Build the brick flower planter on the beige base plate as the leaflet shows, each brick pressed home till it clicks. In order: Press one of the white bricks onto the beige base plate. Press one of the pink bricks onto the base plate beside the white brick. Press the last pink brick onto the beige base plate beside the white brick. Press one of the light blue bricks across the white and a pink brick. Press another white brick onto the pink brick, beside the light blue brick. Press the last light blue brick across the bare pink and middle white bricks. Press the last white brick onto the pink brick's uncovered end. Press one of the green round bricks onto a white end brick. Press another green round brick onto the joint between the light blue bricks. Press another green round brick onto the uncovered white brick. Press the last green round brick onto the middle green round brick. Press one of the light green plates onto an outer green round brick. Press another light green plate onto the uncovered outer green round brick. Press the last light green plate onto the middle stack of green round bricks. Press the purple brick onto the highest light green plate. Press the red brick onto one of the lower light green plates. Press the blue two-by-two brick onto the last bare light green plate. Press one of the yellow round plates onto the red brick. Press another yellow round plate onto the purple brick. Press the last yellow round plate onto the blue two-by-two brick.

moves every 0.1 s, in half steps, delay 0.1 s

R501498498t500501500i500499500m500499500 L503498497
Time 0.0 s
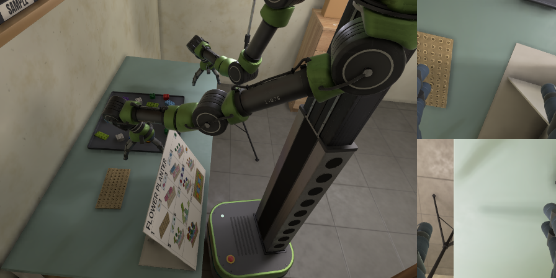C546 R512707567500600500401500486126t500425646i512574647m488574647e548643497 L451696418500600500599500514126t500575645i512426647m488426647e512614389

R502498500500498500500t500509500i500491500m500491500 L498498490499500502500
R500500502500496502500t500512500i500488500m500488500 L488498478498498507500
R500500506499492502500t500511499i500489499m500489499 L471498452497496513500
R499502511497488505500t500510499i500490499m500490499 L454498423493492520500
R499502513497482505500t500511500i500489500m500489500 L441496397490490527500
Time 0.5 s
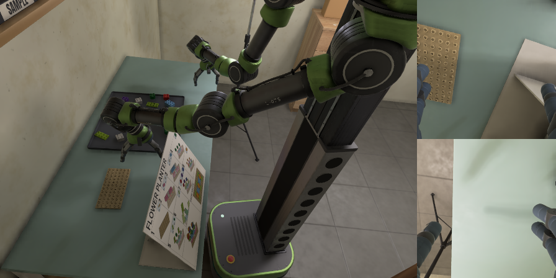C546 R512707568499600499401499484105t500438646i512560647m488560647e548643497 L448696413496600498599505515126t500575645i512426647m488426647e512615387

R498502515498480507500t500512500i500488500m500488500 L435492382489490530500
R498502517498478507500t500512500i500488500m500488500 L435486374489488532500
R498504517496478507500t500512500i500488500m500488500 L440482369487486532500
R498504517497478505500t500512500i500488500m500488500 L446476367487484532500
R500504516497478505500t500512500i500488500m500488500 L452470366487484530500
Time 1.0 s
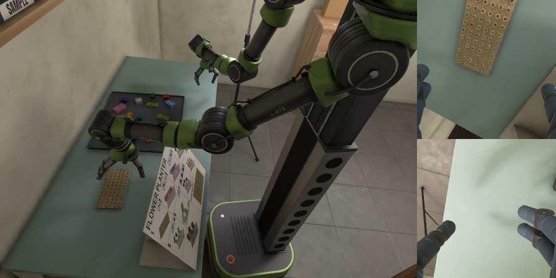C546 R511708571495600496405494469070t500456645i512543647m488543647e548643498 L433694388475596489594527522126t500575645i512426647m488426647e515620377

R501502518497478505500t500512500i500488500m500488500 L460464366487482530500
R501502518497478505500t500503500i500497500m500497500 L468460364486482528500
R501502518499478504500t500512497i500491498m500491498 L478456363488480528500
R501502518499478504500t500502500i500498500m500498500 L486452361488480528500
R502502518499478504500t500510498i500492499m500492499 L496450363488480528500
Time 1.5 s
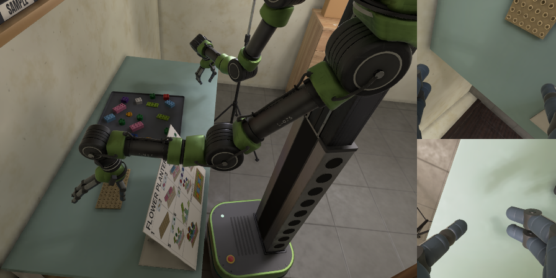C546 R511709575493600493412491454041t500471644i512529646m488529646e548642500 L425686359458588477582548531126t500575645i512426647m488426647e520625367

R503500520501478504500t500498501i500501501m500501501 L505446363488478528500
R503500520501478504500t500506499i500495499m500495499 L518444366488476528500
R503500520501478504500t500497502i500501501m500501501 L528442367488476528500
R503502520501476504500t500497501 L540442370490476527500
R505502519500476502500 L551440374490476527500
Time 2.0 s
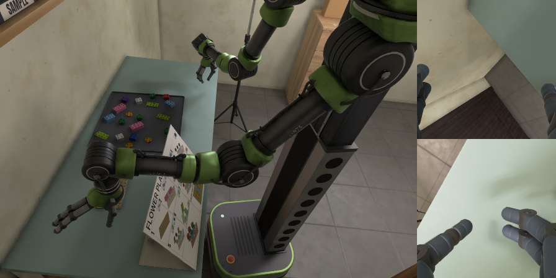C546 R511710580492599491421488440036t500474645i512526646m488526646e548642502 L427674330446576463565565538126t500575645i512426647m488426647e529632358

R505500521500478502500i500501500m500501500 L563440381492474525500
R505500521502478501500 L577440390492472525500
R506500523502478501500 L593442402494472524500
R506500523502478501500 L607448415494474524500
R506498523502478501500 L622456434497476521500
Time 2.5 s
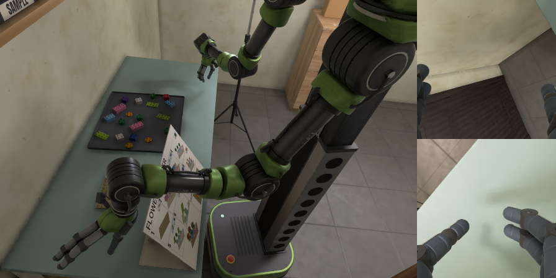C546 R511711585492599491432488428040t500471646i512528647m488528647e548641504 L441661306442563448544578545126t500575645i512426647m488426647e542638353

R506498523504478501500 L633468456499476519500
R508498523504478499500 L640486483501480514500
R508500525504478499500 L641506512506484507500
R508500525504478499500 L633526537508490500500
R508500525504476499500 L623544556511494493500
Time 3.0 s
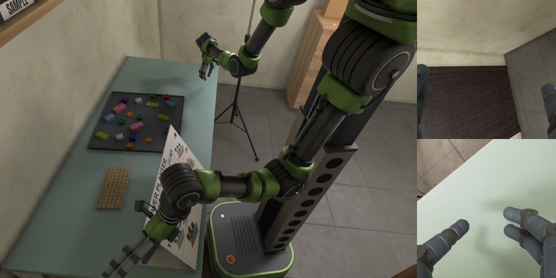C546 R512711590494599491445489417040t500471646i512528647m488528647e548641506 L469657301444557441529581551126t500575645i512426647m488426647e564646358

R508498525504476499500 L612558569512500489500
R509498527506478499500 L604568577512504483500
R509496527506478499500 L598574578512506481500
R509496527508478498500 L596576579511508477500
R509496527508478498500 L594580579510510475500
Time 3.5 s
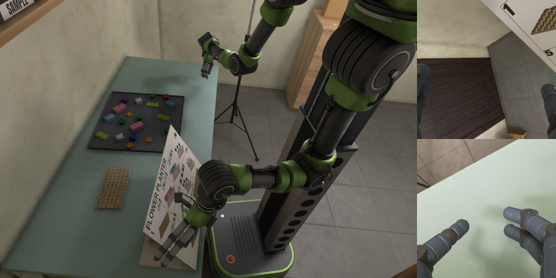C546 R514711596496600494459493409040t500471646i512528647m488528647e548640507 L492671316449567446537573557126t500575645i512426647m488426647e587647368

R511496528508480498500 L596580577510512473500
R511494528507480496500 L595580573510514473500
R513494526507480496500 L593576567507516471500
R510496522505482497500 L582564556506514476500
R508496516506486499500 L564548540505510480500
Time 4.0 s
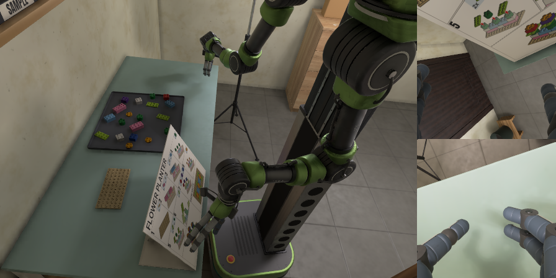C546 R516710602499600498474498404040t500471646i512528647m488528647e549639509 L512688333459579455556561557126t500575645i512426647m488426647e605644374

R504496509 L541530523503506489500
L521516509
hold
hold
hold
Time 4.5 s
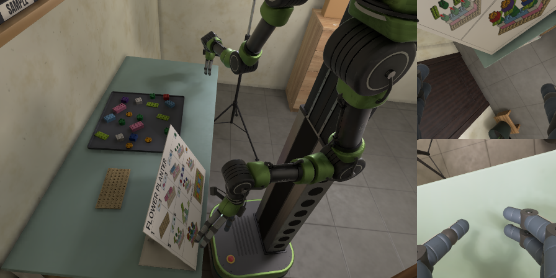C546 R516710604500600500478500402040t500471646i512528647m488528647e549639510 L519693337463583457562556555126t500575645i512426647m488426647e611642374

hold
hold
R503496497
L503498497
R503496497
hold
L501500498
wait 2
B500500501
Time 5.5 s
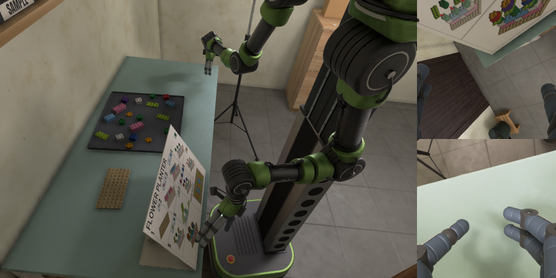C546 R517710604500600500478500402040t500471646i512528647m488528647e549639509 L519693337463583457562556555126t500575645i512426647m488426647e611642374

B499498507
B498496519
B497493532
B495490544
B494487554
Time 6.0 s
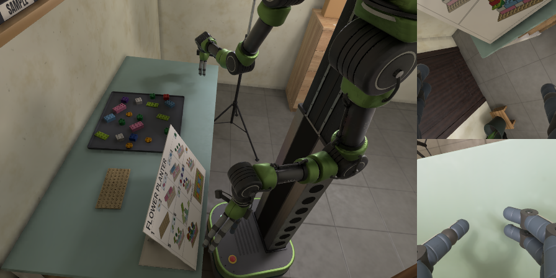C546 R505710600500600500485500401040t500471646i512528647m488528647e545639509 L526693334466583455558556560126t500575645i512426647m488426647e614642377

B494485562
B493484569
B493483574
B493483576
B493483576
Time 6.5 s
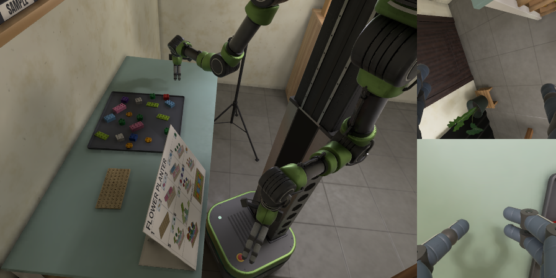C546 R465710582500600500510500401040t500471646i512528647m488528647e528639504 L552693329479583448541556572126t500575645i512426647m488426647e627642392

B492483573
B493484569
B494486562
B495488554
B495490544
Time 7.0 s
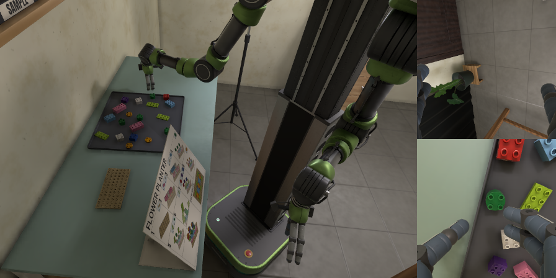C546 R430710553500600500536500407040t500471646i512528647m488528647e511639493 L580693331493583444521556580126t500575645i512426647m488426647e635642412

B497493532
B498496520
hold
hold
hold
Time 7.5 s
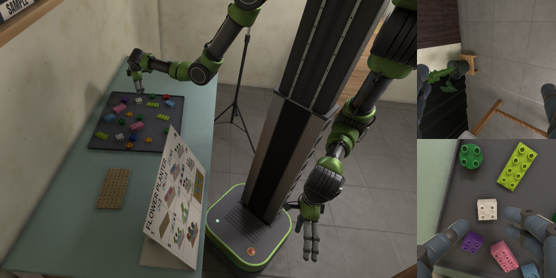C546 R421710541500600500544500410040t500471646i512528647m488528647e505639487 L588693333497583444514556582126t500575645i512426647m488426647e637642420

hold
hold
R499514497500502500500
R495530496500504500500
R494542493500506500500
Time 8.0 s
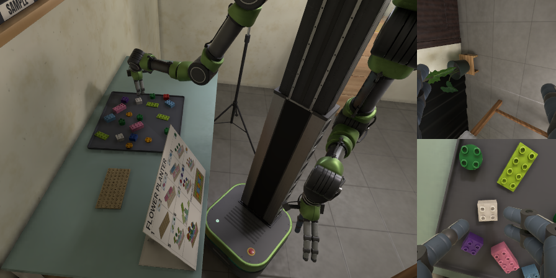C546 R421711541500600500543500410040t500471646i512528647m488528647e505639487 L588693333497583444514556582126t500575645i512426647m488426647e637642420

R494542493500506500500
R496528494
R500514496
hold
hold
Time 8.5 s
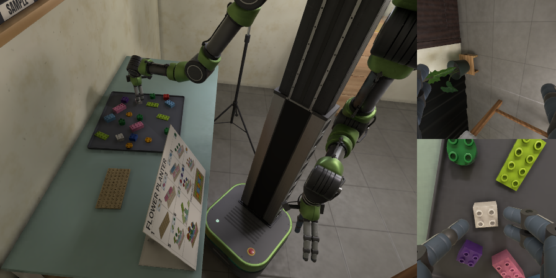C546 R419718540500600500540500408040t500471646i512528647m488528647e501638488 L588693333497583444514556582126t500575645i512426647m488426647e637642420

hold
R502512501500502500500
R502524501
R502530501
R503524499t500504500i500496500m500496500
R503516499t500512500i500488500m500488500
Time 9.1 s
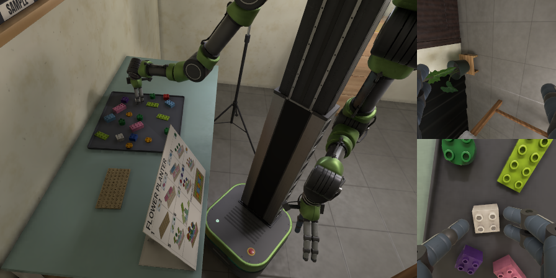C546 R419722540500600500539500408040t500471646i512528647m488528647e500637489 L588693333497583444514556582126t500575645i512426647m488426647e637642420

Rt500512500i500488500m500488500
Rt500506500i500495500m500495500
Rt500508496i500494497m500494497
R502502501t500518491i500487494m500487494
Rt500525488i500481492m500481492
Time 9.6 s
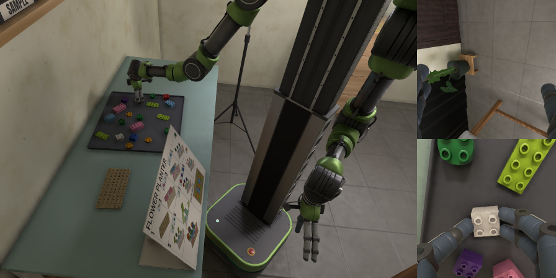C546 R419723540500600500539500408027t500477646i512522647m488522647e499636489 L588693333497583444514556582126t500575645i512426647m488426647e637642420

Rt500523489
Rt500523490i500480493m500480493
R502492495499504502500
R503482484499512502500
R502464461500528500500
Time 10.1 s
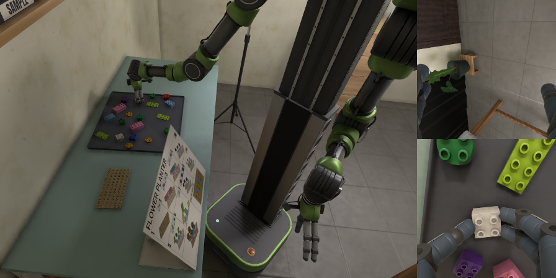C546 R419723540500600500538500408025t500479644i512522646m488522646e499636489 L588693333497583444514556582126t500575645i512426647m488426647e637642420

R503448435500546500500
R502446413502560501500
R501458400502570501500
R501476395500574500500
R501490395500576500500
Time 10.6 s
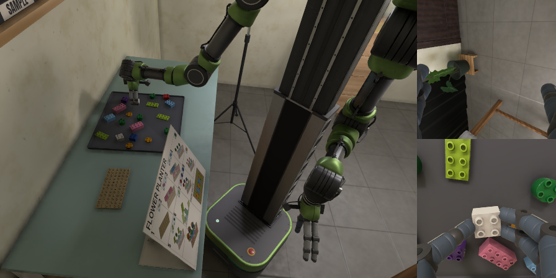C546 R419714524499600500502500400025t500479644i512522646m488522646e501638483 L588693333497583444514556582126t500575645i512426647m488426647e637642420

R501496395499576502500
R501498395499576502500
R501498395498576504500
R502498393498576504500
R502498393498576505500
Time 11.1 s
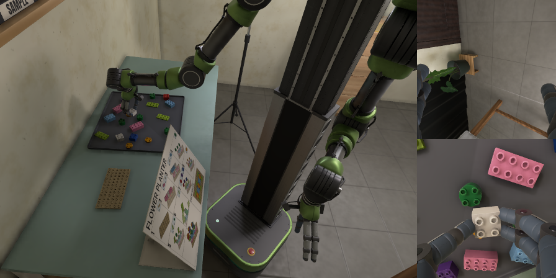C546 R419714502497600501448500414025t500479644i512522646m488522646e495636476 L588693333498583444514556582126t500575645i512426647m488426647e637642420

R504498394495576506500
R503500396494576508500
R503498396492576512500
R504498394491576516500
R504498394487576518500
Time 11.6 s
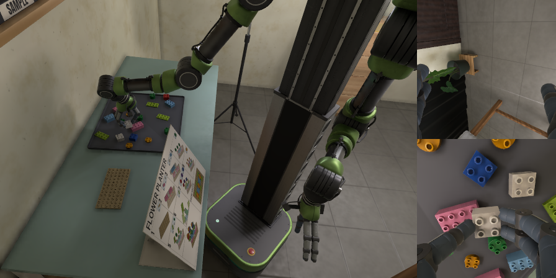C546 R418714479491600502411493455025t500479644i512522646m488522646e491634471 L588693333498583444514556582126t500575645i512426647m488426647e637642420

R504500394485576513500t500522491
R501500395485576504500
R501500395485576493500
R498498396488576488500
R497498394489576486500
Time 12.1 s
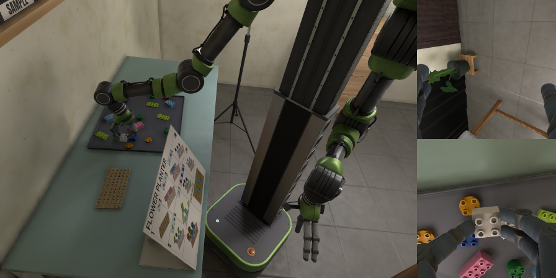C546 R419714457487599501401487509025t500479644i512522646m488522646e492635466 L588693333497583444514556582126t500575645i512426647m488426647e637642420

R499498394492576488500
R499498394494576489500
R501498395495578491500
R499498394496578494500
R502498393497578497500
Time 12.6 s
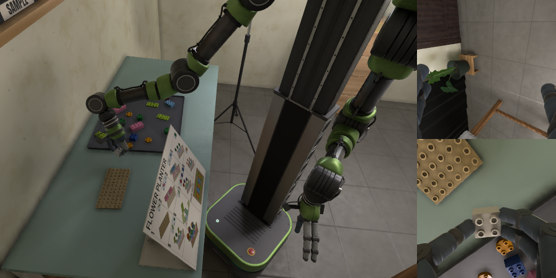C546 R418714435496600501421496561025t500479644i512522646m488522646e487631461 L588693333497583444514556582126t500575645i512426647m488426647e637642420

R501500395496576498500
R501500395496576500500
R499498394497576501500
R499498394497576501500
R501506404497570501500
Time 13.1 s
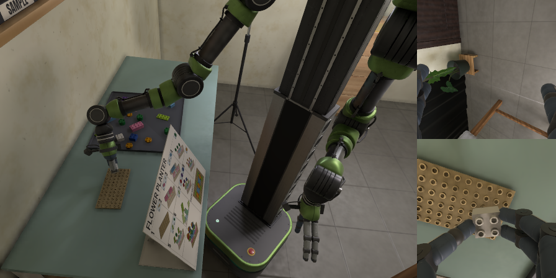C546 R418714412499600502465498594025t500479644i512522646m488522646e490632455 L588693333497583444514556582126t500575645i512426647m488426647e638642420

R501518419497560501500
R502526442499544502500
R501528468
R501522487499512502500
R502512496499504502500t500521492i500479492m500479492
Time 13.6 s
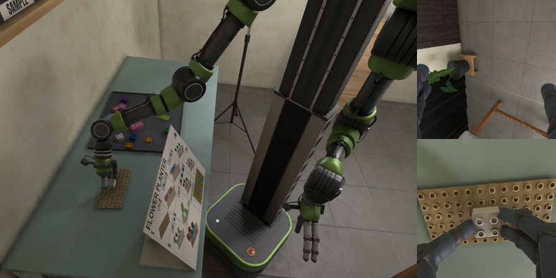C546 R418719398499600502499498600025t500479644i512522646m488522646e492632449 L588693333497583444514556582126t500575645i512426647m488426647e638642420

hold
hold
hold
R508500506502500501500
R514504508503498499500
R514506508
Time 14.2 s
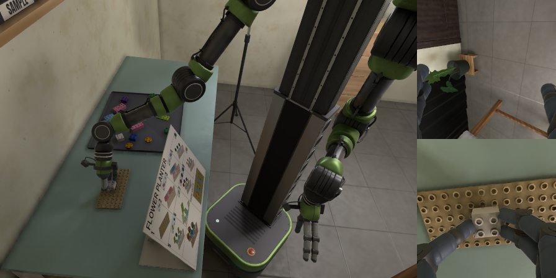C546 R418720398499600502501498600025t500479644i512521646m488521646e492632448 L588693333497583444514556582126t500575645i512426647m488426647e638642420

R509506504
R505506502
R504506502
R502504501
R501504503
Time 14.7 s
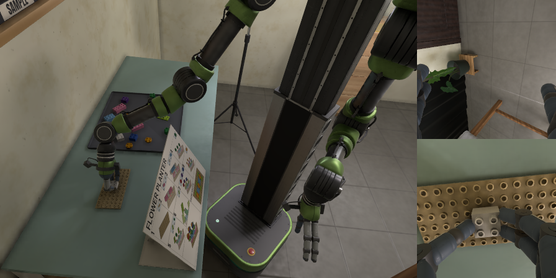C546 R420722399499600503500497600025t500479644i512521646m488521646e492632449 L588693333497583444514556582126t500575645i512426647m488426647e638642420

R502508501
R502514501
R502518501
R502522501
R502520501
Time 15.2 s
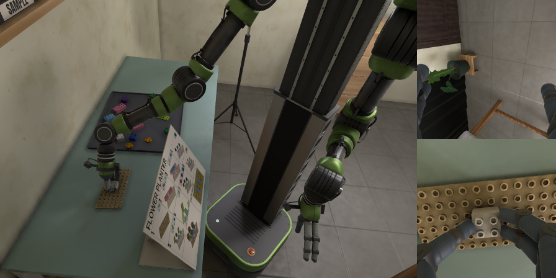C546 R419723399499600503500497600025t500479644i512521646m488521646e491631448 L589693333497583444514556582126t500575645i512426647m488426647e637642420

Rt500523490i500481493m500481493
hold
R503518503
hold
hold
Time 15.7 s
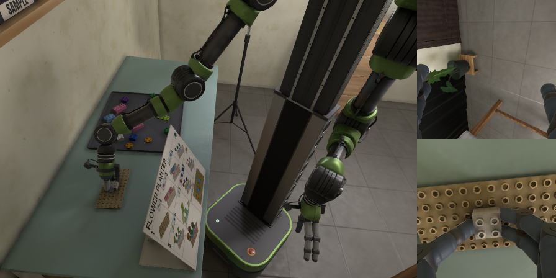C546 R419723399499600503500497600025t500480644i512522646m488522646e490630447 L589693333497583444514556582126t500575645i512426647m488426647e637642420

R503508503
R503500503t500517494i500485496m500485496
R503498503t500506498i500495499m500495499
R503496503t500499500i500501500m500501500
R503484503t500498500i500502500m500502500
R505470504500502500500t500498500i500503500m500503500
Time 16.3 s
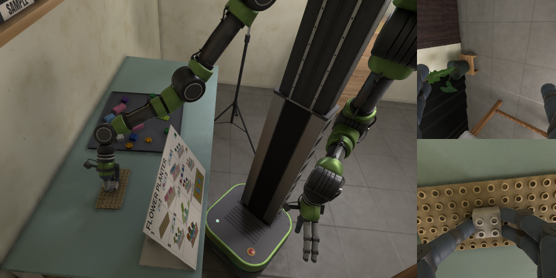C546 R419723399499600503500497600028t500478644i512523646m488523646e491631448 L588693333497583444514556582126t500575645i512426647m488426647e637642420

R503444512500504500500t500498500
R506426527500508500500t500498500
R508420561499516502500t500497501i500502500m500501500
R510424594499526502500t500501501i500497500m500497500
R512436628500534500500t500506501i500490500m500491500
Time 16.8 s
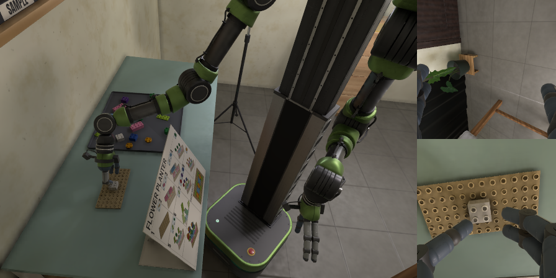C546 R420712403499600503504497600034t500475644i512526646m488526646e498636453 L588693333497583444514556582126t500575645i512426647m488426647e638642420

R513450646498540499500t500502500i500498500m500499500
R514474655498542499500t500510497i500492498m500492498
R515498658500544500500t500504500i500496500m500496500
R515516656500544500500t500502501m500497501
R515524656500544500500t500498501i500501501m500502501
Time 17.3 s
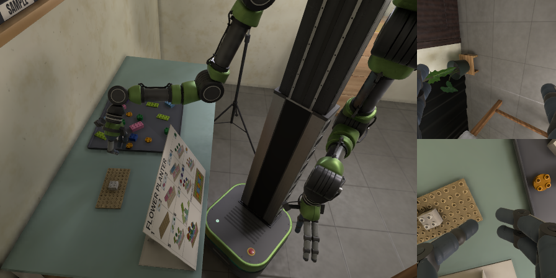C546 R422703432500600501532499595018t500483644i512518645m488518645e512643465 L588693333497583444514556582126t500575645i512426647m488426647e637642420

R514526655500544500500t500509497i500494498m500494498
R513528657500542500500t500501500i500499500m500498500
R515528658500542500500t500503499i500497499m500496499
R514528653499542502500t500496502i500503501m500502501
R515528638500538500500i500502501m500501501
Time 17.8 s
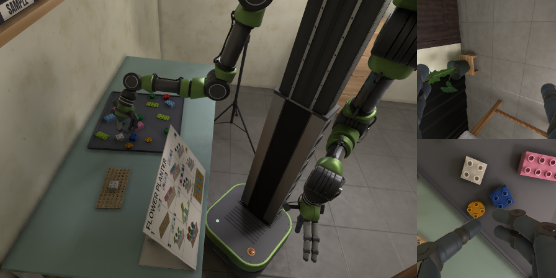C546 R424709465500600500560500580013t500485644i512515646m488515646e520646472 L588693333497583444514556582126t500575645i512426647m488426647e637642420

R513530618500532500500
R508528580502522501500
R506524545502514501500
R503516519
hold
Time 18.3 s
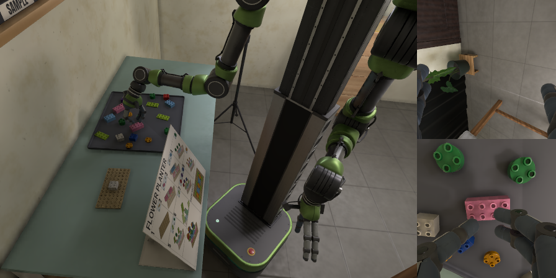C546 R426715488500600499576501565017t500483645i512517646m488516647e521646475 L588693333497583444514556582126t500575645i512426647m488426647e637642420

hold
hold
R501506498
R501512498
R501518498
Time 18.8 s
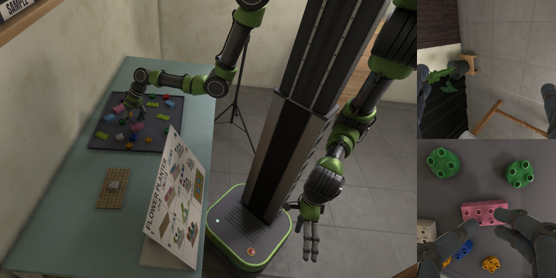C546 R426717489500600500576500565017t500483645i512517646m488516647e521646476 L588693333497583444514556582126t500575645i512426647m488426647e637642420

R503520499
R502516501500502500500
R502508501
hold
Rt500504500i500497500m500496500
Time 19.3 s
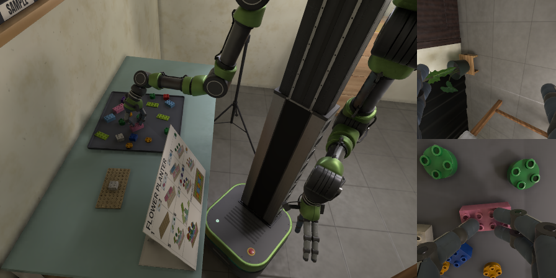C546 R426720489500600500577500564016t500483645i512516646m488516646e520645476 L588693333497583444514556582126t500575645i512426647m488426647e637642420

Ri500496500
Rt500505500m500495500
Rt500505500i500496500m500501500
Rt500505500i500501500
Rt500503499i500499500m500497499
Rt500507496i500495498m500493498
Rt500511494i500491496m500489496
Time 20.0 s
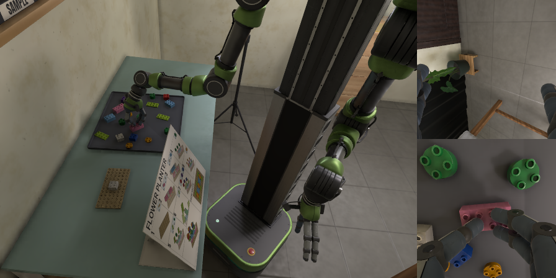C546 R426720489500600500577500564008t500488645i512513646m488513646e520645476 L588693333497583444514556582126t500575645i512426647m488426647e637642420

Rt500512494i500490496m500489496
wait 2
R502488501
R502472496500498500500
R498450484500494500500t500510495i500492497m500491497
R494434464500488500500t500509497i500494498m500492498
R487430431502476501500
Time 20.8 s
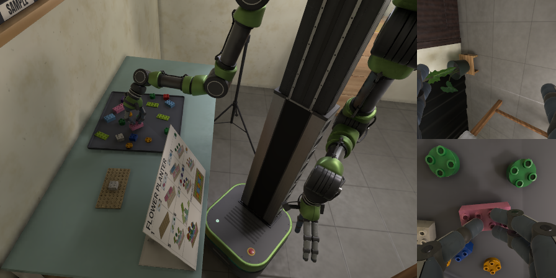C546 R426717488500600500576500565008t500488645i512513646m488513646e521646476 L588693333497583444514556582126t500575645i512426647m488426647e637642420

R481438397502464501500
R479462372502456501500
R477486360500452500500t500509496i500493498m500492497
R481506353500452500500
R484518350500450500500t500510495i500492497m500491496
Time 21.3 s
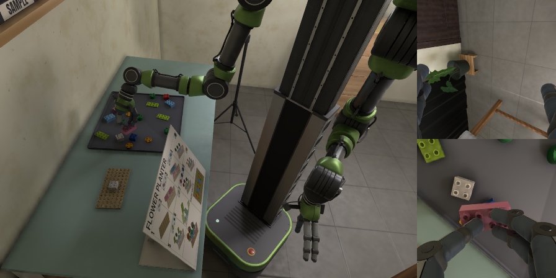C546 R422706467499600502558499582008t500488645i512513647m488513647e518645472 L588693333497583444514556582126t500575645i512426647m488426647e637642420

R488522350500450500500t500511494i500491496m500490495
R493522350500450500500t500512494i500490496m500489495
R498522348501452498500
R502522350500452500500t500512495
R504524364500456500500
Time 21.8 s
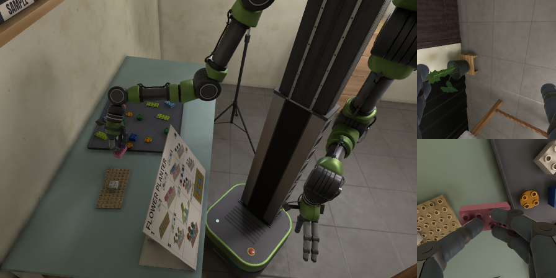C546 R419711435500600503525497597008t500488645i512513647m488513647e508642465 L588693333497583444514556582126t500575645i512426647m488426647e637642420

R506524384500462500500
R506524424500474500500
R506522457
hold
R502506495t500508497i500493497m500492497
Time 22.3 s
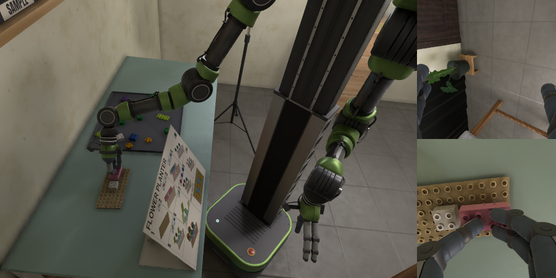C546 R419716413499600504500496600008t500488645i512513647m488513647e499637456 L588693333497583444514556582126t500575645i512426647m488426647e638642420

hold
hold
hold
hold
hold
R501500498502498496500
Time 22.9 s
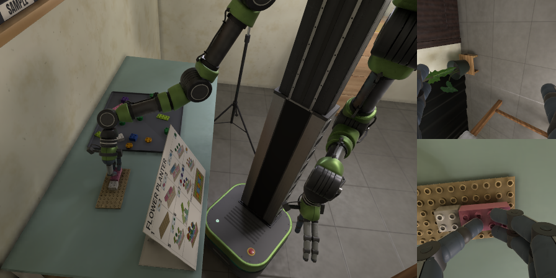C546 R419717412499600503500497600008t500487645i512513646m488513647e498637456 L588693333497583444514556582126t500575645i512426647m488426647e637642420

R502502496501496494500
R500504496501496494500
R501504498
R502504501501500498500
R502504501
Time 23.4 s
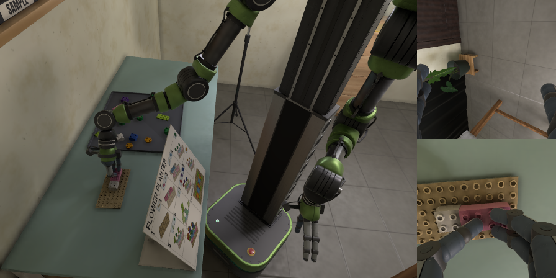C546 R419718411502600504498496600008t500487645i512513646m488513647e495635455 L588693333497583444514556582126t500575645i512426647m488426647e637642420

R502508501t500510496i500493497m500492497
R502514501t500511495i500492497m500491496
R502520501t500512495i500491497m500490496
R502526501
R504532502
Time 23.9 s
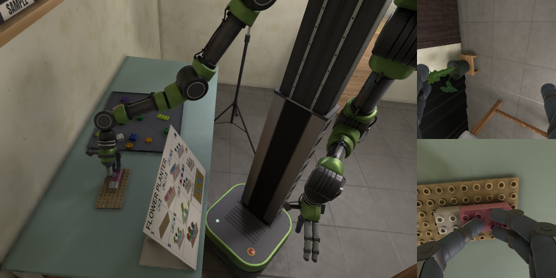C546 R419719411502600504498496600008t500488645i512513646m488513646e494634454 L589693333497583444514556582126t500575645i512426647m488426647e637642420

R504536502i500490496
hold
hold
hold
hold
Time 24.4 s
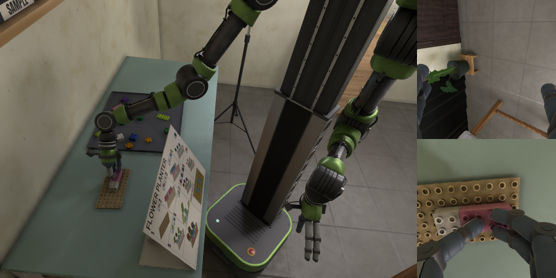C546 R419720411502600504498496600009t500488645i512514646m488513646e493633454 L589693333497583444514556582126t500575645i512426647m488426647e637642420

R501516503t500510496i500491498m500490498
R503502503t500504498i500496499m500495499
R501498503t500497500i500501500m500502500
R503494503t500494501i500504501m500504501
R502486510500492500500t500494501m500505501
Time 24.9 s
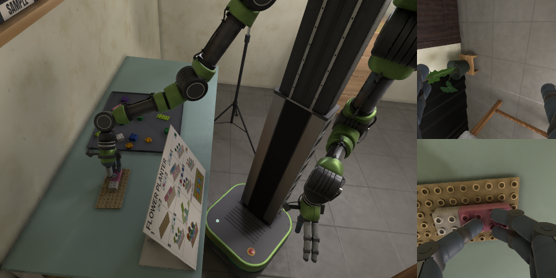C546 R419720411503600504498496600009t500487644i512513646m488513646e494634454 L588693333497583444514556582126t500575645i512426647m488426647e637642420

R504478521498482499500t500494501i500504501
R503472541498462499500t500498500i500502500
R503476556498446499500m500501500
R500484568498434499500t500501500m500499500
R498492574497428497500m500499500
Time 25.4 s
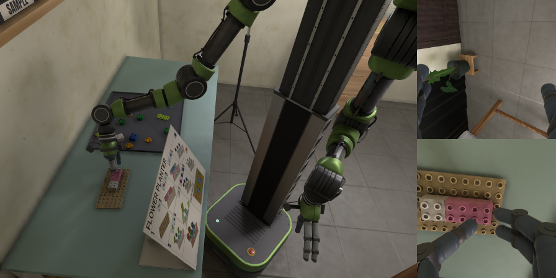C546 R419716418502600504475497597020t500481645i512518647m488518647e493635456 L589693333497583444514556582126t500575645i512426647m488426647e638642420

R496496577497426497500i500499500
R497496575497424497500i500499500
R499496576499424497500t500501500
R499496576499424497500
R497496575499424497500
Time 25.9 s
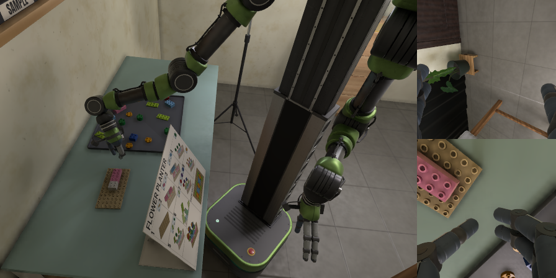C546 R418715434502600503428499570018t500482645i512517646m488517647e485630460 L588693333497583444514556582126t500575645i512426647m488426647e637642420

R497496575499424497500
R494496572499424497500
R494496572499424497500
R494496572499424497500
R494494572498424499500
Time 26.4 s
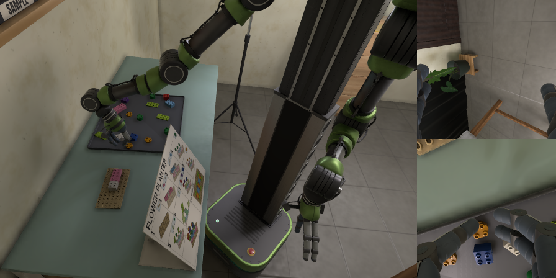C546 R416715450502600502402501521017t500482645i512517646m488517647e477623462 L588693333497583444514556582126t500575645i512426647m488426647e638642420

R494494572498424499500
R494496572498424499500
R492496571500424500500
R490496570501424498500
R490496570501424498500
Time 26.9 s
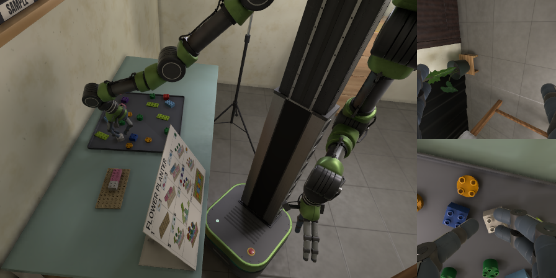C546 R414715466501600501406501466017t500482645i512517646m488517647e475622465 L588693333497583444514556582126t500575645i512426647m488426647e638642420

R489496569500424500500
R489496569500424500500
R489496569500424500500
R486496570500422500500
R486498570500424500500
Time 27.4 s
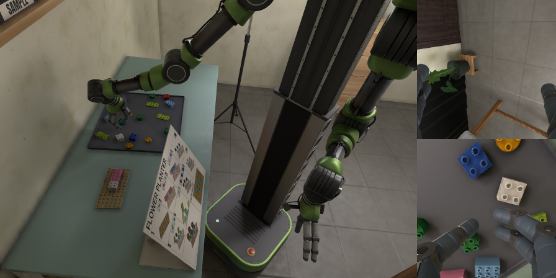C546 R411714481501600501439501421017t500482645i512517646m488517647e479626468 L588693333497583444514556582126t500575645i512426647m488426647e637642420

R484496570500424500500
R484496570500424500500
R484496570500424500500
R482496569500424500500
R482496569500424500500
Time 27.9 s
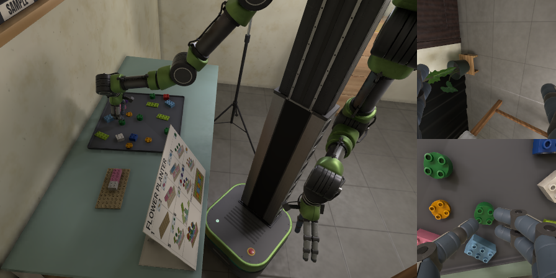C546 R407714495501600500490500401017t500482645i512517646m488517647e486631473 L588693333497583444514556582126t500575645i512426647m488426647e637642420

R480496570501424503500
R480496570501424503500
R478496569499424502500
R476496568499424502500
R476496568499424502500
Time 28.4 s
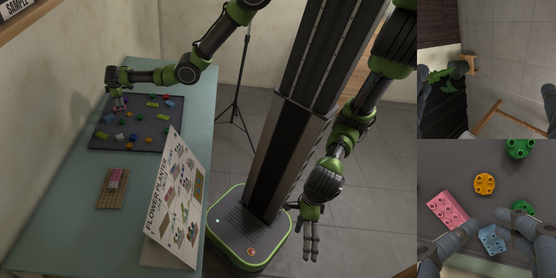C546 R402714510501600500544499410017t500482645i512517646m488517647e491634478 L588693333497583444514556582126t500575645i512426647m488426647e637642420

R478500563501432503500
R482504554501442503500
R490510537501462503500
R495514520501478503500
R500512509
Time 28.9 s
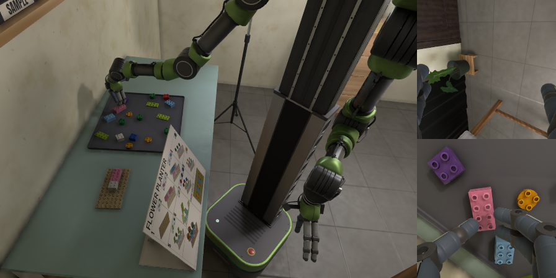C546 R397715521500600500577500437017t500482645i512517646m488517647e490632485 L588693333497583444514556582126t500575645i512426647m488426647e637642420

R501506503500496500500
hold
hold
R504498500
hold
hold
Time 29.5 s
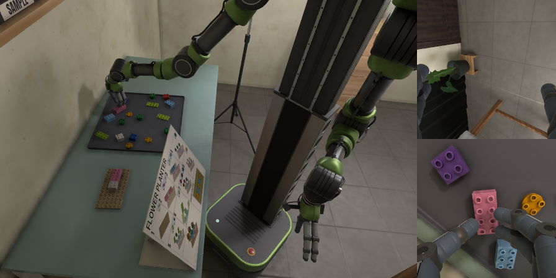C546 R397716522500600500579500439017t500482645i512517646m488517647e489631486 L588693333497583444514556582126t500575645i512426647m488426647e637642420

R503504499
R503510499
R503518499
R502520501
hold
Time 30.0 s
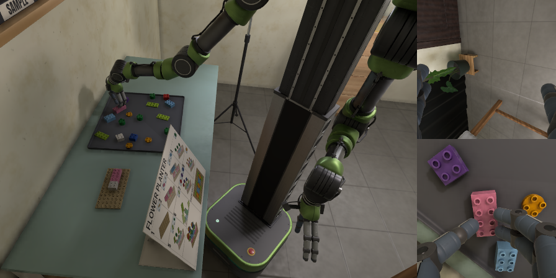C546 R397718522500600500579500439017t500482645i512517646m488517647e488631487 L588693333497583444514556582126t500575645i512426647m488426647e637642420

R502504501
hold
Rt500504500i500496500m500496500
Rt500505500i500495500m500495500
Rt500505500m500495500
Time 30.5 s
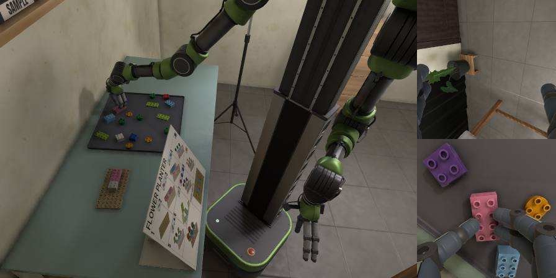C546 R397720522500600500579500439014t500484645i512515647m488515647e487630487 L588693333497583444514556582126t500575645i512426647m488426647e637642420

R502500501t500505500i500495500m500495500
R502500501t500501500i500495500m500499500
Ri500495500
Rt500500499i500494499m500500499
Ri500493499
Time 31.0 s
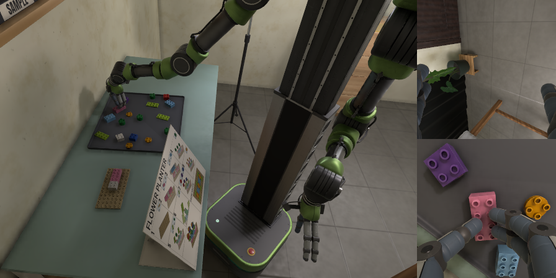C546 R397720522500600500579500439009t500486646i512511647m488512647e486629487 L588693333497583444514556582126t500575645i512426647m488426647e637642420

Rt500505498i500496498m500496499
Rt500511496i500493497m500493498
Rt500515494i500490495m500490496
Rt500516493i500489495m500490496
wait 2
Rt500514495i500490496m500492497
Rt500507497i500496498m500497499
Rt500499499i500503499m500503500
Rt500497499i500506499m500505500
Rt500496500i500506500m500506500
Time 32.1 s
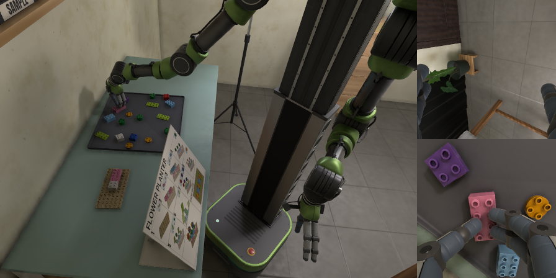C546 R397720522500600500579500439008t500486645i512511647m488511646e486629487 L588693333497583444514556582126t500575645i512426647m488426647e637642420

Rt500496501
Ri500501500m500502500
Rt500498500
Rt500505500i500496500m500496500
Rt500505500
Rt500505500i500496500m500496500
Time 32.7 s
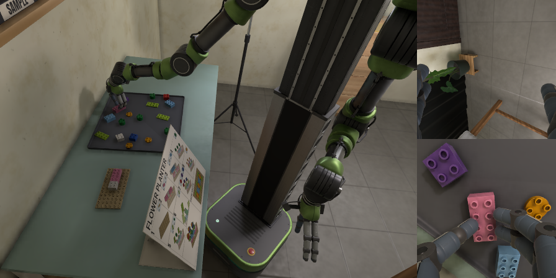C546 R397720522500600500579500439016t500482645i512516646m488516646e486629487 L588693333497583444514556582126t500575645i512426647m488426647e637642420

Rt500501500i500499500m500499500
Rt500505498i500497499m500497499
R503500499
Rt500506498i500495499m500496499
Ri500496499m500496499
Rt500506498i500495499m500495499
Rt500507497i500495498m500495498
Rt500508497i500494498m500494498
hold
R503498499t500510496i500493497m500493497
R503488499
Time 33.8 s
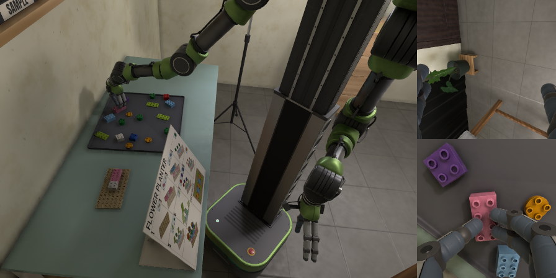C546 R397720522500600500579500439008t500487645i512513646m488512646e486629487 L588693333497583444514556582126t500575645i512426647m488426647e637642420

R503476493t500511495i500492497m500492497
R508456473500496500500
R512442444500492500500t500512494i500491496m500491496
R520448406500488500500
R524464379500484500500
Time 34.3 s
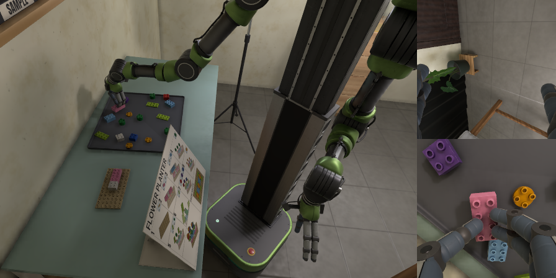C546 R398713516500600500581500441008t500487645i512513646m488513646e491633484 L588693333498583444514556582126t500575645i512426647m488426647e637642420

R527480361500480500500
R525490356500478500500
R526496354500478500500
R526498354499480497500
R529498353499480497500
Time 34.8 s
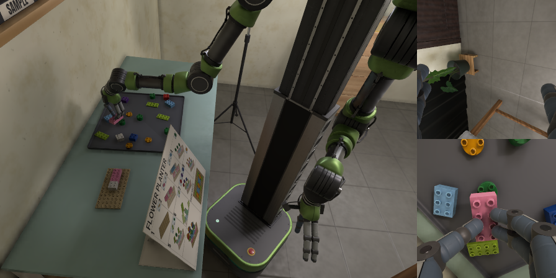C546 R403710487500600501588500453008t500487645i512513646m488513646e503640473 L588693333498583444514556582126t500575645i512426647m488426647e637642420

R528496355498480499500
R528496355498480499500
R528496355498480499500
R528496355498478499500
R528496355498478499500
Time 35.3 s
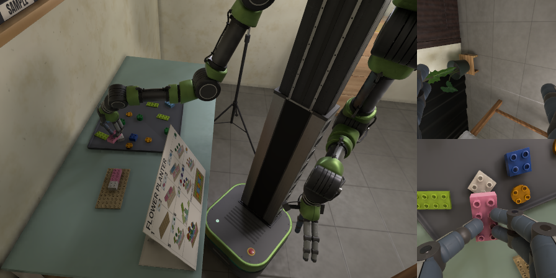C546 R408710456501600501594499467008t500487645i512513646m488513646e508642465 L588693333497583444514556582126t500575645i512426647m488426647e637642420

R526496354498480499500
R526496354498480499500
R526496354499480497500
R529498353499480497500
R527496352498478499500
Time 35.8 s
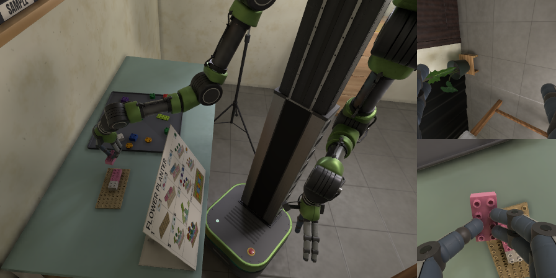C546 R413709424502600501598498482008t500487645i512513646m488513646e508641457 L588693333497583444514556582126t500575645i512426647m488426647e637642420

R526496354498478499500
R525496358498480499500
R525496366498482499500
R521500391498484499500
R516508420498488499500
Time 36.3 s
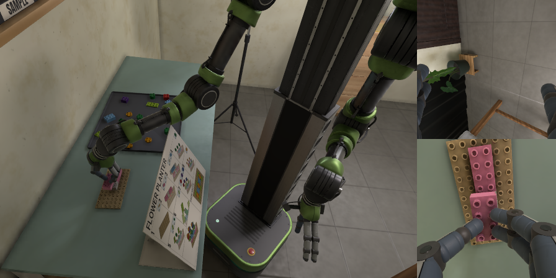C546 R418709394503600501600497496008t500487645i512513646m488513646e503637445 L588693333497583444514556582126t500575645i512426647m488426647e638642420

R512524455
R506538481
R503542497
R502534501
R501520503
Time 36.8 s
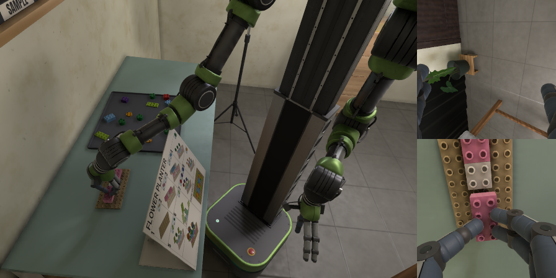C546 R420715386503600500600497500008t500487645i512513646m488513646e500633438 L588693333497583444514556582126t500575645i512426647m488426647e638642420

hold
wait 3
R502498501
R501498503
R498498505501498498500
R497500507
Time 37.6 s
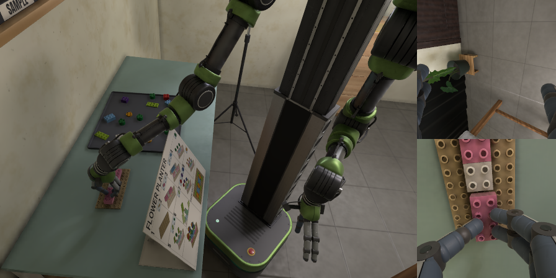C546 R420717386503600500600497500008t500487645i512513646m488513646e499632438 L588693333497583444514556582126t500575645i512426647m488426647e638642420

R497502507499500497500
R500504504
R501504503
R502504501
R501504503
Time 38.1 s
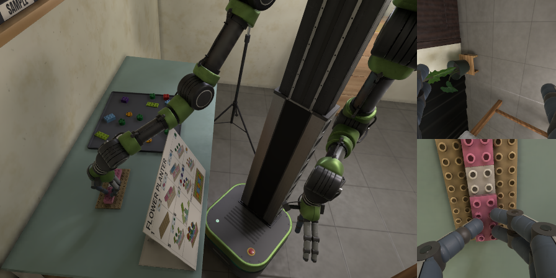C546 R419718387505600500600495500008t500487645i512513646m488513646e498632438 L588693333497583444514556582126t500575645i512426647m488426647e638642420

R501506503
R501510503
R502516501
R502522501
R502528501
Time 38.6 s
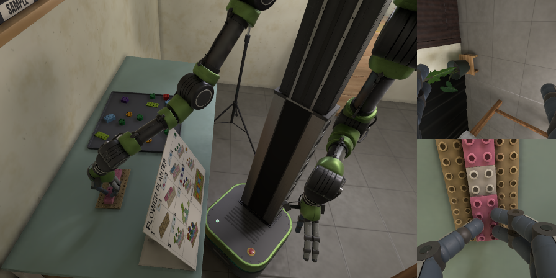C546 R419719387504600500600496501009t500488644i512514646m488514646e497631437 L589693333497583444514556582126t500575645i512426647m488426647e638642420

R504536502
R503536503
hold
hold
hold
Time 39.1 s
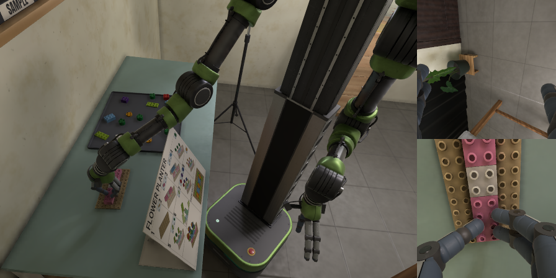C546 R419720387504600500600496501009t500488644i512514645m488514645e495629436 L589693333497583444514556582126t500575645i512426647m488426647e637642420

hold
R504516502t500509497i500490498m500490498
R505502502t500503499i500495499m500495499
R504498502t500496501i500501501m500501501
R504496502t500494501i500503501m500503501
R503486503t500493502i500504501m500504501
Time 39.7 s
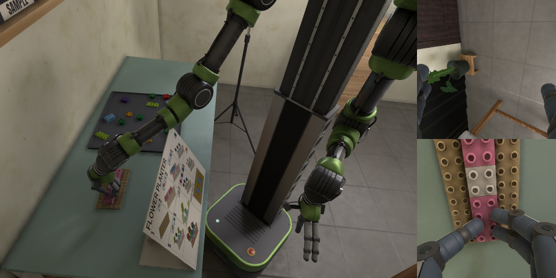C546 R419720387505600500600495501009t500487644i512514646m488514646e497631437 L589693333497583444514556582126t500575645i512426647m488426647e637642420

R507472510500502500500t500496501i500504501m500504501
R512454532502512501500m500502500
R519444559502524501500i500501500
R527454596502540501500
R535468623502552501500t500497500i500503500m500503500
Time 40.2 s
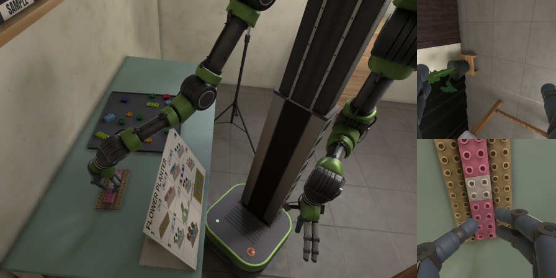C546 R420714391504600500600496495019t500481645i512518647m488517646e502635441 L588693333497583444514556582126t500575645i512426647m488426647e638642420

R540484641502560501500
R542494646504562502500t500497500m500503500
R543500649504564502500
R543502649504564502500
R543502649504564502500
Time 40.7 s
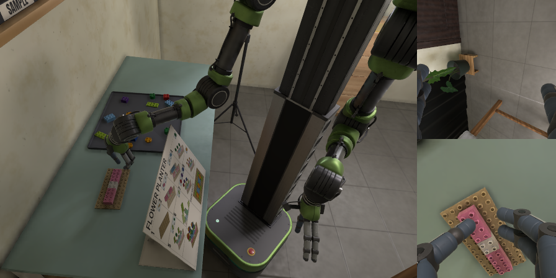C546 R428710419503600500589497455025t500478645i512520647m488521646e515643456 L588693333497583444514556582126t500575645i512426647m488426647e638642420

R541500648504564500500
R541500648503564499500
R541500648502564501500
R543500649502564501500
R543500649504562502500
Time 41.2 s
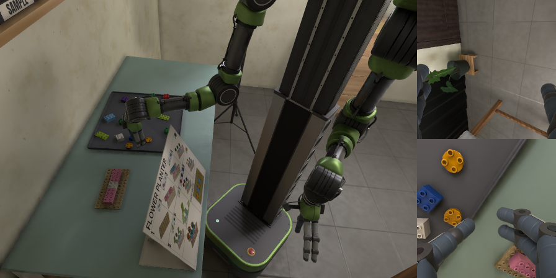C546 R436710451503600499559498419026t500478645i512521647m488521646e526646466 L588693333497583444514556582126t500575645i512426647m488426647e637642420

R543500649504562502500
R543502649504564502500
R543502649502564501500
R541502648502564501500
R541500648502564501500
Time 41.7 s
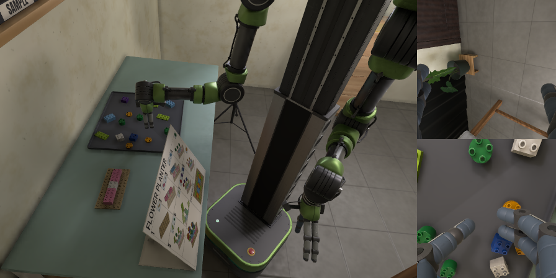C546 R445710482501600499516499401026t500478645i512521647m488521646e533647470 L588693333497583444514556582126t500575645i512426647m488426647e637642420

R541500648503564499500
R541500648503564499500
R541500648502562501500
R541500648502562501500
R540502645502560501500
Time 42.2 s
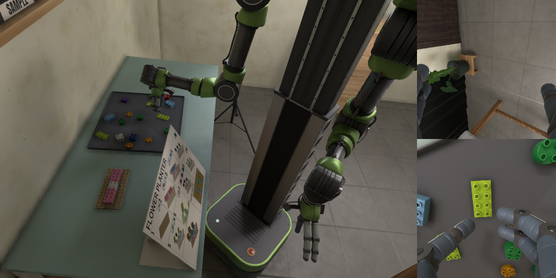C546 R454711513501600499469499405026t500478645i512521647m488521646e530647473 L588693333497583444514556582126t500575645i512426647m488426647e637642420

R536514626502554501500
R529524601502544501500
R518528563503528499500
R509526533
hold
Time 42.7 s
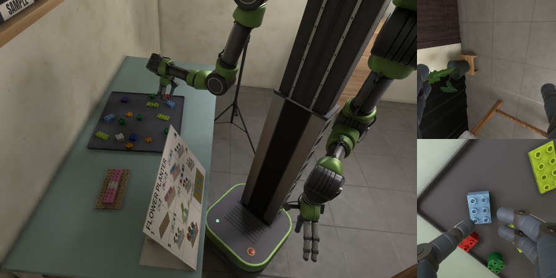C546 R460714538500600499437499422026t500478645i512521647m488521646e523645480 L588693333497583444514556582126t500575645i512426647m488426647e637642420

R501508503
hold
hold
hold
hold
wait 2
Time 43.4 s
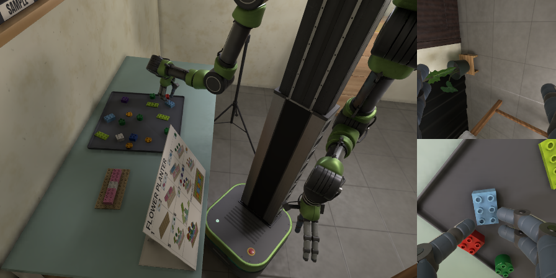C546 R461716539500600500436500423026t500478645i512521647m488521646e521645481 L588693333497583444514556582126t500575645i512426647m488426647e637642420

hold
R501502498499498502500t500501500i500499500
R501504498499494502500t500505499i500496499m500497500
R501508498t500503500i500496500
R503510499t500503499i500497499
R503516499t500507497i500494498m500494498
R503518499t500501500i500499500m500499500
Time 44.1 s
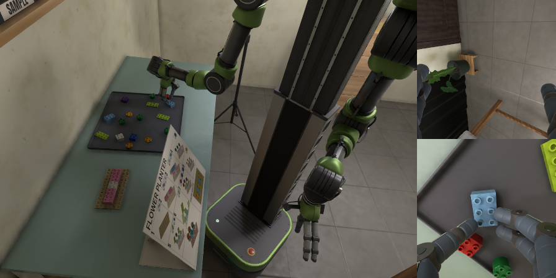C546 R461718539500600500438500422019t500482645i512517646m488518646e522645481 L588693333497583444514556582126t500575645i512426647m488426647e637642420

R502514501t500504499i500497499m500497499
Rt500498502i500502501m500501501
R503502499t500501500i500499500m500499500
Rt500500501i500499501m500499501
Rt500503501i500497501m500496501
Rt500503501i500502501
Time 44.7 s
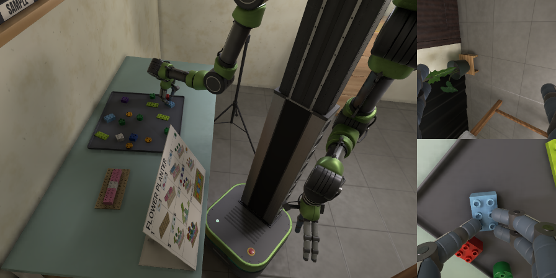C546 R461720539499600500438500422013t500485645i512514646m488515646e521645481 L588693333497583444514556582126t500575645i512426647m488426647e637642420

Rt500504500m500495500
Rt500505500m500500499
Rt500505500m500500499
Rt500503499i500497499m500496499
R500502500t500505497i500494498m500492498
Rt500506497i500494498
Rt500507496i500495498m500492497
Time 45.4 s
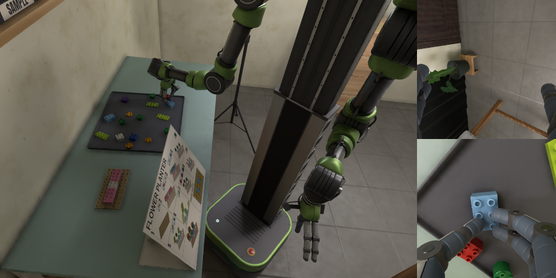C546 R461720539499600500438500422008t500488646i512514646m488514647e522645481 L588693333497583444514556582126t500575645i512426647m488426647e637642420

Rt500508496i500495498m500491497
Rt500509496i500494498
hold
Rt500511496i500493498m500490497
Rt500512495
R500496491501496498500t500513494i500492497m500488496
R495484476501490498500
R487472446500476500500
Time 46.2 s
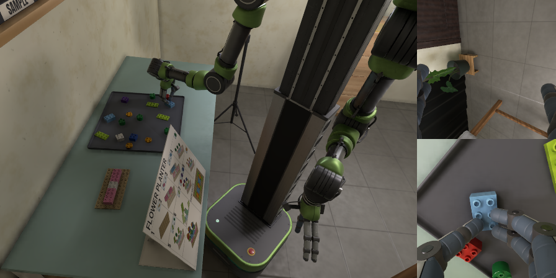C546 R460720538500600500439500421008t500488645i512513646m488513647e522645481 L588693333497583444514556582126t500575645i512426647m488426647e637642420

R476458412500462500500
R469458383500450500500
R464470365500442500500
R463484358500438500500
R462492356498436499500
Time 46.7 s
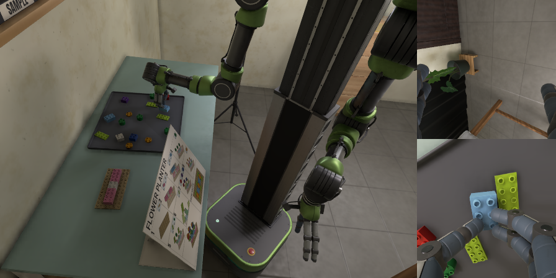C546 R454713517500600501466501406008t500488645i512514646m488513647e529647474 L588693333497583444514556582126t500575645i512426647m488426647e637642420

R462494356498436499500
R462496356498438499500
R462496356498438499500
R460496355498436499500
R460496355498436499500
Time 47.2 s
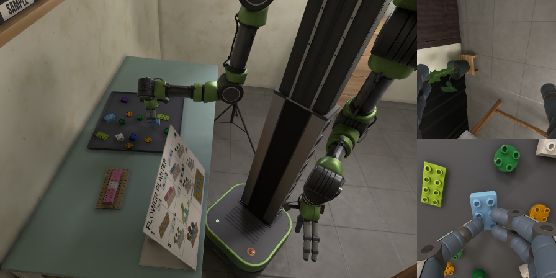C546 R446712487501600501512501401008t500488645i512514646m488513647e533647470 L588693333497583444514556582126t500575645i512426647m488426647e637642420

R461496353496436498500
R461496353496436500500
R460494355496436500500
R460494355496438500500
R460494355496438498500
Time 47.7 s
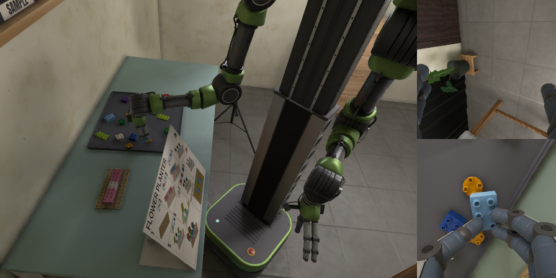C546 R437711456502600501556499417008t500488645i512514646m488513647e529647467 L588693333497583444514556582126t500575645i512426647m488426647e637642420

R460496355498438499500
R460496355498436499500
R460494355496436500500
R462492356496436500500
R462492356496438500500
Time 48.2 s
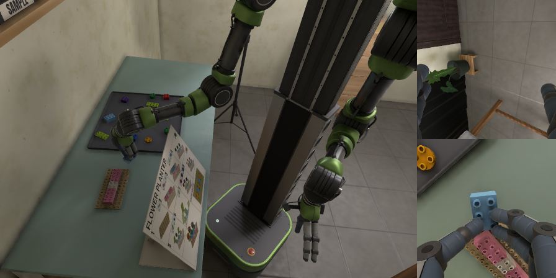C546 R428711425503600501587498451008t500488645i512514646m488513647e518644459 L588693333497583444514556582126t500575645i512426647m488426647e637642420

R462494356496438498500
R462496365496442498500
R468500380496448500500
R475506410497460501500
R488512444497474501500
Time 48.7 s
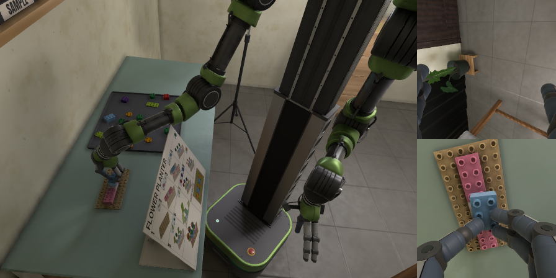C546 R421711396504600501600496491008t500488645i512514646m488513647e505638446 L588693333497583444514556582126t500575645i512426647m488426647e637642420

R494514473
hold
hold
hold
hold
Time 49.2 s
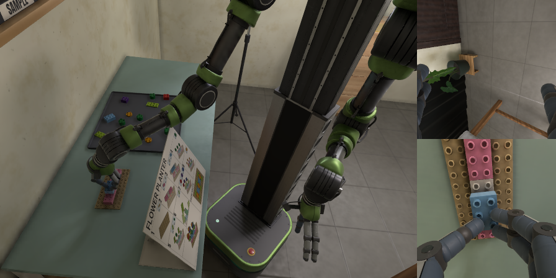C546 R419713391504600500600496500008t500488645i512514646m488513647e502635442 L588693333497583444514556582126t500575645i512426647m488426647e638642420

hold
R502498501
R502498501498500499500
R500500500496500498500
R500502500
R500504500496500498500
R502506501
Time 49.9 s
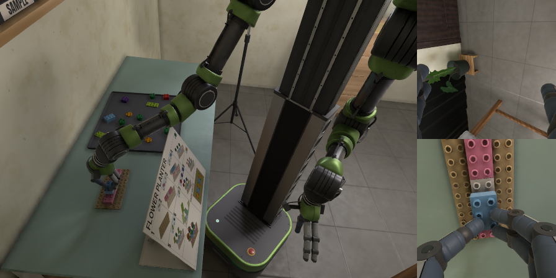C546 R419713391504600499600496500008t500488645i512514646m488513647e501635442 L588693333497583444514556582126t500575645i512426647m488426647e638642420

R501504503
R501506503
R501510503
R502518501
R504530502
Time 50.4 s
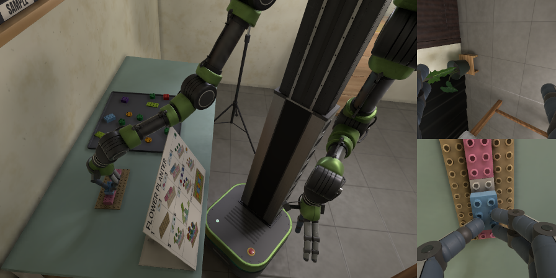C546 R419714391505600498600495499008t500488645i512514646m488514647e501634442 L589693333497583444514556582126t500575645i512426647m488426647e638642420

R503534503
hold
hold
hold
hold
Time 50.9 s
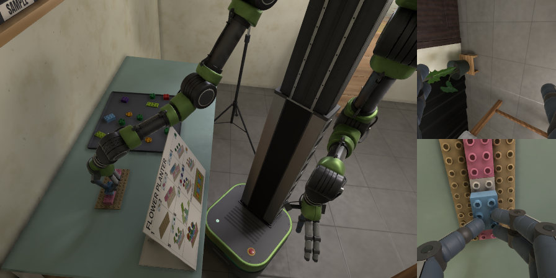C546 R419715391504600497600496499009t500489645i512514645m488514647e499633441 L589693333497583444514556582126t500575645i512426647m488426647e637642420

R503534503
R503538503
hold
R503538503
hold
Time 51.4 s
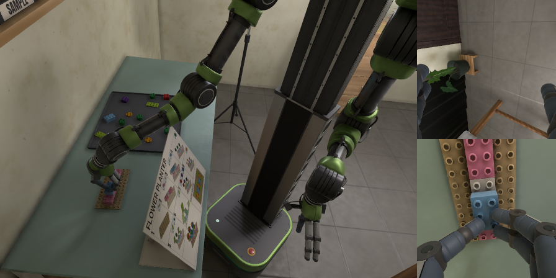C546 R419715391504600497600496499009t500489644i512515645m488514647e499633440 L589693333497583444514556582126t500575645i512426647m488426647e637642420

hold
R503542503
R503546503
hold
R504544502
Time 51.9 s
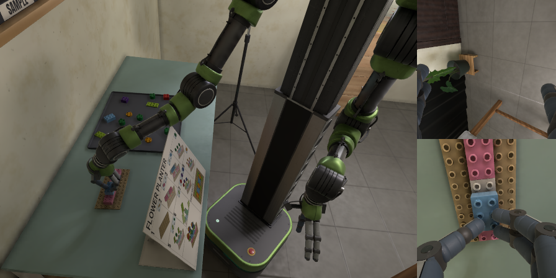C546 R419715391504600497600496500009t500489644i512515645m488515646e499633440 L590693333497583444514556582126t500575645i512426647m488426647e637642420

hold
hold
R504522502t500510496i500491498m500488497
R502502501t500503499i500495500m500494499
R501498498t500496501i500500501m500500501
R502496501502502501500t500493501i500503501m500503500
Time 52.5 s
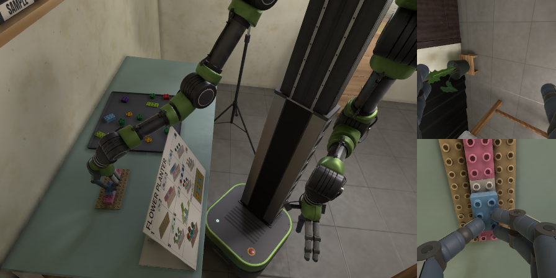C546 R419715391505600497600495499009t500488644i512514645m488514646e499634441 L589693333497583444514556582126t500575645i512426647m488426647e637642420

R511486514501508503500t500492501m500503500
R525476533501520503500i500503501m500504500
R545470562502538501500t500499500m500502500
R561472589502556501500m500500501
R572480607504568500500m500499500
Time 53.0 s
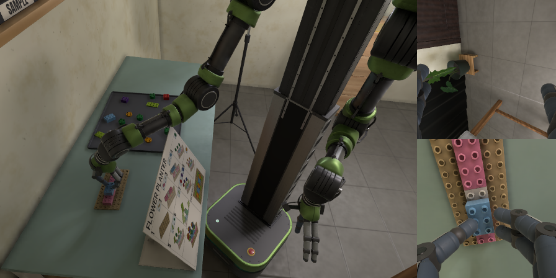C546 R421712395504600498599496489019t500481646i512517647m488518646e505637445 L588693333497583444514556582126t500575645i512426647m488426647e638642420

R579486617504576500500t500496500i500505500m500504500
R579490621504578500500t500490500i500511500m500511500
R581492622504580500500t500490500m500510500
R581492622504580500500
R583490623504580500500
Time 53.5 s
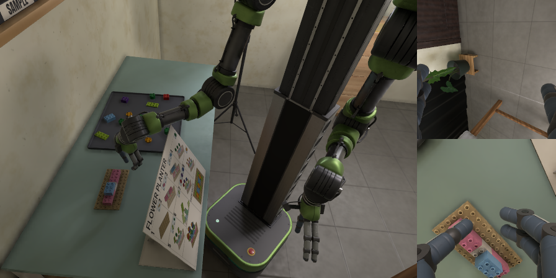C546 R437709419502600498580497440035t500473646i512526647m488525647e521645458 L588693333497583444514556582126t500575645i512426647m488426647e637642420

R583490623504580500500
R583492623504580500500
R583494623504580502500
R581496622504578502500
R580508619502576501500
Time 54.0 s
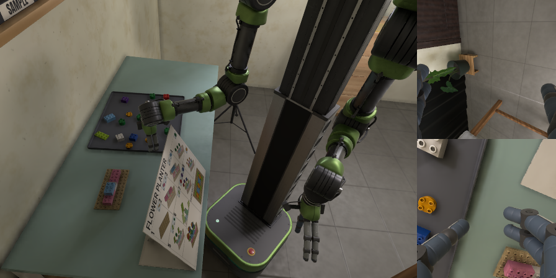C546 R454707444501600499534499406040t500471645i512528647m488528647e536647469 L588693333497583444514556582126t500575645i512426647m488426647e637642420

R575522611503572499500
R561542589503558499500
R543554561503540499500
R524552535502522501500
R510542516
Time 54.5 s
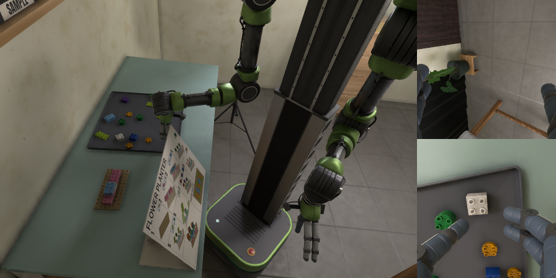C546 R468712465500600500487500401040t500471645i512528647m488528647e548647473 L589693333497583444514556582126t500575645i512426647m488426647e637642420

R502524505
hold
hold
hold
hold
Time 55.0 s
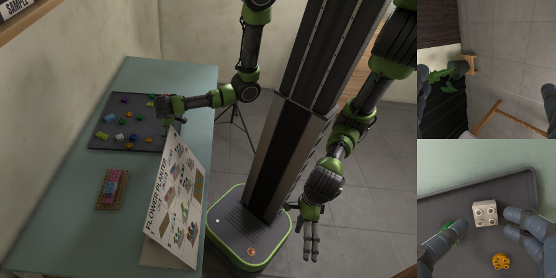C546 R469718467499600500483500402040t500471645i512528647m488528647e548647473 L588693333497583444514556582126t500575645i512426647m488426647e637642420

R502514501500496500500
R503526499498490499500
R504532500
R502526501t500504500i500495500m500496500
R502518501t500512500i500488500m500488500
Rt500512500i500488500m500488500
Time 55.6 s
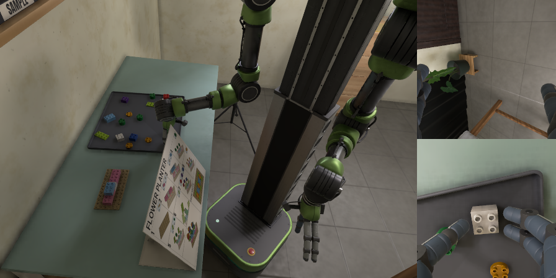C546 R470722467500600500487500401039t500471645i512527647m488527647e548647473 L588693333497583444514556582126t500575645i512426647m488426647e637642420

Rt500506500i500495500m500495500
Rt500508496i500494497m500494497
Rt500518491i500487494m500487494
Rt500525488i500481492m500481492
Rt500523490
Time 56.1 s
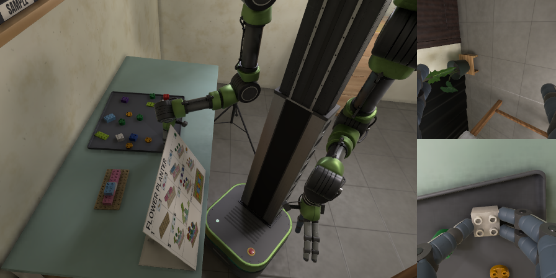C546 R470723467500600499487499401026t500478645i512521646m488521646e548647473 L589693333497583444514556582126t500575645i512426647m488426647e637642420

R502500501t500523490i500480493m500480493
R496494498502496501500
R484482491502490501500
R464460477500476500500
R441438460500462500500
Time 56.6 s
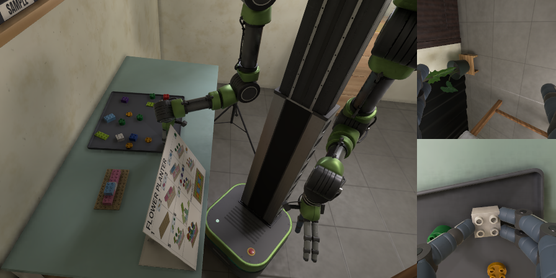C546 R468722466500600500491500400025t500479644i512521646m488521646e548647473 L588693333497583444514556582126t500575645i512426647m488426647e637642420

R424430444501450498500
R413436430500442500500
R410454422501438498500
R413474415498436499500
R417488408498436499500
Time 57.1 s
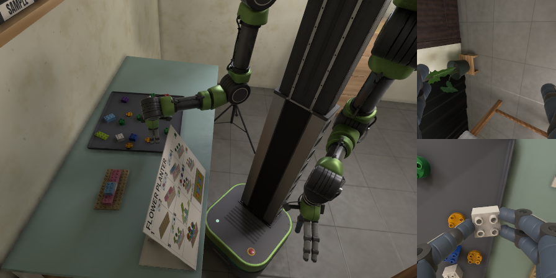C546 R451710453501600500529500404025t500479644i512521646m488521646e537647469 L588693333497583444514556582126t500575645i512426647m488426647e637642420

R422494401498436499500
R424494396500436500500
R428494391499438502500
R433494385497438501500
R440496381497438501500
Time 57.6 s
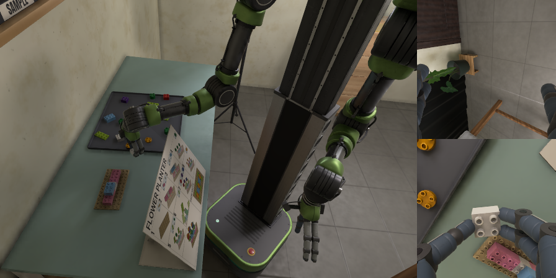C546 R435709432502600501569499428025t500479644i512521646m488521646e522646461 L588693333497583444514556582126t500575645i512426647m488426647e637642420

R445494374498436499500
R451494370498436499500
R456494364497436501500
R462496360497436501500
R470498366497440501500
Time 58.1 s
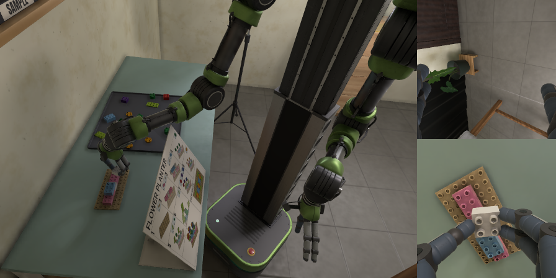C546 R423708404502600501594498467025t500479644i512521646m488521646e509640449 L588693333497583444514556582126t500575645i512426647m488426647e637642420

R479502376496446500500
R486514404496460500500
R493530438498474499500
R498540471
R500538489
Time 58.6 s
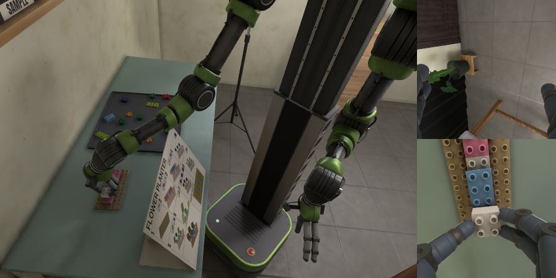C546 R419711382503600501600497498025t500479644i512521646m488521646e499631436 L588693333497583444514556582126t500575645i512426647m488426647e638642420

R503526499497498501500
R502512501
hold
hold
hold
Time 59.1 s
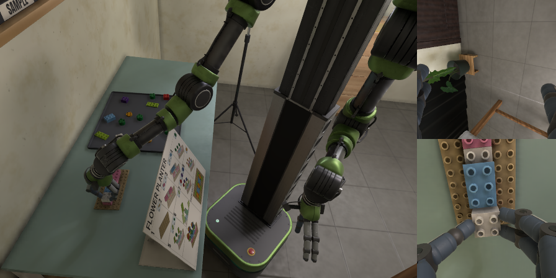C546 R419716381502600500600498500025t500479644i512521646m488521646e497629434 L588693333497583444514556582126t500575645i512426647m488426647e638642420

hold
hold
R501498503
Rt500522491i500480492m500480492
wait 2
R500500504501500498500
R498502504500498496500
R498504504
R499506502
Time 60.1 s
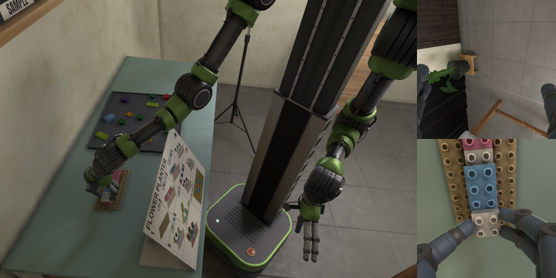C546 R418716382504600500600496500025t500479644i512521646m488521646e496629434 L588693333497583444514556582126t500575645i512426647m488426647e638642420

R501506503
R501504503
R501508503
R501512503
R501518503
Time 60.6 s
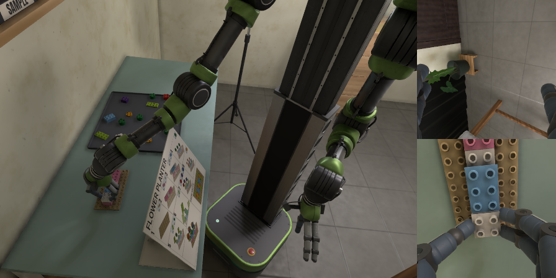C546 R418717382504600500600496501025t500479644i512521646m488521646e495628433 L589693333497583444514556582126t500575645i512426647m488426647e638642420

R503524503
hold
hold
Rt500522491i500480494m500480494
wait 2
R503508503
R503500503t500517494i500484496m500485496
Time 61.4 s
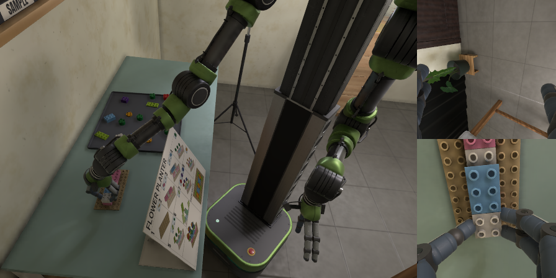C546 R418719382504600500600496501025t500480644i512522646m488522646e493626432 L589693333497583444514556582126t500575645i512426647m488426647e637642420

R503498503t500506498i500495499m500495499
R503496503t500499500i500501500m500501500
R503486503t500498500i500502500m500502500
R504470506t500497500i500503500m500503500
R498448519499504502500
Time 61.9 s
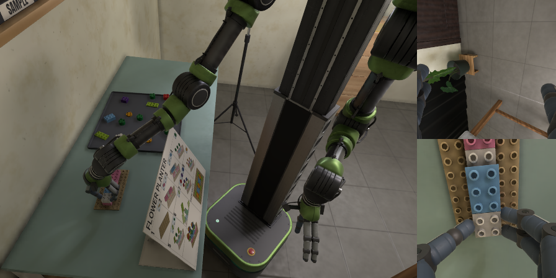C546 R418718382505600500600495501030t500478644i512524647m488524646e495628433 L588693333497583444514556582126t500575645i512426647m488426647e637642420

R490432537501508503500t500498500
R478430573502516501500t500497501i500502500m500502500
R467438603502524501500t500501501i500496500m500496500
R459464626502530501500t500507501i500494500m500491500
R456488638501532503500t500501501i500498500m500499500
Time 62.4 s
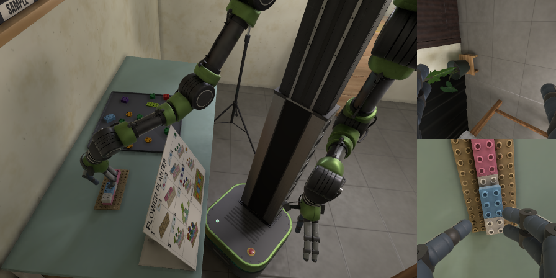C546 R415706392503600500600497493035t500474645i512526647m488526646e499633441 L589693333497583444514556582126t500575645i512426647m488426647e638642420

R453508643501534503500t500509497i500492498m500493498
R452518645501534503500t500504500i500495500m500495500
R453522643501534503500m500496501
R453524643501534503500t500499501i500500501m500500501
R453524643501534503500t500510497i500492498m500492498
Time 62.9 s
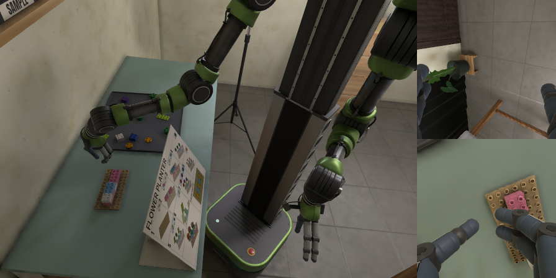C546 R404706422502600499595498469018t500482645i512518646m488518646e498636452 L588693333497583444514556582126t500575645i512426647m488426647e638642420

R454524642501534503500t500499500i500499500m500499500
R456522638501532503500t500504499i500496499m500495499
R459520631501530503500t500496502i500502501m500502501
R468516606502524501500
R477510575502518501500
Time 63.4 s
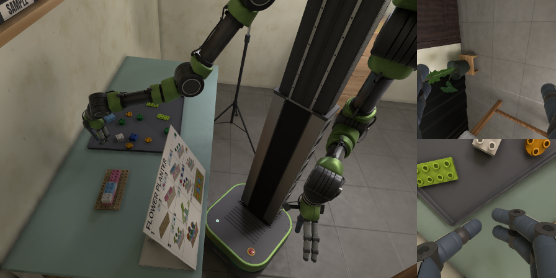C546 R394712451501600499585499447011t500486644i512515646m488514646e490633460 L588693333497583444514556582126t500575645i512426647m488426647e638642420

R487504543m500502500
Rt500499500
hold
hold
hold
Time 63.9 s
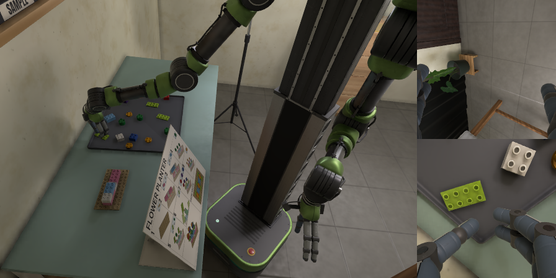C546 R391713461500600500580500440017t500483645i512516647m488517646e486631463 L588693333497583444514556582126t500575645i512426647m488426647e637642420

hold
hold
R505498498
hold
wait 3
B497497500
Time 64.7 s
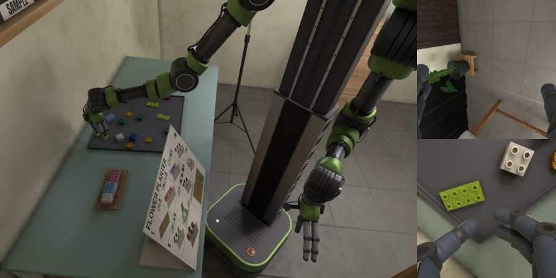C546 R391713461500600500580500440017t500482645i512516647m488517646e487631462 L588693333497583444514556582126t500575645i512426647m488426647e637642420

B488488500
B477477500
B470470500
B470470500
B477477500
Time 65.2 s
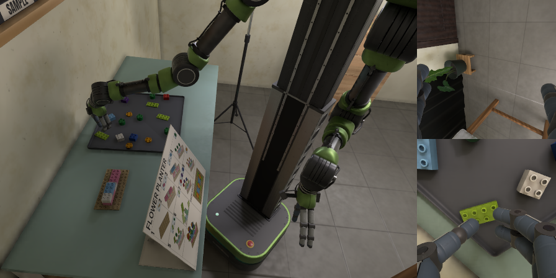C546 R391713475500600500580500440017t500482645i512516647m488517646e487631474 L588693347497583444514556582126t500575645i512426647m488426647e638642432

B489489500
hold
hold
hold
hold
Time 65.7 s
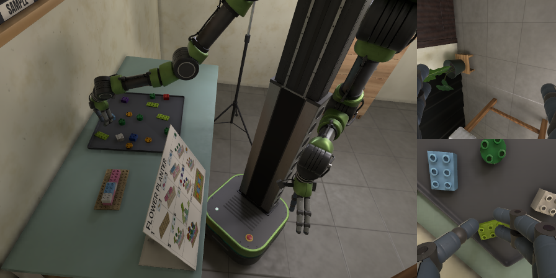C546 R391713480500600500580500440017t500482645i512516647m488517646e487631483 L588693352497583444514556582126t500575645i512426647m488426647e636642440

hold
hold
hold
hold
hold
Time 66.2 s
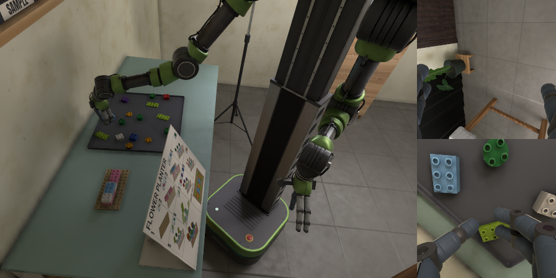C546 R391714482500600499580499440017t500482645i512516647m488517646e486631483 L588692354497582443514556581126t500575645i512426647m488426647e637642441

hold
hold
hold
R503498517500504500500 L503498503
R502498534500508500500
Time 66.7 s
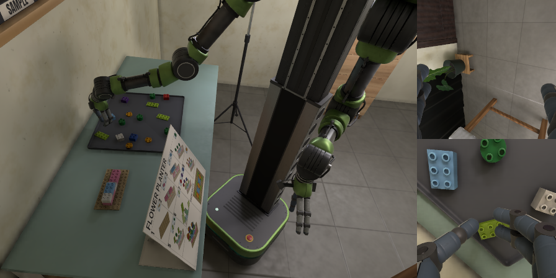C546 R391713481500600500580500440017t500482645i512516647m488517646e486631483 L588693353497583444514556582126t500575645i512426647m488426647e637642440

R504496563500514500500
R504496589500520500500
R506500599500522500500
R505506592499520502500
R504512565499514502500
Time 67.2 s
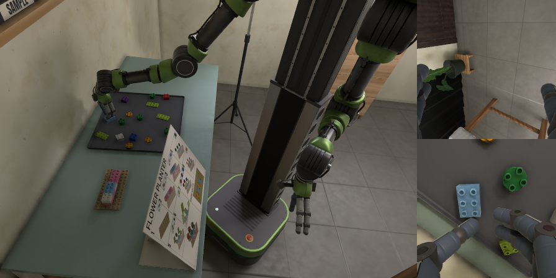C546 R391714496501600500573499431017t500482645i512516647m488517646e486631487 L588693353497583444514556582126t500575645i512426647m488426647e637642440

R504514539
R503510517
hold
R502500501
hold
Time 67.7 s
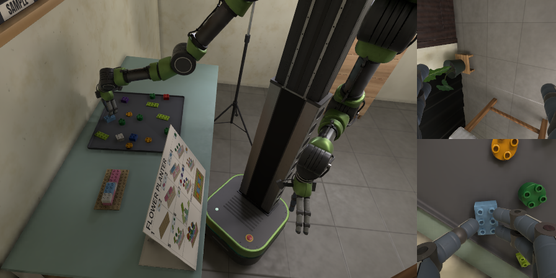C546 R391716503500600499569500428017t500482645i512516647m488517646e485630491 L588693353497583444514556582126t500575645i512426647m488426647e637642440

hold
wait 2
R503504499
R503512497
R503518497
R503520499
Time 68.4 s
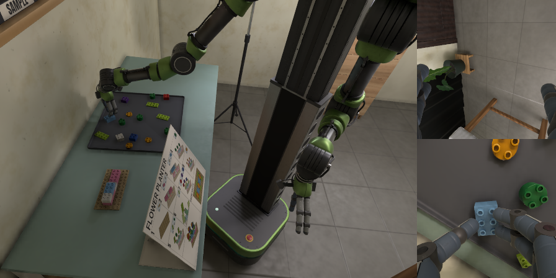C546 R391717503500600499569500428017t500482645i512516647m488517646e484630491 L588693353497583444514556582126t500575645i512426647m488426647e637642440

hold
R504506502
hold
Rt500504500i500496500m500496500
R503498499t500505500i500495500m500495500
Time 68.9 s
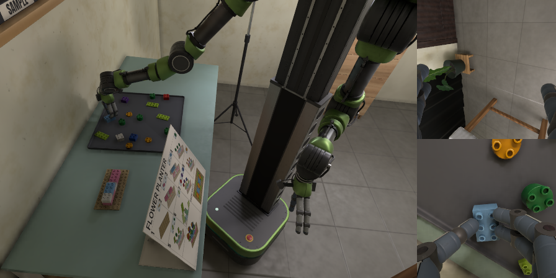C546 R391720503500600499569500428017t500482645i512516647m488517646e482629491 L588693353497583444514556582126t500575645i512426647m488426647e637642440

Rt500505500i500495500
Rt500505500i500498500m500495500
Rt500505500i500501500m500501500
Rt500504498i500496499m500497499
Rt500509495i500492497m500493497
Rt500512494i500489496m500490496
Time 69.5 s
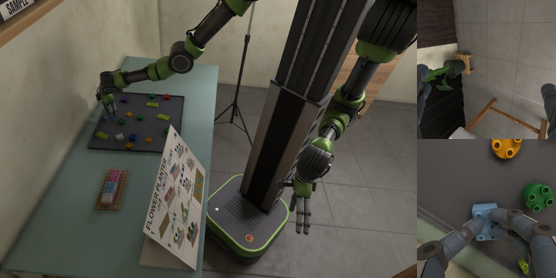C546 R391720503500600499569500428008t500488646i512513647m488513647e482629490 L588693353497583444514556582126t500575645i512426647m488426647e637642440

hold
hold
R507488485502496501500
R513476466503492499500
R522460431501484498500
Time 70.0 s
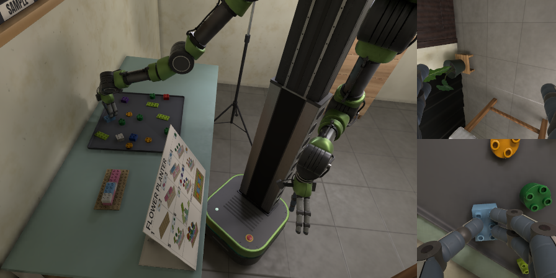C546 R391719502500600500570500429008t500487645i512513647m488513647e483629490 L588693353497583444514556582126t500575645i512426647m488426647e637642440

R532452400501476498500
R540460378498470499500
R543472366498466499500
R545484362498464499500
R543490361499464497500
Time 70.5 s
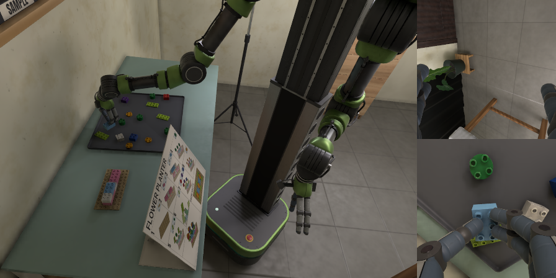C546 R398712479501600500582499443008t500487645i512513647m488513647e494636484 L588693353498583444514556582126t500575645i512426647m488426647e637642440

R543492361499464497500
R542492363499466497500
R543492361498466499500
R544490362498466499500t500510495i500490496m500492497
R544490362498464499500t500509496i500492497m500493497
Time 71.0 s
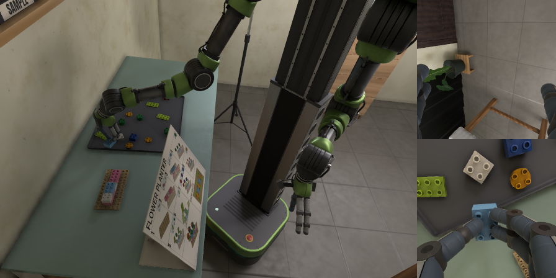C546 R406711450502600500594498466008t500487645i512513647m488513647e500638476 L588693353498583444514556582126t500575645i512426647m488426647e637642440

R544490362499464497500
R543492361499464497500
R541492365496466498500
R538496377496468498500
R533502398498474499500
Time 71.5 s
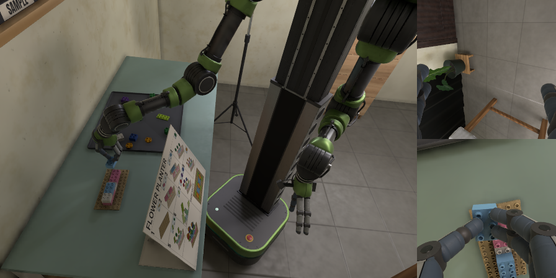C546 R415709420503600501600497492008t500487645i512513647m488513646e502637467 L588693353497583444514556582126t500575645i512426647m488426647e637642440

R522508431498482499500
R513514462
R507510484498496499500
hold
R502500501
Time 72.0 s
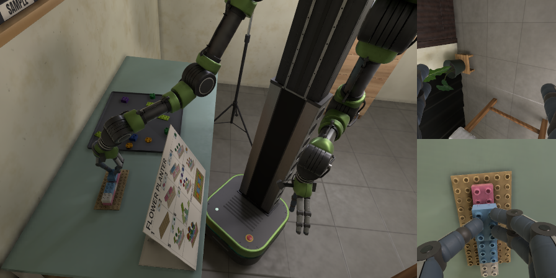C546 R419711408504600500600496502008t500487645i512513647m488513646e500634460 L588693353497583444514556582126t500575645i512426647m488426647e637642440

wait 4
R501498503
hold
hold
R500498496499500502500
R500500491
R500504489498498504500
R501510492
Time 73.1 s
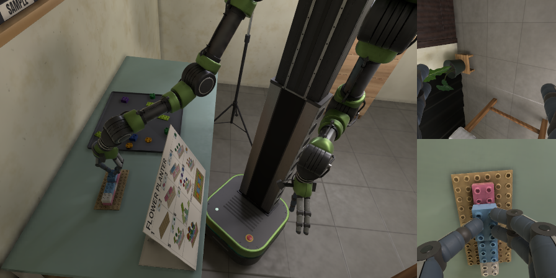C546 R418711408503600500600497502008t500487645i512513647m488513646e500634460 L588693353497583444514556582126t500575645i512426647m488426647e637642440

R502512496
R500510500
R502506501
R502504501
R502508501t500510496i500491497m500492497
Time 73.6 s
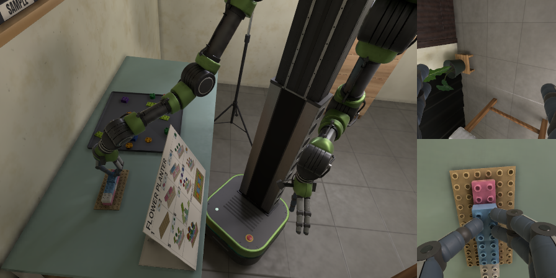C546 R418714407502600499600498503008t500487645i512513647m488513646e500633459 L588693353497583444514556582126t500575645i512426647m488426647e637642440

R502514501t500511495i500490496m500491497
R502520501t500512494i500489495m500490496
R502528501
R502536501t500512495i500489496
R504542502
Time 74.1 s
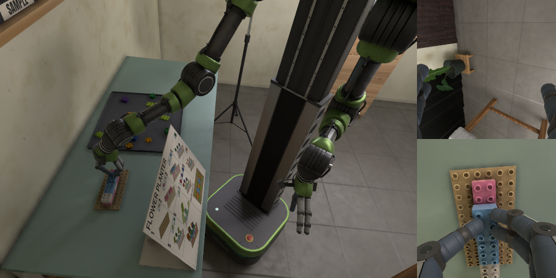C546 R418714407502600499600498503008t500487645i512513646m488513646e499632459 L589693353497583444514556582126t500575645i512426647m488426647e637642440

R504544502
hold
hold
hold
R503518503
R503498503
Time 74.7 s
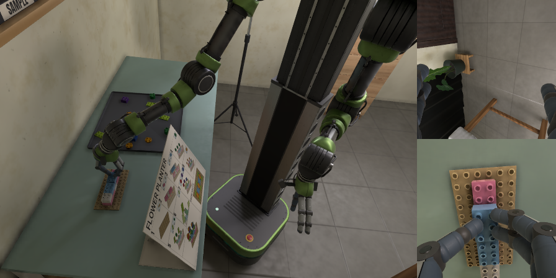C546 R418714407501600499600499503009t500487645i512513646m488513645e498632458 L589693353497583444514556582126t500575645i512426647m488426647e637642440

R502490501
R502488501
hold
Rt500509497i500492497m500493498
hold
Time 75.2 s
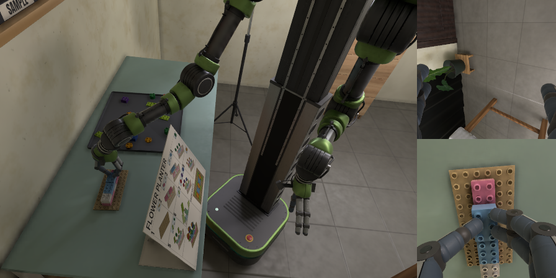C546 R418713406502600500600498503008t500487645i512513647m488512646e500633459 L587693352498583444514556582126t500575645i512426647m488426647e637642440

hold
hold
hold
hold
R500498500499500497500
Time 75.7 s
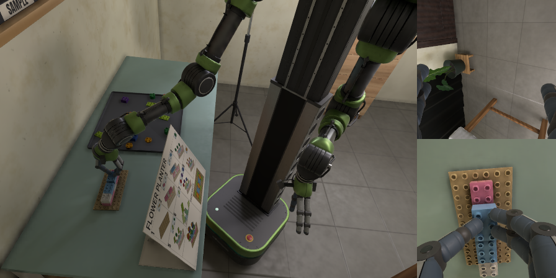C546 R418713407502600499600498503008t500487645i512513647m488512646e500633459 L588693353497583444514556582126t500575645i512426647m488426647e637642440

R498498499497500497500
R498500499
R498502499
R500506500
R500506500
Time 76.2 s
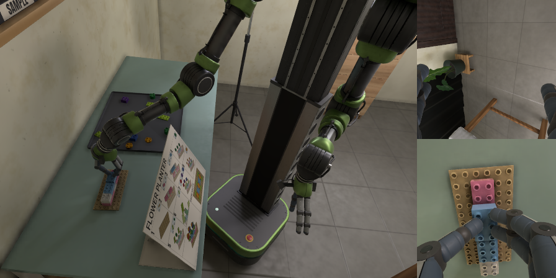C546 R418713406504600498600496503008t500487645i512513647m488512646e499633459 L588693353497583444514556582126t500575645i512426647m488426647e637642440

R502506501
R502504501
R504510502t500510496i500491497
R502516501t500512495m500492497
R502522501t500513494i500489496m500491496
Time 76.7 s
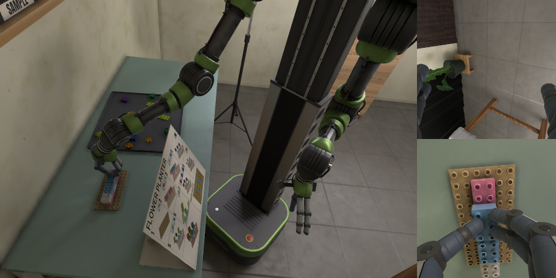C546 R418714406504600498600496503008t500487645i512512647m488512646e498632459 L588693353497583444514556582126t500575645i512426647m488426647e637642440

R504528502
R504538502
R504544502
R504546502
hold
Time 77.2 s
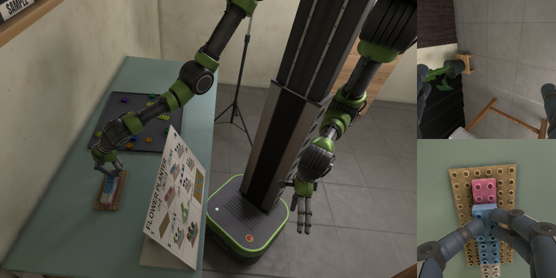C546 R417714406503600498600497503009t500488645i512513646m488513645e497631458 L589693353497583444514556582126t500575645i512426647m488426647e637642440

hold
hold
R504518502
R504498502
R504490502
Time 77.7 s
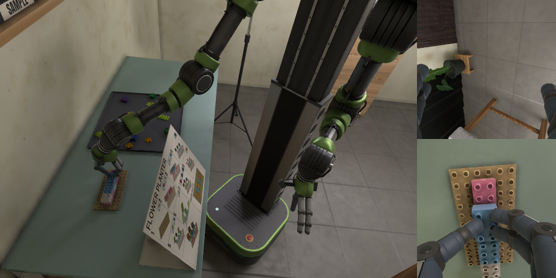C546 R417714406503600498600497503009t500487645i512513646m488513645e496631457 L589693353497583444514556582126t500575645i512426647m488426647e637642440

R504488502
hold
hold
hold
Rt500511496i500490496m500492497
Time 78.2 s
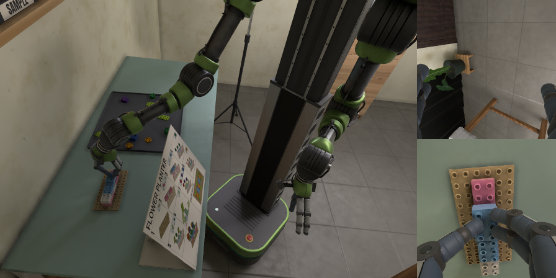C546 R418713406504600498600496503008t500487645i512513647m488513646e499633459 L588693353497583444514556582126t500575645i512426647m488426647e637642440

Rt500509497i500492497m500493498
hold
hold
R501500498500498500500
R501502498501498498500
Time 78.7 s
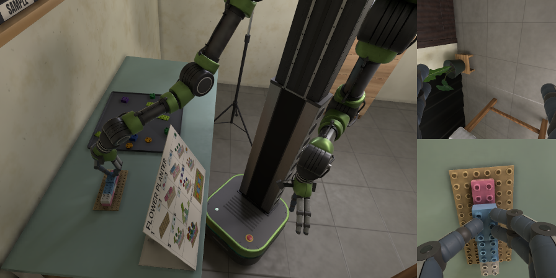C546 R418713406504600498600496503008t500487645i512513647m488512646e499633459 L588693353497583444514556582126t500575645i512426647m488426647e637642440

R501504498
R500506500
R500504500
R502504501
R502508501
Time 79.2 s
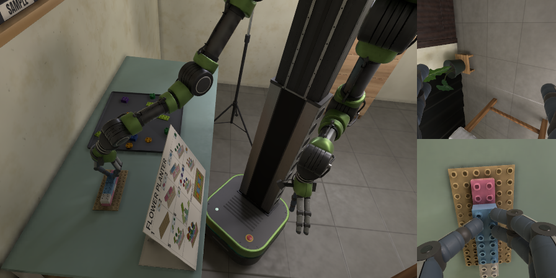C546 R417714406505600499600495504008t500487645i512513647m488513646e497631458 L588693353497583444514556582126t500575645i512426647m488426647e637642440

R502514501
R502520501t500510496i500490497m500492497
R504526502t500512495i500489496m500491496
R504532502
R504536502m500490497
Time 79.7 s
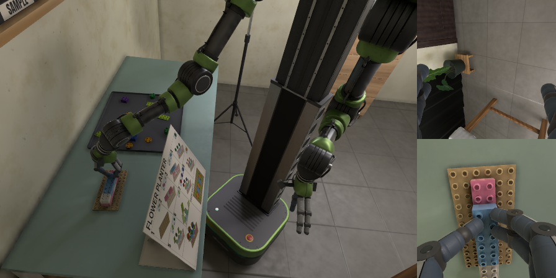C546 R417715405504600499600496504008t500488645i512513647m488513646e496630457 L588693353497583444514556582126t500575645i512426647m488426647e637642440

R505538504m500490497
hold
hold
hold
R503518503
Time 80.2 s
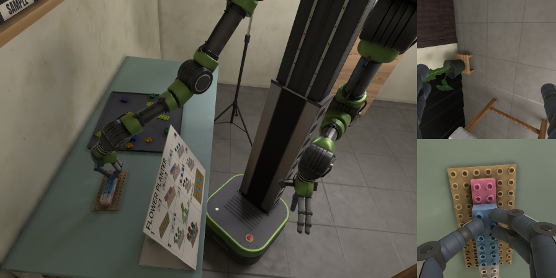C546 R417715405504600498600496504008t500488645i512514646m488513646e495630456 L589693353497583444514556582126t500575645i512426647m488426647e637642440

R505502504t500508497i500492498m500493498
R503498503t500500499i500499499m500499500
R504496506t500495500i500503500m500504500
R503488519502506501500t500494501i500504500m500504501
R502478540501518503500i500504501m500505501
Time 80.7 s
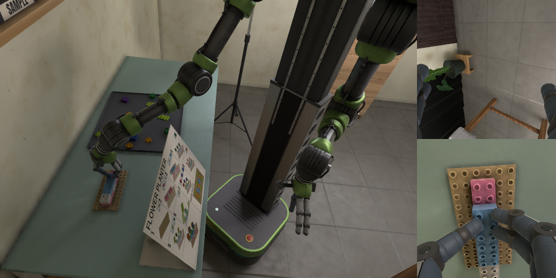C546 R417715405505600499600495504012t500485644i512514646m488514646e497631458 L588693353498583444514556582126t500575645i512426647m488426647e637642440

R495470575501536503500m500502501
R490470605501552503500i500501500m500501500
R486482629504564502500
R485498640504572502500t500496500i500504500m500504500
R484510647504574502500t500489500i500511500m500511500
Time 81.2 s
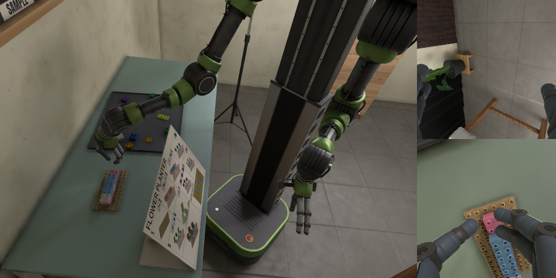C546 R415710424503600499596497472019t500482646i512517647m488517647e501636465 L588693353497583444514556582126t500575645i512426647m488426647e637642440

R484514647504574502500
R486516647504574502500
R485516645504574502500
R489518631504566502500
R489520611503556503500
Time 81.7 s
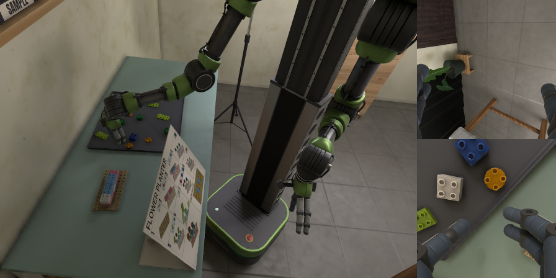C546 R412713455502600499567498426040t500471646i512528647m488528647e501638474 L588693353497583444514556582126t500575645i512426647m488426647e637642440

R492520576503538503500
R496520542502522501500
R501514518
hold
hold
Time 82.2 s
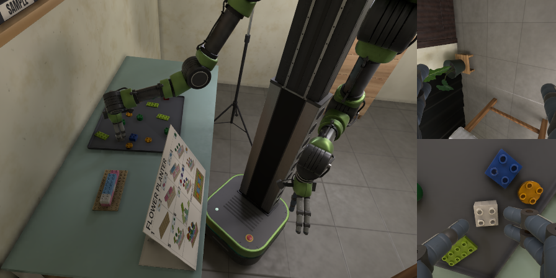C546 R410718468501600500549500413040t500471646i512528647m488528647e498637477 L588693353497583444514556582126t500575645i512426647m488426647e637642440

hold
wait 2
R503512499500502500500
R503526499
R501530498
R502524501t500505500i500496500m500496500
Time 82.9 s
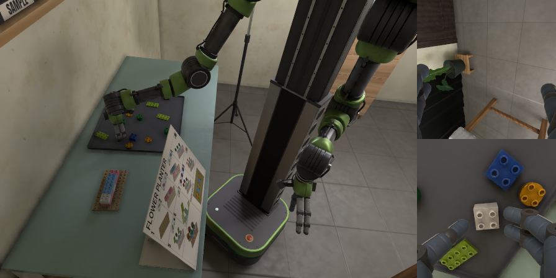C546 R410720468501600500549500413040t500471646i512528647m488528647e497637477 L588693353497583444514556582126t500575645i512426647m488426647e637642440

R502514501499500502500t500512500i500488500m500488500
R502508501t500512500i500488500m500488500
Ri500492500m500492500
Rt500509496i500494497m500494497
Rt500518491i500487494m500487494
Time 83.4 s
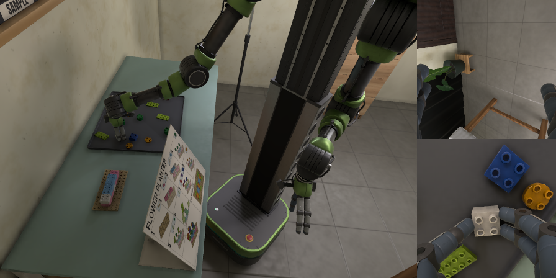C546 R410723468500600500549500413027t500477647i512522648m488522648e495636477 L588693353497583444514556582126t500575645i512426647m488426647e637642440

Rt500525487i500481492m500481492
Rt500524489
Ri500480493m500479493
R505494494500496500500
R506482481500488500500
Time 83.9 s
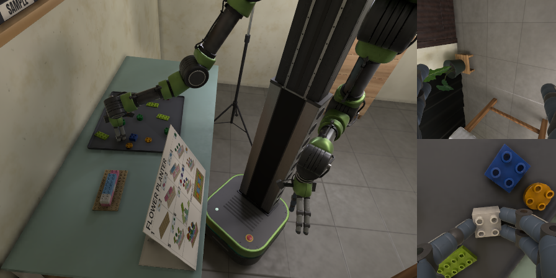C546 R410723468500600500549500413025t500480644i512522646m488522646e495636477 L588693353497583444514556582126t500575645i512426647m488426647e637642440

R507472455500474500500
R510464423500458500500
R515466399500444500500
R518472383500434500500
R518478377500430500500
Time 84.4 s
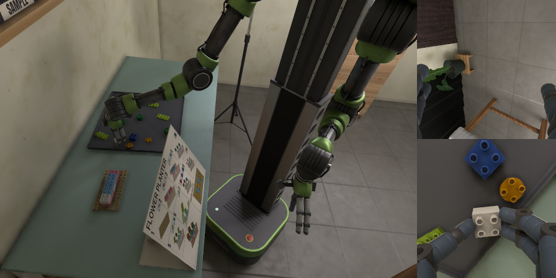C546 R411718457501600500566500425025t500480644i512522646m488522647e500637475 L588693353498583444514556582126t500575645i512426647m488426647e637642440

R517480374500428500500
R516482376500428500500
R516482376498428499500
R516484382498432499500
R516490395498440499500
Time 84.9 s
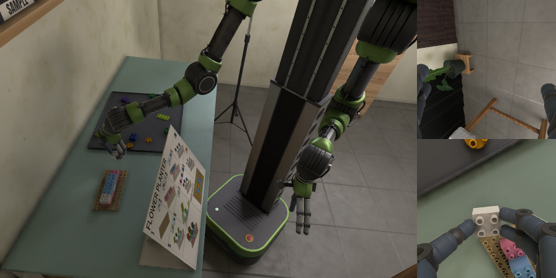C546 R415714430501600501595499468025t500480644i512522646m488522647e502637468 L588693353497583444514556582126t500575645i512426647m488426647e637642440

R513500422500454500500
R508508453498472499500
R504512476498486499500
hold
hold
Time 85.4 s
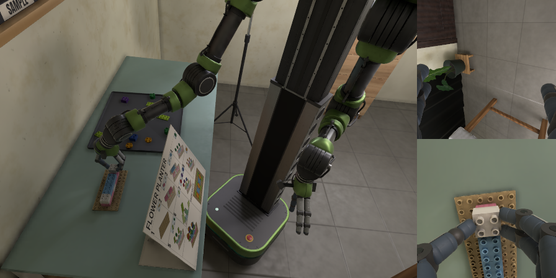C546 R417715414501600501600499499025t500480644i512522646m488522647e501635463 L588693353497583444514556582126t500575645i512426647m488426647e637642440

hold
hold
R501498498499500497500
R500498496499498493500
R498502495
R499508497
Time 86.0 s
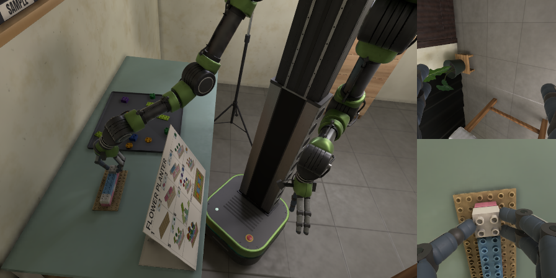C546 R417715414503600501600497500025t500480644i512522646m488522647e500634462 L588693353497583444514556582126t500575645i512426647m488426647e637642440

R500510500
R502508501
R504504502
R504504500
R504510502
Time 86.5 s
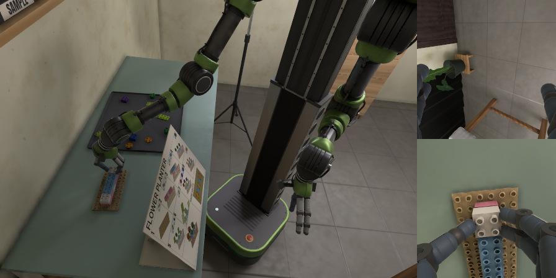C546 R416717413505600500600495501025t500480644i512522646m488522647e498633461 L588693353497583444514556582126t500575645i512426647m488426647e637642440

R502514501
R504520502
R504526502t500522491i500479492m500478491
R504526502
Rt500523490i500480493m500480493
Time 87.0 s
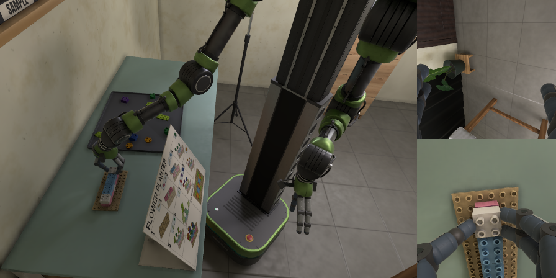C546 R416717413504600500600496501025t500480644i512522646m488522646e497632460 L588693353497583444514556582126t500575645i512426647m488426647e637642440

hold
hold
R505510502
R505496502
R504492502
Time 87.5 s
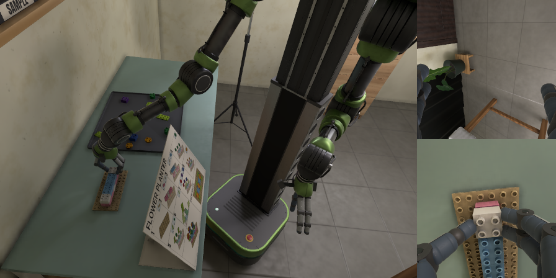C546 R416717413504600500600496501025t500480644i512523646m488523646e497632460 L588693353497583444514556582126t500575645i512426647m488426647e637642440

R504492502
R504490502
hold
hold
hold
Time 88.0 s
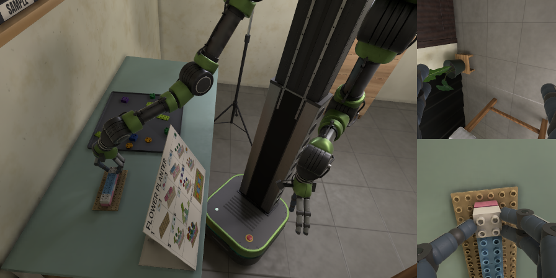C546 R416717413505600501600495501025t500480644i512523646m488523646e498633461 L588693353498583444514556582126t500575645i512426647m488426647e637642440

hold
hold
hold
hold
hold
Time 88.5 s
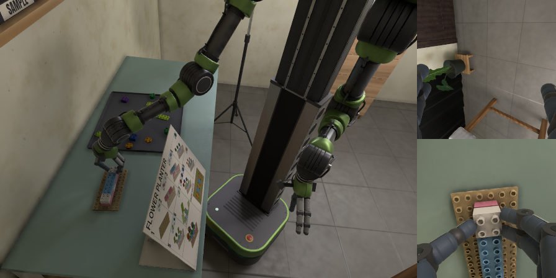C546 R416716413505600500600495501025t500480644i512523646m488523646e498633461 L588693353497583444514556582126t500575645i512426647m488426647e637642440

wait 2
R502496501
R502494501
hold
R502494501
hold
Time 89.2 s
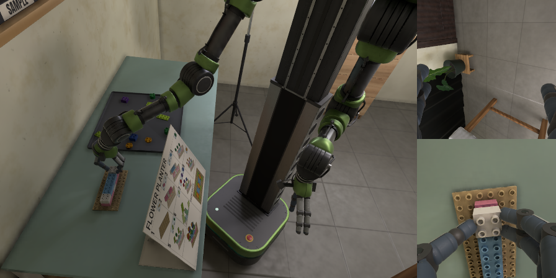C546 R416716413505600500600495501025t500480644i512523646m488523646e499633461 L588693353497583444514556582126t500575645i512426647m488426647e637642440

R502498501
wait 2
R502502501498500499500
R502506501
R502508501
R502508501
R501506503
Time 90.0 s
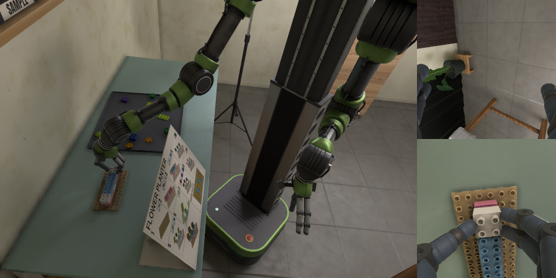C546 R417717413505600500600495501025t500480644i512523646m488523646e498633461 L588693353497583444514556582126t500575645i512426647m488426647e637642440

R501504503
R501508503
R502512501
R502518501
R502524501
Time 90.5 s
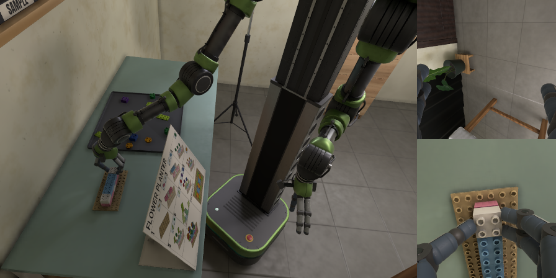C546 R416718413505600500600495501025t500481644i512523646m488523646e497633461 L588693353497583444514556582126t500575645i512426647m488426647e637642440

hold
R503518503
hold
hold
R503508503
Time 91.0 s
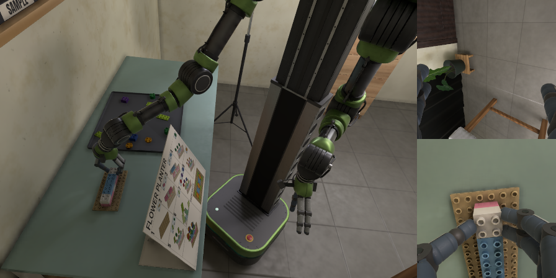C546 R416718413505600499600495501025t500481643i512523646m488523646e496632460 L588693353497583444514556582126t500575645i512426647m488426647e637642440

R503500503t500517494i500484496m500484496
R503498503t500506498i500494499m500494499
R504496502t500499500i500501500m500501500
R504486502t500498500i500502500m500502500
R505474504t500497500i500503500m500503500
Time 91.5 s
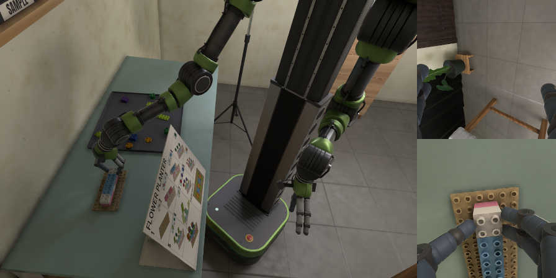C546 R416718413505600500600495501029t500479644i512525647m488525647e497633461 L588693353497583444514556582126t500575645i512426647m488426647e637642440

R507454510
R515446520500502500500t500497500
R532456545500506500500t500496501
R552474574500512500500t500496501i500501500m500501500
R569494599501516503500t500496501
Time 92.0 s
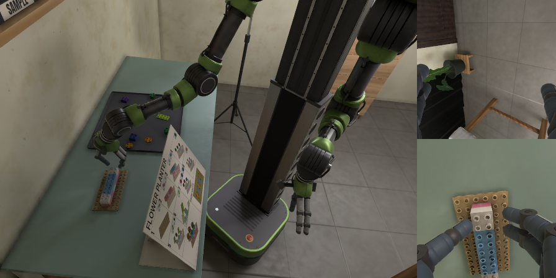C546 R419710417505600499600495499036t500474644i512527647m488527647e503636465 L588693353497583444514556582126t500575645i512426647m488426647e637642440

R580504615501518503500
R586508622501520503500
R587510623502520501500
R586510622502520501500
R586512622502520501500
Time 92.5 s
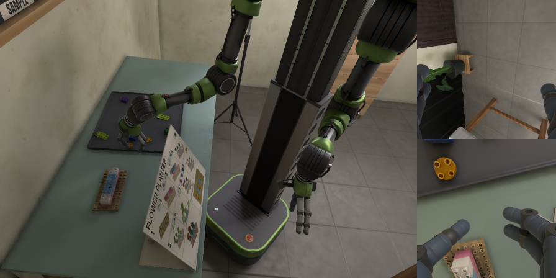C546 R436711442503600499599497485039t500471645i512528647m488528647e524646481 L588693353497583444514556582126t500575645i512426647m488426647e637642440

R585512624501520503500
R587512624503520503500
R587510624503520503500
R584510621501520503500
R576514609501518503500
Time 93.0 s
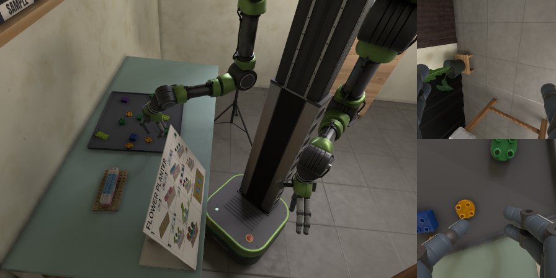C546 R454713468501600500596499471039t500471645i512528647m488528647e547647494 L588693353497583444514556582126t500575645i512426647m488426647e637642440

R565518590501514503500
R545520562502510501500
R526520536
R510514516
hold
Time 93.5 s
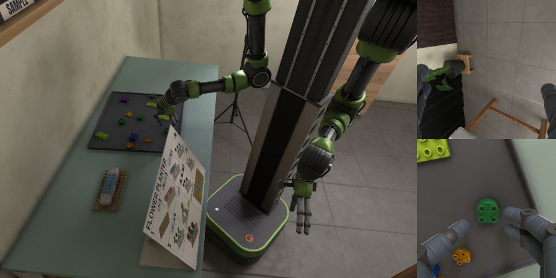C546 R464717483500600500593500463039t500471645i512528647m488528647e563644496 L588693353497583444514556582126t500575645i512426647m488426647e637642440

hold
hold
hold
R502502501500510500500
R504506502500518500500
R502516501500516500500
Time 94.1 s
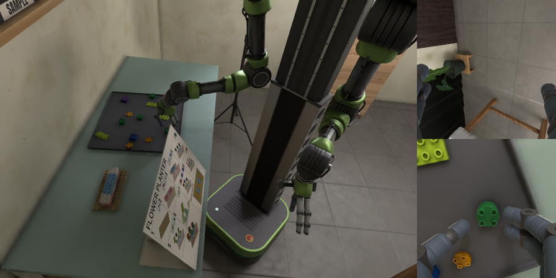C546 R465718483500600500592500460039t500471645i512528647m488528647e563644496 L588693353497583444514556582126t500575645i512426647m488426647e637642440

R502526501
R500528500
R502524501t500503501i500496500m500495500
R502516501t500511501i500488500m500488500
Rt500511500i500488500m500488500
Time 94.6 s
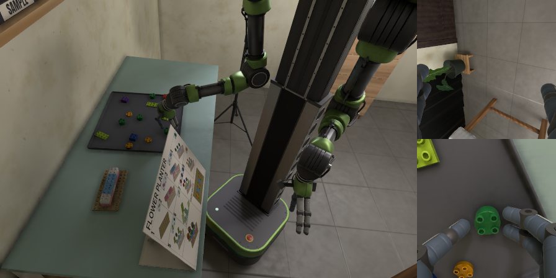C546 R465723483500600500589500455036t500473646i512526647m488525647e561645496 L588693353497583444514556582126t500575645i512426647m488426647e637642440

Rt500506500i500495500m500496500
Rt500507497i500496498m500495498
R500502500t500516492i500489495m500487494
Rt500525487i500482492m500480491
R500500500t500523489
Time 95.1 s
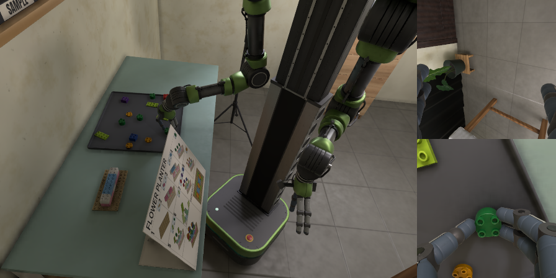C546 R465723483500600500589500455023t500480645i512520646m488520646e561645496 L588693353497583444514556582126t500575645i512426647m488426647e637642440

Ri500481493m500479492
R496492494
R489482482500498500500t500522491
R471472458500492500500
R451466430500486500500
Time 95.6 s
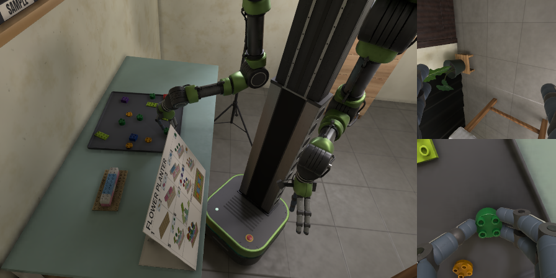C546 R464722482500600500590500456022t500481644i512519646m488520646e560645496 L588693353497583444514556582126t500575645i512426647m488426647e637642440

R433468404500482500500
R425472389499478497500
R421476383499478497500
R419478382499476497500
R421480383498476499500
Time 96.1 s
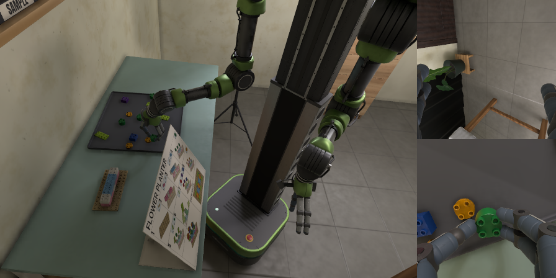C546 R449716461501600500595499469022t500481644i512519646m488520646e544647493 L588693353497583444514556582126t500575645i512426647m488426647e637642440

R421480383498476499500
R421478383498478499500
R421478383498478499500
R422478381498478499500
R422480381500476500500
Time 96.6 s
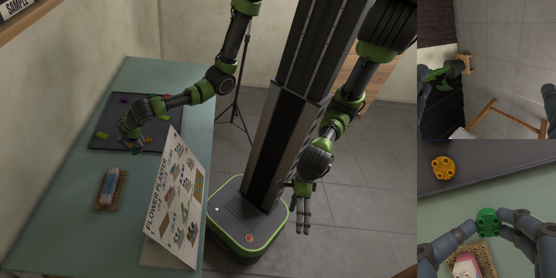C546 R432712436502600500599498485022t500481644i512519646m488520646e522645480 L588693353497583444514556582126t500575645i512426647m488426647e637642440

R425482389500478500500
R434488402498480499500
R451496428498486499500
R471506456
R487508481
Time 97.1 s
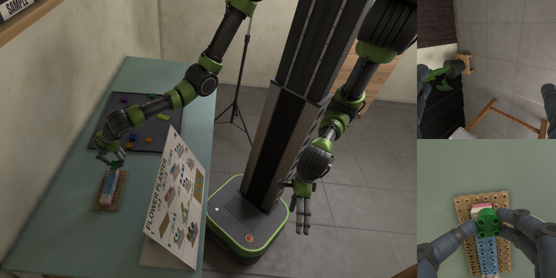C546 R418710415503600501600497499022t500481644i512519646m488520646e503637465 L588693353497583444514556582126t500575645i512426647m488426647e637642440

R496506494
hold
hold
R502498501500498500500
hold
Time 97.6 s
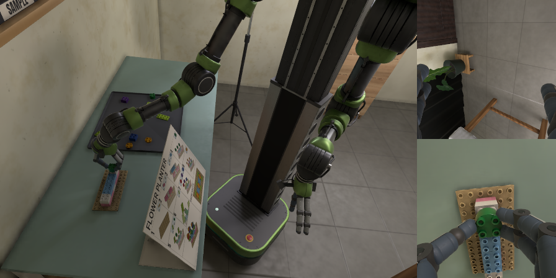C546 R416711413503600501600497500022t500481644i512519646m488520646e500634462 L588693353497583444514556582126t500575645i512426647m488426647e637642440

hold
Rt500521491i500481492m500478491
hold
R501500503499500497500
R499504502500500496500
R500506500500500496500
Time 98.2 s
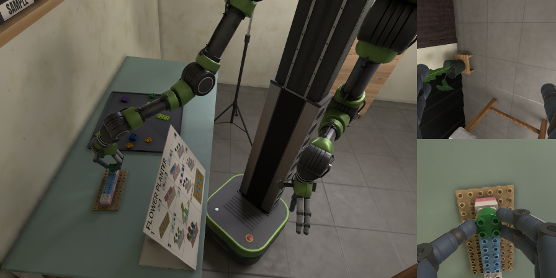C546 R416712413504600500600496501022t500481644i512519646m488520646e500634462 L588693353497583444514556582126t500575645i512426647m488426647e637642440

R502506501
R502504501
R501504503
R501508503
R502512501
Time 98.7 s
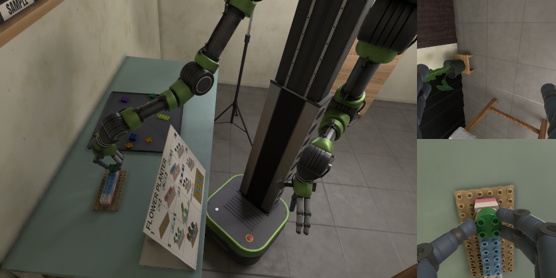C546 R416713413506600501600494501022t500481644i512519646m488520646e499633462 L588693353497583444514556582126t500575645i512426647m488426647e637642440

R502518501
R502524501
hold
hold
R503518503t500522491i500482494m500480493
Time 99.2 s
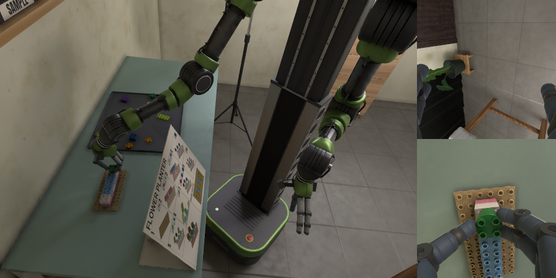C546 R416714413505600500600495501022t500481644i512520645m488520646e497633461 L588693353497583444514556582126t500575645i512426647m488426647e637642440

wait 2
R503508503
R503500503t500517493i500486495m500484495
R504498502t500506498i500495499m500495499
R504496502t500499500i500501500m500501500
R504486502t500498500i500502500m500502500
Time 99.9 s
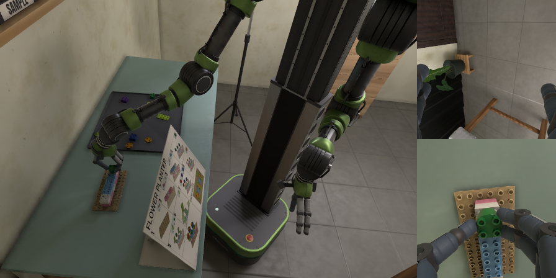C546 R416714413506600500600494501023t500481644i512520646m488521646e498633461 L588693353497583444514556582126t500575645i512426647m488426647e637642440

R505474504t500497500i500503500m500503500
R504454511500504500500t500497500i500503500m500503500
R505444522500512500500t500495501i500504500m500504500
R509456552502530501500t500495501i500504500
R515476584504546502500t500496501
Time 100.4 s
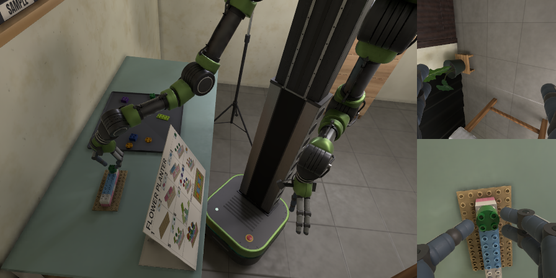C546 R416708414506600500600494499032t500476644i512525646m488525647e500635463 L588693353497583444514556582126t500575645i512426647m488426647e637642440

R519494614504562502500t500497501
R521502630504572502500m500501500
R521508639504578502500
R522510641504580502500
R522510641505580502500
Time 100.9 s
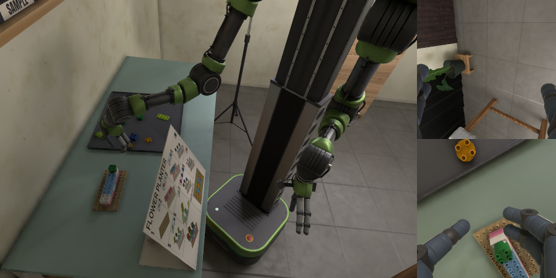C546 R420705437505600500590496456039t500472646i512528646m488528647e507640472 L588693353497583444514556582126t500575645i512426647m488426647e637642440

R522510641506580501500
R522510641504578500500
R522510641504578502500
R523510640504578502500
R523512640504580502500
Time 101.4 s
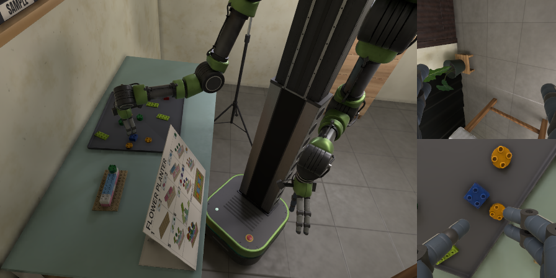C546 R424708467504600500551498414039t500472646i512528646m488528647e512643481 L588693353497583444514556582126t500575645i512426647m488426647e637642440

R522510641504580502500
R522510641504580502500
R524510642504578502500
R523510640504578502500
R523510640502578501500
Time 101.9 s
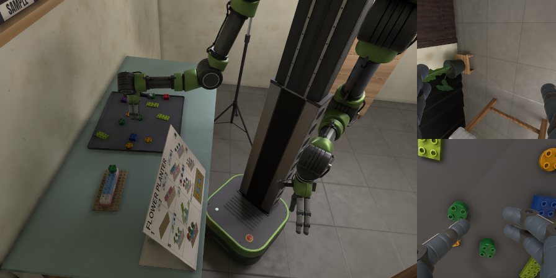C546 R428710497502600499494500400039t500472646i512528646m488528647e511643488 L588693353497583444514556582126t500575645i512426647m488426647e637642440

R523510640502580501500
R524510642502580501500
R524508642502580501500
R524508642502578501500
R522508637502576501500
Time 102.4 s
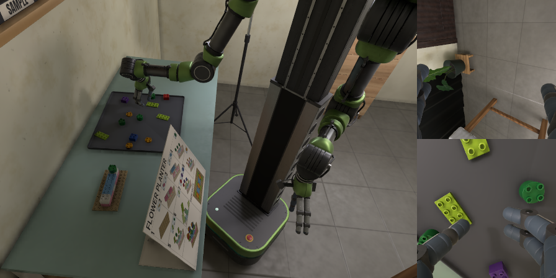C546 R432713526501600499440500420039t500472646i512528646m488528647e505641497 L588693353497583444514556582126t500575645i512426647m488426647e637642440

R521512624502570501500
R519514605502560501500
R514518572502540501500
R510518542500522500500
R506512516500510500500
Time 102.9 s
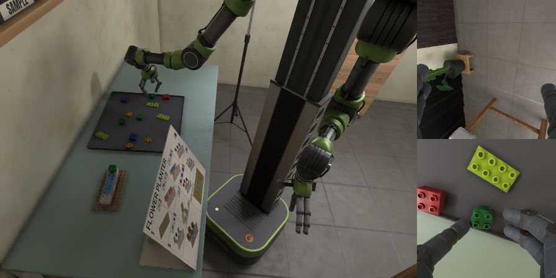C546 R436716551500600500410500457039t500472646i512528646m488528647e495635510 L588693353497583444514556582126t500575645i512426647m488426647e637642440

hold
hold
hold
hold
R503500499500508500500
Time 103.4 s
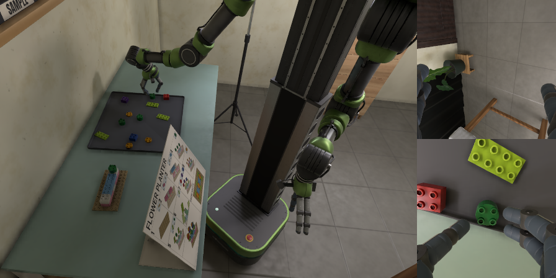C546 R436718553500600500408500461039t500472646i512528646m488528647e494633512 L588693353497583444514556582126t500575645i512426647m488426647e637642440

R503500499500518500500
R502500496500526500500
R502502496500528500500
R503512497500520500500
R503522499
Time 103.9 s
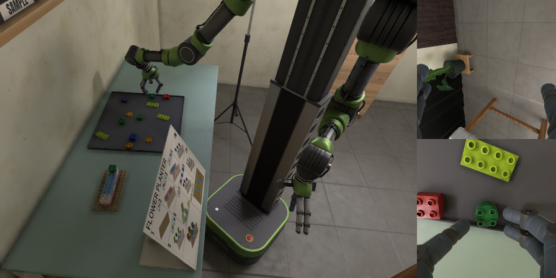C546 R436719553500600500403500475039t500472646i512528646m488528647e492632513 L588693353497583444514556582126t500575645i512426647m488426647e637642440

R503524499
R503522497t500504500i500496500m500496500
R503514499t500512500i500489500m500488500
R503508499t500512500i500489500m500488500
Rt500507500i500489500m500489500
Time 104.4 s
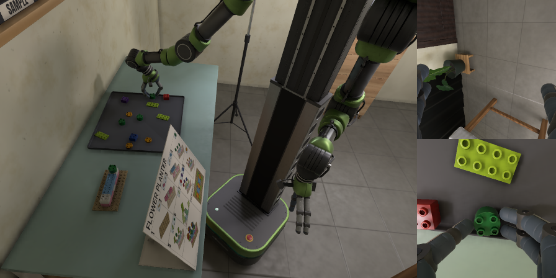C546 R436723553500600500403500477026t500478646i512522646m488522647e489630515 L588693353497583444514556582126t500575645i512426647m488426647e637642440

Rt500508496i500495498m500495497
Rt500518492i500488495m500488495
Rt500525487i500483492m500483492
Rt500523489
Rt500524489i500480492m500480492
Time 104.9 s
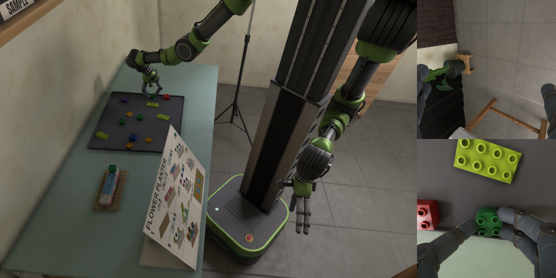C546 R436723553500600500403500477022t500481644i512521646m488520646e489629515 L588693353497583444514556582126t500575645i512426647m488426647e637642440

R501492492500496500500t500523490
R498480475500488500500
R495462447500472500500
R491442413502452501500
R489438383500438500500
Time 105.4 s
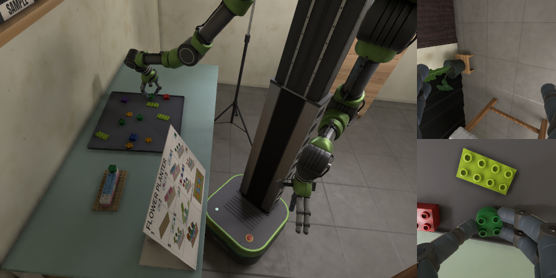C546 R435720548500600500405500468022t500482644i512521646m488520646e492632511 L588693353498583444514556582126t500575645i512426647m488426647e637642440

R486448364500428500500
R486466356500424500500
R484480355500422500500
R482486354500422500500
R484488355498422499500
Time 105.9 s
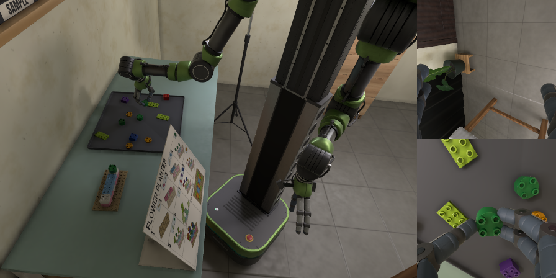C546 R432711519500600501435501424022t500482644i512521646m488520646e504641496 L588693353498583444514556582126t500575645i512426647m488426647e637642440

R484488355498422499500
R484488355498422499500
R484488355497422501500
R484488355497422501500
R486490356497422501500
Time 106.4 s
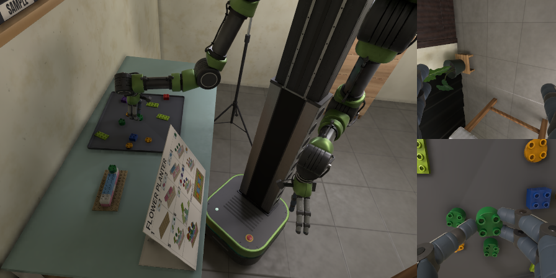C546 R428709488501600500487500401022t500482644i512521646m488520646e509643486 L588693353498583444514556582126t500575645i512426647m488426647e637642440

R485490357500422500500
R483488357500422500500
R483488357498422499500t500522491i500479492
R482488356497422501500
R484488355497422501500
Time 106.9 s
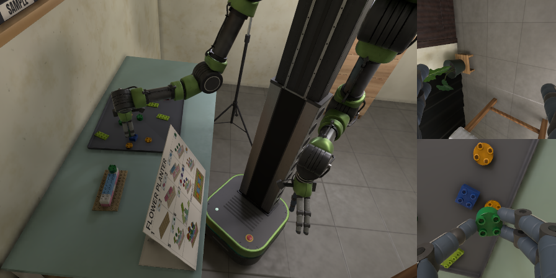C546 R424707457501600501543500410022t500481644i512521646m488520646e509642478 L588693353497583444514556582126t500575645i512426647m488426647e637642440

R484488355497422501500
R484488355497422501500
R483488357498422499500
R483488357498422499500
R483490358497424501500
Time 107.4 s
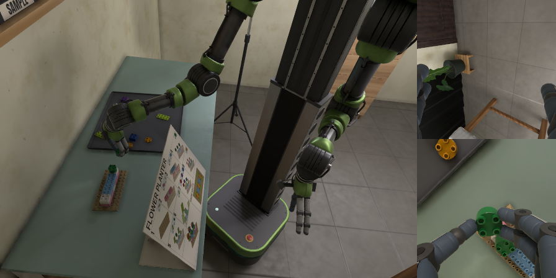C546 R420705426501600501585499448022t500481644i512521646m488520646e505638467 L588693353497583444514556582126t500575645i512426647m488426647e637642440

R484496359497424501500
R486508375497432501500
R489526398497446501500
R493536433497464501500
R498536466498480499500
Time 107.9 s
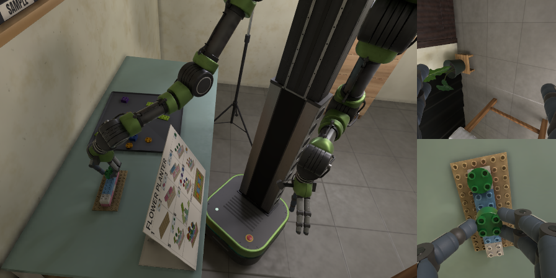C546 R417707399501600501600499495022t500481644i512521646m488520646e497630454 L588693353497583444514556582126t500575645i512426647m488426647e637642440

R500526489498492499500
hold
hold
hold
hold
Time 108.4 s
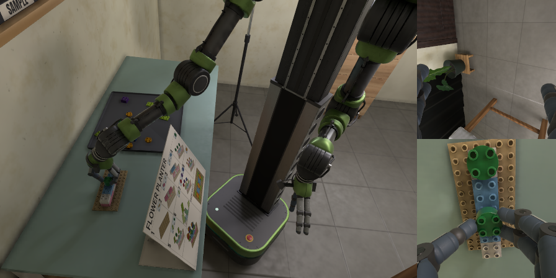C546 R416711396501600500600499501022t500481644i512521646m488520646e494626451 L588693353497583444514556582126t500575645i512426647m488426647e637642440

R501500503501500498500
R499502502501498494500
R499504502
R501506503
R501504503
R501502503
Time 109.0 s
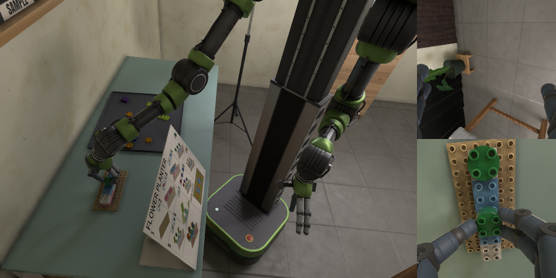C546 R416713397504600501600496502022t500481644i512521646m488520646e492624450 L588693353497583444514556582126t500575645i512426647m488426647e637642440

R501508503
R501514503
R501518503
R503522503
R503520503
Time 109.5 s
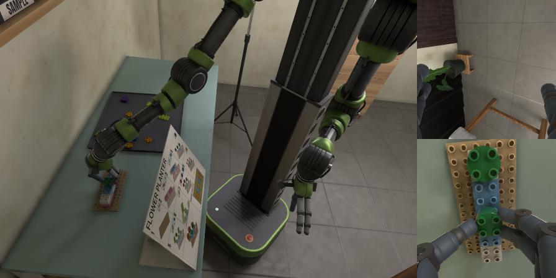C546 R416713396504600501600496502022t500481644i512521646m488520646e491623449 L588693353497583444514556582126t500575645i512426647m488426647e637642440

R503518503t500521492i500478492
Rt500523490i500480493
hold
hold
R503508503
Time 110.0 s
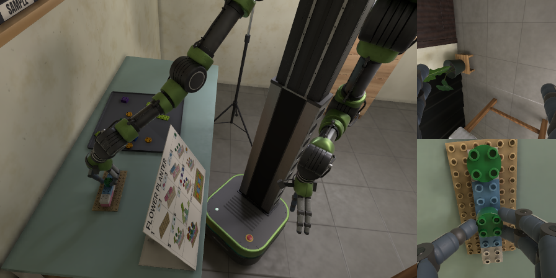C546 R416714396504600500600496502022t500482644i512521646m488520646e490622448 L588693353497583444514556582126t500575645i512426647m488426647e637642440

R503500503t500517493i500484495m500485495
R503498503t500506498i500495499m500495499
R503496503t500499500i500501500m500501500
R503486503t500498500i500502500m500502500
R505474504500502500500t500497500i500503500m500502500
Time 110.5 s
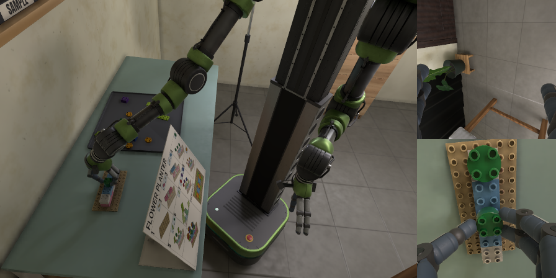C546 R416713396504600501600496502025t500480644i512523646m488522647e491623449 L588693353497583444514556582126t500575645i512426647m488426647e637642440

R501454512500504500500t500497500i500503500m500503500
R500442524502512501500t500494501i500504500m500505500
R494450557502526501500t500494501m500504500
R488468589501544503500t500495501
R483484622501558503500
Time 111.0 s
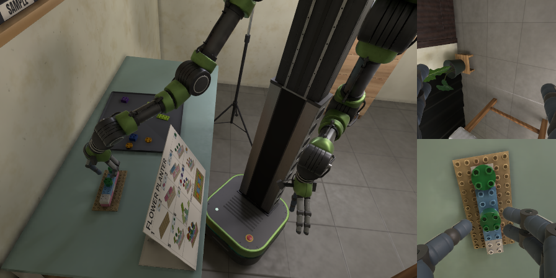C546 R415705402504600501600496492037t500473645i512528646m488527647e495628453 L588693353497583444514556582126t500575645i512426647m488426647e637642440

R476494641501568503500
R477496650504572502500t500499500
R476498651504574502500
R478500652504574502500
R476500651501574503500
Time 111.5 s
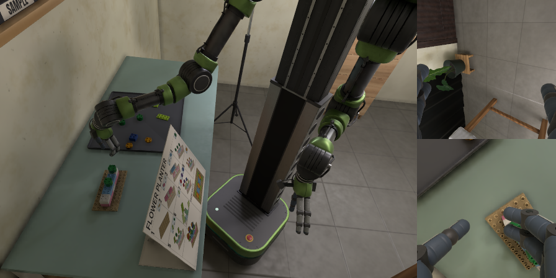C546 R410703432502600500584498445039t500471645i512528646m488528647e497634465 L588693353497583444514556582126t500575645i512426647m488426647e637642440

R478500652501574503500
R476498651501572503500
R477498648503570503500
R479498640504568502500
R483498611502554501500
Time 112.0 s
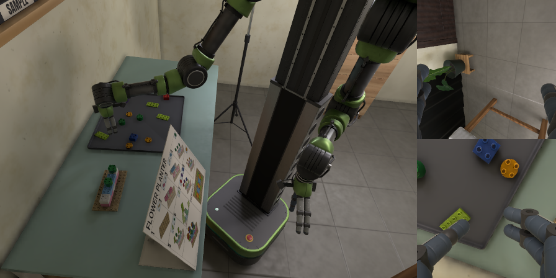C546 R405704463500600500544499410040t500471645i512528646m488528647e494634474 L588693353497583444514556582126t500575645i512426647m488426647e637642440

R489498578502538501500
R496498544502522501500
hold
hold
R503496499500500500500
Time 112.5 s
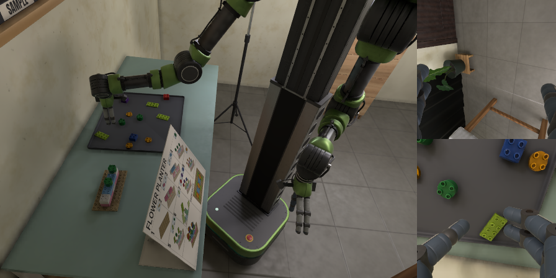C546 R402704477500600500522500403040t500471645i512528646m488528647e489633479 L588693353497583444514556582126t500575645i512426647m488426647e637642440

R503498499
hold
R502502501 L502504501
R502516501e500518500 L502518501e500518500
R502534501e500536500 L504536502e500536500
R504550500e500552500 L504550502e500552500
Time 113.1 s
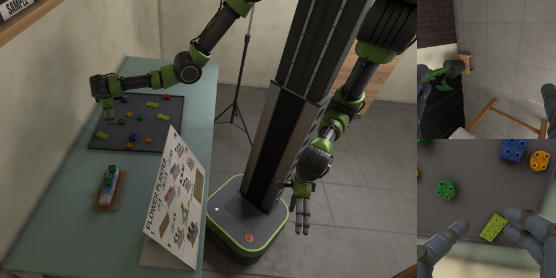C546 R402705477500600500522500403040t500471645i512528646m488528647e489633479 L588695353497583444514556582126t500575645i512426647m488426647e637642440

R503552499e500556500 L503554499e498556499
R503546499e502554501 L503548499e499554497
R502532501e500538500 L503534499e499540497
hold
hold
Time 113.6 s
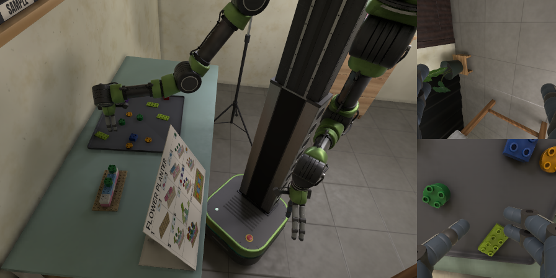C546 R402715477500600500522500403040t500471645i512528646m488528647e489644479 L588704353498583444514556582126t500575645i512426647m488426647e637653440

hold
hold
R506498511500506500500
R507498527500514500500 L502500501
R515498555499528502500
R518498578499540502500
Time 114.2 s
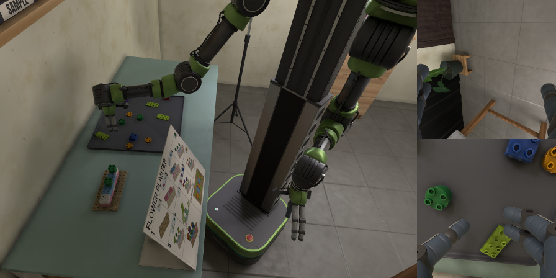C546 R403715478500600500520500402040t500471645i512528646m488528647e489644479 L588705353497583444514556582126t500575645i512426647m488426647e637654440

R521502586500544500500
R518504578500542500500
R515510555500530500500
R510514531500518500500
R505512513
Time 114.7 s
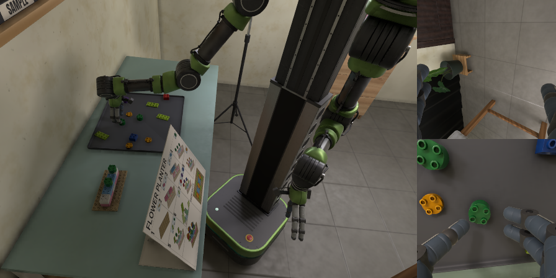C546 R406716494500600500492500400040t500471645i512528646m488528647e489645485 L588704353497583444514556582126t500575645i512426647m488426647e637654440

hold
hold
hold
hold
R503512499
R503524499
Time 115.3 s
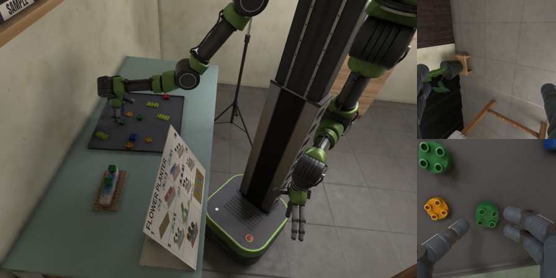C546 R406718495500600500488500401040t500471645i512528646m488528647e489645486 L588705353497583444514556582126t500575645i512426647m488426647e637654440

R503528499
R502524501t500504500i500496500m500496500
R502514501t500512500i500488500m500488500
R504508502m500488500
Rt500510500i500489500m500489500
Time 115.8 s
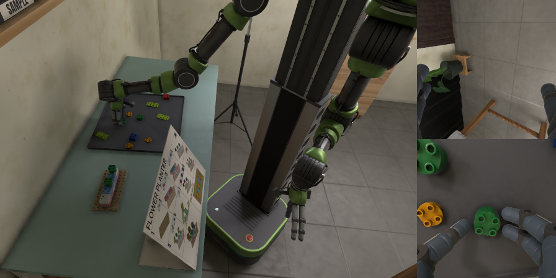C546 R406723495500600500488500401031t500476645i512524647m488524647e487644486 L588705353497583444514556582126t500575645i512426647m488426647e637654440

Rt500505498i500497498m500496498
Rt500514493i500490495m500489495
Rt500523488i500483492m500482492
Ri500482493m500482492
Rt500523490i500481493m500480492
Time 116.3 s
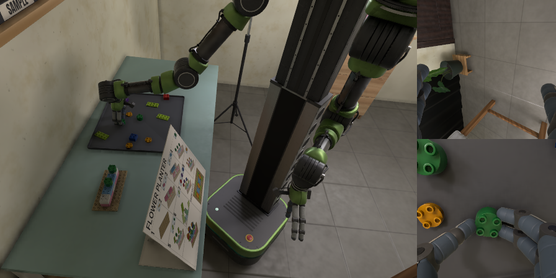C546 R406724495500600500488500401022t500481644i512520646m488520646e487644486 L588705353497583444514556582126t500575645i512426647m488426647e637654440

R502490490500494500500
R504478476500488500500
R506462448500474500500
R510446415502458501500
R514444386502444501500
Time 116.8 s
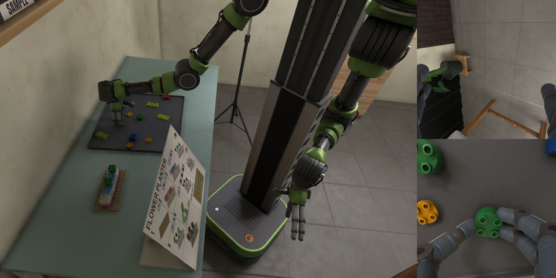C546 R406721492500600500495500400022t500481644i512520646m488520646e489645484 L588705353498583444514556582126t500575645i512426647m488426647e637654440

R516452367500436500500
R517466361500432500500
R516474358500430500500
R516476358498430499500
R516476358498430499500
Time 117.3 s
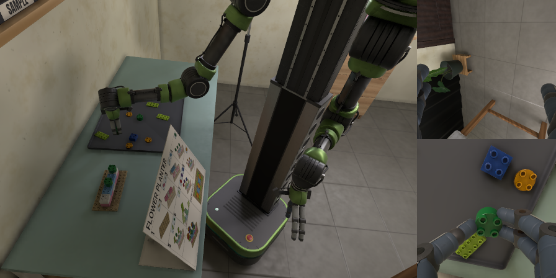C546 R409712465500600501539501408022t500481644i512520646m488520646e497649476 L588705353497583444514556582126t500575645i512426647m488426647e637654440

R516476358498430499500
R516476358498430499500
R516476358500430500500
R516478358497430501500
R516478358497430501500
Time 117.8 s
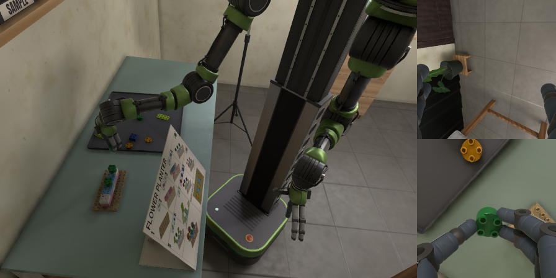C546 R412707435501600501580500440022t500481644i512520646m488520646e500648468 L588705353497583444514556582126t500575645i512426647m488426647e637654440

R516478358497430501500
R516476358498430499500
R516476358498430499500
R514484362498432499500
R514500366497434501500
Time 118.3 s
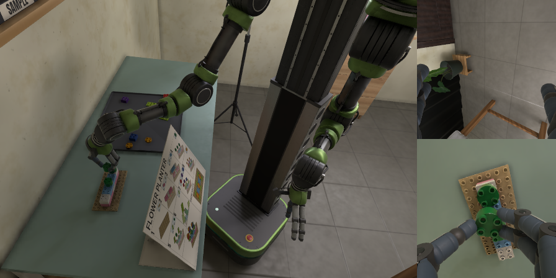C546 R415703404501600501599499487022t500481644i512520646m488520646e498643457 L588705353497583444514556582126t500575645i512426647m488426647e637654440

R514520386497442501500
R510540415497456501500
R506548448497472501500
R504544476
R503530493
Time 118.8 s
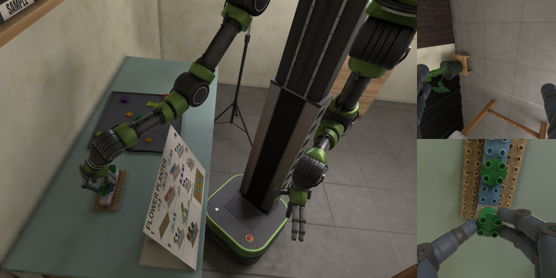C546 R417708381501600501597499526022t500481644i512520646m488520646e494635446 L588705353497583444514556582126t500575645i512426647m488426647e637654440

hold
hold
hold
hold
R498500504500500496500
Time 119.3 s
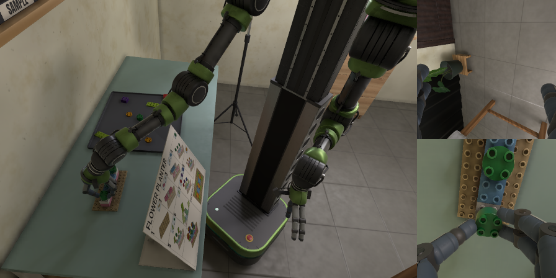C546 R417712380500600500596500528022t500481644i512520646m488520646e493633445 L588705353497583444514556582126t500575645i512426647m488426647e637654440

R497502503499500493500
R497504503t500521491i500480493m500479492
R499504502
R502504501
R502504501
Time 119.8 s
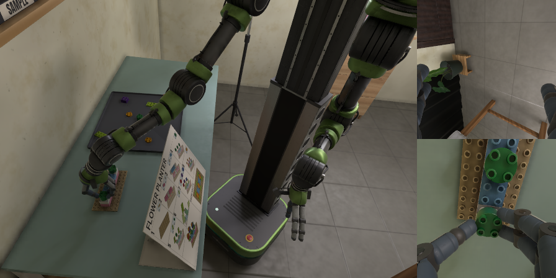C546 R416713380504600499596497528022t500481644i512520646m488520646e491631444 L588705353497583444514556582126t500575645i512426647m488426647e637654440

R502508501
R502514501
R504520502
R503524503
hold
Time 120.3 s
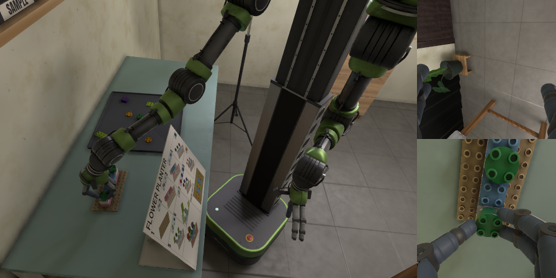C546 R416714380503600499596497528022t500481644i512520646m488520646e490630443 L588705353497583444514556582126t500575645i512426647m488426647e637654440

Rt500522490i500481493m500480493
hold
hold
R503508503
R505500504t500517494i500485496m500485495
R503498503t500506498i500495499m500495499
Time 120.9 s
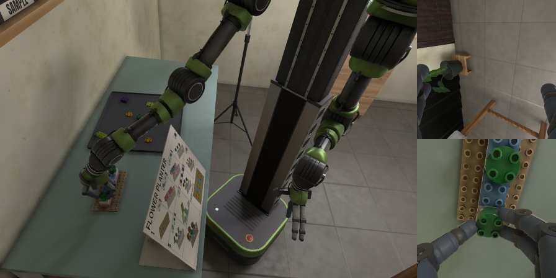C546 R416714380503600499596497528022t500482643i512521646m488520646e489629442 L588705353497583444514556582126t500575645i512426647m488426647e637654440

R504496502t500499500i500501500m500501500
R504486502t500498500i500502500m500502500
R505474504t500497500i500503500m500503500
R504454511500502500500t500497500i500503500m500503500
R504444526500506500500t500494501i500504500m500505500
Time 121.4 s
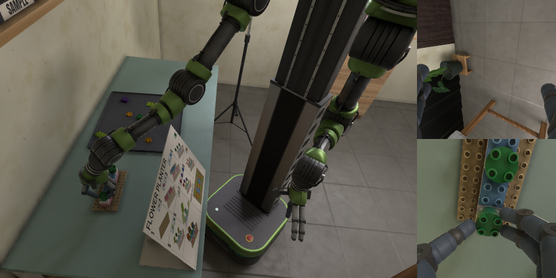C546 R416712380504600499596497528028t500479644i512524646m488523647e491632444 L588705353497583444514556582126t500575645i512426647m488426647e637654440

R507454558500516500500
R510474594502526501500t500495501
R513494627502536501500
R514504644502542501500
R514508653502544501500
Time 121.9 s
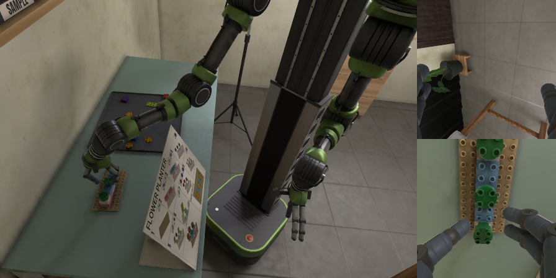C546 R417705394503600499599497515039t500472645i512527646m488528647e498642454 L588705353497583444514556582126t500575645i512426647m488426647e637654440

R513510655502546501500
R515510656503546499500
R516510654504546500500
R515510656504546502500
R515510656504546502500
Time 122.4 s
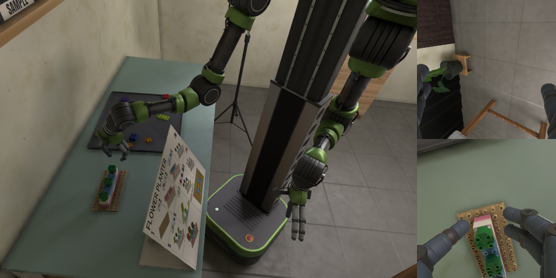C546 R420707426502600499598497482039t500471645i512527646m488528647e508652471 L588705353497583444514556582126t500575645i512426647m488426647e637654440

R515510656502546501500
R516510654502546501500
R514510653502544501500
R514510653502544501500
R513510655502546501500
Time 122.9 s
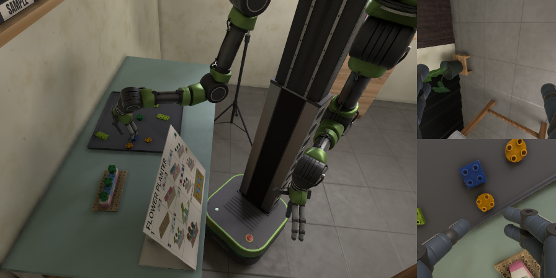C546 R423709459501600499587498450039t500471645i512527646m488528647e518657482 L588705353497583444514556582126t500575645i512426647m488426647e637654440

R515510656502546501500
R515510656504546502500
R516512650504544502500
R514520629502538501500
R510528603502530501500
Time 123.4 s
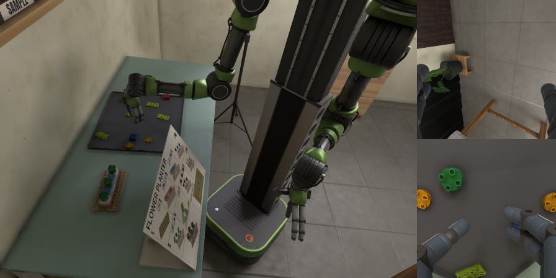C546 R425712492500600499565499424039t500471645i512527646m488528647e522658489 L588705353497583444514556582126t500575645i512426647m488426647e637654440

R507532567502520501500
R504528535
R503518512
hold
hold
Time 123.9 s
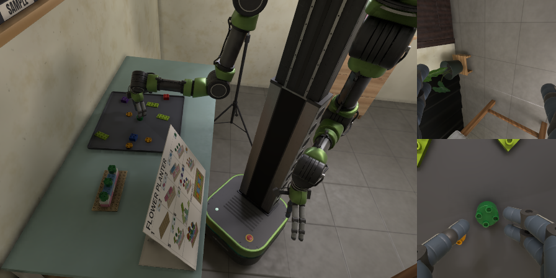C546 R427718506500600500554500416039t500471645i512527646m488528647e522658491 L588705353497583444514556582126t500575645i512426647m488426647e637654440

hold
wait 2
R502512501
R503524499
R503530499500502500500
R502524501t500504500i500496500m500495500
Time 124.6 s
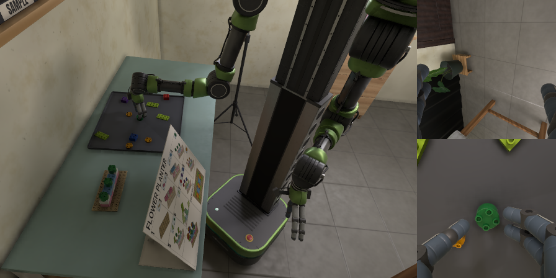C546 R427720506500600500554500416039t500471645i512527646m488528647e522658491 L588705353497583444514556582126t500575645i512426647m488426647e637654440

R502516501t500512500i500489500m500488500
Ri500489500m500488500
R502502501m500492500
Rt500507497i500495498m500493497
R502502501t500517492i500488495m500486494
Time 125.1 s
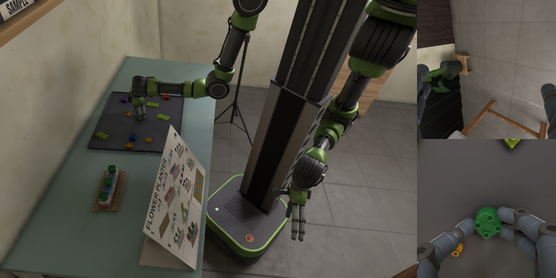C546 R427723506500600500553500415025t500479646i512520647m488521648e522658491 L588705353497583444514556582126t500575645i512426647m488426647e637654440

Rt500524487i500483492m500481491
Rt500523489i500483493
Rt500523490i500481493m500479492
hold
R502498496
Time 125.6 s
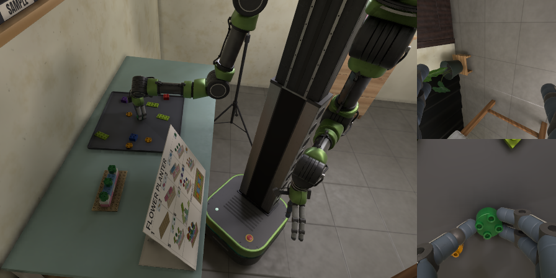C546 R427723506500600500553500415022t500481644i512520646m488520646e522658491 L588705353497583444514556582126t500575645i512426647m488426647e637654440

R500486485500498500500
R499474464500494500500
R494464430500490500500
R491460397500486500500
R489464372498484499500
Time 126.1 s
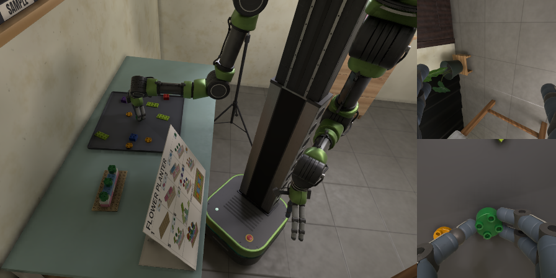C546 R426720501500600500555500417022t500481644i512520646m488520646e522658490 L588705353497583444514556582126t500575645i512426647m488426647e637654440

R488468361498482499500
R488472356498480499500
R489474355498480499500
R489474355498480499500
R489474355498480499500
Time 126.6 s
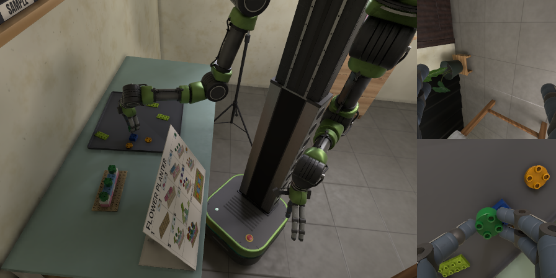C546 R423714472500600500566500425022t500481644i512520646m488520646e517657484 L588705353497583444514556582126t500575645i512426647m488426647e637654440

R488474356498480499500
R488474356498480499500
R488474356496482498500
R489472355496482498500
R489472355498480499500
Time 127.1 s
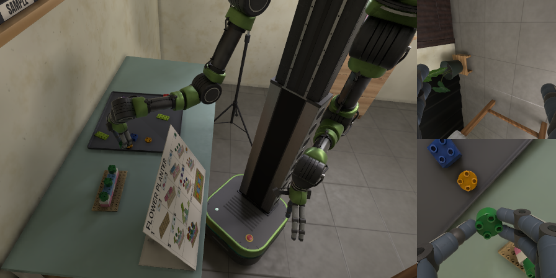C546 R420709441501600500576499435022t500481644i512520646m488520646e508652473 L588705353497583444514556582126t500575645i512426647m488426647e637654440

R488472356498480499500
R488474356498480499500
R488476361498482499500
R491490378498484499500
R493504403498488499500
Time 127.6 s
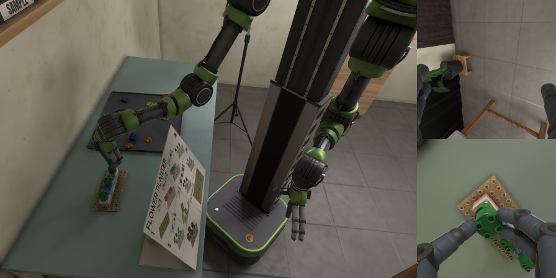C546 R417704410502600499584498446022t500481644i512520646m488520646e497643456 L588705353497583444514556582126t500575645i512426647m488426647e637654440

R498516440498492499500
R500518471
R501514492497498501500t500521491i500480492
hold
hold
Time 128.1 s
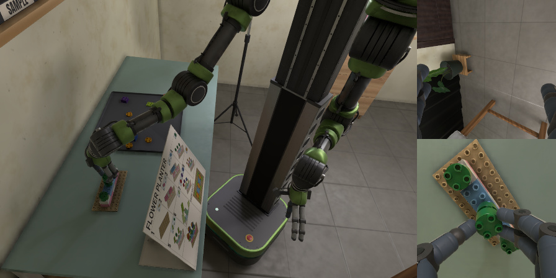C546 R416706397503600499587497451022t500481644i512520646m488520646e492635447 L588705353497583444514556582126t500575645i512426647m488426647e637654440

hold
hold
R500502500499500502500
R500504500498502504500
R502506501
R501506503
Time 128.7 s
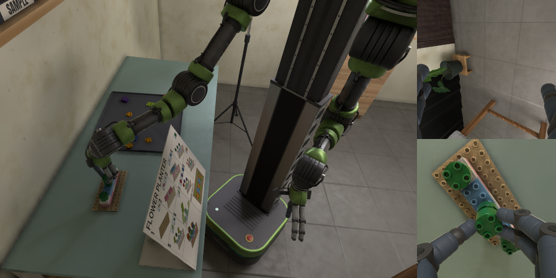C546 R416707397502600498587497451022t500481644i512520646m488520646e493635447 L588705353497583444514556582126t500575645i512426647m488426647e637654440

R502504501
R502506501
R502510501
R504516502
R503522503
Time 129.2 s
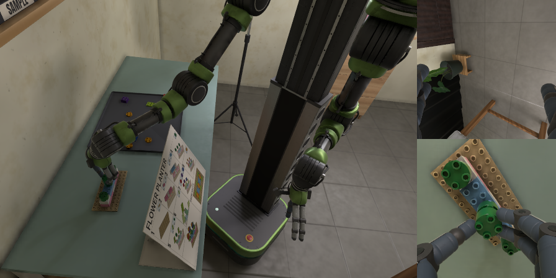C546 R416708397501600498587498451022t500481644i512519645m488520646e492635447 L588705353497583444514556582126t500575645i512426647m488426647e637654440

R503524503
R503520503
R503520503
Rt500523490i500482494m500480493
hold
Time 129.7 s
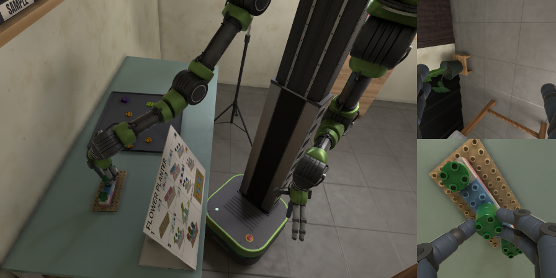C546 R416709397501600497587498451022t500481644i512519645m488520646e492634447 L589705353497583444514556582126t500575645i512426647m488426647e637654440

hold
R503510503
R503500503t500517493i500486496m500485495
R504498502t500506498i500495499m500495499
R504496502t500499500i500501500m500501500
R504488502t500498500i500502500m500502500
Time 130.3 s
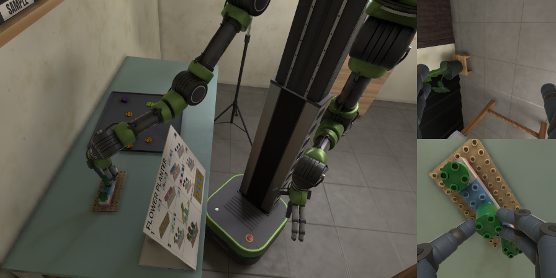C546 R416709397501600498587498451023t500480644i512520646m488521646e492635447 L588705353497583444514556582126t500575645i512426647m488426647e637654440

R503476503t500497500i500503500m500503500
R504464506t500497500i500504500m500504500
R507458514500504500500t500495501i500505500m500505500
R514470537500512500500t500495501
R523486565500522500500t500502501i500497501m500495500
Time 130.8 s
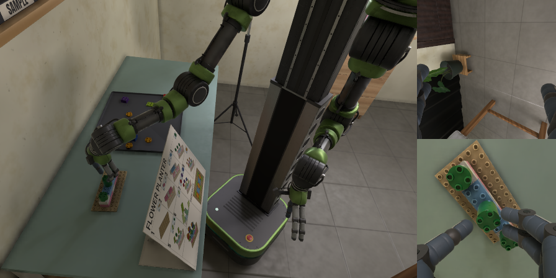C546 R416703398501600498587498450034t500475645i512526646m488526647e494637449 L588705353497583444514556582126t500575645i512426647m488426647e637654440

R535502601501534498500t500507501i500490501m500490500
R544508625501542498500t500502500i500498500m500498500
R551510641501548498500t500511496i500492497m500492497
R553512645503550499500t500503500i500499500m500499500
R553512645503550499500t500509497i500492498m500492498
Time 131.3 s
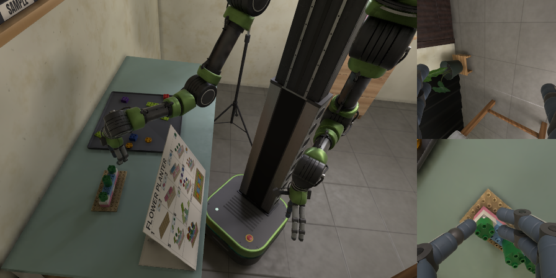C546 R424704421501600497570497428020t500482644i512519645m488519645e503647461 L588705353497583444514556582126t500575645i512426647m488426647e637654440

R553512645503550499500t500514494i500487496m500488496
R553512645503550499500t500499501i500500501m500500501
R553512645503550499500t500503500i500497500m500497500
R553512645503550499500t500491505i500506503m500506503
R553510645503550499500m500503502
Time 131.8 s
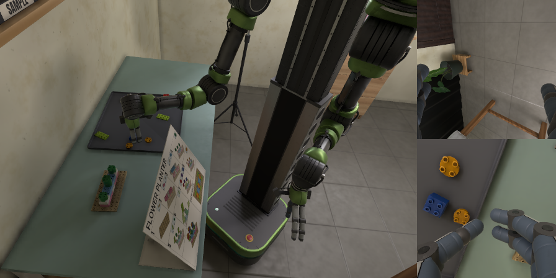C546 R435706451500600498539498408007t500488643i512513645m488513645e516656477 L588705353497583444514556582126t500575645i512426647m488426647e637654440

R553510645503550499500
R553510645503550499500
R553512645503550499500
R553512645503550499500
R552512644502550501500
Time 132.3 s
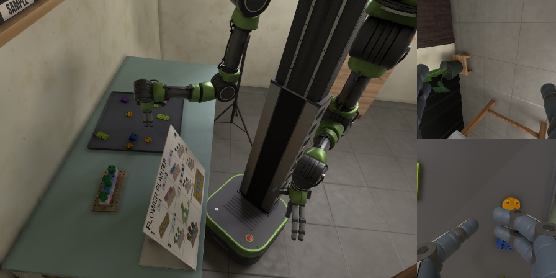C546 R446709482500600499503499400017t500482646i512516647m488516647e528659487 L588705353497583444514556582126t500575645i512426647m488426647e637654440

R551514639502548501500
R546524622503542499500
R537532598503534499500
R525534562503520499500
R512528532502510501500
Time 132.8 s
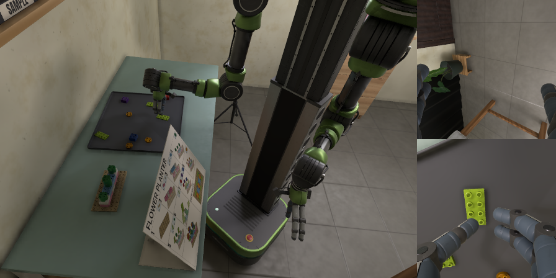C546 R455714508500600499472499404017t500482646i512516647m488516647e536659490 L588705353497583444514556582126t500575645i512426647m488426647e637654440

R504518511
hold
R502502501
hold
hold
R502516501
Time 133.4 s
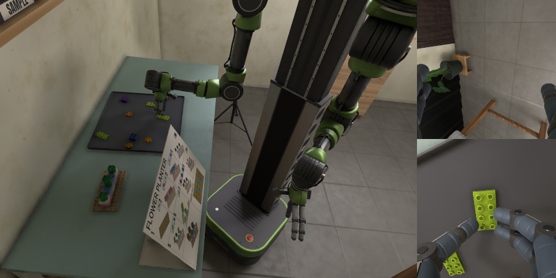C546 R456717511500600500470500405017t500482646i512516647m488516647e537659490 L588705353497583444514556582126t500575645i512426647m488426647e637654440

R502532501
R502538501
R500532500
R500520500
hold
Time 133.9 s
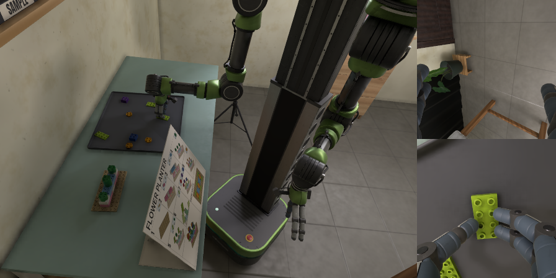C546 R456723511500600500470500405017t500482646i512516647m488516647e537659491 L588705353497583444514556582126t500575645i512426647m488426647e637654440

hold
Rt500505500i500496500m500495500
Rt500506500i500495500m500494500
Rt500506500i500495500m500494500
Rt500504498i500498499m500497498
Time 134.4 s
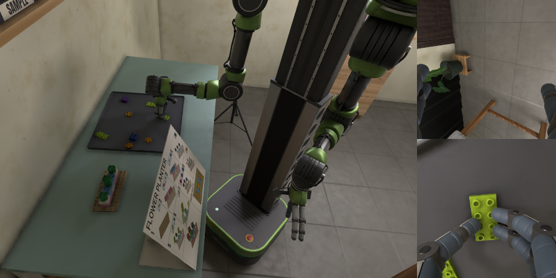C546 R456723511500600500470500405013t500484647i512514647m488514648e537659491 L588705353497583444514556582126t500575645i512426647m488426647e637654440

Rt500507497i500496498m500495497
hold
Rt500507498i500495499m500494499
Rt500508497m500493498
Rt500509497i500494498
Rt500510496m500492497
Ri500493497
Rt500511495i500492497m500491497
hold
R501494494502504505500t500513494i500491496m500490496
R498484479503512512500
R492472455503528523500
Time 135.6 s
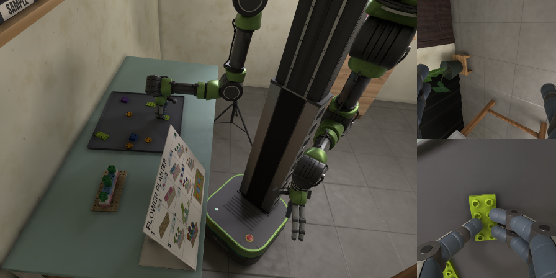C546 R456723510499600500469500405008t500487645i512512646m488512647e537659491 L588705353497583444514556582126t500575645i512426647m488426647e637654440

R483464426498546530500
R476462402491560535500
R471466388481568542500
R470472381472572542500
R468474380464572541500
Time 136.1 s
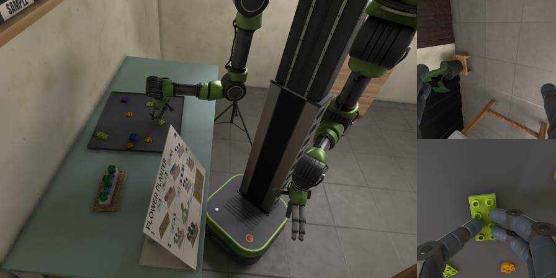C546 R451717495477597501442487420008t500487645i512512646m488512647e539659490 L588705353497583444514556582126t500575645i512426647m488426647e637654440

R468474380457572531500
R466474380451570522500
R465474379447568511500
R465474379447566500500
R463474378450566489500
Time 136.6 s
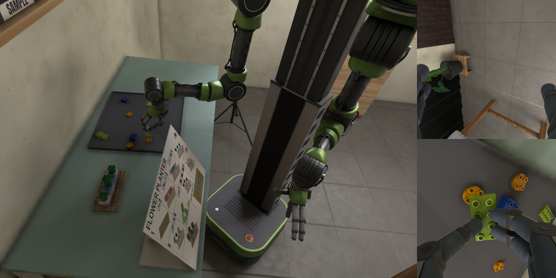C546 R444711469455589492417455467008t500487645i512512646m488512647e537659490 L588705353497583444514556582126t500575645i512426647m488426647e637654440

R461474377455566478500
R461474377464568468500
R459472376472568459500
R459472376482570452500
R458470374490572449500
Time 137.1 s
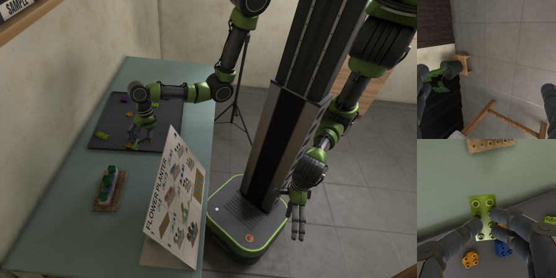C546 R436706443463592488409467523008t500487645i512512646m488512647e521657484 L588705353497583444514556582126t500575645i512426647m488426647e637654440

R460470375496574454500
R462470375499576462500
R464470376501576470500
R464470376502578477500
R464472376503578484500
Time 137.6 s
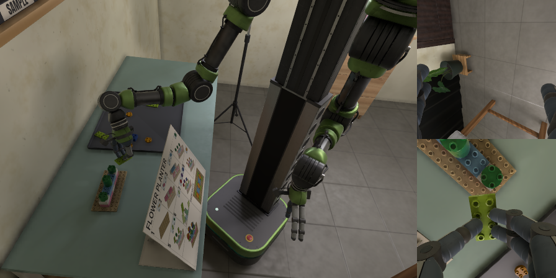C546 R427701417490599498429494570008t500487645i512512646m488512647e498647470 L588705353497583444514556582126t500575645i512426647m488426647e637654440

R464474376502578490500
R465482379502576495500
R465496383501574498500
R470516401502564501500
R476538426501548503500
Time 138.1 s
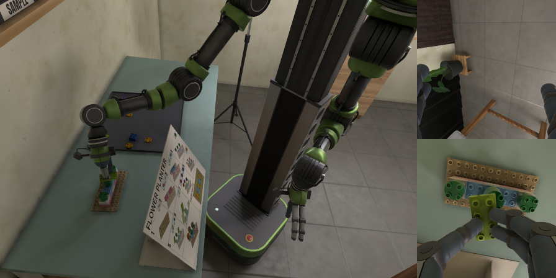C546 R420697391500600504476496597008t500487645i512512646m488512647e487636455 L588705353497583444514556582126t500575645i512426647m488426647e637654440

R486546454501530503500
R492542479498516504500
R498528495
R499514502
hold
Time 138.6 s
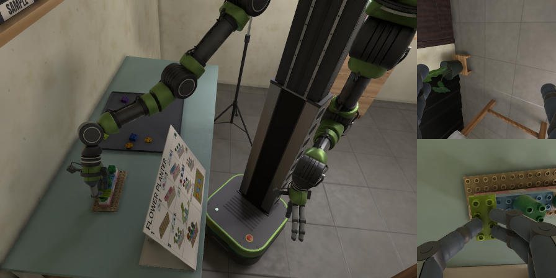C546 R417705381500600504499496600008t500487645i512512646m488512647e483628447 L588705353497583444514556582126t500575645i512426647m488426647e637654440

R501500503500500500500
hold
hold
hold
R502500501497502501500
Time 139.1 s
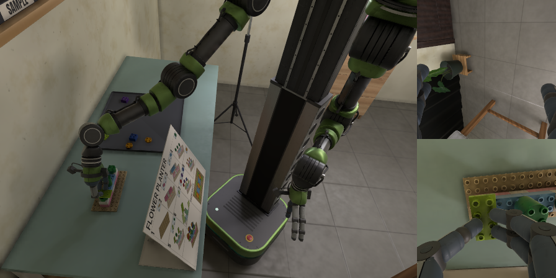C546 R417706381500600504499496600008t500487645i512512646m488512647e483627447 L588705353497583444514556582126t500575645i512426647m488426647e637654440

R502502501496504500500
R502504501
R502504501496502500500
R501504503
R501504503
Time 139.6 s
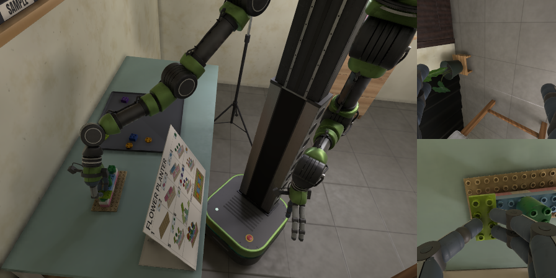C546 R416707381500600502501498600008t500487645i512512646m488512647e483628448 L588705353497583444514556582126t500575645i512426647m488426647e637654440

R501506503
R502512501
R502518501
R501522503
R501520503
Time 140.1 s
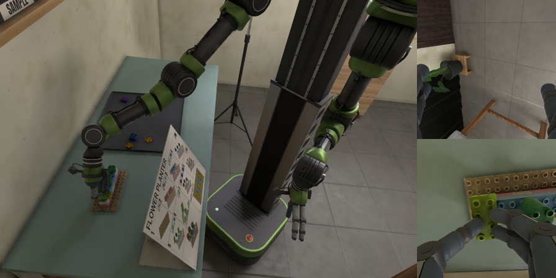C546 R416708380500600501501499600008t500487645i512513646m488513647e482627448 L588705353497583444514556582126t500575645i512426647m488426647e637654440

hold
hold
hold
R503508503
R503500503t500509497i500493498m500492498
R503498503t500501499i500500499m500499499
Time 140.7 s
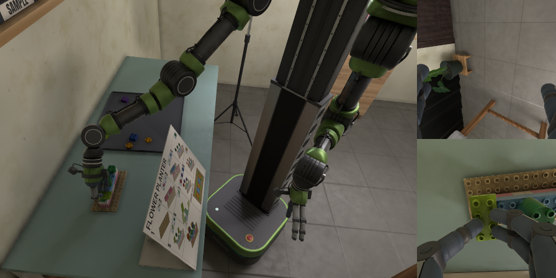C546 R416708380500600501501499600008t500487645i512513646m488513646e482626447 L588705353497583444514556582126t500575645i512426647m488426647e637654440

R503496503t500495500i500504500m500504500
R503486503t500494500i500505500m500505500
R505472509t500495501i500504501m500505501
R507456529
R511450558m500501500
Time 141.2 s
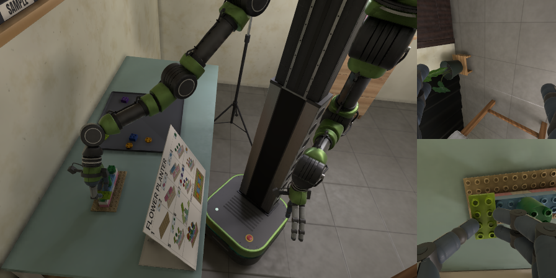C546 R416707381500600501501499600017t500482645i512516646m488517646e483629448 L588705353497583444514556582126t500575645i512426647m488426647e637654440

R516460595500502500500
R520478625500504500500t500501500m500499500
R523498644
R524508651501504498500
R524512651501504498500
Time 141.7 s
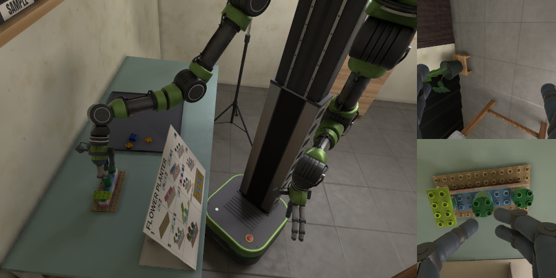C546 R419700400499600501503499600018t500482646i512517646m488517647e494643463 L588705353497583444514556582126t500575645i512426647m488426647e637654440

R523514649500504500500
R524514647500504500500
R523516649502504501500
R523514649503504499500
R525514649501504498500
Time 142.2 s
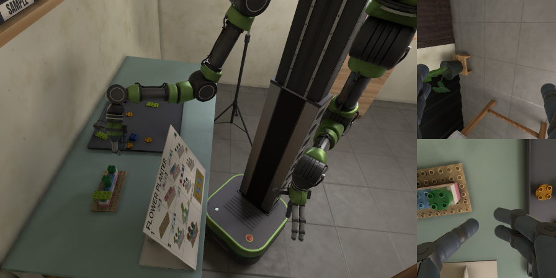C546 R424703432499600500506500600017t500482646i512517646m488517647e506653479 L588705353497583444514556582126t500575645i512426647m488426647e637654440

R523514649500504500500
R523514649500504500500
R523514649500504500500
R523514649503504499500
R526514648503504499500
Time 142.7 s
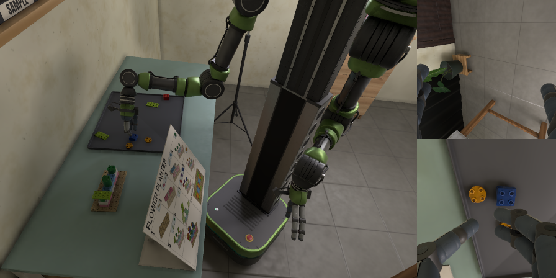C546 R428706463500600500509500600017t500482646i512517646m488516647e516656488 L588705353497583444514556582126t500575645i512426647m488426647e637654440

R524514647502504501500
R525514649500504500500
R525514649500504500500
R523514649
R523512649503504499500
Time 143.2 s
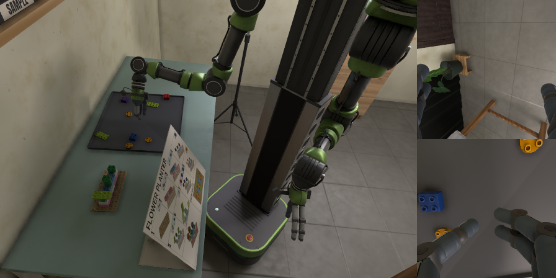C546 R433710495500600500512500599017t500482646i512517646m488516647e519657495 L588705353497583444514556582126t500575645i512426647m488426647e637654440

R523512649503504499500
R524514647
R522516633500504500500
R518518611
R513520574
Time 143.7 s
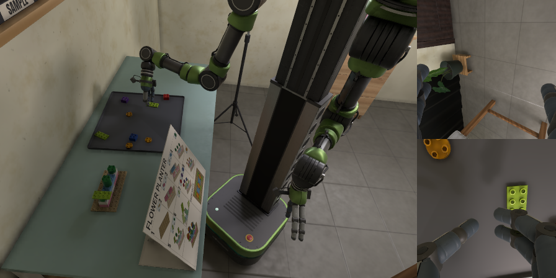C546 R437713526500600500514500599017t500482646i512517646m488516647e516656503 L588705353497583444514556582126t500575645i512426647m488426647e637654440

R510520542
R505514518
hold
hold
hold
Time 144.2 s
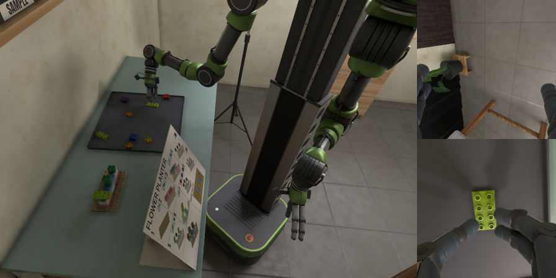C546 R439717536500600500515500599017t500482646i512517646m488516647e514654507 L588704353497583444514556582126t500575645i512426647m488426647e637654440

hold
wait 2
R502498496
hold
hold
R503498499
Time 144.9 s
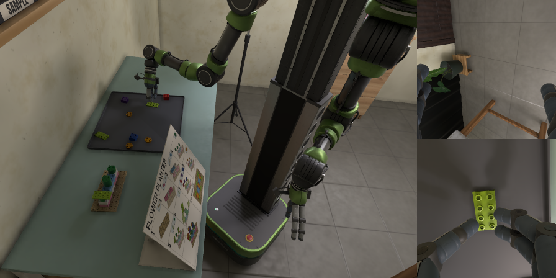C546 R439717536500600500515500599017t500482646i512517646m488516647e514655507 L588705353497583444514556582126t500575645i512426647m488426647e637654440

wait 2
R503516499
R503532499
R503538499
R503530499
R502518501
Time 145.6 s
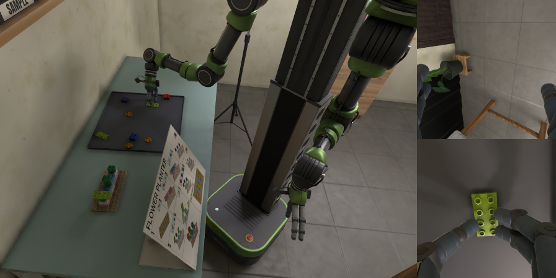C546 R439722536500600500515500599017t500482646i512517646m488516647e513654507 L588705353497583444514556582126t500575645i512426647m488426647e637654440

hold
hold
Rt500504500i500496500m500496500
R503498499t500505500i500495500m500495500
Rt500505500i500495500m500495500
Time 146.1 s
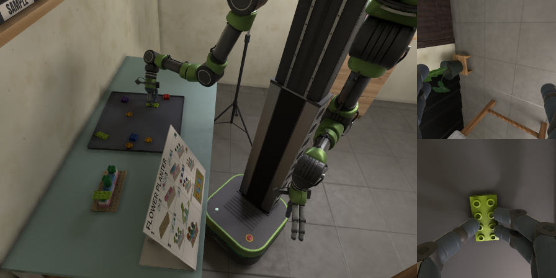C546 R439723536500600500515500599014t500484646i512515647m488515647e513654507 L588705353497583444514556582126t500575645i512426647m488426647e637654440

Rt500506500i500495500m500499500
Rt500506500i500501500
Rt500502499i500499499m500498499
Rt500506497i500495498m500494498
Rt500507496i500493498m500493498
Rt500508496m500492497
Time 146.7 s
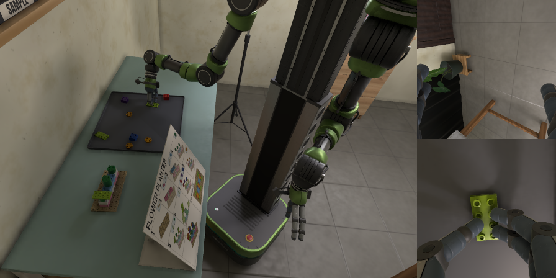C546 R439723536500600500515500599008t500488646i512513647m488513647e513654507 L588705353497583444514556582126t500575645i512426647m488426647e637654440

Rt500509495i500492497m500492497
Rt500510495m500491497
Rt500511495i500491497
hold
Rt500513495i500490496m500489496
hold
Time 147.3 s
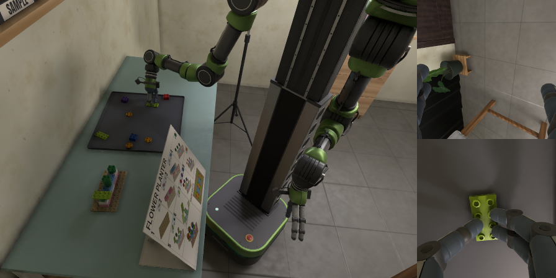C546 R439723536500600500515500599008t500487645i512513647m488513647e513654507 L588705353497583444514556582126t500575645i512426647m488426647e637654440

R500494491
R498484475
R492472446t500512495i500491496m500491496
R487464411502498501500t500510496i500493497m500492497
R481466382502496501500
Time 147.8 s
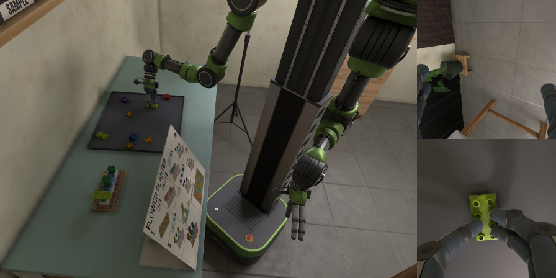C546 R438721530500600500515500599008t500487645i512513647m488513647e514655505 L588704353498583444514556582126t500575645i512426647m488426647e637654440

R478470365502494501500
R476476358
R475478355500496500500t500511496i500492497m500491497
R475478355500496500500t500512494i500491496m500490496
R475478355500494500500t500513494i500490496m500489496
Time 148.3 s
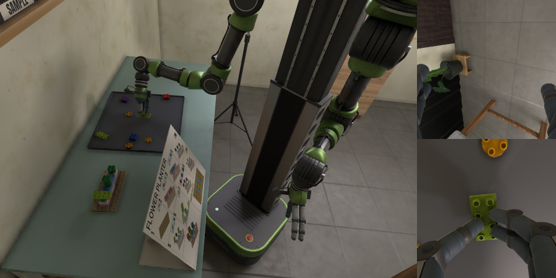C546 R432715502500600502512498599008t500487646i512513647m488513647e518657497 L588705353497583444514556582126t500575645i512426647m488426647e637654440

R478480354
R476478353500496500500
R475478355500496500500
R475478355500494500500
R477480356
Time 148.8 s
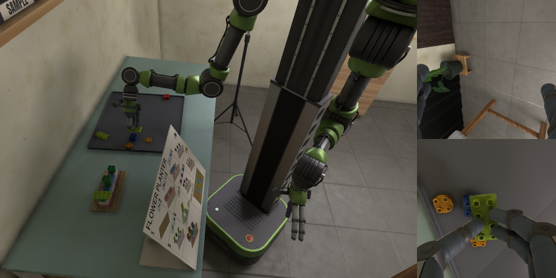C546 R427711471501600503508497600008t500487645i512513647m488513647e515656490 L588705353497583444514556582126t500575645i512426647m488426647e637654440

R475480355499494502500
R477478356
R475478355499496502500
R478478354500496500500
R475478355500494500500
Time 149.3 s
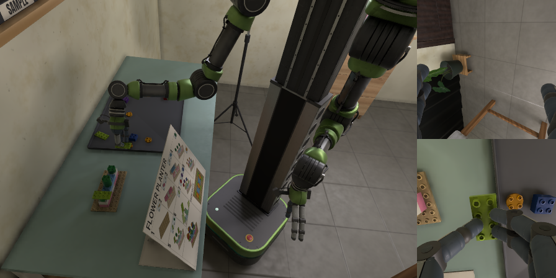C546 R421707440500600504505496600008t500487645i512513647m488513647e506653481 L588705353497583444514556582126t500575645i512426647m488426647e637654440

R478480363
R480486379500496500500
R486496408
R492506444499498502500
R498510475
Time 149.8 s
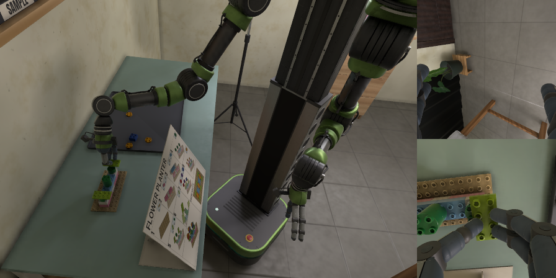C546 R416705414501600505502495600008t500487645i512513647m488513647e494645469 L588705353497583444514556582126t500575645i512426647m488426647e637654440

R501508492t500510496i500493497m500492497
hold
R502500501500500500500
hold
hold
hold
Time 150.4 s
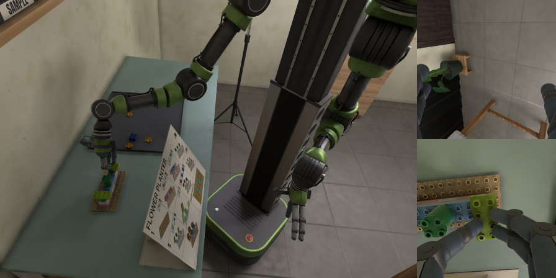C546 R416706412500600505501495600008t500488645i512513646m488513647e493644467 L588705353497583444514556582126t500575645i512426647m488426647e637654440

hold
hold
R503498503
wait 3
R502500501
R502502501498502499500
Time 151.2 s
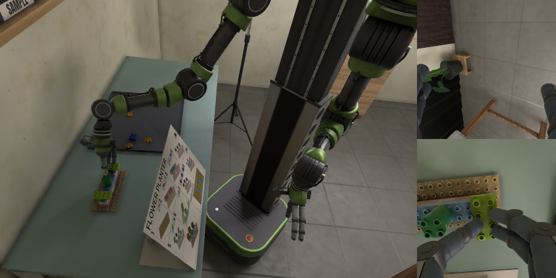C546 R416706412500600505501495600008t500488645i512513646m488513647e493644467 L588705353497583444514556582126t500575645i512426647m488426647e637654440

R502504501
R502504501
R502504501
R502504501
R502508501
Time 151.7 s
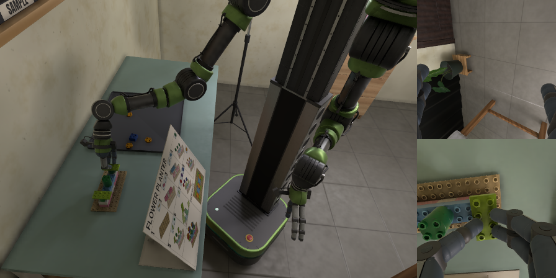C546 R416707412501600504502496600008t500487645i512513646m488513647e493644467 L588705353497583444514556582126t500575645i512426647m488426647e637654440

R502512501
R502518501t500511496i500491497m500491497
R502522501t500512495m500490496
R502520501t500513494i500489496m500489495
hold
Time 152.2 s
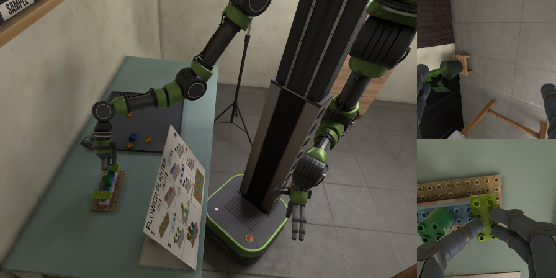C546 R416708412500600504502496600008t500488645i512513646m488513647e492644467 L588705353497583444514556582126t500575645i512426647m488426647e637654440

hold
R501508503t500513495i500489496m500489496
R501500503t500508496i500493497m500492497
R501496503t500500499i500499499m500499499
R502494501t500495500i500503500m500503500
R502486501t500494501i500504500m500504500
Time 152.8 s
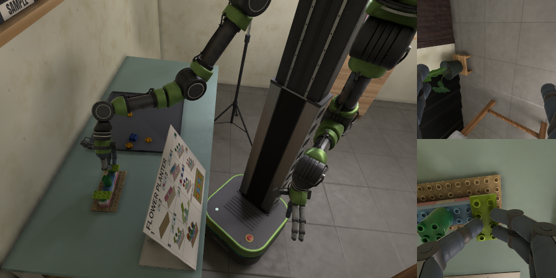C546 R416708412501600504502496600009t500487645i512513646m488513646e493644467 L588705353497583444514556582126t500575645i512426647m488426647e637654440

R501476507i500504501
R494476524499504502500
R480482548499510502500
R463496582497516501500
R449506609497522501500
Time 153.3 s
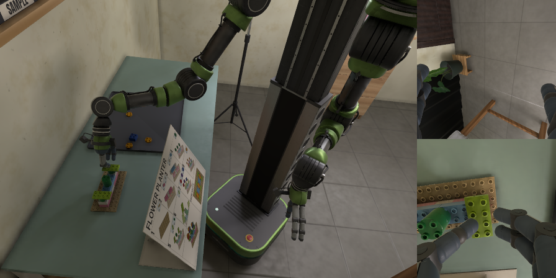C546 R415705415500600504504496600018t500482646i512517647m488517646e493645469 L588705353497583444514556582126t500575645i512426647m488426647e637654440

R440512629497526501500
R436514638497528501500t500501500
R435514640499528502500
R435514640499528502500
R438516639499528502500
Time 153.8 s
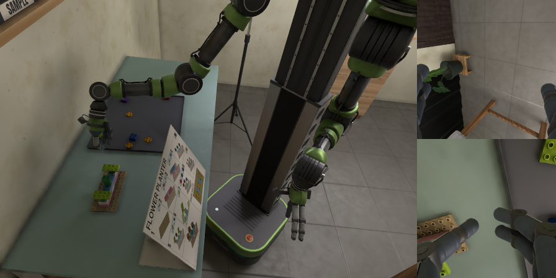C546 R402707441500600501522499597018t500482646i512517647m488517646e489645478 L588705353497583444514556582126t500575645i512426647m488426647e637654440

R437518636499528502500
R447526619499524502500
R457534595500520500500
R476534559500512500500m500499500
R489526530
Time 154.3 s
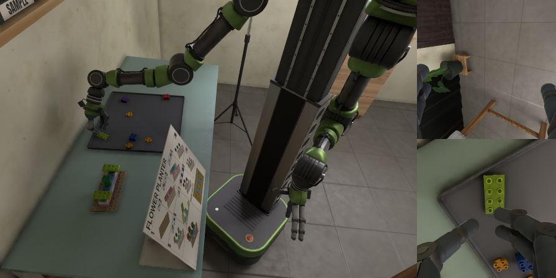C546 R389713468500600500540500592017t500483646i512517647m488517646e481640488 L588704353497583444514556582126t500575645i512426647m488426647e637654440

R499516513
hold
hold
R503498499
hold
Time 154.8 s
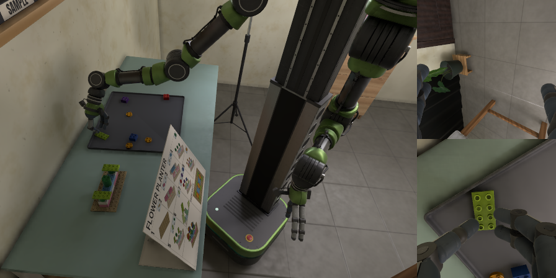C546 R387717472500600500542500591017t500483646i512517647m488516646e478637489 L588705353497583444514556582126t500575645i512426647m488426647e637654440

hold
hold
hold
R503498497
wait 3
R503514499
R503530499500502500500
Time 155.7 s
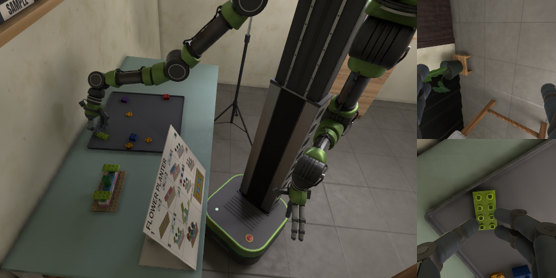C546 R387717471500600500542500591017t500483646i512517647m488516646e478637489 L588705353497583444514556582126t500575645i512426647m488426647e637654440

R504536500
R502530501
R502518501499500502500
hold
hold
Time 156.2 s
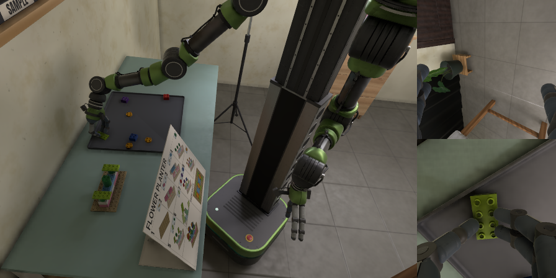C546 R387723471500600500543500590017t500483646i512517647m488516646e475635489 L588705353497583444514556582126t500575645i512426647m488426647e637654440

Rt500504500i500495500m500496500
Rt500505500
Rt500505500i500494500m500495500
Rt500505500i500499500m500499500
Rt500506500m500501500
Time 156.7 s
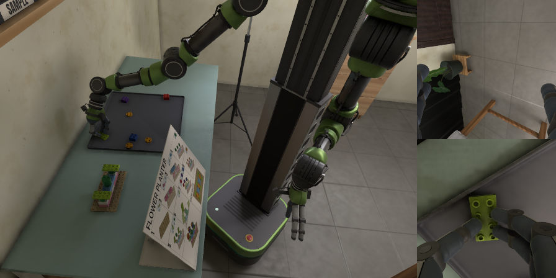C546 R387723471500600500543500590009t500487646i512513647m488513647e475635489 L588705353497583444514556582126t500575645i512426647m488426647e637654440

Rt500503498i500496498m500498499
Rt500506496i500492497m500494498
Rt500507496m500493498
Ri500492498m500493498
Rt500509496i500492497
Rt500510496i500491497m500492497
Rt500511496
Rt500512495i500490496m500491497
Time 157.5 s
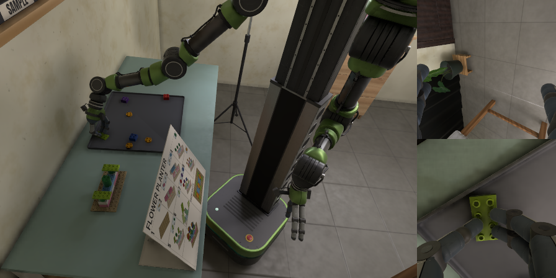C546 R387723471500600500543500590008t500487645i512513647m488513647e475635489 L588705353497583444514556582126t500575645i512426647m488426647e637654440

hold
Rt500513494i500489496m500490496
R503494497
R504482495
R510464478500496500500
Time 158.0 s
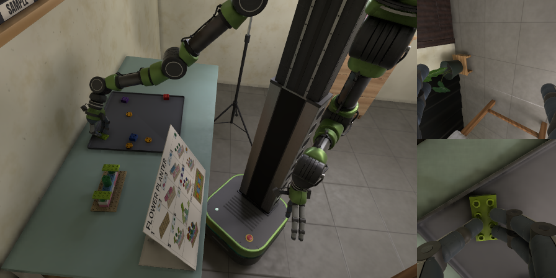C546 R388723471500600500543500590008t500487645i512512647m488513647e475635489 L588705353497583444514556582126t500575645i512426647m488426647e637654440

R521446454500492500500
R533440421500486500500
R547442392502482501500
R553450373502478501500
R556456361503478499500
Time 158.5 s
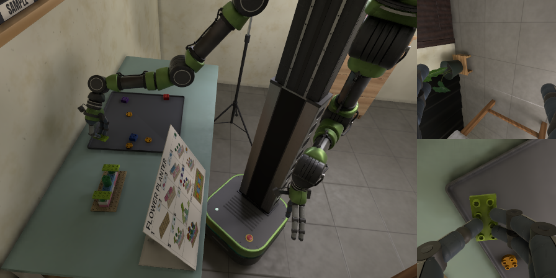C546 R393713457499600501535500594008t500487645i512512647m488513647e483641485 L588704353498583444514556582126t500575645i512426647m488426647e637654440

R557460359501476498500
R557460359501476498500
R556460361500476500500
R557458359500476500500
R557458359500476500500
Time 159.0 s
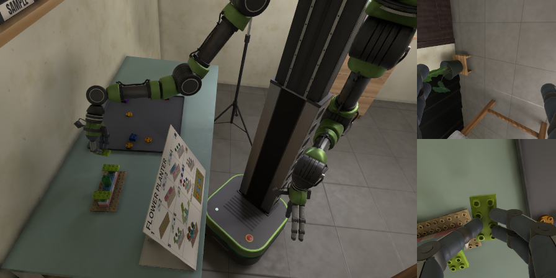C546 R404704427500600502518498598008t500487645i512512647m488513647e489643474 L588705353498583444514556582126t500575645i512426647m488426647e637654440

R557458359501478498500
R551470372501480498500
R544488393501482498500
R532504424500486500500
R520514456
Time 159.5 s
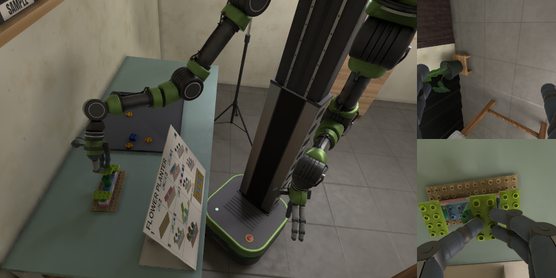C546 R415699400500600503503497600008t500487645i512512647m488513647e489640462 L588705353497583444514556582126t500575645i512426647m488426647e637654440

R510516483
hold
R502504501
hold
hold
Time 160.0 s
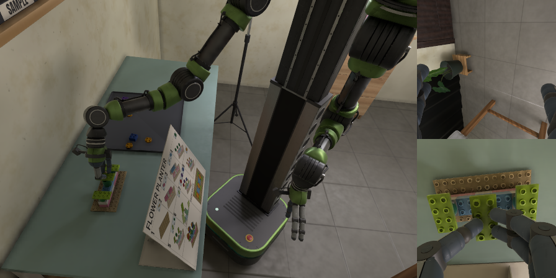C546 R416701396500600503501497600008t500487645i512512647m488513647e489639459 L588705353497583444514556582126t500575645i512426647m488426647e637654440

hold
hold
hold
R501498503
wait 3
R501500503
R501502503497498501500
R502504501
R504506502
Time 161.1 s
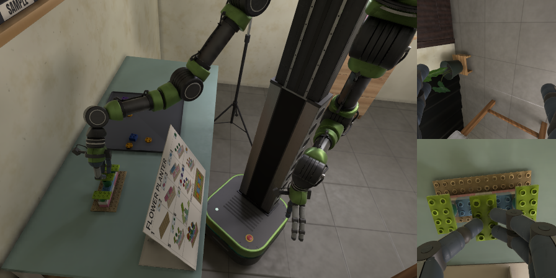C546 R416702396500600503501497600008t500487645i512512647m488513647e489639459 L588705353497583444514556582126t500575645i512426647m488426647e637654440

R502504501499500502500
R501504503
R502508501
R502512501
R502518501
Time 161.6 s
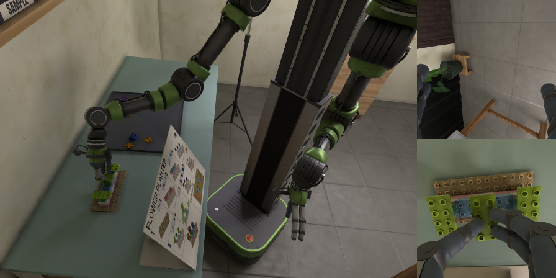C546 R416703396499600502500498600008t500487645i512513647m488513647e489639459 L588705353497583444514556582126t500575645i512426647m488426647e637654440

R502524501
hold
hold
hold
R503508503
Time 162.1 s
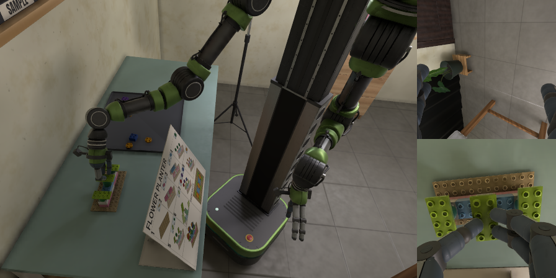C546 R416704396498600502500498600008t500488645i512513647m488513646e489638459 L588705353497583444514556582126t500575645i512426647m488426647e637654440

R503500503t500509496i500492497m500493497
R503496503t500501499i500499499m500499499
R503494503t500495500i500504500m500504500
R502486516497492501500t500494501i500505500
R500476535497480501500m500504501
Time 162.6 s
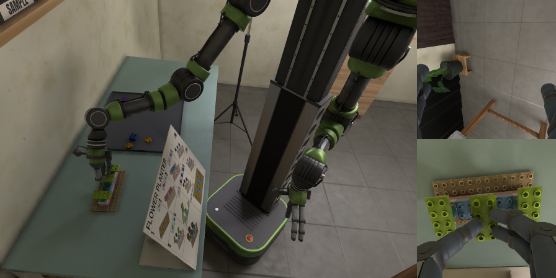C546 R416703396499600502500498600012t500485645i512514646m488514646e489639459 L588705353498583444514556582126t500575645i512426647m488426647e637654440

R496470566498462504500t500498500i500502500
R493470593498446504500
R490482616499434506500
R487496626499428508500i500499500
R487508630499424513500
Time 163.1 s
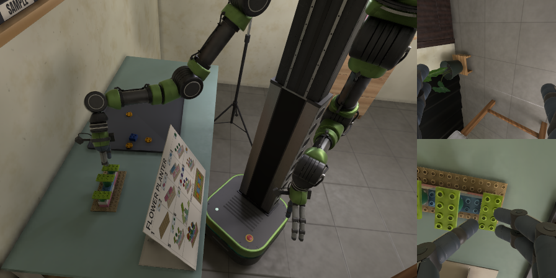C546 R414699413495600499467499594018t500482645i512517647m488517647e489642466 L588705353497583444514556582126t500575645i512426647m488426647e637654440

R489512631502424516500
R491514632504424521500
R491514632506424527500
R492514630509424535500
R492514630512426541500
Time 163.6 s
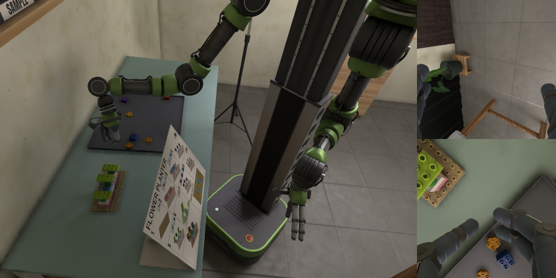C546 R411701441482598494423489563017t500482645i512516647m488517647e490645477 L588705353497583444514556582126t500575645i512426647m488426647e637654440

R492514630521428542500
R492514630526428540500
R492514630534430531500
R490514629538432522500
R486514628542432508500
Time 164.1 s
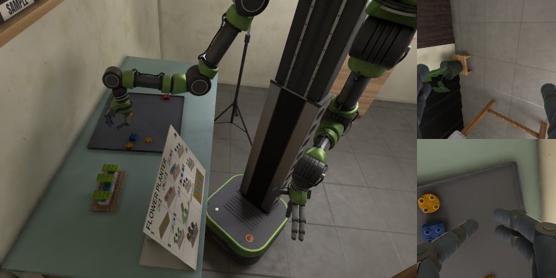C546 R408705469459591493409460513017t500482645i512516647m488517647e500651485 L588705353497583444514556582126t500575645i512426647m488426647e637654440

R484514629546432496500
R481512630541430481500
R481512630538428469500
R483510630532428462500
R483512630527426460500
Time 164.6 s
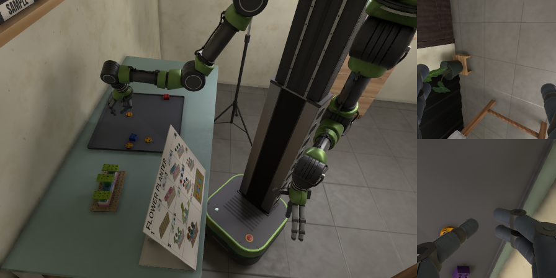C546 R405708496469595500415472456017t500482645i512516647m488517647e495649489 L588705353497583444514556582126t500575645i512426647m488426647e637654440

R483512630520426465500
R483510630516424470500
R485510631511422476500
R486510629508424482500
R486514619504430486500
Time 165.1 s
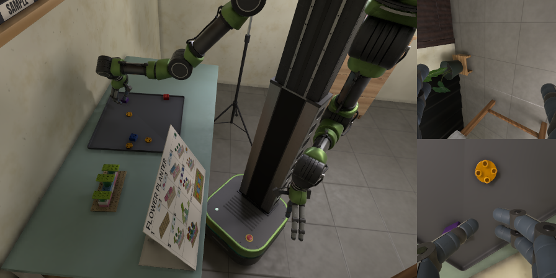C546 R402711524492600501448497415017t500482645i512516647m488517647e482640497 L588705353497583444514556582126t500575645i512426647m488426647e637654440

R488518600502440490500
R491520568501458494500
R494520537500476496500
R497512516
hold
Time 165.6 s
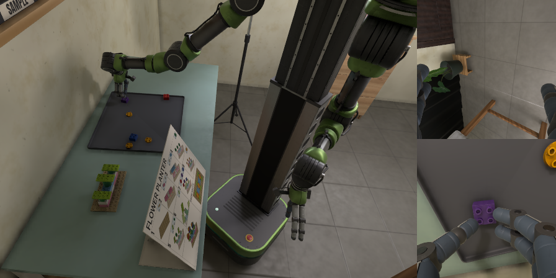C546 R400716540500600500479500402017t500482645i512516647m488517647e478636504 L588704353497583444514556582126t500575645i512426647m488426647e637654440

R502500501
hold
R503498499500500500500
hold
hold
hold
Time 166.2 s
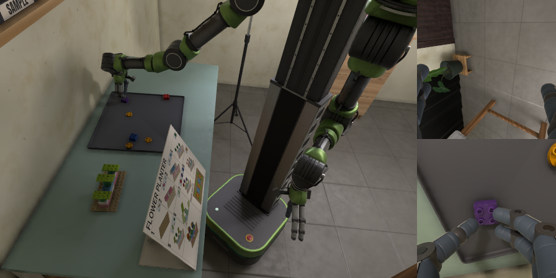C546 R400716541500600500480500402017t500482645i512516647m488517647e477635505 L588705353497583444514556582126t500575645i512426647m488426647e637654440

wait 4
R504504500
R504510500
R504518500
R503520499
hold
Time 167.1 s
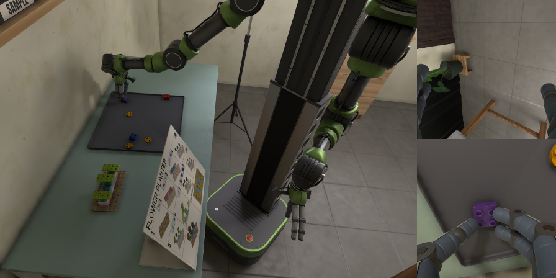C546 R400718541500600500480500402017t500482645i512516647m488517647e476634505 L588705353497583444514556582126t500575645i512426647m488426647e637654440

R503506499
hold
Rt500503500i500496500m500495500
Rt500504500i500495500
Rt500504500i500495500m500494500
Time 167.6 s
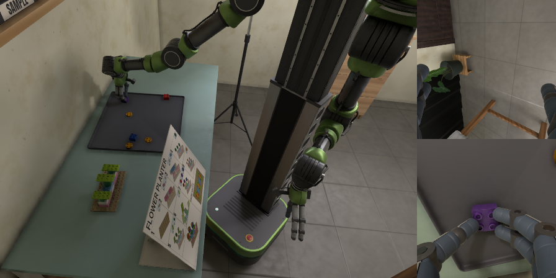C546 R400720541500600500480500402016t500483645i512515647m488516647e475633505 L588705353497583444514556582126t500575645i512426647m488426647e637654440

Rt500504500i500495500m500494500
Rt500504500i500497500m500494500
Rt500503499i500497499m500497499
R504500502t500506497i500496498m500495497
Rt500507497i500495498
Rt500508496i500495497m500495497
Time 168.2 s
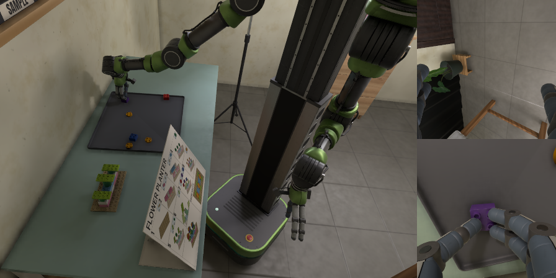C546 R400720541500600500480500402008t500485646i512511647m488511647e475633505 L588705353497583444514556582126t500575645i512426647m488426647e637654440

Ri500494497m500494497
Rt500509496i500493497m500493497
hold
Rt500511496i500492497m500492497
R504492491500496500500
R504480476500490500500t500512495i500490496m500490496
R509468447500482500500
R513462414500470500500
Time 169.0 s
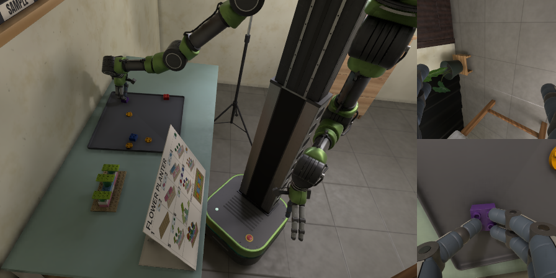C546 R400719538500600500483500401008t500486645i512511646m488511646e477635504 L588704353498583444514556582126t500575645i512426647m488426647e637654440

R517464385500460500500
R520468368500454500500
R520472362500452500500
R519474360501450498500
R519476360501450498500
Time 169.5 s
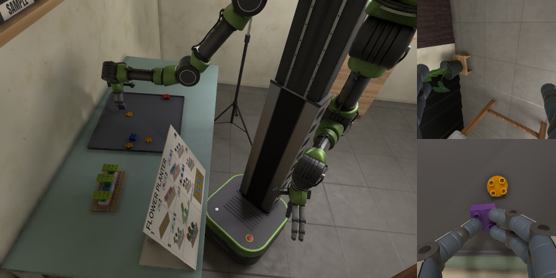C546 R403712513500600500513500401008t500486645i512511646m488511646e490646493 L588705353498583444514556582126t500575645i512426647m488426647e637654440

R519476360500450500500
R519476360498450499500
R519476360498450499500
R517476359498450499500
R520476358498450499500
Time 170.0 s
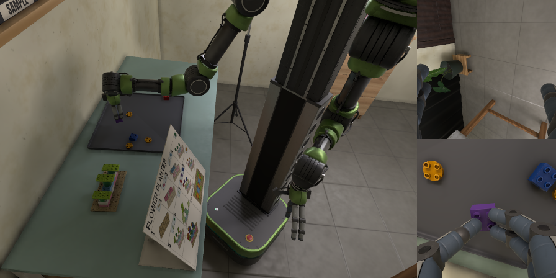C546 R406707483501600501548500412008t500486645i512511646m488511646e499650484 L588705353498583444514556582126t500575645i512426647m488426647e637654440

R518476357498450499500
R518476357498450499500
R519476360498450499500
R519474360498450499500
R519476360498450499500
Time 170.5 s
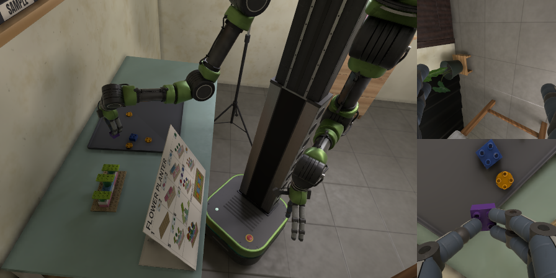C546 R410702453501600501576500435008t500486645i512511646m488511646e502651476 L588705353498583444514556582126t500575645i512426647m488426647e637654440

R519476360498450499500
R519476360499450497500
R518474359498450499500
R518476359498450499500
R519476360498450499500
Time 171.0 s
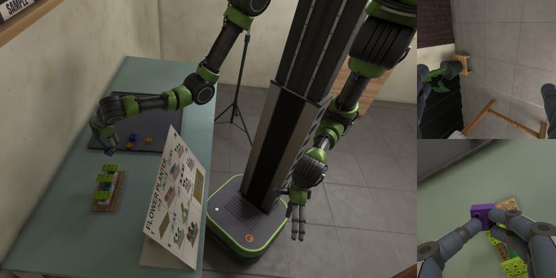C546 R414698423502600502595499468008t500486645i512511646m488511646e501648466 L588705353497583444514556582126t500575645i512426647m488426647e637654440

R520480369498452499500
R517486385498458499500
R511496413498468499500
R507506446498480499500
R505510474
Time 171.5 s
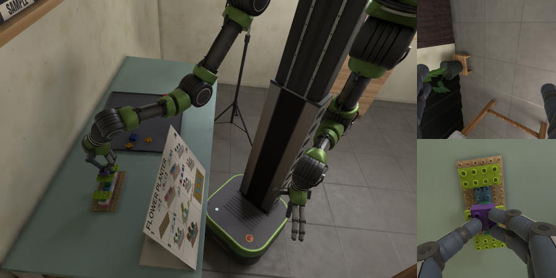C546 R417695398502600502600498498008t500486645i512511646m488511646e498642455 L588705353497583444514556582126t500575645i512426647m488426647e637654440

hold
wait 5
R501500503
hold
hold
R500500504497498503500
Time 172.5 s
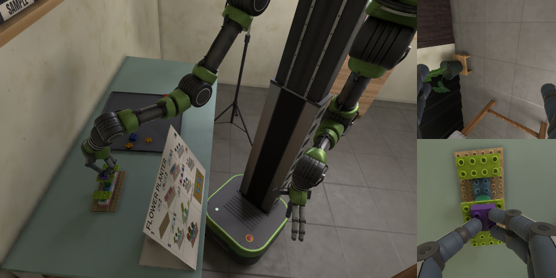C546 R417697396503600501600497500008t500486645i512511646m488511646e497641453 L588705353497583444514556582126t500575645i512426647m488426647e637654440

R500502504493496506500
R501504503
R501504503
R501504503
R501506503
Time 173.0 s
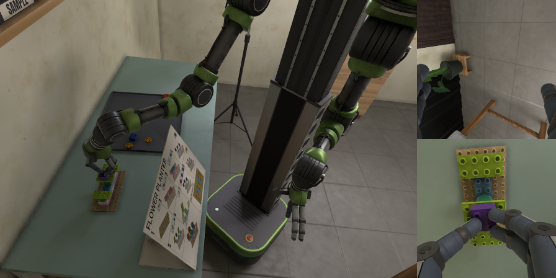C546 R417697396500600498600500502008t500486645i512511646m488511646e499643455 L588705353497583444514556582126t500575645i512426647m488426647e637654440

R501508503
R501512503
R501518503
R501524503
hold
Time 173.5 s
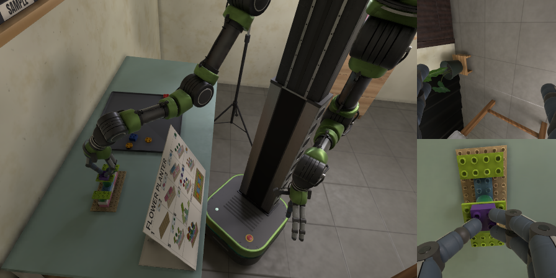C546 R416698396500600498600500502008t500486645i512511646m488511646e499643455 L588705353497583444514556582126t500575645i512426647m488426647e637654440

hold
R501518503
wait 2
R501508503t500511495i500492497m500492497
R503500503t500505498i500497499m500498499
R501498503t500499500i500504500m500504500
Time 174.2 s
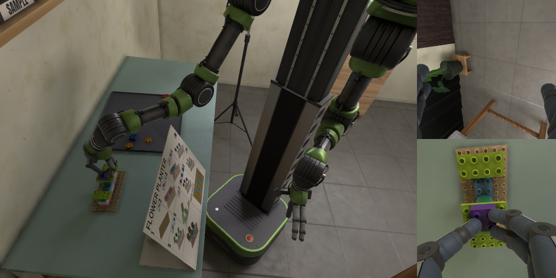C546 R416699396500600498600500502008t500485645i512511646m488511646e498642455 L588705353497583444514556582126t500575645i512426647m488426647e637654440

R503496503t500497501i500506501m500506501
R505486509t500496501i500506501m500507501
R508480517500504500500i500505501
R513478545500512500500i500502500m500502500
R521486575500520500500
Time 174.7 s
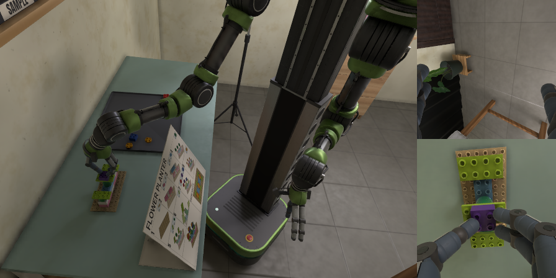C546 R417697397500600498600500502018t500482646i512517647m488517647e499643456 L588705353497583444514556582126t500575645i512426647m488426647e637654440

R528498609500530500500
R536508630501536498500
R536514644501538498500
R539516647501540498500t500501500i500499500m500499500
R539518647501540498500
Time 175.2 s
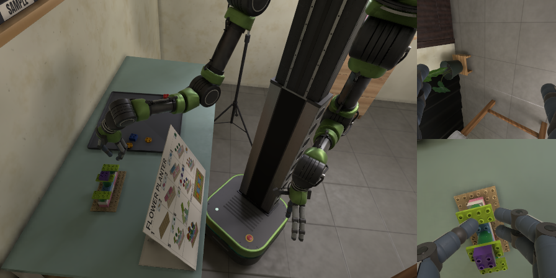C546 R422697419500600498598499481018t500482646i512517647m488517647e508651468 L588705353497583444514556582126t500575645i512426647m488426647e637654440

R539518647503540499500
R539518647503540499500
R539516647502540501500
R539516647502540501500
R539516647503540499500
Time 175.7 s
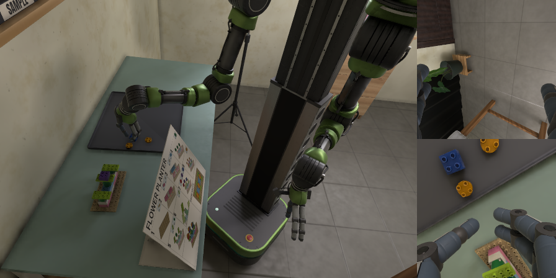C546 R430701450500600498588499453017t500483646i512517647m488517646e522657482 L588705353497583444514556582126t500575645i512426647m488426647e637654440

R539516647503540499500
R540518645503540499500
R540518645502540501500
R539516647502540501500
R539516647502540501500
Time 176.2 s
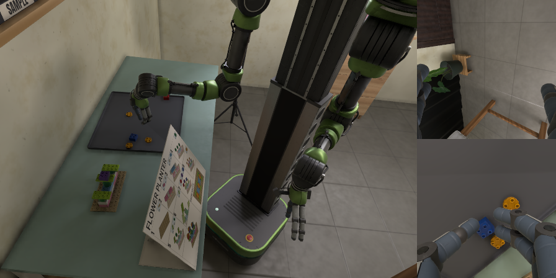C546 R438705481500600499571499429017t500483646i512517647m488517646e534659489 L588705353497583444514556582126t500575645i512426647m488426647e637654440

R539516647503540499500
R539516647503540499500
R539518647503540499500
R539518647503540499500
R539518647503540499500
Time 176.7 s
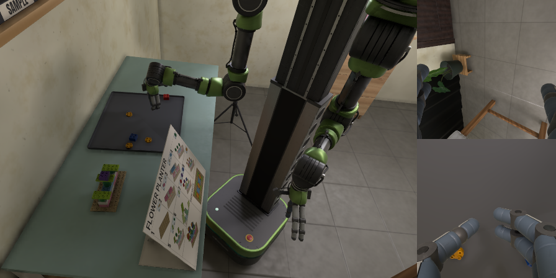C546 R446708512500600499547499412017t500483646i512517647m488517646e540659490 L588705353497583444514556582126t500575645i512426647m488426647e637654440

R537516646502540501500
R536516644502538501500
R533518631502536501500
R529520612503530499500
R518522576503520499500
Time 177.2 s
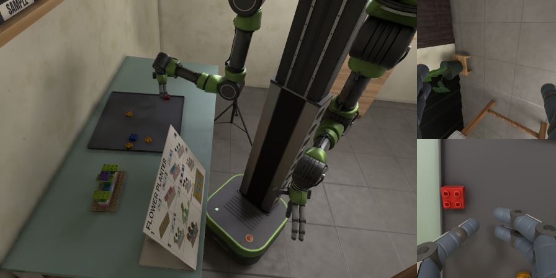C546 R454712543500600499520499402017t500483646i512517647m488517646e536659491 L588705353497583444514556582126t500575645i512426647m488426647e637654440

R512522542503512499500
R505514518
hold
hold
hold
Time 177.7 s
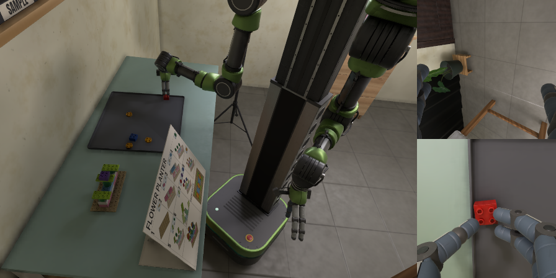C546 R456716553500600500510500401017t500483646i512517647m488517646e533659493 L588705353497583444514556582126t500575645i512426647m488426647e637654440

hold
hold
R501500498
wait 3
R502506501
R502512501
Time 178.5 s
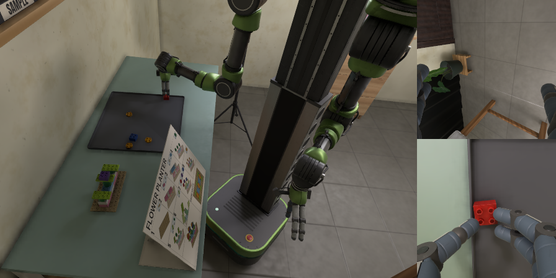C546 R456716553500600500511500401017t500483646i512517647m488517646e533659493 L588705353497583444514556582126t500575645i512426647m488426647e637654440

R502520501
R502522501
hold
hold
R500502500
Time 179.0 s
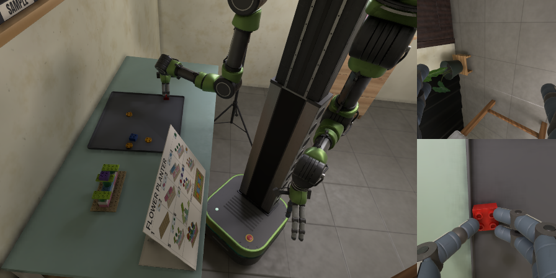C546 R456720553500600500510500401017t500483646i512517647m488517646e533659493 L588705353497583444514556582126t500575645i512426647m488426647e637654440

Rt500505500i500496500m500496500
Ri500495500m500495500
Rt500506500i500495500m500498500
Rt500504498i500498499m500498499
Rt500506497i500496498m500496498
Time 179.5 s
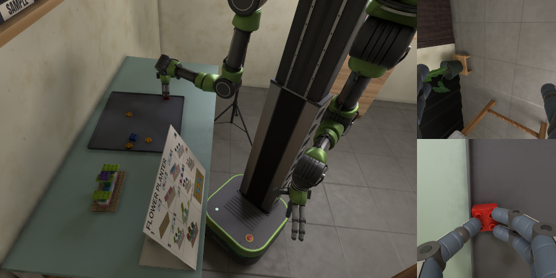C546 R456720553500600500511500401012t500485647i512514647m488515647e533659494 L588705353497583444514556582126t500575645i512426647m488426647e637654440

hold
Rt500506498i500495499m500495499
Rt500507498i500495499m500495499
Rt500508497i500494498m500494498
Rt500509497m500494498
hold
R500494491500498500500t500510495i500492497m500492497
R497482477500494500500
R491470448500486500500t500512495i500491497m500491497
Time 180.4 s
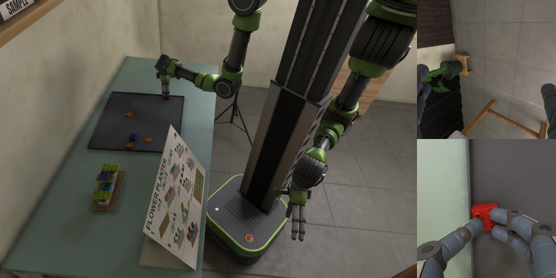C546 R456720553500600500511500401008t500488645i512513646m488513646e533659493 L588705353497583444514556582126t500575645i512426647m488426647e637654440

R482460413500478500500
R476458384500472500500t500513494i500490496m500490496
R470462366500468500500
R469466359498466499500
R468470356498466499500
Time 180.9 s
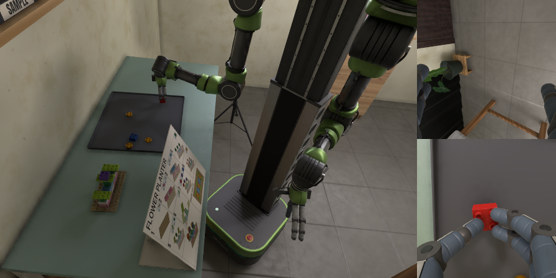C546 R452713535500600501526501403008t500488645i512513647m488513647e538659491 L588705353497583444514556582126t500575645i512426647m488426647e637654440

R468472356498466499500
R468472356498464499500
R468470356498464499500
R468470356498464499500
R468470356497464501500
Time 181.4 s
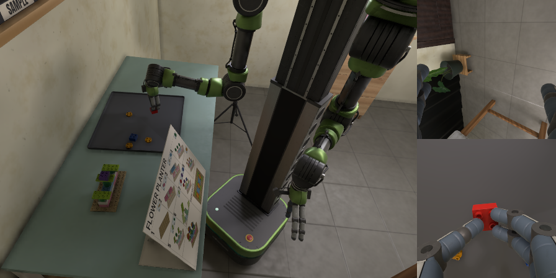C546 R445707504501600501550501413008t500488645i512513647m488513647e539659490 L588705353497583444514556582126t500575645i512426647m488426647e637654440

R466472355497464501500
R466470355498466499500
R466470355498466499500
R468470356498466499500
R468470356498464499500
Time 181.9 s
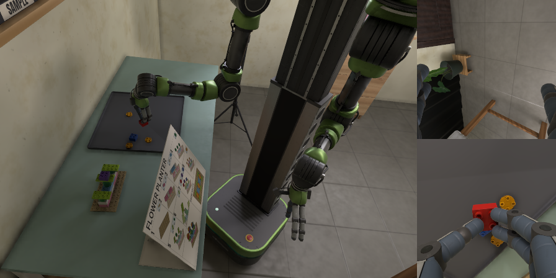C546 R438701474501600502570500429008t500488645i512513647m488513647e530659488 L588705353497583444514556582126t500575645i512426647m488426647e637654440

R470470357498464499500
R470470357498464499500
R470470357498466499500
R468470356498466499500
R469470359498466499500
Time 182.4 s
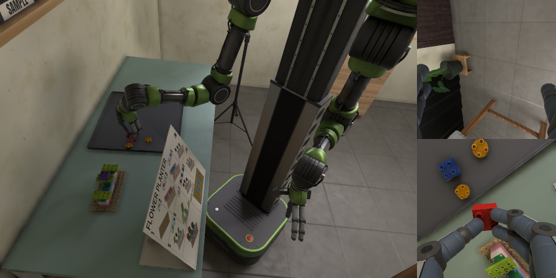C546 R431695443501600502586500449008t500488645i512513647m488513647e517656477 L588705353497583444514556582126t500575645i512426647m488426647e637654440

R469470359498464499500
R470470357498464499500
R470470357498464499500
R468476356497466501500
R469486359497466501500
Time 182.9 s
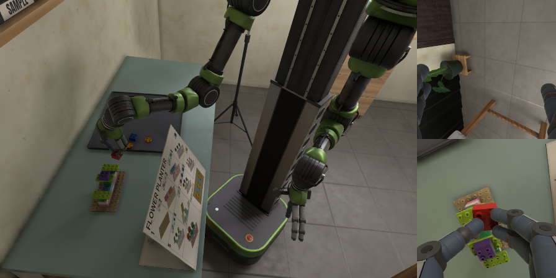C546 R423689412502600502596498473008t500488645i512513647m488513647e504648461 L588705353497583444514556582126t500575645i512426647m488426647e637654440

R471506364497468501500
R473526376498470499500
R479546401498474499500
R486558434
R493560466499490502500
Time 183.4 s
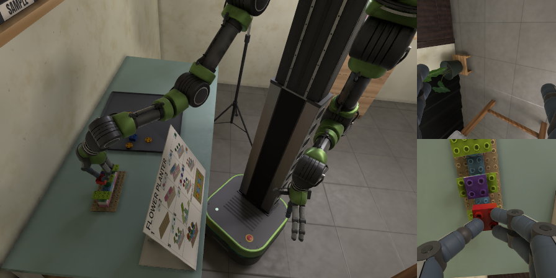C546 R417692384502600502600498496008t500488645i512513647m488513647e494634444 L588705353497583444514556582126t500575645i512426647m488426647e637654440

R499550488
R503532499
R501516503
hold
hold
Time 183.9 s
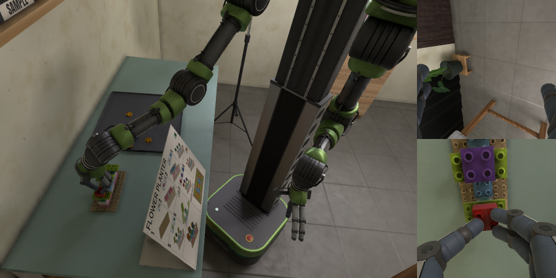C546 R416701380502600502600498500008t500488645i512513647m488513647e491630441 L588705353497583444514556582126t500575645i512426647m488426647e637654440

hold
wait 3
R503496503
hold
hold
hold
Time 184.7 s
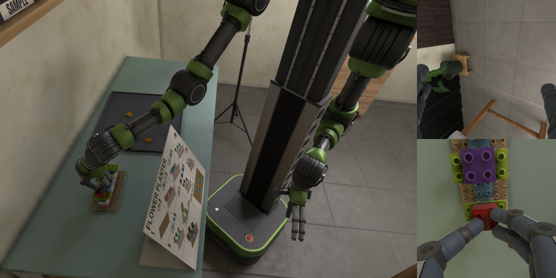C546 R416701380502600502600498500008t500488645i512513647m488513647e492630441 L588705353497583444514556582126t500575645i512426647m488426647e637654440

R501498503495500498500
R498500504493500497500
R500502504493500497500
R501504503
R501506503
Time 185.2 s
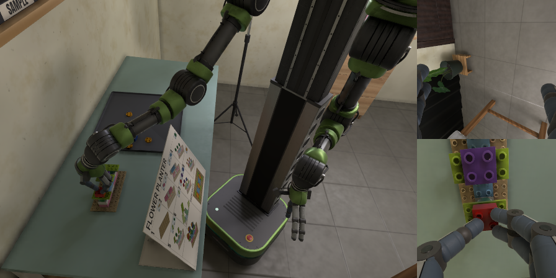C546 R416702380503600499600497500008t500488645i512513647m488513647e491631442 L588705353497583444514556582126t500575645i512426647m488426647e637654440

R501506503
R501508503
R501512503
R501518503
R501522503
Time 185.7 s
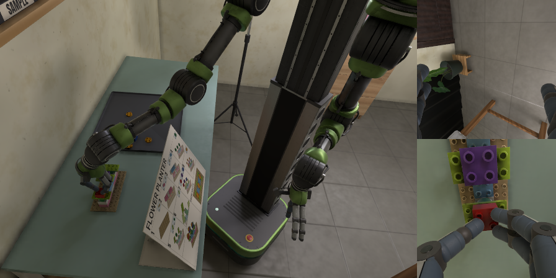C546 R416703380503600498600497501008t500488645i512514647m488514647e491630442 L588705353497583444514556582126t500575645i512426647m488426647e637654440

hold
R503518503
hold
hold
R503508503t500511496i500490497m500491497
R503500503t500504498i500495498m500496498
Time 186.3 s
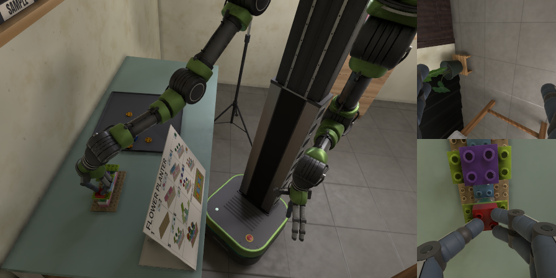C546 R416704380503600498600497501008t500488645i512514646m488514646e490629441 L588705353497583444514556582126t500575645i512426647m488426647e637654440

R503496503t500496500i500501500m500501500
R503494503t500494501i500503500m500503500
R503482503t500493502i500504501m500504501
R503470508t500496501
R506452527
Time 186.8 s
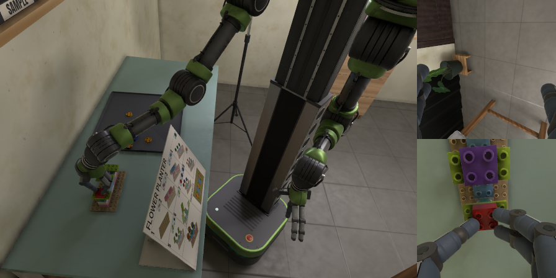C546 R415702380504600498600496500017t500482646i512516647m488516647e491631442 L588705353497583444514556582126t500575645i512426647m488426647e637654440

R507446552500502500500
R512456586500506500500
R515476618502508501500t500497500i500504500m500504500
R519504638502508501500t500490500i500511500m500511500
R519522649502508501500t500490500
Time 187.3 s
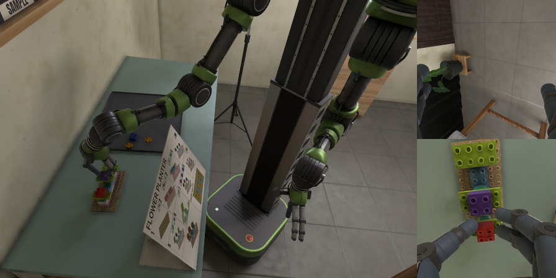C546 R417694395503600498600497497022t500480646i512519647m488519647e497640452 L588705353497583444514556582126t500575645i512426647m488426647e637654440

R520534651502510501500
R520536651502510501500
R520538650502510501500
R519538649501510503500
R519538649501510503500
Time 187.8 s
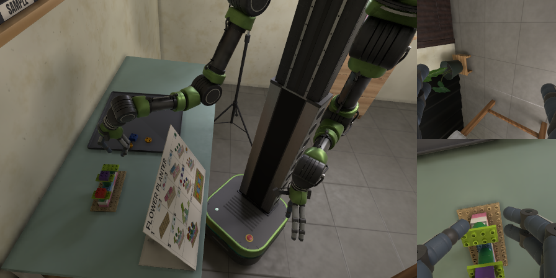C546 R421701427502600499600498490040t500471646i512528647m488528647e509652471 L588705353497583444514556582126t500575645i512426647m488426647e637654440

R519538649501510503500
R520538650504508502500
R520538645504508502500
R516544626502508501500
R514548601
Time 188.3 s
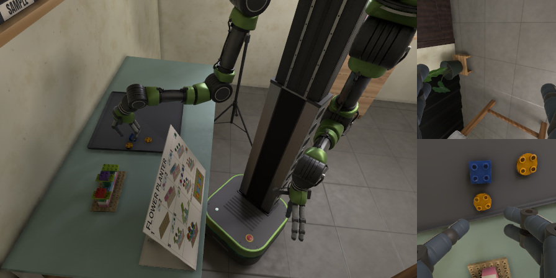C546 R425710458500600499599499484040t500471646i512528647m488528647e522658484 L588705353497583444514556582126t500575645i512426647m488426647e637654440

R509544563502504501500
R507534534
R503520512
hold
hold
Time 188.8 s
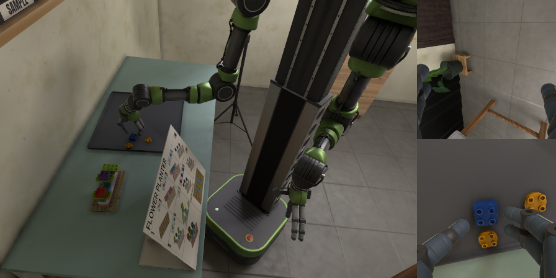C546 R426718469500600500598500482040t500471646i512528647m488528647e527659487 L588705353497583444514556582126t500575645i512426647m488426647e637654440

hold
hold
R501512503500502500500
R501524503
R501530503
R502526501499502502500t500505500i500495500m500495500
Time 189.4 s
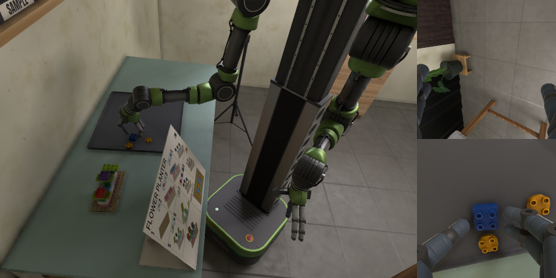C546 R426720469500600500598500481040t500471646i512528647m488528647e526659487 L588705353497583444514556582126t500575645i512426647m488426647e637654440

R502516501t500513500i500487500m500487500
Ri500487500m500487500
Rt500502499i500498499m500498499
Rt500510495i500492496m500492496
Rt500520490i500485493m500485493
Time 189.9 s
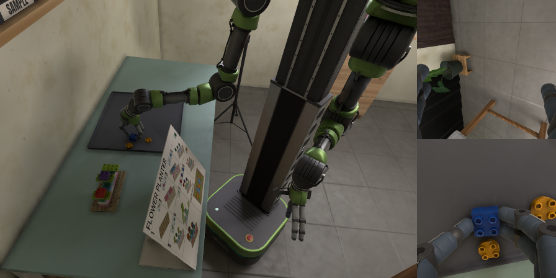C546 R426723469500600500598500480028t500476646i512522647m488522647e526658487 L588705353497583444514556582126t500575645i512426647m488426647e637654440

Rt500525488i500481492m500481492
Rt500523490i500481493m500481493
Ri500480493m500480493
R502494501
R502484501
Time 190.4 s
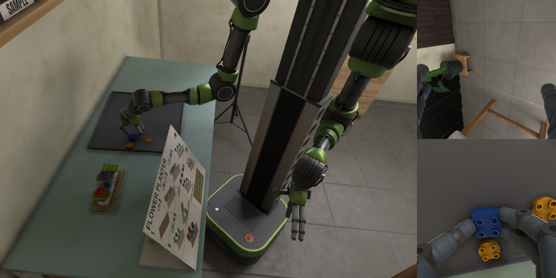C546 R426723469500600500598500480025t500479644i512522646m488522646e526659487 L588705353497583444514556582126t500575645i512426647m488426647e637654440

R500474489500498500500
R496466470
R490460439501494498500
R485454408501490498500
R479452385501488498500
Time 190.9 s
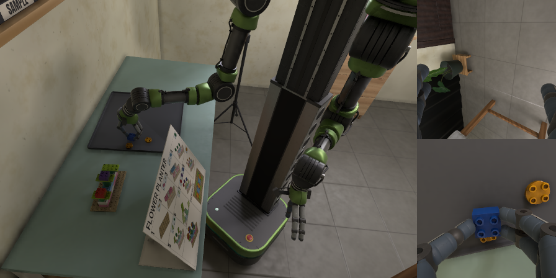C546 R425717463500600500598500482025t500479644i512522646m488522646e525658486 L588705353497583444514556582126t500575645i512426647m488426647e637654440

R479452372501486498500
R478452367499486497500
R478450367498486499500
R478450367498486499500
R478450367500486500500
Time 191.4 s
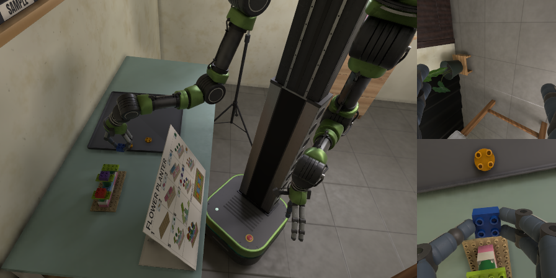C546 R420708436501600501600499492025t500479644i512522646m488522646e513655477 L588705353497583444514556582126t500575645i512426647m488426647e637654440

R480462379501488498500
R482480398501490498500
R489500427498492499500
R495512458
R499514482
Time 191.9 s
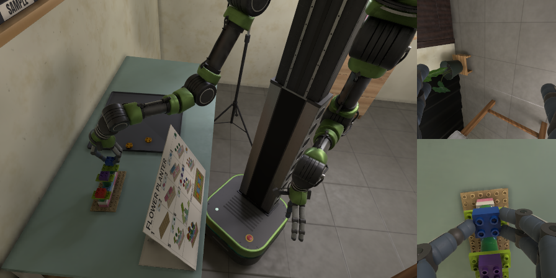C546 R416703414502600501600498500025t500479644i512522646m488522646e502648464 L588705353497583444514556582126t500575645i512426647m488426647e637654440

hold
R502504501500500500500
R501500503
hold
hold
R500500500498502499500
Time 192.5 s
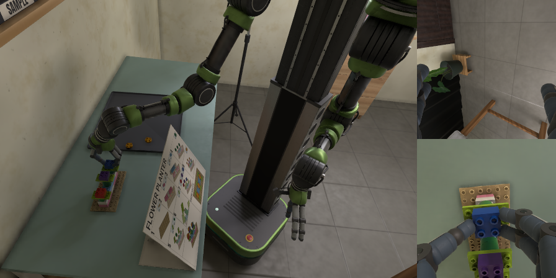C546 R415705412502600501600498500025t500479644i512522646m488522646e502647463 L588705353497583444514556582126t500575645i512426647m488426647e637654440

R500504500497502497500
R500506500
R501506503t500522491i500479492m500479492
R502504501
R503504499
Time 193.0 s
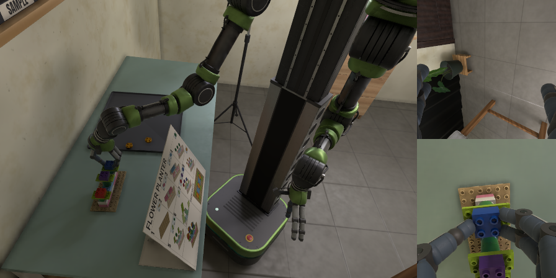C546 R415706412504600500600496500025t500479644i512522646m488522646e501647463 L588705353497583444514556582126t500575645i512426647m488426647e637654440

R503508499
R502512501
R502518501
R502522501
R502522501
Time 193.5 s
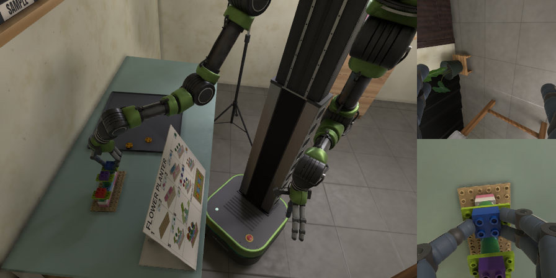C546 R415707412504600500600496500025t500479644i512522646m488522646e501647463 L588705353497583444514556582126t500575645i512426647m488426647e637654440

hold
hold
Rt500523490i500480493m500480493
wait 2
R504508502
R504498502t500517493i500485495m500484495
R504496502t500506498i500495499m500495499
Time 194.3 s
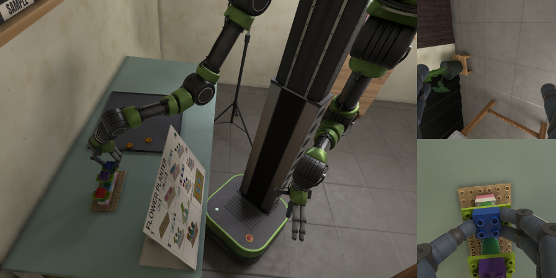C546 R415707412503600500600497500025t500480644i512522646m488522646e500647463 L588705353497583444514556582126t500575645i512426647m488426647e637654440

R502494501t500499500i500501500m500501500
R502484501t500498500i500502500m500502500
R505470504t500497500i500503500m500503500
R510452516i500503500m500503500
R520442533500502500500t500497500
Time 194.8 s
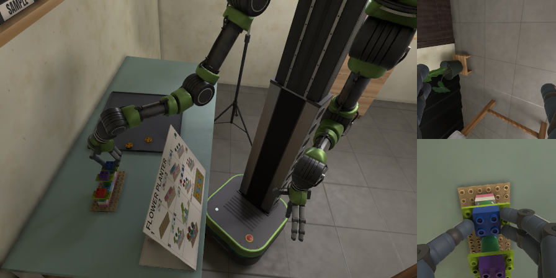C546 R415705412504600500600496500031t500477644i512525646m488525646e501647463 L588705353497583444514556582126t500575645i512426647m488426647e637654440

R536448567500504500500t500497501i500502500m500502500
R551464595501504503500t500501501i500496500m500496500
R562494616501504503500t500503501i500496500m500496500
R568522627501506503500t500505499i500495499m500495499
R569542630t500501500i500498500m500497500
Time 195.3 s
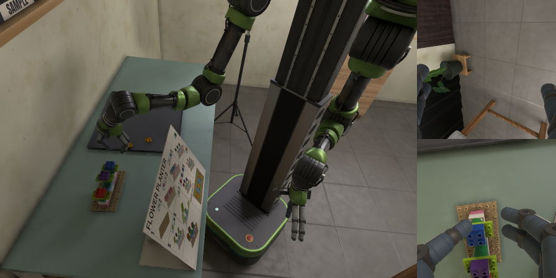C546 R422697426502600500600498497032t500475645i512524646m488524647e511653472 L588705353497583444514556582126t500575645i512426647m488426647e637654440

R570554632501506503500t500503500i500496500m500496500
R569558630501506503500t500502501m500496500
R570560628501506503500t500503501i500496500m500496500
R562556616501506503500t500503500i500496500m500497500
R552552598t500507498i500494499m500494499
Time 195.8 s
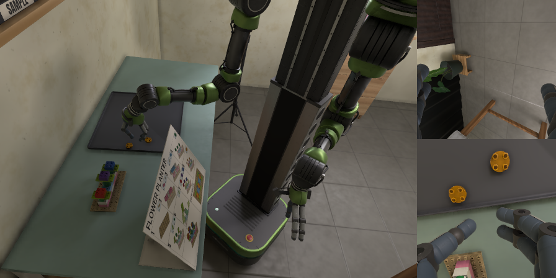C546 R437707454501600500600499493022t500479645i512519646m488519646e532659488 L588705353497583444514556582126t500575645i512426647m488426647e637654440

R536544567t500502500i500498500m500499500
R522534538t500505499i500497499m500496499
R510522516t500498501i500501501m500501501
hold
hold
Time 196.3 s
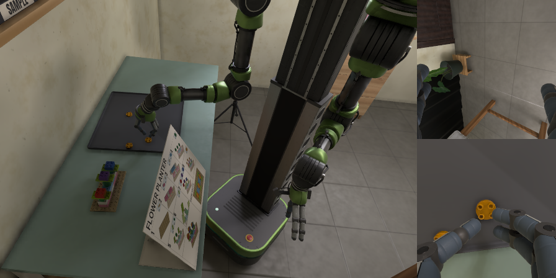C546 R444716468500600500600500491013t500485644i512515646m488515646e544659492 L588705353497583444514556582126t500575645i512426647m488426647e637654440

hold
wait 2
R502516501
R502532501
R502538501
R499532502
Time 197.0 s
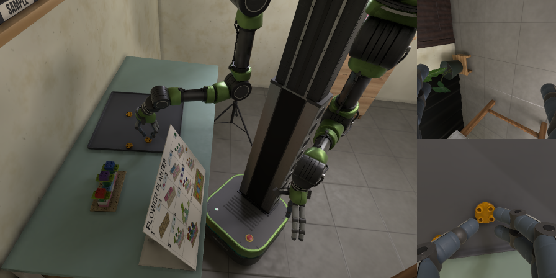C546 R444719468500600500600500491017t500482645i512516647m488516647e544659492 L588705353497583444514556582126t500575645i512426647m488426647e637654440

R499520502
hold
R502502501
Rt500504500i500495500m500495500
Rm500499500
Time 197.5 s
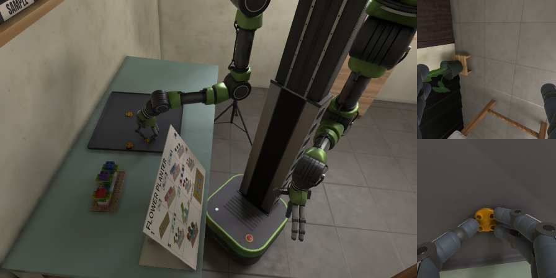C546 R444723468500600500600500491017t500482645i512516647m488516647e543659492 L588705353497583444514556582126t500575645i512426647m488426647e637654440

Rt500504500i500494500
Rt500505500i500494500
Ri500500499
Rt500502499i500497498m500498499
Rt500506497i500493497m500494498
Rt500506497
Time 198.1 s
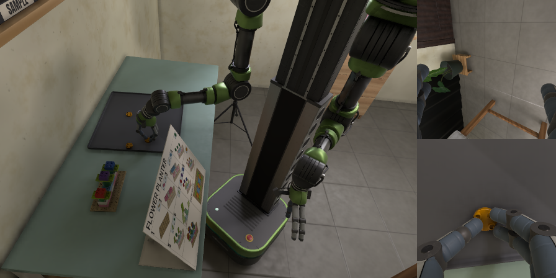C546 R444723468500600500600500491009t500487646i512512647m488514647e543659492 L588705353497583444514556582126t500575645i512426647m488426647e637654440

Rt500507497i500492498m500495499
Rt500508496i500492497m500495498
Rt500509496i500491497
Rt500510496m500494498
Ri500490496
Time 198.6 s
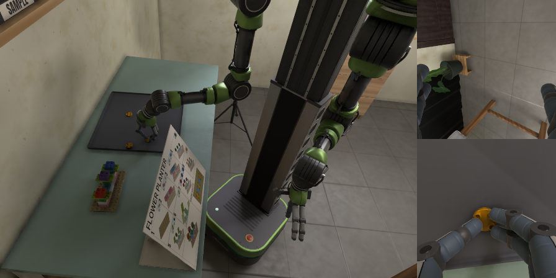C546 R444723468500600500600500491008t500486645i512512647m488512646e543659492 L588705353497583444514556582126t500575645i512426647m488426647e637654440

Rt500512495i500489496m500493497
hold
R499496493
R493490477
R484474449
R473456413500498500500
R464442385501496498500
R459434367499494497500
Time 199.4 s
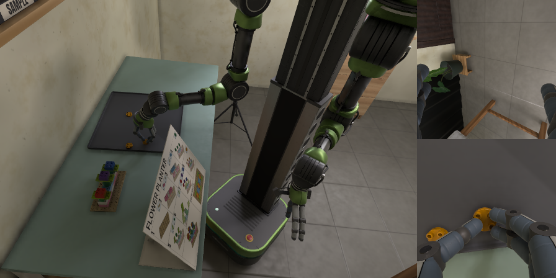C546 R442720460500600500600500492008t500487645i512512647m488512646e539659491 L588705353497583444514556582126t500575645i512426647m488426647e637654440

R456430359499494497500
R457428358499494497500
R455428357
R457428358498494499500
R457428358499494497500
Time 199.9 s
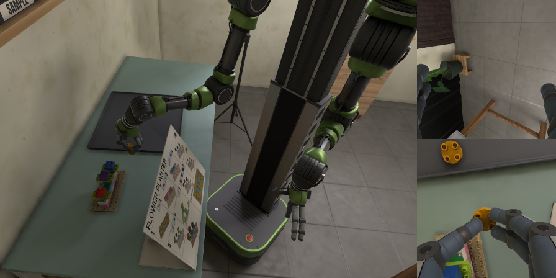C546 R432706431502600501600498496008t500487645i512512647m488512646e520657478 L588705353497583444514556582126t500575645i512426647m488426647e637654440

R457426358499494497500
R457432358501494498500
R457444358500494500500
R459466363498494499500
R462490375498496499500
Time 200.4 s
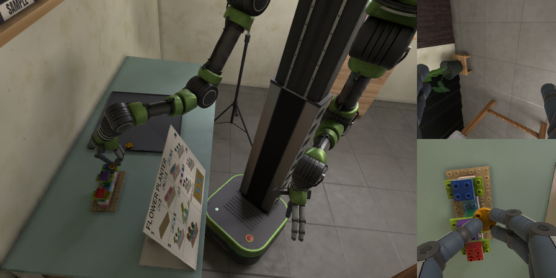C546 R422692401503600501600497500008t500487645i512512647m488512646e502645457 L588705353497583444514556582126t500575645i512426647m488426647e637654440

R470516401498496499500
R481538435
R490548465
R497544488
R501530498
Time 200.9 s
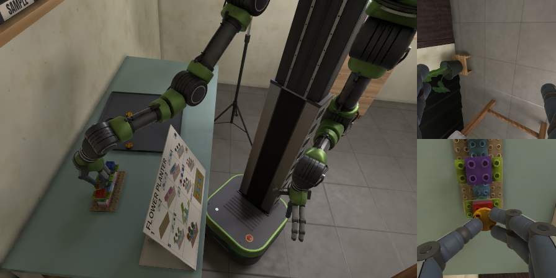C546 R416696381504600501600496502008t500487645i512512647m488512646e492631443 L588705353497583444514556582126t500575645i512426647m488426647e637654440

hold
hold
hold
hold
R501500503500498500500
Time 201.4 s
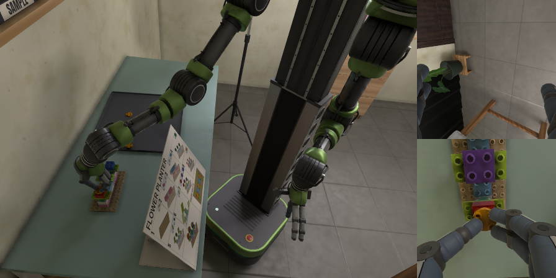C546 R416700380504600500600496503008t500487645i512512647m488512646e491631442 L588705353497583444514556582126t500575645i512426647m488426647e637654440

R499502502
R499504502
R500506500
R502504501
R502504501
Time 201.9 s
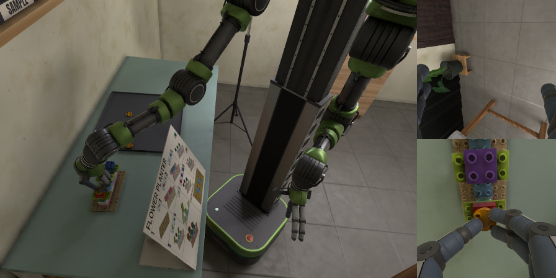C546 R416701380504600501600496503008t500487645i512512647m488512646e491630442 L588705353497583444514556582126t500575645i512426647m488426647e637654440

R504506502
R504512502
R502518501501500498500
R502524501
hold
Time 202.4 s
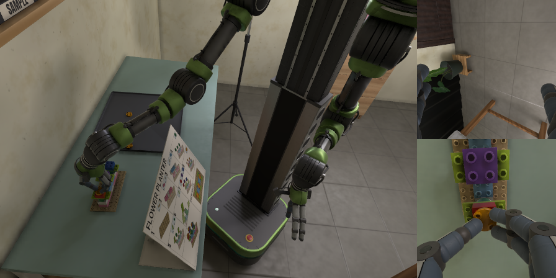C546 R416702380504600501600496503008t500487645i512512647m488512646e491629441 L588705353497583444514556582126t500575645i512426647m488426647e637654440

hold
R503518503
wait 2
R503508503m500492497
R504500502t500508497i500492497m500495498
R504498502t500501499i500499499m500501500
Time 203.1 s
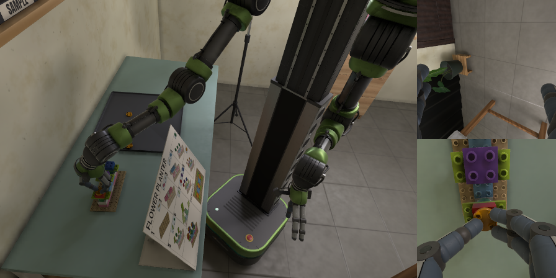C546 R415702380504600501600496503008t500487645i512512647m488512646e490628440 L588705353497583444514556582126t500575645i512426647m488426647e637654440

R504494502t500496501i500504500m500504501
R505484504t500494501i500505500m500505501
R505470509i500505500
R506454527i500502500
R507448552499500502500t500499500
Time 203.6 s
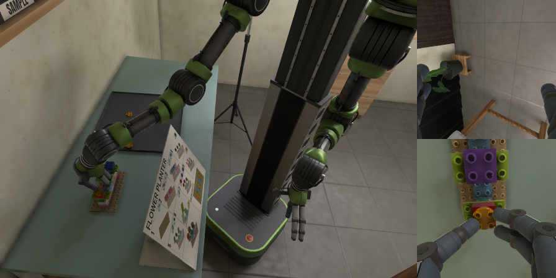C546 R416700380505600501600495503017t500482646i512517647m488516647e491630442 L588705353497583444514556582126t500575645i512426647m488426647e637654440

R509460587
R512482619501502503500t500501500i500499500m500499500
R516510641
R517530652501502503500
R517540652499502502500
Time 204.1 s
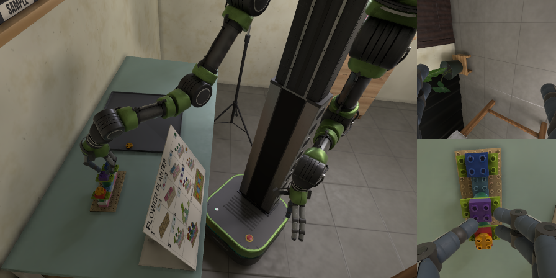C546 R417694398503600501600497503018t500482646i512517647m488517647e499643455 L588705353497583444514556582126t500575645i512426647m488426647e637654440

R517544652499502502500
R518544651499502502500
R517544652501502503500
R518544651501502503500
R517546648501502503500
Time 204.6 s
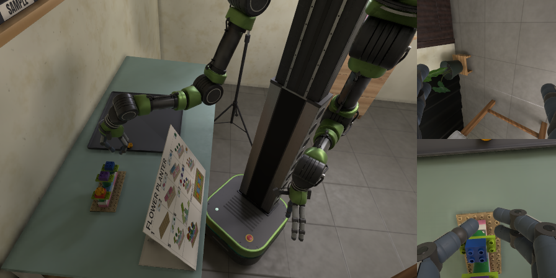C546 R421703431501600500600499501017t500482646i512516647m488516647e512654475 L588705353497583444514556582126t500575645i512426647m488426647e637654440

R515552627501502503500
R511554602
R508548565
R505536533
R503522512
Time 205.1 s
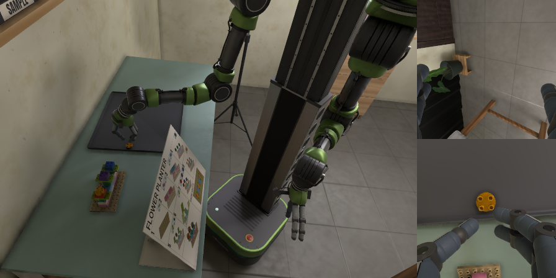C546 R423714456500600500600500500017t500482646i512516647m488516647e522658484 L588705353497583444514556582126t500575645i512426647m488426647e637654440

hold
hold
hold
hold
R502516501500502500500
R502532501
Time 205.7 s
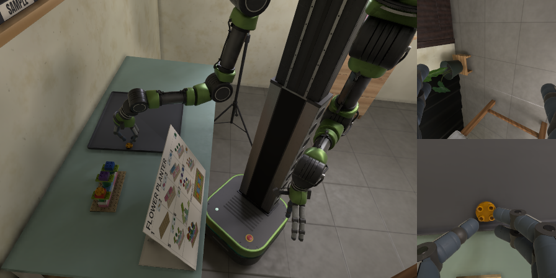C546 R423717457500600500600500500017t500482646i512516647m488516647e522658485 L588705353497583444514556582126t500575645i512426647m488426647e637654440

R503538499
R502530501
R502518501
hold
hold
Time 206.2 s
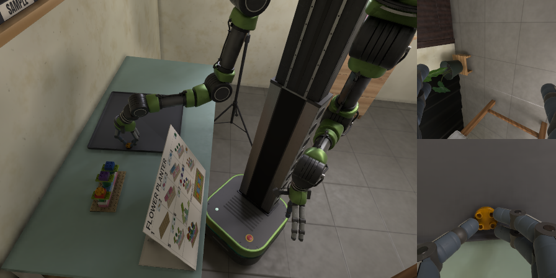C546 R423723457500600500600500499017t500482646i512516647m488516647e522658485 L588705353497583444514556582126t500575645i512426647m488426647e637654440

Rt500505500i500496500m500496500
Ri500495500m500495500
Rt500505500i500495500m500495500
Rt500506500i500495500m500499500
Rt500503500i500494500
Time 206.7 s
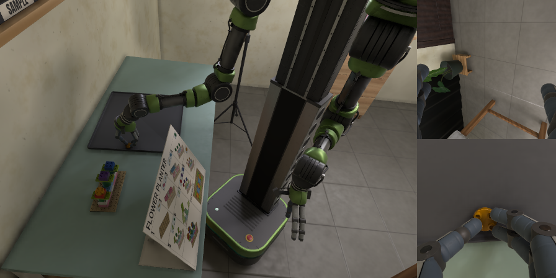C546 R423723457500600500600500499010t500486646i512513647m488513647e522658485 L588705353497583444514556582126t500575645i512426647m488426647e637654440

Rt500501499
Rt500506497i500495498m500495498
R502502501t500511495i500492496m500492497
Rt500516493i500489495m500489496
Ri500489495
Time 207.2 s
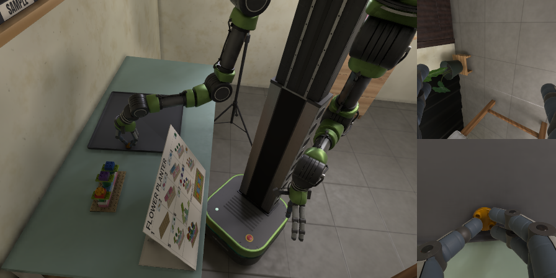C546 R423723457500600500600500499008t500487646i512512647m488512646e522658485 L588705353497583444514556582126t500575645i512426647m488426647e637654440

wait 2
Rt500514494i500490496m500491497
Rt500507496i500496497m500497498
Rt500499499i500502499m500503500
Rt500496499i500505499m500505500
Rt500495500i500505500m500505501
Rm500504501
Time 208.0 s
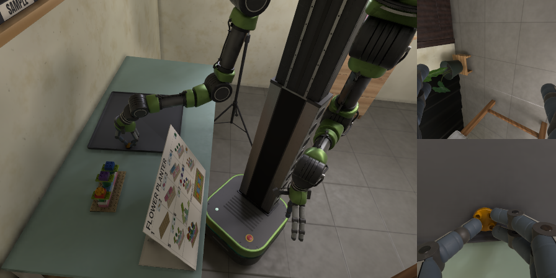C546 R423723457500600500600500499013t500485645i512514646m488515646e522658485 L588705353497583444514556582126t500575645i512426647m488426647e637654440

Ri500501500
Rm500501500
R502500501t500504500i500495500m500494499
hold
Rt500504500m500495500
Rt500505500i500501500m500501500
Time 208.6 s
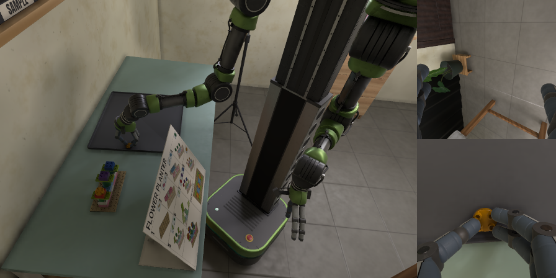C546 R423724457500600500600500499012t500485645i512514647m488513647e522658485 L588705353497583444514556582126t500575645i512426647m488426647e637654440

Ri500501500
Rt500505500
Rt500505500
Rt500503500
Rt500505497i500495498m500495498
Rt500505497
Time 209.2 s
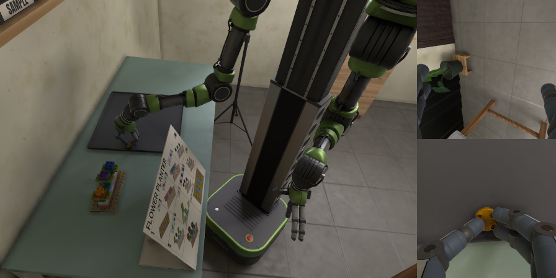C546 R423723457500600500600500499009t500489646i512515647m488515646e522658485 L588705353497583444514556582126t500575645i512426647m488426647e637654440

Rt500505497i500495498
Rt500507497i500495498m500495499
Rt500508497i500494498
Ri500493498m500494498
Rt500509496
Rt500510496i500492498m500493498
R502498501t500511495i500492497
R502490501t500512495i500491497m500492498
R503478499t500513494i500490496m500491497
R500460489
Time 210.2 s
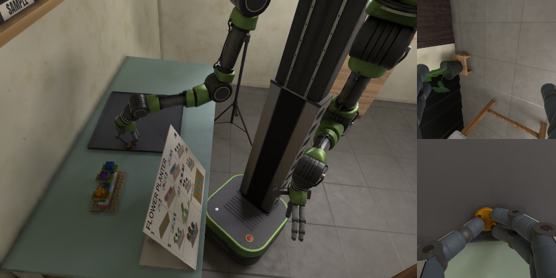C546 R423723457500600500600500499008t500488645i512514647m488514646e522658485 L588705353497583444514556582126t500575645i512426647m488426647e637654440

R499444473
R493436442
R490436414501498498500
R487438389
R484436379500498496500
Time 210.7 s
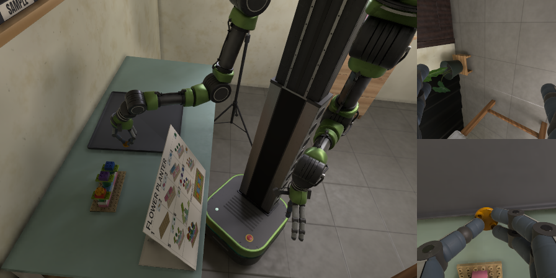C546 R422713449500600500600500500008t500489645i512514647m488514647e519657482 L588705353497583444514556582126t500575645i512426647m488426647e637654440

R485436373
R485434373499498497500
R487434373499498497500
R487434373499498497500
R486438375500498496500
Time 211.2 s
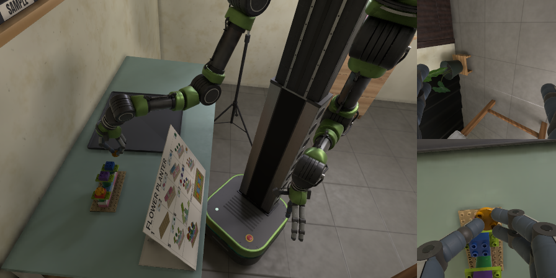C546 R419700422502600501600498501008t500489645i512514647m488514647e507651469 L588705353497583444514556582126t500575645i512426647m488426647e637654440

R486450380
R488474400501498498500
R492500424
R496518456
R500522480
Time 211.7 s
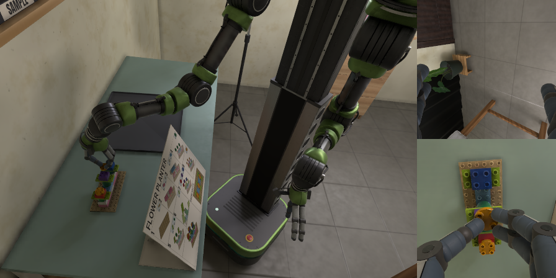C546 R416692399505600502600495502008t500489645i512514647m488514647e496641454 L588705353497583444514556582126t500575645i512426647m488426647e637654440

R502516496
hold
hold
hold
hold
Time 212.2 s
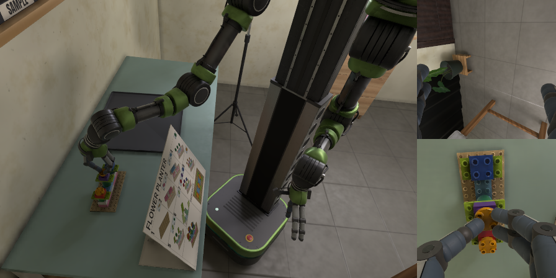C546 R415695396504600501600496502008t500489645i512514647m488514647e496640453 L588705353497583444514556582126t500575645i512426647m488426647e637654440

R503498503492500512500
R505498504485502524500
R506498505486502522500
R505500504
R504502502
R502506501
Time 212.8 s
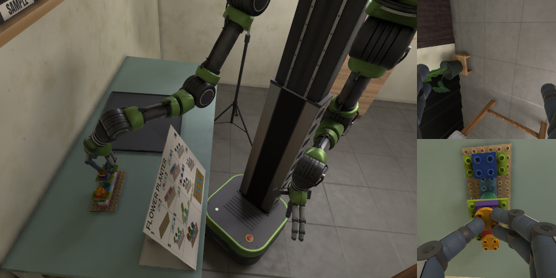C546 R416695397494600494600506501008t500489645i512514647m488514647e501645457 L588705353497583444514556582126t500575645i512426647m488426647e637654440

R500506500
R499504502
R501506503
R501510503
R502518501
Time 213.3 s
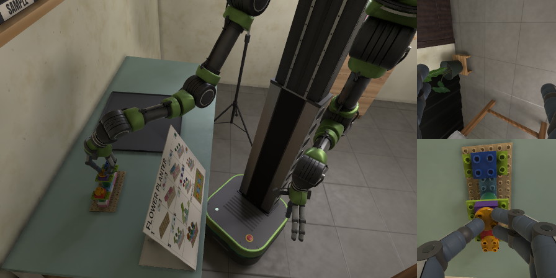C546 R415696396493600494600507502008t500489645i512514647m488514646e501645457 L588705353497583444514556582126t500575645i512426647m488426647e637654440

R502520501
R502520501
hold
R501518503
hold
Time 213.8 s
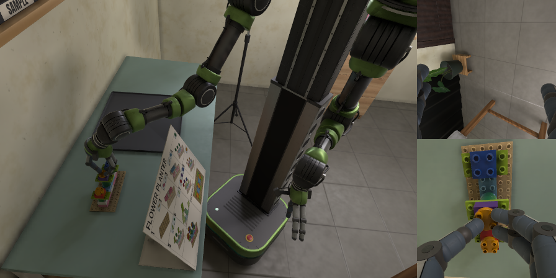C546 R415697396493600494600507502008t500488645i512514646m488513646e501645457 L588705353497583444514556582126t500575645i512426647m488426647e637654440

hold
R501520503
R501524503
hold
hold
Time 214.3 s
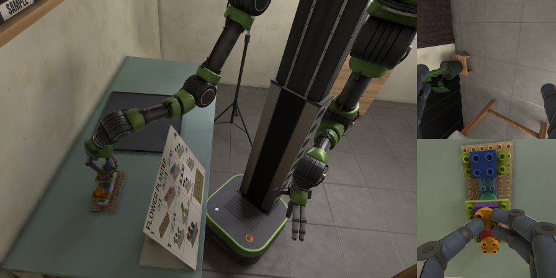C546 R415697396493600494600507502008t500488645i512513646m488513646e501645457 L588705353497583444514556582126t500575645i512426647m488426647e637654440

hold
R501510503t500512495i500492498m500493498
R501500503t500505497i500497499m500497499
R501498503t500497500i500502501m500502501
R501494503t500494500i500504501m500504501
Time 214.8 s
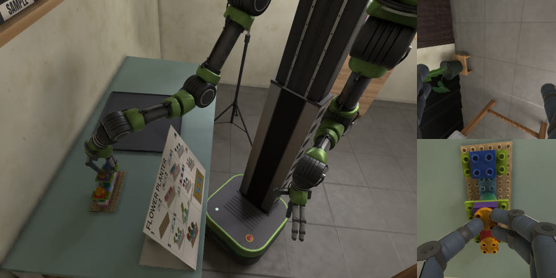C546 R416697396494600494600506501009t500487645i512513645m488513645e501645457 L588705353497583444514556582126t500575645i512426647m488426647e637654440

R502486505m500505501
R503476512499504502500i500504501
R501470536500512500500t500499500
R500472564499522497500i500501500
R498488598499534497500m500499500
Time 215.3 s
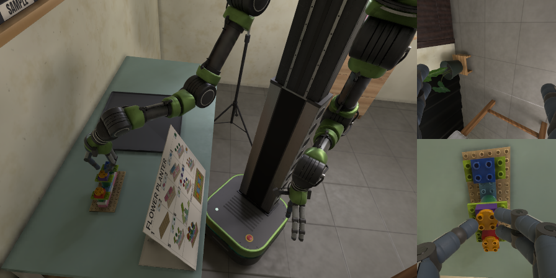C546 R415694399493600494600507498019t500482645i512517647m488518646e502646458 L588705353497583444514556582126t500575645i512426647m488426647e637654440

R497508624500542496500m500499500
R496520641500546496500
R496526645500548496500
R498528646500550496500t500504499i500497499m500498499
R498530646500550496500t500501500i500501500m500501500
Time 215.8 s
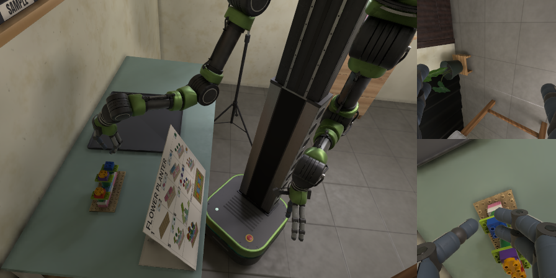C546 R414696426495600495594503467018t500482645i512517646m488517646e506651468 L588705353497583444514556582126t500575645i512426647m488426647e637654440

R498528646502550496500i500499500m500500501
R496528645502550495500
R497528643502550495500
R496528645502548496500
R498528646502548496500
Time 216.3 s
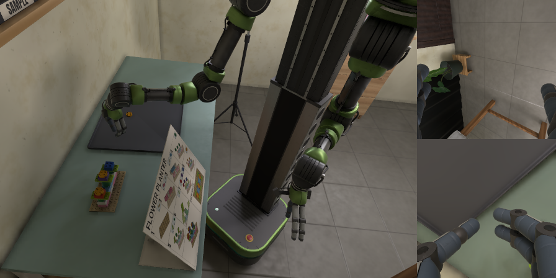C546 R413702457497600497576500435016t500483645i512516646m488517647e508653478 L588705353497583444514556582126t500575645i512426647m488426647e637654440

R498528646502548496500
R498528646502550496500
R497528643503550497500
R497528643503550497500
R498528642503548497500
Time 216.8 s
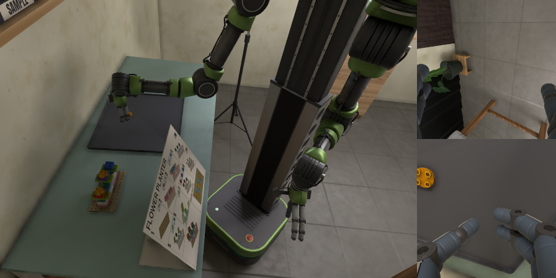C546 R412709488499600498548499412016t500483645i512516646m488517647e507654485 L588705353497583444514556582126t500575645i512426647m488426647e637654440

R499528629503544497500
R499528609503538499500
R499526574503526499500
R501524542
R502514516502506501500
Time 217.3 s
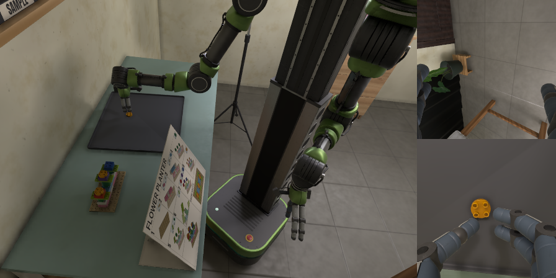C546 R411715511500600500522499402016t500483645i512516646m488517647e502652491 L588704353497583444514556582126t500575645i512426647m488426647e637654440

R504506506
hold
hold
hold
hold
hold
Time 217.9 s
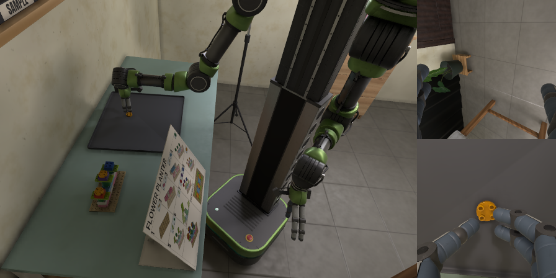C546 R412717512500600500520500402016t500483645i512516646m488517647e501651492 L588705353497583444514556582126t500575645i512426647m488426647e637654440

R503498499
R503498497
hold
R503498499
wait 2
R503516499
R503532499
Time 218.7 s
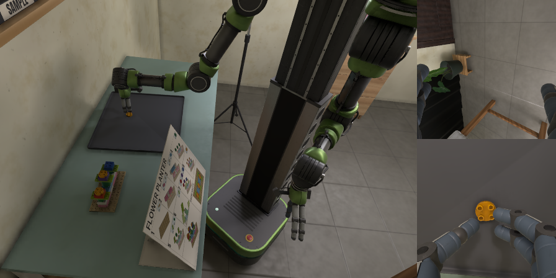C546 R411717512500600500521500402016t500483645i512516646m488517647e501652492 L588705353497583444514556582126t500575645i512426647m488426647e637654440

R503538499
R502530501
R502518501
hold
hold
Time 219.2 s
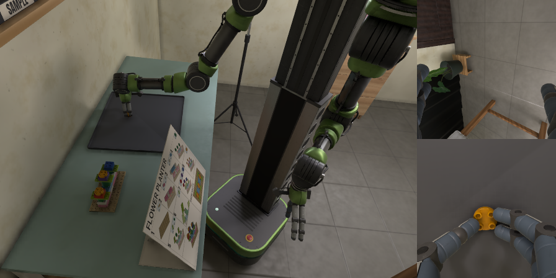C546 R411723512500600500521500402016t500483645i512516646m488517647e500651492 L588705353497583444514556582126t500575645i512426647m488426647e637654440

Rt500504500i500497500m500494499
Rt500505500i500496500
Rm500494499
Rt500505500i500496500m500501500
Rt500501500i500496500m500501500
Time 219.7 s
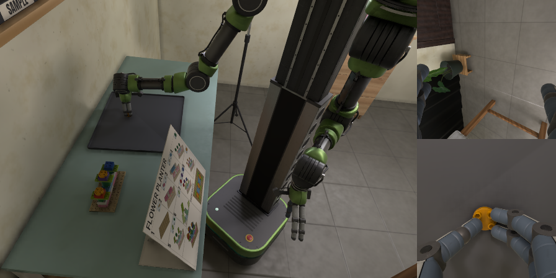C546 R411723512500600500521500402009t500486646i512513646m488512647e500651492 L588705353497583444514556582126t500575645i512426647m488426647e637654440

Ri500496500
Ri500498500
Rt500506498i500497499m500496499
Rt500511495i500493497m500493497
Rt500515493i500490495m500490496
Ri500490496
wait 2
R503486484
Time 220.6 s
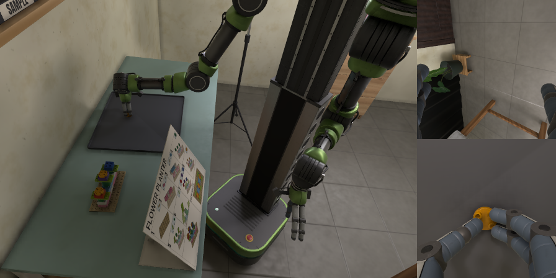C546 R411723512500600500521500402008t500487646i512512647m488512646e500651492 L588705353497583444514556582126t500575645i512426647m488426647e637654440

R504472462500502500500
R505458425500506500500t500512495i500491497m500492497
R507450391498508499500t500510496i500493497m500493497
R507452367498508499500
R508454355498508499500t500511496i500492497
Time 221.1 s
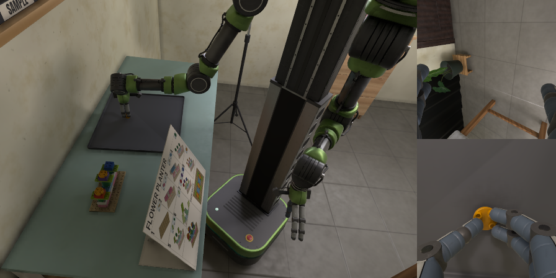C546 R412718502500600500518500402008t500487645i512513647m488513647e501651488 L588704353498583444514556582126t500575645i512426647m488426647e637654440

R508458350498510499500t500512495i500491497m500491497
R508460350498510499500t500513494i500490496m500490496
R508460350498510499500t500514494i500489496
R508460350498510499500
R506458349498510499500t500510496i500492497m500493497
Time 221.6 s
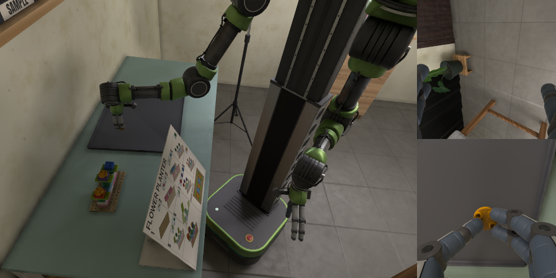C546 R413709470500600500511500401008t500488645i512513647m488513647e498649478 L588705353498583444514556582126t500575645i512426647m488426647e637654440

R507460348498510499500t500511496i500491497m500492497
R506460349498510499500t500510496i500492497m500493497
R508460350498510499500
R508460350496510498500
R508464355498508499500
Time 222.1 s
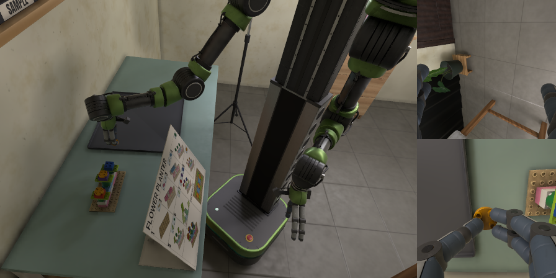C546 R414701438500600499504499400008t500488646i512513647m488513647e490641463 L588705353497583444514556582126t500575645i512426647m488426647e637654440

R508478374498508499500
R506496400498506499500
R505510436m500492497
R503516469
Rm500493497
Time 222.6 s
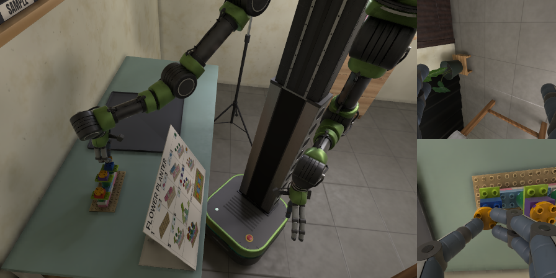C546 R415698413501600498498498400008t500488646i512513647m488513647e482627448 L588705353497583444514556582126t500575645i512426647m488426647e637654440

R502506501
hold
hold
hold
R503498499503500503500
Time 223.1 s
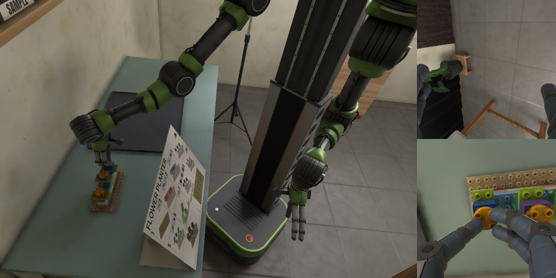C546 R415700411501600498498498400008t500488646i512513647m488513647e481626446 L588705353497583444514556582126t500575645i512426647m488426647e637654440

R503500499506498505500
R503502499507498503500
R502504501
hold
R504504502
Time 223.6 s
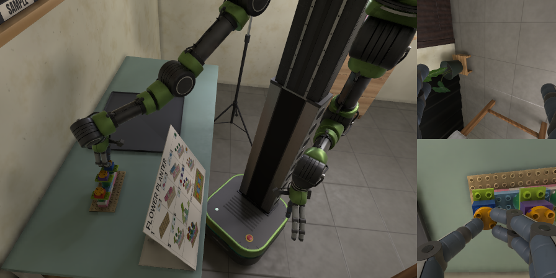C546 R415700411499600501499501400008t500488646i512513647m488513647e481624445 L588705353497583444514556582126t500575645i512426647m488426647e637654440

R504506502
R504512502
R504518502m500492497
R504522502t500512495i500491496m500491497
R504522502t500513494i500490495m500490496
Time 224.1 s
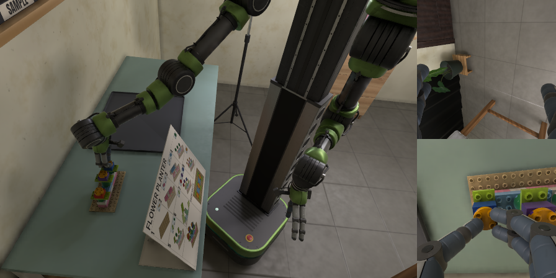C546 R415702411499600501499501400008t500488646i512513647m488513646e481623444 L588705353497583444514556582126t500575645i512426647m488426647e637654440

Rt500514494i500490496
hold
hold
R503508503m500491497
R503500503t500510496i500494498m500494498
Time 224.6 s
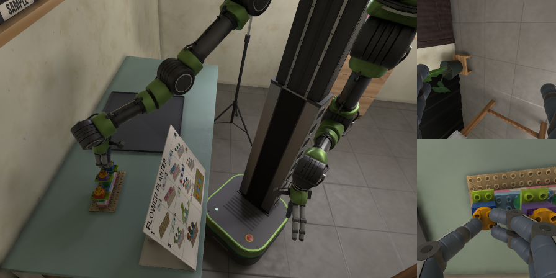C546 R415702411499600501499501400008t500487646i512512646m488512646e480622444 L588705353497583444514556582126t500575645i512426647m488426647e637654440

R503496503t500502499i500501500m500500499
R502494505t500496500i500504501m500504501
R501484518499500502500t500495500i500505501m500505501
R500472535t500494500i500505501
R496464568498500504500t500497500
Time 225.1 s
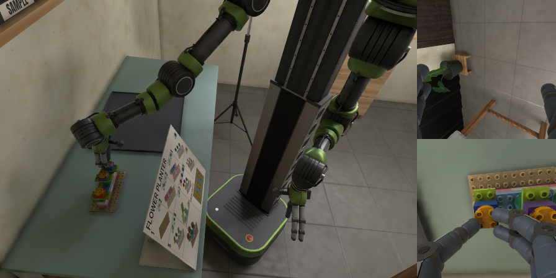C546 R414701412499600501499501400015t500483646i512516646m488516647e481625445 L588705353498583444514556582126t500575645i512426647m488426647e637654440

R491464597t500499500i500501500m500501500
R488470620497500503500
R486474629t500496500i500504500m500504500
R485478631t500488500i500513500m500513500
R484480622500502500500t500480500i500520500m500520500
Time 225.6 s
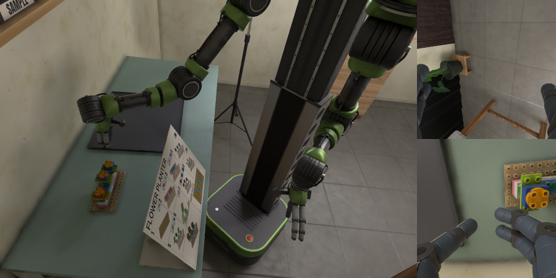C546 R412694434497600499499499400023t500479646i512519647m488519647e487638459 L588705353497583444514556582126t500575645i512426647m488426647e637654440

R489486598502502496500t500479500i500521500m500522500
R493490569502502495500
R497494540502500495500
hold
hold
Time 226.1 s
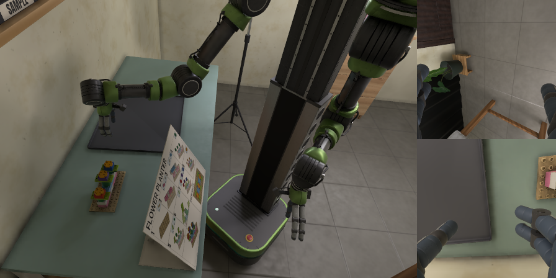C546 R409692451500600500498500400068t500457646i512542647m488542647e488642468 L588705353497583444514556582126t500575645i512426647m488426647e637654440

Ri500501500
hold
hold
hold
hold
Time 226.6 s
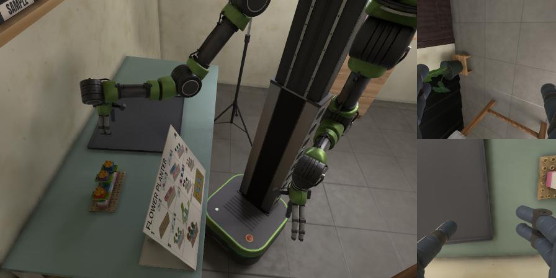C546 R409692451500600500498500400069t500456646i512542647m488543647e488641468 L588705353497583444514556582126t500575645i512426647m488426647e637654440

hold
hold
hold
hold
hold
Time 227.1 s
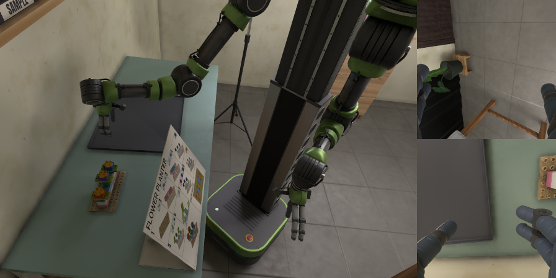C546 R409692451500600500498500400069t500456646i512542647m488543647e488641468 L588705353497583444514556582126t500575645i512426647m488426647e637654440

done
